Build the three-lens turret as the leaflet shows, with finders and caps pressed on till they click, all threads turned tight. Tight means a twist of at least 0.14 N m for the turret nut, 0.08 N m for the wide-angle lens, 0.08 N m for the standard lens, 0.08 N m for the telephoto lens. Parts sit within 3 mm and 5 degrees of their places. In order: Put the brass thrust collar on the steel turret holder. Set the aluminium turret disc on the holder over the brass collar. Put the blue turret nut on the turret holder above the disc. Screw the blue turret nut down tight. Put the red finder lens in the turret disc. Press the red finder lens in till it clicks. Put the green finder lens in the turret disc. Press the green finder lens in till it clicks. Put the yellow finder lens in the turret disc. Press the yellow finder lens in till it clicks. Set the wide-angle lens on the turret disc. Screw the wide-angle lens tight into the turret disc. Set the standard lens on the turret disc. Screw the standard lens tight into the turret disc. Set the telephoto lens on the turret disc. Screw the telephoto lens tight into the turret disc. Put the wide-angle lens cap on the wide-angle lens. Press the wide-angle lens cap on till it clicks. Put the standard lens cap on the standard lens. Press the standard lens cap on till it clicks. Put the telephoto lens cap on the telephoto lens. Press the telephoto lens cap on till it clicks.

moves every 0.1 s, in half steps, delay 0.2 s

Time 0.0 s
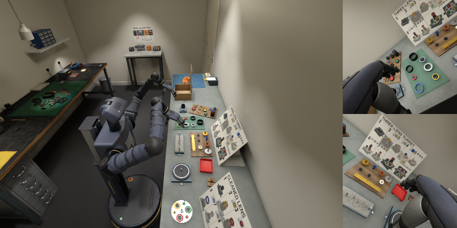C537 R497690472500600500600500497096t515488623i521606624m504606625r487607622l472604602e473657393 L486697573500600500400500503096t515512623i521394624m504394625r487393622l472396602e411706594

hold
R500498500 L500496500
R500490500e500490500 L500490500e500490500
R500480500e500480500 L500480500e500482500
R498472499e500470500 L498472499e500472500
R498464499e500464500 L498464499e500464500
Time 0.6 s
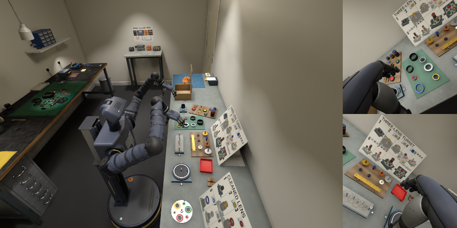C537 R498689472500600500600500497096t515488623i521606624m504606625r487607622l472604602e473656393 L486696573500600500400500503096t515512623i521394624m504394625r487393622l472396602e411705593

R498454499e500458500 L500456500e500456500
R500448500e499454502 L500448500e503450500
R500448500e497454500 L500448500e503450500
R500454500e497456500 L498454499e500454500
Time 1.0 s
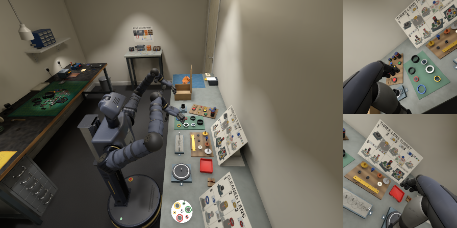C537 R497680472500600500600500497096t515488623i521606624m504606625r487607622l472604602e473648393 L486686573500600500400500503096t515512623i521394624m504394625r487393622l472396602e411698593

R500462500e500460500 L498462499e500460500
R500462500e501460498 L501462498e500462500
R500458500e501460498 L500458500e500458500
R501456498e500458500 L500456500e500456500
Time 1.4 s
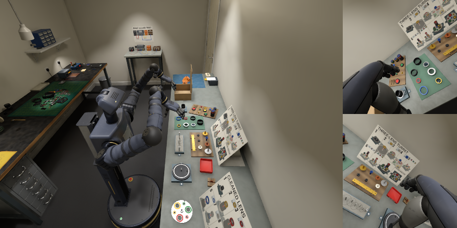C537 R497670472500600500600500497096t515488623i521606624m504606625r487607622l472604602e472639393 L485677573500600500400500503096t515512623i521394624m504394625r487393622l472396602e412688594

R498460499e500458500 L498458499e500460500
R498458499e500458500 L498458499e500458500
R500458500e500460500 L500460500e500460500
R500460500e500460500 L500462500e500462500
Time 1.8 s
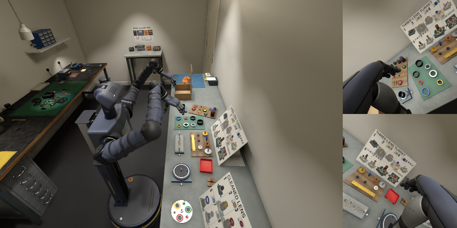C537 R497662472500600500600500497096t515488623i521606624m504606625r487607622l472604602e472630393 L486668573500600500400500503096t515512623i521394624m504394625r487393622l472396602e412679594

R500460500e500460500 L500458500e500460500
R500460500e500460500 L500460500e500460500
R498460499e500460500 L500460497e500458500
R498462499e501460498 L500462497e500460500
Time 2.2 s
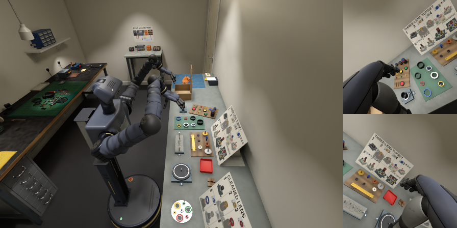C537 R497653472500600500600500497096t515488623i521606624m504606625r487607622l472604602e472621393 L486660573500600500400500503096t515512623i521394624m504394625r487393622l472396602e412670594

R501458498e500458500 L500458500e500458500
R501458498e500458500 L500456500e500458500
R500456500e500458500 L500456500e500458500
R500458500e500458500 L500458500e500458500
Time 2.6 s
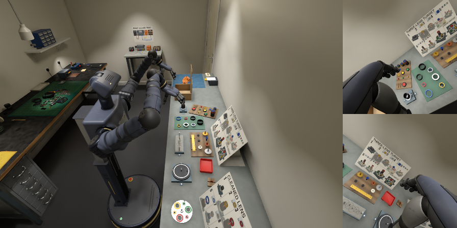C537 R497645472500600500600500497096t515488623i521606624m504606625r487607622l472604602e472612393 L486651573500600500400500503096t515512623i521394624m504394625r487393622l472396602e412661594

R500458500e500458500 L500460500e500460500
R498458499e500458500 L498458499e500460500
R498460499e500458500 L498458499e500460500
R498466499e501462498 L500464500e497464500
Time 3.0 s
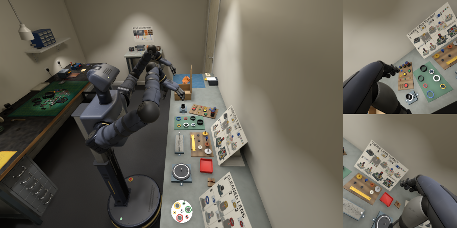C537 R498636472500600500600500497096t515488623i521606624m504606625r487607622l472604602e472603393 L486642573500600500400500503096t515512623i521394624m504394625r487393622l472396602e412652594

R500474500e504466498 L500474500e496470499
R500482500e503478500 L500484500
L500492500
hold
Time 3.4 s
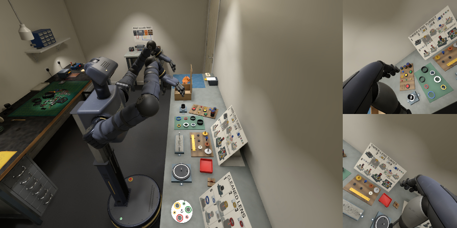C537 R497628472500600500600500497096t515488623i521606624m504606625r487607622l472604602e473595393 L485634573500600500400500503096t515512623i521394624m504394625r487393622l472396602e411644593

hold
hold
hold
hold
B499500505
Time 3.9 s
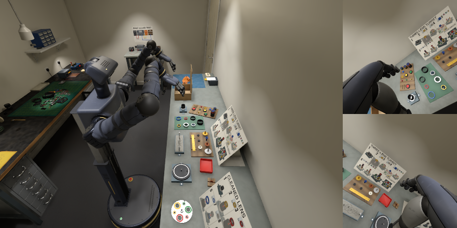C537 R497627472500600500600500497096t515488623i521606624m504606625r487607622l472604602e473594393 L486633573500600500400500503096t515512623i521394624m504394625r487393622l472396602e411643594

B498500514
B498500525
R497498503 B497500535
L496500505 B495500545
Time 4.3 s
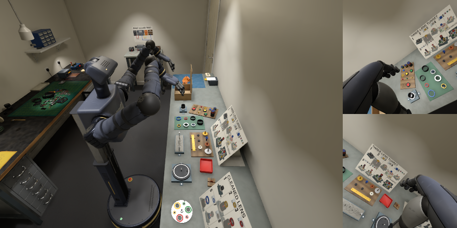C537 R497627474500600500600500499096t515488623i521606624m504606625r487607622l472604602e473594394 L482633575500600500400500501096t515512623i521394624m504394625r487393622l472396602e409643594

B494500554
R496498502 B493500561
L496498499 B492500567
B492499573
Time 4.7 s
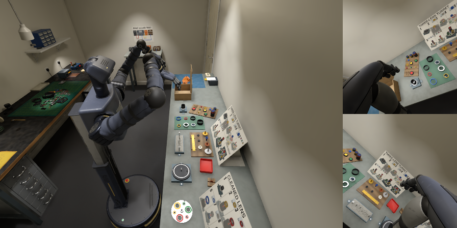C537 R492627488500600500599500511096t515488623i521606624m504606625r487607622l472604602e479594406 L466634586500600500401500489096t515512623i521394624m504394625r487393622l472396602e389643595

B492499578
R497500500 L497500500 B491499580
B491499580
B491499580
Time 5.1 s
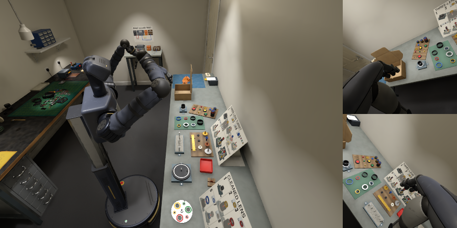C537 R477627512500600500594500535096t515488623i521606624m504606625r487607622l472604602e484594426 L427633600500600500406500465096t515512623i521394624m504394625r487393622l472396602e355644592

B491499578
B491499575
B492499571
L503498497 B493500565
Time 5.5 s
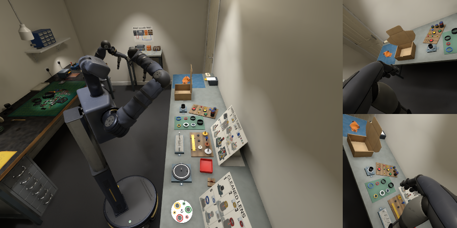C537 R457627531500600500583500556096t515488623i521606624m504606625r487607622l472604602e484594449 L387634605500600500417500444096t515512623i521394624m504394625r487393622l472396602e320644580

B494500557
R504500498 B495500549
B495500541
L506498499 B496500531
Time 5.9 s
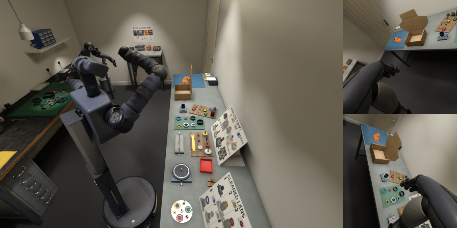C537 R438627542500600500571500571096t515488623i521606624m504606625r487607622l472604602e480594468 L356633602500600500429500429096t515512623i521394624m504394625r487393622l472396602e294644563

B498500521
R504500498 B499500510
L506500502 B503500502
B512500498
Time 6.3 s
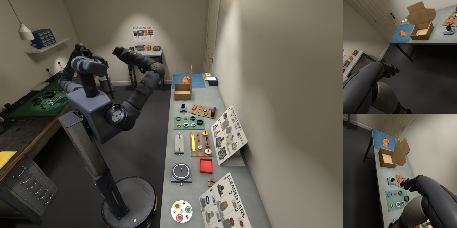C537 R429627545500600500564500577096t515488623i521606624m504606625r487607622l472604602e477594477 L343633599500600500435500424096t515512623i521394624m504394625r487393622l472396602e282643554

B523500496
B533500494
L508504509 B542500493
B551499492
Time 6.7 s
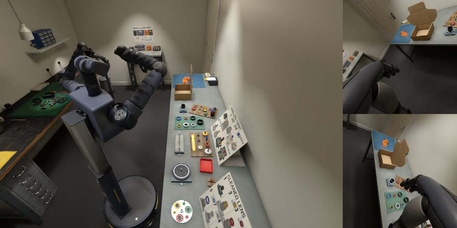C537 R434627549500600501565499576096t515488623i521606624m504606625r487607622l472604602e480594480 L348633603500600500435501424096t515512623i521394624m504394625r487393622l472396602e285643557

B558499491
B563499492
B566500493
B567499491
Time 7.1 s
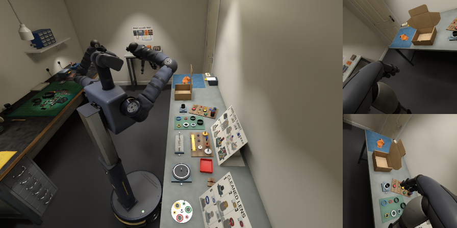C537 R452627566500600500567500574096t515488623i521606624m504606625r487607622l472604602e495594494 L367633622500600500433500426096t515512623i521394624m504394625r487393622l472396602e301643576

B567499489
B566499490
B562500493
B557500493
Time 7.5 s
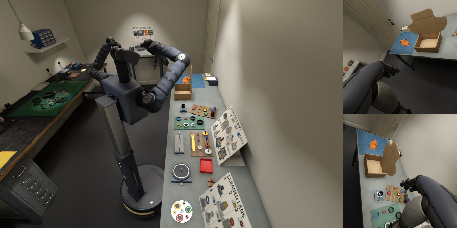C537 R475627586500600500569500572096t515488623i521606624m504606625r487607622l472604602e515594512 L392633644500600500431500428096t515512623i521394624m504394625r487393622l472396602e324643599

B550500492
B542500492
B532500495
B522500497
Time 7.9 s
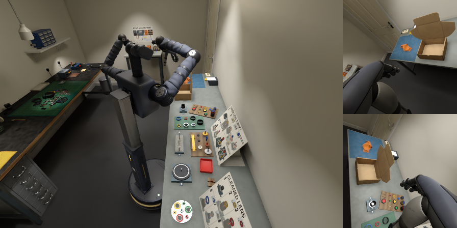C537 R492628600500600500570500571096t515488623i521606624m504606625r487607622l472604602e533594528 L410634660500600500430500429096t515512623i521394624m504394625r487393622l472396602e344643619

B511500498
R494496492 B502500497
B498500492
B497500484
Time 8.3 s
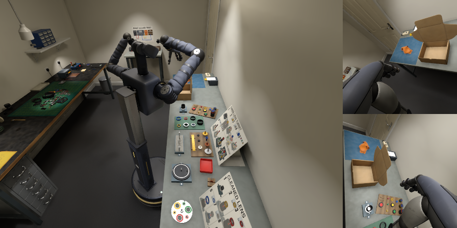C537 R500628607500600500571500570096t515488623i521606624m504606625r487607622l472604602e540594534 L419634668500600500429499430096t515512623i521394624m504394625r487393622l472396602e352643627

B496500476
B494500469
L507500501 B493500461
B492500454
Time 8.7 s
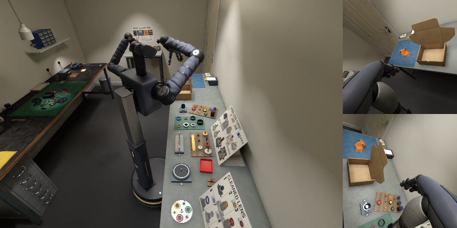C537 R503627602500600500575500567096t515488623i521606624m504606625r487607622l472604602e540594529 L425633667500600500425500434096t515512623i521394624m504394625r487393622l472396602e356643630

R499498494 B491500448
L500498497 B489500443
L501500498 B488500437
B488501432
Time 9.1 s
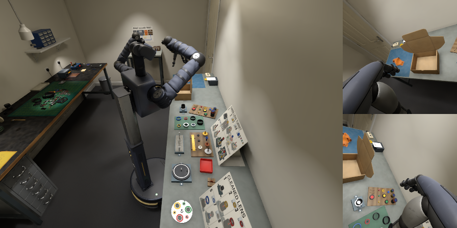C537 R511627591500600500582500557096t515488623i521606624m504606625r487607622l472604602e538594513 L441633665500600500418500443096t515512623i521394624m504394625r487393622l472396602e369643637

L501500498 B487501427
B486501423
B486501420
B485501418
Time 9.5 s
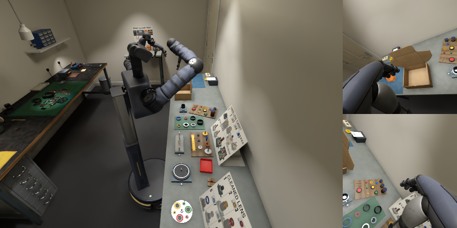C537 R522627569500600500593500537096t515488623i521606624m504606625r487607622l472604602e532594489 L471633657500600500407500463096t515512623i521394624m504394625r487393622l472396602e391643645

B485501417
L500500500 B485501415
R498500499 B485501414
B484501415
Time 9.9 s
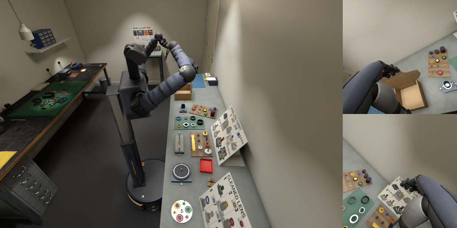C537 R527627542500600500599500513096t515488623i521606624m504606625r487607622l472604602e517594463 L499633640500600500401500487096t515512623i521394624m504394625r487393622l472396602e418643648

B485501417
B486501419
B486501421
B486501425
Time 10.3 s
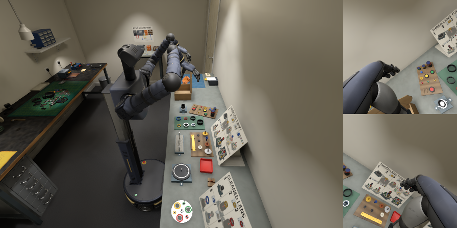C537 R525627515500600500599500488096t515488623i521606624m504606625r487607622l472604602e496594440 L523633616500600500401500512096t515512623i521394624m504394625r487393622l472396602e447643645

B487501429
R499498502 B488501434
B489501440
L499500502 B490501446
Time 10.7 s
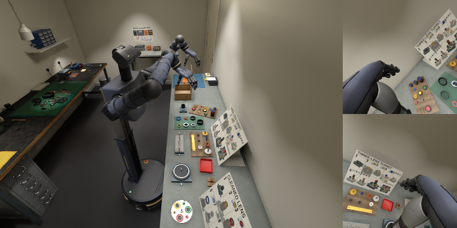C537 R519627494500600500595500469096t515488623i521606624m504606625r487607622l472604602e473594425 L537633594500600500405500531096t515512623i521394624m504394625r487393622l472396602e471643635

B491501452
R500500503 B492501459
L499500502 B494500466
B495500473
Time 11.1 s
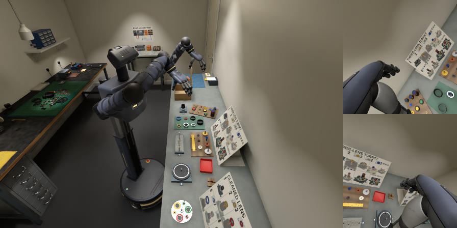C537 R510627476500600500588500452096t515488623i521606624m504606625r487607622l472604602e454594417 L546633572500600500412500548096t515512623i521394624m504394625r487393622l472396602e487643625

R502500501 L500500503 B497500480
B498500488
R502500501 L500500503
hold
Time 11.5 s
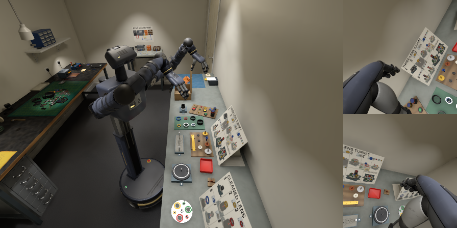C537 R506627470500600500584500446096t515488623i521606624m504606625r487607622l472604602e444594415 L548633562500600500416500555096t515512623i521394624m504394625r487393622l472396602e495643619

hold
hold
hold
hold
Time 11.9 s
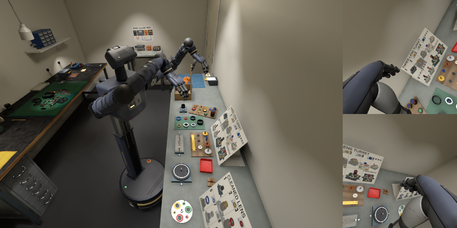C537 R506627470500600500584500445096t515488623i521606624m504606625r487607622l472604602e443594415 L548633562500600500416500555096t515512623i521394624m504394625r487393622l472396602e496643618

Lm500502500
Li498500500m500519499r500511501l500502501
Li496500500m500544485r500542494l502524507
Li495500500m501556462r502564467l506554496
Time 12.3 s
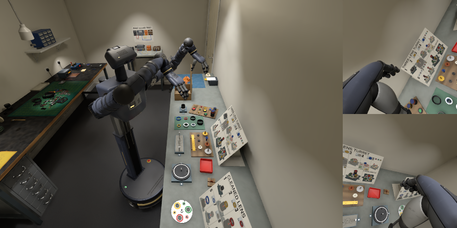C537 R506627470500600500584500445096t515488623i521606624m504606625r487607622l472604602e443594415 L548633562500600500416500555096t515512623i521394624m504395625r487393622l472396602e495643618

Lm502543456r503553448l507562468
Li498500500m502519467r502525453l504539454
Lm501504486r501504475l501512464
Lm501501494l501500485
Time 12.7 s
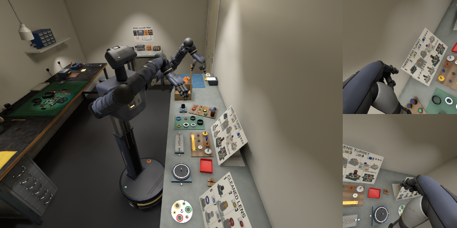C537 R506627470500600500584500445096t515488623i521606624m504606625r487607622l472604602e443594415 L548633562500600500416500555072t515512623i516396624m505455586r490460582l478458588e495643618

Lt500499500i499501500m500500496r500500497l501500494
L505506504499498502500t500491501i499509501l501500496
L512518507499496504500t500488501i500511501m500500498
L527540515498494509500t500486500i500515497
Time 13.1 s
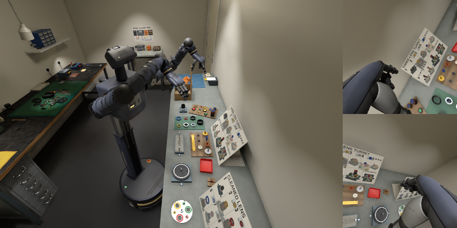C537 R506627470500600500584500445096t515488623i521606624m504606625r487607622l472604602e443594415 L548634562500600500416500555070t515511623i515396624m506456576r490460567l479461561e495643618

L543564523498490512500t500488494i500513490
L554584532497484513500t500487487i501515483
L559592536497482513500t500488484i501511486
L559598539497482513500t501490487i501503492
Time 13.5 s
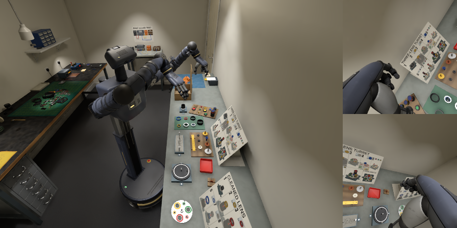C537 R506627470500600500584500445096t515488623i521606624m504606625r487607622l472604602e443594415 L555644566493600498413495549043t515494622i515415619m506456574r490460566l479461560e494647619

L558600540499480510500i500503498
L555604543499480507500e489516504
L554604545501480506500t500498499i500501499e488510505
L548604548500480503500t500495500i501504499m500500498r500499498l500500499
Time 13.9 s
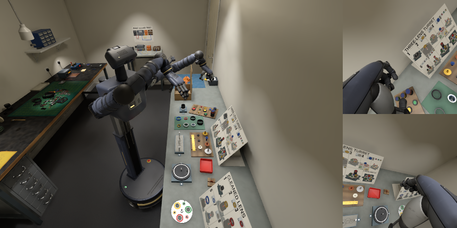C537 R506627470500600500584500445096t515488623i521606624m504606625r487607622l472604602e443594415 L568665575484599495408487537028t516482606i516423608m506456574r490460566l479461560e492653619

L545604548502480501500t500499500i500502500m500500499r500499500
L541604550503478500500t500497500i500504500m500500498r500499498l500500498
L539602551504480498500t500502500i500499500m500500501r500500501l500500501
L532604553504480495500t500501500i500499500e496504502
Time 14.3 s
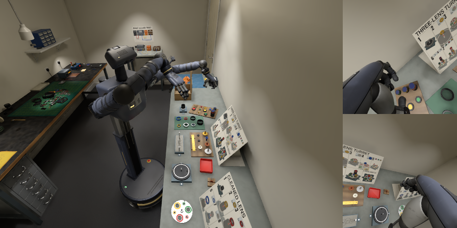C537 R506627470500600500584500445096t515488623i521606624m504606625r487607622l472604602e443594415 L578688585481598493404483523023t516479606i517427607m506456573r490460565l479461559e490655620

L526604553504480493500
L519604555505482491500
L515602557505484491500
L508604556505484488500
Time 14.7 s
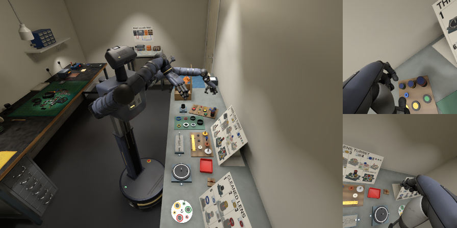C537 R506627470500600500584500445096t515488623i521606624m504606625r487607622l472604602e443594415 L584711597485599493401485508024t516480606i517426607m506456574r490460566l478461560e490656620

L502606557503484487500
L495608553503484487500
L490608549505486488500
L487604544506488490500
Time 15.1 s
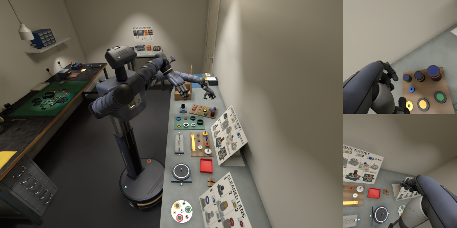C537 R506627470500600500584500445096t515488623i521606624m504606625r487607622l472604602e443594415 L586734609493600495400492496024t516480606i517426607m506456574r490460566l478461560e488663619

L486594535506490492500
L487576525507492495500
L489554517
L492530509504498498500
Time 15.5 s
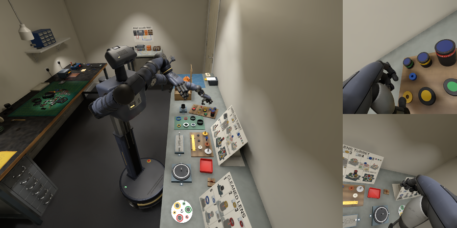C537 R506627470500600500584500445096t515488623i521606624m504606625r487607622l472604602e443594415 L583753618499600498401498488024t516480606i517426607m506456574r490460566l478461560e486675615

hold
hold
hold
hold
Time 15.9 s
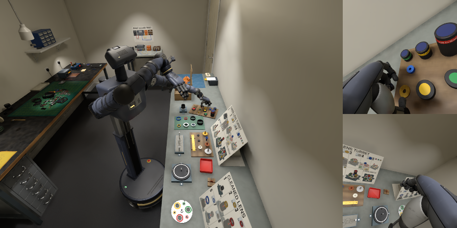C537 R506627470500600500584500445096t515488623i521606624m504606625r487607622l472604602e443594415 L582761620500600500401500486024t516480606i517426607m506456574r490460566l478461560e485680612

L502506501
L500512503
L500520500
L500524500
L500520500
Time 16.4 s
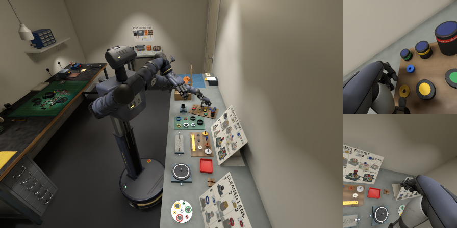C537 R506627470500600500584500445096t515488623i521606624m504606625r487607622l472604602e443594415 L582762620500600500401500486024t516480606i517426607m506456574r490460566l478461560e486681612

L500514500
hold
hold
hold
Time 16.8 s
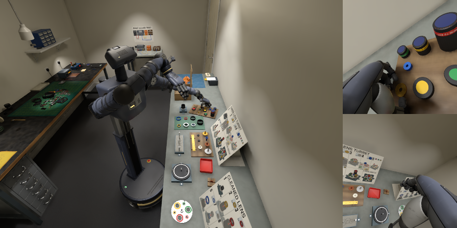C537 R506627470500600500584500445096t515488623i521606624m504606625r487607622l472604602e443594415 L582767620500600500401500486024t516480606i517426607m506456574r490460566l478461560e487684609

hold
Lt500497500i500504500
Lt500496500
Li500505500
Lt501496500i501504500
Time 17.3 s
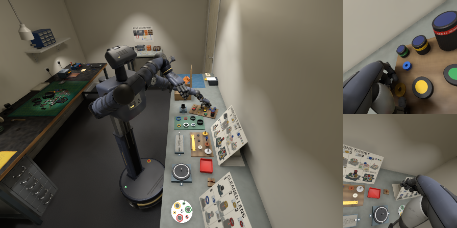C537 R506627470500600500584500445096t515488623i521606624m504606625r487607622l472604602e443594415 L582767620500600500401500486024t516480606i517427607m506456574r490460566l478461560e487684609

Li501504500
Li501504500
Lt500498500i500504500
Lt500501500i499500500
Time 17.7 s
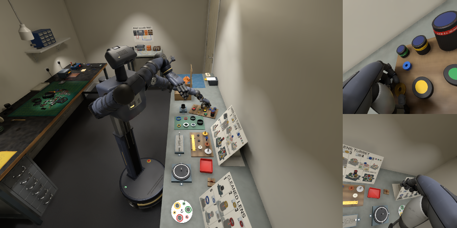C537 R506627470500600500584500445096t515488623i521606624m504606625r487607622l472604602e443594415 L582767620500600500401500486016t517475606i518432607m506456574r490460566l478461560e487684609

Lt500499499i500501499m500500499r500500499l501500499
Lt500497499i500502499m500500497r500500497l501500497
Lt500496499i501504499
Lm500500497r500500497
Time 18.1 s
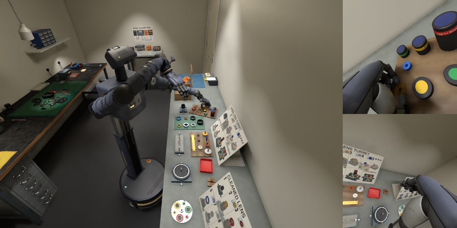C537 R506627470500600500584500445096t515488623i521606624m504606625r487607622l472604602e443594415 L582767620500600500401500486015t517475606i517434607m506456574r490460566l479461559e487684609

Lm500500497r500500497l500500498
Lm500500497l500500498
Lm500500497r500500497l500500498
Lm500500497r500500497l501499498
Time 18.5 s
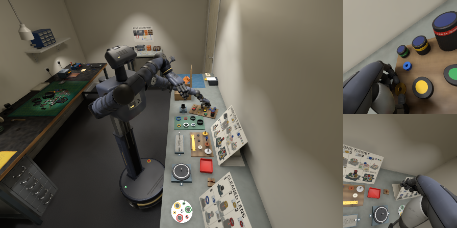C537 R506627470500600500584500445096t515488623i521606624m504606625r487607622l472604602e443594415 L582767620500600500401500486014t517474607i518434607m506456570r490460562l479461556e487684609

L500496500
L500490500m500500497r500499498l500499498
L500484500
L499480502t500497499i500505499m500499498
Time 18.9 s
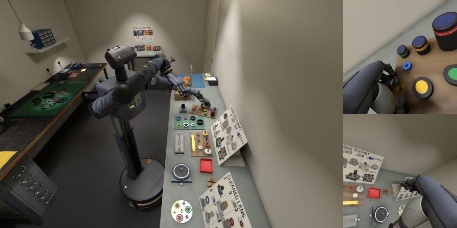C537 R506627470500600500584500445096t515488623i521606624m504606625r487607622l472604602e443594415 L582766620500600500401500486013t517473607i518435607m506456566r490460559l479460554e487683609

L500478500r500499499l500499499e498480514
L500480500
L500482497i501505498r499499499
L500482500t501498498i501504498m500500501r499499500
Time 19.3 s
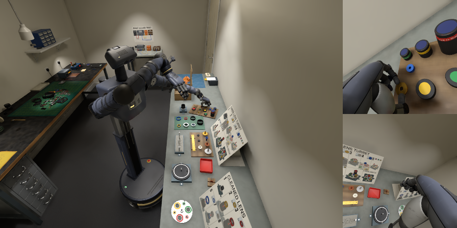C537 R506627470500600500584500445096t515488623i521606624m504606625r487607622l472604602e443594415 L582763621500600500401500486013t517473607i517435608m506456564r490459558l478459553e486681612

L500488500i500503498m500501502r500500501l501501501
Lm500501503r500500502l501501502
Lt499499499
Lm500500502r500500502
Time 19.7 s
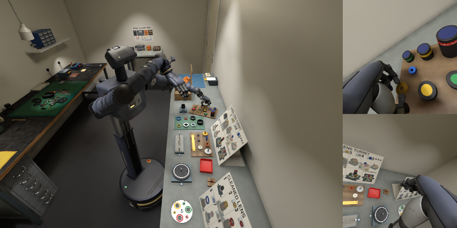C537 R506627470500600500584500445096t515488623i521606624m504606625r487607622l472604602e443594415 L582759620500600500401500486013t518473607i517435608m506456565r490458558l478459552e485678613

L500498500
L500490500
L498478496
L493452484
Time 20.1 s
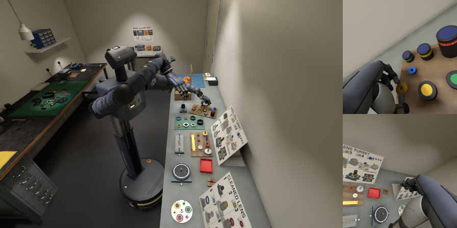C537 R506627470500600500584500445096t515488623i521606624m504606625r487607622l472604602e443594415 L582759620500600500401500486013t518473607i517435608m506456568r490458560l479459554e485678614

L484430463499504502500
L474432431499510502500
L463450404499516502500t500498499i500502500l500500501
L456472390499520502500
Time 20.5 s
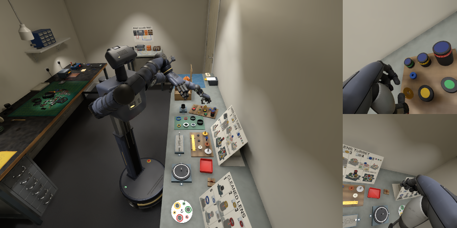C537 R506627470500600500584500445096t515488623i521606624m504606625r487607622l472604602e443594415 L580748615500600500401500488010t517472606i518437607m506456568r490458560l479459554e483671619

L456488385497522503500t500496501i500503502m500500507r500501506l500502505
L457496383497524503500t500496501i500504501
L458498384497524503500i500504501
L456500385497524503500t501496500i501505500e505508494
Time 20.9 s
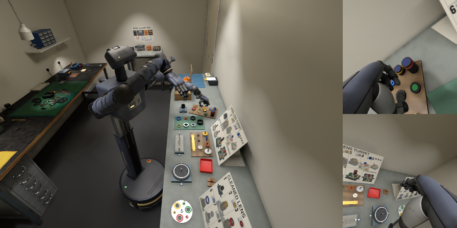C537 R506627470500600500584500445096t515488623i521606624m504606625r487607622l472604602e443594415 L572743594499600500400499501008t517470605i518439607m506456569r490459561l478460556e477668622

L469498419497516500500i501505500e507504495
L487498468t501497500i501505500
Lt500497500i501505499
Lt499497500i500503499
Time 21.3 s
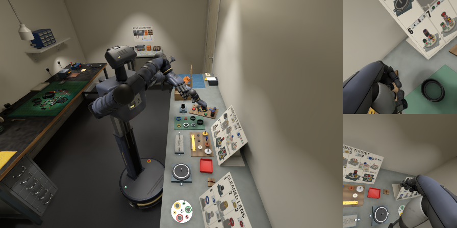C537 R506627469500600500584500445096t515488623i521606624m504606625r487607622l472604602e443593415 L563742571498600499401498517000t518465606i519445608m506456574r490459566l479461559e477670621

L500500500500500500500t500499501i499500501
Lt500506508i498488512m499500511
Lt500522517i499469519m498491532
Lt500541516i503456515m497464547
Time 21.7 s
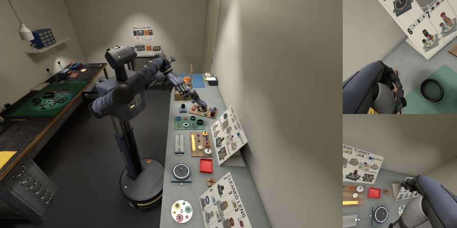C537 R506627470500600500584500445096t515488623i521606624m504606625r487607622l472604602e443594415 L563742571498600498401498517000t518463607i519448609m506456575r490459566l479461559e477670621

Lt498541509i504463506m500446539
Lt499528501i505478499m502452520
Lt498512498i503491498m503473503
Lt499505499i502494498m501485499
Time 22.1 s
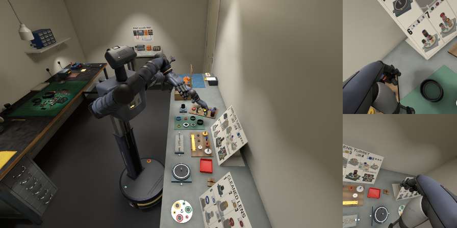C537 R506627470500600500584500445096t515488623i521606624m504606625r487607622l472604602e443594415 L563742571498600498401498517080t517504625i521402626m504416625r490459566l479461559e477670621

hold
hold
L500498500t500499501i501499500m500501500
L500492500t500490501i501507500m500510500
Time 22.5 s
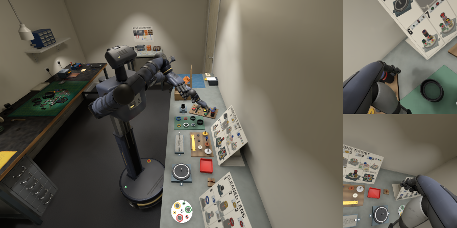C537 R506627470500600500584500445096t515488623i521606624m504606625r487607622l472604602e443594415 L563742571498600498401498517096t515512623i523398626m506396625r490459566l479461559e477670621

L501484506500498500500t500487501i501510500m500512500
L510478532500490500500t500486501i500510500m500512500
L520476564500482500500i500510500m500512500
L526490587501468498500i500511500m500512500
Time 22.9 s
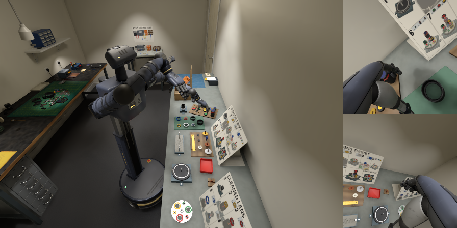C537 R506627470500600500584500445096t515488623i521606624m504606625r487607622l472604602e443594415 L564741572498600498401498516087t515506624i524405626m506403625r490459566l479461559e477670621

L532506599503456500500t499498498i500510500m500512500
L533518604503450500500t500491499i500510499m500512500e502518491
L535522602501450498500t500489500i500510500m500510500e509518489
L530530592503454497500t500488500i500505500m500505500e513522485
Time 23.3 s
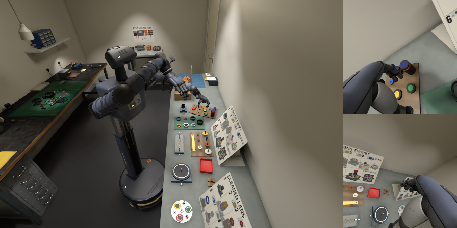C537 R506627470500600500584500445096t515488623i521606624m504606625r487607622l472604602e443594415 L570739592498600499401498489062t515495624i524418626m506419625r490459566l479461559e474671622

L526534581504462498500t500494500i500501500m500501500
L519542565503472500500t500492499i499505499m500505499r500500499
L516548550501482498500t500499500i500502500m500501500r500501500
L510548535t500499500i500501500m500501500
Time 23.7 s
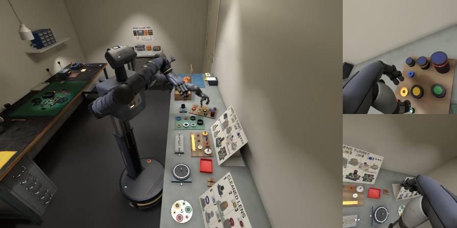C537 R506627470500600500584500445096t515488623i521606624m504606625r487607622l472604602e443593415 L575745609500600499408499461043t515484624i524425626m506426625r490459566l479461559e477675619

L508544525501496498500t501488498i500505499m500505498r500500499l500499499
L504534517t500498500i501500500m500499500r500499500l500499500
L504520508t500495500i500503500m500502500r500500499
L500508503t499505501i500497500m500497501r500500501
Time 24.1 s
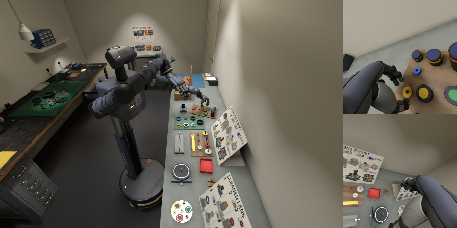C537 R506627470500600500584500445096t515488623i521606624m504606625r487607622l472604602e443594415 L578755618500600500412500453036t515480624i524428625m506428625r490460566l478461559e480680615

L500502500500500500500
Li500498500
Lt500501500
L500500500
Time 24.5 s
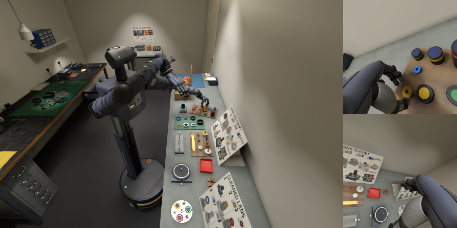C537 R506627470500600500584500445096t515488623i521606624m504606625r487607622l472604602e443593415 L579758619500600500412500453035t515478624i524428625m506428625r490460566l478460559e481682613

L500510500
L500520500
L500524500
L500518500
L500510500
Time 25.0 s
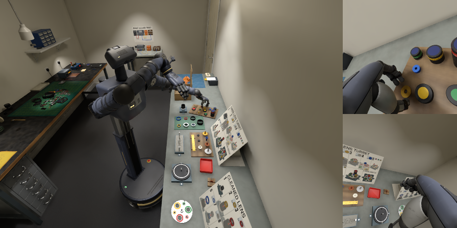C537 R506627470500600500584500445096t515488623i521606624m504606625r487607622l472604602e443594415 L579760619500600500412500453036t515479624i524427625m506428625r490460566l478460559e481683612

hold
hold
hold
Lt500495500i500504500m500504500
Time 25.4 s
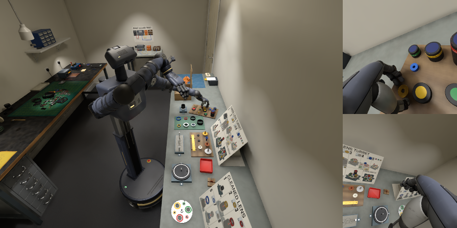C537 R506627470500600500584500445096t515488623i521606624m504606625r487607622l472604602e443593415 L579762619500600500412500453037t515479624i524427625m506428625r490460566l478460559e482684611

hold
Li500504500m500504500
Lt500496500i500504500m500504500
Lt500497500i500504500m500504500
Lt500496500i500504500m500504500
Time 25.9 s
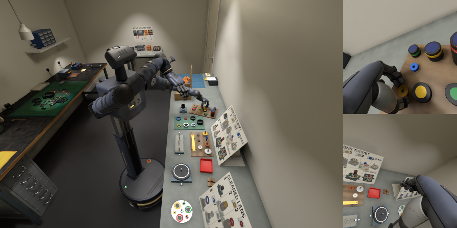C537 R506627470500600500584500445096t515488623i521606624m504606625r487607622l472604602e443594415 L579762619500600500412500453029t515475624i524431625m506431625r490460566l478460559e482684611

Lt500496500i500504500m500504500
Lt500496500i500504500m500504500
Lt500501500i500504500m500499500
Lt500501500i500504500m500499500
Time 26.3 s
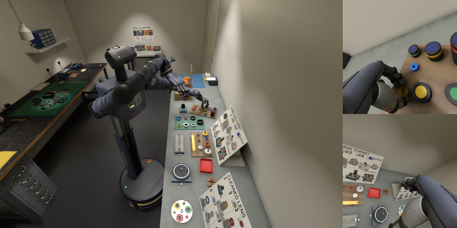C537 R506627470500600500584500445096t515488623i521606624m504606625r487607622l472604602e443594415 L579762619500600500412500453021t515472624i524436625m506436625r490460566l478460559e482684611

Li500505500
Lt500495499i499500500m500502500
Lt501492498i499500499m500503499r500500497l501500498
Lm500504499
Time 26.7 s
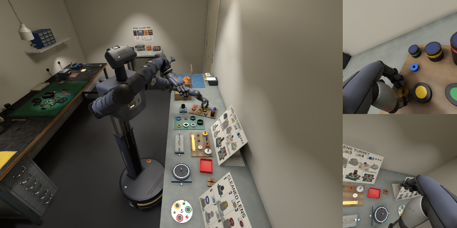C537 R506627470500600500584500445096t515488623i521606624m504606625r487607622l472604602e443594415 L579762619500600500412500453020t515473625i524440625m506435625r490460566l478460559e482684611

Li500502499r500500497l501500497
Lr500500497
Lt500497500r500500497l500500498
Lt500496499i500501500m500503499r500500497l500500498
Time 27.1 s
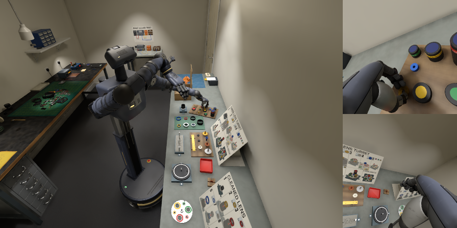C537 R506627470500600500584500445096t515488623i521606624m504606625r487607622l472604602e443593415 L579762619500600500412500453014t516468623i523440625m506438625r490460563l479460557e482684611

Ll500500498
L500502500t500496499r500499498l500499498
L500498500l500499498
L500492500r500499498
L502486501t500497499m500502499r499499499
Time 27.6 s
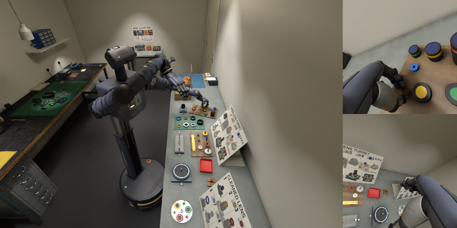C537 R506627470500600500584500445096t515488623i521606624m504606625r487607622l472604602e443594415 L579762619500600500412500453013t516467623i523441625m506438625r490460560l479460554e482684611

L502482501t500499500i500499500
L500480500r500499501l500500501
L498480499m500500501r500500502
L498482499t499499501i500502501m500502501r500501508l500502507
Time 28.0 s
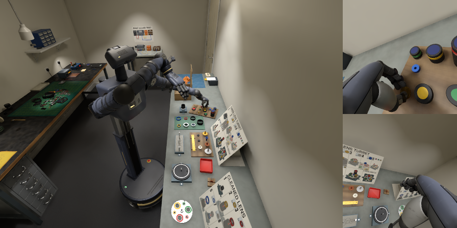C537 R506627470500600500584500445096t515488623i521606624m504606625r487607622l472604602e443594415 L579760619500600500412500453009t516465623i523441624m506440624r490459558l479459553e481683612

L500490500m500503501
L500496500t500498501i500503501m500504501
Lt500496500i500505500m500504500
Lt500496500i500506500m500505500
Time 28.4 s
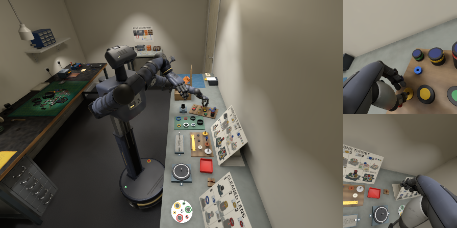C537 R506627470500600500584500445096t515488623i521606624m504606625r487607622l472604602e443593415 L579756619500600500412500453010t515466624i523441625m506440625r490459563l478461557e481681614

Lt500496500i500506500m500506500l501500500
Lt500496500
Lt500496500
L500498500t500499500i500502499m500501499
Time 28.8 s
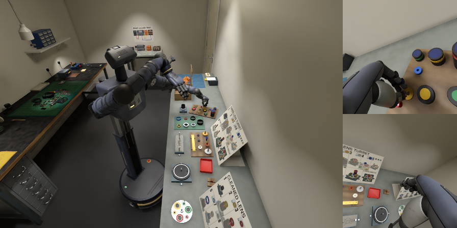C537 R506627470500600500584500445096t515488623i521606624m504606625r487607622l472604602e443593415 L579756619500600500412500453000t515461624i524447626m506447626r490459566l478461560e481681614

L500494500t501488496i498507497m500506497r500500498l500499499
Lt503477489i497512494m499512493r500500497l500500497
Lt503476489i497512495l501500497
Lt502486494i498507497m499507496r500500497l501499497
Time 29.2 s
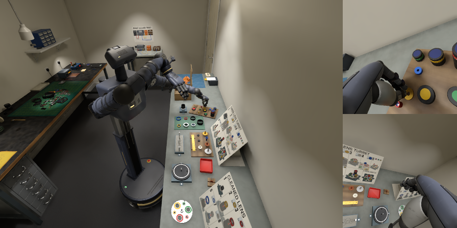C537 R506627470500600500584500445096t515488623i521606624m504606625r487607622l472604602e443594415 L579756619500600500412500453000t515460624i524449626m506449625r490459566l479461560e481681614

L500498500t500497498i499502499m499502499r500500497l501499497
Lt500500499i499500500m499500501
Lm499500500r500500497l500500498
Lt501499500i500499500
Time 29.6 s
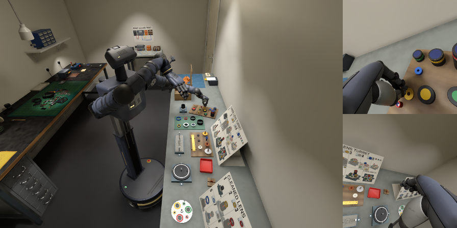C537 R506627470500600500584500445096t515488623i521606624m504606625r487607622l472604602e443594415 L579756619500600500412500453000t516456623i524451625m506451624r490459563l479460556e481681614

Lt500506502i501491502m499504495l500500499
Lt499524504i500473504m499511481r500500501
Lt499537503i496456501m500510463r500500503l500500502
Lt501541500i494458498m501503460r500500504
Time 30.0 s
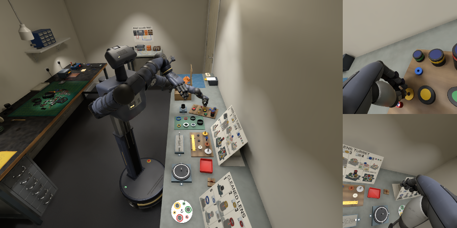C537 R506627470500600500584500445096t515488623i521606624m504606625r487607622l472604602e443594415 L579755619500600500412500453000t516459624i524448626m505451624r490459559l479460554e481681614

Lt500534496i494472496m501496470l500501505
Li494485496m501495486r500500502
Lr500500502l501501503
Lm500499498r500500502
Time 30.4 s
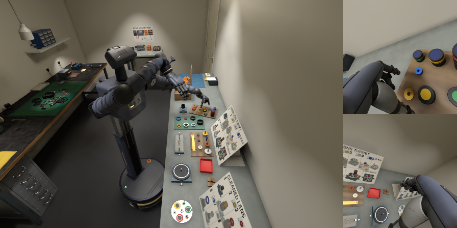C537 R506627470500600500584500445096t515488623i521606624m504606625r487607622l472604602e443594415 L579755619500600500412500453063t515506625i519398625m506458578r490460563l478461557e481681614

Lr500500502
Lt500495501i499510501
L498500499500504500500t500489501i499517500
L498500499500508500500t500486501i499516497
L500498500501514498500t500488498i500513488
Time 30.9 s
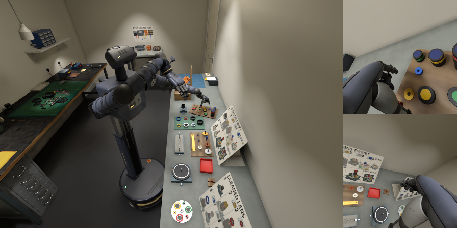C537 R506627470500600500584500445096t515488623i521606624m504606625r487607622l472604602e443594415 L579755619500600500412500453069t515511623i515397624m506457574r490460566l479461559e481681614

L499500502501518498500t500489493i501512484
L499500502500522497500t501488485i502510487
L499500502500524497500t501490484i501503493
L500498500500524497500t501491488i500503498
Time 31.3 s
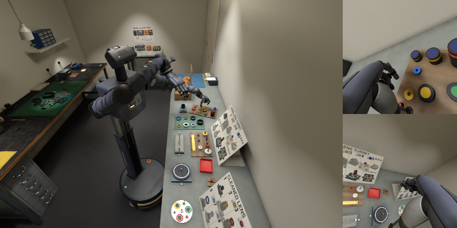C537 R506627470500600500584500445096t515488623i521606624m504606625r487607622l472604602e443594415 L579755619501600501408501462042t515494622i515419614m506457574r490460566l479461559e480679615

L500498500500522500500t499497498i500504499
L498500499500522500500t499502501i500501500
L500500500501524498500t500498499i500501500
L500500500500522497500t501491497i501505499m501500498r500500499l500499499
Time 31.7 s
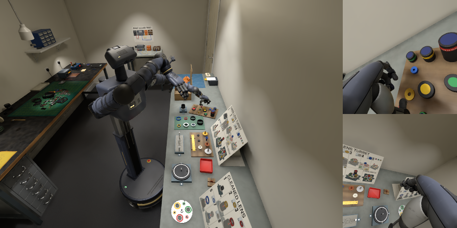C537 R506627470500600500584500445096t515488623i521606624m504606625r487607622l472604602e443594415 L579755619502600500403502476028t516483607i516424607m506457574r490460566l479461559e481675617

L499498502500518497500t501498498i500501500m501500500r500500501l500499500
L497500500501514498500t500500499i500499500
L498500499500508500500m500500501r500500501l500500501
hold
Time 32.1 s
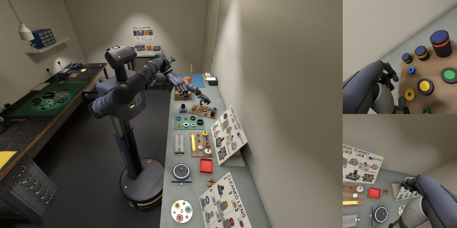C537 R506627470500600500584500445096t515488623i521606624m504606625r487607622l472604602e443594415 L579755619503600500400503493022t516479606i517428607m506457573r490460565l479461559e482672618

hold
L500500500
hold
hold
hold
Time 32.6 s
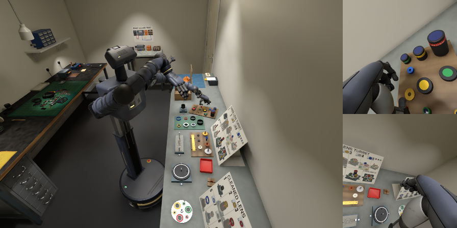C537 R506627470500600500584500445096t515488623i521606624m504606625r487607622l472604602e443594415 L579755619504600500400504498025t516481606i516426607m506457574r490460566l479461560e482672618

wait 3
L498514499
L498528499
L500538500
L502542501
L500536500
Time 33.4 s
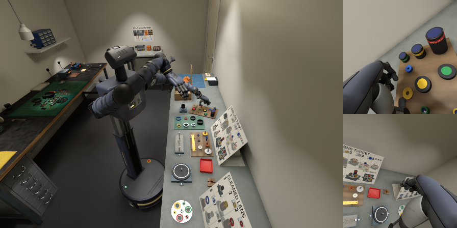C537 R506627470500600500584500445096t515488623i521606624m504606625r487607622l472604602e443594415 L578758619504600500400503498025t516481606i516426607m506457574r490460566l479461560e482675617

L498524499
hold
L497504500
hold
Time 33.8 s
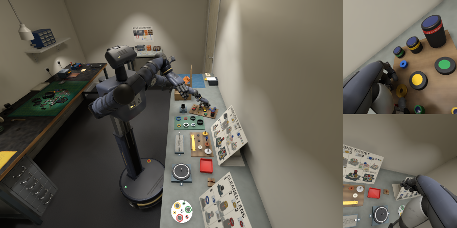C537 R506627470500600500584500445096t515488623i521606624m504606625r487607622l472604602e443593415 L579766619504600500400504498025t516481606i516426607m506457574r490460566l479461560e483681613

hold
Lt500497500i500504500
Lt501496500
Li501505500
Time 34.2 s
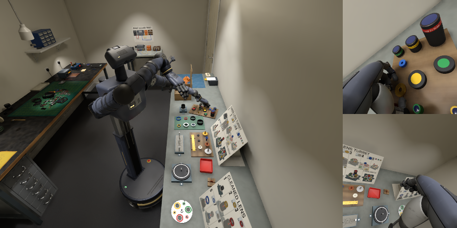C537 R506627470500600500584500445096t515488623i521606624m504606625r487607622l472604602e443593415 L578766619504600500400504498025t516481606i516426607m506457574r490460566l479461560e483681613

Li501504500
Lt500499500i500504500
Lt500497500i500504500
Lt500497500i500504500
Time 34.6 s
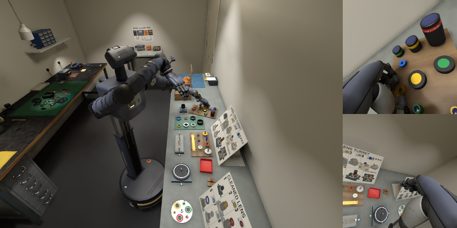C537 R506627470500600500584500445096t515488623i521606624m504606625r487607622l472604602e443594415 L578766619504600500400504498019t517477606i517431607m506457574r490460566l479461560e483681613

Lt501496500i501504500
Lt501496500i501504500
Lt500498500i500504500
Lt500502500i500504501
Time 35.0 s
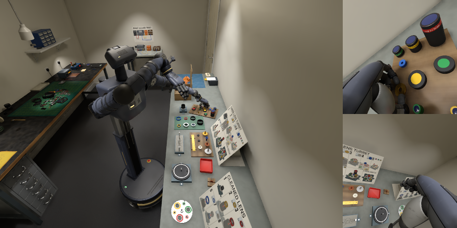C537 R506627470500600500584500445096t515488623i521606624m504606625r487607622l472604602e443594415 L578766619504600500400504498013t517474606i518436607m506457574r490460566l479461560e483681613

Li500504501
Li501504500
Li501505500
Lt500498500i500501500r500500499
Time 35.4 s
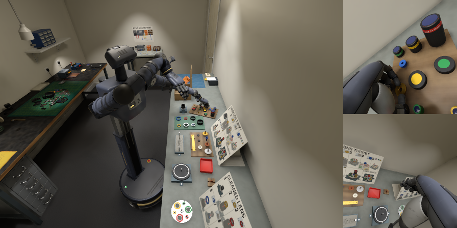C537 R506627470500600500584500445096t515488623i521606624m504606625r487607622l472604602e443593415 L579766619504600500400504498011t517475606i518441608m506457574r490460566l479461560e483681613

Lt500495499i500502499m500500498r500500497l500500498
Li500502499m500500497
Lt500496499m500500497r500500497l501500497
Lt500497499i500503499m500500497r500500497
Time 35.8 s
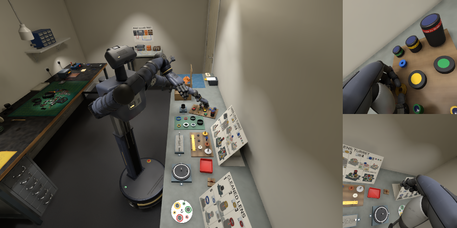C537 R506627470500600500584500445096t515488623i521606624m504606625r487607622l472604602e443594415 L578766619504600500400504498007t517472606i519444607m507457573r490460565l479461559e483681613

Lt500497500m500500497r500500497l501499498
Li500502500m500500497r500500497l500500498
Lt500498500i500502500m500500497r500500497l500500498
Lt500498500i500502500m500500497l500500498
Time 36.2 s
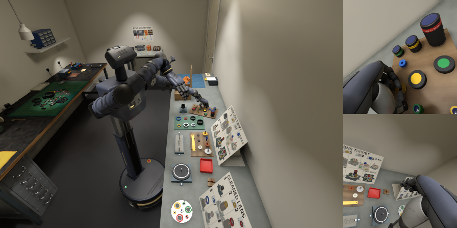C537 R506627470500600500584500445096t515488623i521606624m504606625r487607622l472604602e443594415 L578766619504600500400504498001t517468605i519447606m507457569r490460561l479460556e483681613

Lt500498500i500502500m500500497r500499498l500499498
Lt500498500i500502500m500499498
L500498500
L500494500i499498500m500500502r500500502l500500501
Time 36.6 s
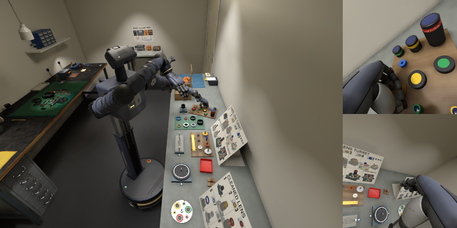C537 R506627470500600500584500445096t515488623i521606624m504606625r487607622l472604602e443594415 L578766619504600500400504498000t517466605i519449606m507456566r490459559l479460553e483681613

L500488500502500501500t500502501i499491501l500500503
L498478499505492504500t500504501i498488501m500501507r500501506l500501503
L500470497509484505500m499499505
L501472496512474507500i499495501m499499504r500500504l500500502
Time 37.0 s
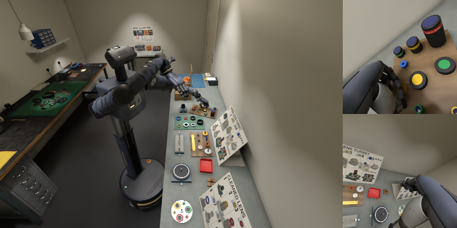C537 R506627470500600500584500445096t515488623i521606624m504606625r487607622l472604602e443594415 L578765619503600501400503497000t517466605i519445607m507456567r491459560l478460555e483680613

L501478496515466507500m500500502r500500502l500500502
L501482496518464507500m500500502r499500502
L503482497519464505500l500500502
L503486497516472503500m500500502
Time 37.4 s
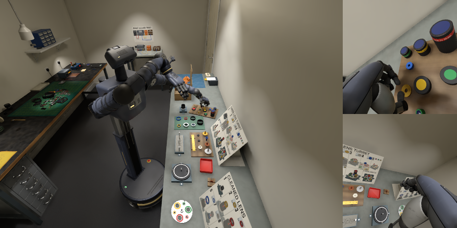C537 R506627470500600500584500445096t515488623i521606624m504606625r487607622l472604602e443594415 L578760619497600509402499480007t517469606i518438608m506456572r491460565l478460557e483677615

L500492497510484503500
L500496500504492501500l501501501
hold
hold
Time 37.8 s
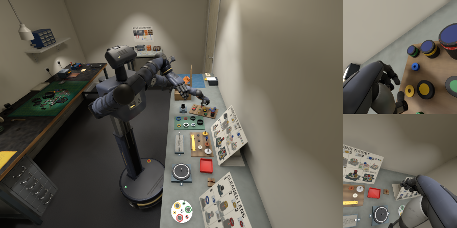C537 R506627470500600500584500445096t515488623i521606624m504606625r487607622l472604602e443593415 L578757619491598519408500460007t517469606i518437608m506456574r490460566l478460559e485680612

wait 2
Lt510496502i499491505m500500502
Lt533480501i498469510m499493527r500500515l500499503
Lt545462491i502441503m496454551r498480544l497495526
Lt538449477i508433487m498401532r493431550l489463544
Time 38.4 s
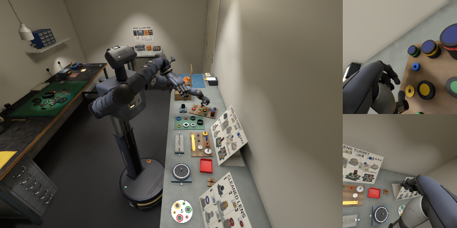C537 R506627470500600500584500445096t515488623i521606624m504606625r487607622l472604602e443593415 L578757619492598519409500459007t519468606i517436609m506456575r490460566l479461560e485680612

Lt512446467i506453481m502397500r493399518l484426529
Lt493459472i508477484m500433476r495418492l485424503
Lt488477483m500478482l487453485
Lt491493496i501504505m498500500r500492494
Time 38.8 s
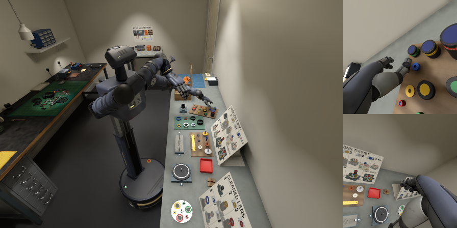C537 R506627470500600500584500445096t515488623i521606624m504606625r487607622l472604602e443594415 L578757619492598519409500460037t569419589i522365605m504369620r484400621l474428604e485680612

Lt496513509i492535524m498540521r501518511l499503502
Lt491529514i491568529m500589510r504565515l503533515
Lt481542511i494580518m502599473r506594483l512570501
Lt469547498i499561503m503567451r506576451l516572470
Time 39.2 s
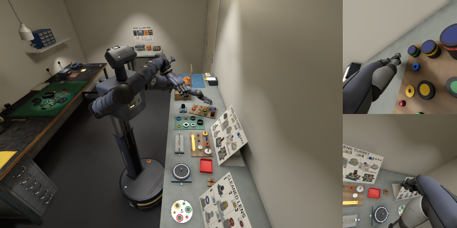C537 R506627470500600500584500445096t515488623i521606624m504606625r487607622l472604602e443594415 L578757619492598519409500460014t555402580i521377615m503370620r483371611l461384592e485680612

Lt476533495m502524460r503537453l510546457
Li500510498l505513471
Lt494506498i500503499m500501495r501501493l503500489
Lt497503498m500500498r500499495l501500496
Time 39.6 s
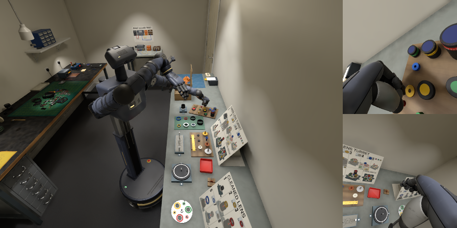C537 R506627470500600500584500445096t515488623i521606624m504606625r487607622l472604602e443594415 L578757619492598519409500460000t528448583i517447626m506456579r489460574l475461572e485680612

L498506499i500503499r500499496
L497514497
L495520496
L497522495
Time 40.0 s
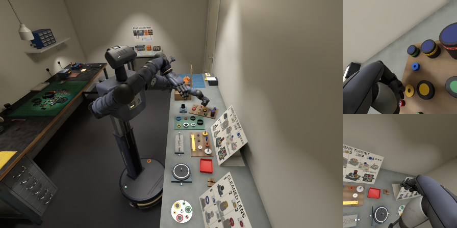C537 R506627470500600500584500445096t515488623i521606624m504606625r487607622l472604602e443593415 L578758619492598519409500460000t522455580i517451625m506456574r490460566l478462560e485681612

L498516496
L500510500
L500504503
L501502506i500501500
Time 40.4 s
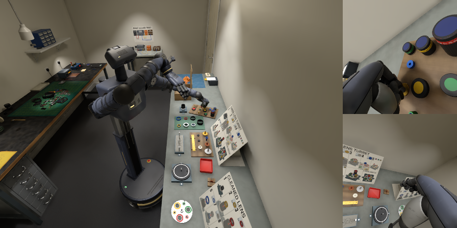C537 R506627470500600500584500445096t515488623i521606624m504606625r487607622l472604602e443594415 L578762618492598519409500459000t521456580i517452624m506456574r490460566l478462560e485683610

L501500508
L504500511
L504500514i500499500
L504500514
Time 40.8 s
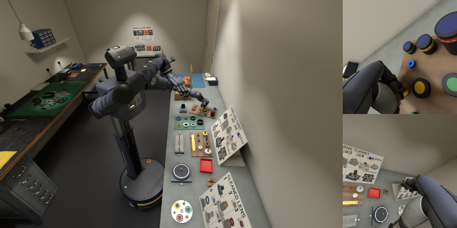C537 R506627470500600500584500445096t515488623i521606624m504606625r487607622l472604602e443593415 L578762619492598519409500460000t521456580i517453624m506456574r490460566l478462560e485684610

L504500514
L503498513
L502498510
L502500507i500498501
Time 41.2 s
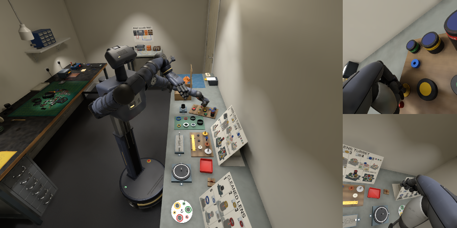C537 R506627470500600500584500445096t515488623i521606624m504606625r487607622l472604602e443594415 L579762622492598519409500460000t521456580i518454624m506456574r490460566l478462560e486683609

hold
hold
L499502502i499497501
L496502505
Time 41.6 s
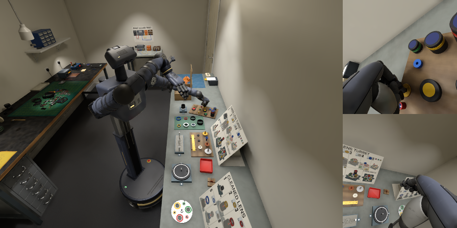C537 R506627470500600500584500445096t515488623i521606624m504606625r487607622l472604602e443593415 L579762624492598519409500460000t521456580i518454624m506456574r490460566l478462560e487683609

L495502509
L494502513i499498501
L493500515
L494500513i499498501
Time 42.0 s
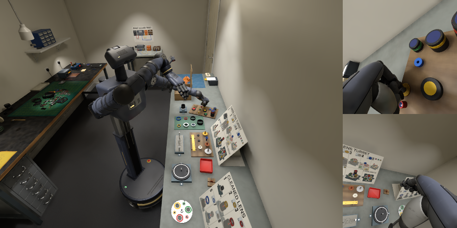C537 R506627470500600500584500445096t515488623i521606624m504606625r487607622l472604602e443594415 L579762625492598519409500460000t521456580i517453624m506456574r490460566l478462560e486683610

L497500510
L496500507
hold
hold
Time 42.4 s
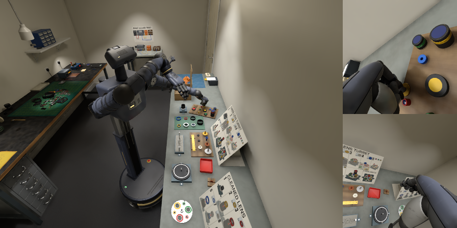C537 R506627470500600500584500445096t515488623i521606624m504606625r487607622l472604602e443594415 L578762627492598519409500460000t521456580i517452625m506456574r490460566l478462560e485682611

Li499498501
Li499499500
Li499500500
Li500501500
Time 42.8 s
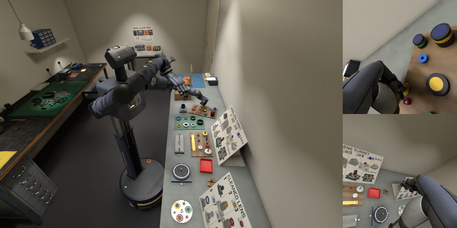C537 R506627470500600500584500445096t515488623i521606624m504606625r487607622l472604602e443594415 L577762627492598519409500460000t521456580i517451625m506456574r490460566l478462560e485682611

Li500499500
hold
L497500500i500499500
L495500503
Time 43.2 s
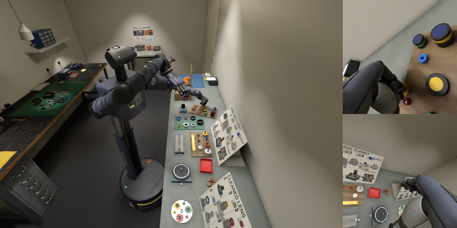C537 R506627470500600500584500445096t515488623i521606624m504606625r487607622l472604602e443594415 L577762627492598519409500460000t521456580i517452624m506456574r490460566l478462560e485682611

L491500505i500501500
L486500507e493488512
L488500505
L492502504i499500500
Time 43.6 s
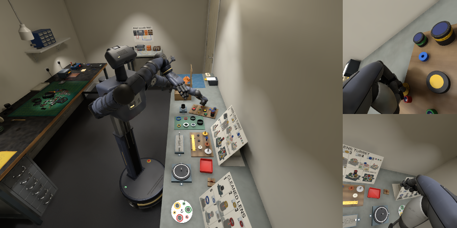C537 R506627470500600500584500445096t515488623i521606624m504606625r487607622l472604602e443594415 L576762628492598519409500460000t521456580i517452625m506456574r490460566l478462560e484681612

Li500499500
hold
hold
hold
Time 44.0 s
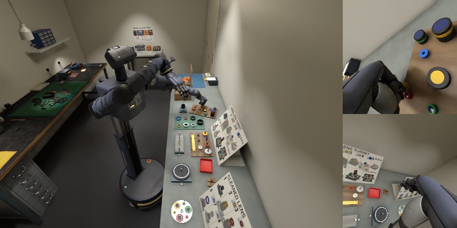C537 R506627470500600500584500445096t515488623i521606624m504606625r487607622l472604602e443593415 L575762629492598519409500460000t521456580i517453624m506456574r490460566l478462560e483680613

hold
L497498503
L496500505i499497501
L494500508
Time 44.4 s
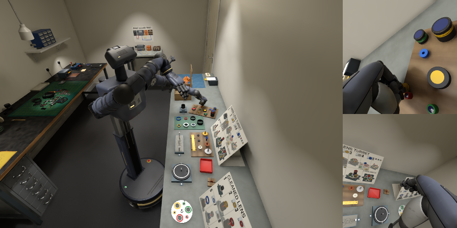C537 R506627470500600500584500445096t515488623i521606624m504606625r487607622l472604602e443593415 L575762629492598519409500460000t521456580i518454624m506456574r490460566l478462560e483680613

L489500509
L484500510i499497501
L482500509
L482500509
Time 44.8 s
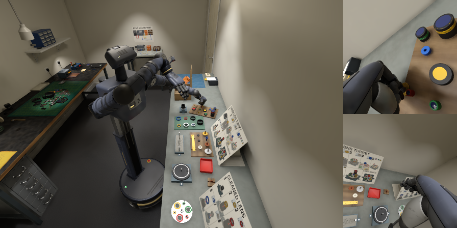C537 R506627470500600500584500445096t515488623i521606624m504606625r487607622l472604602e443593415 L573762630492598519409500460000t521456580i517453624m506456574r490460566l478462560e482679614

L482502509
L482502509
L482502506
L481502507
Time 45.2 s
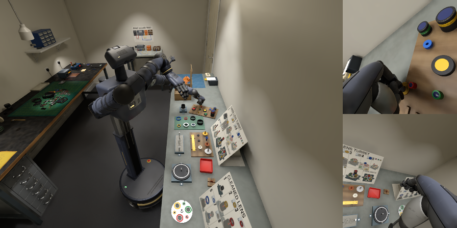C537 R506627470500600500584500445096t515488623i521606624m504606625r487607622l472604602e443594415 L569762632492598519409500460000t521456580i517451625m506456574r490460566l478462560e479678617

L482502509i500501500
L482502509
L481502507
L481502507i500501500
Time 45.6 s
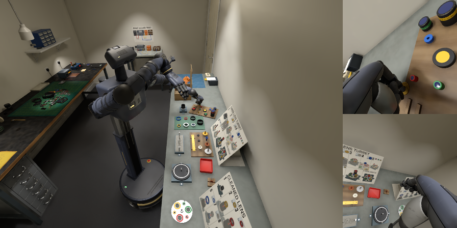C537 R506627470500600500584500445096t515488623i521606624m504606625r487607622l472604602e443594415 L565762634492598519409500460000t521456580i517451625m506456574r490460566l478462560e476676619

L484502507
L488502505
L492500504
hold
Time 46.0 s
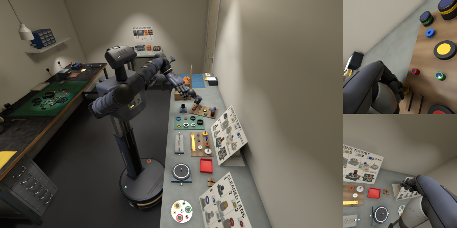C537 R506627470500600500584500445096t515488623i521606624m504606625r487607622l472604602e443594415 L562762635492598519409500460000t521456580i517453624m506456574r490460566l478462560e473675620

hold
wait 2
L497500500i500498501
L496500502
L492500504i500499500
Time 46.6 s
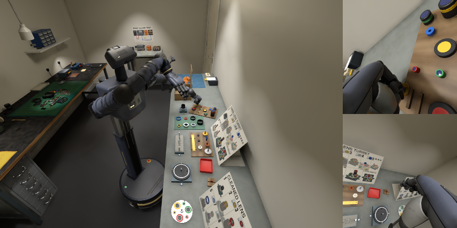C537 R506627470500600500584500445096t515488623i521606624m504606625r487607622l472604602e443593415 L561762636492598519409500459000t521456580i517453624m506456574r490460566l478462560e472675621

L488502505
L484502507i500501500
L484500507i499498501
L484500507
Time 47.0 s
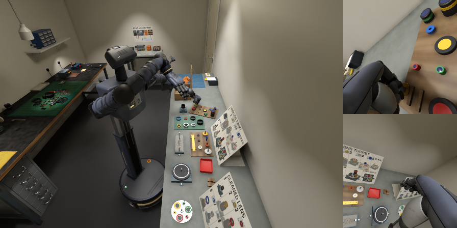C537 R506627470500600500584500445096t515488623i521606624m504606625r487607622l472604602e443593415 L559762636492598519409500460000t521456580i517452624m506456574r490460566l478462560e471675621

L485500508i500501500
L486502507i500501500e492490506
L485500506
L485500506i500501500
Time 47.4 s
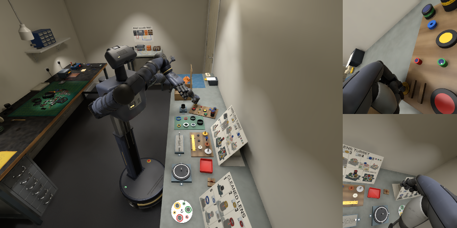C537 R506627470500600500584500445096t515488623i521606624m504606625r487607622l472604602e443594415 L556762638492598519409500459000t521456580i517451625m506456574r490460566l478462560e468674622

L486500507
L491500505
L493500502i500499500
hold
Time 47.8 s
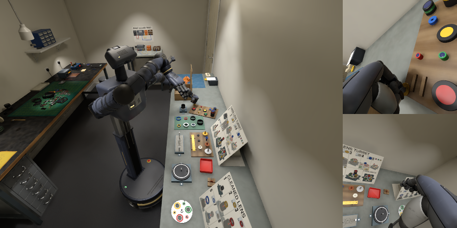C537 R506627470500600500584500445096t515488623i521606624m504606625r487607622l472604602e443594415 L553762639492598519409500459000t521456580i517453624m506456574r490460566l478462560e466672624

L499500502i500501500
Li500500501
hold
hold
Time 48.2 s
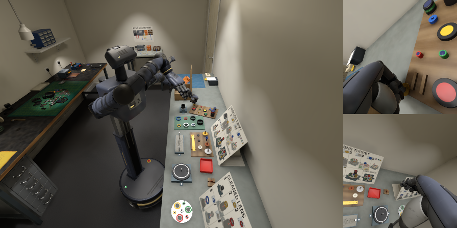C537 R506627470500600500584500445096t515488623i521606624m504606625r487607622l472604602e443594415 L552762640492598519409500460000t521456580i517453624m506456574r490460566l478462560e465672624

L500498500
L501494498
L500488497
L502486494502502501500
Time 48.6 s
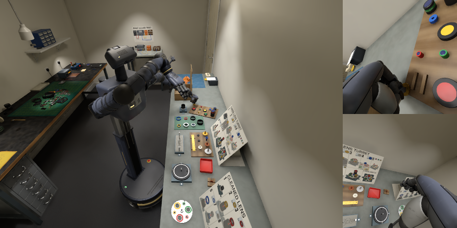C537 R506627470500600500584500445096t515488623i521606624m504606625r487607622l472604602e443594415 L552762640492598519409500459000t521456580i518453624m506456574r490460566l478462560e465672624

L507486482502508501500
L513486469502514501500
L513488469502514501500
L510492479503510500500
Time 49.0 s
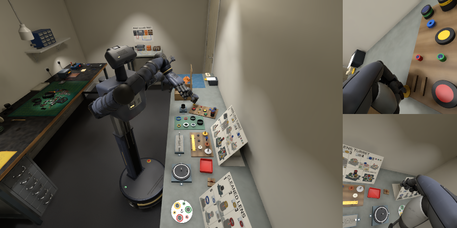C537 R506627470500600500584500445096t515488623i521606624m504606625r487607622l472604602e443594415 L553759638492598520408500462000t521456580i518453624m506456574r490460566l478462560e465670625

L505496488
hold
hold
hold
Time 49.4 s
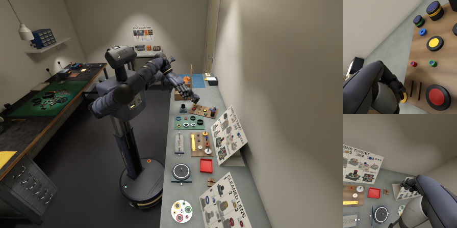C537 R506627470500600500584500445096t515488623i521606624m504606625r487607622l472604602e443594415 L555757633493597522405500469000t521456580i518453624m506456574r490460566l478462560e466669625

Lt499500502i499496501
Lt499501517i498482504
Lt496518538i497467505
Lt495546541i497449500l501499500
Lt495551527i499459498
Lt498540508i501471495
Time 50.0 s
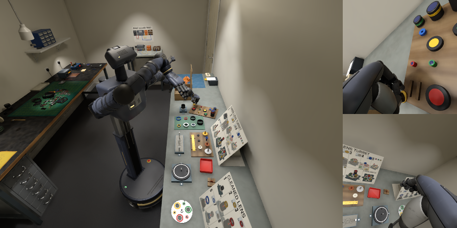C537 R506627470500600500584500445096t515488623i521606624m504606625r487607622l472604602e443594415 L555758633493597522405500469000t520457597i516440628m506456574r490460566l478462560e466670625

Lt499519498
Lt500507498
Li500498499
hold
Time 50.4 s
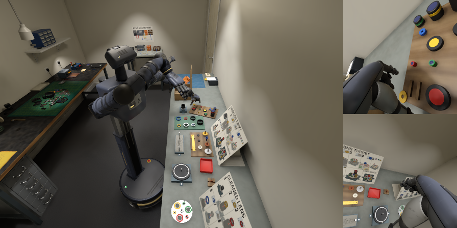C537 R506627470500600500584500445096t515488623i521606624m504606625r487607622l472604602e443594415 L555758633493597522405500469068t515509624i515396624m506456574r490460566l478461560e466670625

hold
Lt500491501i500509501
Lt500485501i500517499
Lt500485498i500517495
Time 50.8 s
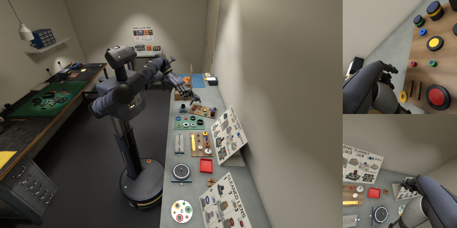C537 R506627470500600500584500445096t515488623i521606624m504606625r487607622l472604602e443594415 L555758633493597522405500469071t515512623i515395624m506456574r490460566l478461560e466670625

Lt500488493i500515486
Lt500487485i500512485
Lt501489485i501510489
Lt501490489i501504495
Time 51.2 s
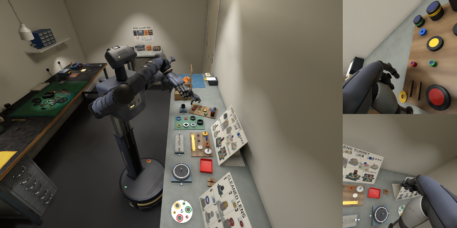C537 R506627470500600500584500445096t515488623i521606624m504606625r487607622l472604602e443594415 L555758633493597522405500469044t515495622i516415619m506456574r490460566l478461560e466670625

Lt500495495i500503499
Li500501500
Lt500498499i500502500l500500499
Lt500496499i500504499m500500498r500500498l501500498
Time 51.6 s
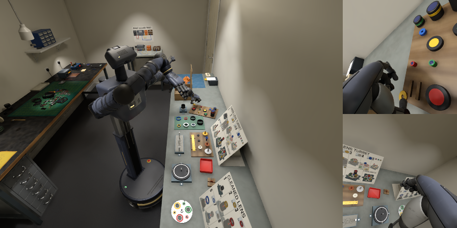C537 R506627470500600500584500445096t515488623i521606624m504606625r487607622l472604602e443594415 L555758633493597522405500469027t516482607i516424607m506456574r490460566l478461560e466670625

Lt500499500i500501500m500500501r500501500l501500500
L499500502i500499500m500500501
Lm500500501r500500501l500500501
hold
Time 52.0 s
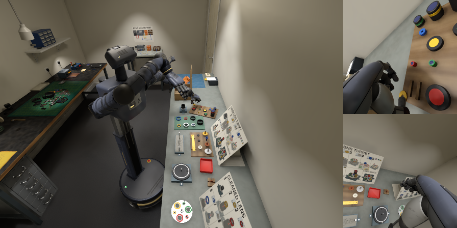C537 R506627470500600500584500445096t515488623i521606624m504606625r487607622l472604602e443594415 L555758633493597522405500469022t516479606i517427607m506456574r490460565l479461559e466670625

L500502500
hold
L499502502
hold
L499502502
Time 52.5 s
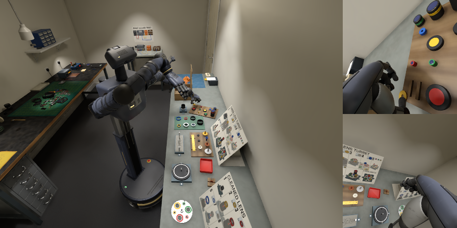C537 R506627470500600500584500445096t515488623i521606624m504606625r487607622l472604602e443594415 L555758634493597522405500469024t516480607i516426607m506456574r490460566l479461560e466670625

hold
L499502502
hold
L499502502
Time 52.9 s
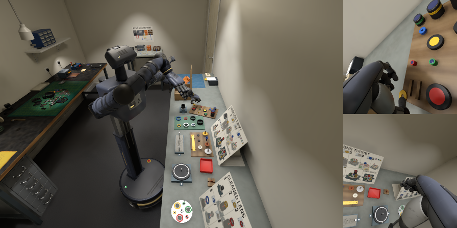C537 R506627470500600500584500445096t515488623i521606624m504606625r487607622l472604602e443594415 L555758634493597522405500469024t516480607i516426607m506456574r490460566l479461560e466670625

L499502502
L497502503
L500502503
L500502503
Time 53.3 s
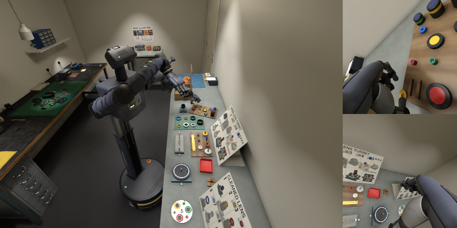C537 R506627470500600500584500445096t515488623i521606624m504606625r487607622l472604602e443594415 L555759634493597522405500469024t516480607i516426607m506456574r490460566l479461560e466670625

L500504503
L497504503
L497502503
hold
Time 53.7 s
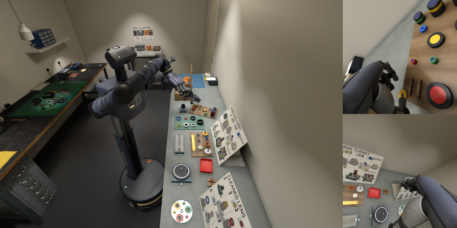C537 R506627470500600500584500445096t515488623i521606624m504606625r487607622l472604602e443594415 L555760635493597522405500469024t516480607i516426607m506456574r490460566l479461560e466670624

L500500500
hold
L500500500
hold
L499502504
L496506507
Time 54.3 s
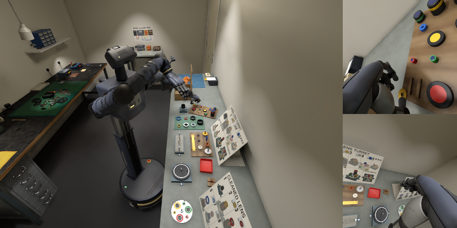C537 R506627470500600500584500445096t515488623i521606624m504606625r487607622l472604602e443594415 L555760635493597522405500469024t516480607i516426607m506456574r490460566l479461560e466671624

L494512513
L492516519
L492518519
L494520516
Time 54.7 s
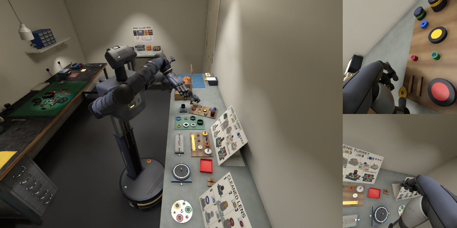C537 R506627470500600500584500445096t515488623i521606624m504606625r487607622l472604602e443594415 L554762638493597522405500469024t516480607i516426607m506456574r490460566l479461560e466671624

L498520509
L499518502
L498512499
L499508502
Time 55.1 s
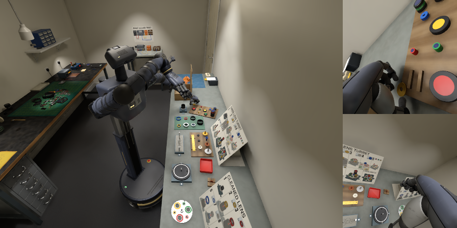C537 R506627470500600500584500445096t515488623i521606624m504606625r487607622l472604602e443594415 L553766641493597522405500469024t516480607i516426607m506456574r490460566l479461560e467673623

L499504502
hold
hold
hold
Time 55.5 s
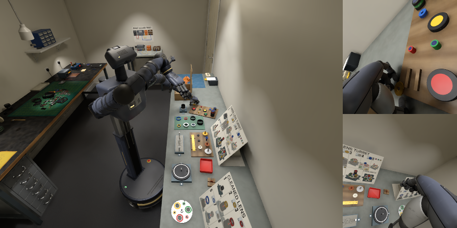C537 R506627470500600500584500445096t515488623i521606624m504606625r487607622l472604602e443594415 L553768641493597522405500469024t516480607i516426607m506456574r490460566l479461560e467675622

Lt501496500i501505500
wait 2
Lt500497500i500505500
Li500505500
Lt500498500i500505500
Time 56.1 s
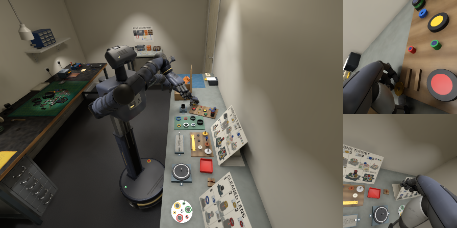C537 R506627470500600500584500445096t515488623i521606624m504606625r487607622l472604602e443594415 L553768641493597522405500469018t517477607i517430607m506456574r490460566l479461560e467675622

Lt500502500i500501500
Lt500499499i500502499m500500499r500500499l500500499
Lt500498498i500503498m500500497r500500497l501500497
Lt501496499i501504499
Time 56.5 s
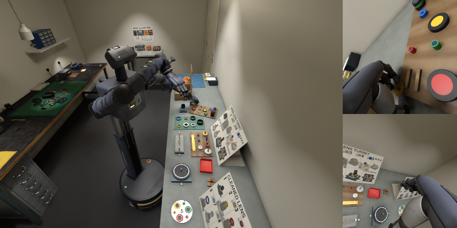C537 R506627470500600500584500445096t515488623i521606624m504606625r487607622l472604602e443594415 L553768641493597522405500469016t517476607i517433608m506456574r490460566l479461560e467675622

Lt500498500m500500497r500500497
Lm500500497r500500497l500500498
Lm500500497l500500498
Lm500500497r500499498
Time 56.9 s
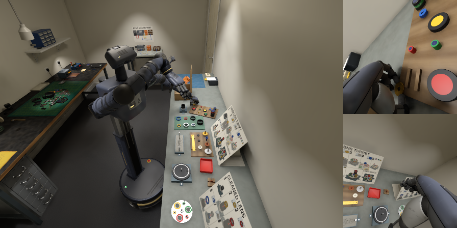C537 R506627470500600500584500445096t515488623i521606624m504606625r487607622l472604602e443594415 L553768641493597522405500469015t517475606i518434608m506456571r490460563l479461557e467675622

Lr500499498l500499498
L498498499m500500498
L498494499r500499499
L501488498r500499499
L501480498t500498499i500504498
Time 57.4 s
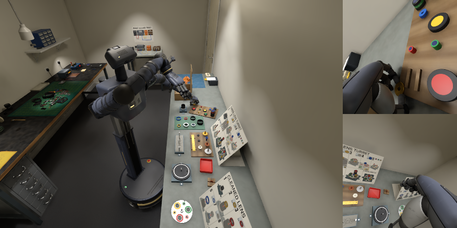C537 R506627470500600500584500445096t515488623i521606624m504606625r487607622l472604602e443594415 L553768641493597522405500469014t517474607i518434608m506456567r490459560l479460554e467675622

L501478493m500499499l500500499
L504478483t501497499i501505499e505482507
L509482474e507488504
L511484468t500498499i500503499
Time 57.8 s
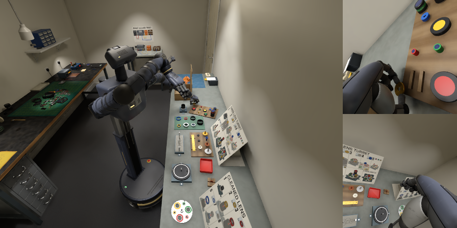C537 R506627470500600500584500445096t515488623i521606624m504606625r487607622l472604602e443594415 L553765640493597522405500469014t517474607i517434608m506456567r490459559l478460554e466672624

L510488469m500501501l501500501
L506492477m500501502r500500501
L503496487t500499499i501504499
L501498496
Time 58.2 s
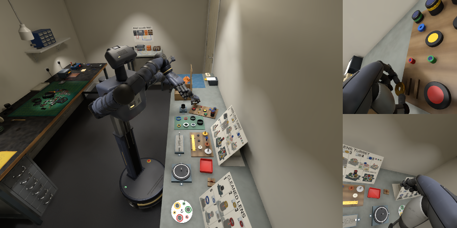C537 R506627470500600500584500445096t515488623i521606624m504606625r487607622l472604602e443594415 L555761634493597522405500469014t517474607i517434608m506456566r490458559l478460553e467671624

hold
hold
L506486487502502501500
L514472470504506501500
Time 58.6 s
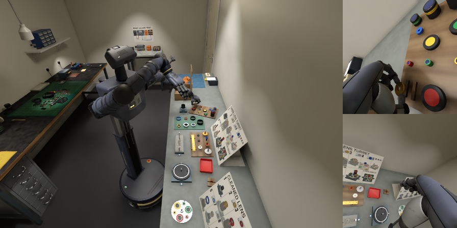C537 R506627470500600500584500445096t515488623i521606624m504606625r487607622l472604602e443593415 L555760632493597522405500469014t517474607i518434608m506456568r490458560l479460554e467671624

L522458445506508499500
L523448426506510499500
L526440404506514499500
L522442393504516498500e530482499
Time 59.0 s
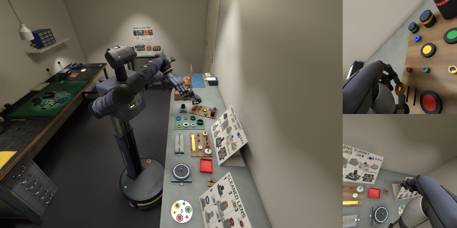C537 R506627470500600500584500445096t515488623i521606624m504606625r487607622l472604602e443593415 L558757628493597524404500471014t517474607i518434608m506456568r490458560l479460554e469670624

L515450385501518496500e529486496
L509458380499518494500e530494492
L501466381497520495500e530498489
L497472382493520496500e530500489
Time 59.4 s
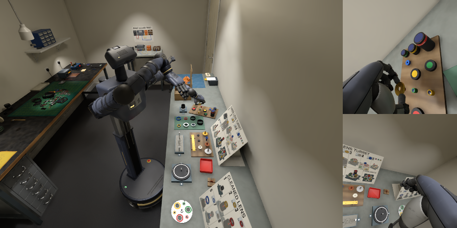C537 R506627470500600500584500445096t515488623i521606624m504606625r487607622l472604602e443594415 L563743604499596528401503483014t517474607i518434608m506456568r490458560l479460554e474667624

L489480382490522497500e529502488
L483484377488524498500
L478486377487524497500
L474488379486524498500
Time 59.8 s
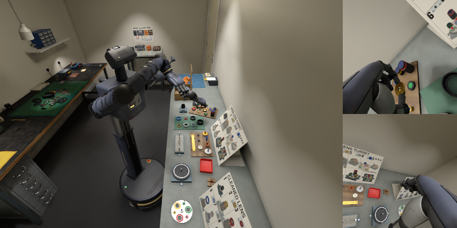C537 R506627470500600500584500445096t515488623i521606624m504606625r487607622l472604602e443594415 L563737581505597525400506496014t517474607i518434608m506456568r490458560l479460554e481667621

L469492378484526500500t500498499l500500501
L468494379486528501500i501505498
L465498380486528501500m500500499r500500499l500500499
L464500378489528501500t500497499m500499498
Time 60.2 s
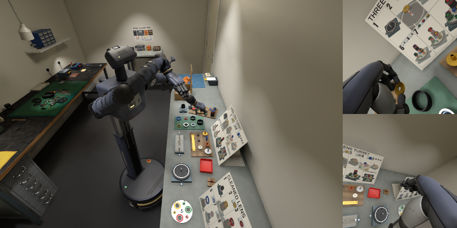C537 R506627470500600500584500445096t515488623i521606624m504606625r487607622l472604602e443594415 L558735551511599513402509516014t517474607i518434608m506456568r490458560l479460554e485674616

L461500376490528502500r499499498l500499498
L461500376490528502500t500498499i500505498
L460502380493528502500t500499499i500504499
L460504383496528502500m500501501r500501501l501501501e521546431
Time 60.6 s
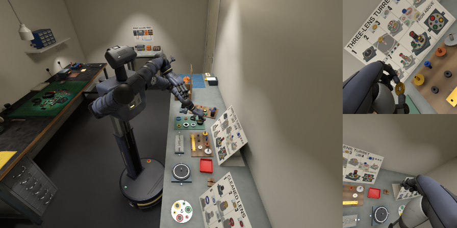C537 R506627470500600500584500445096t515488623i521606624m504606625r487607622l472604602e443594415 L550734524511599503407509535014t517474607i518434608m506456566r490458559l478459553e488687606

L458504384497530500500
L458504384499530502500m500501502r500501502
L454506381502530501500l500500501
L451506378503530500500i501504498
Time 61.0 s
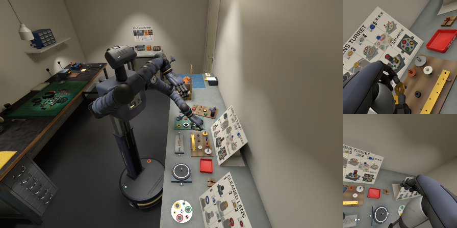C537 R506627470500600500584500445096t515488623i521606624m504606625r487607622l472604602e443593415 L541735498510599497417510554014t517474607i517434608m506456566r490459559l479460553e492697590

L450506380504530498500
L451504384504530498500
L450506385507530498500
L449506387508532496500
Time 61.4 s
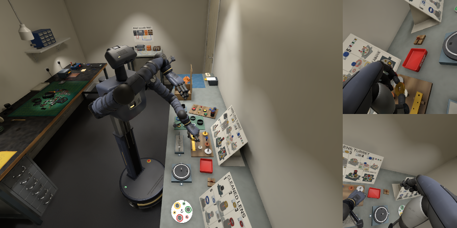C537 R506627470500600500584500445096t515488623i521606624m504606625r487607622l472604602e443593415 L531737472509600498431508572013t517474607i518435608m506457568r490459560l478460554e495705569

L444508386511532493500e509498396
L441508383511532491500t499498498i500504498e505492392
L445512391511528491500i500505498m500499499r500500499l501500499e495488397
L450518406511524491500t500497499m500499498r500499498
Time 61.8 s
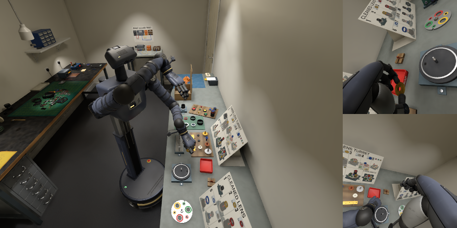C537 R506627470500600500584500445096t515488623i521606624m504606625r487607622l472604602e443594415 L522738451511599501447505585013t517474607i518435608m506457568r490459560l478460554e497707547

L461528434506520492500l500499498
L475536458504514495500m500500498r500499498
L490542481
L498542496
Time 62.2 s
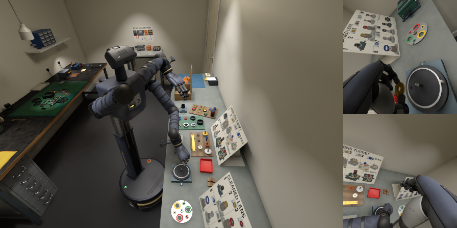C537 R506627469500600500584500445096t515488623i521606624m504606625r487607622l472604602e443593415 L510742427520598507467500594014t517474607i517435608m506456566r490458559l478460553e495704527

L500534503498500499500
L499522502
L499512502
L500504500
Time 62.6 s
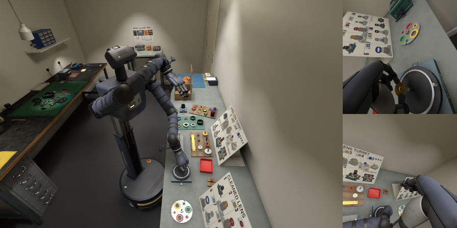C537 R506627470500600500584500445096t515488623i521606624m504606625r487607622l472604602e443593415 L509751425521597507470500595014t517474607i517435608m506456565r490458558l478459552e493705525

hold
hold
L498502499504500501500
L497504500507500501500
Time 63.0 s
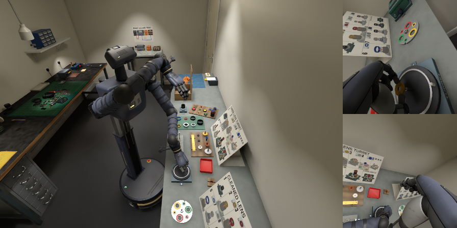C537 R506627470500600500584500445096t515488623i521606624m504606625r487607622l472604602e443593415 L509752425521597507470500595014t517474607i517435608m506456565r490458558l478459552e492706525

L496508499507500501500
L498514499
L498518499503500500500
L499520502
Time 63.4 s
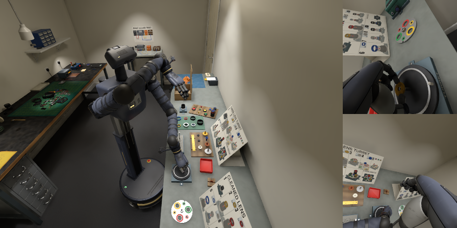C537 R506627470500600500584500445096t515488623i521606624m504606625r487607622l472604602e443593415 L508754425521597511470496595014t517474607i517435608m506456565r490458558l478459552e492705524

L500524500
L500526500
L500522500
L500516500i501504499
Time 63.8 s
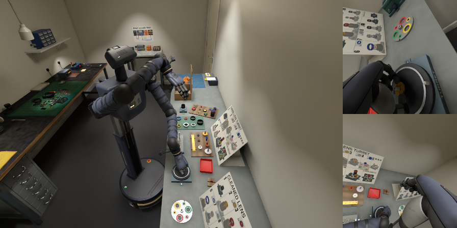C537 R506627470500600500584500445096t515488623i521606624m504606625r487607622l472604602e443593415 L508758425521597512470495595014t517474607i517435608m506456565r490458558l478459552e491706523

Lt499497498
Lt499496498
hold
hold
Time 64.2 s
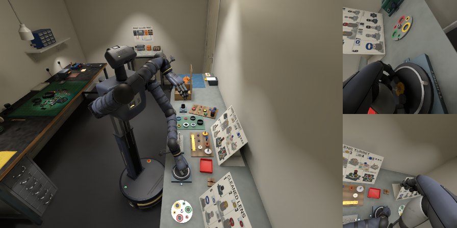C537 R505627470500600500584500445096t515488623i521606624m504606625r487607622l472604602e443593415 L508760425521597511470496595014t517474607i518435608m506455563r490458558l478459552e490706522

Lt500497498i500503499m500500501
Lt500499500i500501500
Lt500501500i500499500
Lt500502500i500498500m500500501
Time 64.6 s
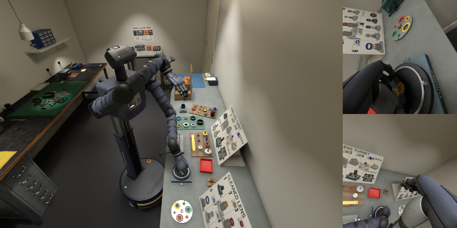C537 R506627470500600500584500445096t515488623i521606624m504606625r487607622l472604602e443593415 L508760425521597511470496595014t517474607i518435608m506455563r490458558l478459552e490706523

L499510502t499504500i500496500
Lt499504500i499495500
Lt499506500i499493500m500503505r500502503l501502502
Lt500502499m501504508r500502504l501501504
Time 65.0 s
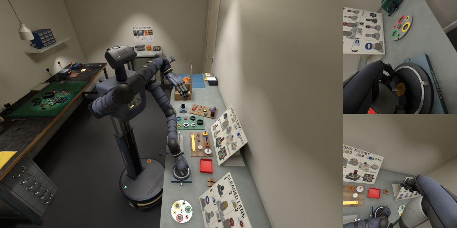C537 R506627470500600500584500445096t515488623i521606624m504606625r487607622l472604602e443594415 L508760425521597511470495595018t517477608i518433608m506454562r490458558l478459552e490706522

Lm501502510r500503504l500500504
Lm500499515r500502503l500500503
Lt500499499m500498514r500500502
Lm500498511r500500502l500500502
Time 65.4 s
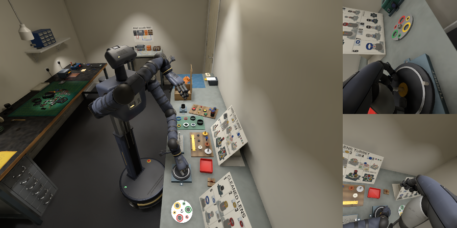C537 R506627470500600500584500445096t515488623i521606624m504606625r487607622l472604602e443593415 L509760425521597511470496595023t517481607i517427608m506458566r490460562l478460556e490706522

Lm500498507r500500502
Lm500499505r500500502
Lm500499504l501500501
L496496502r500499502l501501501
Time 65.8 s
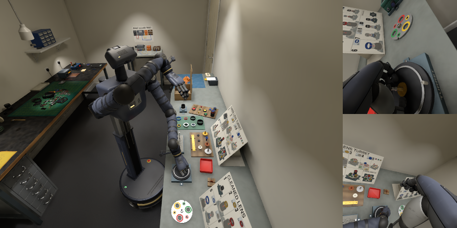C537 R506627470500600500584500445096t515488623i521606624m504606625r487607622l472604602e443593415 L509761425521597511469495595024t517480606i517427607m506455579r490461564l478460558e490706523

L496484502500500503500r500499501
L499466502495500509500m500501500
L502452501489498517500m500502496
L503450503488498521500m500502494
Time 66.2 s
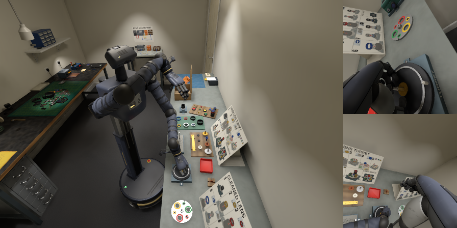C537 R506627469500600500584500445096t515488623i521606624m504606625r487607622l472604602e443593415 L508758425519598511470495595024t517480606i517426608m506454582r490460566l479461559e490706523

L505456504489500522500m500501494
L504468501490500518500
L503478500494498513500e514494509
hold
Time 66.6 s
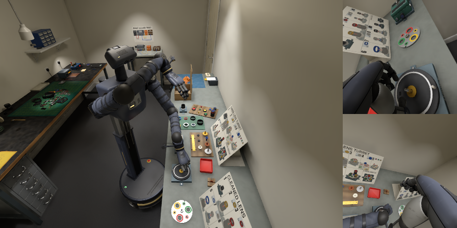C537 R506627470500600500584500445096t515488623i521606624m504606625r487607622l472604602e443593415 L508748425504600503469499595024t517480606i517426608m506456576r490460566l479461559e494705526

L500496500499500502500
hold
hold
hold
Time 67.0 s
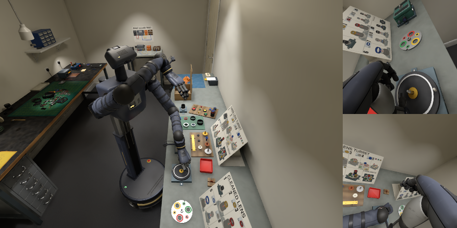C537 R506627469500600500584500445096t515488623i521606624m504606625r487607622l472604602e443594415 L508746425500600500469500595024t517480606i517426608m506456575r490460566l479461559e495704528

Lt500501504i499497506m500501504
Lt502510513i501487515m499497521
Lt500521517i501475516m499476542
Lt499528513i507474510m500451544
Lt499523504i506482502m501442528
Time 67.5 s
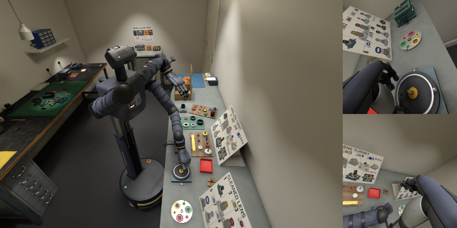C537 R506627470500600500584500445096t515488623i521606624m504606625r487607622l472604602e443594415 L508747425500600500469500595028t517482611i516422615m506457581r490460566l479461559e495704528

Lt499512500i505495500m501462510
Lt499505499i502498500m501480501
hold
hold
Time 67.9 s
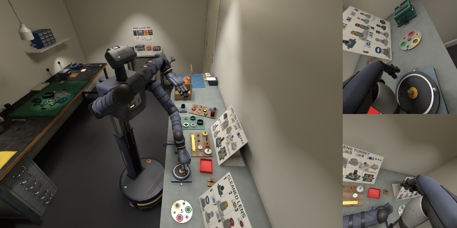C537 R506627470500600500584500445096t515488623i521606624m504606625r487607622l472604602e443594415 L508747425500600500469500595096t517510623i523395625m506401626r490460566l479461559e495704528

hold
Rr500499500
Ri501500500m501500500r500480501l501492504
Ri502500500m502500500r501448487l503463506
Rr502437457l507439486
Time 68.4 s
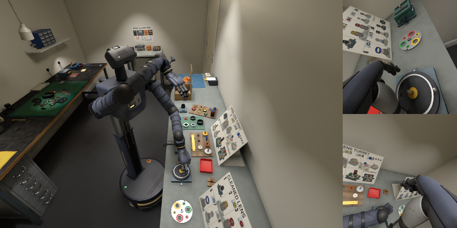C537 R506627470500600500584500445096t515488623i521606624m504606625r487607622l472604602e443594415 L508747425500600500469500595096t515512623i523394624m506394626r490460566l479461559e495704528

Ri502500500r502456447l507445457
Rr502484459l505472452
Rr501498486l501496471
Rr500500498l500501491
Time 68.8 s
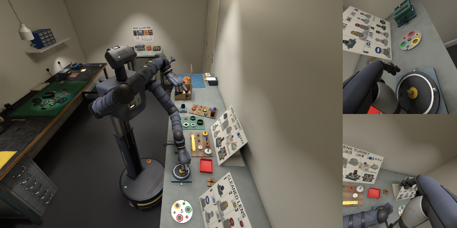C537 R506627470500600500584500445096t515488623i523605624m506606625r489541585l478543590e443594415 L508747425500600500469500595096t515512623i523394624m506394626r490460566l479461559e495704528

Rt500504501i500493501m500496500r500500497l500500497 L500498500t500497501i500508501m500503499
Rt500512501i500485501m500488500r500501496l500500498 L500490503t500489501i500516501m500511499
Rt500511501i500486501m500488500 L504482508500498500500i500515501m500511500
Rt500513500i500489500m500488500 L519474539500490500500t500487500i500512500m500512500
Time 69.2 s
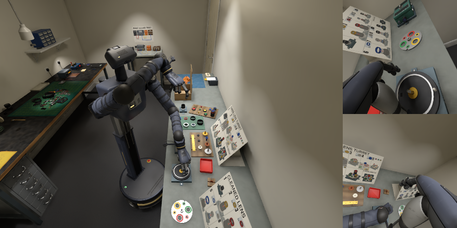C537 R506627470500600500584500445096t515488623i524604625m506606625r490540569l479539561e443594415 L508746425500600500469500595096t515512623i523396625m506395626r490460566l479461559e495704528

Rt500512500i500489500m500488500 L535474576500480500500t500489500i500512500m500512500
Rt500513500i500489500m500488500 L545484603500468500500t500487500i500512500m500512500
Rt500513500i500489500m501488500 L551494613500460500500t500486500i500512500m500512500
Rt500512500i500488500m501488500 L553500615502456501500t500488500i500512500m500512500
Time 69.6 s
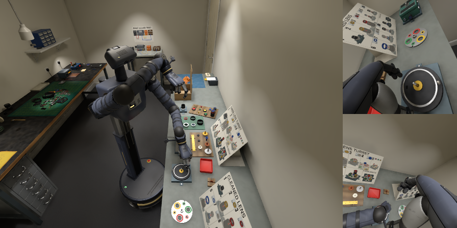C537 R506627469500600500584500445069t515504624i524587626m506590625r490540566l479539559e443594415 L512742433500600500462500592069t515497624i523414625m506410625r490460566l479461559e497705535

R500502497t500510500i500488500m500488500 L553504615502456501500t500490500i500505500m500512500
R502510486502500501500t500509500i500494500m500489500e489496491 L551504613500456500500t500491500i500505500m500511500
R505524473505500504500t500508500i500495500m500495500e481496479 L553504615501456498500t500497500i500503500m500505500e489494585
R510544448509502505500t500503500i500498500m500496500e481518458 L553504615503456500500t500497500m500503500
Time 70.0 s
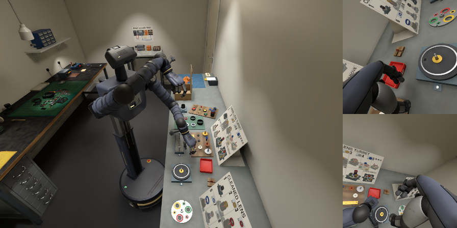C537 R506627470500600500584500445040t515519624i524572626m507575625r490540566l479539559e443594415 L523741458499600500435500576040t515482624i523429625m506425625r490460566l479461559e495708555

R513562428513504506500m500499500 L553504615502456501500
R516576412515504504500t500503499i500497499m500496499 L553504612500456500500t500492498i500504499m500505499r500500499l500500499
R516582403513506503500t500502500i500500499m500499500 L553504612501456498500t500498500i500501500m500501500r500499500l500501500
R513588404512510502500 L551502613503456500500t500493498i500504499m500504499r500500499l500500499
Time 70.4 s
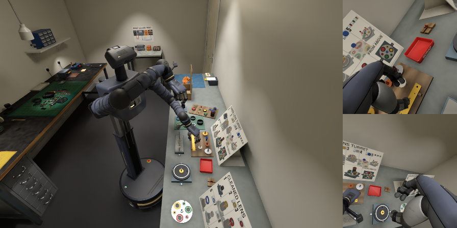C537 R508636460497600506583506444028t515525624i524567626m506568625r490540566l479539559e440598406 L534742483499600500414499551031t515477625i523432625m506431625r490460566l479461559e492706573

R513588407510512501500i500501500 L550502615502456501500t500502501i500498501m500498501r500500501l500500501
R510588410506514499500 L552502616500456500500i500498500m500498500e489474553
R510588410503516500500 L553504615501456498500
R510592410500518500500 L553504615503458500500m500499500
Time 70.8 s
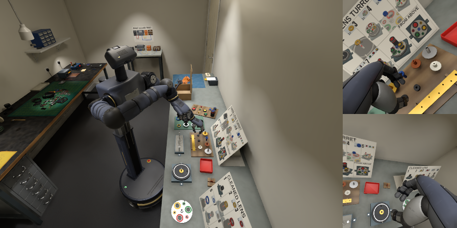C537 R511652442496599515580512441025t515527624i524567625m506567625r490540566l479539559e434612392 L544742504499600500403499524023t515472623i523434625m506434625r490460565l479461559e488702586

R509594408498520499500 L551504613502456501500
R506592411496522499500 L553502615500456500500
R505592416494522501500 L553502615500456500500e495480527
R504594417493524502500 L553502615501456498500e500482521
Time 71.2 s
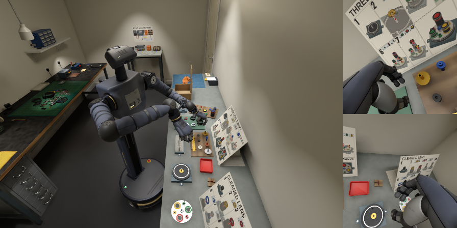C537 R513674420498598517571514430025t515526624i524567625m506567625r490540566l479539559e428623385 L557743533499600500401499487028t515475625i523432625m506431625r490460566l478461560e485697596

R502596416493526502500 L553504615503456500500e504486514
R500600416490528502500 L551504613502456501500
R497602417490530502500 L551502613500456500500
R495600422492532504500 L551502613501456498500
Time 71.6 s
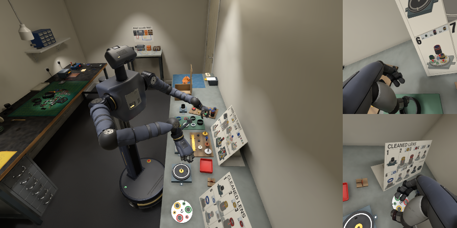C537 R514695402499599513557512418025t515526624i524567625m506567625r490540566l479539559e427633383 L568744557499600499410499456028t515475625i523432625m506432625r490460566l478461560e485694601

R492598425492532504500 L553502615503456500500
R488602430492534504500 L551502613503458500500
R486604433492534504500 L551506610501460498500e540484484
R481608435490536502500 L547516602501464498500
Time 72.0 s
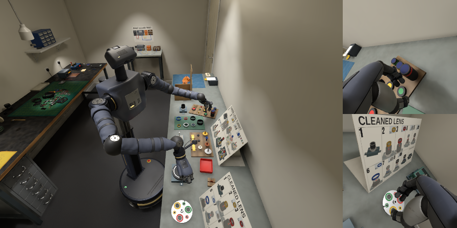C537 R513717384499600508536508407025t515526624i524567625m506567625r490540566l479539559e429644384 L580744582499600499430499429028t515475625i523432625m506432625r490460566l478461560e489692599

R477608437492536501500 L542526590501470498500
R475604445493534499500 L530542567500482500500
R475592455495530496500 L521552544500492500500
R480566471497520497500 L510544522503498500500
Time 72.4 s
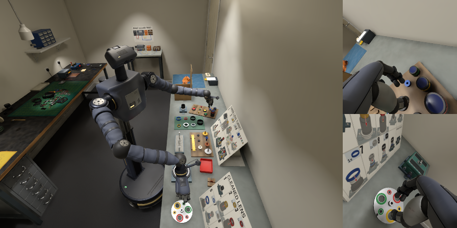C537 R510737371498600503514503401025t515526624i524567625m506567625r490540566l479539559e434657389 L589747602499600499449499414028t515475625i523432625m506432625r490460566l478461560e497689595

R486540483497512497500 L503528505
R492518494 L501512498501500498500
hold
hold
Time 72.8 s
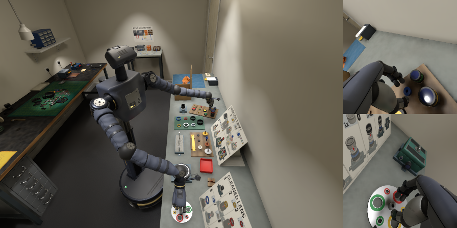C537 R505755362499600500494500400025t515526624i524567625m506567625r490540566l479539559e437667395 L592756611499600499455499411028t515475625i523432625m506432625r490460566l478461560e502690589

hold
R500508500
R500516500
R500524500
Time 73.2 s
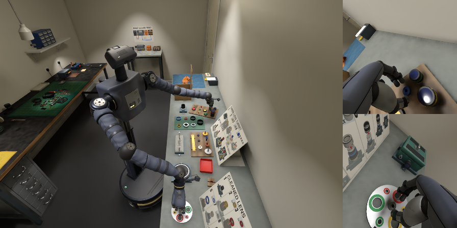C537 R505756362500600500493500400025t515526624i524567625m506567625r490540566l479539559e437667395 L592757611499600499455499411028t515475625i523432625m506432625r490460566l478461560e502690589

R501526498
R500522500
R500514500
hold
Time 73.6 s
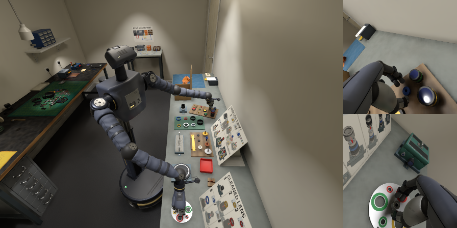C537 R505761362500600500494500400025t515526624i524567625m506567625r490540566l479539559e438670398 L593757611499600499455499411028t515475625i523432625m506432625r490460566l478461560e502690589

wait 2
Rt500505500i500496501m500495500
hold
Rt500505500i500495500m500495500
Rt500505500i500493500m500495500
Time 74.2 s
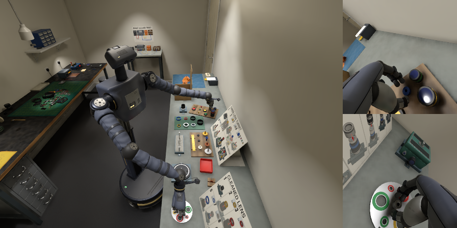C537 R505762362500600500494500400024t515527624i524566625m506566625r490540566l479539559e439672399 L593757611499600499455499411028t515475625i523432625m506432625r490460566l478461560e502690589

Ri500493500m500494500
Rt500499500i500494500m500500499
Rt500502499i500498499m500498499
Rt500508498i499497499m500496498r500500499
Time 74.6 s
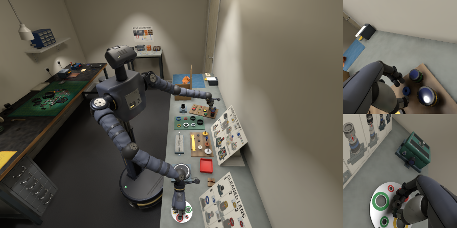C537 R505762362500600500494500400014t515532625i524560626m507562626r490540566l479539559e439672399 L593757611499600499455499411028t515475625i523432625m506432625r490460566l478461560e502690589

Rt501513496i499496498m500494498r500500497l500500497
R499500502t501512497l501500497
Rr500500497
Rm499494498r500500497l501501498
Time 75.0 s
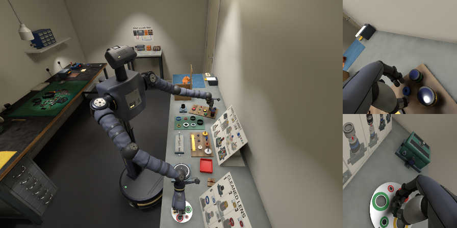C537 R505762362500600500494500400012t515532625i524558626m507561626r490540565l479539559e439672399 L593757611499600499455499411028t515475625i523432625m506432625r490460566l478461560e502690589

Rl501500498
hold
Rr500500497l500500498
Rl501499500
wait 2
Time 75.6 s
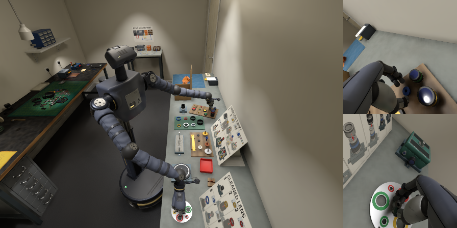C537 R505762362500600500494500400011t515533624i524558625m506561626r490540561l479539555e438672399 L593757611499600499455499411028t515475625i523432625m506432625r490460566l478461560e502690589

Rl501499501
hold
Rt501510497
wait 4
R500492500
R500478500
R502456501
R501438508500496500500
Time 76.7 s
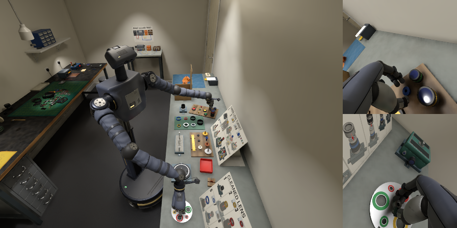C537 R505762362500600500494500400011t515533624i524558625m506561626r490540559l480538555e438671399 L593757611499600499455499411028t515475625i523432625m506432625r490460566l478461560e502690589

R504422529500484500500
R510420550500472500500
R518440562500458500500
R520470564502448501500
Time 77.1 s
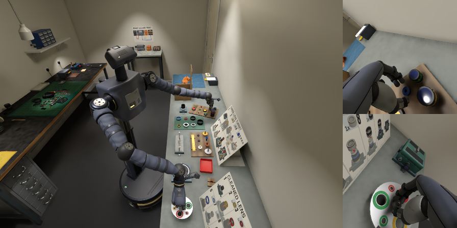C537 R505750365500600499499499400011t516533624i524558625m506561626r490540559l480538555e434663392 L593757611499600499455499411028t515475625i523432625m506432625r490460566l478461560e502690589

R522490560502444501500
R522498558503444500500
R521500556501444498500
R517502558500444500500
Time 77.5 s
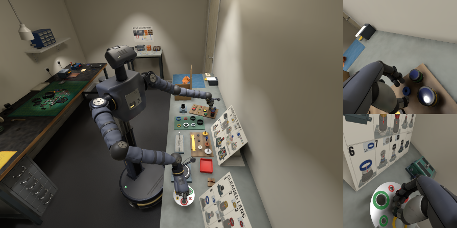C537 R510742378500600500534500406011t516533624i524558625m506561626r490540559l480538555e431656387 L593757611499600499455499411028t515475625i523432625m506432625r490460566l478461560e502690589

R512502560500444500500
R507504560501444498500
R498504561501444498500e489484491
R493502562500444500500
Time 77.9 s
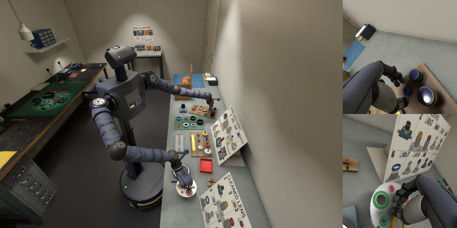C537 R513743391500600500569500428011t516533624i524558625m506561626r490540559l480538555e429654386 L593757611499600499455499411028t515475625i523432625m506432625r490460566l478461560e502690589

R489500563500444500500
R485502565502444501500
R482504566502444501500
R482504566501444498500e497492497
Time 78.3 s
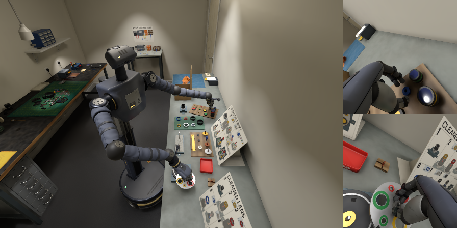C537 R513743402500600499591500458011t516533624i524558625m506561626r490540559l480538555e428652384 L593757611499600499455499411028t515475625i523432625m506432625r490460566l478461560e502690589

R480504564501446498500e498496499
R481502557500450500500e504492501
R487500544502462501500e506494502
R493498528502476501500 L499500502
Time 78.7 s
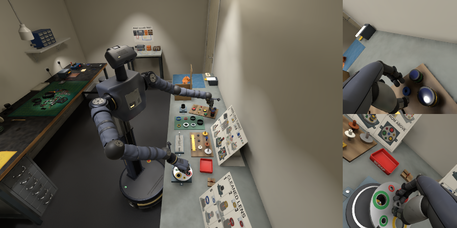C537 R508745418500600500600500504011t516533624i524558625m506561626r490540559l480538555e427650384 L593757611499600499455499411028t515475625i523432625m506432625r490460566l478461560e502690588

R497500513
hold
R498498499500500500500
R498498499
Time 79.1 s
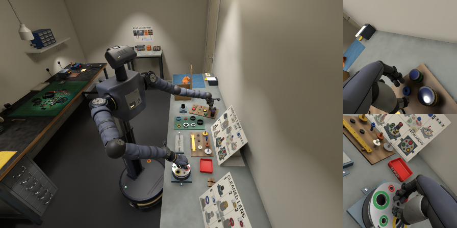C537 R506745425500600500597500524011t516533624i524558625m506561626r490540559l480538555e429649384 L593757611499600499455499411028t515475625i523432625m506432625r490460566l478461560e502690589

hold
R499500502500498497500
R499502502498496496500
R499506502497494495500
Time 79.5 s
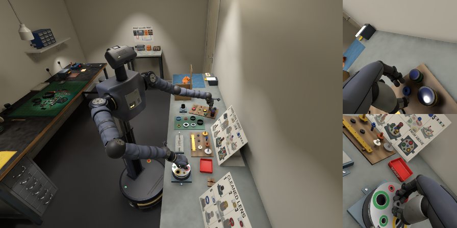C537 R506745425500600500597500524011t516533624i524558625m506561626r490540559l480538555e429649384 L592757611499600499455499411028t515475625i523432625m506432625r490460566l478461560e502690589

R500508503495492493500
R499510502
R500512500498498499500
R500514500
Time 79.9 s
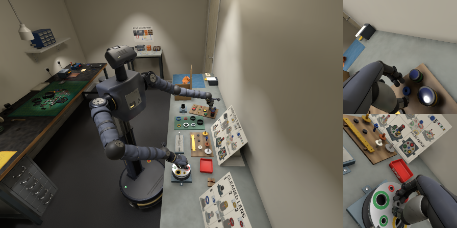C537 R506746425504600498596497528011t516533624i524558625m506561626r490540559l480538555e427651384 L592757611499600499455499411028t515475625i523432625m506432625r490460566l478461560e502690589

R499516502e496520502
R499512502e496522502
R500508500e494516501
Re499510502
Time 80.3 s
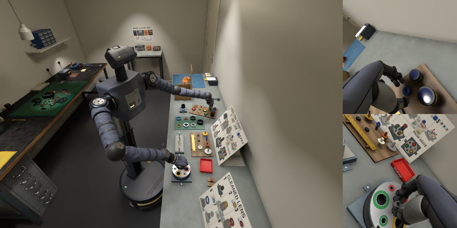C537 R506750425504600497596497529011t516533624i524558625m506561626r490540559l480538555e427655384 L593757611499600499455499411028t515475625i523432625m506432625r490460566l478461560e502690589

R498500499
hold
hold
R500500500497500500500
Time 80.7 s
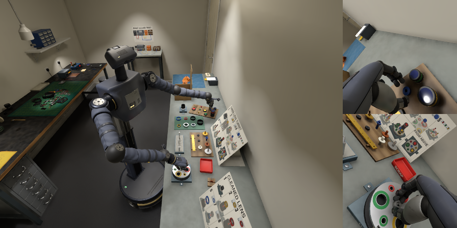C537 R506751425504600497596497529011t516533624i524558625m506561626r490540559l480538555e426657385 L592757611499600499455499411028t515475625i523432625m506432625r490460566l478461560e502690589

R500500500496500502500
R500504503494498501500
R500508503494498501500
R500510500
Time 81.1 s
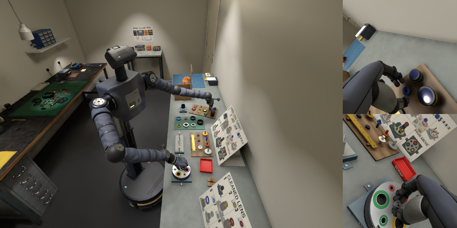C537 R506751425504600496596498529011t516533624i524558626m506561626r490540559l480538555e426657385 L592757611499600499455499411028t515475625i523432625m506432625r490460566l478461560e502690589

R500508500
R500506500
R500504500
hold
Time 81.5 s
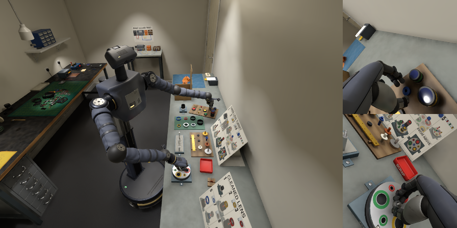C537 R507753425503600493595499530011t516533624i524558625m506561626r490540559l480538555e427659386 L592757611499600499455499411028t515475625i523432625m506432625r490460566l478461560e502690589

hold
L503512500
L503522500501500498500
L501526498
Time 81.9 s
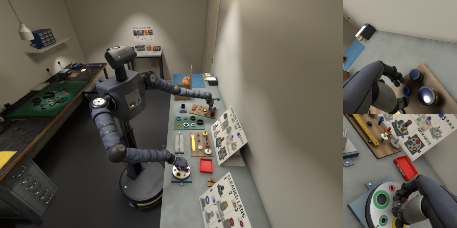C537 R507753426504600493595499530011t516533624i524558625m506560626r490540559l480538555e427659386 L592757611500600499455499411028t515475625i523432625m506432625r490460566l478461560e502690589

L500522500
L500512500
hold
hold
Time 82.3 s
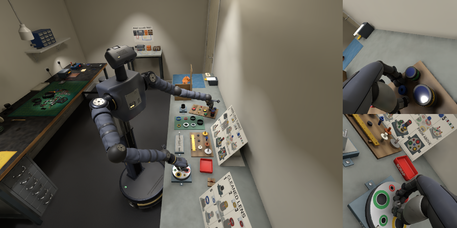C537 R507754426503600493595499530011t516533624i524558625m506560626r490540559l480538555e427659386 L593762611500600500455500411028t515475625i523432625m506432625r490460566l478461560e503690586

Lt500495500i500503500m500504500
Lt500494500i500504500m500505500
Lm500505500
Lt500495500i500504500m500505500
Lt500495500i500504500m500505500
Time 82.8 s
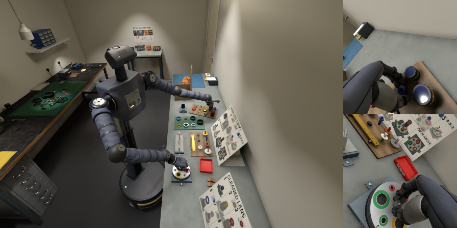C537 R507754425503600493595499530011t516533624i524558625m506560626r490540559l480538555e427659386 L593762611500600500455500411021t515471625i523434625m506435625r490460566l478461560e504690585

Lt500497500i500504500m500503500
Lt499500499i500504500m500500499
Li500504500
Lt500495499i500500499m500503499
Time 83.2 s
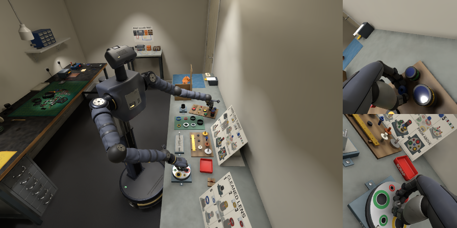C537 R507754425503600493595499530011t516533624i524558625m506560626r490540559l480538555e427659386 L593762611500600500455500411016t516469625i523439625m506438626r490460566l478461560e504690585

Lt501489498i500501499m500505499r500500498l501500498
Lt501491498i500499499m500504499r500500497
Lt501492498i500502500m500504499l501500497
Lm499505498r500500497
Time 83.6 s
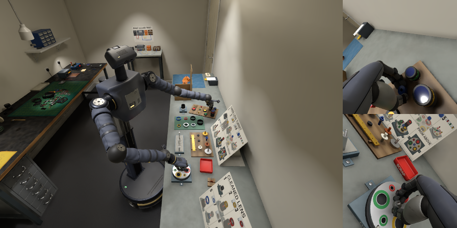C537 R507754426503600493595499530011t516533624i524558625m506560626r490540559l480538555e427659386 L593762611500600500455500411015t515469625i524439625m507438626r490460566l479461560e504690585

Lr500500497l500500498
Li499503499m500506498r500500497l500500498
R500504500t500507498i499497499m500496498l500499501 L500498500t500492498m500506498r500500497l500500498
Rt500502500i500499500m500499500 L500490500l500499498
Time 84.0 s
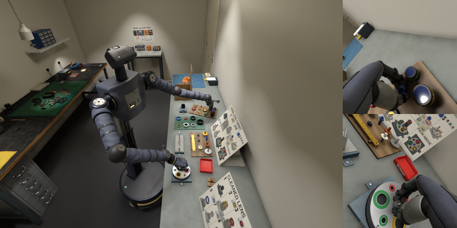C537 R507754426503600493595499530011t516533624i524558625m506560626r490540559l480538555e427659386 L593762611500600500455500411014t516468624i524439625m506438626r490460562l479461556e504690585

Rt500499500i500501500m500501500l500501500 L500478500r500499498l500499498
Rt500498500i500503500m500502500l500501500 L500458497
Rt500497500i500504500m500504500 L496442489500502500500r500499498l500499498
R498500499t500495500i500505500m500505500l501500500 L484430463500508500500t500491498
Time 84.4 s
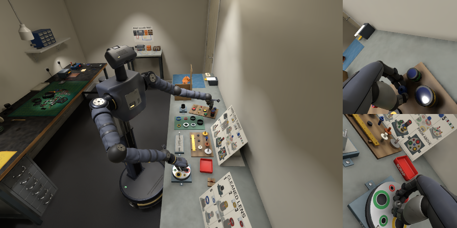C537 R507754426503600493595499530013t516532625i524558625m506561626r490540559l479538555e427659386 L593759611500600500455500411014t516468625i524439625m506438626r490460559l479460554e503690587

R498498499t500486500i501516500m500511500r500500502l500500502 L469430435500514500500i499503499r499499499e460498548
R500490497502500501500t500481499i500520499m500513499r500498503l500501503 L456450409500524500500t500490497m500507497r499499499e458504541
R500480497504502501500t500484499r500500505 L449474392499532502500l500499499e458510528
R499462494506502502500t500495500i499505500m500505500r500500504l500501502 L446492384499534502500r500499499e463516516
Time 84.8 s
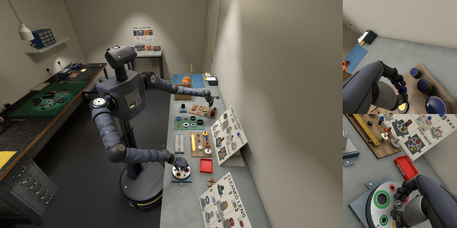C537 R506754426503600493595499530024t515527624i524564625m506567626r490540559l479538556e427659386 L589746603501600500450501413014t516468625i523439625m506438626r490459558l478459552e497690595

R494448485509506505500t500502501r500501503 L444498383499536502500i500504499r500499499e470516508
R485442456507520504500l500500501 L444500383499536502500e476516501
R469444425506534502500r500500502 L447500383499536502500e483516496
R460448404503540500500i500499500 L445498381500536500500e489516491
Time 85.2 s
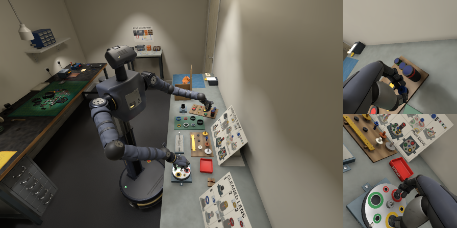C537 R506746424501600498596500527049t515514624i524578625m506577626r491540564l479539559e427651384 L578743580501600500431501428014t516468625i523439625m506438626r490458557l478458551e488692600

R458452400500542500500 L443498382500536500500e493518486
R458454400500544500500 L444498383499536502500e495518481
R460456401500546500500 L447500385497534500500e499520473
R461456400500546500500 L449498387497534500500
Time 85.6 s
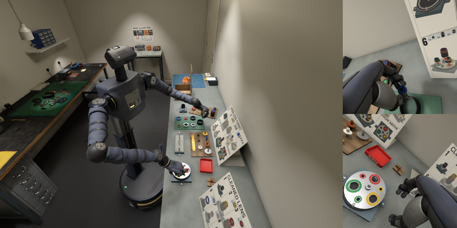C537 R498735405500600500600500500046t515516625i524577625m506577626r491540566l479539559e411645377 L567742554501600501414501449014t516468625i524440625m507438626r490457556l478458551e486696598

R460456399499544502500 L447498385499536502500
R458454400499544502500 L447496385500536500500
R458454400500544500500 L446498384500536500500
R458456400500544500500 L446498384498536499500e511522449
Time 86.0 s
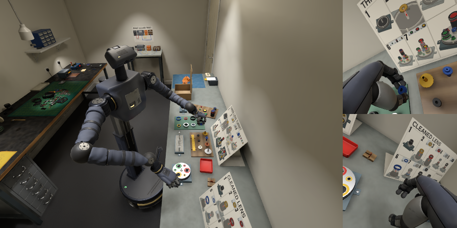C537 R490725384500600500594500466046t515516625i524577625m506577626r491540566l479539559e396641373 L555742530500600500404500473014t516468625i524440625m507438625r490457556l478458551e486701591

R461456400500544500500 L446498387497534500500e512520445
R462458405499542502500 L446498387499534502500e509522440
R465460414499538502500 L447500385499536502500e508520434
R476470435500528500500 L447500385498536499500e508518431
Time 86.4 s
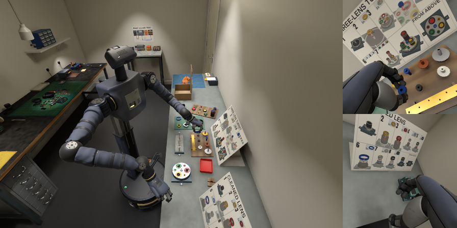C537 R480714359501600500575500434046t515516625i524577625m506577626r491540566l479539559e386638373 L542741502501600499400501502014t516468625i524440625m507438625r490457556l478458551e488706579

R485482462500518500500 L447500385498534499500e506514427
R491492482 L446500387500534500500
L446500387500534500500
R500500500 L446500387497534500500
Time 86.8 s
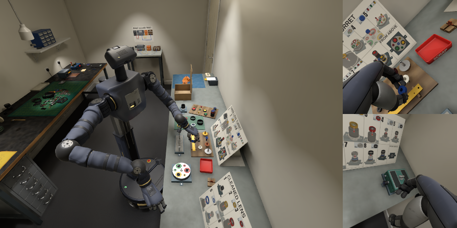C537 R475709347500600500562500421046t515516625i524577625m506577626r491540566l479539559e382636373 L530741476501600499404501528014t516468625i524440625m507438625r490457556l478458551e490710564

L447502385497534500500
L446506387500534500500e503494419
L446510387500534500500e503490419
L448514391498532499500e496488421
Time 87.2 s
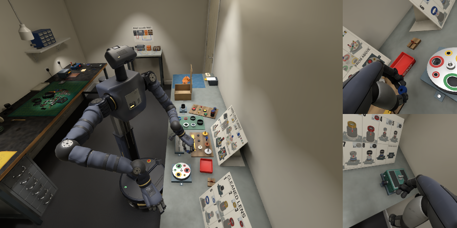C537 R475708347500600500562500422046t515516625i524577625m506577626r491540566l479539559e382636373 L519742452501600499414501552014t516468625i524440625m507438625r490457556l478458551e490711546

L453516401497530500500
L465512426497522500500
L479508454500514500500
L491504479500506500500
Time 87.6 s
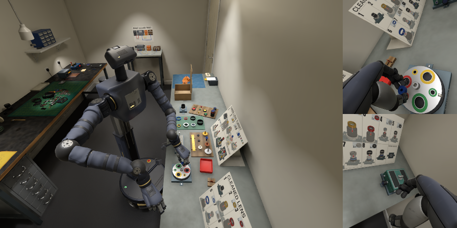C537 R475709347500600500562500422046t515516625i524577625m506577626r491540566l479539559e382636373 L508745429501600499429501570014t516468625i524440625m507438625r490457556l478458551e489709529

hold
L500500503497500500500
hold
hold
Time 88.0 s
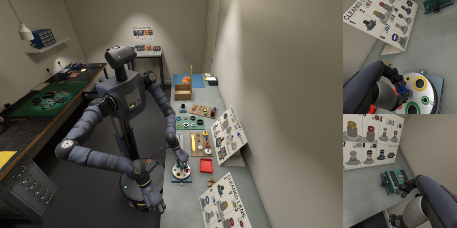C537 R475709347500600500562500422046t515516625i524577625m506577626r491540566l479539559e382636373 L506745425501600499432501573014t516468625i524440625m507438625r490457556l478458551e488707524

L502504501502500501500
L502508501
L503510500
L502512501503500500500
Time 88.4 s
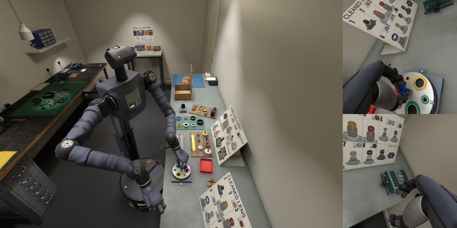C537 R475709347500600500562500422046t515516625i524577625m506577626r491540566l479539559e382636373 L506746425500600499432501573014t516468625i524440625m507438625r490457556l478458551e488708524

L502512501
L500510500
L500508500
L499508502
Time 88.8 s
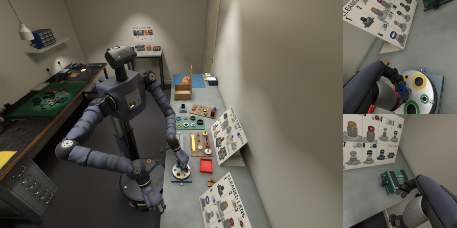C537 R475709347500600500562500422046t515516625i524577625m506577626r491540566l479539559e382636373 L507748425500600500432500573014t516468625i524440625m507438625r490457556l478458551e488708524

L500506500
L500506500
hold
hold
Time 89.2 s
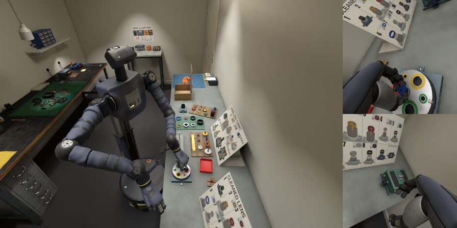C537 R475709347500600500562500422046t515516625i524577625m506577626r491540566l479539559e382636373 L507750425500600500432500573014t516468625i524440625m506439625r490457556l478458551e487708524

Lt500495499i500501500m500504499
Lt500501500i500501500m500501500
Lt500502500i500498500m500498500
Lt500503500i500497500m500497500
Lt500503500i500496500m500496500
Lt500506500i500493500m500493500r500501502l500501501
Li500494500r500501504l501502505
Ll500501503
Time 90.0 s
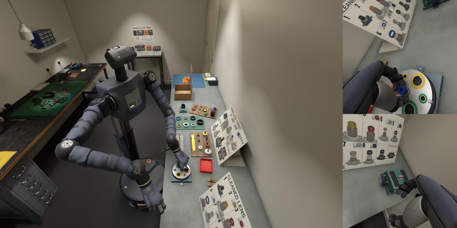C537 R475709347500600500562500422046t515516625i524577625m506577626r491540566l479539559e382636373 L507750425500600500432500573020t516471625i524437625m507436625r490457556l478458551e487708524

Li500498500r500501506l501502505
L500500500t499500500r500501505l500501504
Lr500501505
L500498500r500500502
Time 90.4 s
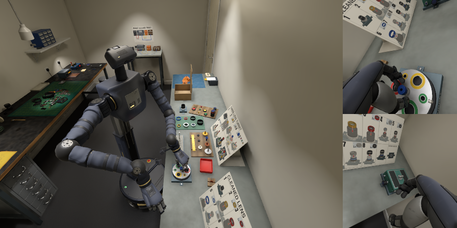C537 R475709347500600500562500422046t515516625i524577625m506577626r491540566l479539559e382636373 L507750425500600500432500573031t516476625i524431625m507430625r490459561l478460555e487708524

L503498497r500500501l501500501
L506500492r500500501l501500501
L509504489
L509502489
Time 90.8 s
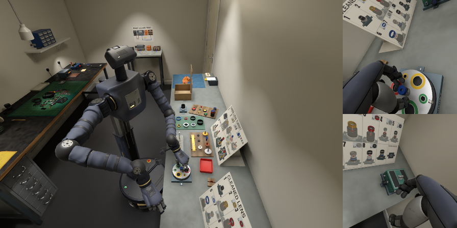C537 R475709347500600500562500422046t515516625i524577625m506577626r491540566l479539559e382636373 L507750425500600500432500573031t515476625i524431625m507430625r490460565l478461559e487708524

L512500495
L524500502
L531500500t501495499
L533502489
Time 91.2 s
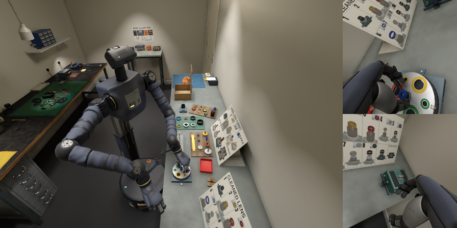C537 R475708347500600500562500422046t515516625i524577625m506577626r491540566l479539559e382636373 L508750423500600500432500573034t514479625i524431625m507430625r490460566l479461559e488707522

R503502500 L521500475t500490498
L504500467t502488498
L487498468t505489498
L472498477t507493499e497494485
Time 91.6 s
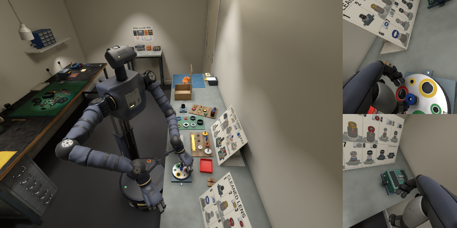C537 R475708347500600500562500422046t515516625i524577625m506577626r491540566l479539559e382636373 L514751422500600500432500573037t512483625i524431625m507430625r490460566l479461559e490705520

L464500496t506499500e507496501
L472500515t503502501e511500515
L487500525t500505502
L500502531t498506502
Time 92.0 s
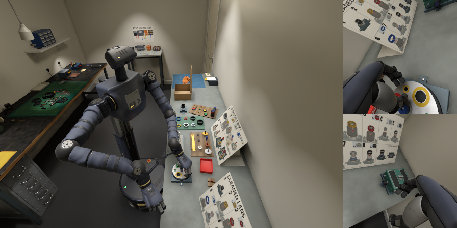C537 R475709347500600500562500422046t515516625i524577625m506577626r491540566l479539559e382636373 L510751417500600500432500573025t516470623i524431625m507430625r490460566l479461559e489703516

L514502527t496507502
L527502520t493507501
L535502508t490505500
L536502494t489499499
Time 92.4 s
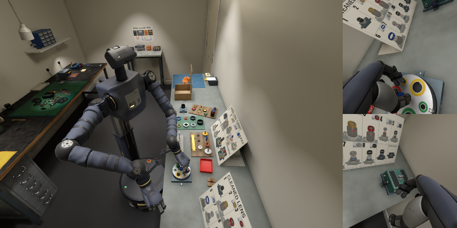C537 R475709347500600500562500422046t515516625i524577625m506577626r491540566l479539559e382636373 L508750422500600500432500573029t522474625i524431625m507430625r490460566l479461559e491705521

L528500479t491493499
L511498468t496489499
L490498468t501489499
L474498478t504492499
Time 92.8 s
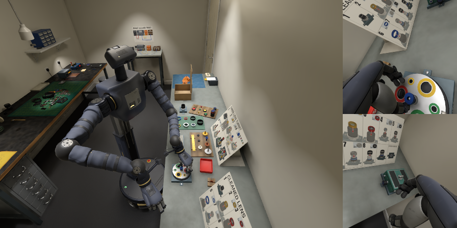C537 R475708347500600500562500422046t515516625i524577625m506577626r491540566l479539559e382636373 L514751422500600500432500573040t510485625i524430625m507430625r490460566l479461559e492703520

L465498495t507495500
L467500511t509501501
L479502525t507506502
L496504533t504510502
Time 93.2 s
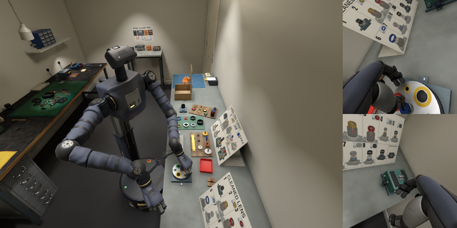C537 R475709347500600500562500422046t515516625i524577625m506577626r491540566l479539559e382636373 L511750417501600500432500573023t509468622i524431625m507430625r490460566l479461559e490703517

L511504533t500513502
L526504525t496513502
L536504510t492511501e519492505
L538502492e518486491
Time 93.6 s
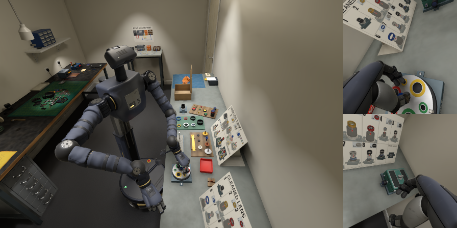C537 R475709347500600500562500422046t515516625i524577625m506577626r491540566l479539559e382636373 L508750421500600500432500573026t524471623i524430625m507430625r490460566l479461559e490705521

L528502479t490496500
L512500471t492488499
L494498469t497483499
L476498475t503482499
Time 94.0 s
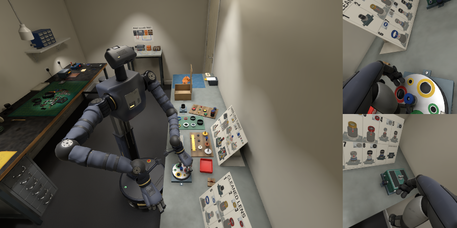C537 R475708347500600500562500422046t515516625i524577625m506577626r491540566l479539559e382636373 L513751422500600500432500573047t514492625i524430625m507430625r490460566l479461559e493703520

L466496487t510483500
R496500499 L463498503t512489500
R496500499500502500500 L468498513t517494501
L479498519t519500502
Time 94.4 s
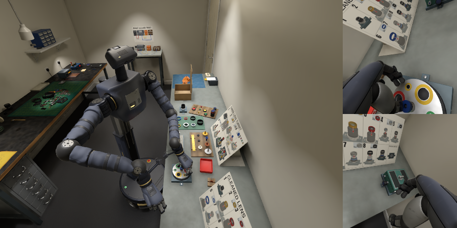C537 R476709347500600500562500422046t515516625i524577625m506577626r491540566l479539559e382636373 L512751418501600501432500573032t501477623i524430625m507430625r490460566l479461559e491703517

L493498518t519507503
L505498512t516512504
R497498500 L512500502t517516504
L515500489t514518504
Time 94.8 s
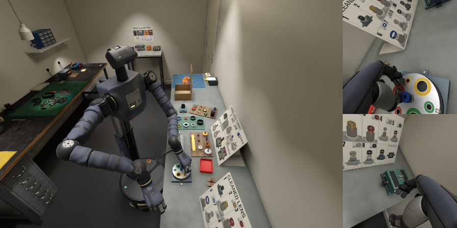C537 R475709347500600500561500421046t515516625i524577625m506577626r491540566l479539559e382636373 L511751423501600500432501573015t510460620i524430625m507430625r490460566l479461559e492705522

L506502477t512518503
L493502468t510515501
L479502469t509512501
L464502475
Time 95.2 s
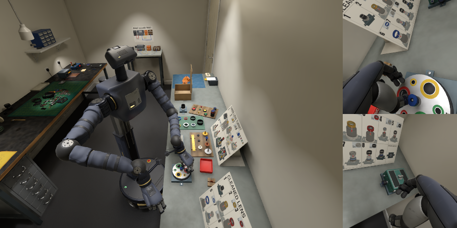C537 R475708347500600500561500421046t515516625i524577625m506577626r491540566l479539559e382636373 L515751422501600500432500573028t517474624i524430625m507430625r490460566l479461559e493703520

L460502495
L469502516t499507500
L484498526t491495499
L500500531t490492499e510506529
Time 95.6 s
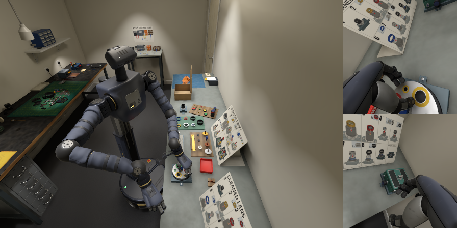C537 R475709346500600500561500421046t515516625i524577625m506577626r491540566l479539559e382636373 L510751417500600500432500573038t526484625i524430625m507430625r490460566l479461559e490703516

L514502524t492493499
L524502515t496496500
L530500502t496495500
L532498487t496493499
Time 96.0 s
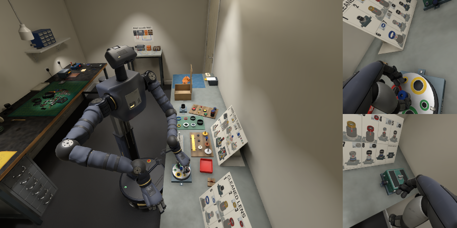C537 R475708347500600500561500421046t515516625i524577625m506577626r491540566l479539559e382636373 L508751422500600500432500573035t518480625i524430625m507430625r490460566l479461559e491705522

L523498475t497489499
L507498467t500488499
L489498467t503489499
L471498476t505492499
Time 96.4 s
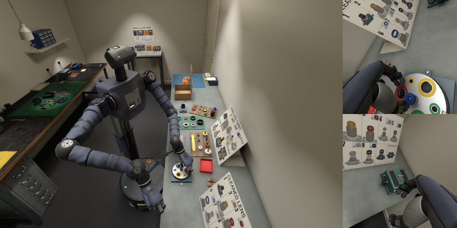C537 R475708347500600500561500421046t515516625i524577625m506577626r491540566l479539559e382636373 L514751422500600500432500573036t511481625i524430625m507430625r490460566l479461559e493703520

L464500493t507498500
L468500513t506503500
L484502526t503506501
R502498504 L500502531t500507501
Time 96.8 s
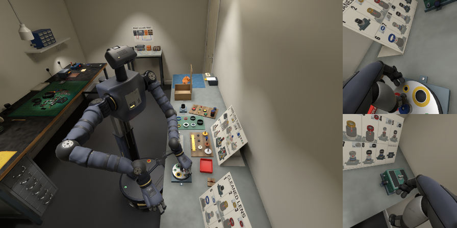C537 R475709347500600500561500421046t515516625i524577625m506577626r491540566l479539559e382636373 L510751417500600500432500573022t514467623i524430625m507430625r490460566l479461559e490703517

L515502528t498508501
L529500519t495508501
L536500507t491506501
L538500492t490500500
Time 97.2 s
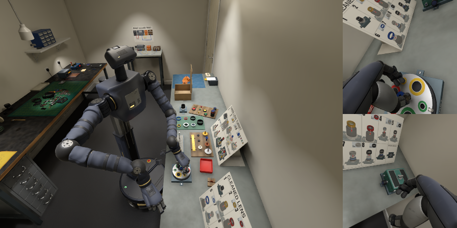C537 R475709347500600500561500421046t515516625i524577625m506577626r491540566l479539559e382636373 L507751421500600500432500573026t522471623i524430625m507430625r490460566l479461559e490705521

L528500479t489493499
L511500468t493487499
L491498467t499486499
L475496474t504488499
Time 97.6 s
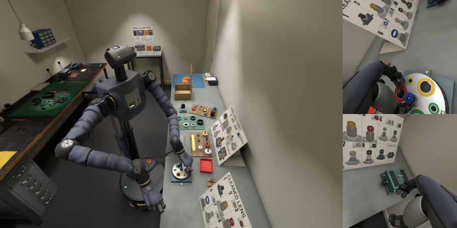C537 R475708347500600500561500421046t515516625i524577625m506577626r491540566l479539559e382636373 L514752422500600501432500573042t512487625i524430625m507430625r490460566l479461559e492704520

L465496489t509491500e494502495
R496500499 L464500506t510498501
L478502523t510506502
R500498503 L493504533t506511503
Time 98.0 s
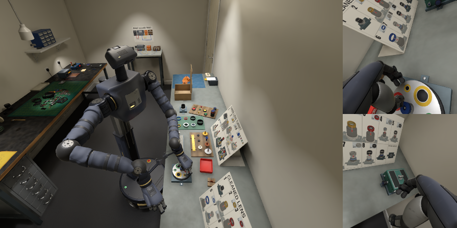C537 R475709347500600500561500421046t515516625i524577625m506577626r491540566l479539559e383636373 L511751417501600500432500573021t508466622i524430625m507430625r490460566l479461559e491703517

L504504529t502514503
L507506519t496516503
L508504509t493513502
R503500503500498500500 L507500504t492508500
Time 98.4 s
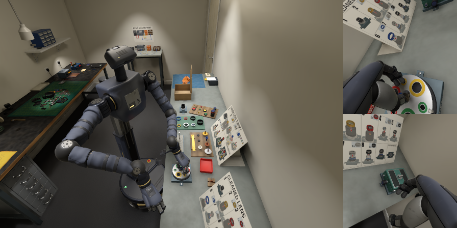C537 R475709347500600500561500421046t515516625i524577625m506577626r491540566l479539559e382636373 L507751421500600500432500573023t523469623i524430625m507430625r490460566l479461559e491705521

R500500500 L503498500t494503500
R498500499500500500500 Lt497498499
Lt499495500
Lt500494499
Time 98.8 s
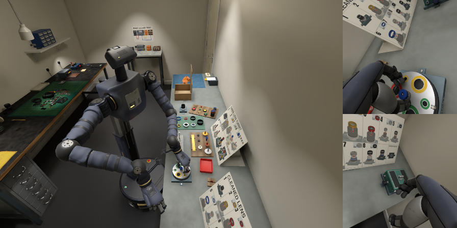C537 R475709347500600500562500422046t515516625i524577625m506577626r491540566l479539559e382636373 L509752423500600500432500573036t516482625i524430625m507430625r490460566l479461559e491705522

L501498498t501494500
Lt501494499
Lt501493499
L500498497
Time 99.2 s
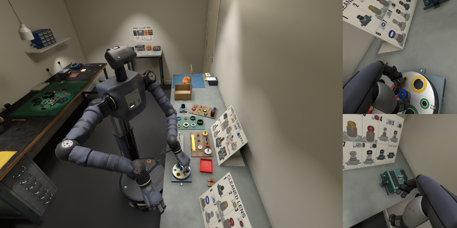C537 R475709347500600500562500421046t515516625i524577625m506577626r491540566l479539559e382636373 L508751423500600500432500573035t514480625i524430625m507430625r490460566l479461559e491705522

Lt501492499
L504498498t501492499
L514498502t501491499
L527498502
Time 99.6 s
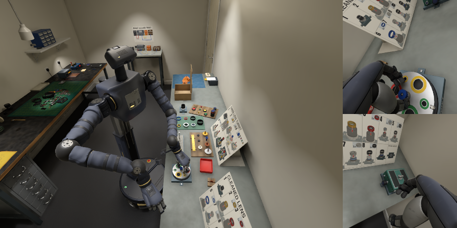C537 R475709347500600500562500421046t515516625i524577625m506577626r491540566l479539559e382636373 L508751423500600500432500573034t515479625i524430625m507430625r490460566l479461559e491705522

L532498493t500490498
L529500480t499487498
L514500468t502486497
L495498465t504489498
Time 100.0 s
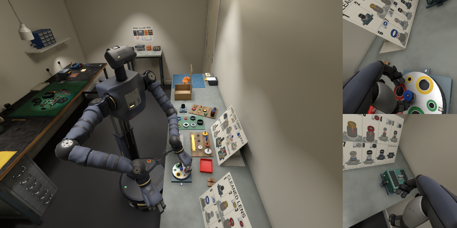C537 R475708347500600500562500421046t515516625i524577625m506577626r491540566l479539559e382636373 L513751423500600500432500573035t512480625i524430625m507430625r490460566l479461559e492704522

L478498474t504496499
L469500490t502503501
L471500507t500507502
L479500522t499508502
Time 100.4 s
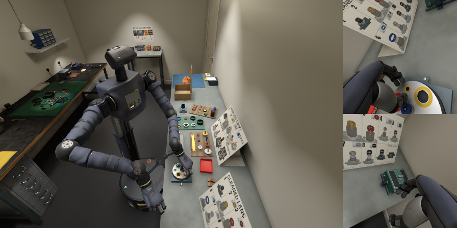C537 R475709346500600500562500421046t515516625i524577625m506577626r491540566l479539559e382636373 L511751417500600500432500573023t516468623i524430625m507430625r490460566l479461559e491702516

L494500529
L506502531t498506501
L521502525t495506500
L534502515t493505500
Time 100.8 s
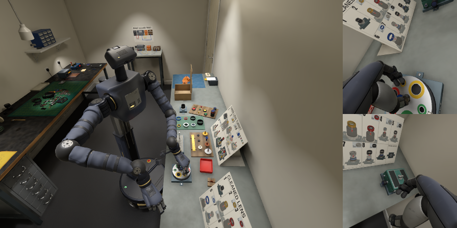C537 R475709347500600500562500421046t515516625i524577625m506577626r491540566l479539559e382636373 L507751420500600500432500573028t520473624i524430625m507430625r490460566l479461559e490705519

L537500500t491500499
L533500486t491495499e514482483
L517500470t495490499
L500498466t500490499
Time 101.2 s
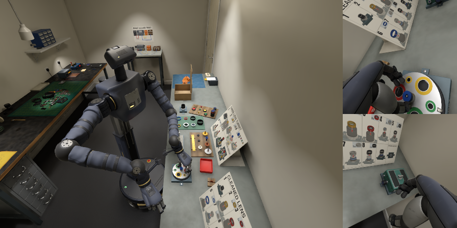C537 R475708347500600500562500421046t515516625i524577625m506577626r491540566l479539559e382636373 L512752423500600500432500573041t513487625i524430625m507430625r490460566l479461559e492705522

L478498474t504491499
L469498487t506495500
L465498502t510498501
L471502520t509504502
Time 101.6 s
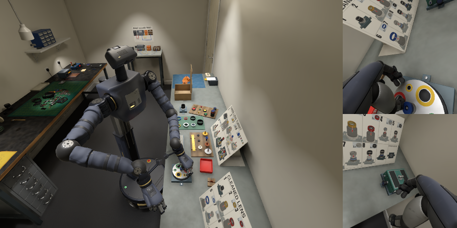C537 R475709347500600500562500421046t515516625i524577625m506577626r491540566l479539559e382636373 L513752418500600501432500573030t505475623i524430625m507430625r490460566l479461559e492702517

L487504531t505508502
L503502534t501509502
L505502525t498507501
L503502515t495506501
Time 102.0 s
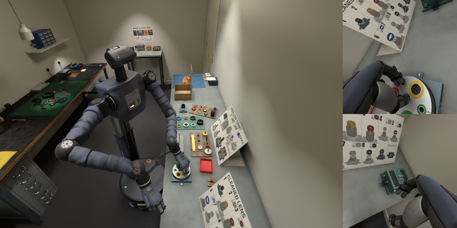C537 R475709347500600500562500421046t515516625i524577625m506577626r491540566l479539559e382636373 L507751421500600500432500573027t520472624i524430625m507430625r490460566l479461559e490704519

L495496512t495503500
L491494511t496500500
L492496506t498498499
hold
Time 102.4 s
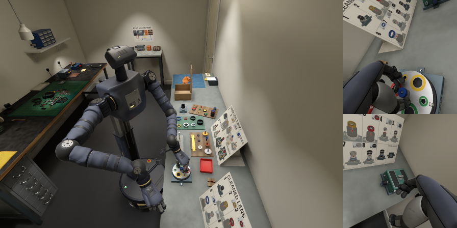C537 R475709347500600500562500421046t515516625i524577625m506577626r491540566l479539559e382636373 L507751424500600500432500573034t516479625i524430625m507430625r490460566l479461559e491706523

hold
Lt500499500
Lt500497500i500504500m500505500
Lt500496500
Lt500496500i500505500m500505500
Lt500496500i500505500m500506500
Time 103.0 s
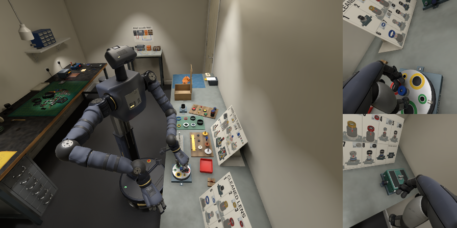C537 R475709347500600500562500421046t515516625i524577625m506577626r491540566l479539559e382636373 L507751425500600500432500573031t515477624i524431625m507430625r490460566l479461559e491706524

Lt500496500i500505500m500505500
Lt500496500i500505500m500506500
Lt500496500i500505500m500501499
L499500502t500501500i500505500
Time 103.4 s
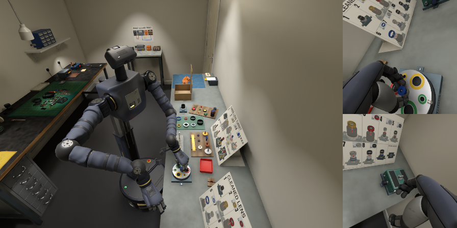C537 R475709347500600500562500421046t515516625i524577625m506577626r491540566l479539559e382636373 L506751425500600500432500573019t515471624i524438625m507438626r490460566l479461559e491706524

L499500502t500496499i499502499m500504498
Lt501486496i498506498m499509497r500500498l500500498
Lt501484495i498506497m499510497r500500497
Lt502482494i498508497m499510496l501500497
Lt502482494i499508497m500510496r500500497
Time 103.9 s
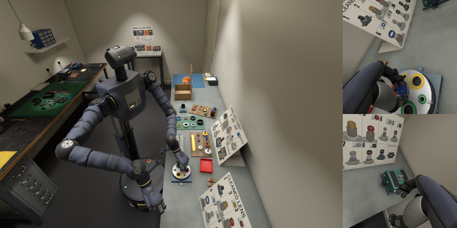C537 R475709347500600500562500421046t515516625i524577625m506577626r491540566l479539559e382636373 L506751425500600500432500573015t515470624i524441625m507439625r490460566l479461559e491706524

Lr500500497l501499498
Lt501483495l500500498
Lr500500497l500500498
hold
Lt500483494r500499497l500499498
L500500503
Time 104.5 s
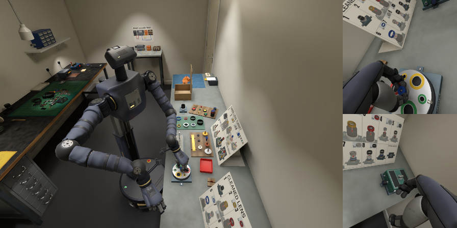C537 R475709347500600500562500421046t515516625i524577625m506577626r491540566l479539559e382636373 L506751425500600500432500573013t516468624i524441625m507439626r490460560l479460554e490706524

hold
Lr500499498l500499498
Lt500481493i498509497m499512495
Lt500478492i497511496m499513494
L500500503500504500500t500476490i497512495m499515493r499499499
L502500501500514500500
L503500503500530500500t500476491r500499499
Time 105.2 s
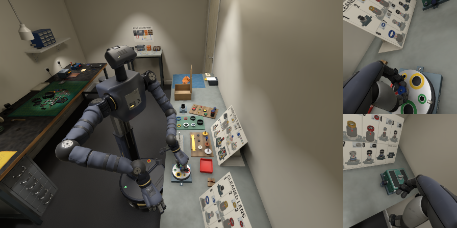C537 R475709347500600500562500421046t515516625i524577625m506577626r491540566l479539559e382636373 L506751425500600500432500573012t516468624i524441625m507439626r490458557l478459551e490706524

L502498504500548500500i498511496
L502498504500562500500
L502500501499566502500e554464516
L500500500500568503500t498476491i497513495m499513494
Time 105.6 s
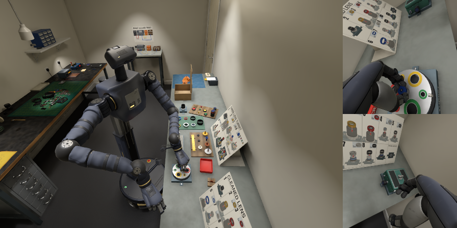C537 R475709347500600500562500421046t515516625i524577625m506577626r491540566l479539559e382636373 L507751425501600500454500589012t517468624i524441625m507440625r490457556l478459551e495704527

L499500502500568500500
L499500502500568500500m499511495
L499500502499568502500
L499500502500568503500t495477490m499510495
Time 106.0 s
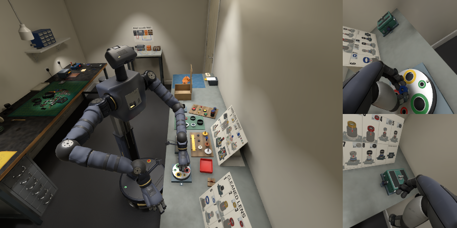C537 R475709347500600500562500421046t515516625i524577625m506577626r491540566l479539559e382636373 L507751425501600500495500600011t518468624i524440625m507442625r490457556l478459551e505696529

L496498502502566501500t493477490i498515494m499509496
L496498502500556500500t491477490m500508496
L496498502500540500500
L496498502500526500500t489478491i497516494
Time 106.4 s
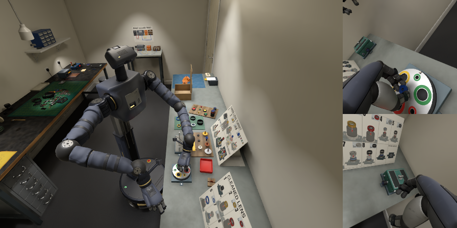C537 R475709347500600500562500421046t515516625i524577625m506577626r491540566l479539559e382636373 L507751425500600500543500590010t522466623i524439626m505444624r490457556l478459551e509690523

hold
Lt487478491
hold
Lt486478490m500506497
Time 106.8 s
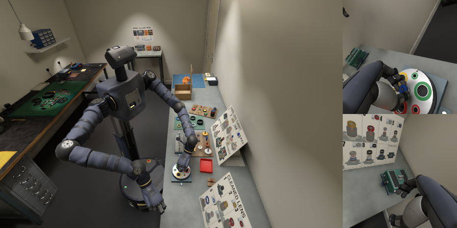C537 R475709347500600500562500421046t515516625i524577625m506577626r491540566l479539559e382636373 L507751425500600500560500580010t522467624i524439626m505444624r490457556l478459551e508688518

Lt494489496i498508497m500503498
Lt501500500i500500501m501500500
Lt501501500i500499500m500499500
Lt500503500i500498500m500497500
Lt498503500i500497499m500496500
Lt497506500i500495499m500492500r500501502l500501501
Lt495504500m501492500r500503503l501503503
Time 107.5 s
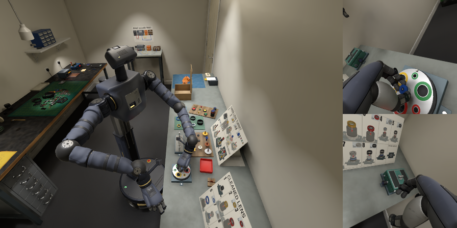C537 R475709347500600500562500421046t515516625i524577625m506577626r491540566l479539559e382636373 L507751425500600500560500580014t523469624i524437626m505442625r490457556l478459551e508688518

Lt495503500i499498500r500502506l500502505
Lt495501500r500501504
Lr500500503l500500502
Lt498500501m500500501r500500502l500499503
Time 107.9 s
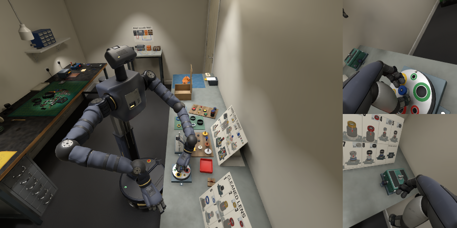C537 R475709347500600500562500421046t515516625i524577625m506577626r491540566l479539559e382636373 L507751425500600500560500580025t519473624i524432625m505434625r490459558l479461553e508688518

Lr500500502
L500500500500486500500r500500502
L500500500500462500500r500500502l501500501
L499502502500438500500r500500502l501500501e500526547
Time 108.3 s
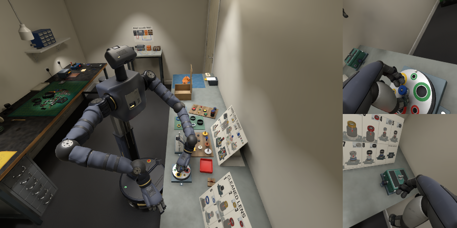C537 R475709347500600500562500421046t515516625i524577625m506577626r491540566l479539559e382636373 L507751425500600500559500581027t515474625i523433625m506432626r490460563l478460558e508688518

L499500502500424500500r500500502
L499498502500418500500l500501501e482536537
L497500500500412500500
L498502499500410500500
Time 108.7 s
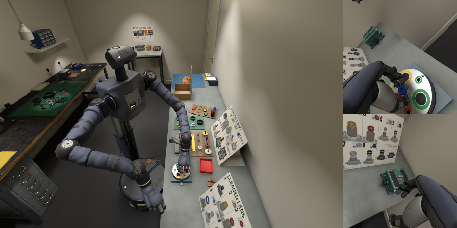C537 R475709347500600500562500421046t515516625i524577625m506577626r491540566l479539559e382636373 L507751425500600500516500599026t515474625i523433625m506432626r490460565l479460559e508693526

L500500497498418499500
L500500500498432499500
L502500501501458498500
L500500500
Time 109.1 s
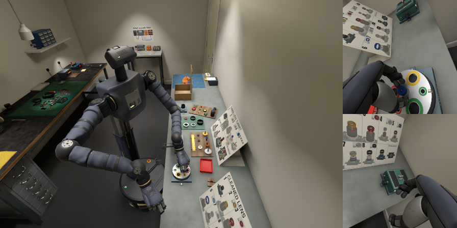C537 R475709347500600500562500421046t515516625i524577625m506577626r491540566l479539559e382636373 L507751425500600499457501590026t515474625i523433625m506432626r490460566l478461560e499702528

L500502500500496500500
L499502502
hold
Lt500495500i500503500m500504500
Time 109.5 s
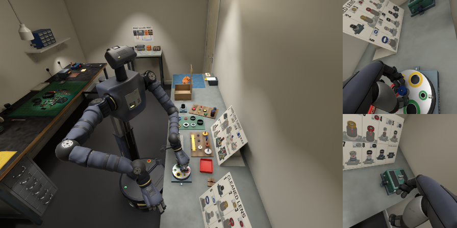C537 R475709347500600500562500421046t515516625i524577625m506577626r491540566l479539559e382636373 L507751425500600499445501584026t515474625i523433625m506432626r490460566l478461560e495704527

Lt500494500i500505500m500506500
Lt500494500i500505500
Lt500494500i500505500m500506500
Lt500499500i500505500m500501500
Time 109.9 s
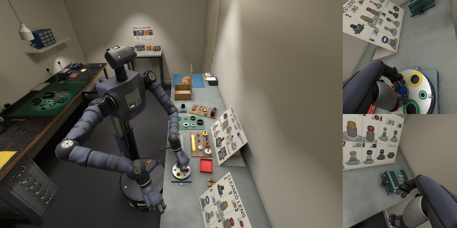C537 R475709347500600500562500421046t515516625i524577625m506577626r491540566l479539559e382636373 L506751425500600499445501584018t515470625i523436625m506436626r490460566l478461560e495705527

Li500505500m500501499
Lt500493498i500502499m500504498
Lt501480494i499507497m500510496r500500498l500499498
Lt502473490i498510496m500514495r500500497l501500497
Ll501499497
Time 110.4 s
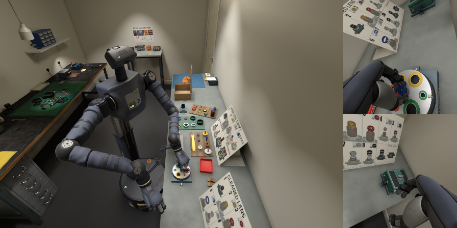C537 R475709347500600500562500421046t515516625i524577625m506577626r491540566l479539559e382636373 L507751425500600499445501584015t515469625i524440626m506438626r490460566l478461560e495704527

Li498510496r500500497l501499497
Lm499513494r500500497
Lt502475490i498511496l500500498
Lt502474490r500500497l500500498
L500500500500506500500
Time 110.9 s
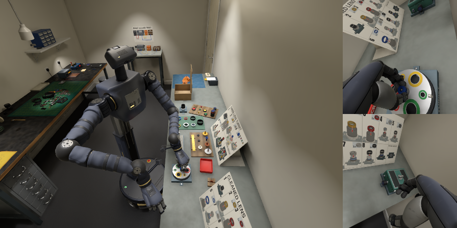C537 R475709347500600500562500421046t515516625i524577625m506577626r491540566l479539559e382636373 L506751425500600499445501584012t516467625i524441625m506439626r491460561l479460555e495705527

L501500498500514500500r500499497l500499498
L501500498500526500500t502474489m500513494l500499498
L500500500500534500500t502472488i498512495m500514493
L500500500500540500500t502469486i497514495m499515493r499499499l500499498
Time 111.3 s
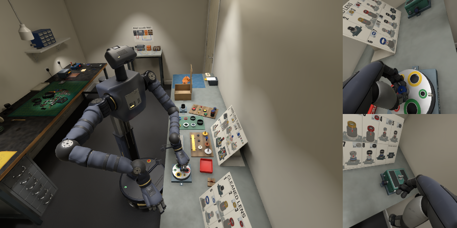C537 R475709347500600500562500421046t515516625i524577625m506577626r491540566l479539559e382636373 L506751425500600499451501587012t516467625i524441625m506439626r491460558l479459553e496704527

R500500500 L500500500500542500500t500467485i497515494m499516492
L500498500500542500500r499499499
L501498498500540500500t498468485i497516494m500515493r500499499
L500498500500540500500t496468485r500498499
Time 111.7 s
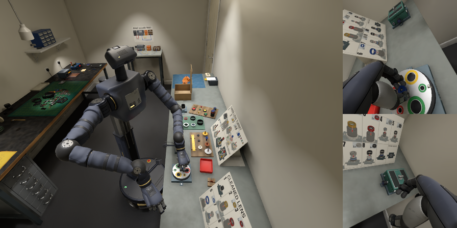C537 R475709347500600500562500421046t515516625i524577625m506577626r491540566l479539559e382636373 L507751425500600500479501598011t520466625i524440625m506440625r490459557l478458551e501700529

L500498500500542500500
L500500500500542500500t493468485i498517493m500513494
L500498500500542500500
L502498501500542500500t490470486
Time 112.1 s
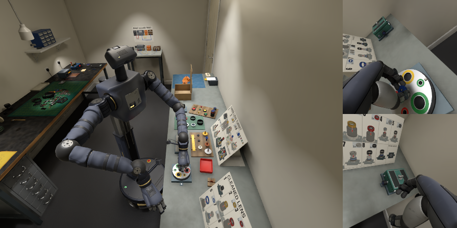C537 R475709347500600500562500421046t515516625i524577625m506577626r491540566l479539559e382636373 L507751425500600500509500600009t523465624i523440625m506442625r490457556l478458551e506695528

L500498500502542501500
L500498500500542500500t488470486i498515494
L502498501500540500500
L502498501500532500500t487469485i497514494
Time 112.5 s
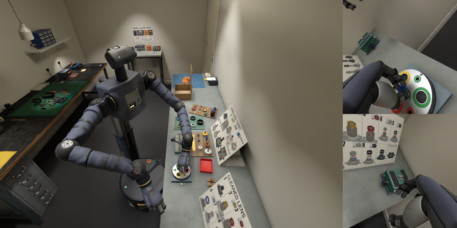C537 R475709347500600500562500421046t515516625i524577625m506577626r491540566l479539559e382636373 L507751425500600500538500592008t524465624i524441625m506441625r490457556l478458551e508692524

L500498500500524500500
Lt485470485i497513495
hold
L500498500500502500500
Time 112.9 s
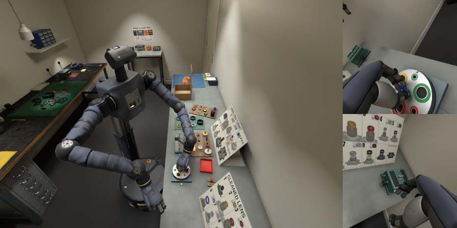C537 R475709347500600500562500421046t515516625i524577625m506577626r491540566l479539559e382636373 L507751425500600500556500583008t524464624i524441625m506441625r490457556l478458551e508690520

Lt484470485m499513494
Lt488475489i497510496m499510495
Lt494491497i499504499m500504498
Lt500501500i500499500m501499500
Lt500502500i500498500m501498500
Lt499503500i500497500m501497500
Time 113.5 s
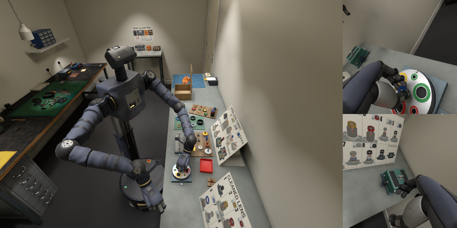C537 R475709347500600500562500421046t515516625i524577625m506577626r491540566l479539559e382636373 L507751425500600500557500582008t524464624i525441625m505441625r490457556l478458551e508689519

Lt498504500i500496500m500496500
Lt494507500i500493500m500493500r500501502l500501501
Lt491507500i499495500m500494500r500502506l501502505
Lt492504500m500497500r500502504l500502504
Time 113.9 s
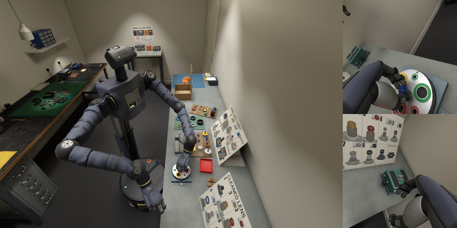C537 R475709347500600500562500421046t515516625i524577625m506577626r491540566l479539559e382636373 L507751425500600500557500582016t525468624i525438625m506438625r490457556l478458551e508689519

Lr500501507l501502506
Lr500501505l500501504
Lr500501505l501500504
Lr500500502l500500502
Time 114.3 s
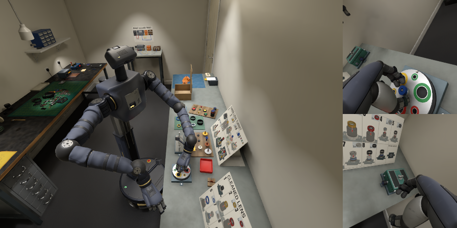C537 R475709347500600500562500421046t515516625i524577625m506577626r491540566l479539559e382636373 L507751425500600500557500582027t516474624i524433625m506432625r490459561l478460555e508689519

Lr500500501
L502500501500498500500l500500501
L502500501500478500500
L500500500500452500500
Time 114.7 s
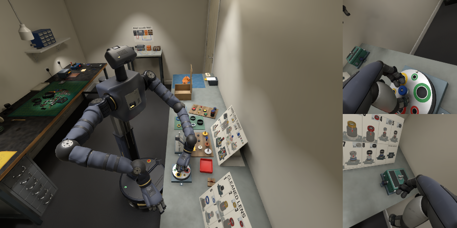C537 R475709347500600500562500421046t515516625i524577625m506577626r491540566l479539559e382636373 L507751425500600500557500582026t515474624i524433625m506433625r490460566l478461559e508689519

L499502502500434500500
L499500502500424500500e488530539
L497500500500416500500
L497500500500412500500
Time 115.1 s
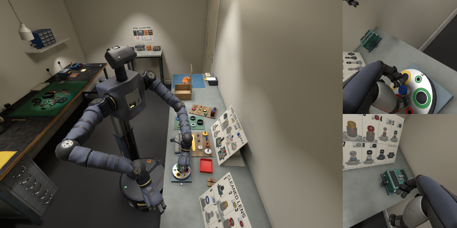C537 R475709347500600500562500421046t515516625i524577625m506577626r491540566l479539559e382636373 L507751425500600500523500597026t515474624i524433625m506433625r490460566l479461560e508692525

L498498499500414500500
L500500500498424499500
L500500500498444499500
L500500500500472500500
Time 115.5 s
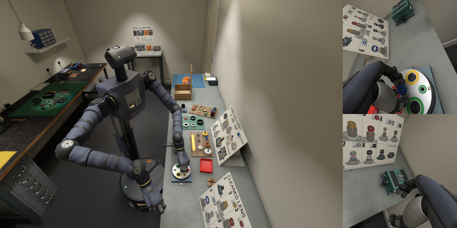C537 R475709347500600500562500421046t515516625i524577625m506577626r491540566l479539559e382636373 L507751425499600500469500595026t515474624i524433625m506433625r490460566l479461560e501701529

hold
L500502500503498500500
hold
L500500500500500500500
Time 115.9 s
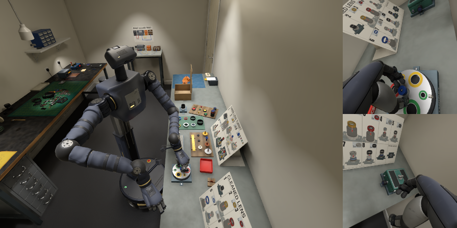C537 R475709347500600500562500421046t515516625i524577625m506577626r491540566l479539559e382636373 L507751425500600499446500584026t515474624i524433625m506433625r490460566l479461560e495704527

Lt500495500i500504500m500505500
hold
Lt500495500i500504500m500505500
Lt499496500i500504500m500505500
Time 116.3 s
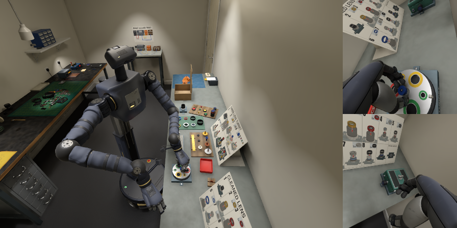C537 R475709347500600500562500421046t515516625i524577625m506577626r491540566l479539559e382636373 L507751425500600500445500584025t515474624i524434625m506434625r490460566l479461560e495704527

Lt499501500i500504500m500505500
Li500504500m500501500
Lt500495499i499501500m500502499
L499500502t502481494i498506498m500507496r500500498l500500498
Lt503471489i497512495m499513493r500500497l501500497
Lt502476492i498511496m499511495
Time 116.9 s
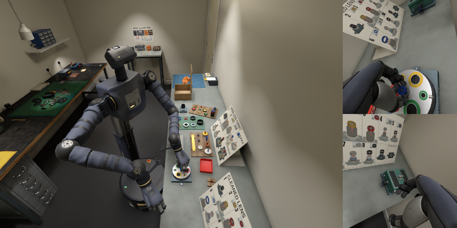C537 R475709347500600500562500421046t515516625i524577625m506577626r491540566l479539559e382636373 L507751425500600500445500584017t515471625i524440626m506439626r490460566l479461560e495704527

Lt502478492m499512495r500500497l501499497
Lt503478492r500500497
Lt504477492i498512496l500500498
Lt504476491r500500497l500500498
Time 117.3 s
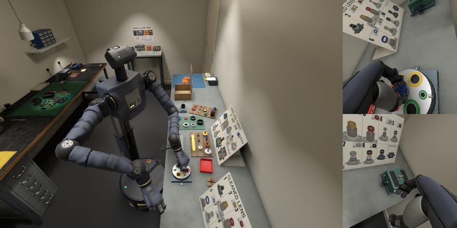C537 R475709347500600500562500421046t515516625i524577625m506577626r491540566l479539559e382636373 L507751425500600500445500584013t514468624i523440625m506440625r490460563l479461557e495704527

Li498512495l500500498
L500498500500502500500t504475490m500513494r500499497l500499498
L500498500500508500500t504474490i498513495l500499498
L500498500500518500500m499513494r500499498l500499498
L500498500500530500500t504473489
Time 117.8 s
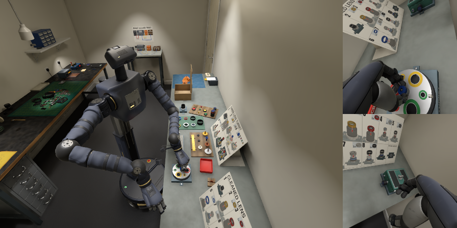C537 R475709347500600500562500421046t515516625i524577625m506577626r491540566l479539559e382636373 L507751425500600500446500584013t514468624i523440625m506440625r490460559l479460553e495704527

L499498502500536500500t503472489i498514495r499499499l500499499
L499500502500540500500
L500500500500542500500t502471488i498515494m500513494r499499499
L500498500500542500500t501472488r500499499
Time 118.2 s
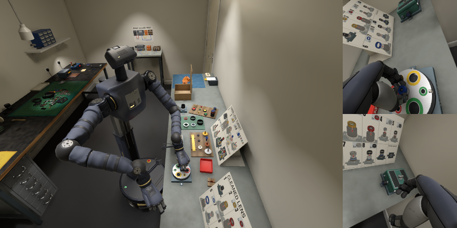C537 R475709347500600500562500421046t515516625i524577625m506577626r491540566l479539559e382636373 L507751425500600500460500592012t516468624i523439625m506441625r490459557l478459551e499702528

L500498500500540500500t498473488m500512494
L498498499499540502500t496479492i497512496m500509496r500499499
L498498499499542502500t495476490i497514495m500509495
L498498499500542500500t494473488i497515494m501510495
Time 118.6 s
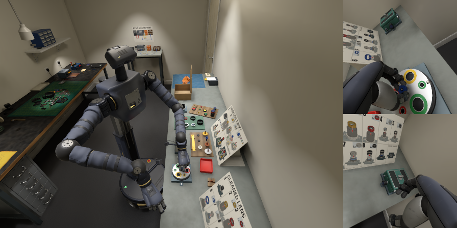C537 R475709347500600500562500421046t515516625i524577625m506577626r491540566l479539559e382636373 L507751425500600500493500600010t520466624i524440625m505443624r490458556l478458551e505697529

L497498500500542500500t493471487i497517493
L497498500500542500500
L494498501500542500500t489472487
L494498501500542500500
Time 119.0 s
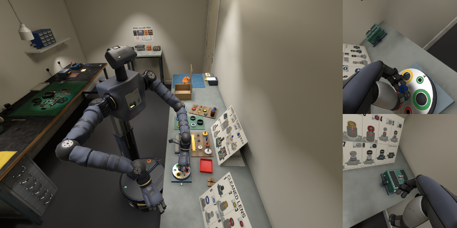C537 R475709347500600500562500421046t515516625i524577625m506577626r491540566l479539559e382636373 L508751425500600500523500597009t523466624i524438625m506445624r490457556l478458551e508693526

L493498502500540500500t485473487i497519492m500507496
L493498502500530500500
L493498502502520501500t483473487m500506496
hold
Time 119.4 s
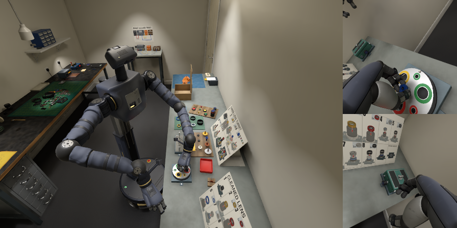C537 R475709347500600500562500421046t515516625i524577625m506577626r491540566l479539559e382636373 L508751425500600499550500587008t525465623i523438626m506446624r490457556l478458551e508690521

hold
Lt488476489i499518493m500505497
L493500502t494491497i500507498m500502499
Lt500501500i500499500m500499500
L493498502t499502500i499498500m500498500
L495496503t499503500i499497500m500496500
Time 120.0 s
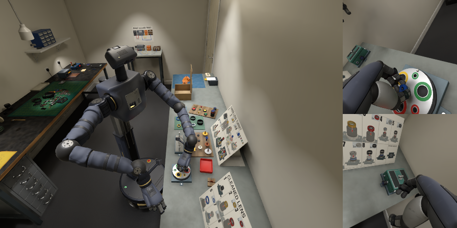C537 R475709347500600500562500421046t515516625i524577625m506577626r491540566l479539559e382636373 L508751425500600500556500583008t526465623i524437625m505446623r490457556l478458551e508689519

L493494502t498504500i499496500m500495500
L493486502t494508501i500493500m501486502r500501504l501502502
L497478510t491509501i501495500m501486502l500501503
L512468539500490500500t491506501i501499500m501490501r500502507l501502506e530494551
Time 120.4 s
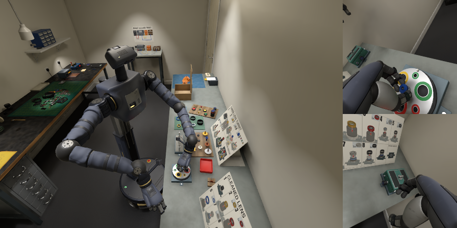C537 R475709347500600500562500421046t515516625i524577625m506577626r491540566l479539559e382636373 L508751425500600500557501582015t526468623i522434626m505443623r490457556l478458551e508689519

L526464569500478500500t494502500i501502500m501497500l500500504
L536470598500464500500r500500504l500501502
L537480615500452500500r500500502l500500502
L535488620500448500500r500500502
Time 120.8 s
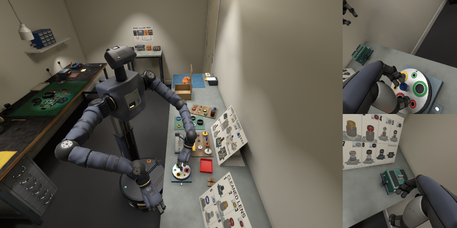C537 R475709347500600500562500421046t515516625i524577625m506577626r491540566l479539559e382636373 L509744432500600500551500586031t517476624i523430626m506430625r490459562l479460556e513688529

L535492618500448500500
L536498616502448501500r500500502l500500501
L537500617502450501500r500501501
L539500619502452501500l501500501
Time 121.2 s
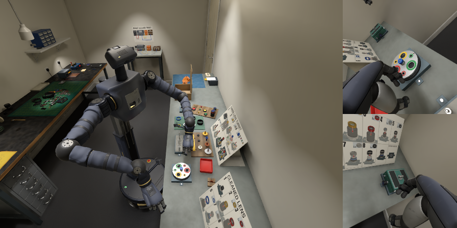C537 R475708347500600500562500421046t515516625i524577625m506577626r491540566l479539559e382636373 L517741457501600499516501599030t516476624i524431626m506431625r490459565l478460558e515688559

L539500619500452500500
L537500617500452500500t499500500
L537500617500452500500l500501501
L537500617500452500500
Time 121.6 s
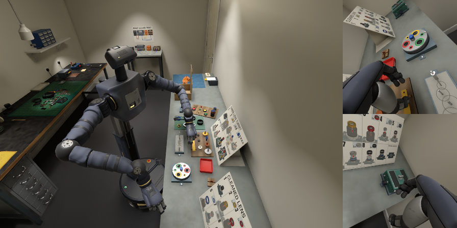C537 R475709347500600500562500421046t515516625i524577625m506577626r491540566l479539559e382636373 L525741479500600500484500599030t516476624i524431626m506431625r490460566l478460559e510683585

L537502617502452501500
L537502617502450501500
L537502617500450500500
L537500617500450500500
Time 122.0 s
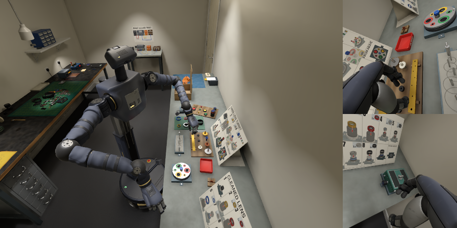C537 R475709347500600500562500421046t515516625i524577625m506577626r491540566l479539559e382636373 L533741505500600499450501587029t515476624i524431626m506431625r490460566l479461560e502671604

L539502616500450500500
L539502616500450500500
L539504619502448501500
L539504619502448501500
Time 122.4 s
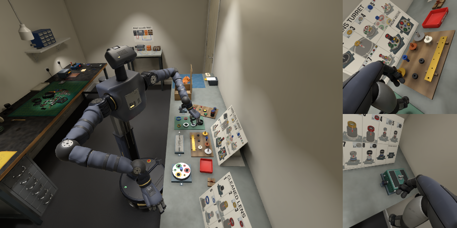C537 R475709347500600500562500421046t515516625i524577625m506577626r491540566l479539559e382636373 L542741534500600499419501559029t515476624i524431626m506431625r490460566l478461560e498654615

L537504617500448500500
L537502617500448500500
L539502619500448500500
L539502619500448500500
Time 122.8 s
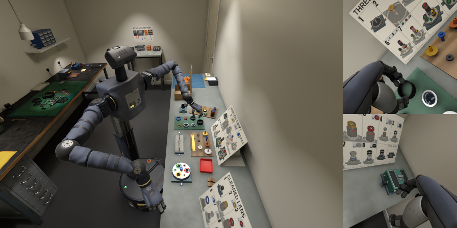C537 R475709347500600500562500421046t515516625i524577625m506577626r491540566l479539559e382636373 L549742556500600500404500529029t515476624i524431626m506431625r490460566l478461560e498638617

L537502617500448500500
L537502617500448500500
L537502617503448500500
L537506615503450500500
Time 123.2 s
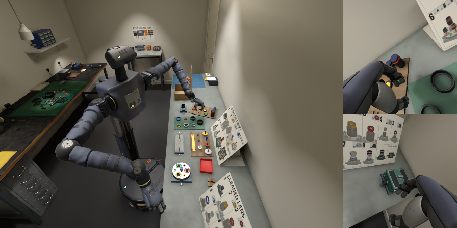C537 R475709347500600500562500421046t515516625i524577625m506577626r491540566l479539559e382636373 L557742582500600499400500491029t515476624i524431626m506431625r490460566l478461560e498631616

L534510609500454500500
L530520595500462500500
L525532579502472501500
L518542557502484501500
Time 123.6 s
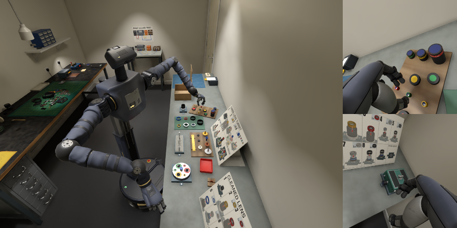C537 R475709347500600500562500421046t515516625i524577625m506577626r491540566l479539559e382636373 L566744610500600499413500451029t515476624i524431626m506431625r490460566l478461560e498633616

L512546539501492498500
L508536522501496498500
L505522512
L503508505
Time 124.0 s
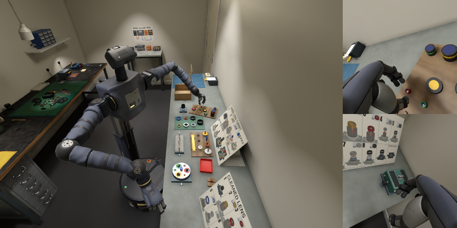C537 R475709347500600500562500421046t515516625i524577625m506577626r491540566l479539559e382636373 L570752623500600499421500439029t515476624i524431626m506431625r490460566l478461560e497644617

L500502500
hold
hold
L499508502t500497500i500504499m500503500
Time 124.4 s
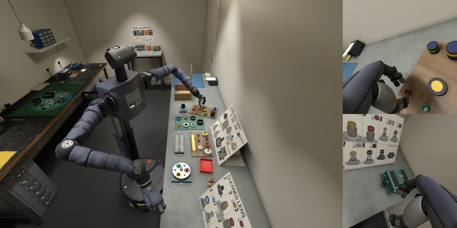C537 R475709347500600500562500421046t515516625i524577625m506577626r491540566l479539559e382636373 L571755625500600500421500439029t515476624i524431626m506431625r490460566l478461560e497648617

L499518502t500496500i500504499m500504500
L500526500t500496500i500504500m500504500
L501528498i500501500m500501500
L500524500t501489497i499505499m500504498r500499498l501499498
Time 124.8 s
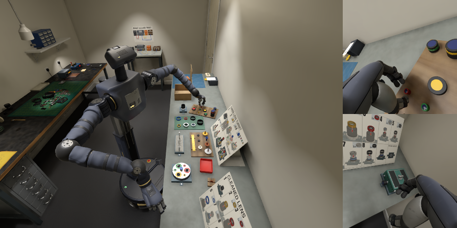C537 R475709347500600500562500421046t515516625i524577625m506577626r491540566l479539559e382636373 L571757625500600500421500439025t515474624i524434625m506433625r490460566l478461560e496650617

L500516500t500498500i500501500m500501500r500499500l501500500
Lt501493498i500504499m500504499r500499499l500500498
Lt500503501i500498501m500499501r500500501l500500501
Lt500504501i500498501m500499501
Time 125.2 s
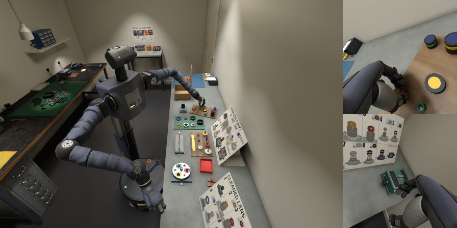C537 R475709347500600500562500421046t515516625i524577625m506577626r491540566l479539559e382636373 L571762625500600500421500439015t515467623i523437625m506436624r490460565l479461559e496656616

hold
Lt499499501i500503500m500503501
Lt500496500i500506500m500505500
Lm500505500
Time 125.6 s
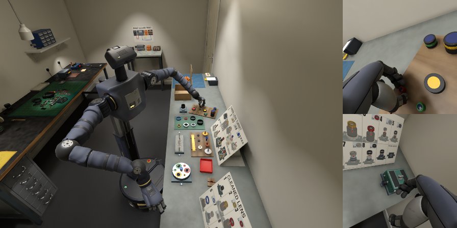C537 R475709347500600500562500421046t515516625i524577625m506577626r491540566l479539559e382636373 L571762625500600500421500439019t515470624i523436626m506436625r490460566l479461559e496656616

Lt500496500i500505500m500506500
Lt500497500i500506500m500505500
Lt500499501i500506500m500501500
Lt500498499i500502499m500502499
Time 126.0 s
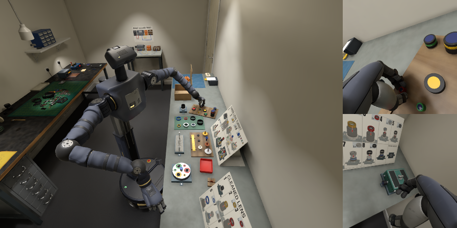C537 R475709347500600500562500421046t515516625i524577625m506577626r491540566l479539559e382636373 L571762625500600500421500439010t515466624i523442626m506441626r490460566l479461560e496656616

Lt501493498i499502498m500504498r500500498l500500498
Lt501495498i499500499m500503499r500500497
Li499501499l501500497
Lt500496499r500500497
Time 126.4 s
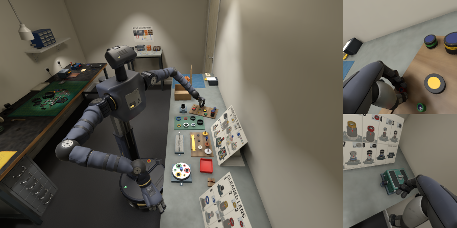C537 R475709347500600500562500421046t515516625i524577625m506577626r491540566l479539559e382636373 L571762625500600500421500439008t515466625i524444626m506442626r490460566l479461560e496656616

L500500500i500503499r500500497l500500498
Ll500499498
L500498500
L500490500r500499499l500499499
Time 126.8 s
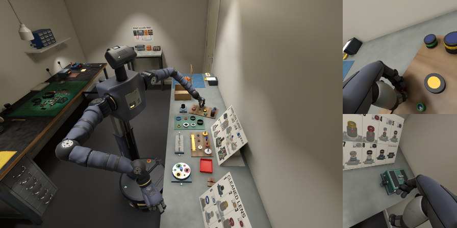C537 R475709347500600500562500421046t515516625i524577625m506577626r491540566l479539559e382636373 L571762625500600500421500439007t516465624i523443625m507442626r490460562l479461556e496656616

L498478499
L496454489
L492430478500502500500
L484418450500510500500
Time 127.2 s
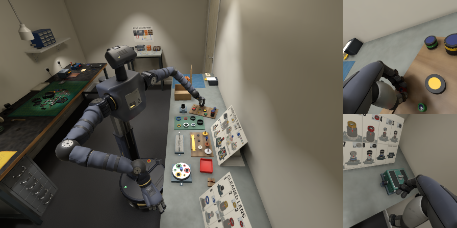C537 R475709347500600500562500421046t515516625i524577625m506577626r491540566l479539559e382636373 L571760625500600500421500439007t515465624i524444625m507443626r490459560l478459555e496654617

L475424421500516500500
L468450398502522501500t500495498m500503498r500499499l500500499
L464476384502528501500t500493498i499503499m500505498
L462492380499532502500i499504499r499499498l500500498
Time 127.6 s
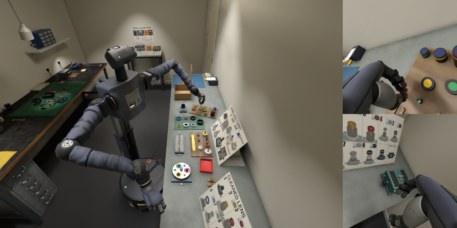C537 R475709347500600500562500421046t515516625i524577625m506577626r491540566l479539559e382636373 L568744614501600500417501444007t515465624i524444625m507443626r490459560l478459554e498634616

L462498380499532502500t500493498
L462500377500532500500m499504498
L462500377500532500500r500500499
L462500377500530500500t500494498i499502499
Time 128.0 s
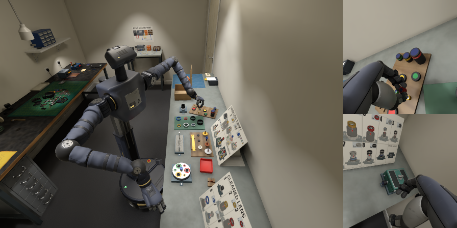C537 R475709347500600500562500421046t515516625i524577625m506577626r491540566l479539559e382636373 L561741592500600501408500461007t516465624i524444625m507443626r490458559l478459553e498632616

L462498377499530502500t500495499m500503499r500500501
L464498378499532502500l501500501
L464500378500532500500
L462500377500532500500e503594474
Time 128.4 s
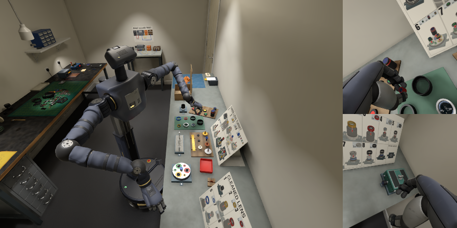C537 R475709347500600500562500421046t515516625i524577625m506577626r491540566l479539559e382636373 L553741566500600501402501483006t515465624i524444625m506443625r490458558l478459552e498645617

L462498377502532501500
L462498377502530501500
L461500379499530502500
L461500379499532502500
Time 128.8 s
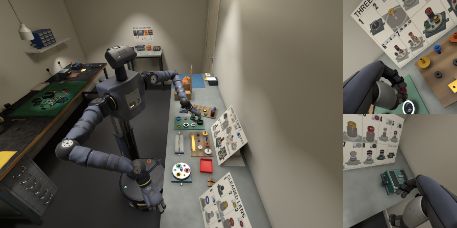C537 R475708347500600500562500421046t515516625i524577625m506577626r491540566l479539559e382636373 L545740539500600502400500507007t515465624i523444625m506443626r490458559l479459553e498665611

L461498379500532500500e517574423
L464498378500532500500e521564416
L464498378500532500500e519556409
L462498377499530502500e517550405
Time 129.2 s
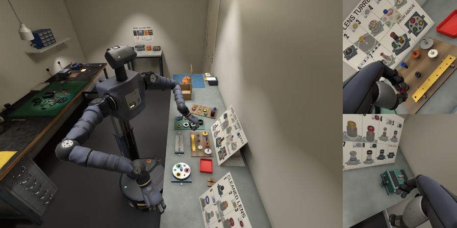C537 R475709347500600500562500421046t515516625i524577625m506577626r491540566l479539559e382636373 L536740513500600502404499530007t515465624i523444625m506443626r490458559l479459553e501684597

L461498379499530502500e515542401
L461500379502532501500e512534398
L461498379502532501500e509524396
L464498378499532502500t500493498e508516397
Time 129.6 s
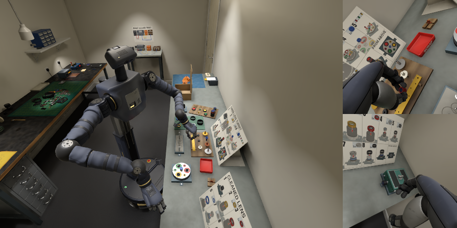C537 R475709347500600500562500421046t515516625i524577625m506577626r491540566l479539559e382636373 L528740483500600503415498553007t515465624i523444625m506443626r490458559l479459553e505695576

L464502378499532502500m500504498e505510397
L463508383499534502500t500492498i500503499r500500499e501504399
L464516387500534500500l500500499e496500405
L469526406500524500500e489502420
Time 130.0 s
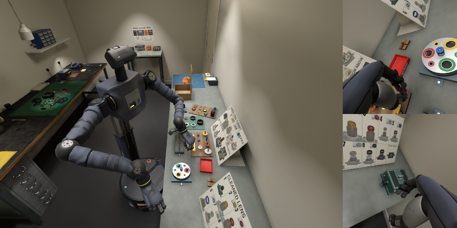C537 R475709347500600500562500421046t515516625i524577625m506577626r491540566l479539559e382636373 L519740456500600504431497572007t515465624i523444625m506443626r490458559l479459553e507699553

L478534430499512502500r500500499l500499499e483504439
L488534464
L496526489
L499514502498500499500
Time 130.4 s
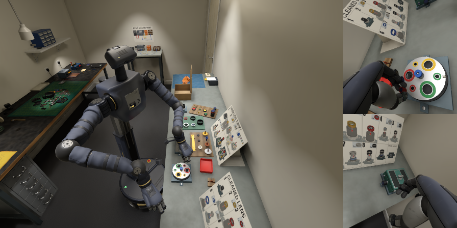C537 R475709347500600500562500421046t515516625i524577625m506577626r491540566l479539559e382636373 L513745436500600505445496584006t515465624i524444625m507443626r490458558l478459552e505699535

hold
hold
hold
L500504500
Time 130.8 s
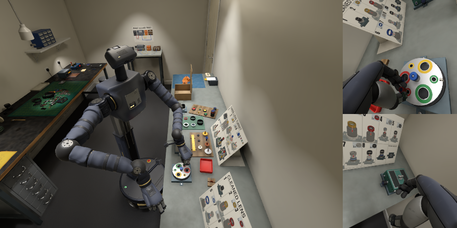C537 R475709347500600500562500421046t515516625i524577625m506577626r491540566l479539559e382636373 L512748434500600504446497584006t515465624i524444625m507443626r490458558l478459552e503700534

L502508501
L502512501501500498500
L502514501
L500514500
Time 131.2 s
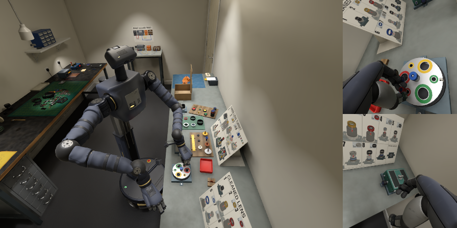C537 R475709347500600500562500421046t515516625i524577625m506577626r491540566l479539559e382636373 L512749434500600504445497584006t515465624i524444625m507443626r490458558l478459552e503700534

L500512500
L500508500
L500504500
hold
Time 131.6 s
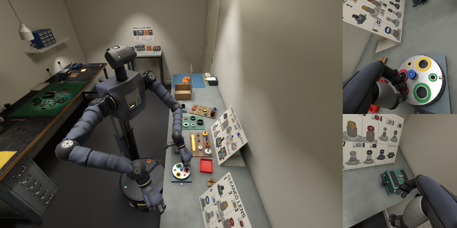C537 R475709347500600500562500421046t515516625i524577625m506577626r491540566l479539559e382636373 L513752434501600505445497584006t515465624i524444625m507443626r490458558l478459552e502701534

hold
L500502500t500495498i499502499m500503498
Lt500498500i500501500m500501500
Lt500501500i500499500m500499500
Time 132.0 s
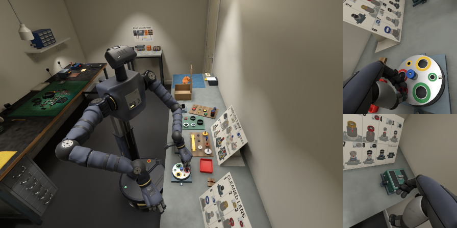C537 R475709347500600500562500421046t515516625i524577625m506577626r491540566l479539559e382636373 L513753434501600504445497584006t515465624i524444625m507443626r490458558l478459552e502701533

L500498500t500502500i500498500m500498500
L500492500t500503500i500497500m500497500
L500486500
L500480503494500501500t500501500i500497500m500498500
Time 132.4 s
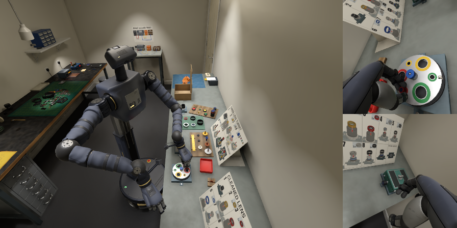C537 R475709347500600500562500421046t515516625i524577625m506577626r491540566l479539559e382636373 L513753434501600505445497584010t515467624i524442625m507441626r490458558l478459552e502701533

L500478503490500502500r500500503l500501503
L500486503r500500504
L499494502497500500500r500501504l501502505
L500500500r500500503l501501504
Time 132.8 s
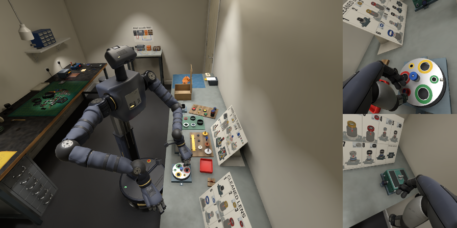C537 R475709347500600500562500421046t515516625i524577625m506577626r491540566l479539559e382636373 L513749434500600500445500584014t515468624i524439625m507439626r490458559l478459553e503701535

Lr500500502l501501504
Lt500495500i500504500m500505500r500501504
Li500505500m500506500
L499502502t500495500i500505500m500506500
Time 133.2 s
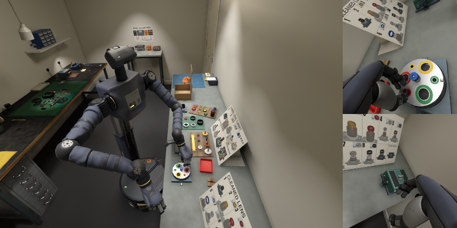C537 R475709347500600500562500421046t515516625i524577625m506577626r491540566l479539559e382636373 L513749434500600500445500584014t515468624i524439625m507439626r490458563l479461558e503701536

Lt500495500i500506500m500506500
Lt500495500i500505500m500506500
Lt500495500i500505500
L500500500t500497499i499502499m499503499
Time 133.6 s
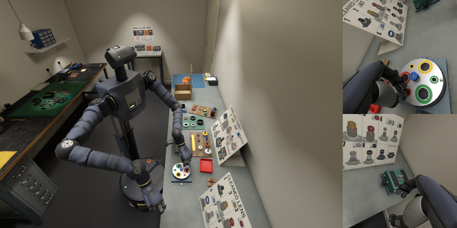C537 R475709347500600500562500421046t515516625i524577625m506577626r491540566l479539559e382636373 L512749434500600500445500584001t515462625i524445626m507446626r490460566l479461559e503701536

Lt500492497i499505498m499504497r500500499l500500499
Lt501486495i498507497m499507496r500500497l500500497
L500502500i498507498l501500497
Lt500496499i499502500m500502500r500500497l501499497
L500502500t500498499r500500497l501499498
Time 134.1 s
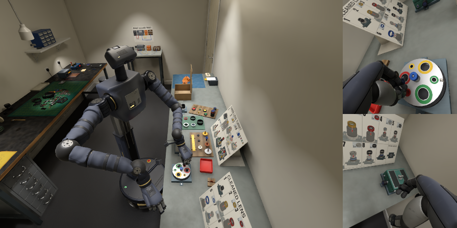C537 R475709347500600500562500421046t515516625i524577625m506577626r491540566l479539559e382636373 L512749434500600500445500584000t515457624i524449625m506450625r490460565l479461558e503701536

L500502500l500500498
L500506500t500497499m500501499r500499498l500500499
L500510500t500496499m500501499
L500512500
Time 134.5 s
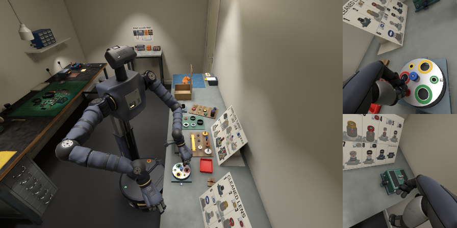C537 R475709347500600500562500421046t515516625i524577625m506577626r491540566l479539559e382636373 L512749434500600500445500584000t515458624i523449626m506450626r490460561l479460555e502701536

L500516500
L500522500t501490497i499505498m500503499
L502526501t502483494i498508497m499507498r500499499l500499499
L502528501t502482493m499507497r500499498l500499498
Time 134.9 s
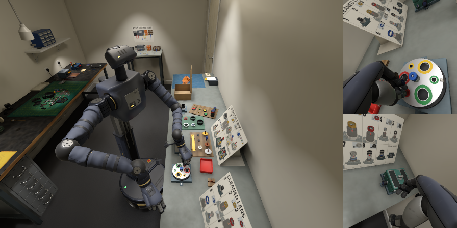C537 R475708347500600500562500421046t515516625i524577625m506577626r491540566l479539559e382636373 L513750434501600499445501584000t515459624i523450625m506452624r490459560l479460555e502701536

L502528501i498507497r500499497
Ll500499498
L502526504r500499498l500499498
L502516504
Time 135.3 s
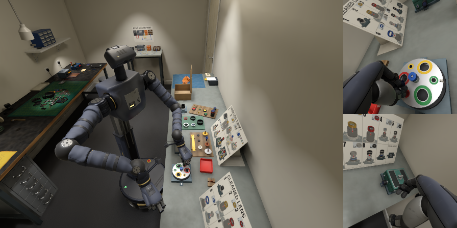C537 R474708347500600500562499421046t515516625i524577625m506577626r491540566l479539559e382636373 L513751433501600499446502584000t514459625i523452625m505453624r490458559l478459553e502701535

L501504506
L502488504
L500472503r499500499
L499462502t502486494i498506497m501504497e516486500
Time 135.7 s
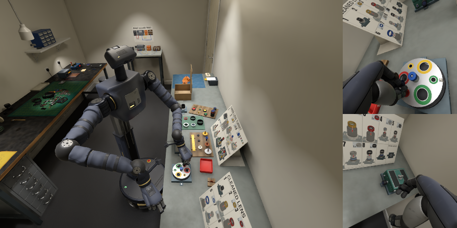C537 R475709347500600500562500421046t515516625i524577625m506577626r491540566l479539559e382636373 L512751434500600500446501584000t514458624i523452625m505453624r490457557l478458551e502702536

L499466502
L500476500t502486494m500505497
L500486500t502484494i498507497
hold
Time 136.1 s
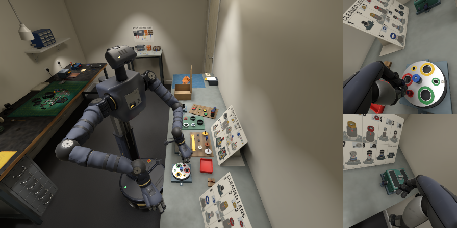C537 R475708347500600500562500421046t515516625i524577625m506577626r491540566l479539559e382636373 L513744434500600500445501584000t515457624i523450625m506451624r490457556l478458551e504699536

Li498508497
Lt501493498i499504499m500503499r500499498l500499498
Lt500499499i500501500m501500500r500499499l500500499
Lt500499499m500499500r500501502l501501502
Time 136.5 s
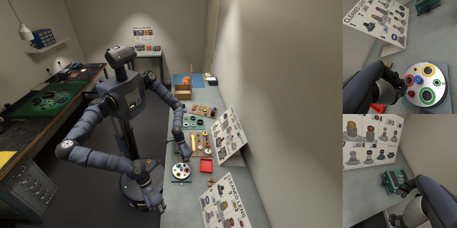C537 R475709347500600500562500421046t515516625i524577625m506577626r491540566l479539559e382636373 L513743434500600500445500584000t515456624i524450625m506451624r489457556l478458551e505699536

Lr500502504l501502504
Lm499501500r500502504l501502504
L500498500m500501500l500500502
L499490502t500501500i500498500m500497501r500500502l501500502
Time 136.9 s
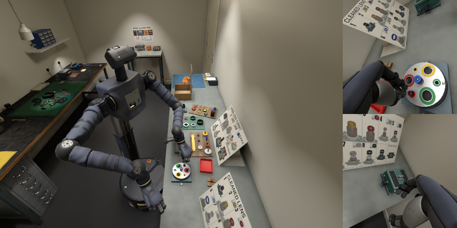C537 R475709347500600500562500421046t515516625i524577625m506577626r491540566l479539559e382636373 L513743434500600500445500584000t515458624i524449626m506450625r490458558l478459553e505699536

L502480510500498500500t500508500i502489501m501490500r500502503l500500503
L514474543500492500500t500513500i502487500m500486500r501503504l500500503
L524474577500484500500i500489500m500488500r500502504l500500503
L532486605500476500500m500494500r500500502
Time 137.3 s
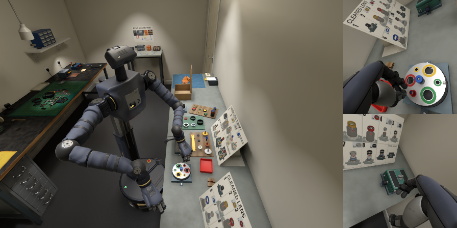C537 R475709347500600500562500421046t515516625i524577625m506577626r491540566l479539559e382636373 L513740436500600500444500583002t515461624i525444626m506444625r490460561l478460556e505699536

L535496618500470500500r500498503l501501503
L535504623502468501500r500499501l500500501e498492602
L535506620502466501500r500499501l500501501e496484601
L536506619500466500500
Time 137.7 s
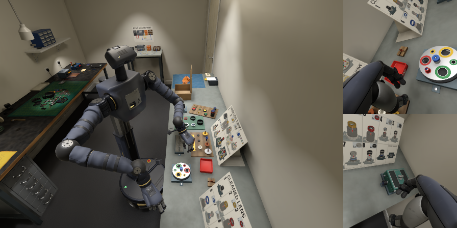C537 R475709347500600500562500421046t515516625i524577625m506577626r491540566l479539559e382636373 L520737459500600499430501571020t515471624i524436626m506436625r490460565l479460559e506699554

L536506619500466500500r500500501
L536506619502466501500l501500500
L536504619503468500500
L536504619501468498500e487450588
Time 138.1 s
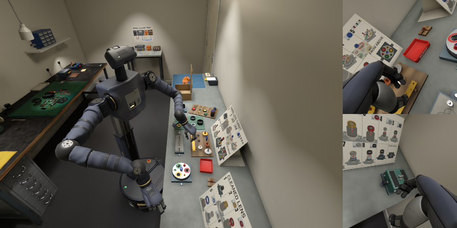C537 R475709347500600500562500421046t515516625i524577625m506577626r491540566l479539559e382636373 L527738484500600499414500551020t515471624i524436626m506436625r490460566l478461559e504695576

L536506619500466500500e486442585
L536506619502466501500e486436579
L535504620502466501500e487428572
L533504619500466500500
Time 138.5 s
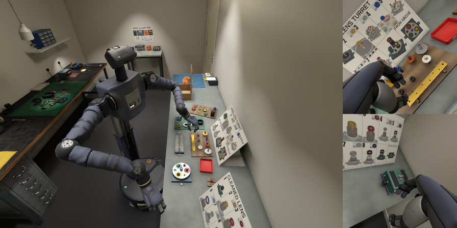C537 R475709347500600500562500421046t515516625i524577625m506577626r491540566l479539559e382636373 L535739510500600499404500528020t515471624i524436626m506436625r490460566l479461559e501685596

L536506619500466500500
L536506619501466498500
L536504619501466498500
L536504619502466501500
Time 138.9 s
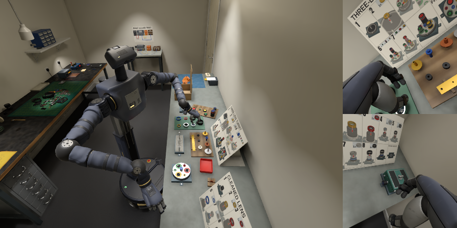C537 R475709347500600500562500421046t515516625i524577625m506577626r491540566l479539559e382636373 L543740536500600499400500503020t515471624i524436626m506436625r490460566l479461559e498668610

L536504619502466501500
L536504619500466500500
L535504620500466500500
L535504620500466500500
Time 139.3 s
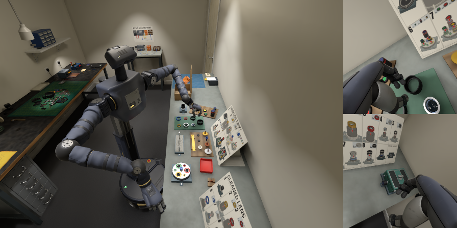C537 R475709347500600500562500421046t515516625i524577625m506577626r491540566l479539559e382636373 L551741562500600500402500478020t515471624i524436626m506436625r490460566l479461559e497649616

L535506620502468501500
L536506616503468500500
L533510611501470498500
L529522597500474500500
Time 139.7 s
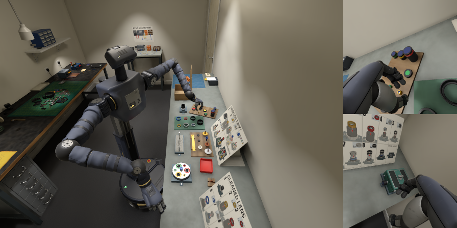C537 R475709347500600500562500421046t515516625i524577625m506577626r491540566l479539559e382636373 L558742588500600500411500455020t515471624i524436626m506436625r490460566l479461559e498636616

L524532580500480500500
L517542558502488501500
L509546539
L506538524501498498500
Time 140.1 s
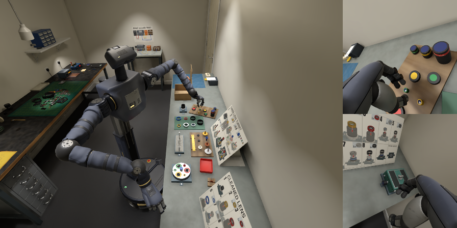C537 R475709347500600500562500421046t515516625i524577625m506577626r491540566l479539559e382636373 L564748607500600499420500440020t515471624i524436626m506436625r490460566l479461559e498637617

L505522512
L502510504
hold
hold
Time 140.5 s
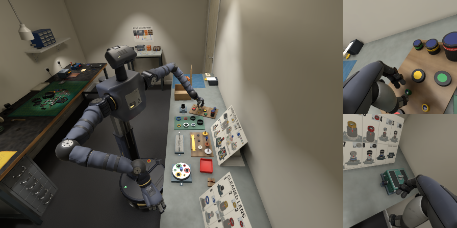C537 R475709347500600500562500421046t515516625i524577625m506577626r491540566l479539559e382636373 L566755612500600500421500439020t515471624i524436626m506436625r490460566l479461559e497646617

hold
L502508501
L502516501
L500524500
L500528500
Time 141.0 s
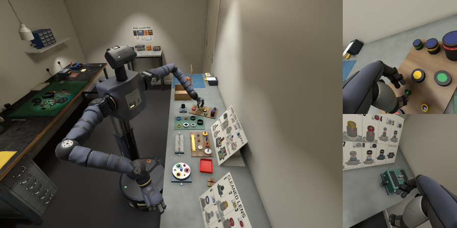C537 R475709347500600500562500421046t515516625i524577625m506577626r491540566l479539559e382636373 L565756612500600500421500439020t515471624i524436626m506436625r490460566l479461559e497647617

L500524500
L500516500
hold
hold
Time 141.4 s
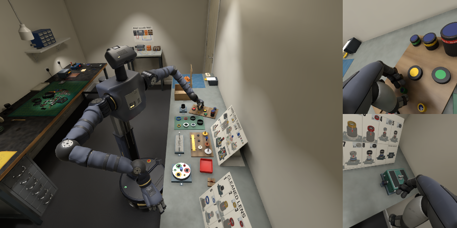C537 R475709347500600500562500421046t515516625i524577625m506577626r491540566l479539559e382636373 L566761612500600500421500439020t515471624i524436626m506436625r490460566l479461559e496653617

hold
Lt500496500i500506499m500504500
hold
Li500506499m500504500
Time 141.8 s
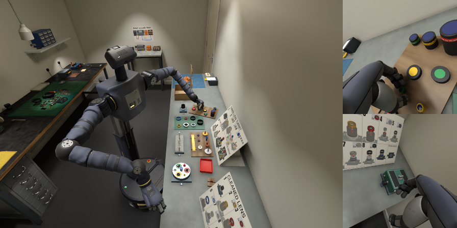C537 R475709347500600500562500421046t515516625i524577625m506577626r491540566l479539559e382636373 L566762612500600500421500439020t515471624i524436626m506436625r490460566l479461559e496654617

Lt500497500i500504500m500505500
Lt500497500i500503500
Li500504500m500505500
Lt500501500i499504500m500499500
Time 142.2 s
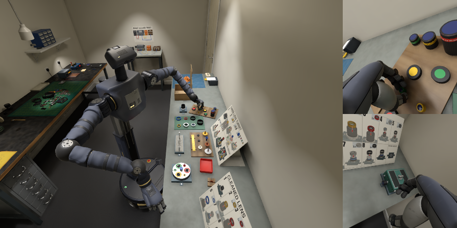C537 R475709347500600500562500421046t515516625i524577625m506577626r491540566l479539559e382636373 L566762612500600500421500439010t515467624i524443625m506441625r490460566l479461559e496654617

Li499504500
Lt500496499i499500500m500502499r500500499
Lt500494499i499501499m500504499r500500497l500500498
Lt500495499
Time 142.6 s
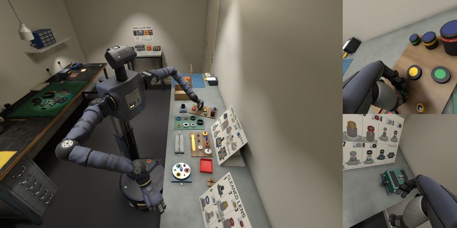C537 R475709347500600500562500421046t515516625i524577625m506577626r491540566l479539559e382636373 L566762612500600500421500439009t515468624i524446626m506441625r490460566l479461559e496654617

Lr500500497l500500497
Li500502499r500500497
Ll500499498
Lr500499498l500499498
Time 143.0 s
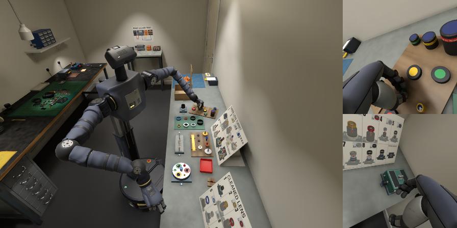C537 R475709347500600500562500421046t515516625i524577625m506577626r491540566l479539559e382636373 L566762612500600500421500439007t515466624i523445625m506443626r490460563l479461557e496654617

L500496500
L500486500r500499499
L497464495
L494440485500502500500
L485424464500508500500
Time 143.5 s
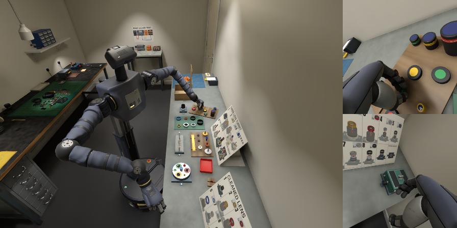C537 R475709347500600500562500421046t515516625i524577625m506577626r491540566l479539559e382636373 L566761612500600500421500439007t515466624i524445625m506443626r490459561l478460555e496653617

L474420434500514500500
L465436408502522501500
L458464392500530503500t500495498m500504498r499499499l500500499
L457488383499534502500t500494498i499502499r499499498
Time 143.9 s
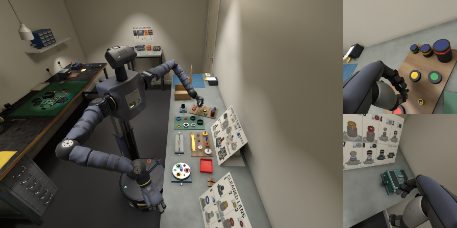C537 R475709347500600500562500421046t515516625i524577625m506577626r491540566l479539559e382636373 L563746604501600500418501443007t515466624i524445625m506443626r490459560l478460554e498635616

L457496380500536500500l500500498
L455500379500538500500r500499498
L454500381500538500500l501499499
L454498381499536502500t500496500i500501500m500503499
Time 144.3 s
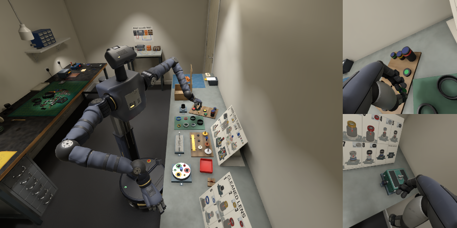C537 R475709347500600500562500421046t515516625i524577625m506577626r491540566l479539559e382636373 L553741580500600501407501464007t515466624i523445625m506443625r490458559l478459553e498634616

L455498379499536502500r500500501l501500501
L457500380500536500500t500496499r500501501
L457500380500536500500
L455498382500536500500
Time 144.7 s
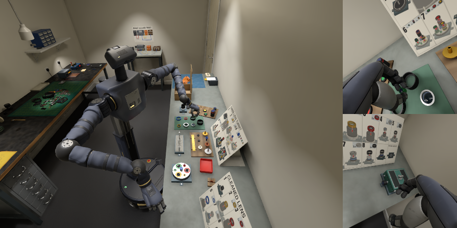C537 R475709347500600500562500421046t515516625i524577625m506577626r491540566l479539559e382636373 L543741554500600501400500491007t515466624i524445625m506443625r490457558l479459552e497649617

L454498381500536500500e504594454
L454500381500536500500
L455498379500536503500
L455498379500536503500
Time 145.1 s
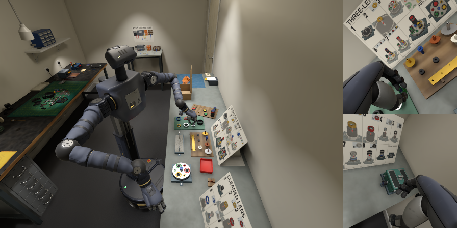C537 R475708347500600500562500421046t515516625i524577625m506577626r491540566l479539559e382636373 L534740528501600502402500518007t515466624i524445625m506443626r490458559l479459553e496672610

L454498381500538500500
L454500381500538500500
L454498381500536500500e519550406
L454498381499536502500e518540403
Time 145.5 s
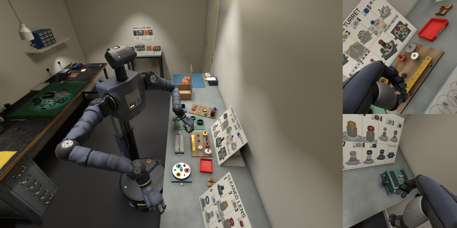C537 R475709347500600500562500421046t515516625i524577625m506577626r491540566l479539559e382636373 L524740502500600502410499544007t515466624i524445625m507443626r490458559l479459553e498690593

L455498382499536502500e515532401
L455498382500536503500t500495499m499504498e511526397
L455500382502536501500t500494499m499505498e509518396
L454502381500538500500i500502499r500500499e506510396
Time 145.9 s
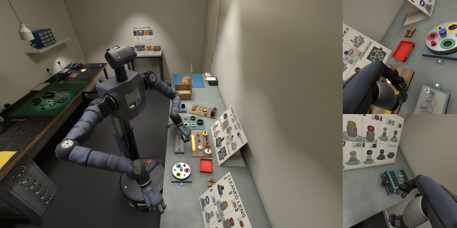C537 R475709347500600500562500421046t515516625i524577625m506577626r491540566l479539559e382636373 L514740476500600503425499567007t515466624i524445625m507443626r490458559l479459553e502699572

L454504381499540502500t500493498m500505498l500500499e504504396
L457506383499538502500r500499499e501498399
L459510387499536502500e496492402
L463518401499530502500
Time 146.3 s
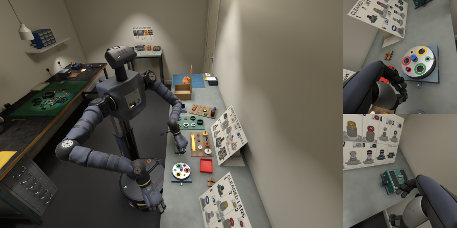C537 R475709347500600500562500421046t515516625i524577625m506577626r491540566l479539559e382636373 L505740450500600504447497585006t515466624i524445625m506443625r490458559l479459553e504702549

L469528419499520502500
L480532446499510502500
L491528477
L500520497
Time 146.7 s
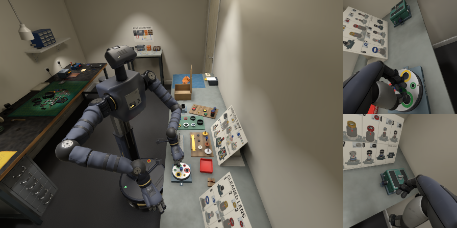C537 R475709347500600500562500421046t515516625i524577625m506577626r491540566l479539559e382636373 L497743430500600504466496594006t515465624i524445625m506443625r490458558l478459552e501700529

L500510503
hold
hold
hold
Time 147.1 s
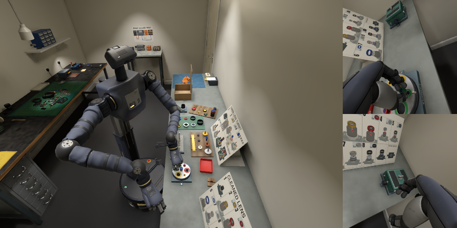C537 R475709347500600500562500421046t515516625i524577625m506577626r491540566l479539559e382636373 L495748425500600504469497595006t515465624i524445625m506443625r490458558l478459552e499701527

L500502500
L500506500500500497500
L499512502
L499516502500500497500
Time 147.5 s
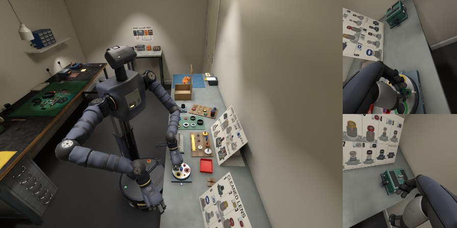C537 R475709347500600500562500421046t515516625i524577625m506577626r491540566l479539559e382636373 L495748425500600503469497595006t515465624i524445625m506443625r490458558l478459552e499701527

L500516500500500497500
L500512500
L500508500
L502504501
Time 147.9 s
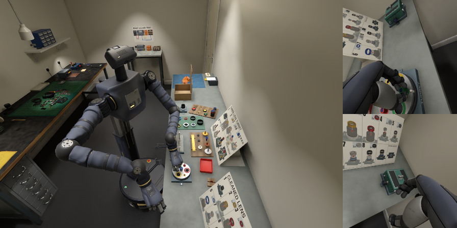C537 R475709347500600500562500421046t515516625i524577625m506577626r491540566l479539559e382636373 L495752425502600503469497595006t515465624i524445625m506443625r490458558l478459552e498702527

hold
hold
L500500500
hold
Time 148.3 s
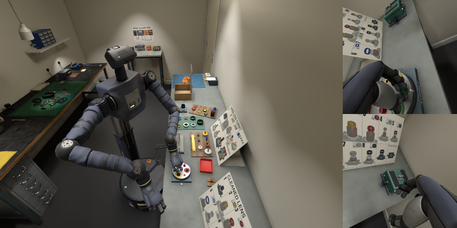C537 R475709347500600500562500421046t515516625i524577625m506577626r491540566l479539559e382636373 L496753425502600503469497595006t515465624i524445625m506443625r490458558l478459552e498702527

Lt500495499m500504498
L500502500t500498499i500501500m500501499
Lt500501500i500499500m500499500
Lt500502500i500498500m500498500
L500498500t500503500i500497500m500497500
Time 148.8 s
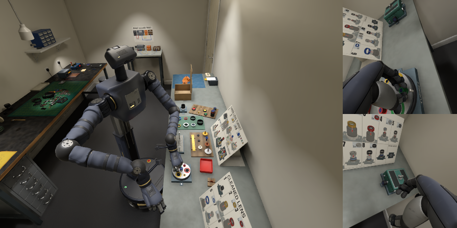C537 R475709347500600500562500421046t515516625i524577625m506577626r491540566l479539559e382636373 L496753425502600503469498595007t515466624i524445625m506443625r490458558l478459552e498702527

L499492502t500502500m500498500
L499486502t500501500i500497500m500498500
L502482501496500502500t500499500i500497500m500498500r500500502l500502502
L502480501493500505500l501502503
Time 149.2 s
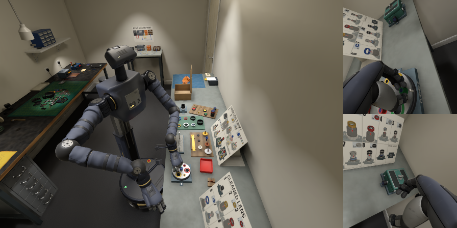C537 R475709347500600500562500421046t515516625i524577625m506577626r491540566l479539559e382636373 L495752425502600503469498595012t515468624i524442625m506440625r490458558l478459552e498702527

L500486503r500503504l500501505
Lr500502504
Li500499500r500500503
Lr500499503l501500502
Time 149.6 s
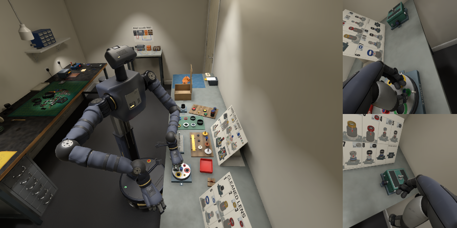C537 R475709347500600500562500421046t515516625i524577625m506577626r491540566l479539559e382636373 L496749425500600500469500595014t515468624i524440625m506438625r490458560l479461555e499702528

Lr500500502
Ll501500502
Lt500496500i500503500m500505500r500501502l500500501
L500502500
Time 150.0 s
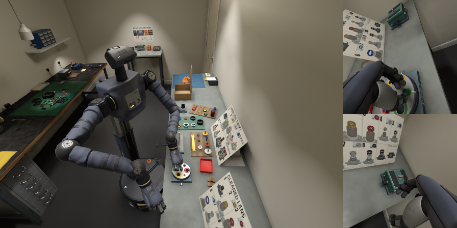C537 R475709347500600500562500421046t515516625i524577625m506577626r491540566l479539559e382636373 L495749425500600500469500595014t515468624i524439625m506438625r490459565l479461559e499702529

Lt500496500i500504500m500505500
Lt500496500i499504500m500505499
Lt500496500i500504500m500505500
Lt500496500i500504500m500505500
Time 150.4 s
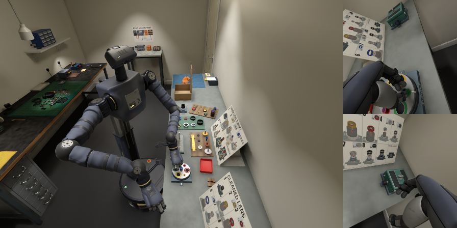C537 R475709347500600500562500421046t515516625i524577625m506577626r491540566l479539559e382636373 L496749425500600500469500595006t515464624i524442625m506443625r490460566l479461560e499702528

Lt500496500i500504500m500504500
Lt499496500i500504500
Lt500499499i499500500
Lt500493497i499503499m500504498r500500498l500500499
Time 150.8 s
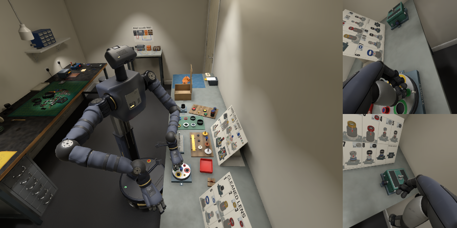C537 R475709347500600500562500421046t515516625i524577625m506577626r491540566l479539559e382636373 L495749425500600500469500595000t516459624i524447625m506449625r490460566l479461560e499702528

L500502500t501487495i498506498m499507497r500500497l501500497
Lt501483494i498508497m499508496
Lt500492498i499503499m500504498r500500497l501499497
L500502500t500498500i500501500m501501500r500500497l501500497
L500504500m500501499r500500497l500500498
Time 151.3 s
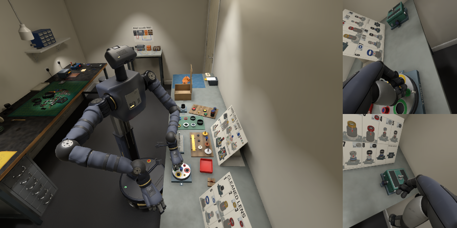C537 R475709347500600500562500421046t515516625i524577625m506577626r491540566l479539559e382636373 L495749425500600500469500595000t515456623i523448625m506451625r490460564l479461557e498702528

L500508500r500499498l500499498
L500510500
L500514500m500503500l500499500
L502520501500500500500t500493498i499503499m500504499
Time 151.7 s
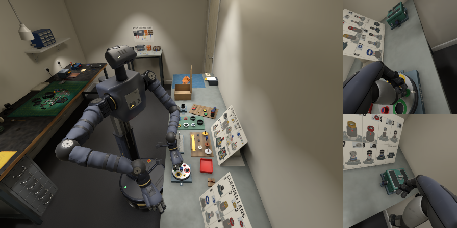C537 R475709347500600500562500421046t515516625i524577625m506577626r491540566l479539559e382636373 L495750425500600500469500595000t516457624i524448626m506450625r490460561l479461555e498702528

L502526501r499499501
L502530501
L502528501502500501500t501491497i500503499
Lt501489496m500502499r500500499
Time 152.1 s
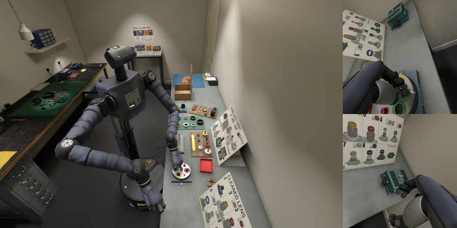C537 R475708347500600500562500421046t515516625i524577625m506577626r491540566l479539559e382636373 L495751425501600499469501595000t515459625i523449625m506453624r490459560l479459554e498703528

Lt501488495i499503498m500503499
L503522503
L502512504t501486495i499504498m500504499r500499498l500500499
L502496504t501485494l500500498
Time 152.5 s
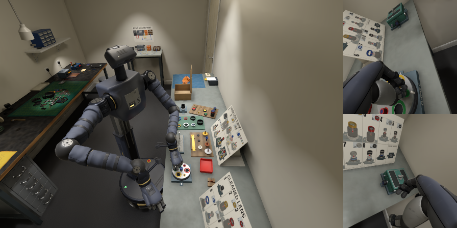C537 R475708348500600500562500421046t515516625i524577625m506577626r491540566l479539559e382636373 L495751425501600499469501595000t515459624i523450625m506453623r490459560l479459555e498703528

L500480503t501484494i499505498m499505498r500499498l500499498e513492503
L500468503m499505497r500499498
L500464503t501485494l500499499
L500470503t501484494i498507497m499506496
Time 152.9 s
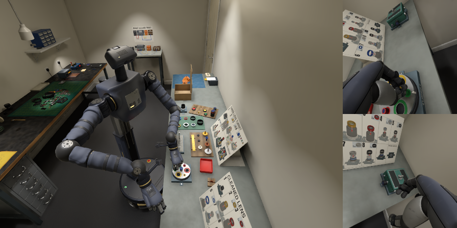C537 R475709347500600500562500421046t515516625i524577625m506577626r491540566l479539559e382636373 L496749425500600500469500595000t516457624i524449625m507452625r490458558l478459553e499702529

L500480500r500500499l500500499
L500492500t501485494
Lm500506497
Lt501489496i498505498m501504498r500499498l500499499
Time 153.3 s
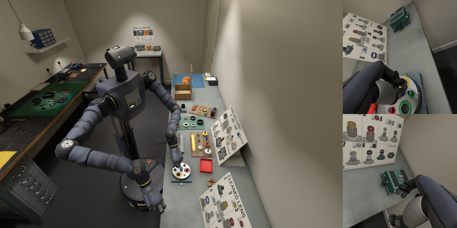C537 R475708347500600500562500421046t515516625i524577625m506577626r491540566l479539559e382636373 L496743425500600500469500595000t515455624i524449625m505452624r490457557l478458552e501701528

Lt500498499i499501500m501500500l500499498
Lt500499499i499500500r499500500l501500500
L500494500t499500499i500499500m500499500r500501502l500501501
L502486501t499505500i501495500m500493501r500503503l501501503
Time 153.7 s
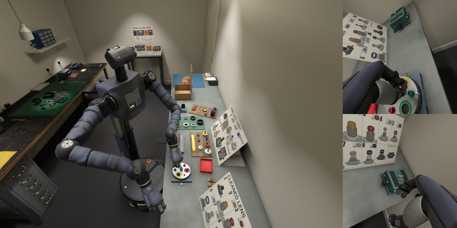C537 R475709347500600500562500421046t515516625i524577625m506577626r491540566l479539559e382636373 L495743425500600500469500595000t516457624i523448625m506451625r490457555l478458550e501700528

L509478523500496500500t499512500i501490500m500487501r500501505l501503505
L522474560500488500500t499514501i501489501m500486501r500502508l501502507
L532478592500480500500i500492500
L541490610500472500500t500505500
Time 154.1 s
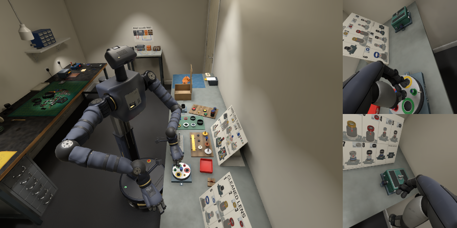C537 R475709347500600500562500421046t515516625i524577625m506577626r491540566l479539559e382636373 L496740427500600500468500595002t515461624i524444625m506445625r490459558l478459553e502700530

L543500617500468500500t500501500r500500502l500500502e508502606
L545504618502466501500e503494609
L543506617502466501500e497490607
L543506617500466500500
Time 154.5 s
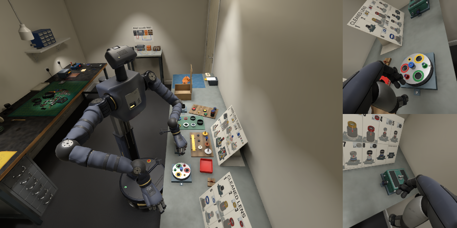C537 R475709347500600500562500421046t515516625i524577625m506577626r491540566l479539559e382636373 L505737452500600499448501585021t515471624i524436625m506435626r490460565l478461559e504701550

L543506617501468498500
L543506617503468500500
L543506617502466501500
L543506617500466500500
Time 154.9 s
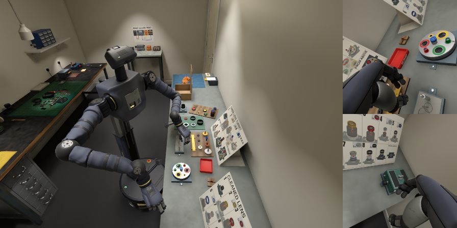C537 R475709347500600500562500421046t515516625i524577625m506577626r491540566l479539559e382636373 L515738478500600499428501570021t515471624i524436625m506435626r490460566l478461560e502698573

L543504617500466500500e488438592
L543504617502466501500
L543504617502466501500
L543506617501466498500
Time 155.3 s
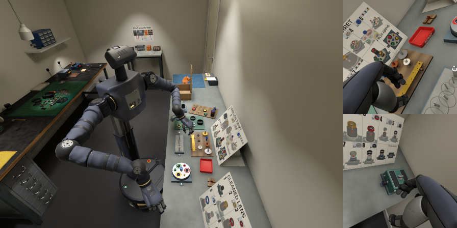C537 R475709347500600500562500421046t515516625i524577625m506577626r491540566l479539559e382636373 L523739500500600499415500552021t515471624i524436625m506435626r490460566l478461560e499688595

L543506617501466498500
L543506617500466500500
L543506617500466500500
L544504615502466501500
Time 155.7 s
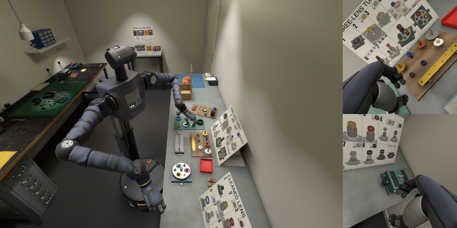C537 R475709347500600500562500421046t515516625i524577625m506577626r491540566l479539559e382636373 L532740525500600500404500529021t515471624i524436625m506435626r490460566l478461560e496671610

L544504615502466501500
L543504617501466498500
L542506618501466498500
L543504617500466500500
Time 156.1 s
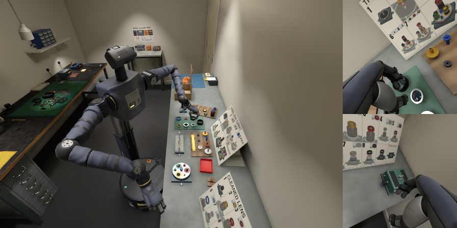C537 R475709347500600500562500421046t515516625i524577625m506577626r491540566l479539559e382636373 L542741550500600500400500504021t515471624i524436625m506435626r490460566l478461560e497649617

L544504615500468500500
L541508613500468500500
L536516603502472501500
L531526588502478501500
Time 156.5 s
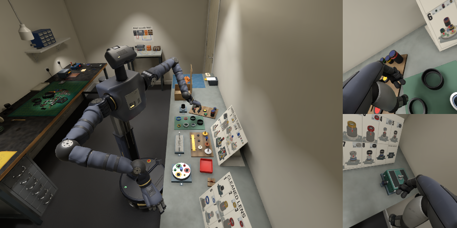C537 R475709347500600500562500421046t515516625i524577625m506577626r491540566l479539559e382636373 L552743579500600499403500476021t515471624i524436625m506435626r490460566l478461560e499633616

L524538567501484498500
L517546548501492498500
L511542530500496500500
L506530518
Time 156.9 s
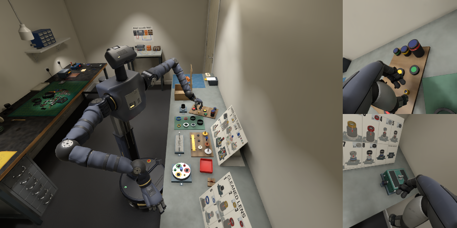C537 R475709347500600500562500421046t515516625i524577625m506577626r491540566l479539559e382636373 L558749596500600500408500462021t515471624i524436625m506435626r490460566l478461560e499635616

L504516508
L500506503
hold
hold
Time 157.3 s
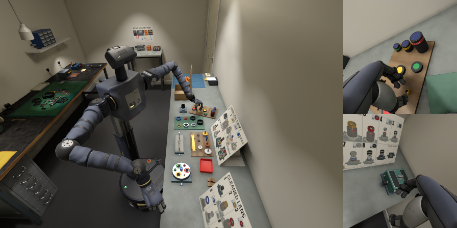C537 R475709347500600500562500421046t515516625i524577625m506577626r491540566l479539559e382636373 L560755600500600499408500461021t515471624i524436625m506435626r490460566l478461560e497642617

L500508500
L500516500
L500526500
L500530500
L501524498
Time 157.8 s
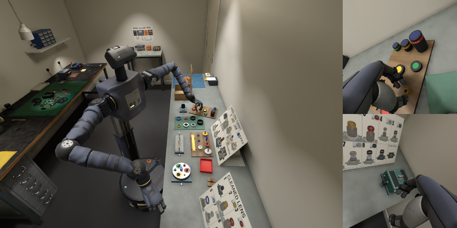C537 R475709347500600500562500421046t515516625i524577625m506577626r491540566l479539559e382636373 L560756600500600499408500461021t515471624i524436625m506435626r490460566l478461560e497644617

L501514498
L500506500
hold
hold
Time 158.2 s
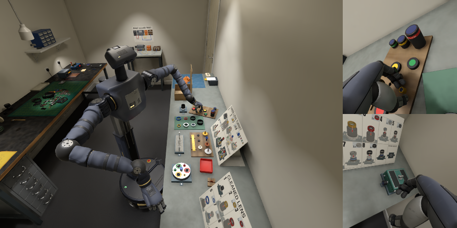C537 R475709347500600500562500421046t515516625i524577625m506577626r491540566l479539559e382636373 L560762600500600499408500461021t515471624i524436625m506435626r490460566l478461560e496650617

hold
Lt500495500i500505500m500506499
hold
Lt500495500m500506500
Lt500495500i500505500m500505500
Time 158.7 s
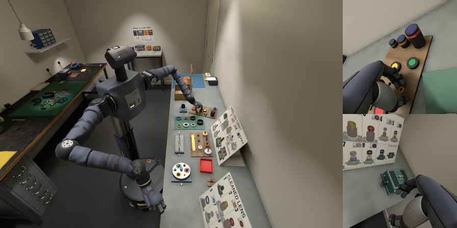C537 R475709347500600500562500421046t515516625i524577625m506577626r491540566l479539559e382636373 L560762600500600500408500461019t515470624i524436625m506436626r490460566l478461560e496650617

Lt500496500i500505500m500505500
Lt500499500i500505500m500500499
Lt500501500i499506500
Lt500496499i499501500m500503499
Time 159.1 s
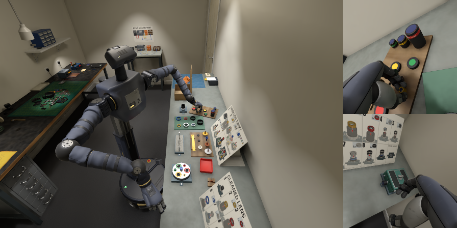C537 R475709347500600500562500421046t515516625i524577625m506577626r491540566l479539559e382636373 L560762600500600500408500461008t515465625i524443626m506442626r490460566l478461560e496650617

Lt501491498i499502499m500506499r500499498l501500498
Lt501492498i499501499m500505499r500500497
Ll501500497
Li499502499r500500497
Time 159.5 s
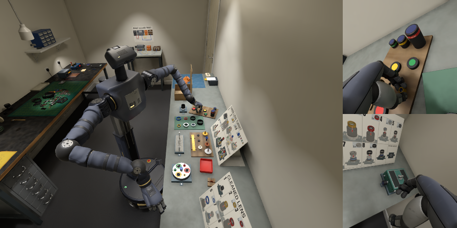C537 R475709347500600500562500421046t515516625i524577625m506577626r491540566l479539559e382636373 L560762600500600500408500461007t515465625i524444626m506443626r490460565l479461559e496650617

Ll500500498
Lr500499498l500499498
hold
L500496500
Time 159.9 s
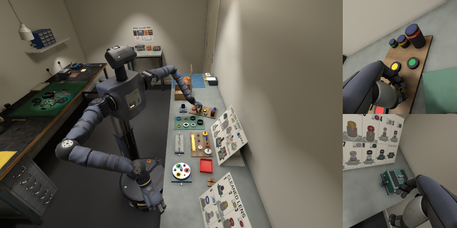C537 R475709347500600500562500421046t515516625i524577625m506577626r491540566l479539559e382636373 L560762600500600500408500461006t515465625i523444626m506443626r490460562l479461556e496650617

L500486500
L498466493
L496442483500502500500
L491426464500508500500
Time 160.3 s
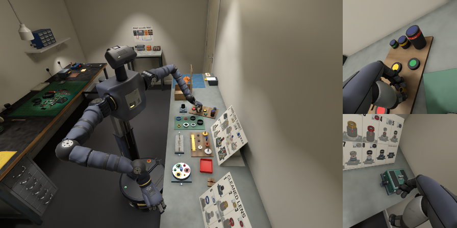C537 R475709347500600500562500421046t515516625i524577625m506577626r491540566l479539559e382636373 L560760600500600500408500461006t515465625i523444626m506443626r490459561l479460555e496649617

L483420439502518501500
L475434414502528501500t499494498i500503499r500499499l500500499
L471460395500536500500t499493498r500499498
L471482385500540500500t499492498i500504499
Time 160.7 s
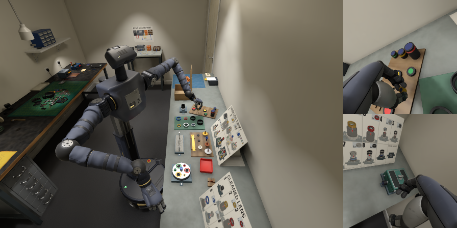C537 R475709347500600500562500421046t515516625i524577625m506577626r491540566l479539559e382636373 L557744590500600500405500470006t515465625i523444626m506443626r490459561l479460555e499634616

L469494381499544502500t500493498i499503499l500499499
L468498382499546502500
L469496381498544499500t500492498m500505498r499500499
L469496381498544499500t500493498m500504498
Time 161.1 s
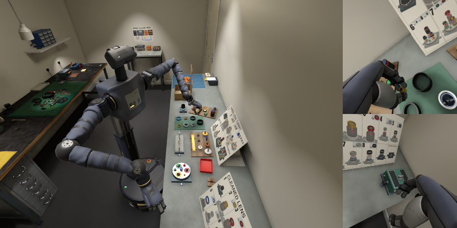C537 R475709347500600500562500421046t515516625i524577625m506577626r491540566l479539559e382636373 L550741565500600501400500500006t515465625i524444626m506443626r490458559l478459554e499635616

L469496381499544502500t500494498i500502499
L469496381499546502500r500500501l501501500
L469496381498546499500l501501501e504590470
L468498382498544499500
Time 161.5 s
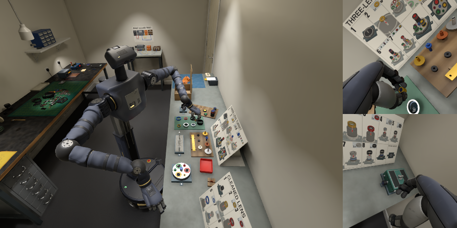C537 R475709347500600500562500421046t515516625i524577625m506577626r491540566l479539559e382636373 L544740539500600500405500532006t515465625i524444625m507443626r490458558l478459553e497653616

L468500379500542500500
L467500381500542500500
L468500382500544500500
L470500383500544500500
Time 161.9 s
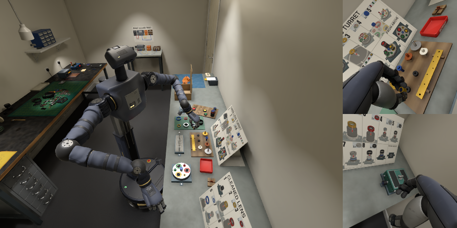C537 R475709347500600500562500421046t515516625i524577625m506577626r491540566l479539559e382636373 L538739516500600500418500558006t515465624i524444625m507443626r490458560l479460554e498673607

L469500381498542499500
L469500381498542499500t500493498i499503499r500500499l500500499
L468500382500542500500t500492498m499505498
L468498382499542502500r500499498l500499499
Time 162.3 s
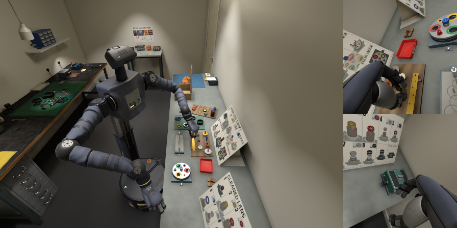C537 R475709347500600500562500421046t515516625i524577625m506577626r491540566l479539559e382636373 L530740487500600500444500583006t515465624i524444625m507443626r490458560l479460554e504687590

L468498382497542500500l500499499e528512395
L469500381498542499500
L469502381500544500500
L468504382500546500500
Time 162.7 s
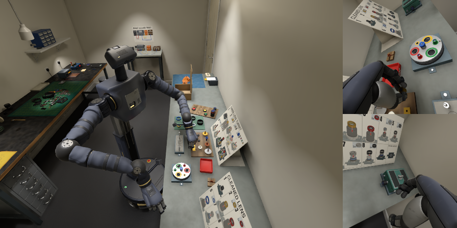C537 R475709347500600500562500421046t515516625i524577625m506577626r491540566l479539559e382636373 L524739462500600500473500596006t515464625i524444625m506443626r490458558l478459553e510692568

L468506382498548499500
L468508385497546500500
L470510392497542500500
L475518406498532499500
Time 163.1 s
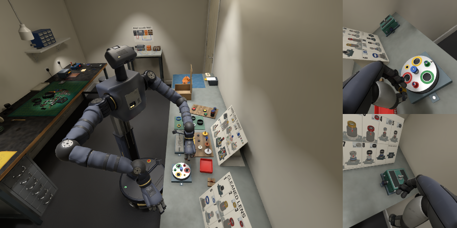C537 R475709347500600500562500421046t515516625i524577625m506577626r491540566l479539559e382636373 L517741436500600500508500600006t515464625i524444625m506443626r490458558l478459553e513691542

L480528424498520499500
L487532450500510500500
L495526481
L501516498t499494498m500504499
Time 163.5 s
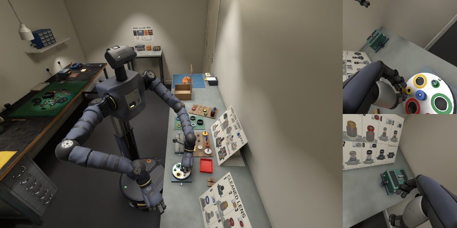C537 R475709347500600500562500421046t515516625i524577625m506577626r491540566l479539559e382636373 L512745416499600500528500596006t515464625i524444625m506443626r490458558l478459553e508688518

L502508504498500499500t499495498i500502499
Lr500501501l501501501
hold
hold
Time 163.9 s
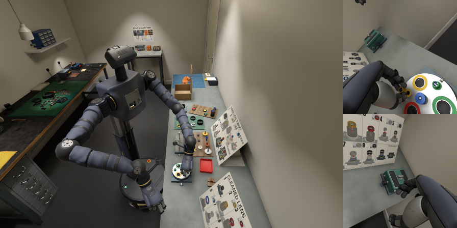C537 R475709347500600500562500421046t515516625i524577625m506577626r491540566l479539559e382636373 L512748415500600500529500596006t514465624i524444625m506443626r490458558l478459553e505689514

L500504500498500499500
L500508500495500496500
L499512502492500494500
L497516503492500491500
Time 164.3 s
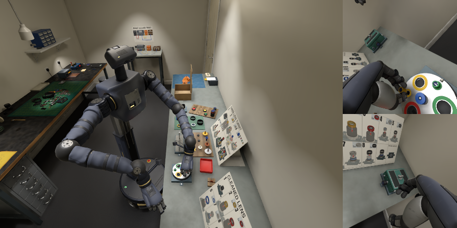C537 R475709347500600500562500421046t515516625i524577625m506577626r491540566l479539559e382636373 L512749415501600499529501596006t514465624i524444625m506443626r490459559l479460553e505689514

L499516504t500494499
L500510500497500497500m500504498
L500508500
L500506500t500493498
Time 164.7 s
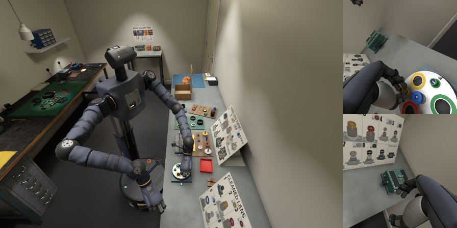C537 R475709347500600500562500421046t515516625i524577625m506577626r491540566l479539559e382636373 L512752415505600494529504596006t514465624i524444625m506443626r490459559l479460553e504691517

Lt500492498i499502500m500504498
Lr500499499l500499499
Lm500505498
hold
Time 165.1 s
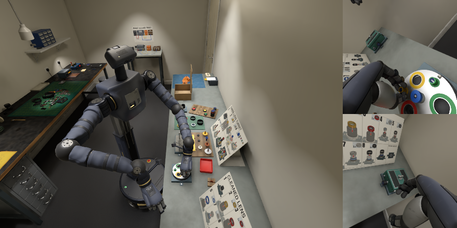C537 R475709347500600500562500421046t515516625i524577625m506577626r491540566l479539559e382636373 L512753415506600494529504595006t514465625i524444625m506443626r490459559l479460553e504692517

Lt500495498i500501499m500503498
L500500500t500498500i500501500m500501500
L500502500t500501500i500499500m500499500
Lt500502500i500498500m500498500
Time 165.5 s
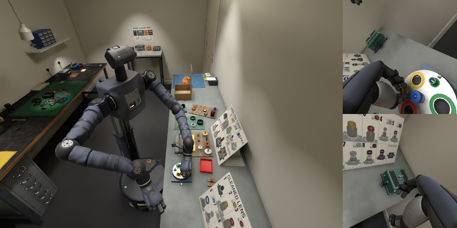C537 R475709347500600500562500421046t515516625i524577625m506577626r491540566l479539559e382636373 L512753415506600494529504595006t514465625i524444625m506442626r490458558l478459552e504692517

L500498500t500503500i500496500m500497500
L500492500t500503500i500496500m500497500
L500486500502500501500
L503482500508500506500t501500500i500498500r500502503l500501502
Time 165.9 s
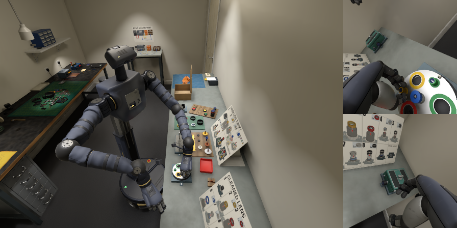C537 R475709347500600500562500421046t515516625i524577625m506577626r491540566l479539559e382636373 L511753415505600494529504595012t514468625i524442625m506440626r490458558l478459552e504692517

L503480500512500510500m500500499r500501505l500502505
L501484498508500509500
L498494499r500500504l500500503
L498500499500500500500l501500502
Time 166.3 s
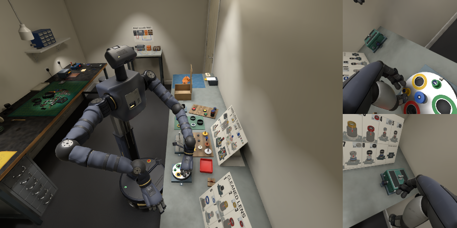C537 R475709347500600500562500421046t515516625i524577625m506577626r491540566l479539559e382636373 L512749415501600499529500596014t515468625i524439625m506439626r490459561l478460556e505689515

L500500500r500500502
Lt500494499i500504500m500504500r500501502l501501502
Lt500493499i500505500
L502502501t500494500i500505500m500505500
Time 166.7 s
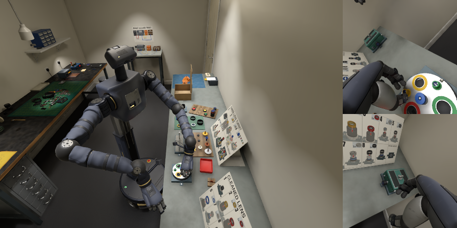C537 R475709347500600500562500421046t515516625i524577625m506577626r491540566l479539559e382636373 L511749415500600500529500596014t515468625i524439625m506439625r490459564l479460558e505689514

Lt500496500i500506500m500505500
Lt500497500i500506500m500505500
Lt500495500m500505500
Lt500497499i499502499m500501499
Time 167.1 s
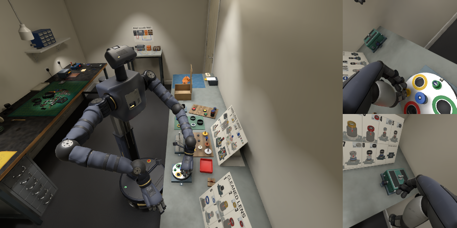C537 R475709347500600500562500421046t515516625i524577625m506577626r491540566l479539559e382636373 L512749415500600500529500596001t515461624i524446626m506445625r490460566l479461560e505689514

Lt501492497i498504498m500503498r500499499l500499499
Lt501486495i498508497m500506497r500500497l500500497
L500502500l501500497
Lt501497499i500503499m500502500r500500497l501499497
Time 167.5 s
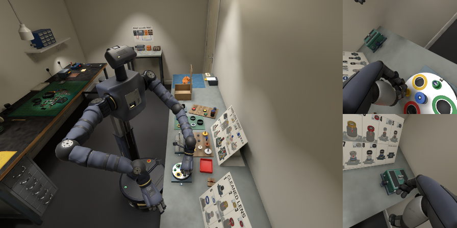C537 R475709347500600500562500421046t515516625i524577625m506577626r491540566l479539559e382636373 L512749415500600500529500596000t515458624i524449625m506448625r490460566l479461559e505689514

Lm500501500r500500497l501499497
L500502500r500500497
L500506500t500497499r500499498l500499498
L498510499l499500500
L498512499
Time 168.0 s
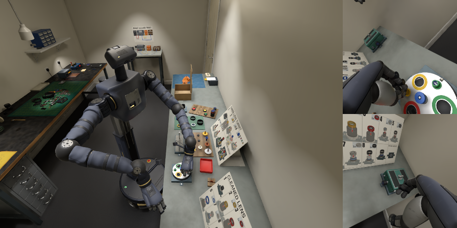C537 R475709347500600500562500421046t515516625i524577625m506577626r491540566l479539559e382636373 L512750415500600500529500596000t515458624i524450625m507449625r490460561l479460555e505689514

L499516502t501493498i499503499m500502499r499500501l500500501
L499522502t501492498
L499526502t501491497i498504499
L500526500t501490497m499502500r500499499l500500499
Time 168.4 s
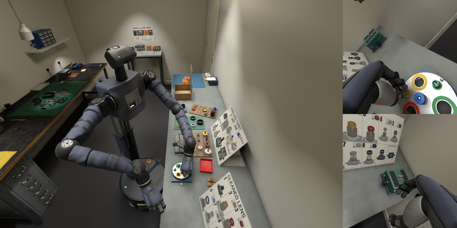C537 R475708347500600500562500421046t515516625i524577625m506577626r491540566l479539559e382636373 L512750415500600499529501596000t515458624i524450625m506450624r490459560l478460554e504689513

L500528500t501488496i498505498m499503499
hold
L500526500t502486495i499505498m500503499r500499498l501500499
L502516501t502485495i499505498m500504499l501499498
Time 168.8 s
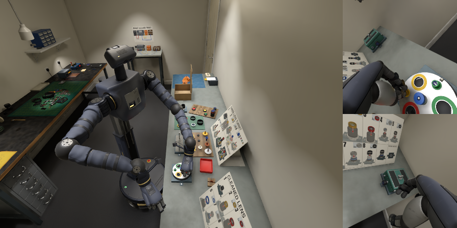C537 R474708348500600500562499421046t515516625i524577625m506577626r491540566l479539559e382636373 L511751415500600499529501596000t515459624i523451625m506451624r490459560l478460555e503689512

L502504504t502484494i498506498m500504498r500499498
L500488503t502483493i498507497r500500498
L500474503m499505497l500500499
L500462500m499506497r500500498l500500499e518484507
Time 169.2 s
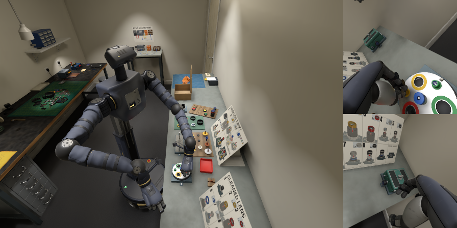C537 R475709347500600500562500421046t515516625i524577625m506577626r491540566l479539559e382636373 L512751415500600500529500596000t515458624i523451625m506450624r490458558l479459552e504689513

L500464503r500499499
L499474502t502485494l500499499
L500488500
L501494498
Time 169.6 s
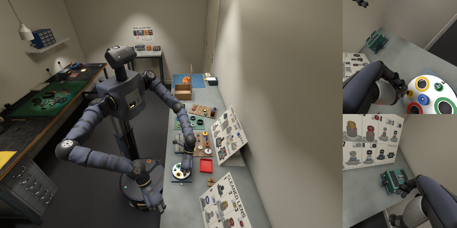C537 R475708347500600500562500421046t515516625i524577625m506577626r491540566l479539559e382636373 L512744415500600500529500596000t515456623i524451625m506450624r490457556l478459551e507687515

hold
Lt501493498i499504499m500503499r499499498l500499499
Lt501498499i499501499m501500500r500500499l500500499
Lt500499499i500501499m500499500r500501501l501501501
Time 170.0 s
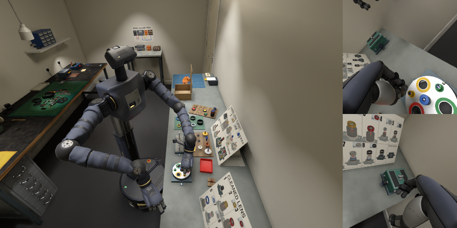C537 R475709347500600500562500421046t515516625i524577625m506577626r491540566l479539559e382636373 L512743415500600500529500596000t515456623i524451625m506450624r490457556l478458551e508687515

L502492501t500504500i501495501m500494501r500502502l501502503
L504482508500498500500t500513500i502484501m500485501r500502506l501502506
L519474539500490500500t501520500i502478501m500480501r500503507
L535474574500482500500t500518500i500480499m500483500r500501507l500501503
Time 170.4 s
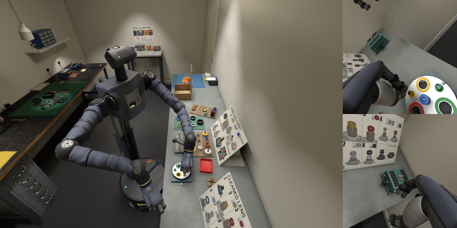C537 R475709347500600500562500421046t515516625i524577625m506577626r491540566l479539559e382636373 L512742415500600500529500596000t514459624i524452625m506449624r490457556l478458551e508687515

L547484599500472500500i499487499l501502503
L551496610500464500500t500504500r500499503l501501503
L554502613502460501500i499498500r500500502
L553504612502460501500
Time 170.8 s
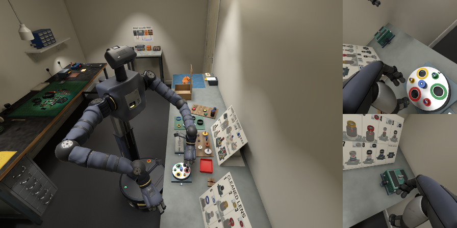C537 R475709347500600500562500421046t515516625i524577625m506577626r491540566l479539559e382636373 L517737426500600500520500598032t515477624i525430626m506429625r490460564l478460556e514688531

L553504612500460500500l500500501
L553506612500458500500
L554504613502458501500
L554504613502460501500e490480596
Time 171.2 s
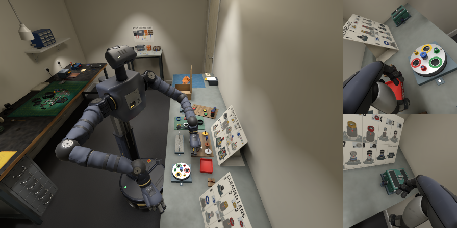C537 R475709347500600500562500421046t515516625i524577625m506577626r491540566l479539559e382636373 L530738453500600499486501599037t515479624i524427626m506427625r490460566l479461559e515689556

L553504612500460500500e485474592
L554506610500460500500
L554506610500460500500
L553504612500460500500
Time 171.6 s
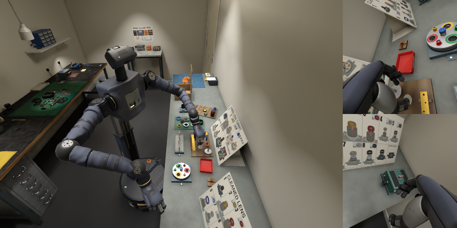C537 R475709347500600500562500421046t515516625i524577625m506577626r491540566l479539559e382636373 L541738478500600499457501590037t515479624i524427626m506427625r490460566l479461559e512686578

L553504612502460501500
L554504613503460500500
L554506613501458498500
L554504610500458500500
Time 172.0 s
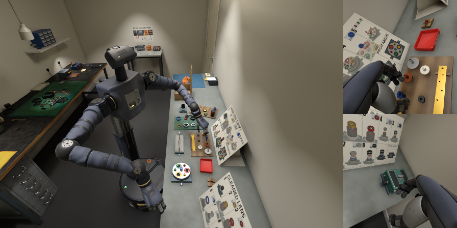C537 R475709347500600500562500421046t515516625i524577625m506577626r491540566l479539559e382636373 L553739502500600499432500573037t515479624i524427626m506427625r490460566l479461559e507679594

L553504612500460500500
L553504612500460500500
L553504612502460501500e491460529
L555504611503460500500e495464522
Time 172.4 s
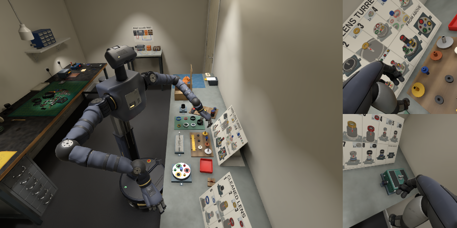C537 R475709347500600500562500421046t515516625i524577625m506577626r491540566l479539559e382636373 L564740526500600499413500549037t515479624i524427626m506427625r490460566l479461559e502671605

L554506613501458498500e496468517
L553504612500458500500e493478515
L553504612500460500500e495488509
L553504612501460498500e500492503
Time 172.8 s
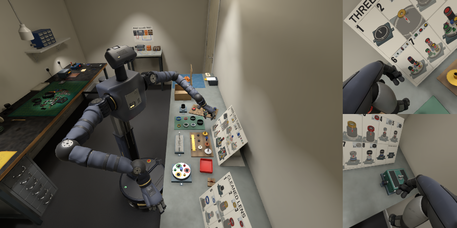C537 R475709347500600500562500421046t515516625i524577625m506577626r491540566l479539559e382636373 L576741550500600500402500520037t515479624i524427626m506427625r490460566l479461559e501663610

L553504612503460500500
L554504610502460501500
L552504609500460500500
L552506606501460498500
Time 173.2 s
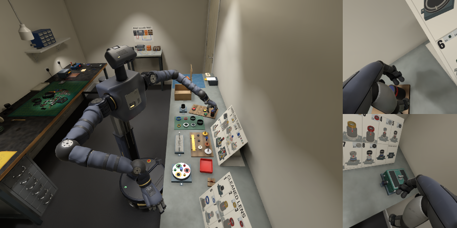C537 R475708347500600500562500421046t515516625i524577625m506577626r491540566l479539559e382636373 L587742575500600500401500490037t515479624i524427626m506427625r490460566l479461559e500661611

L547512599501464498500
L542520587501472498500
L533530567501482498500
L522536545501490498500
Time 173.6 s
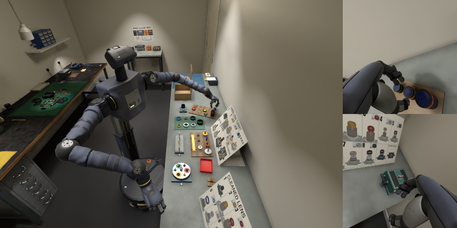C537 R475709347500600500562500421046t515516625i524577625m506577626r491540566l479539559e382636373 L598744598500600500408500462037t515479624i524427626m506427625r490460566l479461559e502666607

L514530527
L508520515
L505510507502500501500
hold
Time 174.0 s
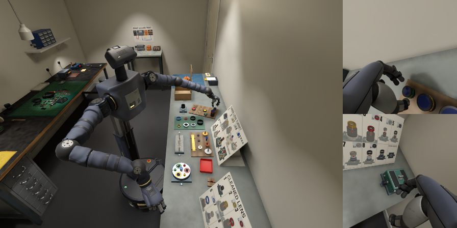C537 R475709347500600500562500421046t515516625i524577625m506577626r491540566l479539559e382636373 L604750609500600499412500453037t515479624i524427626m506427625r490460566l479461559e506673599

hold
hold
hold
L500506500
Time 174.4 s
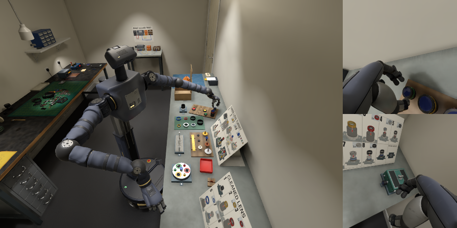C537 R475709347500600500562500421046t515516625i524577625m506577626r491540566l479539559e382636373 L604752610500600500412500453037t515479624i524427626m506427625r490460566l479461559e508674597

L500516500
L500526500
L500528500
L500522500
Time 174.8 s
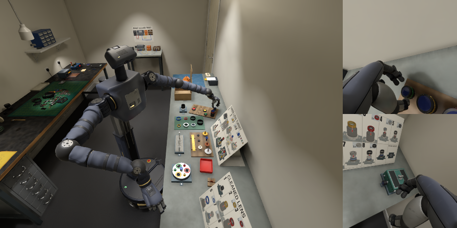C537 R475709347500600500562500421046t515516625i524577625m506577626r491540566l479539559e382636373 L604754610500600500412500453037t515479624i524427626m506427625r490460566l479461559e508675596

L500514500
hold
L500502500
hold
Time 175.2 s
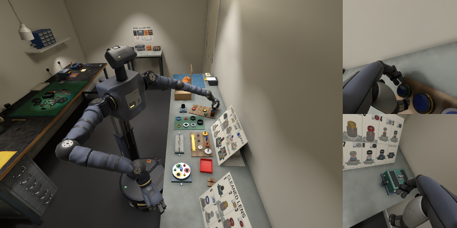C537 R475709347500600500562500421046t515516625i524577625m506577626r491540566l479539559e382636373 L604758610500600500412500453037t515479624i524427626m506427625r490460566l479461559e509678592

hold
Lt500496500i500505500m500504500
Li500506500m500505500
Lt500496500i500506500
Lt500496500i500506500m500505500
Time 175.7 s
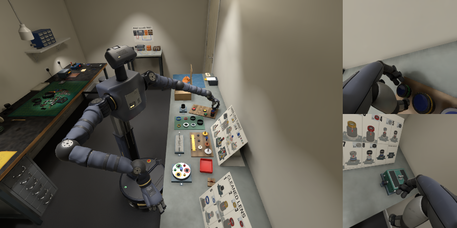C537 R475709347500600500562500421046t515516625i524577625m506577626r491540566l479539559e382636373 L604758610500600500412500453037t515479624i524427626m506427625r490460566l479461559e509678591

Li500506500m500505500
Lt500496500i500506500m500505500
Lt500499500i500502500m501500500
Lt501494499i499503499m500501499r500500499
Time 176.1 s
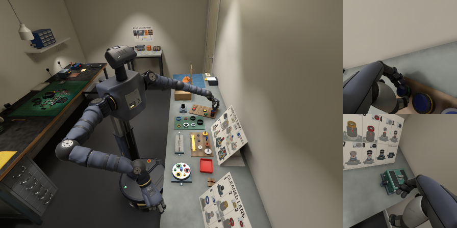C537 R475709347500600500562500421046t515516625i524577625m506577626r491540566l479539559e382636373 L604758610500600500412500453026t515475624i524435626m506433625r490460566l479461559e509678591

Lt501490497i499505498m500503498r500500497l500500498
Lt501488497i499506498m500505498l501500497
Lr500500497
Lt501488497i499508498m500506498r500500497l501499497
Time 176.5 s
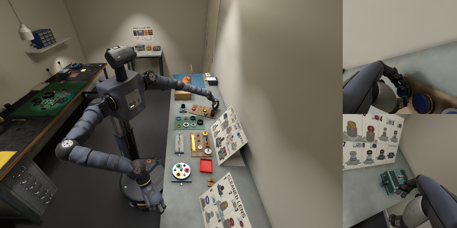C537 R475709347500600500562500421046t515516625i524577625m506577626r491540566l479539559e382636373 L604758610500600500412500453024t515474624i524436626m506434625r490460565l479461558e509678591

Lr500500497
Lr500500497l500500498
Li499507498r500500497l500500498
L500498500
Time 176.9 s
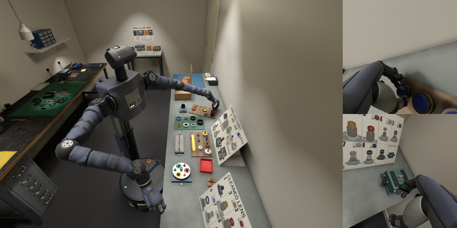C537 R475709347500600500562500421046t515516625i524577625m506577626r491540566l479539559e382636373 L604758610500600500412500453023t515474624i524436626m506435625r490460561l479460555e509678591

L500490500r500499497l500499498
L498478499
L498458499
L495440493t502488497r499499499l500499499
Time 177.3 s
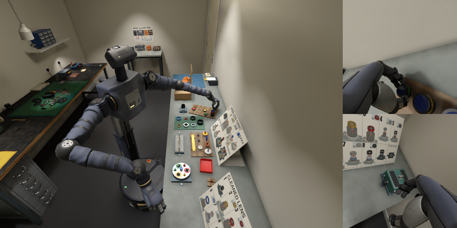C537 R475709347500600500562500421046t515516625i524577625m506577626r491540566l479539559e382636373 L604758610500600500412500453023t515474624i524436626m506435625r490460559l479460553e509678592

L485426474498506499500
L470424449498516499500e469430571
L452444421500528500500r500499499l500499499
L438470399500538503500
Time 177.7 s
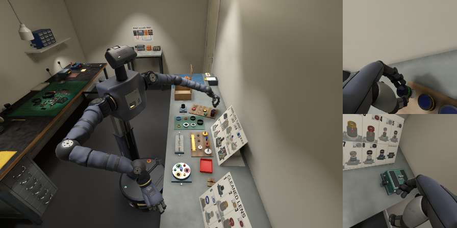C537 R475709347500600500562500421046t515516625i524577625m506577626r491540566l479539559e382636373 L602744606501600500410501456023t515474624i524436626m506435625r490459557l478459551e505671602

L435488388499544502500
L435496388499548502500
L435500388499548502500
L436500389499548502500
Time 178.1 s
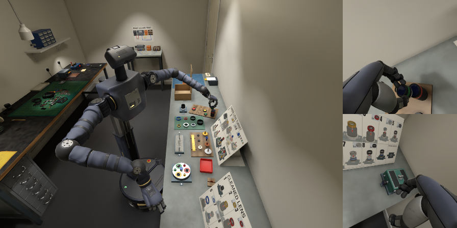C537 R475709347500600500562500421046t515516625i524577625m506577626r491540566l479539559e382636373 L590738585501600501401501483023t515474624i524436626m506435625r490458556l478458551e500657613

L435498391499548502500
L435498391497548500500
L436498389497546500500
L436498389499546502500
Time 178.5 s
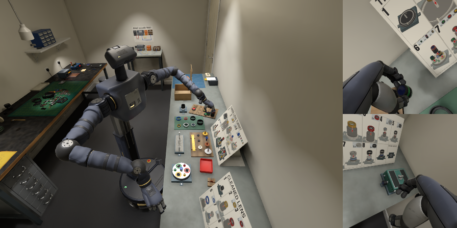C537 R475709347500600500562500421046t515516625i524577625m506577626r491540566l479539559e382636373 L576737561500600501402500518023t515474624i524436626m506435625r490458556l478458551e499653614

L438498391499546502500
L436498392500546500500
L436498392500548500500
L436496392499548502500
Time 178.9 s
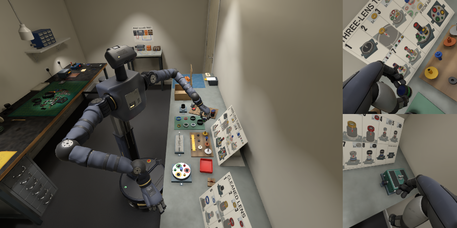C537 R475709347500600500562500421046t515516625i524577625m506577626r491540566l479539559e382636373 L562737537500600500414500550023t515474624i524436626m506435625r490458556l478458551e499658613

L435496391499546502500
L436498389498546499500e523548454
L438498391498546499500
L436496392499546502500
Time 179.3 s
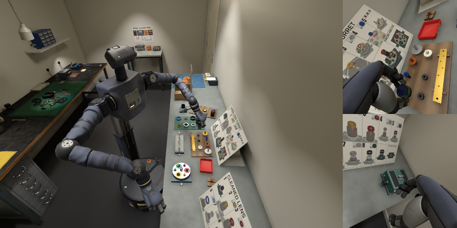C537 R475709347500600500562500421046t515516625i524577625m506577626r491540566l479539559e382636373 L548737514500600500437500577023t515474624i524436626m506435625r490458556l478458551e502669606

L436498392499546502500
L436500392500546500500
L436498392500544500500
L435498391499544502500
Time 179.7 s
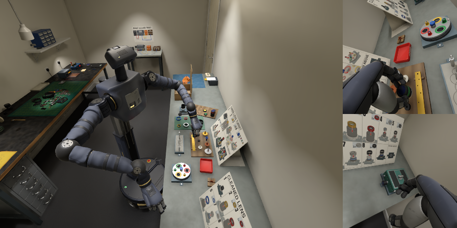C537 R475709347500600500562500421046t515516625i524577625m506577626r491540566l479539559e382636373 L535736490500600500467500594023t515474624i524436626m506435625r490458556l478458551e508679593

L436500392499544502500
L436500392500546500500
L436500392500546500500
L436502392498548499500
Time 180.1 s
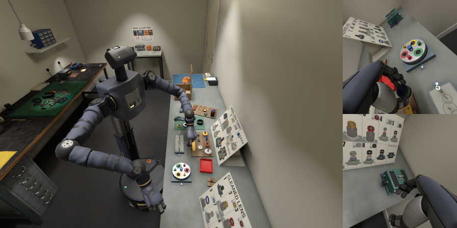C537 R475709347500600500562500421046t515516625i524577625m506577626r491540566l479539559e382636373 L521736467499600500500500600023t515474624i524436626m506435625r490458556l478458551e513688572

L438510396498548499500
L445520404500546500500
L455530423499532502500
L467536446497516500500
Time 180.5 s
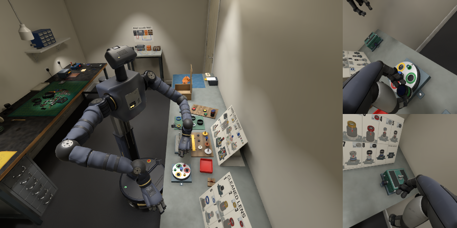C537 R475709347500600500562500421046t515516625i524577625m506577626r491540566l479539559e382636373 L508738444500600500535500594023t515474624i524436626m506435625r490458556l478458551e514691547

L482534475t503488498r500499500
L495524493
L502514501
L502504501
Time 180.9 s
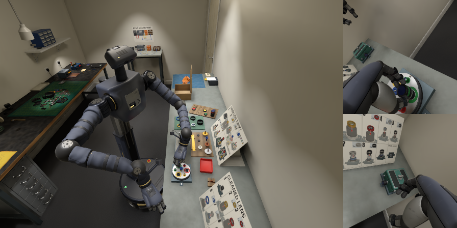C537 R475709347500600500562500421046t515516625i524577625m506577626r491540566l479539559e382636373 L502745434500600500546500589023t516474624i524436626m506435625r490457556l478458551e510693533

hold
Lt501487497m500504499
hold
L500504500503500500500
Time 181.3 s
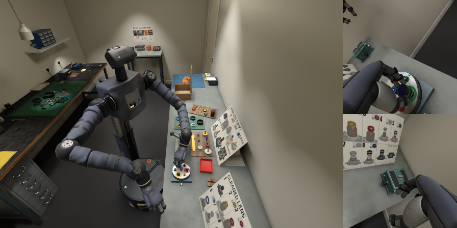C537 R475709347500600500562500421046t515516625i524577625m506577626r491540566l479539559e382636373 L502746434500600499545501589023t516474625i524436626m506435625r490457556l478458551e510694533

L501508498504500498500
L501510498504500498500
L500512500504500498500
L500510500
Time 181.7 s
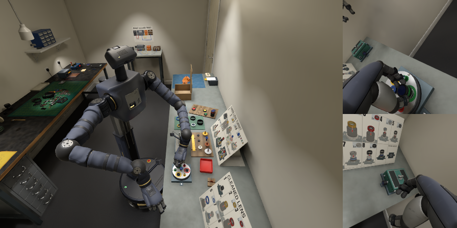C537 R475709347500600500562500421046t515516625i524577625m506577626r491540566l479539559e382636373 L502748433500600501545499589023t516474625i524436626m506435625r490457556l478458551e509693532

L500506500
hold
hold
hold
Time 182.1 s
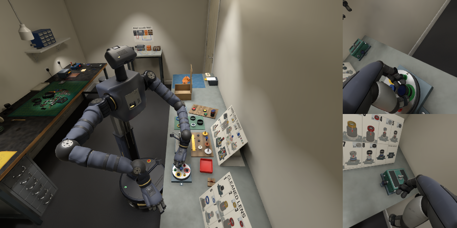C537 R475709347500600500562500421046t515516625i524577625m506577626r491540566l479539559e382636373 L502749434501600503545497589023t516474625i525436626m507435625r490457556l478458551e509694531

L500502500t500494498i499504499m500502499
L500504500t500499500i500499500m500500501
Lt500501500i500498500m500498500
Lt500502500i500497500m500497500
Lt500503500i500496500m500496500
Lt500507500i500491500m500492500r500501502l500501501
Lt500505500r500500504l501503503
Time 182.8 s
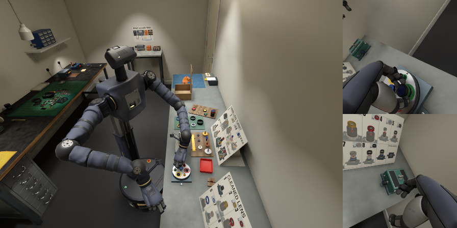C537 R475709347500600500562500421046t515516625i524577625m506577626r491540566l479539559e382636373 L502750434501600503545497589028t516476625i525434626m507433625r490457556l478458551e509694531

Lt499503500i499495500r500501504l500501504
Lr500502506l500501503
Lr500502505l500501506
L500498500r500501504
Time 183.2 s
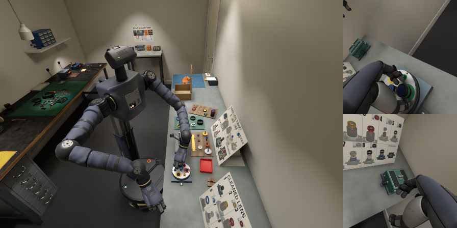C537 R475709347500600500562500421046t515516625i524577625m506577626r491540566l479539559e382636373 L502750434501600503545497589041t516481625i524426626m507426625r490458560l478460554e509694531

L500496500
L498496499499500502500r500500502
L495498493496500502500l501500501
L492500491494500501500
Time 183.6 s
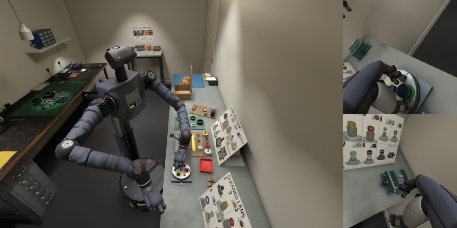C537 R475709347500600500562500421046t515516625i524577625m506577626r491540566l479539559e382636373 L502749433501600503545497589041t515481625i524426626m507425625r490460565l478461559e509694531

L492500488
L498500483
L509500476t500497500
L509500468t499493499
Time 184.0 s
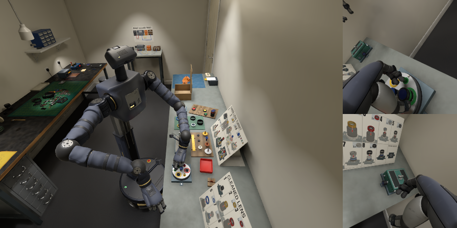C537 R475709347500600500562500421046t515516625i524577625m506577626r491540566l479539559e382636373 L501749431500600500545500589044t515485625i524426626m507425625r490460566l479461560e508694530

L495500462t499491499
L477500468499500502500t501489499
L463498482t505488499
L459498502
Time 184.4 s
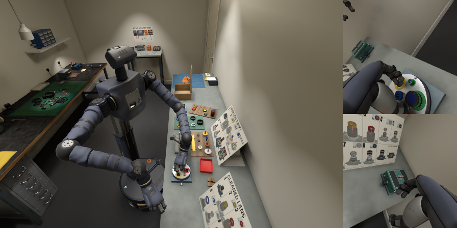C537 R475709347500600500562500421046t515516625i524577625m506577626r491540566l479539559e382636373 L502749425500600500545500589045t510486624i524426626m507425625r490460566l479461560e507693524

L467500524t508496500e505506522
L486502535t505500500
L506502536t503502500
L521502528t500505501
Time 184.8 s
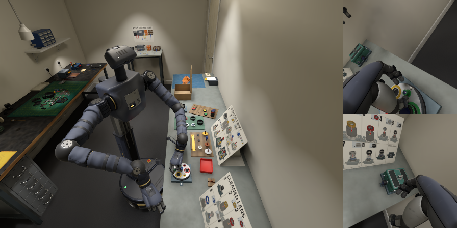C537 R475709347500600500562500421046t515516625i524577625m506577626r491540566l479539559e382636373 L495749425500600500546500589034t515474623i524426626m507425625r490460566l479461560e506694524

L534502515t498508501
L537500497t495509502
L535500480t491509501
L524500465t490504500
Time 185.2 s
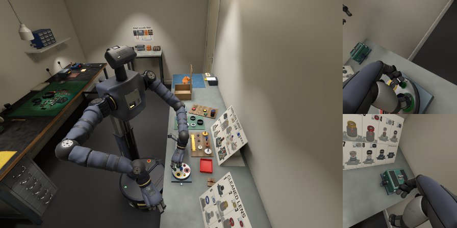C537 R475708347500600500562500421046t515516625i524577625m506577626r491540566l479539559e382636373 L498749431500600500545500589036t524477624i524426626m507425625r490460566l479461560e508694530

L503502459t489496499
L480500465t493492499
L463498479t498489500
L459498499t503489500
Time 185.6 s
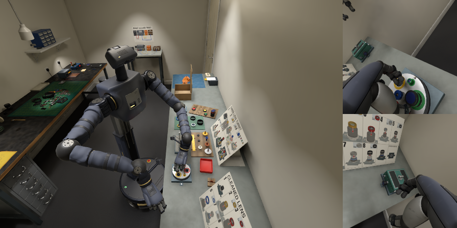C537 R475708347500600500562500421046t515516625i524577625m506577626r491540566l479539559e382636373 L503750427500600500545500589050t513490624i524426626m507425625r490460566l479461560e507693524

L463498519t508491500
L482500534t510497501
L504502539t510503501
L523504532t507507502
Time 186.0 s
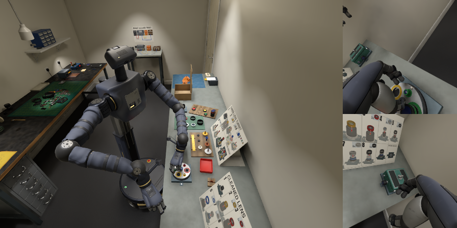C537 R475709347500600500562500421046t515516625i524577625m506577626r491540566l479539559e382636373 L495749426500600499546501589032t509473623i524426626m507425625r490460566l479461560e506694524

L536504520t503512502
L540504499t498514502
L538504482t493514502
L527502468t492511501
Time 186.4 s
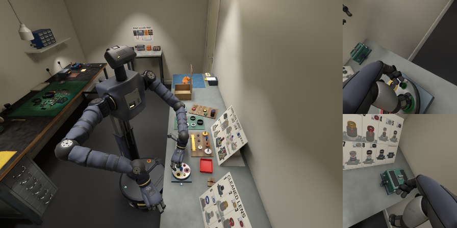C537 R474708347500600500562500421046t515516625i524577625m506577626r491540566l479539559e382636373 L498749431500600500545500589033t525474623i524426626m507425625r490460566l479461560e507695530

L505502460t490502501
L481502463t490494500
L464500478t492488500
L457500498t498483499
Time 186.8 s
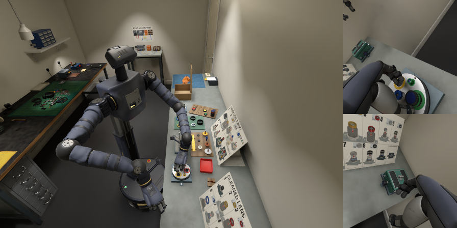C537 R476709347500600500562500421046t515516625i524577625m506577626r491540566l479539559e382636373 L502750426500600500545500589055t516496625i524426626m507425625r490460566l479461560e507693524

R496498502 L460500516t506483500
L476500532t512488500
L495500540t515498501
L519502537t511505501e516496531
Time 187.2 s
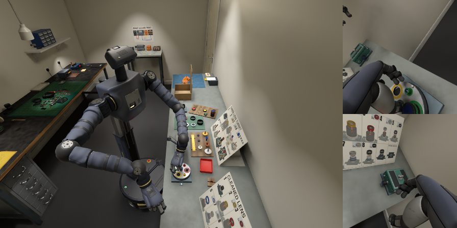C537 R475709346500600500562500421046t515516625i524577625m506577626r491540566l479539559e382636373 L497750425501600499546500589036t500477622i524426626m507425625r490460566l479461560e506694524

L533506523t509511502
L537508512t506517504
R506502499 L528508513t501522505
L523508519t496528506
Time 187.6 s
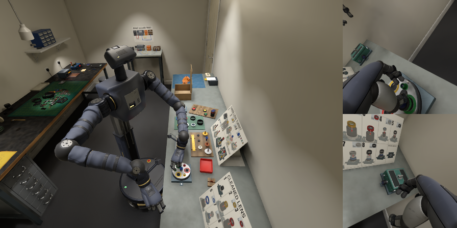C537 R474708347500600500562500421046t515516625i524577625m506577626r491540566l479539559e382636373 L498749430500600499546501589021t521462619i524426626m507425625r490460566l479461560e508694529

L524510528t492532506
L524512528t490536505
L523514522t488540505
Lt487538502
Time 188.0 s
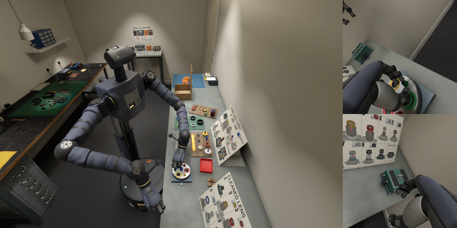C537 R474709347500600500562500421046t515516625i524577625m506577626r491540566l479539559e382636373 L499748432499600499546502589022t526462620i524426626m507425625r490460566l479461560e509694531

R503500500 L503502497t495500500
Lt500485500
R491498498 Lt501481500
L496498499t502488500
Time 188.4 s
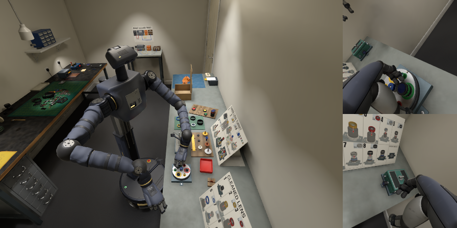C537 R476709347500600500562500422046t515516625i524577625m506577626r491540566l479539559e383636373 L503750434500600500545500589060t514501625i524426626m507425625r490460566l479461560e509694533

L497498500
Lt500497500
R504502501
hold
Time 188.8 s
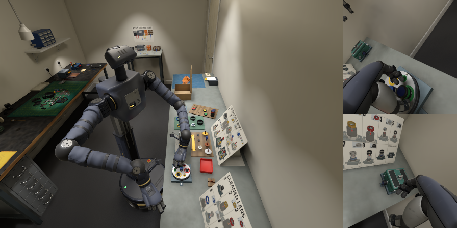C537 R475708347500600500562500421046t515516625i524577625m506577626r491540566l479539559e382636373 L501750434500600500545500589041t515482625i524426626m507425625r490460566l479461560e509694532

hold
Lt500496500i500505500m500504500
Lt500494500i500506500m500505500
Li500507500m500505500
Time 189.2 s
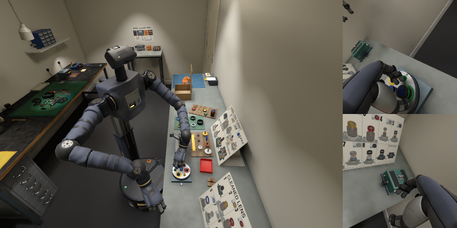C537 R475709347500600500562500421046t515516625i524577625m506577626r491540566l479539559e382636373 L501750434500600500545500589040t515481625i524426626m507425625r490460566l479461560e509694532

Lt500494500i500507500m500505500
Lt500499500i500507500m500505500
Li500507500m500505500
Lt500500499m500505500
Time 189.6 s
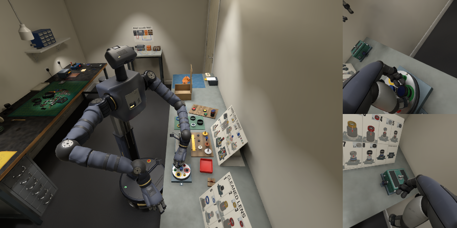C537 R475709347500600500562500421046t515516625i524577625m506577626r491540566l479539559e382636373 L502750434500600500545500589027t515475625i524434626m507432625r490460566l479461560e509694532

Lt500494499i500503499m500501500
Lt501484497i499506498m500504498r500500498l500499498
Lt502476493i498510496m499508496r500500497l500500497
Lt502474492i498512496m499510496l501500497
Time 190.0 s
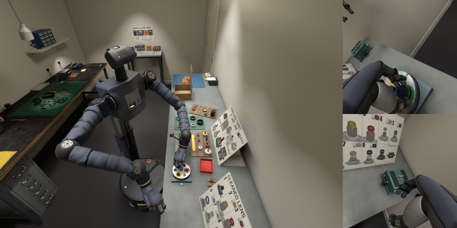C537 R475709347500600500562500421046t515516625i524577625m506577626r491540566l479539559e382636373 L501750434500600500545500589025t515476625i524438626m507435626r490460566l479461560e509694532

L500500500m499510496r500500497l501500497
Li498513495m500511495r500500497
Ll500500498
Lr500500497l500500498
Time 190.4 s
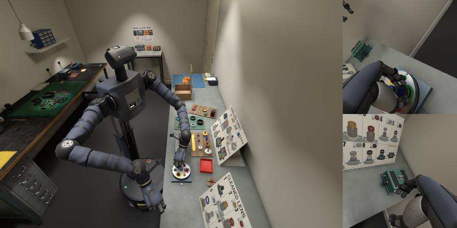C537 R475709347500600500562500421046t515516625i524577625m506577626r491540566l479539559e382636373 L501750434500600500545500589022t515473625i524438626m506435625r490460562l479461556e509694533

hold
Lt503475492m499511496r500499497l500499498
hold
L504500501
Lr499499498l500499498
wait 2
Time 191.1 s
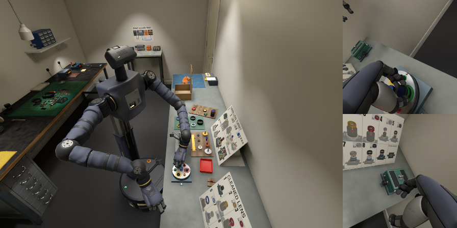C537 R475709347500600500562500421046t515516625i524577625m506577626r491540566l479539559e382636373 L502750434500600500545500589021t515473625i524438625m506435625r490459558l479460553e509694532

L503500500500510500500
L503500500500524500500i497513496r500498499l500499500
L503500500500544500500
L503500500500560500500
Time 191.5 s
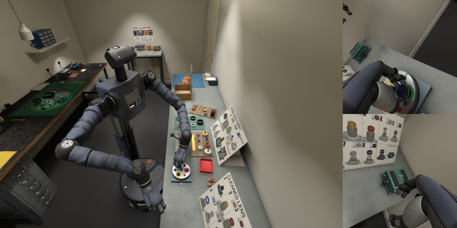C537 R475709347500600500562500421046t515516625i524577625m506577626r491540566l479539559e382636373 L502750434500600500550500587021t516473625i524438625m506436625r490458556l478459551e509693532

L503500500500568500500t498476492i498515495
L500502500500570500500
L500500500500570500500t494477492i498516494m501509496
L502500501501566498500t491477492
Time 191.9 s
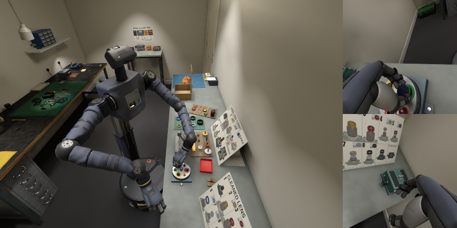C537 R475709347500600500562500421046t515516625i524577625m506577626r491540566l479539559e382636373 L502750434500600500578500563021t521473625i524436626m505437625r490457556l478458551e509690522

L503500500501552498500t488478492
L503500500500536500500e487472453
L504500498500520500500t484479492i498514495
hold
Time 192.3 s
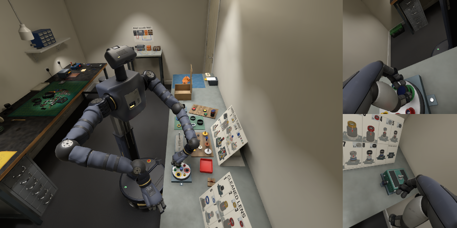C537 R475709347500600500562500421046t515516625i524577625m506577626r491540566l479539559e382636373 L502750434500600500598500520018t525471624i524438625m506437625r490457556l478458551e505684508

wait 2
Lt494490497i499507498m500505498
R501500498 L503502497t501500500i499500500m500501500
Lt500502500i500499500m500498500e504492495
L503500500t498503500i500498500m500497500
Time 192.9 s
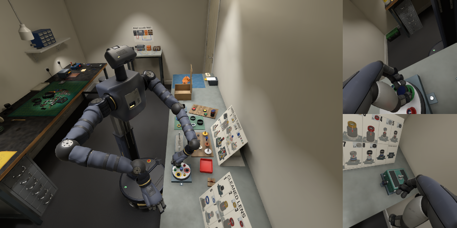C537 R475709347500600500562500421046t515516625i524577625m506577626r491540566l479539559e382636373 L502750434499600500599501514018t525471624i524438625m506437625r490457556l478458551e504682505

L503498500t497504500i500497500m500496500
L500496500t496508500i500491499m500492500r500501502l500501501
L500488500t494508500i499489499m500491500r500504504l501502505
L502478507500498500500t493505500r500501505l500501503
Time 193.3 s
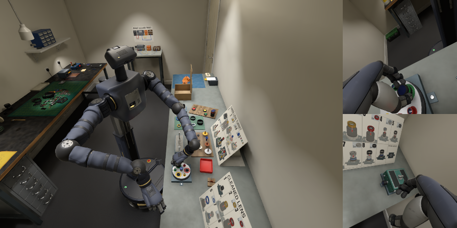C537 R475709347500600500562500421046t515516625i524577625m506577626r491540566l479539559e382636373 L502750434499600500599501514024t526473624i525435626m506434625r490457556l478458551e505681505

L520468535500486500500t493502500i499497500r500501503l501502506
L539464566500472500500r500499505
L550472584500456500500
L552484588500446500500l500500502
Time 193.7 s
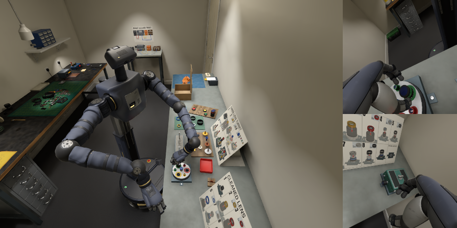C537 R475709347500600500562500421046t515516625i524577625m506577626r491540566l479539559e382636373 L503745436500600500598500518042t518481624i524424625m506425625r490459560l478460555e509681510

L554494592500442500500t499500500r500500502e531504641
L554498595500442503500
L556500599500442503500
L557500600500442500500r500501501
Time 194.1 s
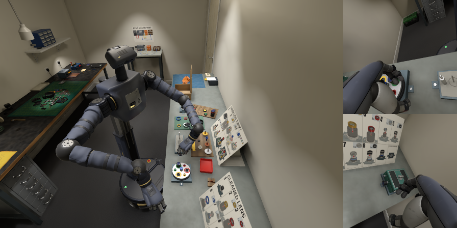C537 R475708347500600500562500421046t515516625i524577625m506577626r491540566l479539559e382636373 L515741455501600500585499552041t516481624i523425625m506425625r490459564l478461559e519683540

L560500600500440500500
L560500600500442500500
L560502600500442500500
L558502598500442500500e476460600
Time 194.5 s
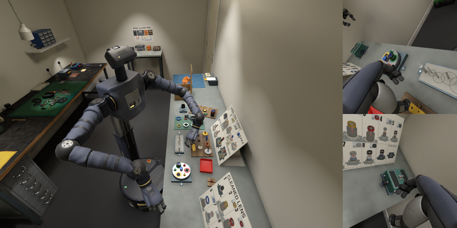C537 R475709347500600500562500421046t515516625i524577625m506577626r491540566l479539559e382636373 L527741476500600500554500584041t515481624i523425625m506425625r490460566l478461559e518681568

L557500600500442500500
L557500600500442500500
L557502600500442500500
L560500600500442500500
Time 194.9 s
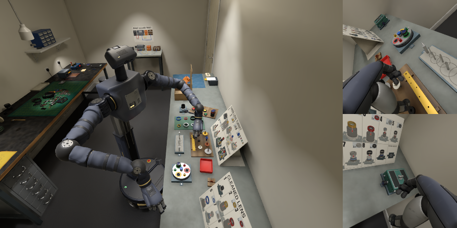C537 R475709347500600500562500421046t515516625i524577625m506577626r491540566l479539559e382636373 L540741498500600500514500599041t515481624i523425625m506425625r490460566l478461559e513673590

L558500598500442500500
L558502598500442500500
L558500598501442498500
L560500600503442500500
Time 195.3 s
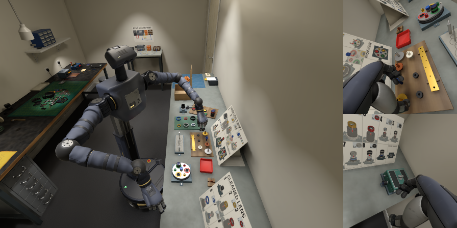C537 R475709347500600500562500421046t515516625i524577625m506577626r491540566l479539559e382636373 L553741519500600499470501595041t515481624i523425625m506425625r490460566l478461559e507664604

L560500600500442500500
L560502600500440500500
L558500598500440500500
L558500598500442500500
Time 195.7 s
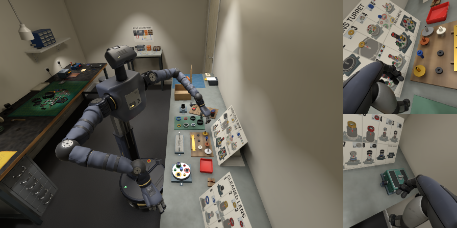C537 R475709347500600500562500421046t515516625i524577625m506577626r491540566l479539559e382636373 L565741541500600500433500574041t515481624i523425625m506425625r490460566l478461559e503655611

L560500600500442500500
L559500601500440500500
L560500600500440500500
L560502600503442500500
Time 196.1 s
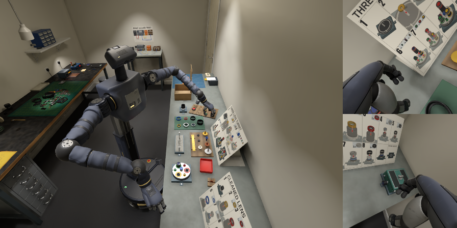C537 R475709347500600500562500421046t515516625i524577625m506577626r491540566l479539559e382636373 L578742562500600499408500538041t515481624i523425625m506425625r490460566l478461559e501652613

L558504598503444500500
L555508593500448500500e517526480
L547520578500464500500
L535532558501480498500
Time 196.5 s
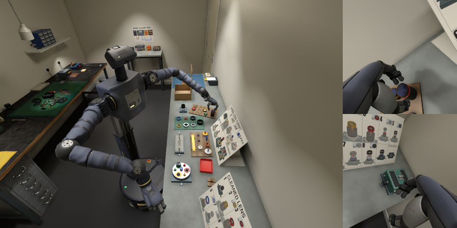C537 R475709347500600500562500421046t515516625i524577625m506577626r491540566l479539559e382636373 L591742584500600500400500496041t515481624i523425625m506425625r490460566l478461559e502655612

L518534531
L508526509500498500500
L501514498
hold
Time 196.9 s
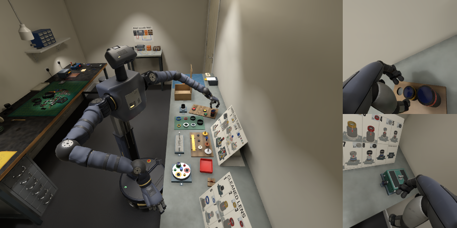C537 R475709347500600500562500421046t515516625i524577625m506577626r491540566l479539559e382636373 L598747597500600500402500478041t515481624i523425625m506425625r490460566l478461559e505662607

hold
hold
L499508502
L499518502
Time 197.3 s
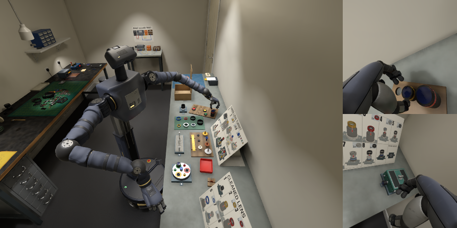C537 R475709347500600500562500421046t515516625i524577625m506577626r491540566l479539559e382636373 L599749597500600500403500478041t515481624i523425625m506425625r490460566l478461559e505663606

L498526499
L500530500
L500524500
L500516500
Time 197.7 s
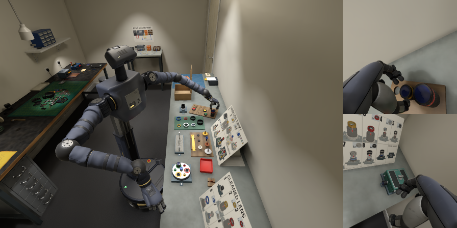C537 R475709347500600500562500421046t515516625i524577625m506577626r491540566l479539559e382636373 L598752597500600500403500478041t515481624i523425625m506425625r490460566l478461559e505665605

hold
hold
hold
Lt500496500i500504500m500504500
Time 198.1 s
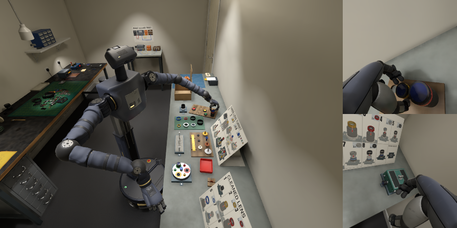C537 R475709347500600500562500421046t515516625i524577625m506577626r491540566l479539559e382636373 L599756597500600500403500478041t515481624i523425625m506425625r490460566l478461559e506668603

hold
Li500504500
Lt500497500i500504500m500504500
Lt500497500i500504500m500504500
Li500504500
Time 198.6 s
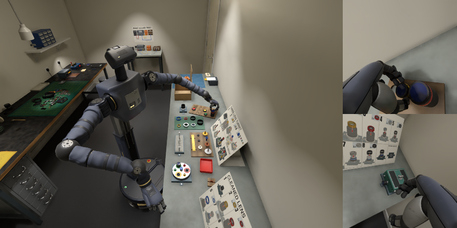C537 R475709347500600500562500421046t515516625i524577625m506577626r491540566l479539559e382636373 L598756597500600500403500478035t515478624i523428625m506428625r490460566l478461559e506668603

Lt500500501i500504500m500504500
Lt500498500i500501500m500501500
Lt500493498i500502499m500502499r500500498l501500498
Lt501488497i500503499m500503499r500500497
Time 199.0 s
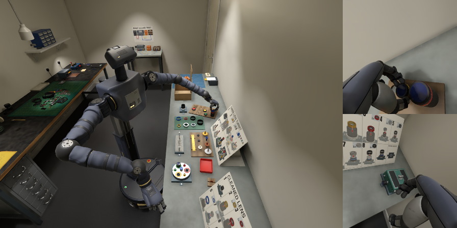C537 R475709347500600500562500421046t515516625i524577625m506577626r491540566l479539559e382636373 L599756597500600500403500478030t515476624i523432625m506431625r490460566l478461559e506668603

Ll501499497
Li499506499m500505498r500500497
Lm500506498r500500497l501499498
Ll500500498
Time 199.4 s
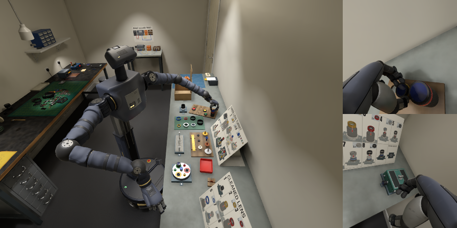C537 R475709347500600500562500421046t515516625i524577625m506577626r491540566l479539559e382636373 L598756597500600500403500478028t515474624i524432625m506431625r490460563l479460557e506668603

Lr500500497l500500498
L500496500
L500486500t501490498m500505499r500499497l500499498
L500470500
L500452500
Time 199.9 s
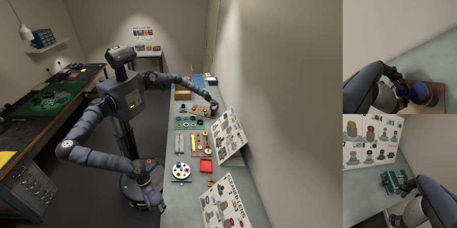C537 R475709347500600500562500421046t515516625i524577625m506577626r491540566l479539559e382636373 L598756597500600500403500478028t515475624i523432625m506432625r490460560l479460554e506668603

L497436497r500499498l500499498
L495424493
L485428472500502500500
L465446436500506500500r499498499
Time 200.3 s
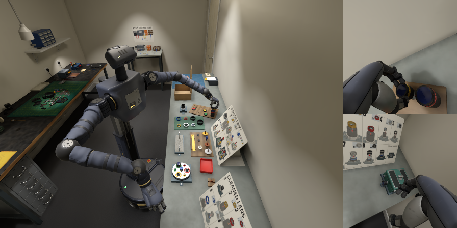C537 R475709347500600500562500421046t515516625i524577625m506577626r491540566l479539559e382636373 L598747597500600500403500478028t515475624i523432625m506432625r490459557l478459552e505662607

L448468407500512500500
L442484394500514500500
L441494390499514502500
L439500389499516502500
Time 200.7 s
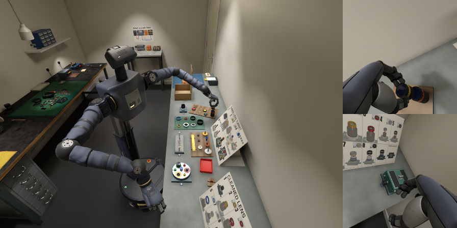C537 R475709347500600500562500421046t515516625i524577625m506577626r491540566l479539559e382636373 L592735585501600500402501482028t515475624i523432625m506432625r490457556l478458551e502652613

L439502389499516502500
L441500390500516500500
L442498389500516500500
L440498387499516502500e515536476
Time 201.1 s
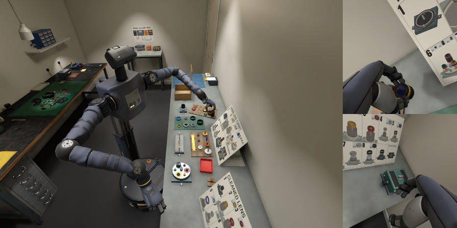C537 R475709347500600500562500421046t515516625i524577625m506577626r491540566l479539559e382636373 L579734561500600500400500493028t515475624i523432625m506432625r490457556l478458551e502653612

L439500389499516502500e517540470
L441500390500516500500e518548463
L441500390500516500500
L441500390500516500500
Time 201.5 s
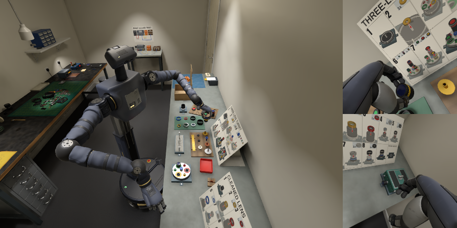C537 R475708347500600500562500421046t515516625i524577625m506577626r491540566l479539559e382636373 L566734537500600500400500505028t516475624i523432625m506432625r490457556l478458551e505661607

L441500390500516500500
L439500389499516502500
L439498389499516502500e518554426
L439500392500516500500e517550418
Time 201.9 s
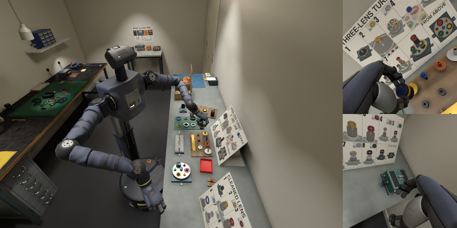C537 R475709347500600500562500421046t515516625i524577625m506577626r491540566l479539559e382636373 L553734514501600500401501517028t516475624i523432625m506432625r490457556l478458551e508674596

L441498390498516499500e512548411
L439498389500516500500e507544407
L441498390500516500500e504538402
L441500390500516500500e500534401
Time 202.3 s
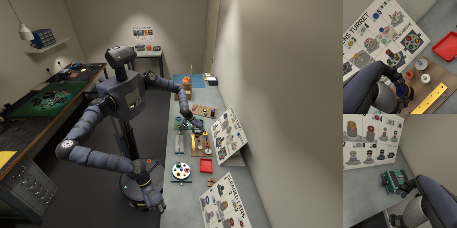C537 R475709347500600500562500421046t515516625i524577625m506577626r491540566l479539559e382636373 L540734490501600499404501528028t516475624i523432625m506432625r490457556l478458551e512686578

L441500390498516499500e497528398
L439498392498516499500e492522397
L439500392500516500500e485516396
L441500390500516500500e479510397
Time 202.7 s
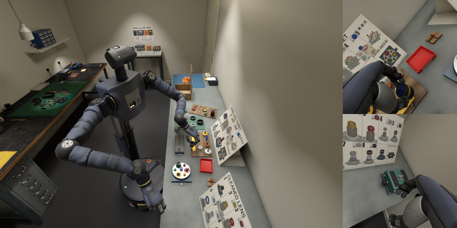C537 R475709347500600500562500421046t515516625i524577625m506577626r491540566l479539559e382636373 L528734466501600500408501540028t516475624i523432625m506432625r490457556l478458551e512693557

L439502389500518500500e477504400
L439504392497518500500e473500402
L443508397497516500500e468498408
L447510404498514499500e464494412
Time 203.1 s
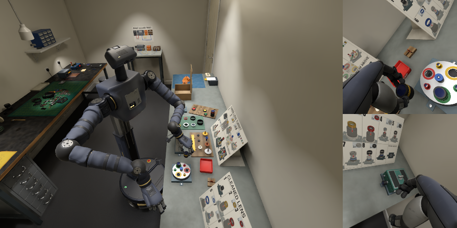C537 R475709347500600500562500421046t515516625i524577625m506577626r491540566l479539559e382636373 L515734442501600500414501551028t516475624i523432625m506432625r490457556l478458551e508695534

L455520420500510500500e464496428
L468534442500506500500e467500449
L483538467
L493530489497500500500
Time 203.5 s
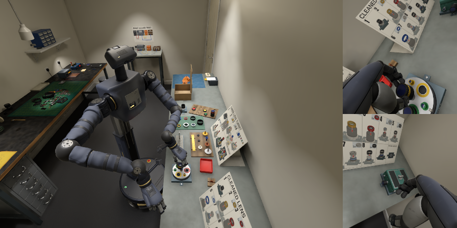C537 R475709347500600500562500421046t515516625i524577625m506577626r491540566l479539559e382636373 L503737421501600500419501559028t516475624i523432625m506432625r490457556l478458551e501694515

L499518502
L500508503
hold
hold
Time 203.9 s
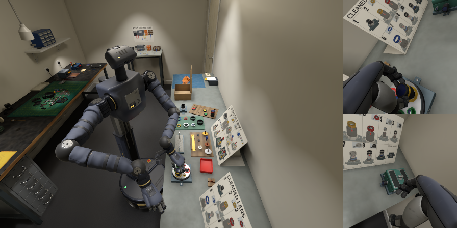C537 R475709347500600500562500421046t515516625i524577625m506577626r491540566l479539559e382636373 L501744416501600499420501560028t516475624i523432625m506432625r490457556l478458551e497696512

hold
L502504501501500498500
L503508500
L503510500501500498500
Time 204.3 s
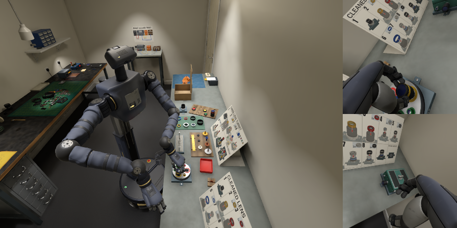C537 R475709347500600500562500421046t515516625i524577625m506577626r491540566l479539559e382636373 L501744416501600499420501560028t516475624i523432625m506432625r490457556l478458551e497696512

L500512500501500498500
L500510500
L500506500
hold
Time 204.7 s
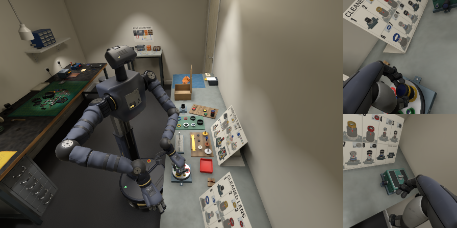C537 R475709347500600500562500421046t515516625i524577625m506577626r491540566l479539559e382636373 L501747416502600500420502560028t516475624i523433625m506432625r490457556l478458551e496696511

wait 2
Lt500495499i500502499m500503499
L500504500t500499500i500499500m500500501
Lt500502500i500498500m500498500
R500500500 Lt500503500i500497500m500497500
Lt500504500i500496500m500496499
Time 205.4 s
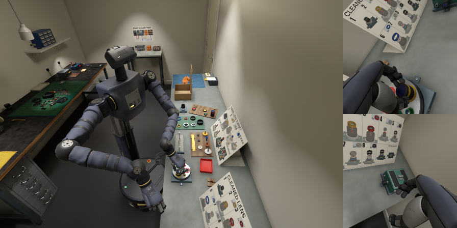C537 R475709347500600500562500421046t515516625i524577625m506577626r491540566l479539559e382636373 L501747416502600500420502560029t515476624i524432625m506432625r490457556l478458551e496696511

Lt500506500i500493500m500493500r500501502l500501501
Lt500504500r501504504l501503503
Lr500501505l500501504
Lr500501503l500501503
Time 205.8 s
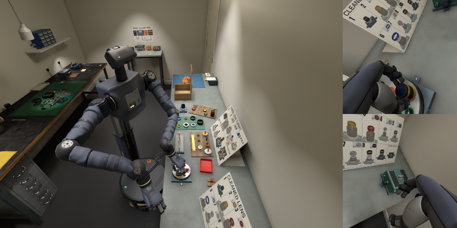C537 R475709347500600500562500421046t515516625i524577625m506577626r491540566l479539559e382636373 L501748416502600500420502560037t515480624i524428625m506428625r490457556l478458551e495696511

Lr500499505l501500506
L500498500
hold
L504496498r500500502
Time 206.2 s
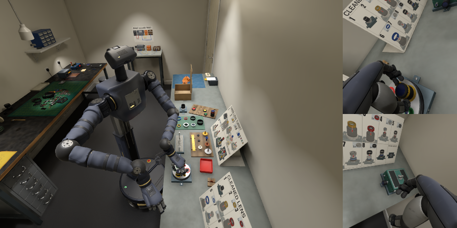C537 R475709347500600500562500421046t515516625i524577625m506577626r491540566l479539559e382636373 L501748416502600500420502560043t515482624i524424625m506424625r490459561l478460556e495696511

L509494495500500503500
L512496492499500504500r500501501
L511498491r500501501e509486492
L518500497e519480495
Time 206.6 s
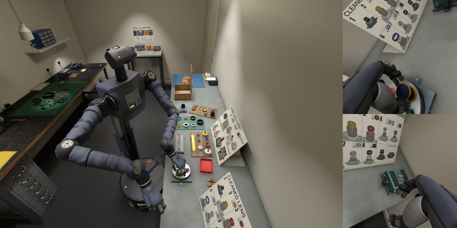C537 R475709347500600500562500421046t515516625i524577625m506577626r491540566l479539559e382636373 L502747416501600500420501560044t515483624i524424625m506424625r490459565l479460559e496696511

L530500507e526480506
L540500505t500494500
L545500490t499491500
L533500473t501487500e501482474
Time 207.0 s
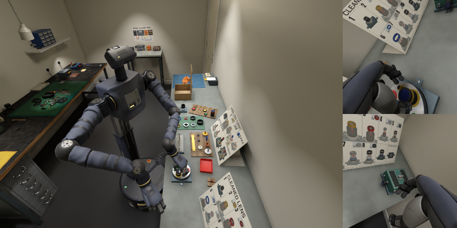C537 R475708347500600500562500421046t515516625i524577625m506577626r491540566l479539559e382636373 L504747415500600500420500560050t516489624i524424625m506424625r490460566l479460559e499692511

L512500458t505487500e496472461
L486500457t507490500e493470458
L467500467t508496500e491476467
L459498489t506500500e496488483
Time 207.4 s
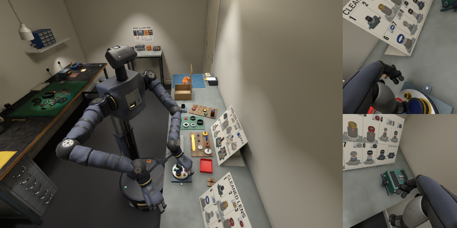C537 R475709347500600500562500421046t515516625i524577625m506577626r491540566l479539559e382636373 L512747412500600500420500560041t510480624i524424625m506424625r490460566l479460559e500688507

L463500513t503503500e502502504
L476500529t500505500
L494502539t498507501
L512502539t495508501
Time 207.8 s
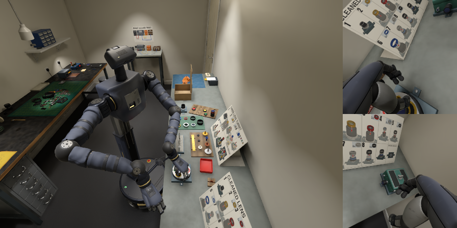C537 R475709347500600500562500421046t515516625i524577625m506577626r491540566l479539559e382636373 L504747408500600500420500560036t519475624i524424625m506424625r490460566l479460559e499685503

L531502531t491507501
L544502516t490501500
L549502494t491495499
L537504474t495490499e501480477
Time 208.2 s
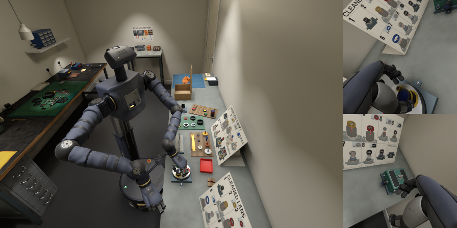C537 R475709347500600500562500421046t515516625i524577625m506577626r491540566l479539559e382636373 L504747414500600499420500560048t522487625i524424625m506424625r490460566l479460559e503687509

L513502459t501488499e494472461
L489500457t504490500e485476459
L469498469t508493500
L458498488t509499501
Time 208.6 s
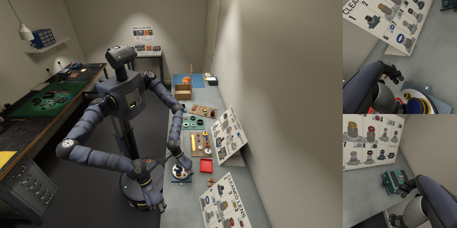C537 R476709347500600500562500421046t515516625i524577625m506577626r491540566l479539559e382636373 L512747412500600500420500560046t506485623i524424625m506424625r490460566l479460559e504684506

L458500509t508504501
L471502528t505509502
L489502541t501512502
L512502542t497511502
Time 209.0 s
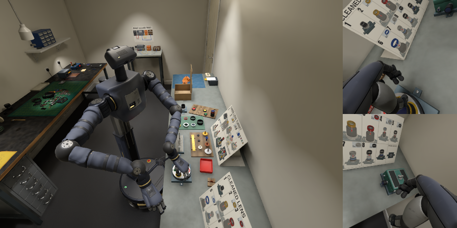C537 R475709347500600500562500421046t515516625i524577625m506577626r491540566l479539559e382636373 L506747407500600500420500560033t515472623i524424625m506424625r490460566l479460559e501683502

L533504533t493509501
L542504515t492503500
L546502492t491496499
L536502473t494490499
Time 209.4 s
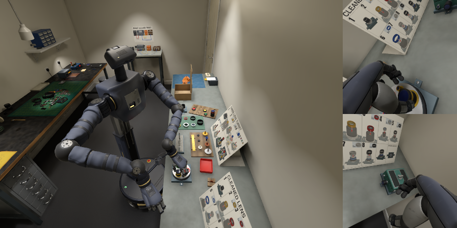C537 R475709347500600500562500421046t515516625i524577625m506577626r491540566l479539559e382636373 L504747414500600499420500560048t522487625i524424625m506424625r490460566l479460559e505685508

L516500459t499487500e484484466
L489500457t505487500
L469498466t509491500
L456500487t510497501
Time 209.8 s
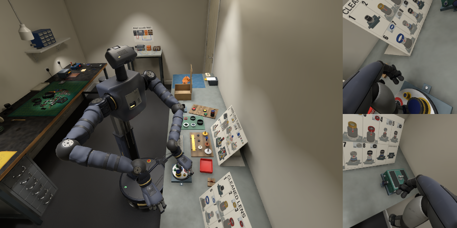C537 R475708347500600500562500421046t515516625i524577625m506577626r491540566l479539559e382636373 L512747412500600500420500560048t506487623i524424625m506424625r490460566l479460559e504683505

L457500511t508504501
L468502528t505508502
L485502540t502515502
L501502540t497515502
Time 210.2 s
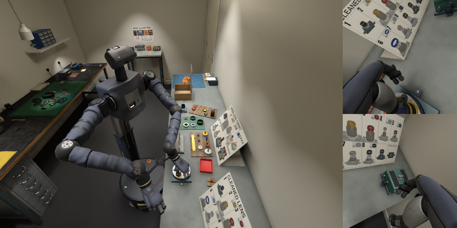C537 R475709347500600500562500421046t515516625i524577625m506577626r491540566l479539559e382636373 L506747408501600500420501560030t516469622i524424625m506424625r490460566l479460559e501683502

L500502528t493515501
L497504519t492512501
L491504514t492505500
L489504509t496498500
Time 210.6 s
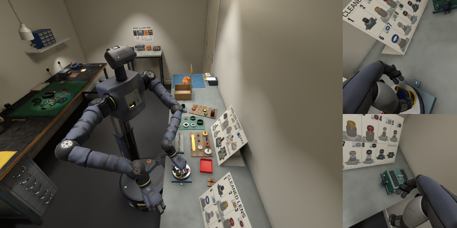C537 R475709347500600500562500421046t515516625i524577625m506577626r491540566l479539559e382636373 L503747414500600500420500560045t521484625i524424625m506424625r490460566l479460559e503685507

Lt498495500
Lt500494500
hold
hold
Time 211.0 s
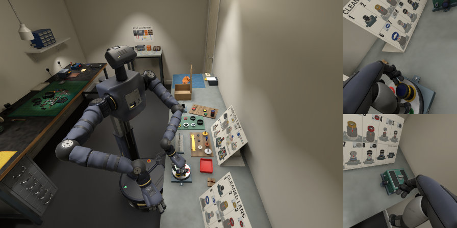C537 R475709347500600500562500421046t515516625i524577625m506577626r491540566l479539559e382636373 L501748416500600500420500560047t514486625i524424625m506424625r490460566l479460559e504686509

Lt500495500i500505500m500505500
Lt500495500
Lt500495500m500505500
Lt500495500i500504500m500505500
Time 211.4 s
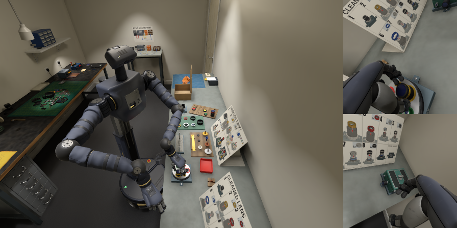C537 R475709347500600500562500421046t515516625i524577625m506577626r491540566l479539559e382636373 L501748416500600500420500560040t515481625i524426625m506426625r490460566l479460559e504686509

Lt500495500i500504500m500505500
Lt500495500i500504500m500505500
Lt500500499i500504500m500501500
Li500505500
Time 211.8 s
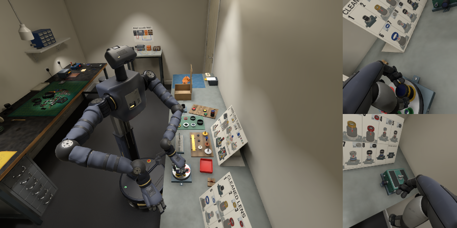C537 R475709347500600500562500421046t515516625i524577625m506577626r491540566l479539559e382636373 L501748416500600500420500560030t515477625i524431625m506432626r490460566l479460559e504686509

Lt501489497i500503499m500505498r500500499
L499500502t502480495i499506498m500509497r500500497l500500497
hold
Lt501482496r500500497
Li499507498r500500497l501500498
Lt501482496m500509497l501499498
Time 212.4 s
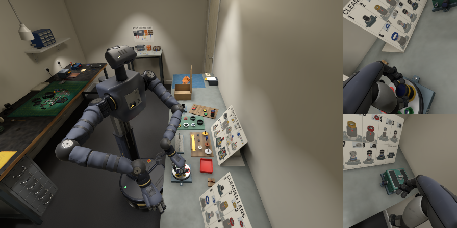C537 R475709347500600500562500421046t515516625i524577625m506577626r491540566l479539559e382636373 L501748416500600500420500560027t515475624i524433625m506433625r490460563l479460557e504686509

Lr500500497l501499498
Lt501481495i499508498r500500497l500500498
Lm500510497l500500498
L500500500500506500500t501480495r499499497l500500498
L500500500500516500500t501480494m499510496l500499498
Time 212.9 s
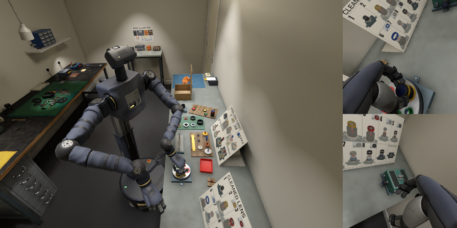C537 R475709347500600500562500421046t515516625i524577625m506577626r491540566l479539559e382636373 L501748416500600500420500560027t515474624i524433625m506432625r491460560l479460554e504686509

L500500500500534500500t501479494i498509498m499511496
L500500500500552500500t501477493i498510497m500512495r500499499l500499499
L500500500500564500500t500477493r500498499
L500500500499570502500t499477493i499511497
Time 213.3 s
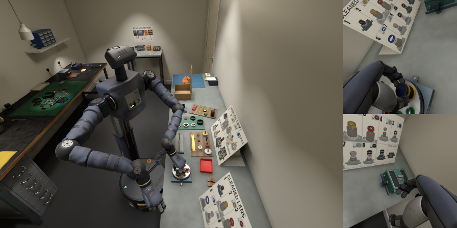C537 R475709347500600500562500421046t515516625i524577625m506577626r491540566l479539559e382636373 L501748416500600500428500570026t517474624i524433625m505433625r490459557l479459552e506686511

L500500500499570502500t497477493
L498500499500570500500
L498500499500560500500t492477493m500509497e522460495
L500500500500542500500
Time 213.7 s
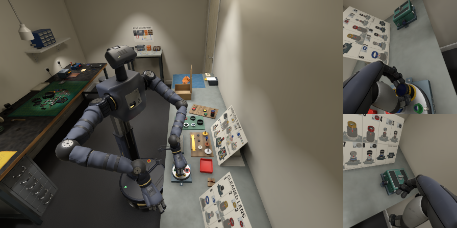C537 R475709347500600500562500421046t515516625i524577625m506577626r491540566l479539559e382636373 L502748417500600500470500595026t521474625i523433625m506434625r490457556l478458551e513681516

L498498499500526500500t487478493
hold
Lt486478492i499508497m501509496
L504500501
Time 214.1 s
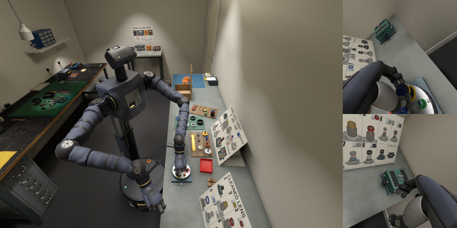C537 R475709347500600500562500421046t515516625i524577625m506577626r491540566l479539559e382636373 L501748416500600500502500600023t524473624i523435625m505434625r490457556l478458551e516675515

Lt484478492
L503500500500502500500t494489497i500504499m500505498
L503502500t500501500i500501500m500501500
Lt500502500i500499500m500499500
L503500503t499503500i500497500m500497500
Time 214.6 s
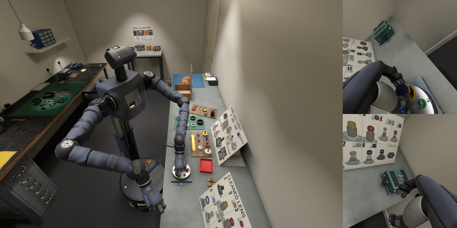C537 R475708347500600500562500421046t515516625i524577625m506577626r491540566l479539559e382636373 L501748416500600500503500600024t523473624i523435624m506434625r490457556l478458551e516674515

Lt498503500i500496500m500496500
L502498501t496508500i500491500m500492500r500501502l500501501
L500492500t494508500i500490501m500492501r500503503l500502504
L500482500t494505500i500494501r500502506l500501503
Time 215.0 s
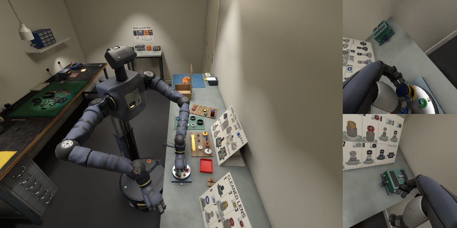C537 R475709347500600500562500421046t515516625i524577625m506577626r491540566l479539559e382636373 L501748416500600500503500600029t524476624i524432625m505432625r490457556l478458551e516674516

L509474518500496500500t495502500m501497500r500501504l501501505
L526466550500490500500t497500500r500500503l501501504
L544470581500482500500t498500500r500500502l501501504
L556482602500472500500r500500502l500500502e536490600
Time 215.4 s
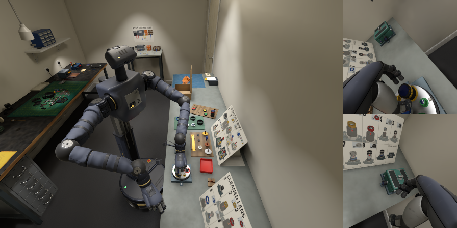C537 R475709347500600500562500421046t515516625i524577625m506577626r491540566l479539559e382636373 L502744418500600500502500600045t518483624i524423626m506424626r490460561l478460555e518673517

L560496613500466500500t499500500r500500502l500500502e527496608
L560500613500464500500r500500502
L559502610502464501500r500500502
L559502610502466501500
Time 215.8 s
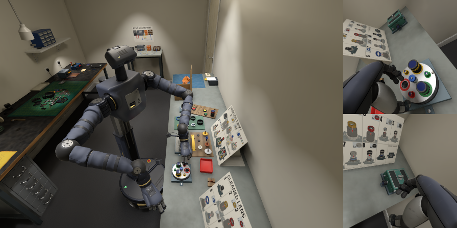C537 R475709347500600500562500421046t515516625i524577625m506577626r491540566l479539559e382636373 L513740438500600499483501599045t516483624i524423626m506423625r490460564l478461559e525671538

L561502611500466500500
L563502612500464500500e490484599
L563502612502464501500e487478591
L561502611502466501500e481478588
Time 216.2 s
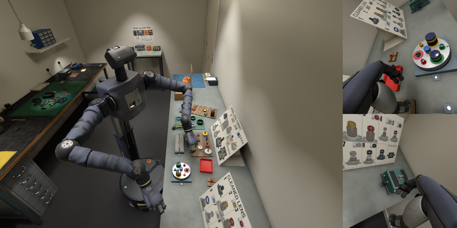C537 R475709347500600500562500421046t515516625i524577625m506577626r491540566l479539559e382636373 L526740462500600499458501591045t515484624i524423626m506423625r490460566l478461560e525671562

L559502610501466498500e476478584
L559502610501464498500e474474578
L560502613500464500500e472470573
L560502613500464500500
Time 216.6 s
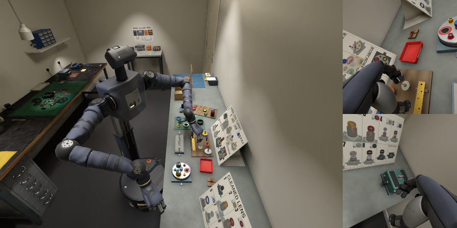C537 R475709347500600500562500421046t515516625i524577625m506577626r491540566l479539559e382636373 L538741483500600499438500579045t515484624i524423626m506423625r490460566l479461560e521667582

L561502611500464500500
L561502611502464501500
L561500611502464501500
L561502611501466498500
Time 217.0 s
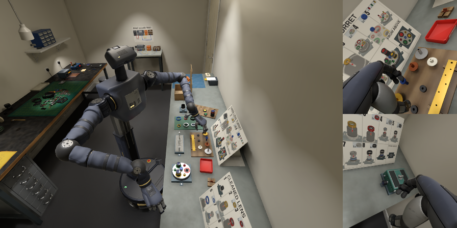C537 R475709347500600500562500421046t515516625i524577625m506577626r491540566l479539559e382636373 L552741510500600499418501557045t515484624i524423626m506423625r490460566l479461560e514660597

L561502611501466498500
L561502611500464500500
L561500611500464500500
L561500611500464500500
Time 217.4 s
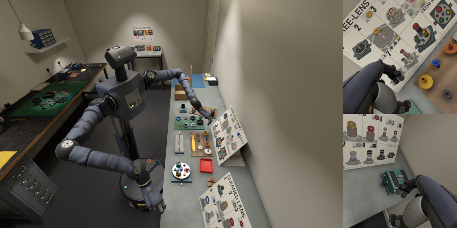C537 R475709347500600500562500421046t515516625i524577625m506577626r491540566l479539559e382636373 L564742531500600500407500536045t515484624i524423626m506423625r490460566l479461560e509655605

L561500611500464500500
L561502611501464498500
L559502610501466498500e503492500
L558502606500466500500
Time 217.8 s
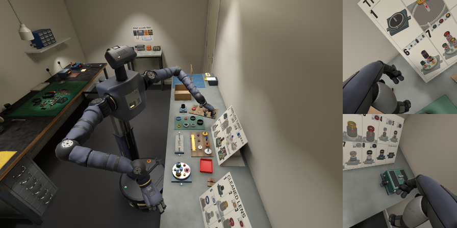C537 R475709347500600500562500421046t515516625i524577625m506577626r491540566l479539559e382636373 L579742558500600499400500506045t515484624i524423626m506423625r490460566l479461560e505651609

L550498586500472500500
L532500558503480500500
L517500533501490498500
L505500512501496498500
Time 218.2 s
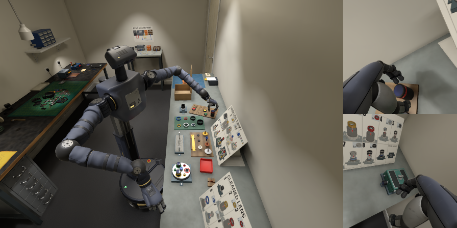C537 R475709347500600500562500421046t515516625i524577625m506577626r491540566l479539559e382636373 L590742579500600499401500484045t515484624i524423626m506423625r490460566l479461560e506651609

hold
hold
L500500500
L500504500
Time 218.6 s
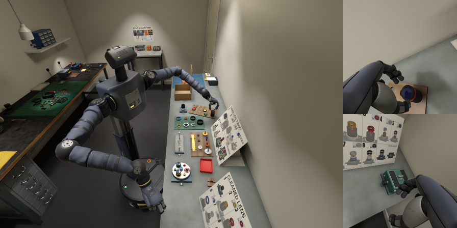C537 R475709347500600500562500421046t515516625i524577625m506577626r491540566l479539559e382636373 L593742585501600500403500477045t515484624i524423626m506423625r490460566l479461560e507651608

L500512500
L500522500
L500530500
L500528500
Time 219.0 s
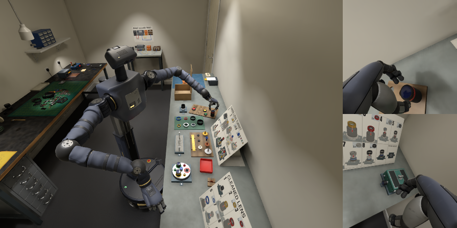C537 R475709347500600500562500421046t515516625i524577625m506577626r491540566l479539559e382636373 L593744585501600500403501477045t515484624i524423626m506423625r490460566l479461560e507652608

L499520502
L500512500
hold
hold
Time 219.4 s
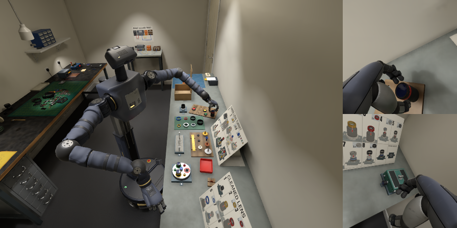C537 R475709347500600500562500421046t515516625i524577625m506577626r491540566l479539559e382636373 L593749585500600500403500478045t515484624i524423626m506423625r490460566l479461560e508655606

hold
Lt500495500i500506500m500505500
hold
Lt500495500i500506500
Lt500496500i500506500m500504500
Lt500496500i500506500m500504500
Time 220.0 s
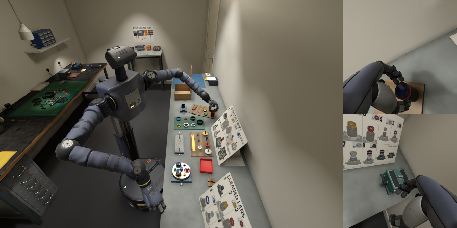C537 R475709347500600500562500421046t515516625i524577625m506577626r491540566l479539559e382636373 L593749585501600500403501478038t515480625i524428626m506427625r490460566l479461560e508655606

Lt500501500i500501500m500504501
Lt500497499i500503499m499500500
Lt500492498i499504498m500501499r500500499l500500499
Lt501487497i499506498m500503498r500500497l501500497
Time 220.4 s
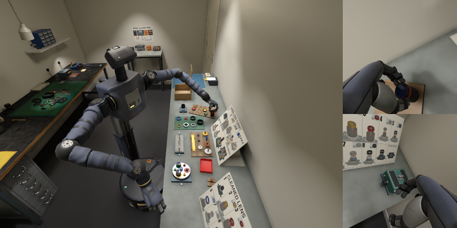C537 R475709347500600500562500421046t515516625i524577625m506577626r491540566l479539559e382636373 L593749585501600500403501478033t515479625i524431626m506430625r490460566l479461560e508655606

Lt501490499i499505499m500503499
Lr500500497
Li499506499r500500497l501500497
hold
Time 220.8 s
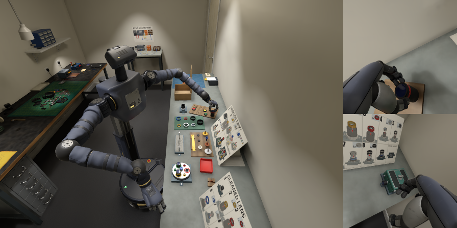C537 R475709347500600500562500421046t515516625i524577625m506577626r491540566l479539559e382636373 L593749585501600500403501478032t515478624i524431625m506430625r490460563l479461557e508655606

Lm500504499r500500497
Lr500499497l500500498
L499494502t501491498l500500498
L497486500r500499498l500499498
L497464495r499499498l500499498
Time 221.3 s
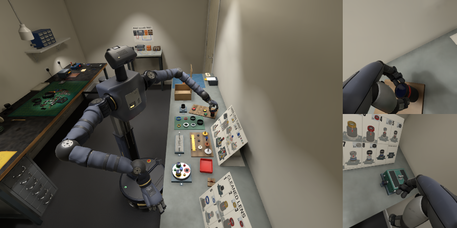C537 R475709347500600500562500421046t515516625i524577625m506577626r491540566l479539559e382636373 L593749585501600500403501478032t515478625i524431626m506430625r490460560l479461555e508655606

L491436482
L481418461499504502500t501490498r499499499l500499499
L468418432499510502500t501489498i499507499m500505499r500498499
L456438409500514500500m500505498l500499499
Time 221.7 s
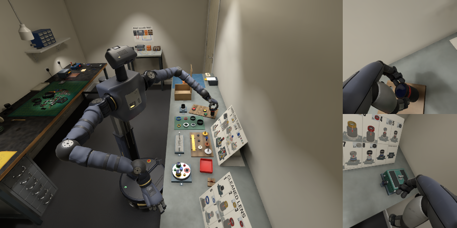C537 R475709347500600500562500421046t515516625i524577625m506577626r491540566l479539559e382636373 L592742583501600500403501477032t515478624i524432626m506430625r490459557l479460552e506651609

L449466392500516500500
L446486387500518500500
L446496384499518502500
L446498384499518502500
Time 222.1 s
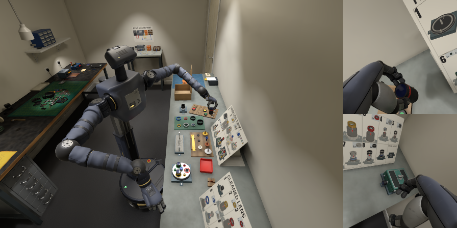C537 R475709347500600500562500421046t515516625i524577625m506577626r491540566l479539559e382636373 L585729568501600500401501485031t515478624i524432626m506430625r490457556l478459551e504647611

L446498384500520500500e530522465
L444498386500520500500e531520463
L444496386499520502500
L444496386500520503500
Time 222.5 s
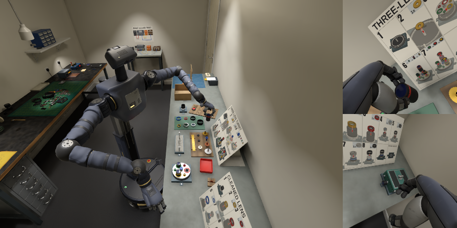C537 R475708347500600500562500421046t515516625i524577625m506577626r491540566l479539559e382636373 L572728540501600500400501500031t515478624i524432626m506430625r490457556l478459551e509651606

L446496384500520500500
L446498384500518500500
L444498386500518500500e534532425
L444496386500520500500e533528420
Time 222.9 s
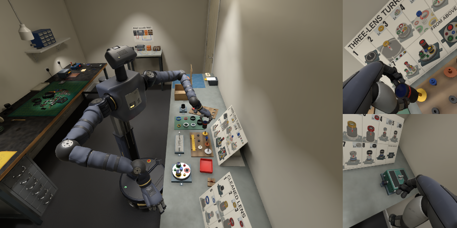C537 R475709347500600500562500421046t515516625i524577625m506577626r491540566l479539559e382636373 L561728519500600500401500514031t515478624i524432626m506430625r490457556l478459551e516658596

L444496386500520500500e528530414
L444496386499518502500e523530407
L446496384499518502500e518528403
L444496386500520500500e514526399
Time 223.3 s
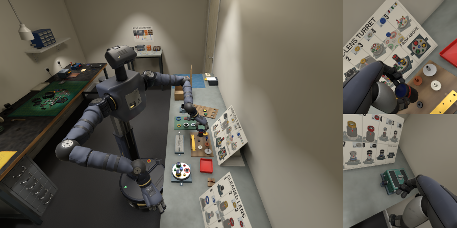C537 R475709347500600500562500421046t515516625i524577625m506577626r491540566l479539559e382636373 L548727491500600500404500529031t515478624i524432626m506430625r490457556l478459551e523665578

L444496386498520499500e508520397
L444496386498518499500e502514395
L444496386500518500500
L444496386500520500500
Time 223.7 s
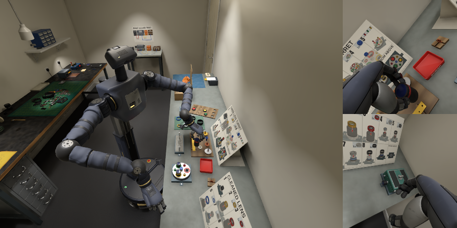C537 R475709347500600500562500421046t515516625i524577625m506577626r491540566l479539559e382636373 L536727466500600500409500542031t515478624i524432626m506430625r490457556l478459551e526670557

L445498389500518500500
L448502397497516500500e476504404
L453508406497514500500e472502412
L465524426e470510430
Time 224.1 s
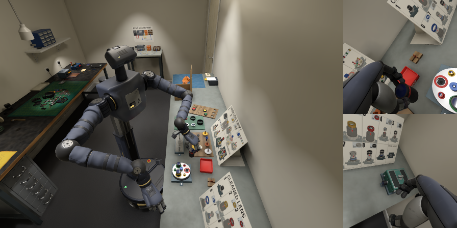C537 R475709347500600500562500421046t515516625i524577625m506577626r491540566l479539559e382636373 L525727441500600501416499554031t515478624i524432626m506430625r490457556l478459551e523673533

L478542455498504499500e472520456
L491548482e481520482
L497536497
L500520503
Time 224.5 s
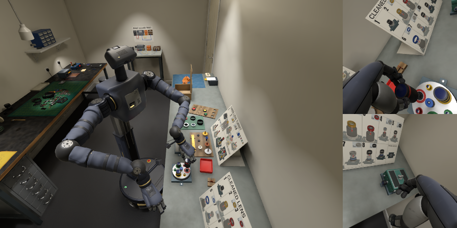C537 R475709347500600500562500421046t515516625i524577625m506577626r491540566l479539559e382636373 L517730425500600500420500560031t515478624i524432626m506430625r490457556l478459551e517675518

hold
hold
L500498500
hold
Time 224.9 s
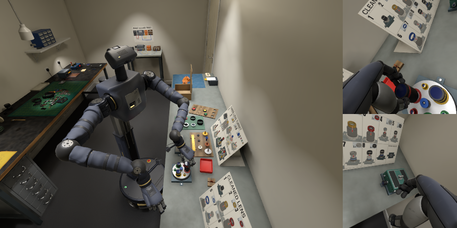C537 R475709347500600500562500421046t515516625i524577625m506577626r491540566l479539559e382636373 L516737424500600500420500560031t515478624i524432626m506430625r490457556l478459551e515678518

L502500501
L502506501497500503500
L502510501
L500512500496500502500
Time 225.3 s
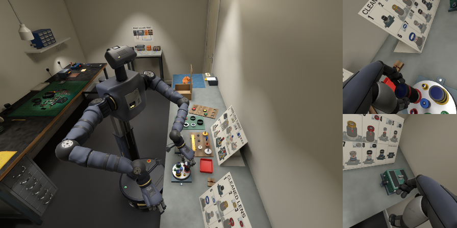C537 R475709347500600500562500421046t515516625i524577625m506577626r491540566l479539559e382636373 L517737424500600499420500560031t515478624i524432626m506430625r490457556l478459551e515678518

L500510500
L500508500
hold
L500502500
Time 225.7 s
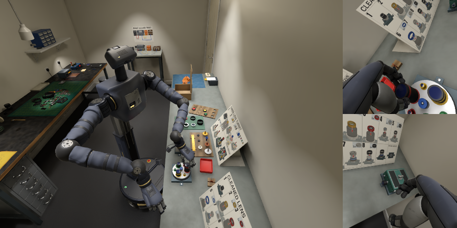C537 R475709347500600500562500421046t515516625i524577625m506577626r491540566l479539559e382636373 L517740424499600497420501560031t515478625i524432626m506431625r490457556l478459551e515679519

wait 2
Lt500494499i500503499m500502500
L500504500t500501500i500501500m500500501
Lt500502500i500498500m500498500
Lt500503500i500497500m500497500
Lt500503500i500496500m500496500
Lt500507500i500490500m500492500r500501502l500501501
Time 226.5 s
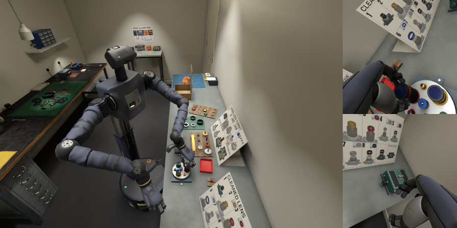C537 R475709347500600500562500421046t515516625i524577625m506577626r491540566l479539559e382636373 L517740424499600497420501560035t515480625i524431626m506429625r490457556l478459551e515680519

Lt500504500m500494500r500503503l501503503
Li500494500r500502506l501502505
Li500499499r500501504
hold
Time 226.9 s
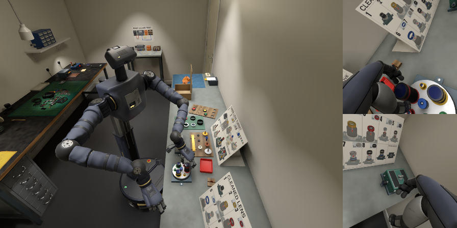C537 R475709347500600500562500421046t515516625i524577625m506577626r491540566l479539559e382636373 L517741424499600497420501560048t515485625i524423626m506423625r490458557l478460552e515680519

Lr500500502l500499503
L502498501r500500502
L504496498503500500500r500500502l500500503
L508494494504500498500r500500502
L509494492505500497500r500500502
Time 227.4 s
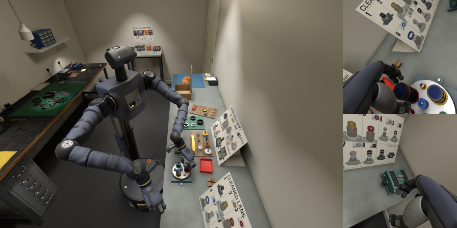C537 R475709347500600500562500421046t515516625i524577625m506577626r491540566l479539559e382636373 L517741424499600497420501560049t515485625i524422625m506422625r490459563l478460557e515680519

L511498493r500500502
L518500497
L532500509t500497499
L545500506t500493499
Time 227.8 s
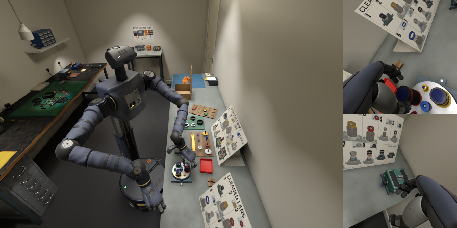C537 R475709347500600500562500421046t515516625i524577625m506577626r491540566l479539559e382636373 L518740423500600500420500560051t515488625i524422625m506422625r490459565l478461559e514678517

L547500490t500490499
L534498469t502488500
L510498454t505488500
L484498453t506492500e481492458
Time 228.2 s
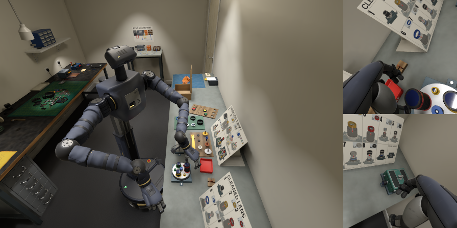C537 R475708347500600500562500421046t515516625i524577625m506577626r491540566l479539559e382636373 L526740424500600501420500560054t511491624i524422625m506422625r490459566l478461559e515678518

L463498466t506497500e483496467
L455500488t505502500
L457502514t503504501
L473502532t501506501
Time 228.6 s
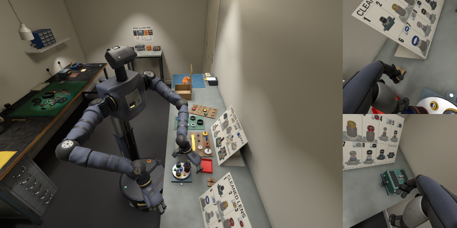C537 R475709347500600500562500421046t515516625i524577625m506577626r491540566l479539559e382636373 L525740415500600500420500560040t516477623i524422625m506422625r490459566l478461559e512676510

L492500543t498508501
L514500543t495507501
L536502535t492505500
L547502516t491499500
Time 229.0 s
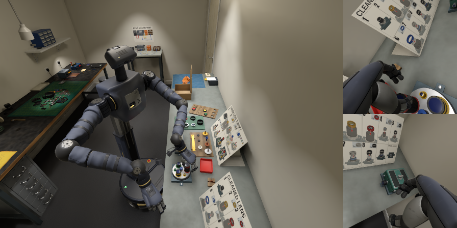C537 R475709347500600500562500421046t515516625i524577625m506577626r491540566l479539559e382636373 L518740418500600500420500560043t523480624i524422625m506422625r490459566l478461559e513678514

L549502491t491493500e505486494
L538502470t495489500
L516500453t501488500
L487498453t504491500
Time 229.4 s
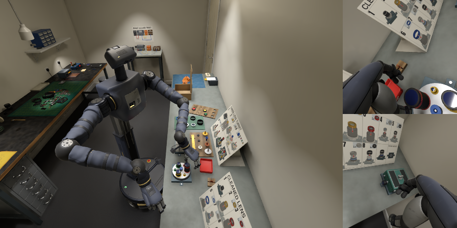C537 R475708348500600500562500421046t515516625i524577625m506577626r491540566l479539559e382636373 L525740424500600500420500560057t511494624i524422625m506422625r490459566l478461559e515677517

L465498463t507495500
L455498486t508501500
L456500512t507506501
L467502533t504509501
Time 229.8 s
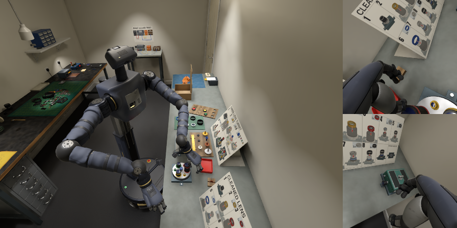C537 R475709347500600500562500421046t515516625i524577625m506577626r491540566l479539559e382636373 L525740415500600501420500560040t510476623i524422625m506422625r490459566l478461559e512676510

L490502546t500511501
L514502546t496510501e522498539
L536502535t493507500e521490531
L548502514t492501500
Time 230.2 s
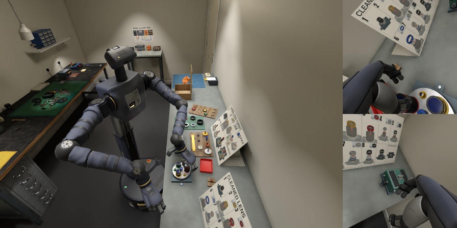C537 R475709347500600500562500421046t515516625i524577625m506577626r491540566l479539559e382636373 L518740419500600500420500560045t522482624i524422625m506422625r490459566l478461559e513679514

L549502489t493495500
L537500468t497491500
L513500453t501489500
L487498453t505490500
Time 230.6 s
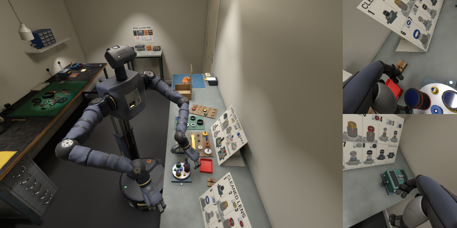C537 R475708347500600500562500421046t515516625i524577625m506577626r491540566l479539559e382636373 L524740424500600500420500560058t513495624i524422625m506422625r490459566l478461559e515677517

L465498463t509494501
L453500484t510500501
L454500511t508505501
L466502531t505509501e512506526
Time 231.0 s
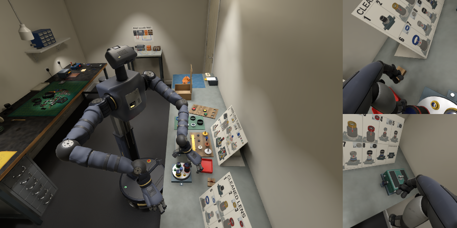C537 R475709347500600500562500421046t515516625i524577625m506577626r491540566l479539559e382636373 L526740415500600501420500560040t510477623i524422625m506422625r490459566l478461559e512676510

L488502545t501512501e522502536
L501502543t497511501
L503502528t493510501
L497502516500500500500t492505500
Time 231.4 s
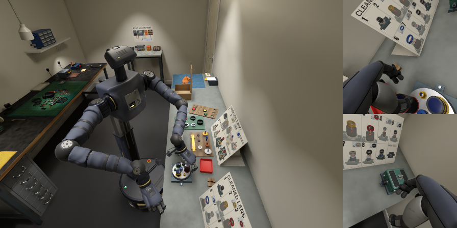C537 R475709347500600500562500421046t515516625i524577625m506577626r491540566l479539559e382636373 L518740418500600500420500560042t522478624i524422625m506422625r490459566l478461559e513678514

L488502511t493502500
L488502508t497498500
Lt499496500
L499500502
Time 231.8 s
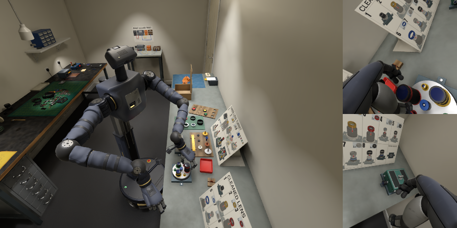C537 R475709347500600500562500421046t515516625i524577625m506577626r491540566l479539559e382636373 L517741424500600500420500560053t516489625i524422625m506422625r490459566l478461559e515679517

hold
hold
Lt500495500i500505500m500505500
hold
Lt500495500
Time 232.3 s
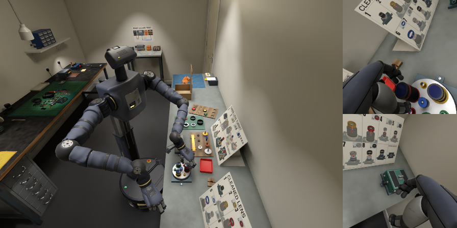C537 R475709347500600500562500421046t515516625i524577625m506577626r491540566l479539559e382636373 L517741424500600500420500560049t515486625i524422625m506422625r490459566l478461559e515679518

Lt500496500i500504500m500504500
Lt500496500i500504500m500504500
Lt500496500i500504500m500504500
Lt500495500i500504500m500504500
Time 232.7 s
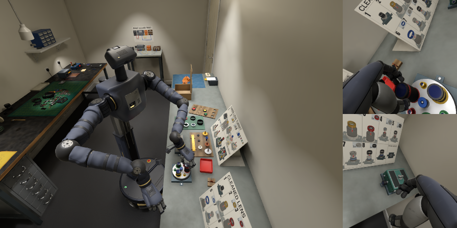C537 R475709347500600500562500421046t515516625i524577625m506577626r491540566l479539559e382636373 L517741424500600500420500560038t515480625i524427625m506427625r490459566l478461559e515679518

Lt500500499i500504500m500499500
Lt500495499i500501500m500502499
Lt501486497i499505499m500506498r500500498l501500498
Lt502478495i499508498m500510497r500500497
Lt501483496i499506498m500507498l501500497
Li499507498m500508498r500500497
Lt501484496r500500497l501500498
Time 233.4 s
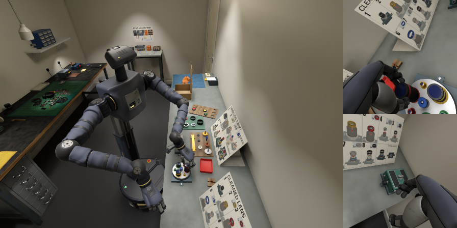C537 R475709347500600500562500421046t515516625i524577625m506577626r491540566l479539559e382636373 L516741424500600500420500560031t515477624i524431625m506430625r490459564l479461558e515679518

Lt501483496i499508498m500509497l500500498
Lr500500497l500500498
Lt501482495l500500498
L500500500500506500500t501481495i499508498m500509497r500499497l500499498
L500500500500516500500l500499498
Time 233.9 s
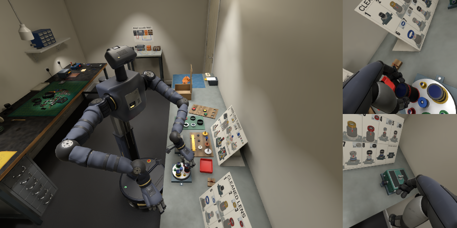C537 R475709347500600500562500421046t515516625i524577625m506577626r491540566l479539559e382636373 L516741424500600500420500560031t515477624i524431625m506430625r490460561l479461555e515679518

L500500500500532500500i499509498m500510497
L500500500500552500500t501478494i498510498m500511497r499499498l500499499
L500500500500564500500t500477494l500499499e528468529
L500500500499570502500t499477493
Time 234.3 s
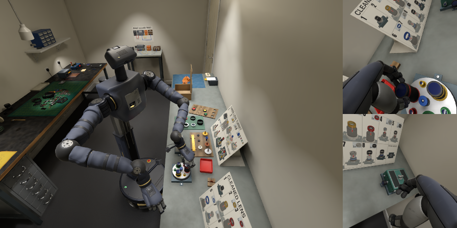C537 R475709347500600500562500421046t515516625i524577625m506577626r491540566l479539559e382636373 L517741424500600500428500570031t517477624i524431625m506431625r490459558l479460552e516678520

L500502500500570503500i499511497r500499499l500499499
L499502502500570500500t496477493
L497500500500560500500t492478494
L498500499500544500500t489478494r500499500
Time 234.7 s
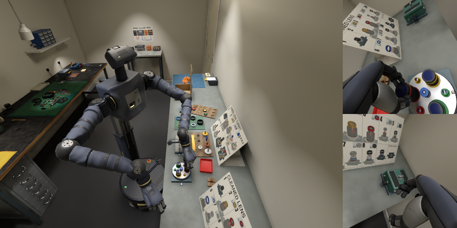C537 R475709347500600500562500421046t515516625i524577625m506577626r491540566l479539559e382636373 L517741424500600500469500595030t522476624i523431625m506432625r490458556l478459551e521671525

L498500499499526502500
L502500501498512499500t486478493m501508497
L502500501
Lt484478493
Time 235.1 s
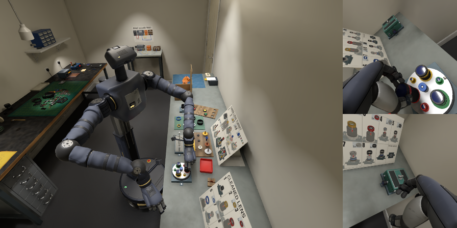C537 R475709347500600500562500421046t515516625i524577625m506577626r491540566l479539559e382636373 L516741424500600500501500600028t524475624i523432625m505433625r490457556l478458551e523668524

hold
Lt494490497i500504499m501505498
L504502501t501500500i500499500m500501500
Lt501502500i500498500m500499500
L502500501502502501500t499503500i500497500m500497500
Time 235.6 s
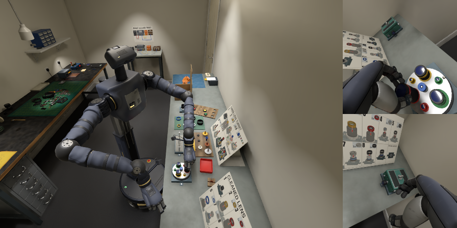C537 R475708347500600500562500421046t515516625i524577625m506577626r491540566l479539559e382636373 L516741424500600499502501600029t523475624i523432625m505432625r490457556l478458551e523668524

L502500501t498503500i500496500m500496500
L500498500t496507500i500493500m500492500r500501502l500501501
L500492500t494506500r500500504l501503503
L499484502t494504500m501496500r500501504l500501504
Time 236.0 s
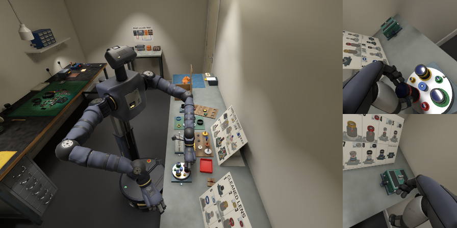C537 R475709347500600500562500421046t515516625i524577625m506577626r491540566l479539559e382636373 L517741424500600500503500600035t524478624i524429625m505429625r490457556l478458551e523668524

L506474518500496500500t495501500r500502506l500501503
L518466547500490500500t497500500r500502505l501501506e524472549
L530472580500480500500t498500500r500500503
L536486603500470500500r500500502
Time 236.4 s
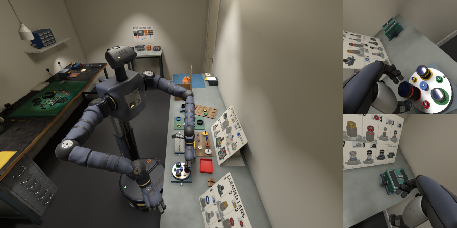C537 R475709347500600500562500421046t515516625i524577625m506577626r491540566l479539559e382636373 L518737427500600500501500600046t517484624i524423625m506423625r490459562l478460555e524666526

L540500614500464500500t499500500r500500502
L542506616500462500500
L540508614502460501500
L540508614502460501500e488498605
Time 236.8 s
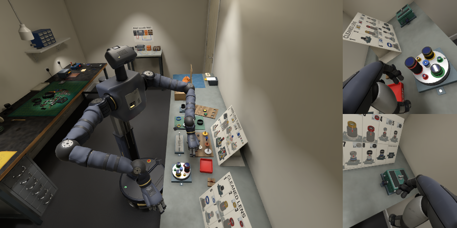C537 R475709347500600500562500421046t515516625i524577625m506577626r491540566l479539559e382636373 L526734449500600499479501598046t516484624i524423625m506423625r490459565l479461559e528663547

L542508616500460500500e482494600
L542508616500460500500e476492597
L542508616502460501500e471490591
L543508614502460501500e469486584
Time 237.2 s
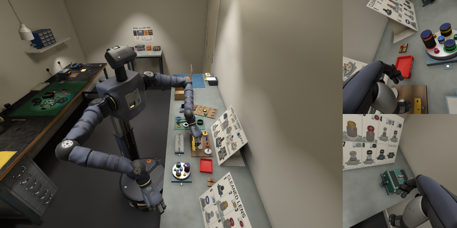C537 R475709347500600500562500421046t515516625i524577625m506577626r491540566l479539559e382636373 L535736474500600499450501587046t515484624i524423625m506423625r490459566l479461559e526664570

L543508614500460500500e466484578
L540508614501460498500e464480574
L540508614501460498500e465474567
L542508616500460500500
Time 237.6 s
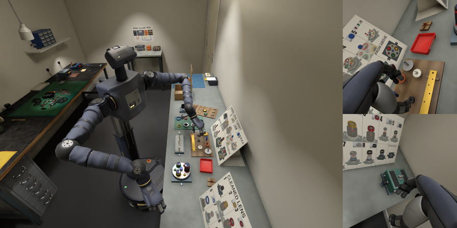C537 R475709347500600500562500421046t515516625i524577625m506577626r491540566l479539559e382636373 L544737499500600499427501568046t515484624i524423625m506423625r490459566l479461559e519661589

L542508616502460501500
L542508616502460501500
L543508614500460500500
L543508614500460500500
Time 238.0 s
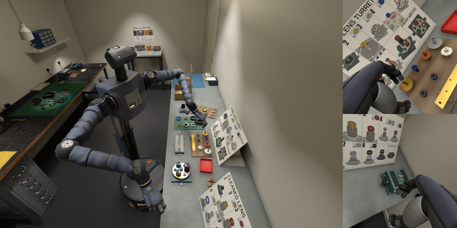C537 R475709347500600500562500421046t515516625i524577625m506577626r491540566l479539559e382636373 L552739524500600500410500543046t515484624i524423625m506423625r490459566l479461559e511655603

L541506613500460500500
L542508616501460498500
L542508616501460498500
L540508614502462501500
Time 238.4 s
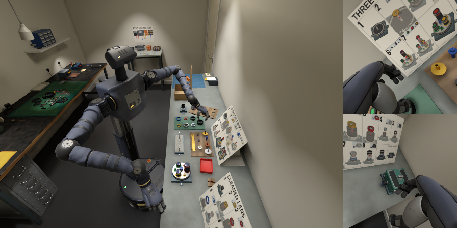C537 R475709347500600500562500421046t515516625i524577625m506577626r491540566l479539559e382636373 L562741548500600499401500514046t515484624i524423625m506423625r490459566l479461559e504649611

L541508610500462500500
L541512607500464500500
L535522595500468500500
L527534580501476498500
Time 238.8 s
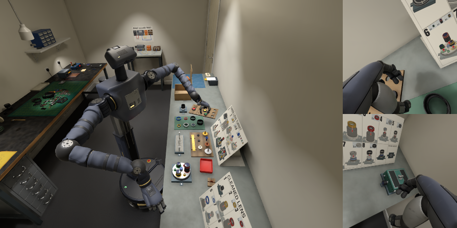C537 R475709347500600500562500421046t515516625i524577625m506577626r491540566l479539559e382636373 L569742570500600500401500489046t515484624i524423625m506423625r490459566l479461559e500645615

L521544559503486500500
L515548541502492501500
L509542526500496500500
L506530515
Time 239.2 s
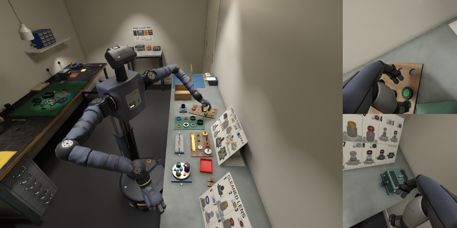C537 R475709347500600500562500421046t515516625i524577625m506577626r491540566l479539559e382636373 L576751589500600500404500471046t515484624i524423625m506423625r490459566l479461559e501648614

L502516507
L500504503
hold
hold
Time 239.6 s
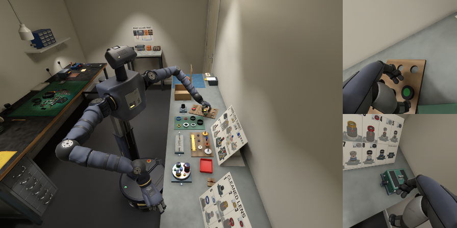C537 R475709347500600500562500421046t515516625i524577625m506577626r491540566l479539559e382636373 L577756592500600500405500470046t515484624i524423625m506423625r490459566l479461559e503651612

hold
L500508500t500498500m500501500e508500494
L500516500t500492499i500503500m500504499r500500499l500500499
L501522498t500497500i500500501m500501500r500501500l500499500
L500526500t500492499i500504500m500504499r500500499l500499499
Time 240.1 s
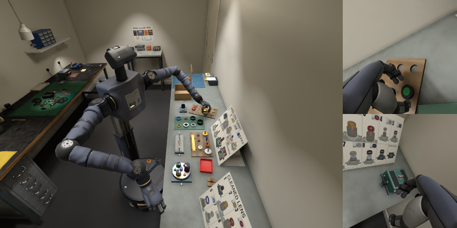C537 R475709347500600500562500421046t515516625i524577625m506577626r491540566l479539559e382636373 L577757592500600500405500469046t515484624i524423625m506423625r490459566l479461559e503651611

L500522500t500503500i500501500m500499500r500500501l500500501
L500514500i500501500m500499501r500500501
Li500499500m500498501
hold
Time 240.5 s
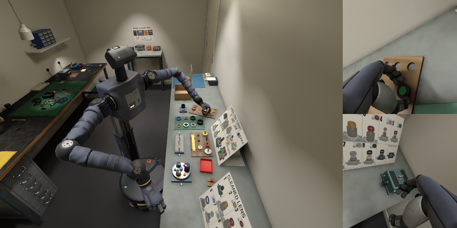C537 R475709347500600500562500421046t515516625i524577625m506577626r491540566l479539559e382636373 L577762592500600500405500469036t516477624i524426625m506426624r490459565l479460559e505654609

hold
Lt500496500i500504500m500504500
Lm500505500
Li500504500m500505500
Lt500497500i500505500m500505500
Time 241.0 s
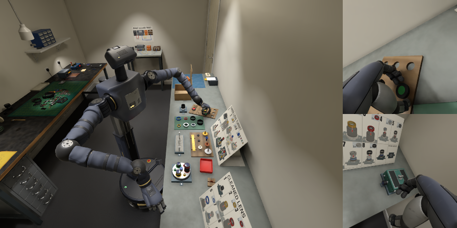C537 R475709347500600500562500421046t515516625i524577625m506577626r491540566l479539559e382636373 L577762592500600500405500470039t515480624i524427625m506426625r490460566l479461560e505655609

Lt500497500m500505500
Li500504500m500505500
Lt499502500i500505500m500499500
Lt500497500i500501500m500502499l500500499
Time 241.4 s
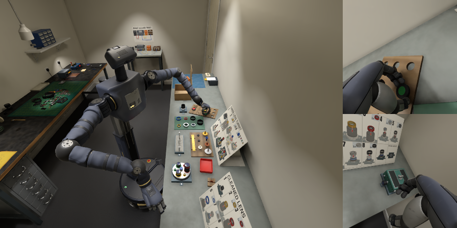C537 R475709347500600500562500421046t515516625i524577625m506577626r491540566l479539559e382636373 L577762592500600500405500469031t516478624i524432625m506431626r490460566l479461560e505655609

Lt500491498i500502499m500504498r500500497l500500498
Lt501491499l501500497
Lt501493499m500504499r500500497
Lr500500497l501499497
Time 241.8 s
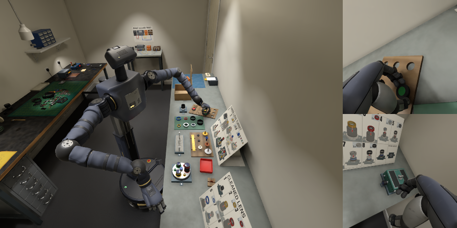C537 R475709347500600500562500421046t515516625i524577625m506577626r491540566l479539559e382636373 L577762592500600500405500469030t515477624i524433625m506432625r490460565l478461558e505655609

Li499503500r500500497
Lr500500497l500500498
Ll500500498
Lt500493499r500499498l500499498
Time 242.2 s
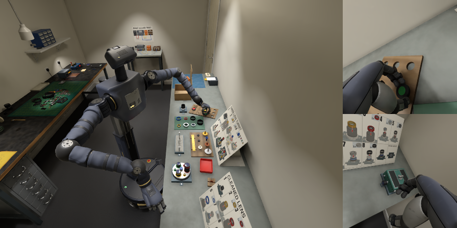C537 R475709347500600500562500421046t515516625i524577625m506577626r491540566l479539559e382636373 L577762592500600500405500469030t516477624i524433625m506432625r490460561l479460555e505655609

L499492502
L498478499i500503499l500499499
L493450486500502500500r499499498l500499499
L487426468500508500500t500492499
L472420443500520500500
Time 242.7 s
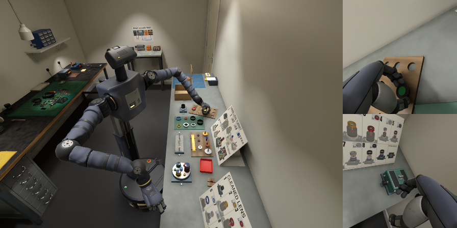C537 R475709347500600500562500421046t515516625i524577625m506577626r491540566l479539559e382636373 L577760592500600500405500469030t516477624i524433626m506432625r490459559l479459553e505653610

L460430417500532500500t500491498i499504499m500505499r500499499l500500499
L451454399500544500500
L448478391500552500500r500499499
L447490385499554502500r500499499
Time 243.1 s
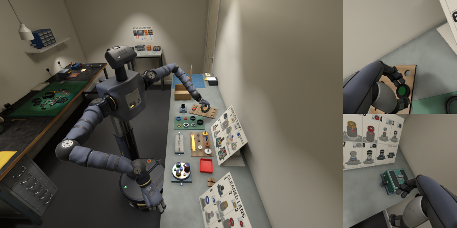C537 R475709347500600500562500421046t515516625i524577625m506577626r491540566l479539559e382636373 L572745580500600500401500483030t516477624i524433625m506432625r490458557l478459552e500645615

L447494385499556502500
L446494387499556502500
L446492387499556502500
L446492387500554500500
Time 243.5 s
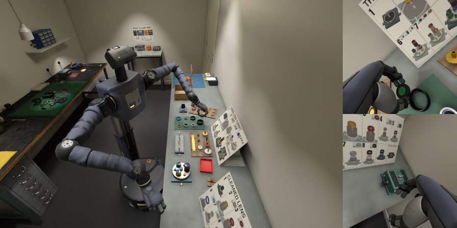C537 R475709347500600500562500421046t515516625i524577625m506577626r491540566l479539559e382636373 L560741556500600500403500523030t516477624i523433625m506432626r490457556l478459551e500645615

L444492386500554500500
L444492386499556502500e535520464
L447492385499556502500e539524457
L449492387498556499500e541528448
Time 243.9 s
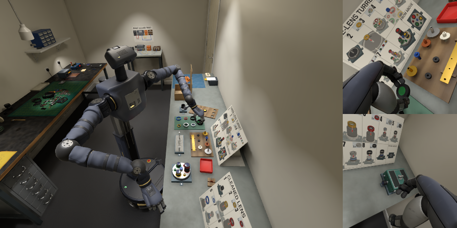C537 R475709347500600500562500421046t515516625i524577625m506577626r491540566l479539559e382636373 L550740535500600501417500555030t516477624i523433625m506432626r490457556l478459551e504650611

L443494387500556500500e544526441
L446490387500556500500
L446492387500554500500
L447492385499554502500
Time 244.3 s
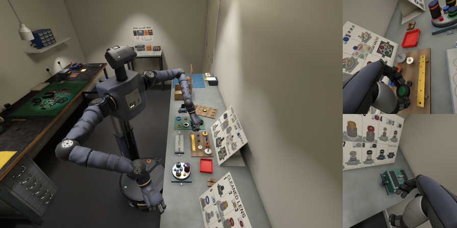C537 R475709347500600500562500421046t515516625i524577625m506577626r491540566l479539559e382636373 L537738507500600500451500587030t516477624i523433625m506432626r490457556l478459551e513655600

L446492387499556502500
L446490387498556499500e543500390
L446492387500556500500
L446492387500554500500
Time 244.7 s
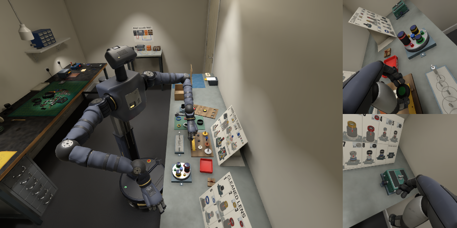C537 R475709347500600500562500421046t515516625i524577625m506577626r491540566l479539559e382636373 L525736482500600500490500600030t516477624i523433625m506432626r490457556l478459551e524659581

L446492387500554500500
L446492390498554499500
L448494394498550499500
L453506403499540502500
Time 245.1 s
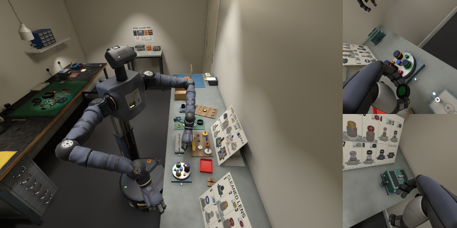C537 R475709347500600500562500421046t515516625i524577625m506577626r491540566l479539559e382636373 L515735461500600501526499597030t516477624i523433625m506432626r490457556l478459551e529660554

L460520420499528502500e473526404
L474540450498516499500
L488550477
L498546496
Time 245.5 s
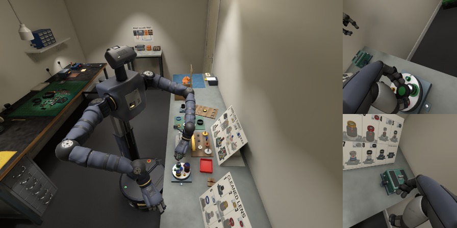C537 R475709347500600500562500421046t515516625i524577625m506577626r491540566l479539559e382636373 L504736437499600500558500581030t516477624i523433625m506432626r490457556l478459551e525665530

L502528501
L502512501
L500504500500500500500
hold
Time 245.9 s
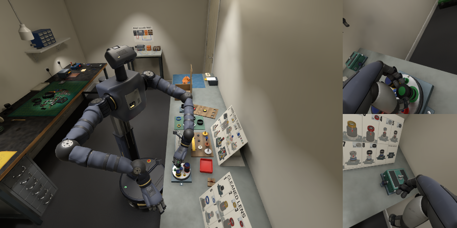C537 R475709347500600500562500421046t515516625i524577625m506577626r491540566l479539559e382636373 L502745433500600500560500580030t516477624i523433625m506432626r490457556l478459551e522671526

hold
L499500502498500499500
L497502503498500496500
L496506505
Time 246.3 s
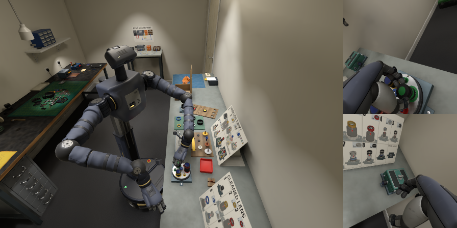C537 R475709347500600500562500421046t515516625i524577625m506577626r491540566l479539559e382636373 L502745433500600500560500580030t516477624i523433625m506432626r490457556l478459551e522671525

L496508502500500497500
L499510502500500497500
L500510500
L500508500
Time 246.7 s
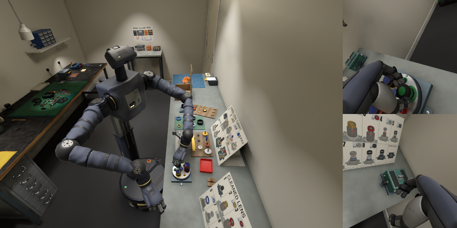C537 R475709347500600500562500421046t515516625i524577625m506577626r491540566l479539559e382636373 L502746434502600499560499580030t516477624i523433625m506432626r490457556l478459551e522671526

L500504500
Li500503499m500505498
L500502500
hold
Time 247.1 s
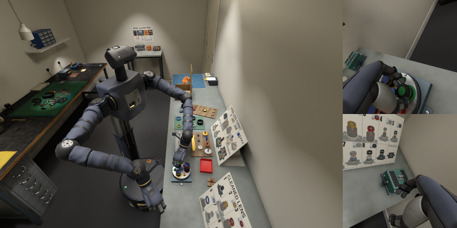C537 R475709347500600500562500421046t515516625i524577625m506577626r491540566l479539559e382636373 L502748434503600499560499580030t516477624i523433625m506432626r490457556l478459551e521672526

hold
L499502502t500493499i500502500m500503499
L499504502t500498500i500501500m500501500
L500502500t500501500i500499500m500499500
L500500500t500502500i500498500m500498500
L500496500t500503500i500497500m500497500
L502490501t500502500
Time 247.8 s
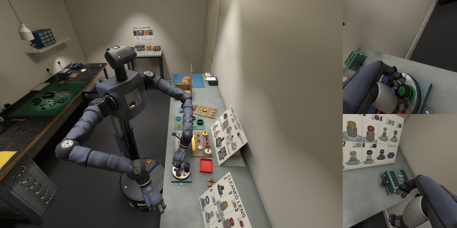C537 R475709347500600500562500421046t515516625i524577625m506577626r491540566l479539559e382636373 L502748434503600499560499580031t515478624i524433625m506432625r490457556l478459551e521672526

L503482500500500503500
L504478501502500507500t500499500i500498500m500498500r500502503l500501502
L502486501i500498500r500501503l501502506
Li500498500r500502507
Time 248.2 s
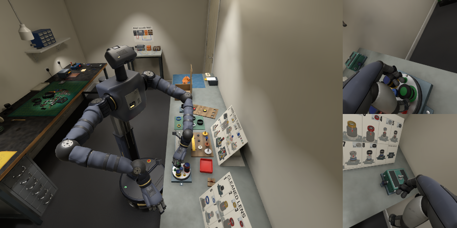C537 R475709347500600500562500421046t515516625i524577625m506577626r491540566l479539559e382636373 L502746434502600499560499580036t515481624i524430625m506429625r490457556l478459551e522671526

L500500500l500501502
Lr500500504l500500502
Lr500500502l500500502
Lr500500502
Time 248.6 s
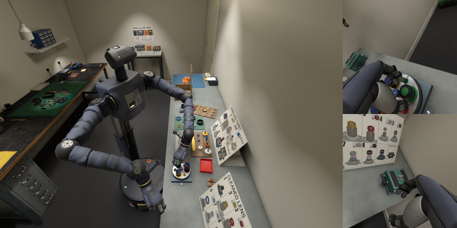C537 R475709347500600500562500421046t515516625i524577625m506577626r491540566l479539559e382636373 L502745434500600500560500580037t515480624i524428625m506427625r490459562l479461557e522671526

Lt500492500i500508500m500509500r500501502l501500502
Lt500488500i500511500m500512500
Lt500496500i500503500m500503500
Lt500489498i499504499m500504498r500500499l500500499
Lt500498500i500503500m500503500r500500501l500500501
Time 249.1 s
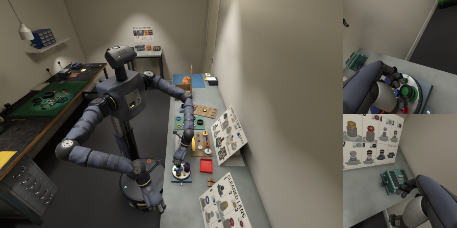C537 R475709347500600500562500421046t515516625i524577625m506577626r491540566l479539559e382636373 L502745434500600500560500580021t515472624i524436625m506436626r490460566l479461559e522671526

Lt500497500r500500501l500500501
L500500500t500501501i500501501m500500501r500500501l500500501
Lt501488496i499505498m499505497r500500498l500500498
Lt500499500i500501500m500501500r500500499l500500499
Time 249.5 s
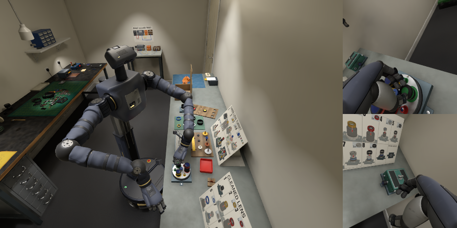C537 R475709347500600500562500421046t515516625i524577625m506577626r491540566l479539559e382636373 L502745434500600500560500580014t515468624i524438625m506438625r490460566l479461560e522671526

Lt500494498i499504499m500504499r500500499
L500502500t500493498i499505499m500505499r500500497l501500498
Lt499504502i500499501m500498501r500500501l500500501
Lt499506502i501497501
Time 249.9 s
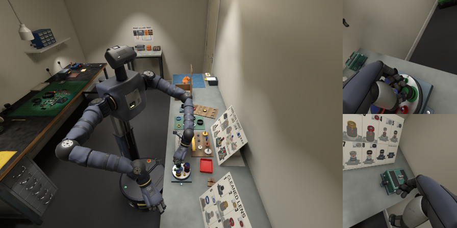C537 R475709347500600500562500421046t515516625i524577625m506577626r491540566l479539559e382636373 L502745434500600500560500580008t516463623i524441625m506441625r490460565l478461559e522671526

Lr500500502l500500502
hold
L499502502
hold
hold
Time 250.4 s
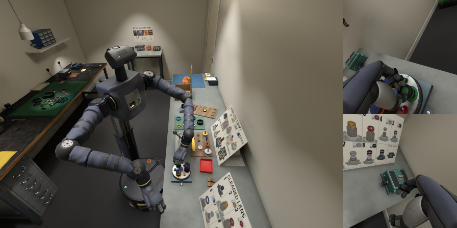C537 R475709347500600500562500421046t515516625i524577625m506577626r491540566l479539559e382636373 L502745434500600500560500580012t515466624i524440625m506439626r490460566l478461560e522671526

L500502500
L500506500
L500512500
L502516501e498502496
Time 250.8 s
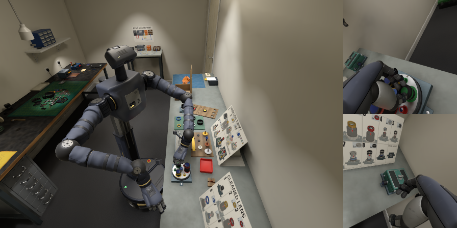C537 R475709347500600500562500421046t515516625i524577625m506577626r491540566l479539559e382636373 L502745434500600500560500580012t515467624i524440625m506439626r490460566l479461560e522671526

L502522501
L502528501t501500500i500499500
L502532501m500499500
L502532501i500498501
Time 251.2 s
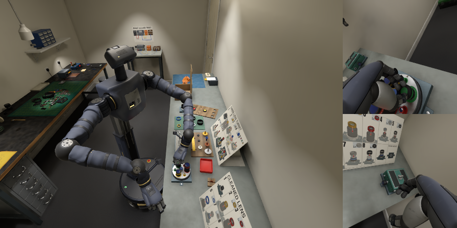C537 R475708347500600500562500421046t515516625i524577625m506577626r491540566l479539559e382636373 L502746434500600499560501580012t515468624i524440625m506440625r490460566l479461560e522671525

Li500497501
L502532501502500501500
L503526503t501495499i499500500m500502500r500500499l500500499
L503514503t501492498i499501500m500503499r500500497l501500497
L503500503t501492498
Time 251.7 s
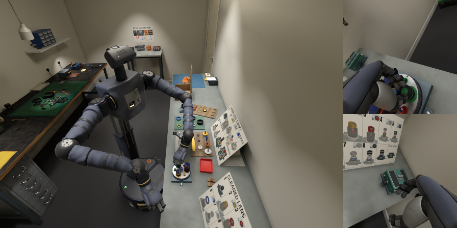C537 R474708348500600500562499421046t515516625i524577625m506577626r491540566l479539559e382636373 L502746434500600499560500580013t515468624i524441625m506440625r490460566l479461560e521671525

L502484501i500502499r500500497
L500468500r500500497l501500497
L499462502t499506502i501498501m500497501r500500502l500500502
L499470502r500499503
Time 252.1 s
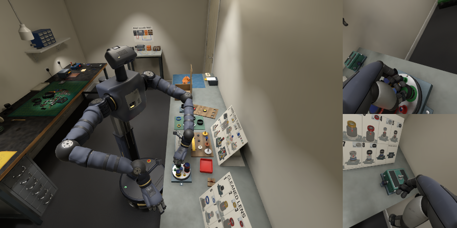C537 R475709347500600500562500421046t515516625i524577625m506577626r491540566l479539559e382636373 L502746434500600500560500580005t516462623i523441625m506442624r490460563l479461557e522671526

L499482502
L500492500i500499500r500500502l500500502
L501496498
hold
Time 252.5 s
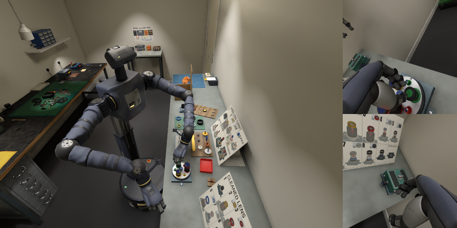C537 R475708347500600500562500421046t515516625i524577625m506577626r491540566l479539559e382636373 L502739434500600500560500580012t515467624i524440626m506440625r490460565l479461559e524668527

hold
hold
L500492503t500508500i500492500m500491500
L504482508500498500500t500517500i500484500m500483500e509482511
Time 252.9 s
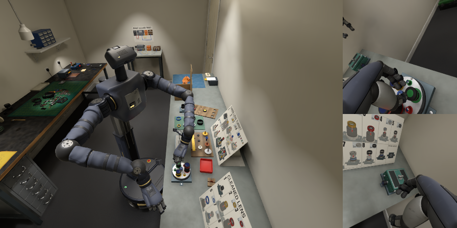C537 R475709347500600500562500421046t515516625i524577625m506577626r491540566l479539559e382636373 L502738434500600500560500580013t515467624i524439625m506440625r490460566l479461560e524667527

L519474542500486500500t500515500i500485500e523470548
L535476579500472500500e531464591
L546486607500458500500
L550498618500448500500
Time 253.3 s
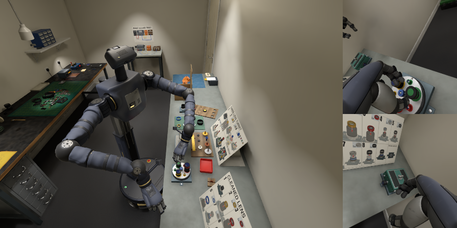C537 R475709347500600500562500421046t515516625i524577625m506577626r491540566l479539559e382636373 L504735437500600500557500582039t515480625i524426625m506426625r490460566l479461560e526664531

L550506618500444500500
L550508615499444502500
L550510615500444503500
L550510615502442501500
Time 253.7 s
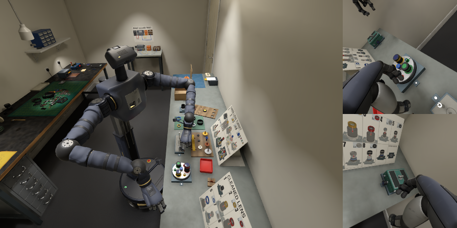C537 R475708347500600500562500421046t515516625i524577625m506577626r491540566l479539559e382636373 L513733458501600500529500596045t515483624i524423625m506423625r490460566l479461560e530658558

L550508618503442500500
L550508618500442500500
L552508616500444500500
L552508616500444500500
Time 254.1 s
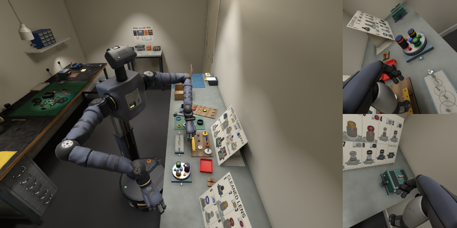C537 R475709347500600500562500421046t515516625i524577625m506577626r491540566l479539559e382636373 L523735483500600500487500599046t515483624i524423625m506423625r490460566l479461560e522658585

L553508615501442498500
L550510615502442501500
L552510616502444501500
L553508617500444500500
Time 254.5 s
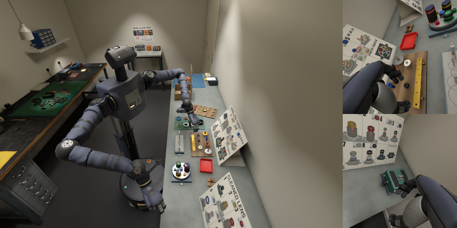C537 R475709347500600500562500421046t515516625i524577625m506577626r491540566l479539559e382636373 L536737512500600499443501582046t515483624i524423625m506423625r490460566l479461560e510654604

L552508616500442500500
L550508615500442500500
L552508616501444498500
L552508616501444498500
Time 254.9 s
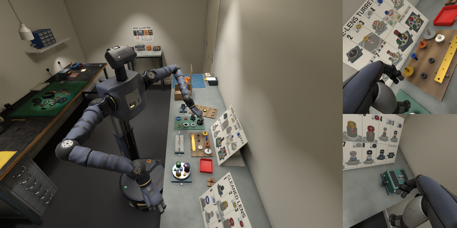C537 R475709347500600500562500421046t515516625i524577625m506577626r491540566l479539559e382636373 L546739534500600499417500556046t515483624i524423625m506423625r490460566l479461560e502647613

L552508616500442500500
L552508616502442501500
L550508615502444501500
L550508615500444500500
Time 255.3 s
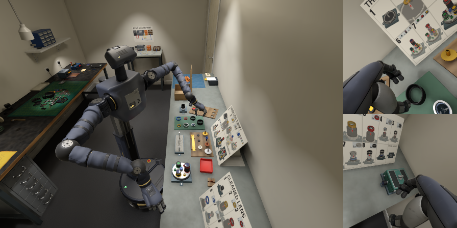C537 R475709347500600500562500421046t515516625i524577625m506577626r491540566l479539559e382636373 L558740562500600500401501511046t515483624i524423625m506423625r490460566l479461560e497642617

L550510612500444500500
L548516608501448498500
L541526591501458498500
L532538574502470501500
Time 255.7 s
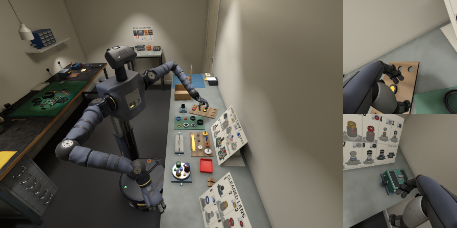C537 R475709347500600500562500421046t515516625i524577625m506577626r491540566l479539559e382636373 L569742587500600499405500469046t515483624i524423625m506423625r490460566l479461560e497642617

L523548553502482501500
L516550534501492498500e524528478
L509538521
L508522512501498498500
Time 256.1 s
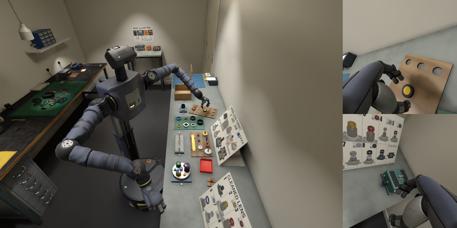C537 R475709347500600500562500421046t515516625i524577625m506577626r491540566l479539559e382636373 L576750604499600500415499447046t515483624i524423625m506423625r490460566l479461560e501647614

hold
L500504500500500500500
hold
hold
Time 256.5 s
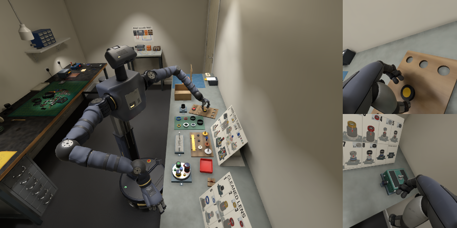C537 R475709347500600500562500421046t515516625i524577625m506577626r491540566l479539559e382636373 L578756607500600500416500445046t515483624i524423625m506423625r490460566l479461560e503651611

L499506502
L499514502
L498522499
L498524499
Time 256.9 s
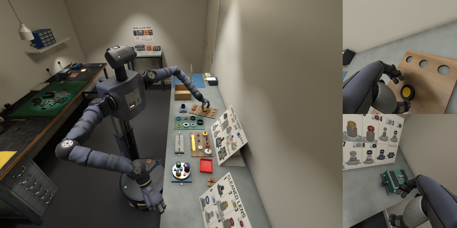C537 R475709347500600500562500421046t515516625i524577625m506577626r491540566l479539559e382636373 L578757607500600500416500445046t515483624i524423625m506423625r490460566l479461560e504651611

L500520500
L502512501
L500506500
hold
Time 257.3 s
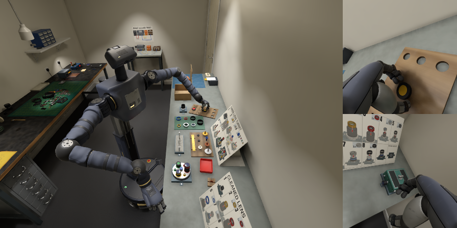C537 R475709347500600500562500421046t515516625i524577625m506577626r491540566l479539559e382636373 L578761607500600500416500445046t515483624i524423625m506423625r490460566l479461560e505654609

hold
hold
Lt500494500i500505500m500504500
hold
Lt500494500i500505500m500504500
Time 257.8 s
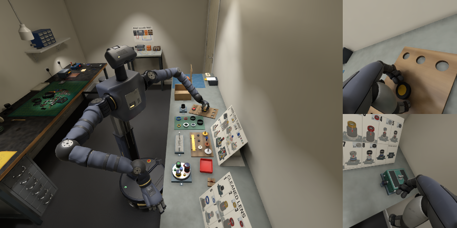C537 R475709347500600500562500421046t515516625i524577625m506577626r491540566l479539559e382636373 L578762607500600500416500445045t515483624i524423625m506423625r490460566l479461560e505654609

Lt500495500i500505500m500504500
Lt500501500i500501500m500504500
Lm500501500
Lt501495499i500502500l500500499
Lt501489498i499504499m500501499r500500497l500500497
Lm500502499l501500497
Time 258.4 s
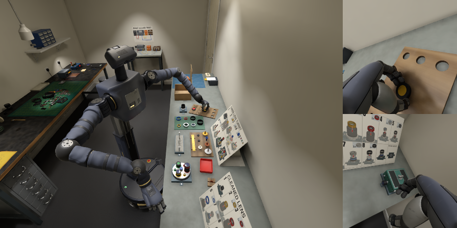C537 R475709347500600500562500421046t515516625i524577625m506577626r491540566l479539559e382636373 L578762607500600500416500445036t515480625i524428625m506428625r490460566l479461560e505654609

Li499505499m500504499
Lr500500497l501499497
hold
Lr500500497
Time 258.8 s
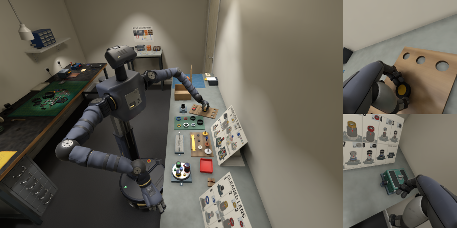C537 R475709347500600500562500421046t515516625i524577625m506577626r491540566l479539559e382636373 L578762607500600500416500445034t515477624i524428625m506428625r491460563l479461557e505654609

L500496500r499500497l500500498
L500486500
L496464492r500499497l500500498
L491436479500504500500
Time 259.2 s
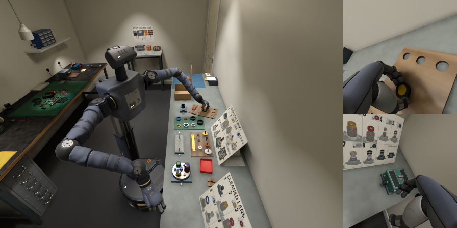C537 R475709347500600500562500421046t515516625i524577625m506577626r491540566l479539559e382636373 L578762607500600500416500445034t515477624i524429625m506428625r490460559l479460554e505654609

L481422458500510500500
L471424429500516500500r499499499l500499499
L462444405500522500500
L458468392500530500500
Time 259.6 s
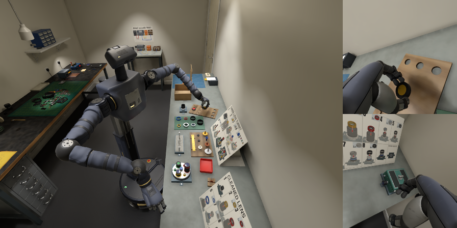C537 R475709347500600500562500421046t515516625i524577625m506577626r491540566l479539559e382636373 L575748600500600500414500450034t515477624i524429625m506428625r491459557l479460552e501647614

L453488385500534503500r500498499l500499499
L453494385500534503500
L453496385499534502500
L453494385498534499500
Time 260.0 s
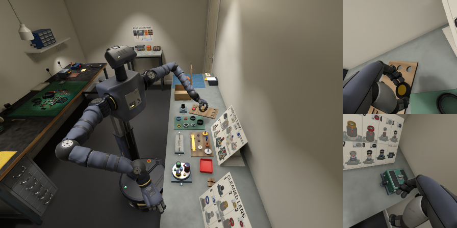C537 R475709347500600500562500421046t515516625i524577625m506577626r491540566l479539559e382636373 L567742580500600501406501467034t515477624i524429625m506428625r490458557l478459551e498643616

L453494382500534500500
L453494382499534502500
L454494383499534502500e531526469
L454494386500532500500e535530461
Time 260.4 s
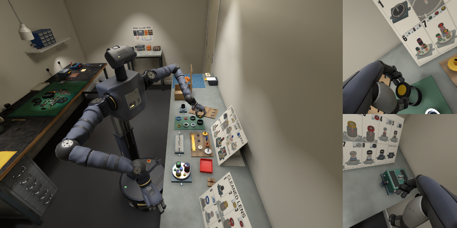C537 R475709347500600500562500421046t515516625i524577625m506577626r491540566l479539559e382636373 L555740552500600501400500495034t515477624i524429625m506428625r490457556l478458551e502647613

L453492385500532500500e537532456
L451494384499534502500
L454494383499534502500
L453494385500534500500
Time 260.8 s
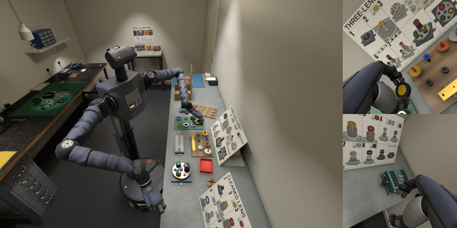C537 R475709347500600500562500421046t515516625i524577625m506577626r491540566l479539559e382636373 L547739530500600501401500516034t515477624i524429625m506428625r490457556l478458551e509654605

L453494385500534500500
L453494385499534502500e535530420
L453492385499534502500e534526416
L453492385498534499500e529526412
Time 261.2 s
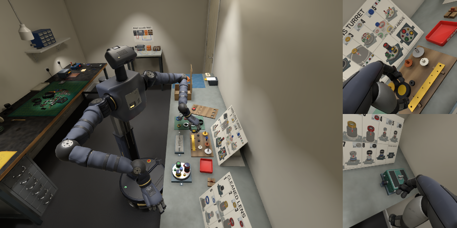C537 R475709347500600500562500421046t515516625i524577625m506577626r491540566l479539559e382636373 L535738502500600501410500544034t515477624i524429625m506428625r490457556l478458551e517662592

L453494385500532500500e526524407
L453492385500534500500e521518403
L453492385499534502500e515514401
L453494385497534500500t499492499i500505499e509512398
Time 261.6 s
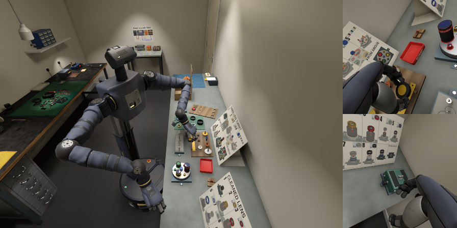C537 R475709347500600500562500421046t515516625i524577625m506577626r491540566l479539559e382636373 L525736477500600501424499565034t515477624i524429625m506428625r490457556l478458551e524668572

L453494385498534499500
L453492385500532500500
L453492385500532500500
L452494386499532502500e487492398
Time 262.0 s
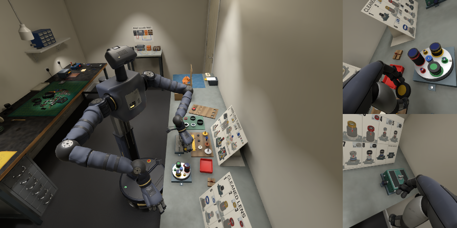C537 R475709347500600500562500421046t515516625i524577625m506577626r491540566l479539559e382636373 L515735452500600501443500582034t514477624i524429625m506428625r490457556l478458551e526671550

L455496392499530502500t502492498
L460502399498526499500
L466518419498518499500
L477536447
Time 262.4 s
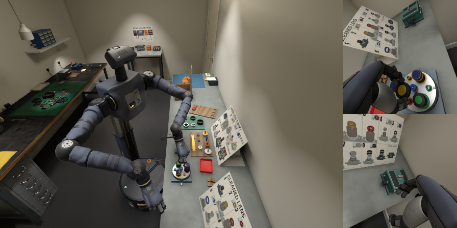C537 R475709347500600500562500421046t515516625i524577625m506577626r491540566l479539559e382636373 L505734427499600501463499593033t514477624i524429625m506428625r490457556l478458551e523670528

L489542473499502502500
L496534492
L502518501
L502508504498500499500
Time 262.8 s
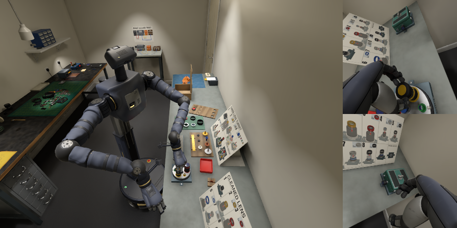C537 R475709347500600500562500421046t515516625i524577625m506577626r491540566l479539559e382636373 L501741417499600501469499595034t514477624i524429625m506428625r490457556l478458551e517673515

L502502501
hold
hold
L500502500e501492496
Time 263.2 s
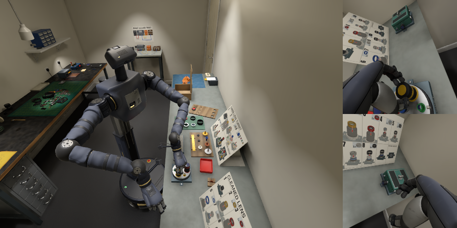C537 R475709347500600500562500421046t515516625i524577625m506577626r491540566l479539559e382636373 L501743417500600500469500595034t514477624i524429625m506428625r490457556l478458551e516675516

L500504500501500498500e499494492
L501506498
L500510500
L500510500
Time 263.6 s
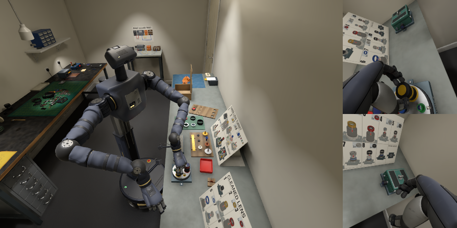C537 R475709347500600500562500421046t515516625i524577625m506577626r491540566l479539559e382636373 L501743417500600501469499595034t514477624i524429625m506428625r490457556l478458551e516674515

L500508500
L500506500
hold
L500502500
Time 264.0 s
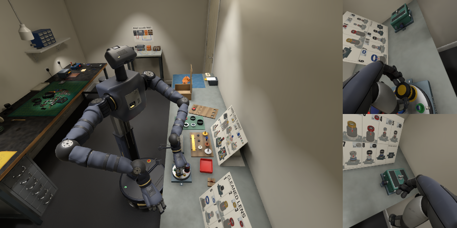C537 R475709347500600500562500421046t515516625i524577625m506577626r491540566l479539559e382636373 L501745417500600501469499595034t514477624i524429625m506428625r490457556l478458551e515675514

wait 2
L500502500t501496500i500502500m500502500
L500504500t500501500i500500501m500500501
L500502500t500501500i500498500m500498500
L500500500t500502500i500497500m500497500
L500494500t500502500
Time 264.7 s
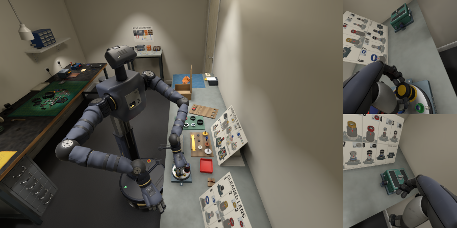C537 R475709347500600500562500421046t515516625i524577625m506577626r491540566l479539559e382636373 L501746417500600501469500595034t515478624i524429625m506428625r490457556l478458551e515675514

L500488500
L500482500i500499500r500501502l500501502
L500480500497500500500r500501504l500501503
L500486500l501503504
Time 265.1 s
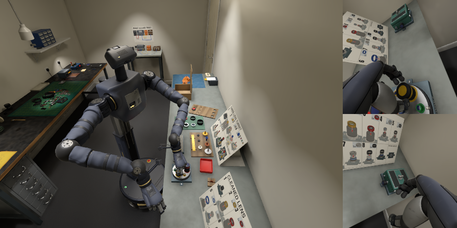C537 R475709347500600500562500421046t515516625i524577625m506577626r491540566l479539559e382636373 L501744416500600501469499595040t514480624i524426626m506425625r490457556l478458551e515675515

Lt501501500r500501506l501501505
Li499499500
Lr500501505l500500503
Lt500496500i500505500m500504500r500501503l500501503
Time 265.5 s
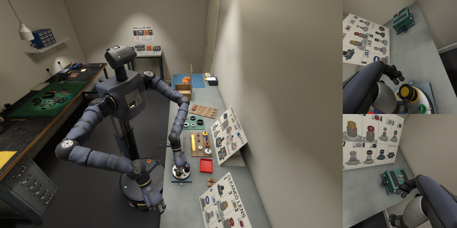C537 R475709347500600500562500421046t515516625i524577625m506577626r491540566l479539559e382636373 L501742416500600499469501595040t514481624i524425626m506425625r490459561l479461555e516674515

Lt500488500i500512500m500512500
Lt500491499i500505499m500504499l500500501
L502502501t500499500i500503500m500502500
Lt500497500i500503500m500503500
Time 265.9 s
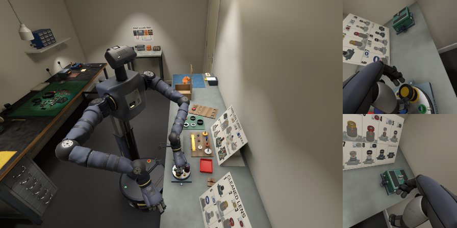C537 R475709347500600500562500421046t515516625i524577625m506577626r491540566l479539559e382636373 L501742416500600500469500595028t515475624i524432626m506432625r490460566l478461559e516674515

L500500500t500498501m500504501
Li500504500m500505500
Lt500493498i499505499m500504499
Lt502481494i499510497m500509496r500500498l501500498
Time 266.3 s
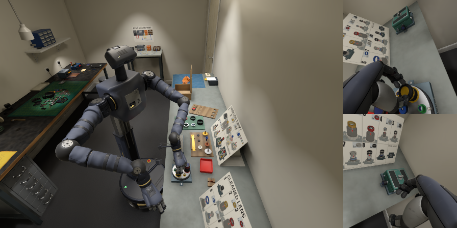C537 R475709347500600500562500421046t515516625i524577625m506577626r491540566l479539559e382636373 L501742416500600500469500595021t515471625i524436626m506435625r490460566l478461559e516674515

Lt500499500i500499500m500500501r500500501l501500500
Li501497501m500498501r500500501
L500502500t499510503
Ll500500501
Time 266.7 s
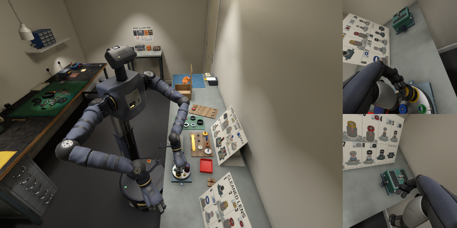C537 R475709347500600500562500421046t515516625i524577625m506577626r491540566l479539559e382636373 L501742416500600500469500595006t516462622i523441624m506440624r490460565l479461559e516674515

hold
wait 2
L500502503
hold
L500502500
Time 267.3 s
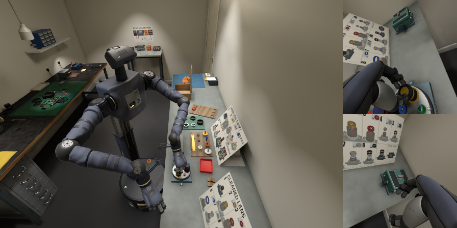C537 R475709347500600500562500421046t515516625i524577625m506577626r491540566l479539559e382636373 L501742416500600500469500595017t515469624i524437625m506437625r490460566l479461560e516674515

L500504500
L500508500
L500512500
L499518502
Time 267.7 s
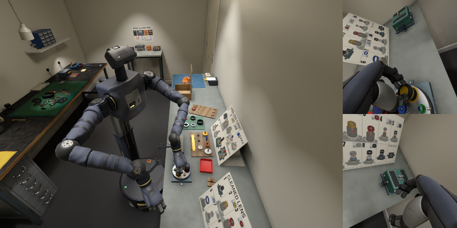C537 R475709347500600500562500421046t515516625i524577625m506577626r491540566l479539559e382636373 L501743416500600500469500595017t515469624i524437625m506437625r490460566l479461560e516675515

L500524503i500499500
L502528501i500498500
L502530501
L502532501
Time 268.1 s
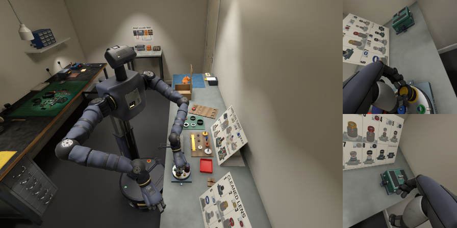C537 R475708347500600500562500421046t515516625i524577625m506577626r491540566l479539559e382636373 L501743416500600499469501595017t514470624i524438625m506437625r490460566l479461560e515675515

Lm500499501
L502528504t502496500i500497502
L502518504t502494499i500497501m500499501r500500499
L502506504t502490498i500500501m500502500r500500497l500500498
L503490503t502492498l501500497e507486501
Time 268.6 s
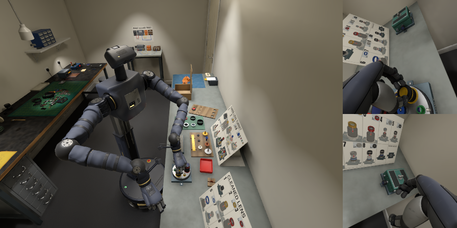C537 R475708348500600500562500421046t515516625i524577625m506577626r491540566l479539559e382636373 L501744416501600498469502595019t514472625i523439624m506438624r490460566l479461560e515676515

L502476501t501494499i500501500m500501500r500500497
L500464500t500503501i500499500m500497501r500500502l500500502
L500466503r500500502l500500502
L502474501t500504501
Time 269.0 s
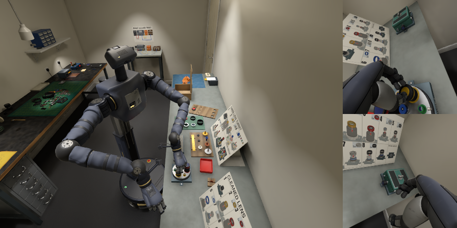C537 R475709347500600500562500421046t515516625i524577625m506577626r491540566l479539559e382636373 L501741416500600499469501595010t515465623i523438625m506440624r490460563l479461557e516673515

L500486500r500500501
hold
hold
hold
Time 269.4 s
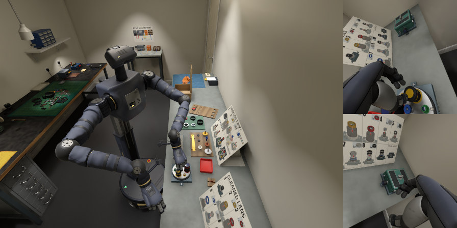C537 R475708347500600500562500421046t515516625i524577625m506577626r491540566l479539559e382636373 L501736416500600499469501595017t515469625i523437625m506437625r490460565l479461559e518671516

hold
L500490503t500508500i500492500m500492500
L502480510t500517500i500484500m500484500
L511474543500492500500
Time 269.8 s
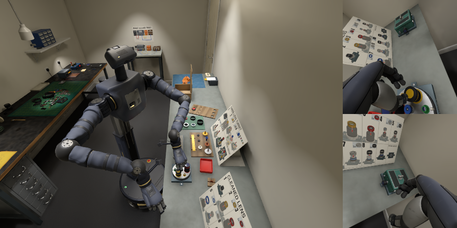C537 R475709347500600500562500421046t515516625i524577625m506577626r491540566l479539559e382636373 L501736416500600500469500595018t515469625i523437625m506436626r490460566l479461559e518671516

L522476583500482500500e535488571
L527486611500474500500
L531496622502470501500
L530504627502468501500
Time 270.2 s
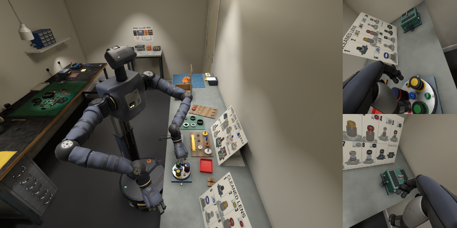C537 R475709347500600500562500421046t515516625i524577625m506577626r491540566l479539559e382636373 L504731428501600499461501592049t515485625i523421625m506421626r490460566l479461559e522669524

L529508624500466500500e510504607
L529508624502466501500e504498605
L528508625502466501500e497496607
L530508627502466501500e488494605
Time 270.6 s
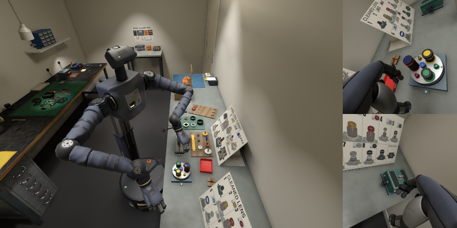C537 R475708347500600500562500421046t515516625i524577625m506577626r491540566l479539559e382636373 L510731452500600499442501582050t515486625i523421625m506421626r490460566l479461559e526670547

L530508627503466500500e482488605
L531508625501466498500e478480604
L529508624500466500500
L528508622502466501500
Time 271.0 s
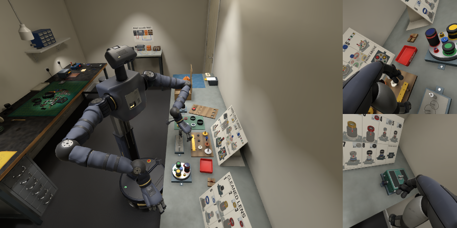C537 R475708347500600500562500421046t515516625i524577625m506577626r491540566l479539559e382636373 L517732482500600500421501562050t515486625i523421625m506421626r490460566l479461559e524668570

L531506622502466501500
L531506622500466500500
L529506624500466500500
L529506624503466500500
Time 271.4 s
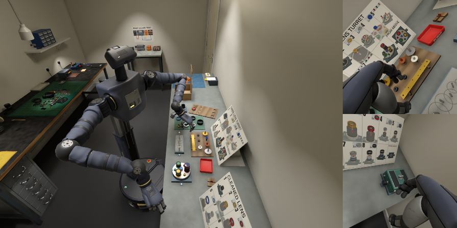C537 R475709347500600500562500421046t515516625i524577625m506577626r491540566l479539559e382636373 L523734505500600500410500543050t515486625i523421625m506421626r490460566l479461559e516662593

L531506622503466500500
L531506622500466500500
L529506624500466500500
L529506624500466500500
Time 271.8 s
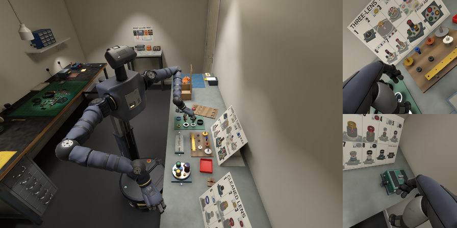C537 R475708347500600500562500421046t515516625i524577625m506577626r491540566l479539559e382636373 L529735532500600500402500519050t515486625i523421625m506421626r490460566l479461559e505651610

L531506622500466500500
L529506624500466500500
L529506624502466501500e458462525
L529506624502466501500e461474519
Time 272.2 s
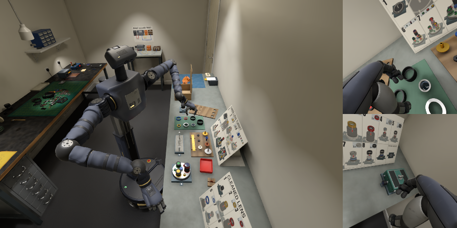C537 R475709347500600500562500421046t515516625i524577625m506577626r491540566l479539559e382636373 L536736562500600499401500490050t515486625i523421625m506421626r490460566l479461559e494639619

L531506622501466498500
L528506622501466498500
L531506619500466500500
L528510612500470500500
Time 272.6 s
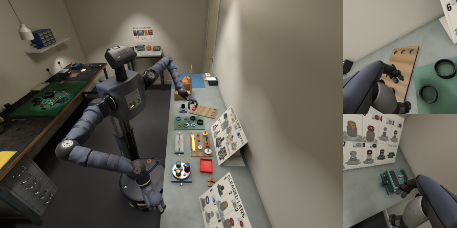C537 R475709347500600500562500421046t515516625i524577625m506577626r491540566l479539559e382636373 L543738589500600500406500465050t515486625i523421625m506421626r490460566l479461559e486632624

L525516601500476500500
L518534575503486500500
L511554546503494500500
L506562521
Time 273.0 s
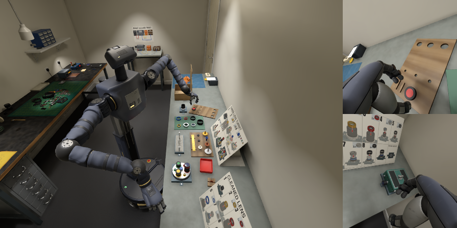C537 R475709347500600500562500421046t515516625i524577625m506577626r491540566l479539559e382636373 L548741612500600499415500447050t515486625i523421625m506421626r490460566l479461559e484629624

L503560505
L500546500500500500500
L498528499
L498512499
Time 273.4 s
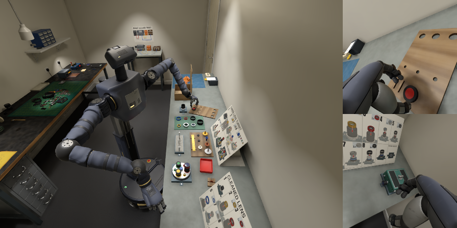C537 R475709347500600500562500421046t515516625i524577625m506577626r491540566l479539559e382636373 L550754616500600500416500446050t515486625i523421625m506421626r490460566l479461559e490636621

hold
hold
hold
L499506502
L500514503
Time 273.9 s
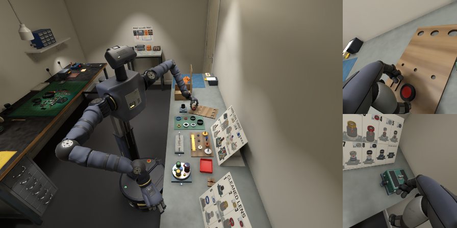C537 R475709347500600500562500421046t515516625i524577625m506577626r491540566l479539559e382636373 L549756616500600500416500446050t515486625i523421625m506421626r490460566l479461559e493639620

L502522501
L500526500
L500522500
L500512500
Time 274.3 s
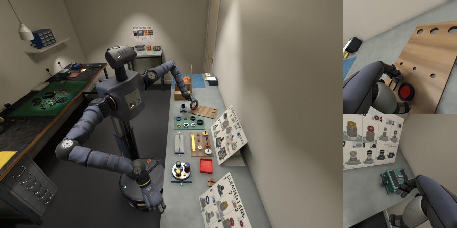C537 R475709347500600500562500421046t515516625i524577625m506577626r491540566l479539559e382636373 L549760616500600500416500446050t515486625i523421625m506421626r490460566l479461559e494641619

L500506500
hold
hold
hold
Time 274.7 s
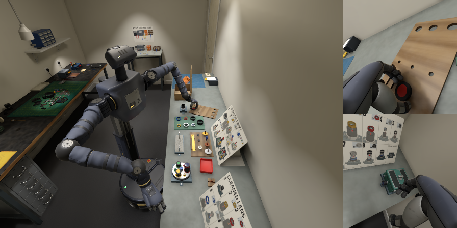C537 R475709347500600500562500421046t515516625i524577625m506577626r491540566l479539559e382636373 L550762616500600500416500446050t515486625i523421625m506421625r490460566l479461559e496643618

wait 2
Lt500494500i500505500m500505500
hold
Lt500494500i500505500m500505500
Lt500495500i500505500m500505500
Lt500495500i500505500m500505500
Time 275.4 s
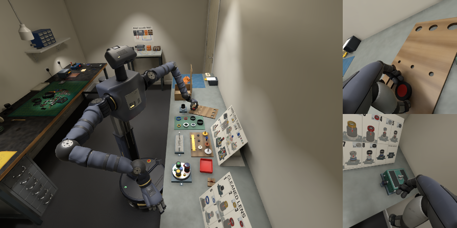C537 R475709347500600500562500421046t515516625i524577625m506577626r491540566l479539559e382636373 L549762617500600500416500446045t515484625i523423625m506423625r490460566l479461559e496643618

L500500500t500499500i500501500m500501500
Lt500494499i500501500m500502499r500499499
Lt501490498i500503499m500503498r500500497l500500497
Ll501500497
Lt501490498i499506499m500506499r500500497
Lr500500497l501499497
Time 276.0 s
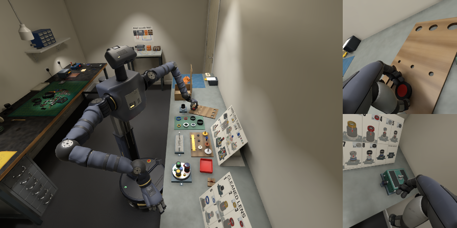C537 R475709347500600500562500421046t515516625i524577625m506577626r491540566l479539559e382636373 L549762617500600500416500446038t515480625i524427626m506427625r490460565l479461559e496643618

hold
Lr500500497
L500494500i500505499r500500497l500500498
L500486500
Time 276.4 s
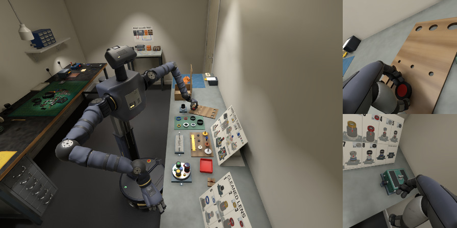C537 R475709347500600500562500421046t515516625i524577625m506577626r491540566l479539559e382636373 L549762617500600500416500446037t515480624i523428625m506428626r491460562l479460555e496643618

L500470500
L500452500r499499498l500499498
L498436499
L498424496
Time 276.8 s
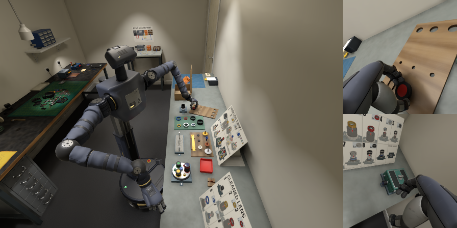C537 R475709347500600500562500421046t515516625i524577625m506577626r491540566l479539559e382636373 L549759617500600500416500445037t515480624i524428625m506428626r491460558l479460553e494641619

L496426473500504500500
L489438436500512500500r500498499l500499499
L484458403500520500500
L481480385500526500500
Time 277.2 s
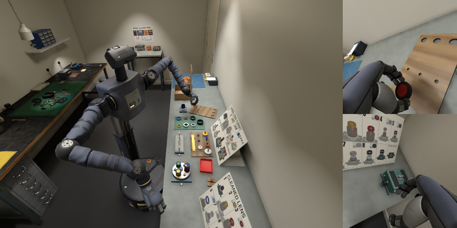C537 R475708347500600500562500421046t515516625i524577625m506577626r491540566l479539559e382636373 L549744614500600500416500446037t515480624i524428625m506428626r490459557l479459551e486631623

L479492376500530500500
L479498373499532502500
L479498373499532502500
L477498374500532500500
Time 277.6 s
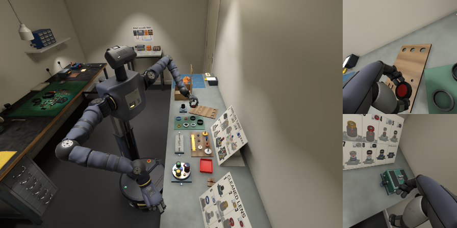C537 R475709347500600500562500421046t515516625i524577625m506577626r491540566l479539559e382636373 L545738591501600501407501462037t515480624i524428625m506428626r490458556l478458550e486631623

L477496374498532499500
L477498374497532500500
L479498373499532502500
L479496373500532500500
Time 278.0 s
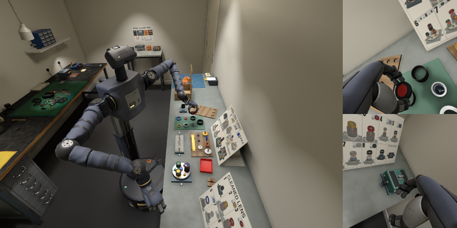C537 R475709347500600500562500421046t515516625i524577625m506577626r491540566l479539559e382636373 L540737564501600500401501486037t515480624i524428625m506428626r490458556l478458550e494639619

L479496373500532500500e555552447
L477496374500532500500e555552437
L480496374498532499500e553550430
L477498374499532502500e550548425
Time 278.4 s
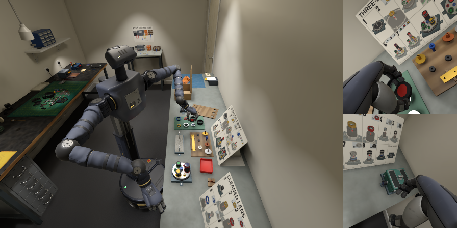C537 R475708347500600500562500421046t515516625i524577625m506577626r491540566l479539559e382636373 L536737536500600500400500510037t515480624i524428625m506428626r490458556l478458550e505650610

L477496374499532502500e547544419
L477496374500532500500e543542411
L477496374498532499500e540534406
L477496374498532499500
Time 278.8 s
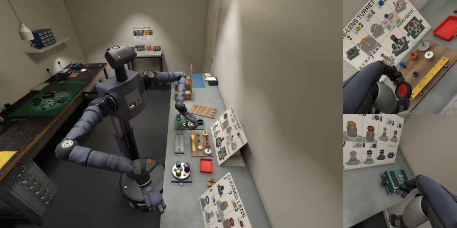C537 R475709347500600500562500421046t515516625i524577625m506577626r491540566l479539559e382636373 L531736509500600500406500533037t515480624i524428625m506428626r490458556l478458550e516661594

L477496374500532500500
L479496373500532500500
L477496374500532500500e518512395
L479496376498532499500e514502397
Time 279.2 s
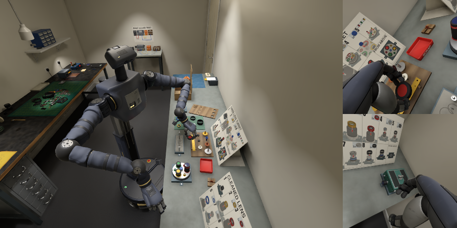C537 R475709347500600500562500421046t515516625i524577625m506577626r491540566l479539559e382636373 L526735481500600500416500555037t515480624i524428625m506428626r490458556l478458550e524668572

L479496376497532500500e506498396
L477496374499532502500
L478498377500530500500
L479504381498530499500
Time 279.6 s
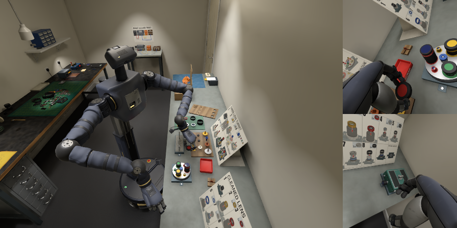C537 R475709347500600500562500421046t515516625i524577625m506577626r491540566l479539559e382636373 L522735454500600500432500573037t515480624i524428625m506428626r490458556l478458550e526669549

L483506402498524499500
L488506433497516500500e485496443
L495504465497510500500
L499500489
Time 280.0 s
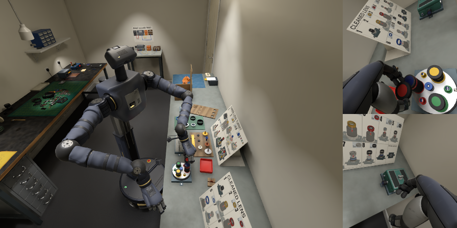C537 R475709347500600500562500421046t515516625i524577625m506577626r491540566l479539559e382636373 L517735429500600501449500586037t515480624i524428625m506428626r490458556l478458550e523670528

hold
L500500503
hold
hold
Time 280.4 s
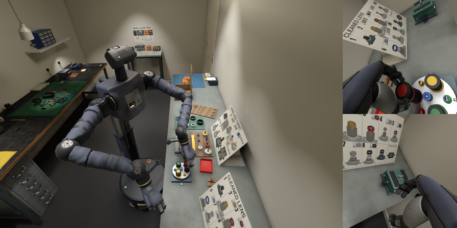C537 R475709347500600500562500421046t515516625i524577625m506577626r491540566l479539559e382636373 L517735424500600499453501588037t515480624i524428625m506428626r490458556l478458550e522669523

L500502500501500498500
L500506500501500496500
L500508500
L500510503501500498500
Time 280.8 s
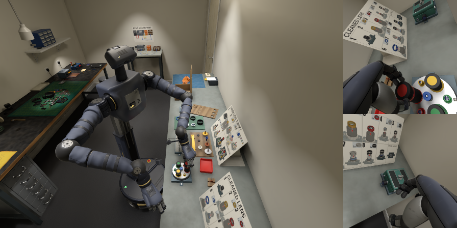C537 R475709347500600500562500421046t515516625i524577625m506577626r491540566l479539559e382636373 L517736424500600499453501588037t515480624i524428625m506428626r490458556l478458550e522669523

L500510503
L500510500
L500506500
L500504500
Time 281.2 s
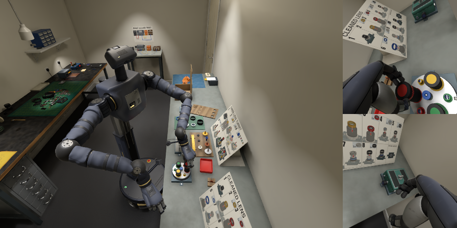C537 R475709347500600500562500421046t515516625i524577625m506577626r491540566l479539559e382636373 L517738424502600500453501588037t515480624i524428625m506428626r490458556l478458550e521670523

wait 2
L500504500t501493499i499503499m500504498
Lt500498500i500501500m500501500
Lt500501500i500499500m500499500
L500500500t500502500i500498500m500498500
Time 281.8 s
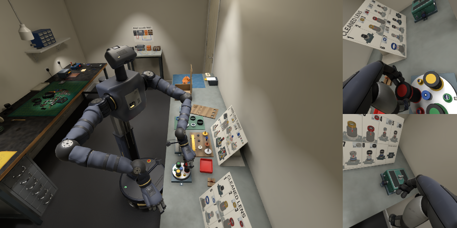C537 R475709347500600500562500421046t515516625i524577625m506577626r491540566l479539559e382636373 L517739424502600500453501588039t515481624i524427625m506427625r490458556l478458550e521671523

L499496502t500502500i500497500m500497500
L500490500
L500482500499500502500m500498500r500500501l500500501
L500478500499500504500t500499500i500499500r500500503l500502503
L500484500r500501504l501503504
Lr500502507l500501504
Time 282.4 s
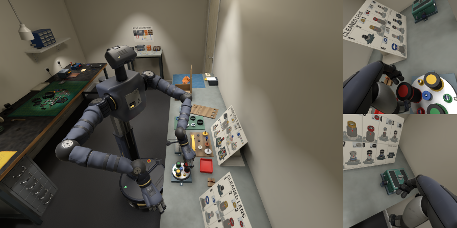C537 R475709347500600500562500421046t515516625i524577625m506577626r491540566l479539559e382636373 L517738424502600500453501588043t515483624i524425625m506425625r490458556l478458550e521670523

Ll500501503
Lr500500504l500500502
Lt500496500i500504500m500504500r500500503l501501504
Lt500493500i500508500m500508500
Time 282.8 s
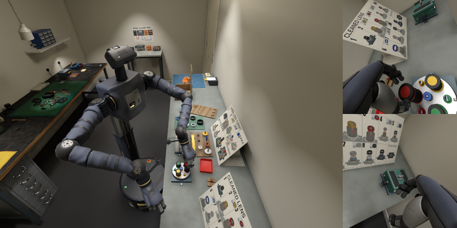C537 R475709347500600500562500421046t515516625i524577625m506577626r491540566l479539559e382636373 L517735424500600500453500588043t515482624i524424625m506424625r490460563l478460555e522669523

Lt500490499i499504500m500505499r500500501
Lt500498500i500502500m500502500r500500501
Lt500497500i500505500m500505500
Lt500498500i500505500m500504500
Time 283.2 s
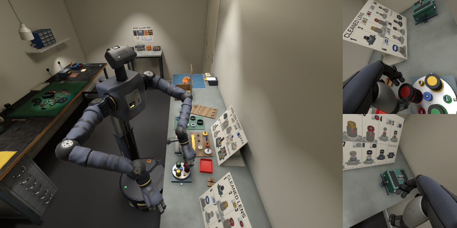C537 R475709347500600500562500421046t515516625i524577625m506577626r491540566l479539559e382636373 L517735424500600500453500588033t515478624i524429625m506429625r490460566l479461559e522669523

Lt500498500i500501500m500501500
Lt501484496i499507498m500506498r500500498l500499499
Lt500499500i500501500m500501500r499500500l500500501
Lt500495499i500504499m500504499r500500499l500499500
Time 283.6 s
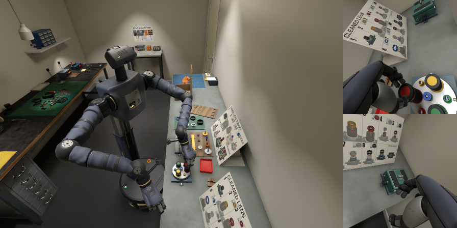C537 R475709347500600500562500421046t515516625i524577625m506577626r491540566l479539559e382636373 L517735424500600500453500588025t515473624i524434625m506434625r490460566l479461559e522669523

Lt499507502i500498501m500498501r500500501l500500501
hold
L500502500i500498501
hold
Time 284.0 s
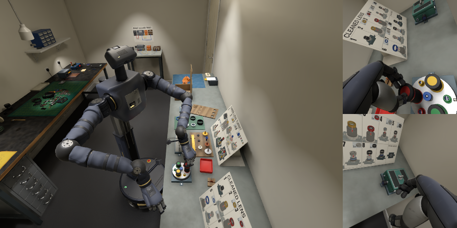C537 R475709347500600500562500421046t515516625i524577625m506577626r491540566l479539559e382636373 L517735424500600500453500588018t515469624i523436625m506436625r490460566l479461559e522669523

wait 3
L499502502
hold
hold
L502500501
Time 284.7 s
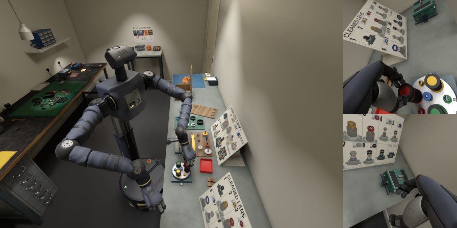C537 R475709347500600500562500421046t515516625i524577625m506577626r491540566l479539559e382636373 L516735424500600500453500588022t515472624i523435626m506435625r490460566l479461560e522669523

L502504501
L500510500
L500514500
L499518502
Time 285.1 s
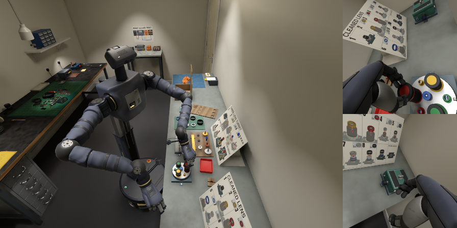C537 R475709347500600500562500421046t515516625i524577625m506577626r491540566l479539559e382636373 L517736424500600500453500588022t515472624i523435626m506435625r490460566l479461560e522670524

L499524502t501499500
L500528500
L499528502t501497500
L499530504t502496499i501497501
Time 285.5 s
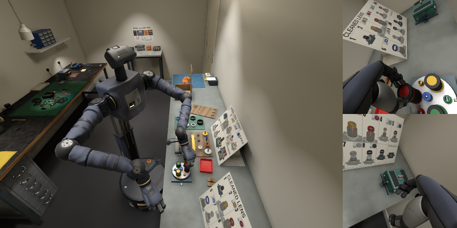C537 R475708347500600500562500421046t515516625i524577625m506577626r491540566l479539559e382636373 L517737424501600499453501588023t514474625i523436625m506435625r490460566l479461560e521670523

hold
L500528503t502495499m501499501
L499518502i501497501
L497506503i501496501
L499490502t502494499i501496501e506486499
L499476502m500499501e508478499
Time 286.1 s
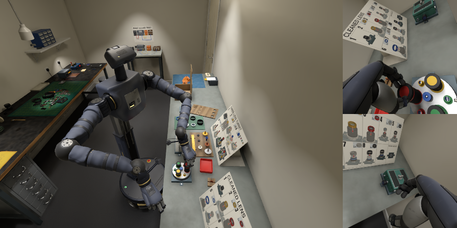C537 R475708347500600500562500421046t515516625i524577625m506577626r491540566l479539559e382636373 L517737424501600499453502588023t514474624i523436625m506435625r490460566l479461560e521671523

L500464500t500499500i500500501m499500500
L497464500t499502501i499502500
L497474500t499503501
L500488500
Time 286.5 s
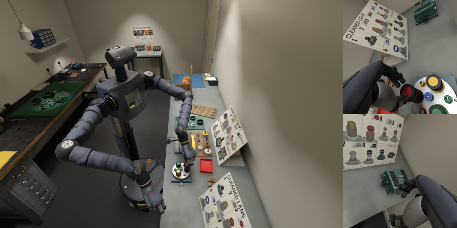C537 R475709347500600500562500421046t515516625i524577625m506577626r491540566l479539559e382636373 L517733424500600500453500588020t516469624i524432626m507434626r490460566l479461560e523667524

L500496500
L500498500
hold
hold
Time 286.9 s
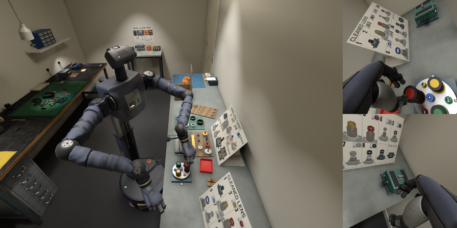C537 R475709347500600500562500421046t515516625i524577625m506577626r491540566l479539559e382636373 L516729424500600500453500588022t515471625i523434626m506434626r490460566l479461560e523666524

L500490500t500508500i500493500m500493500
L502478504t500517500i500484500m500484500
L506464524500496500500t500518500i500483500m500483500
L513456547500494500500
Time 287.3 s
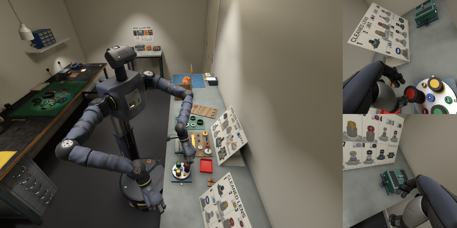C537 R475709347500600500562500421046t515516625i524577625m506577626r491540566l479539559e382636373 L516727424500600500453500588029t515475625i523431626m506431626r490460566l479461560e523665524

L519456571500492500500
L523460587500490500500e524474580
L524466590500488500500e520472582
L521470580502490501500
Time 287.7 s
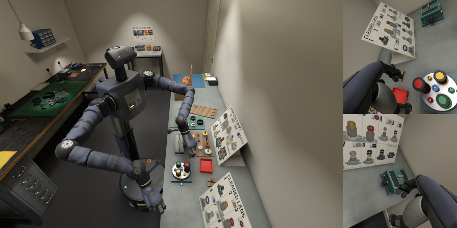C537 R475709347500600500562500421046t515516625i524577625m506577626r491540566l479539559e382636373 L519720433500600500450500586058t515490625i523417626m506416626r490460566l479461560e527661533

L515480560502492501500
L509486536
L503494515
L502498504
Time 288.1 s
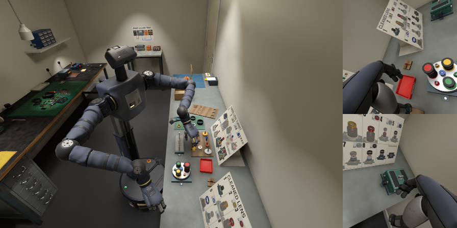C537 R475708347500600500562500421046t515516625i524577625m506577626r491540566l479539559e382636373 L523713451500600499443501582059t515490625i523416626m506416626r490460566l479461560e530657549

hold
hold
hold
hold
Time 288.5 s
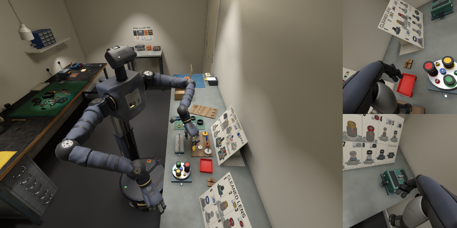C537 R475709347500600500562500421046t515516625i524577625m506577626r491540566l479539559e382636373 L524712452500600500443500582059t515490625i523416626m506416626r490460566l479461560e530656551

hold
hold
hold
hold
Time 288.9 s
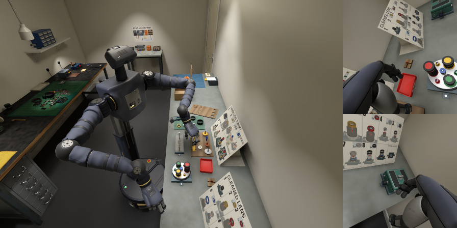C537 R475709347500600500562500421046t515516625i524577625m506577626r491540566l479539559e382636373 L524712452500600500443500582059t515490625i523416626m506416626r490460566l479461560e530656551

done
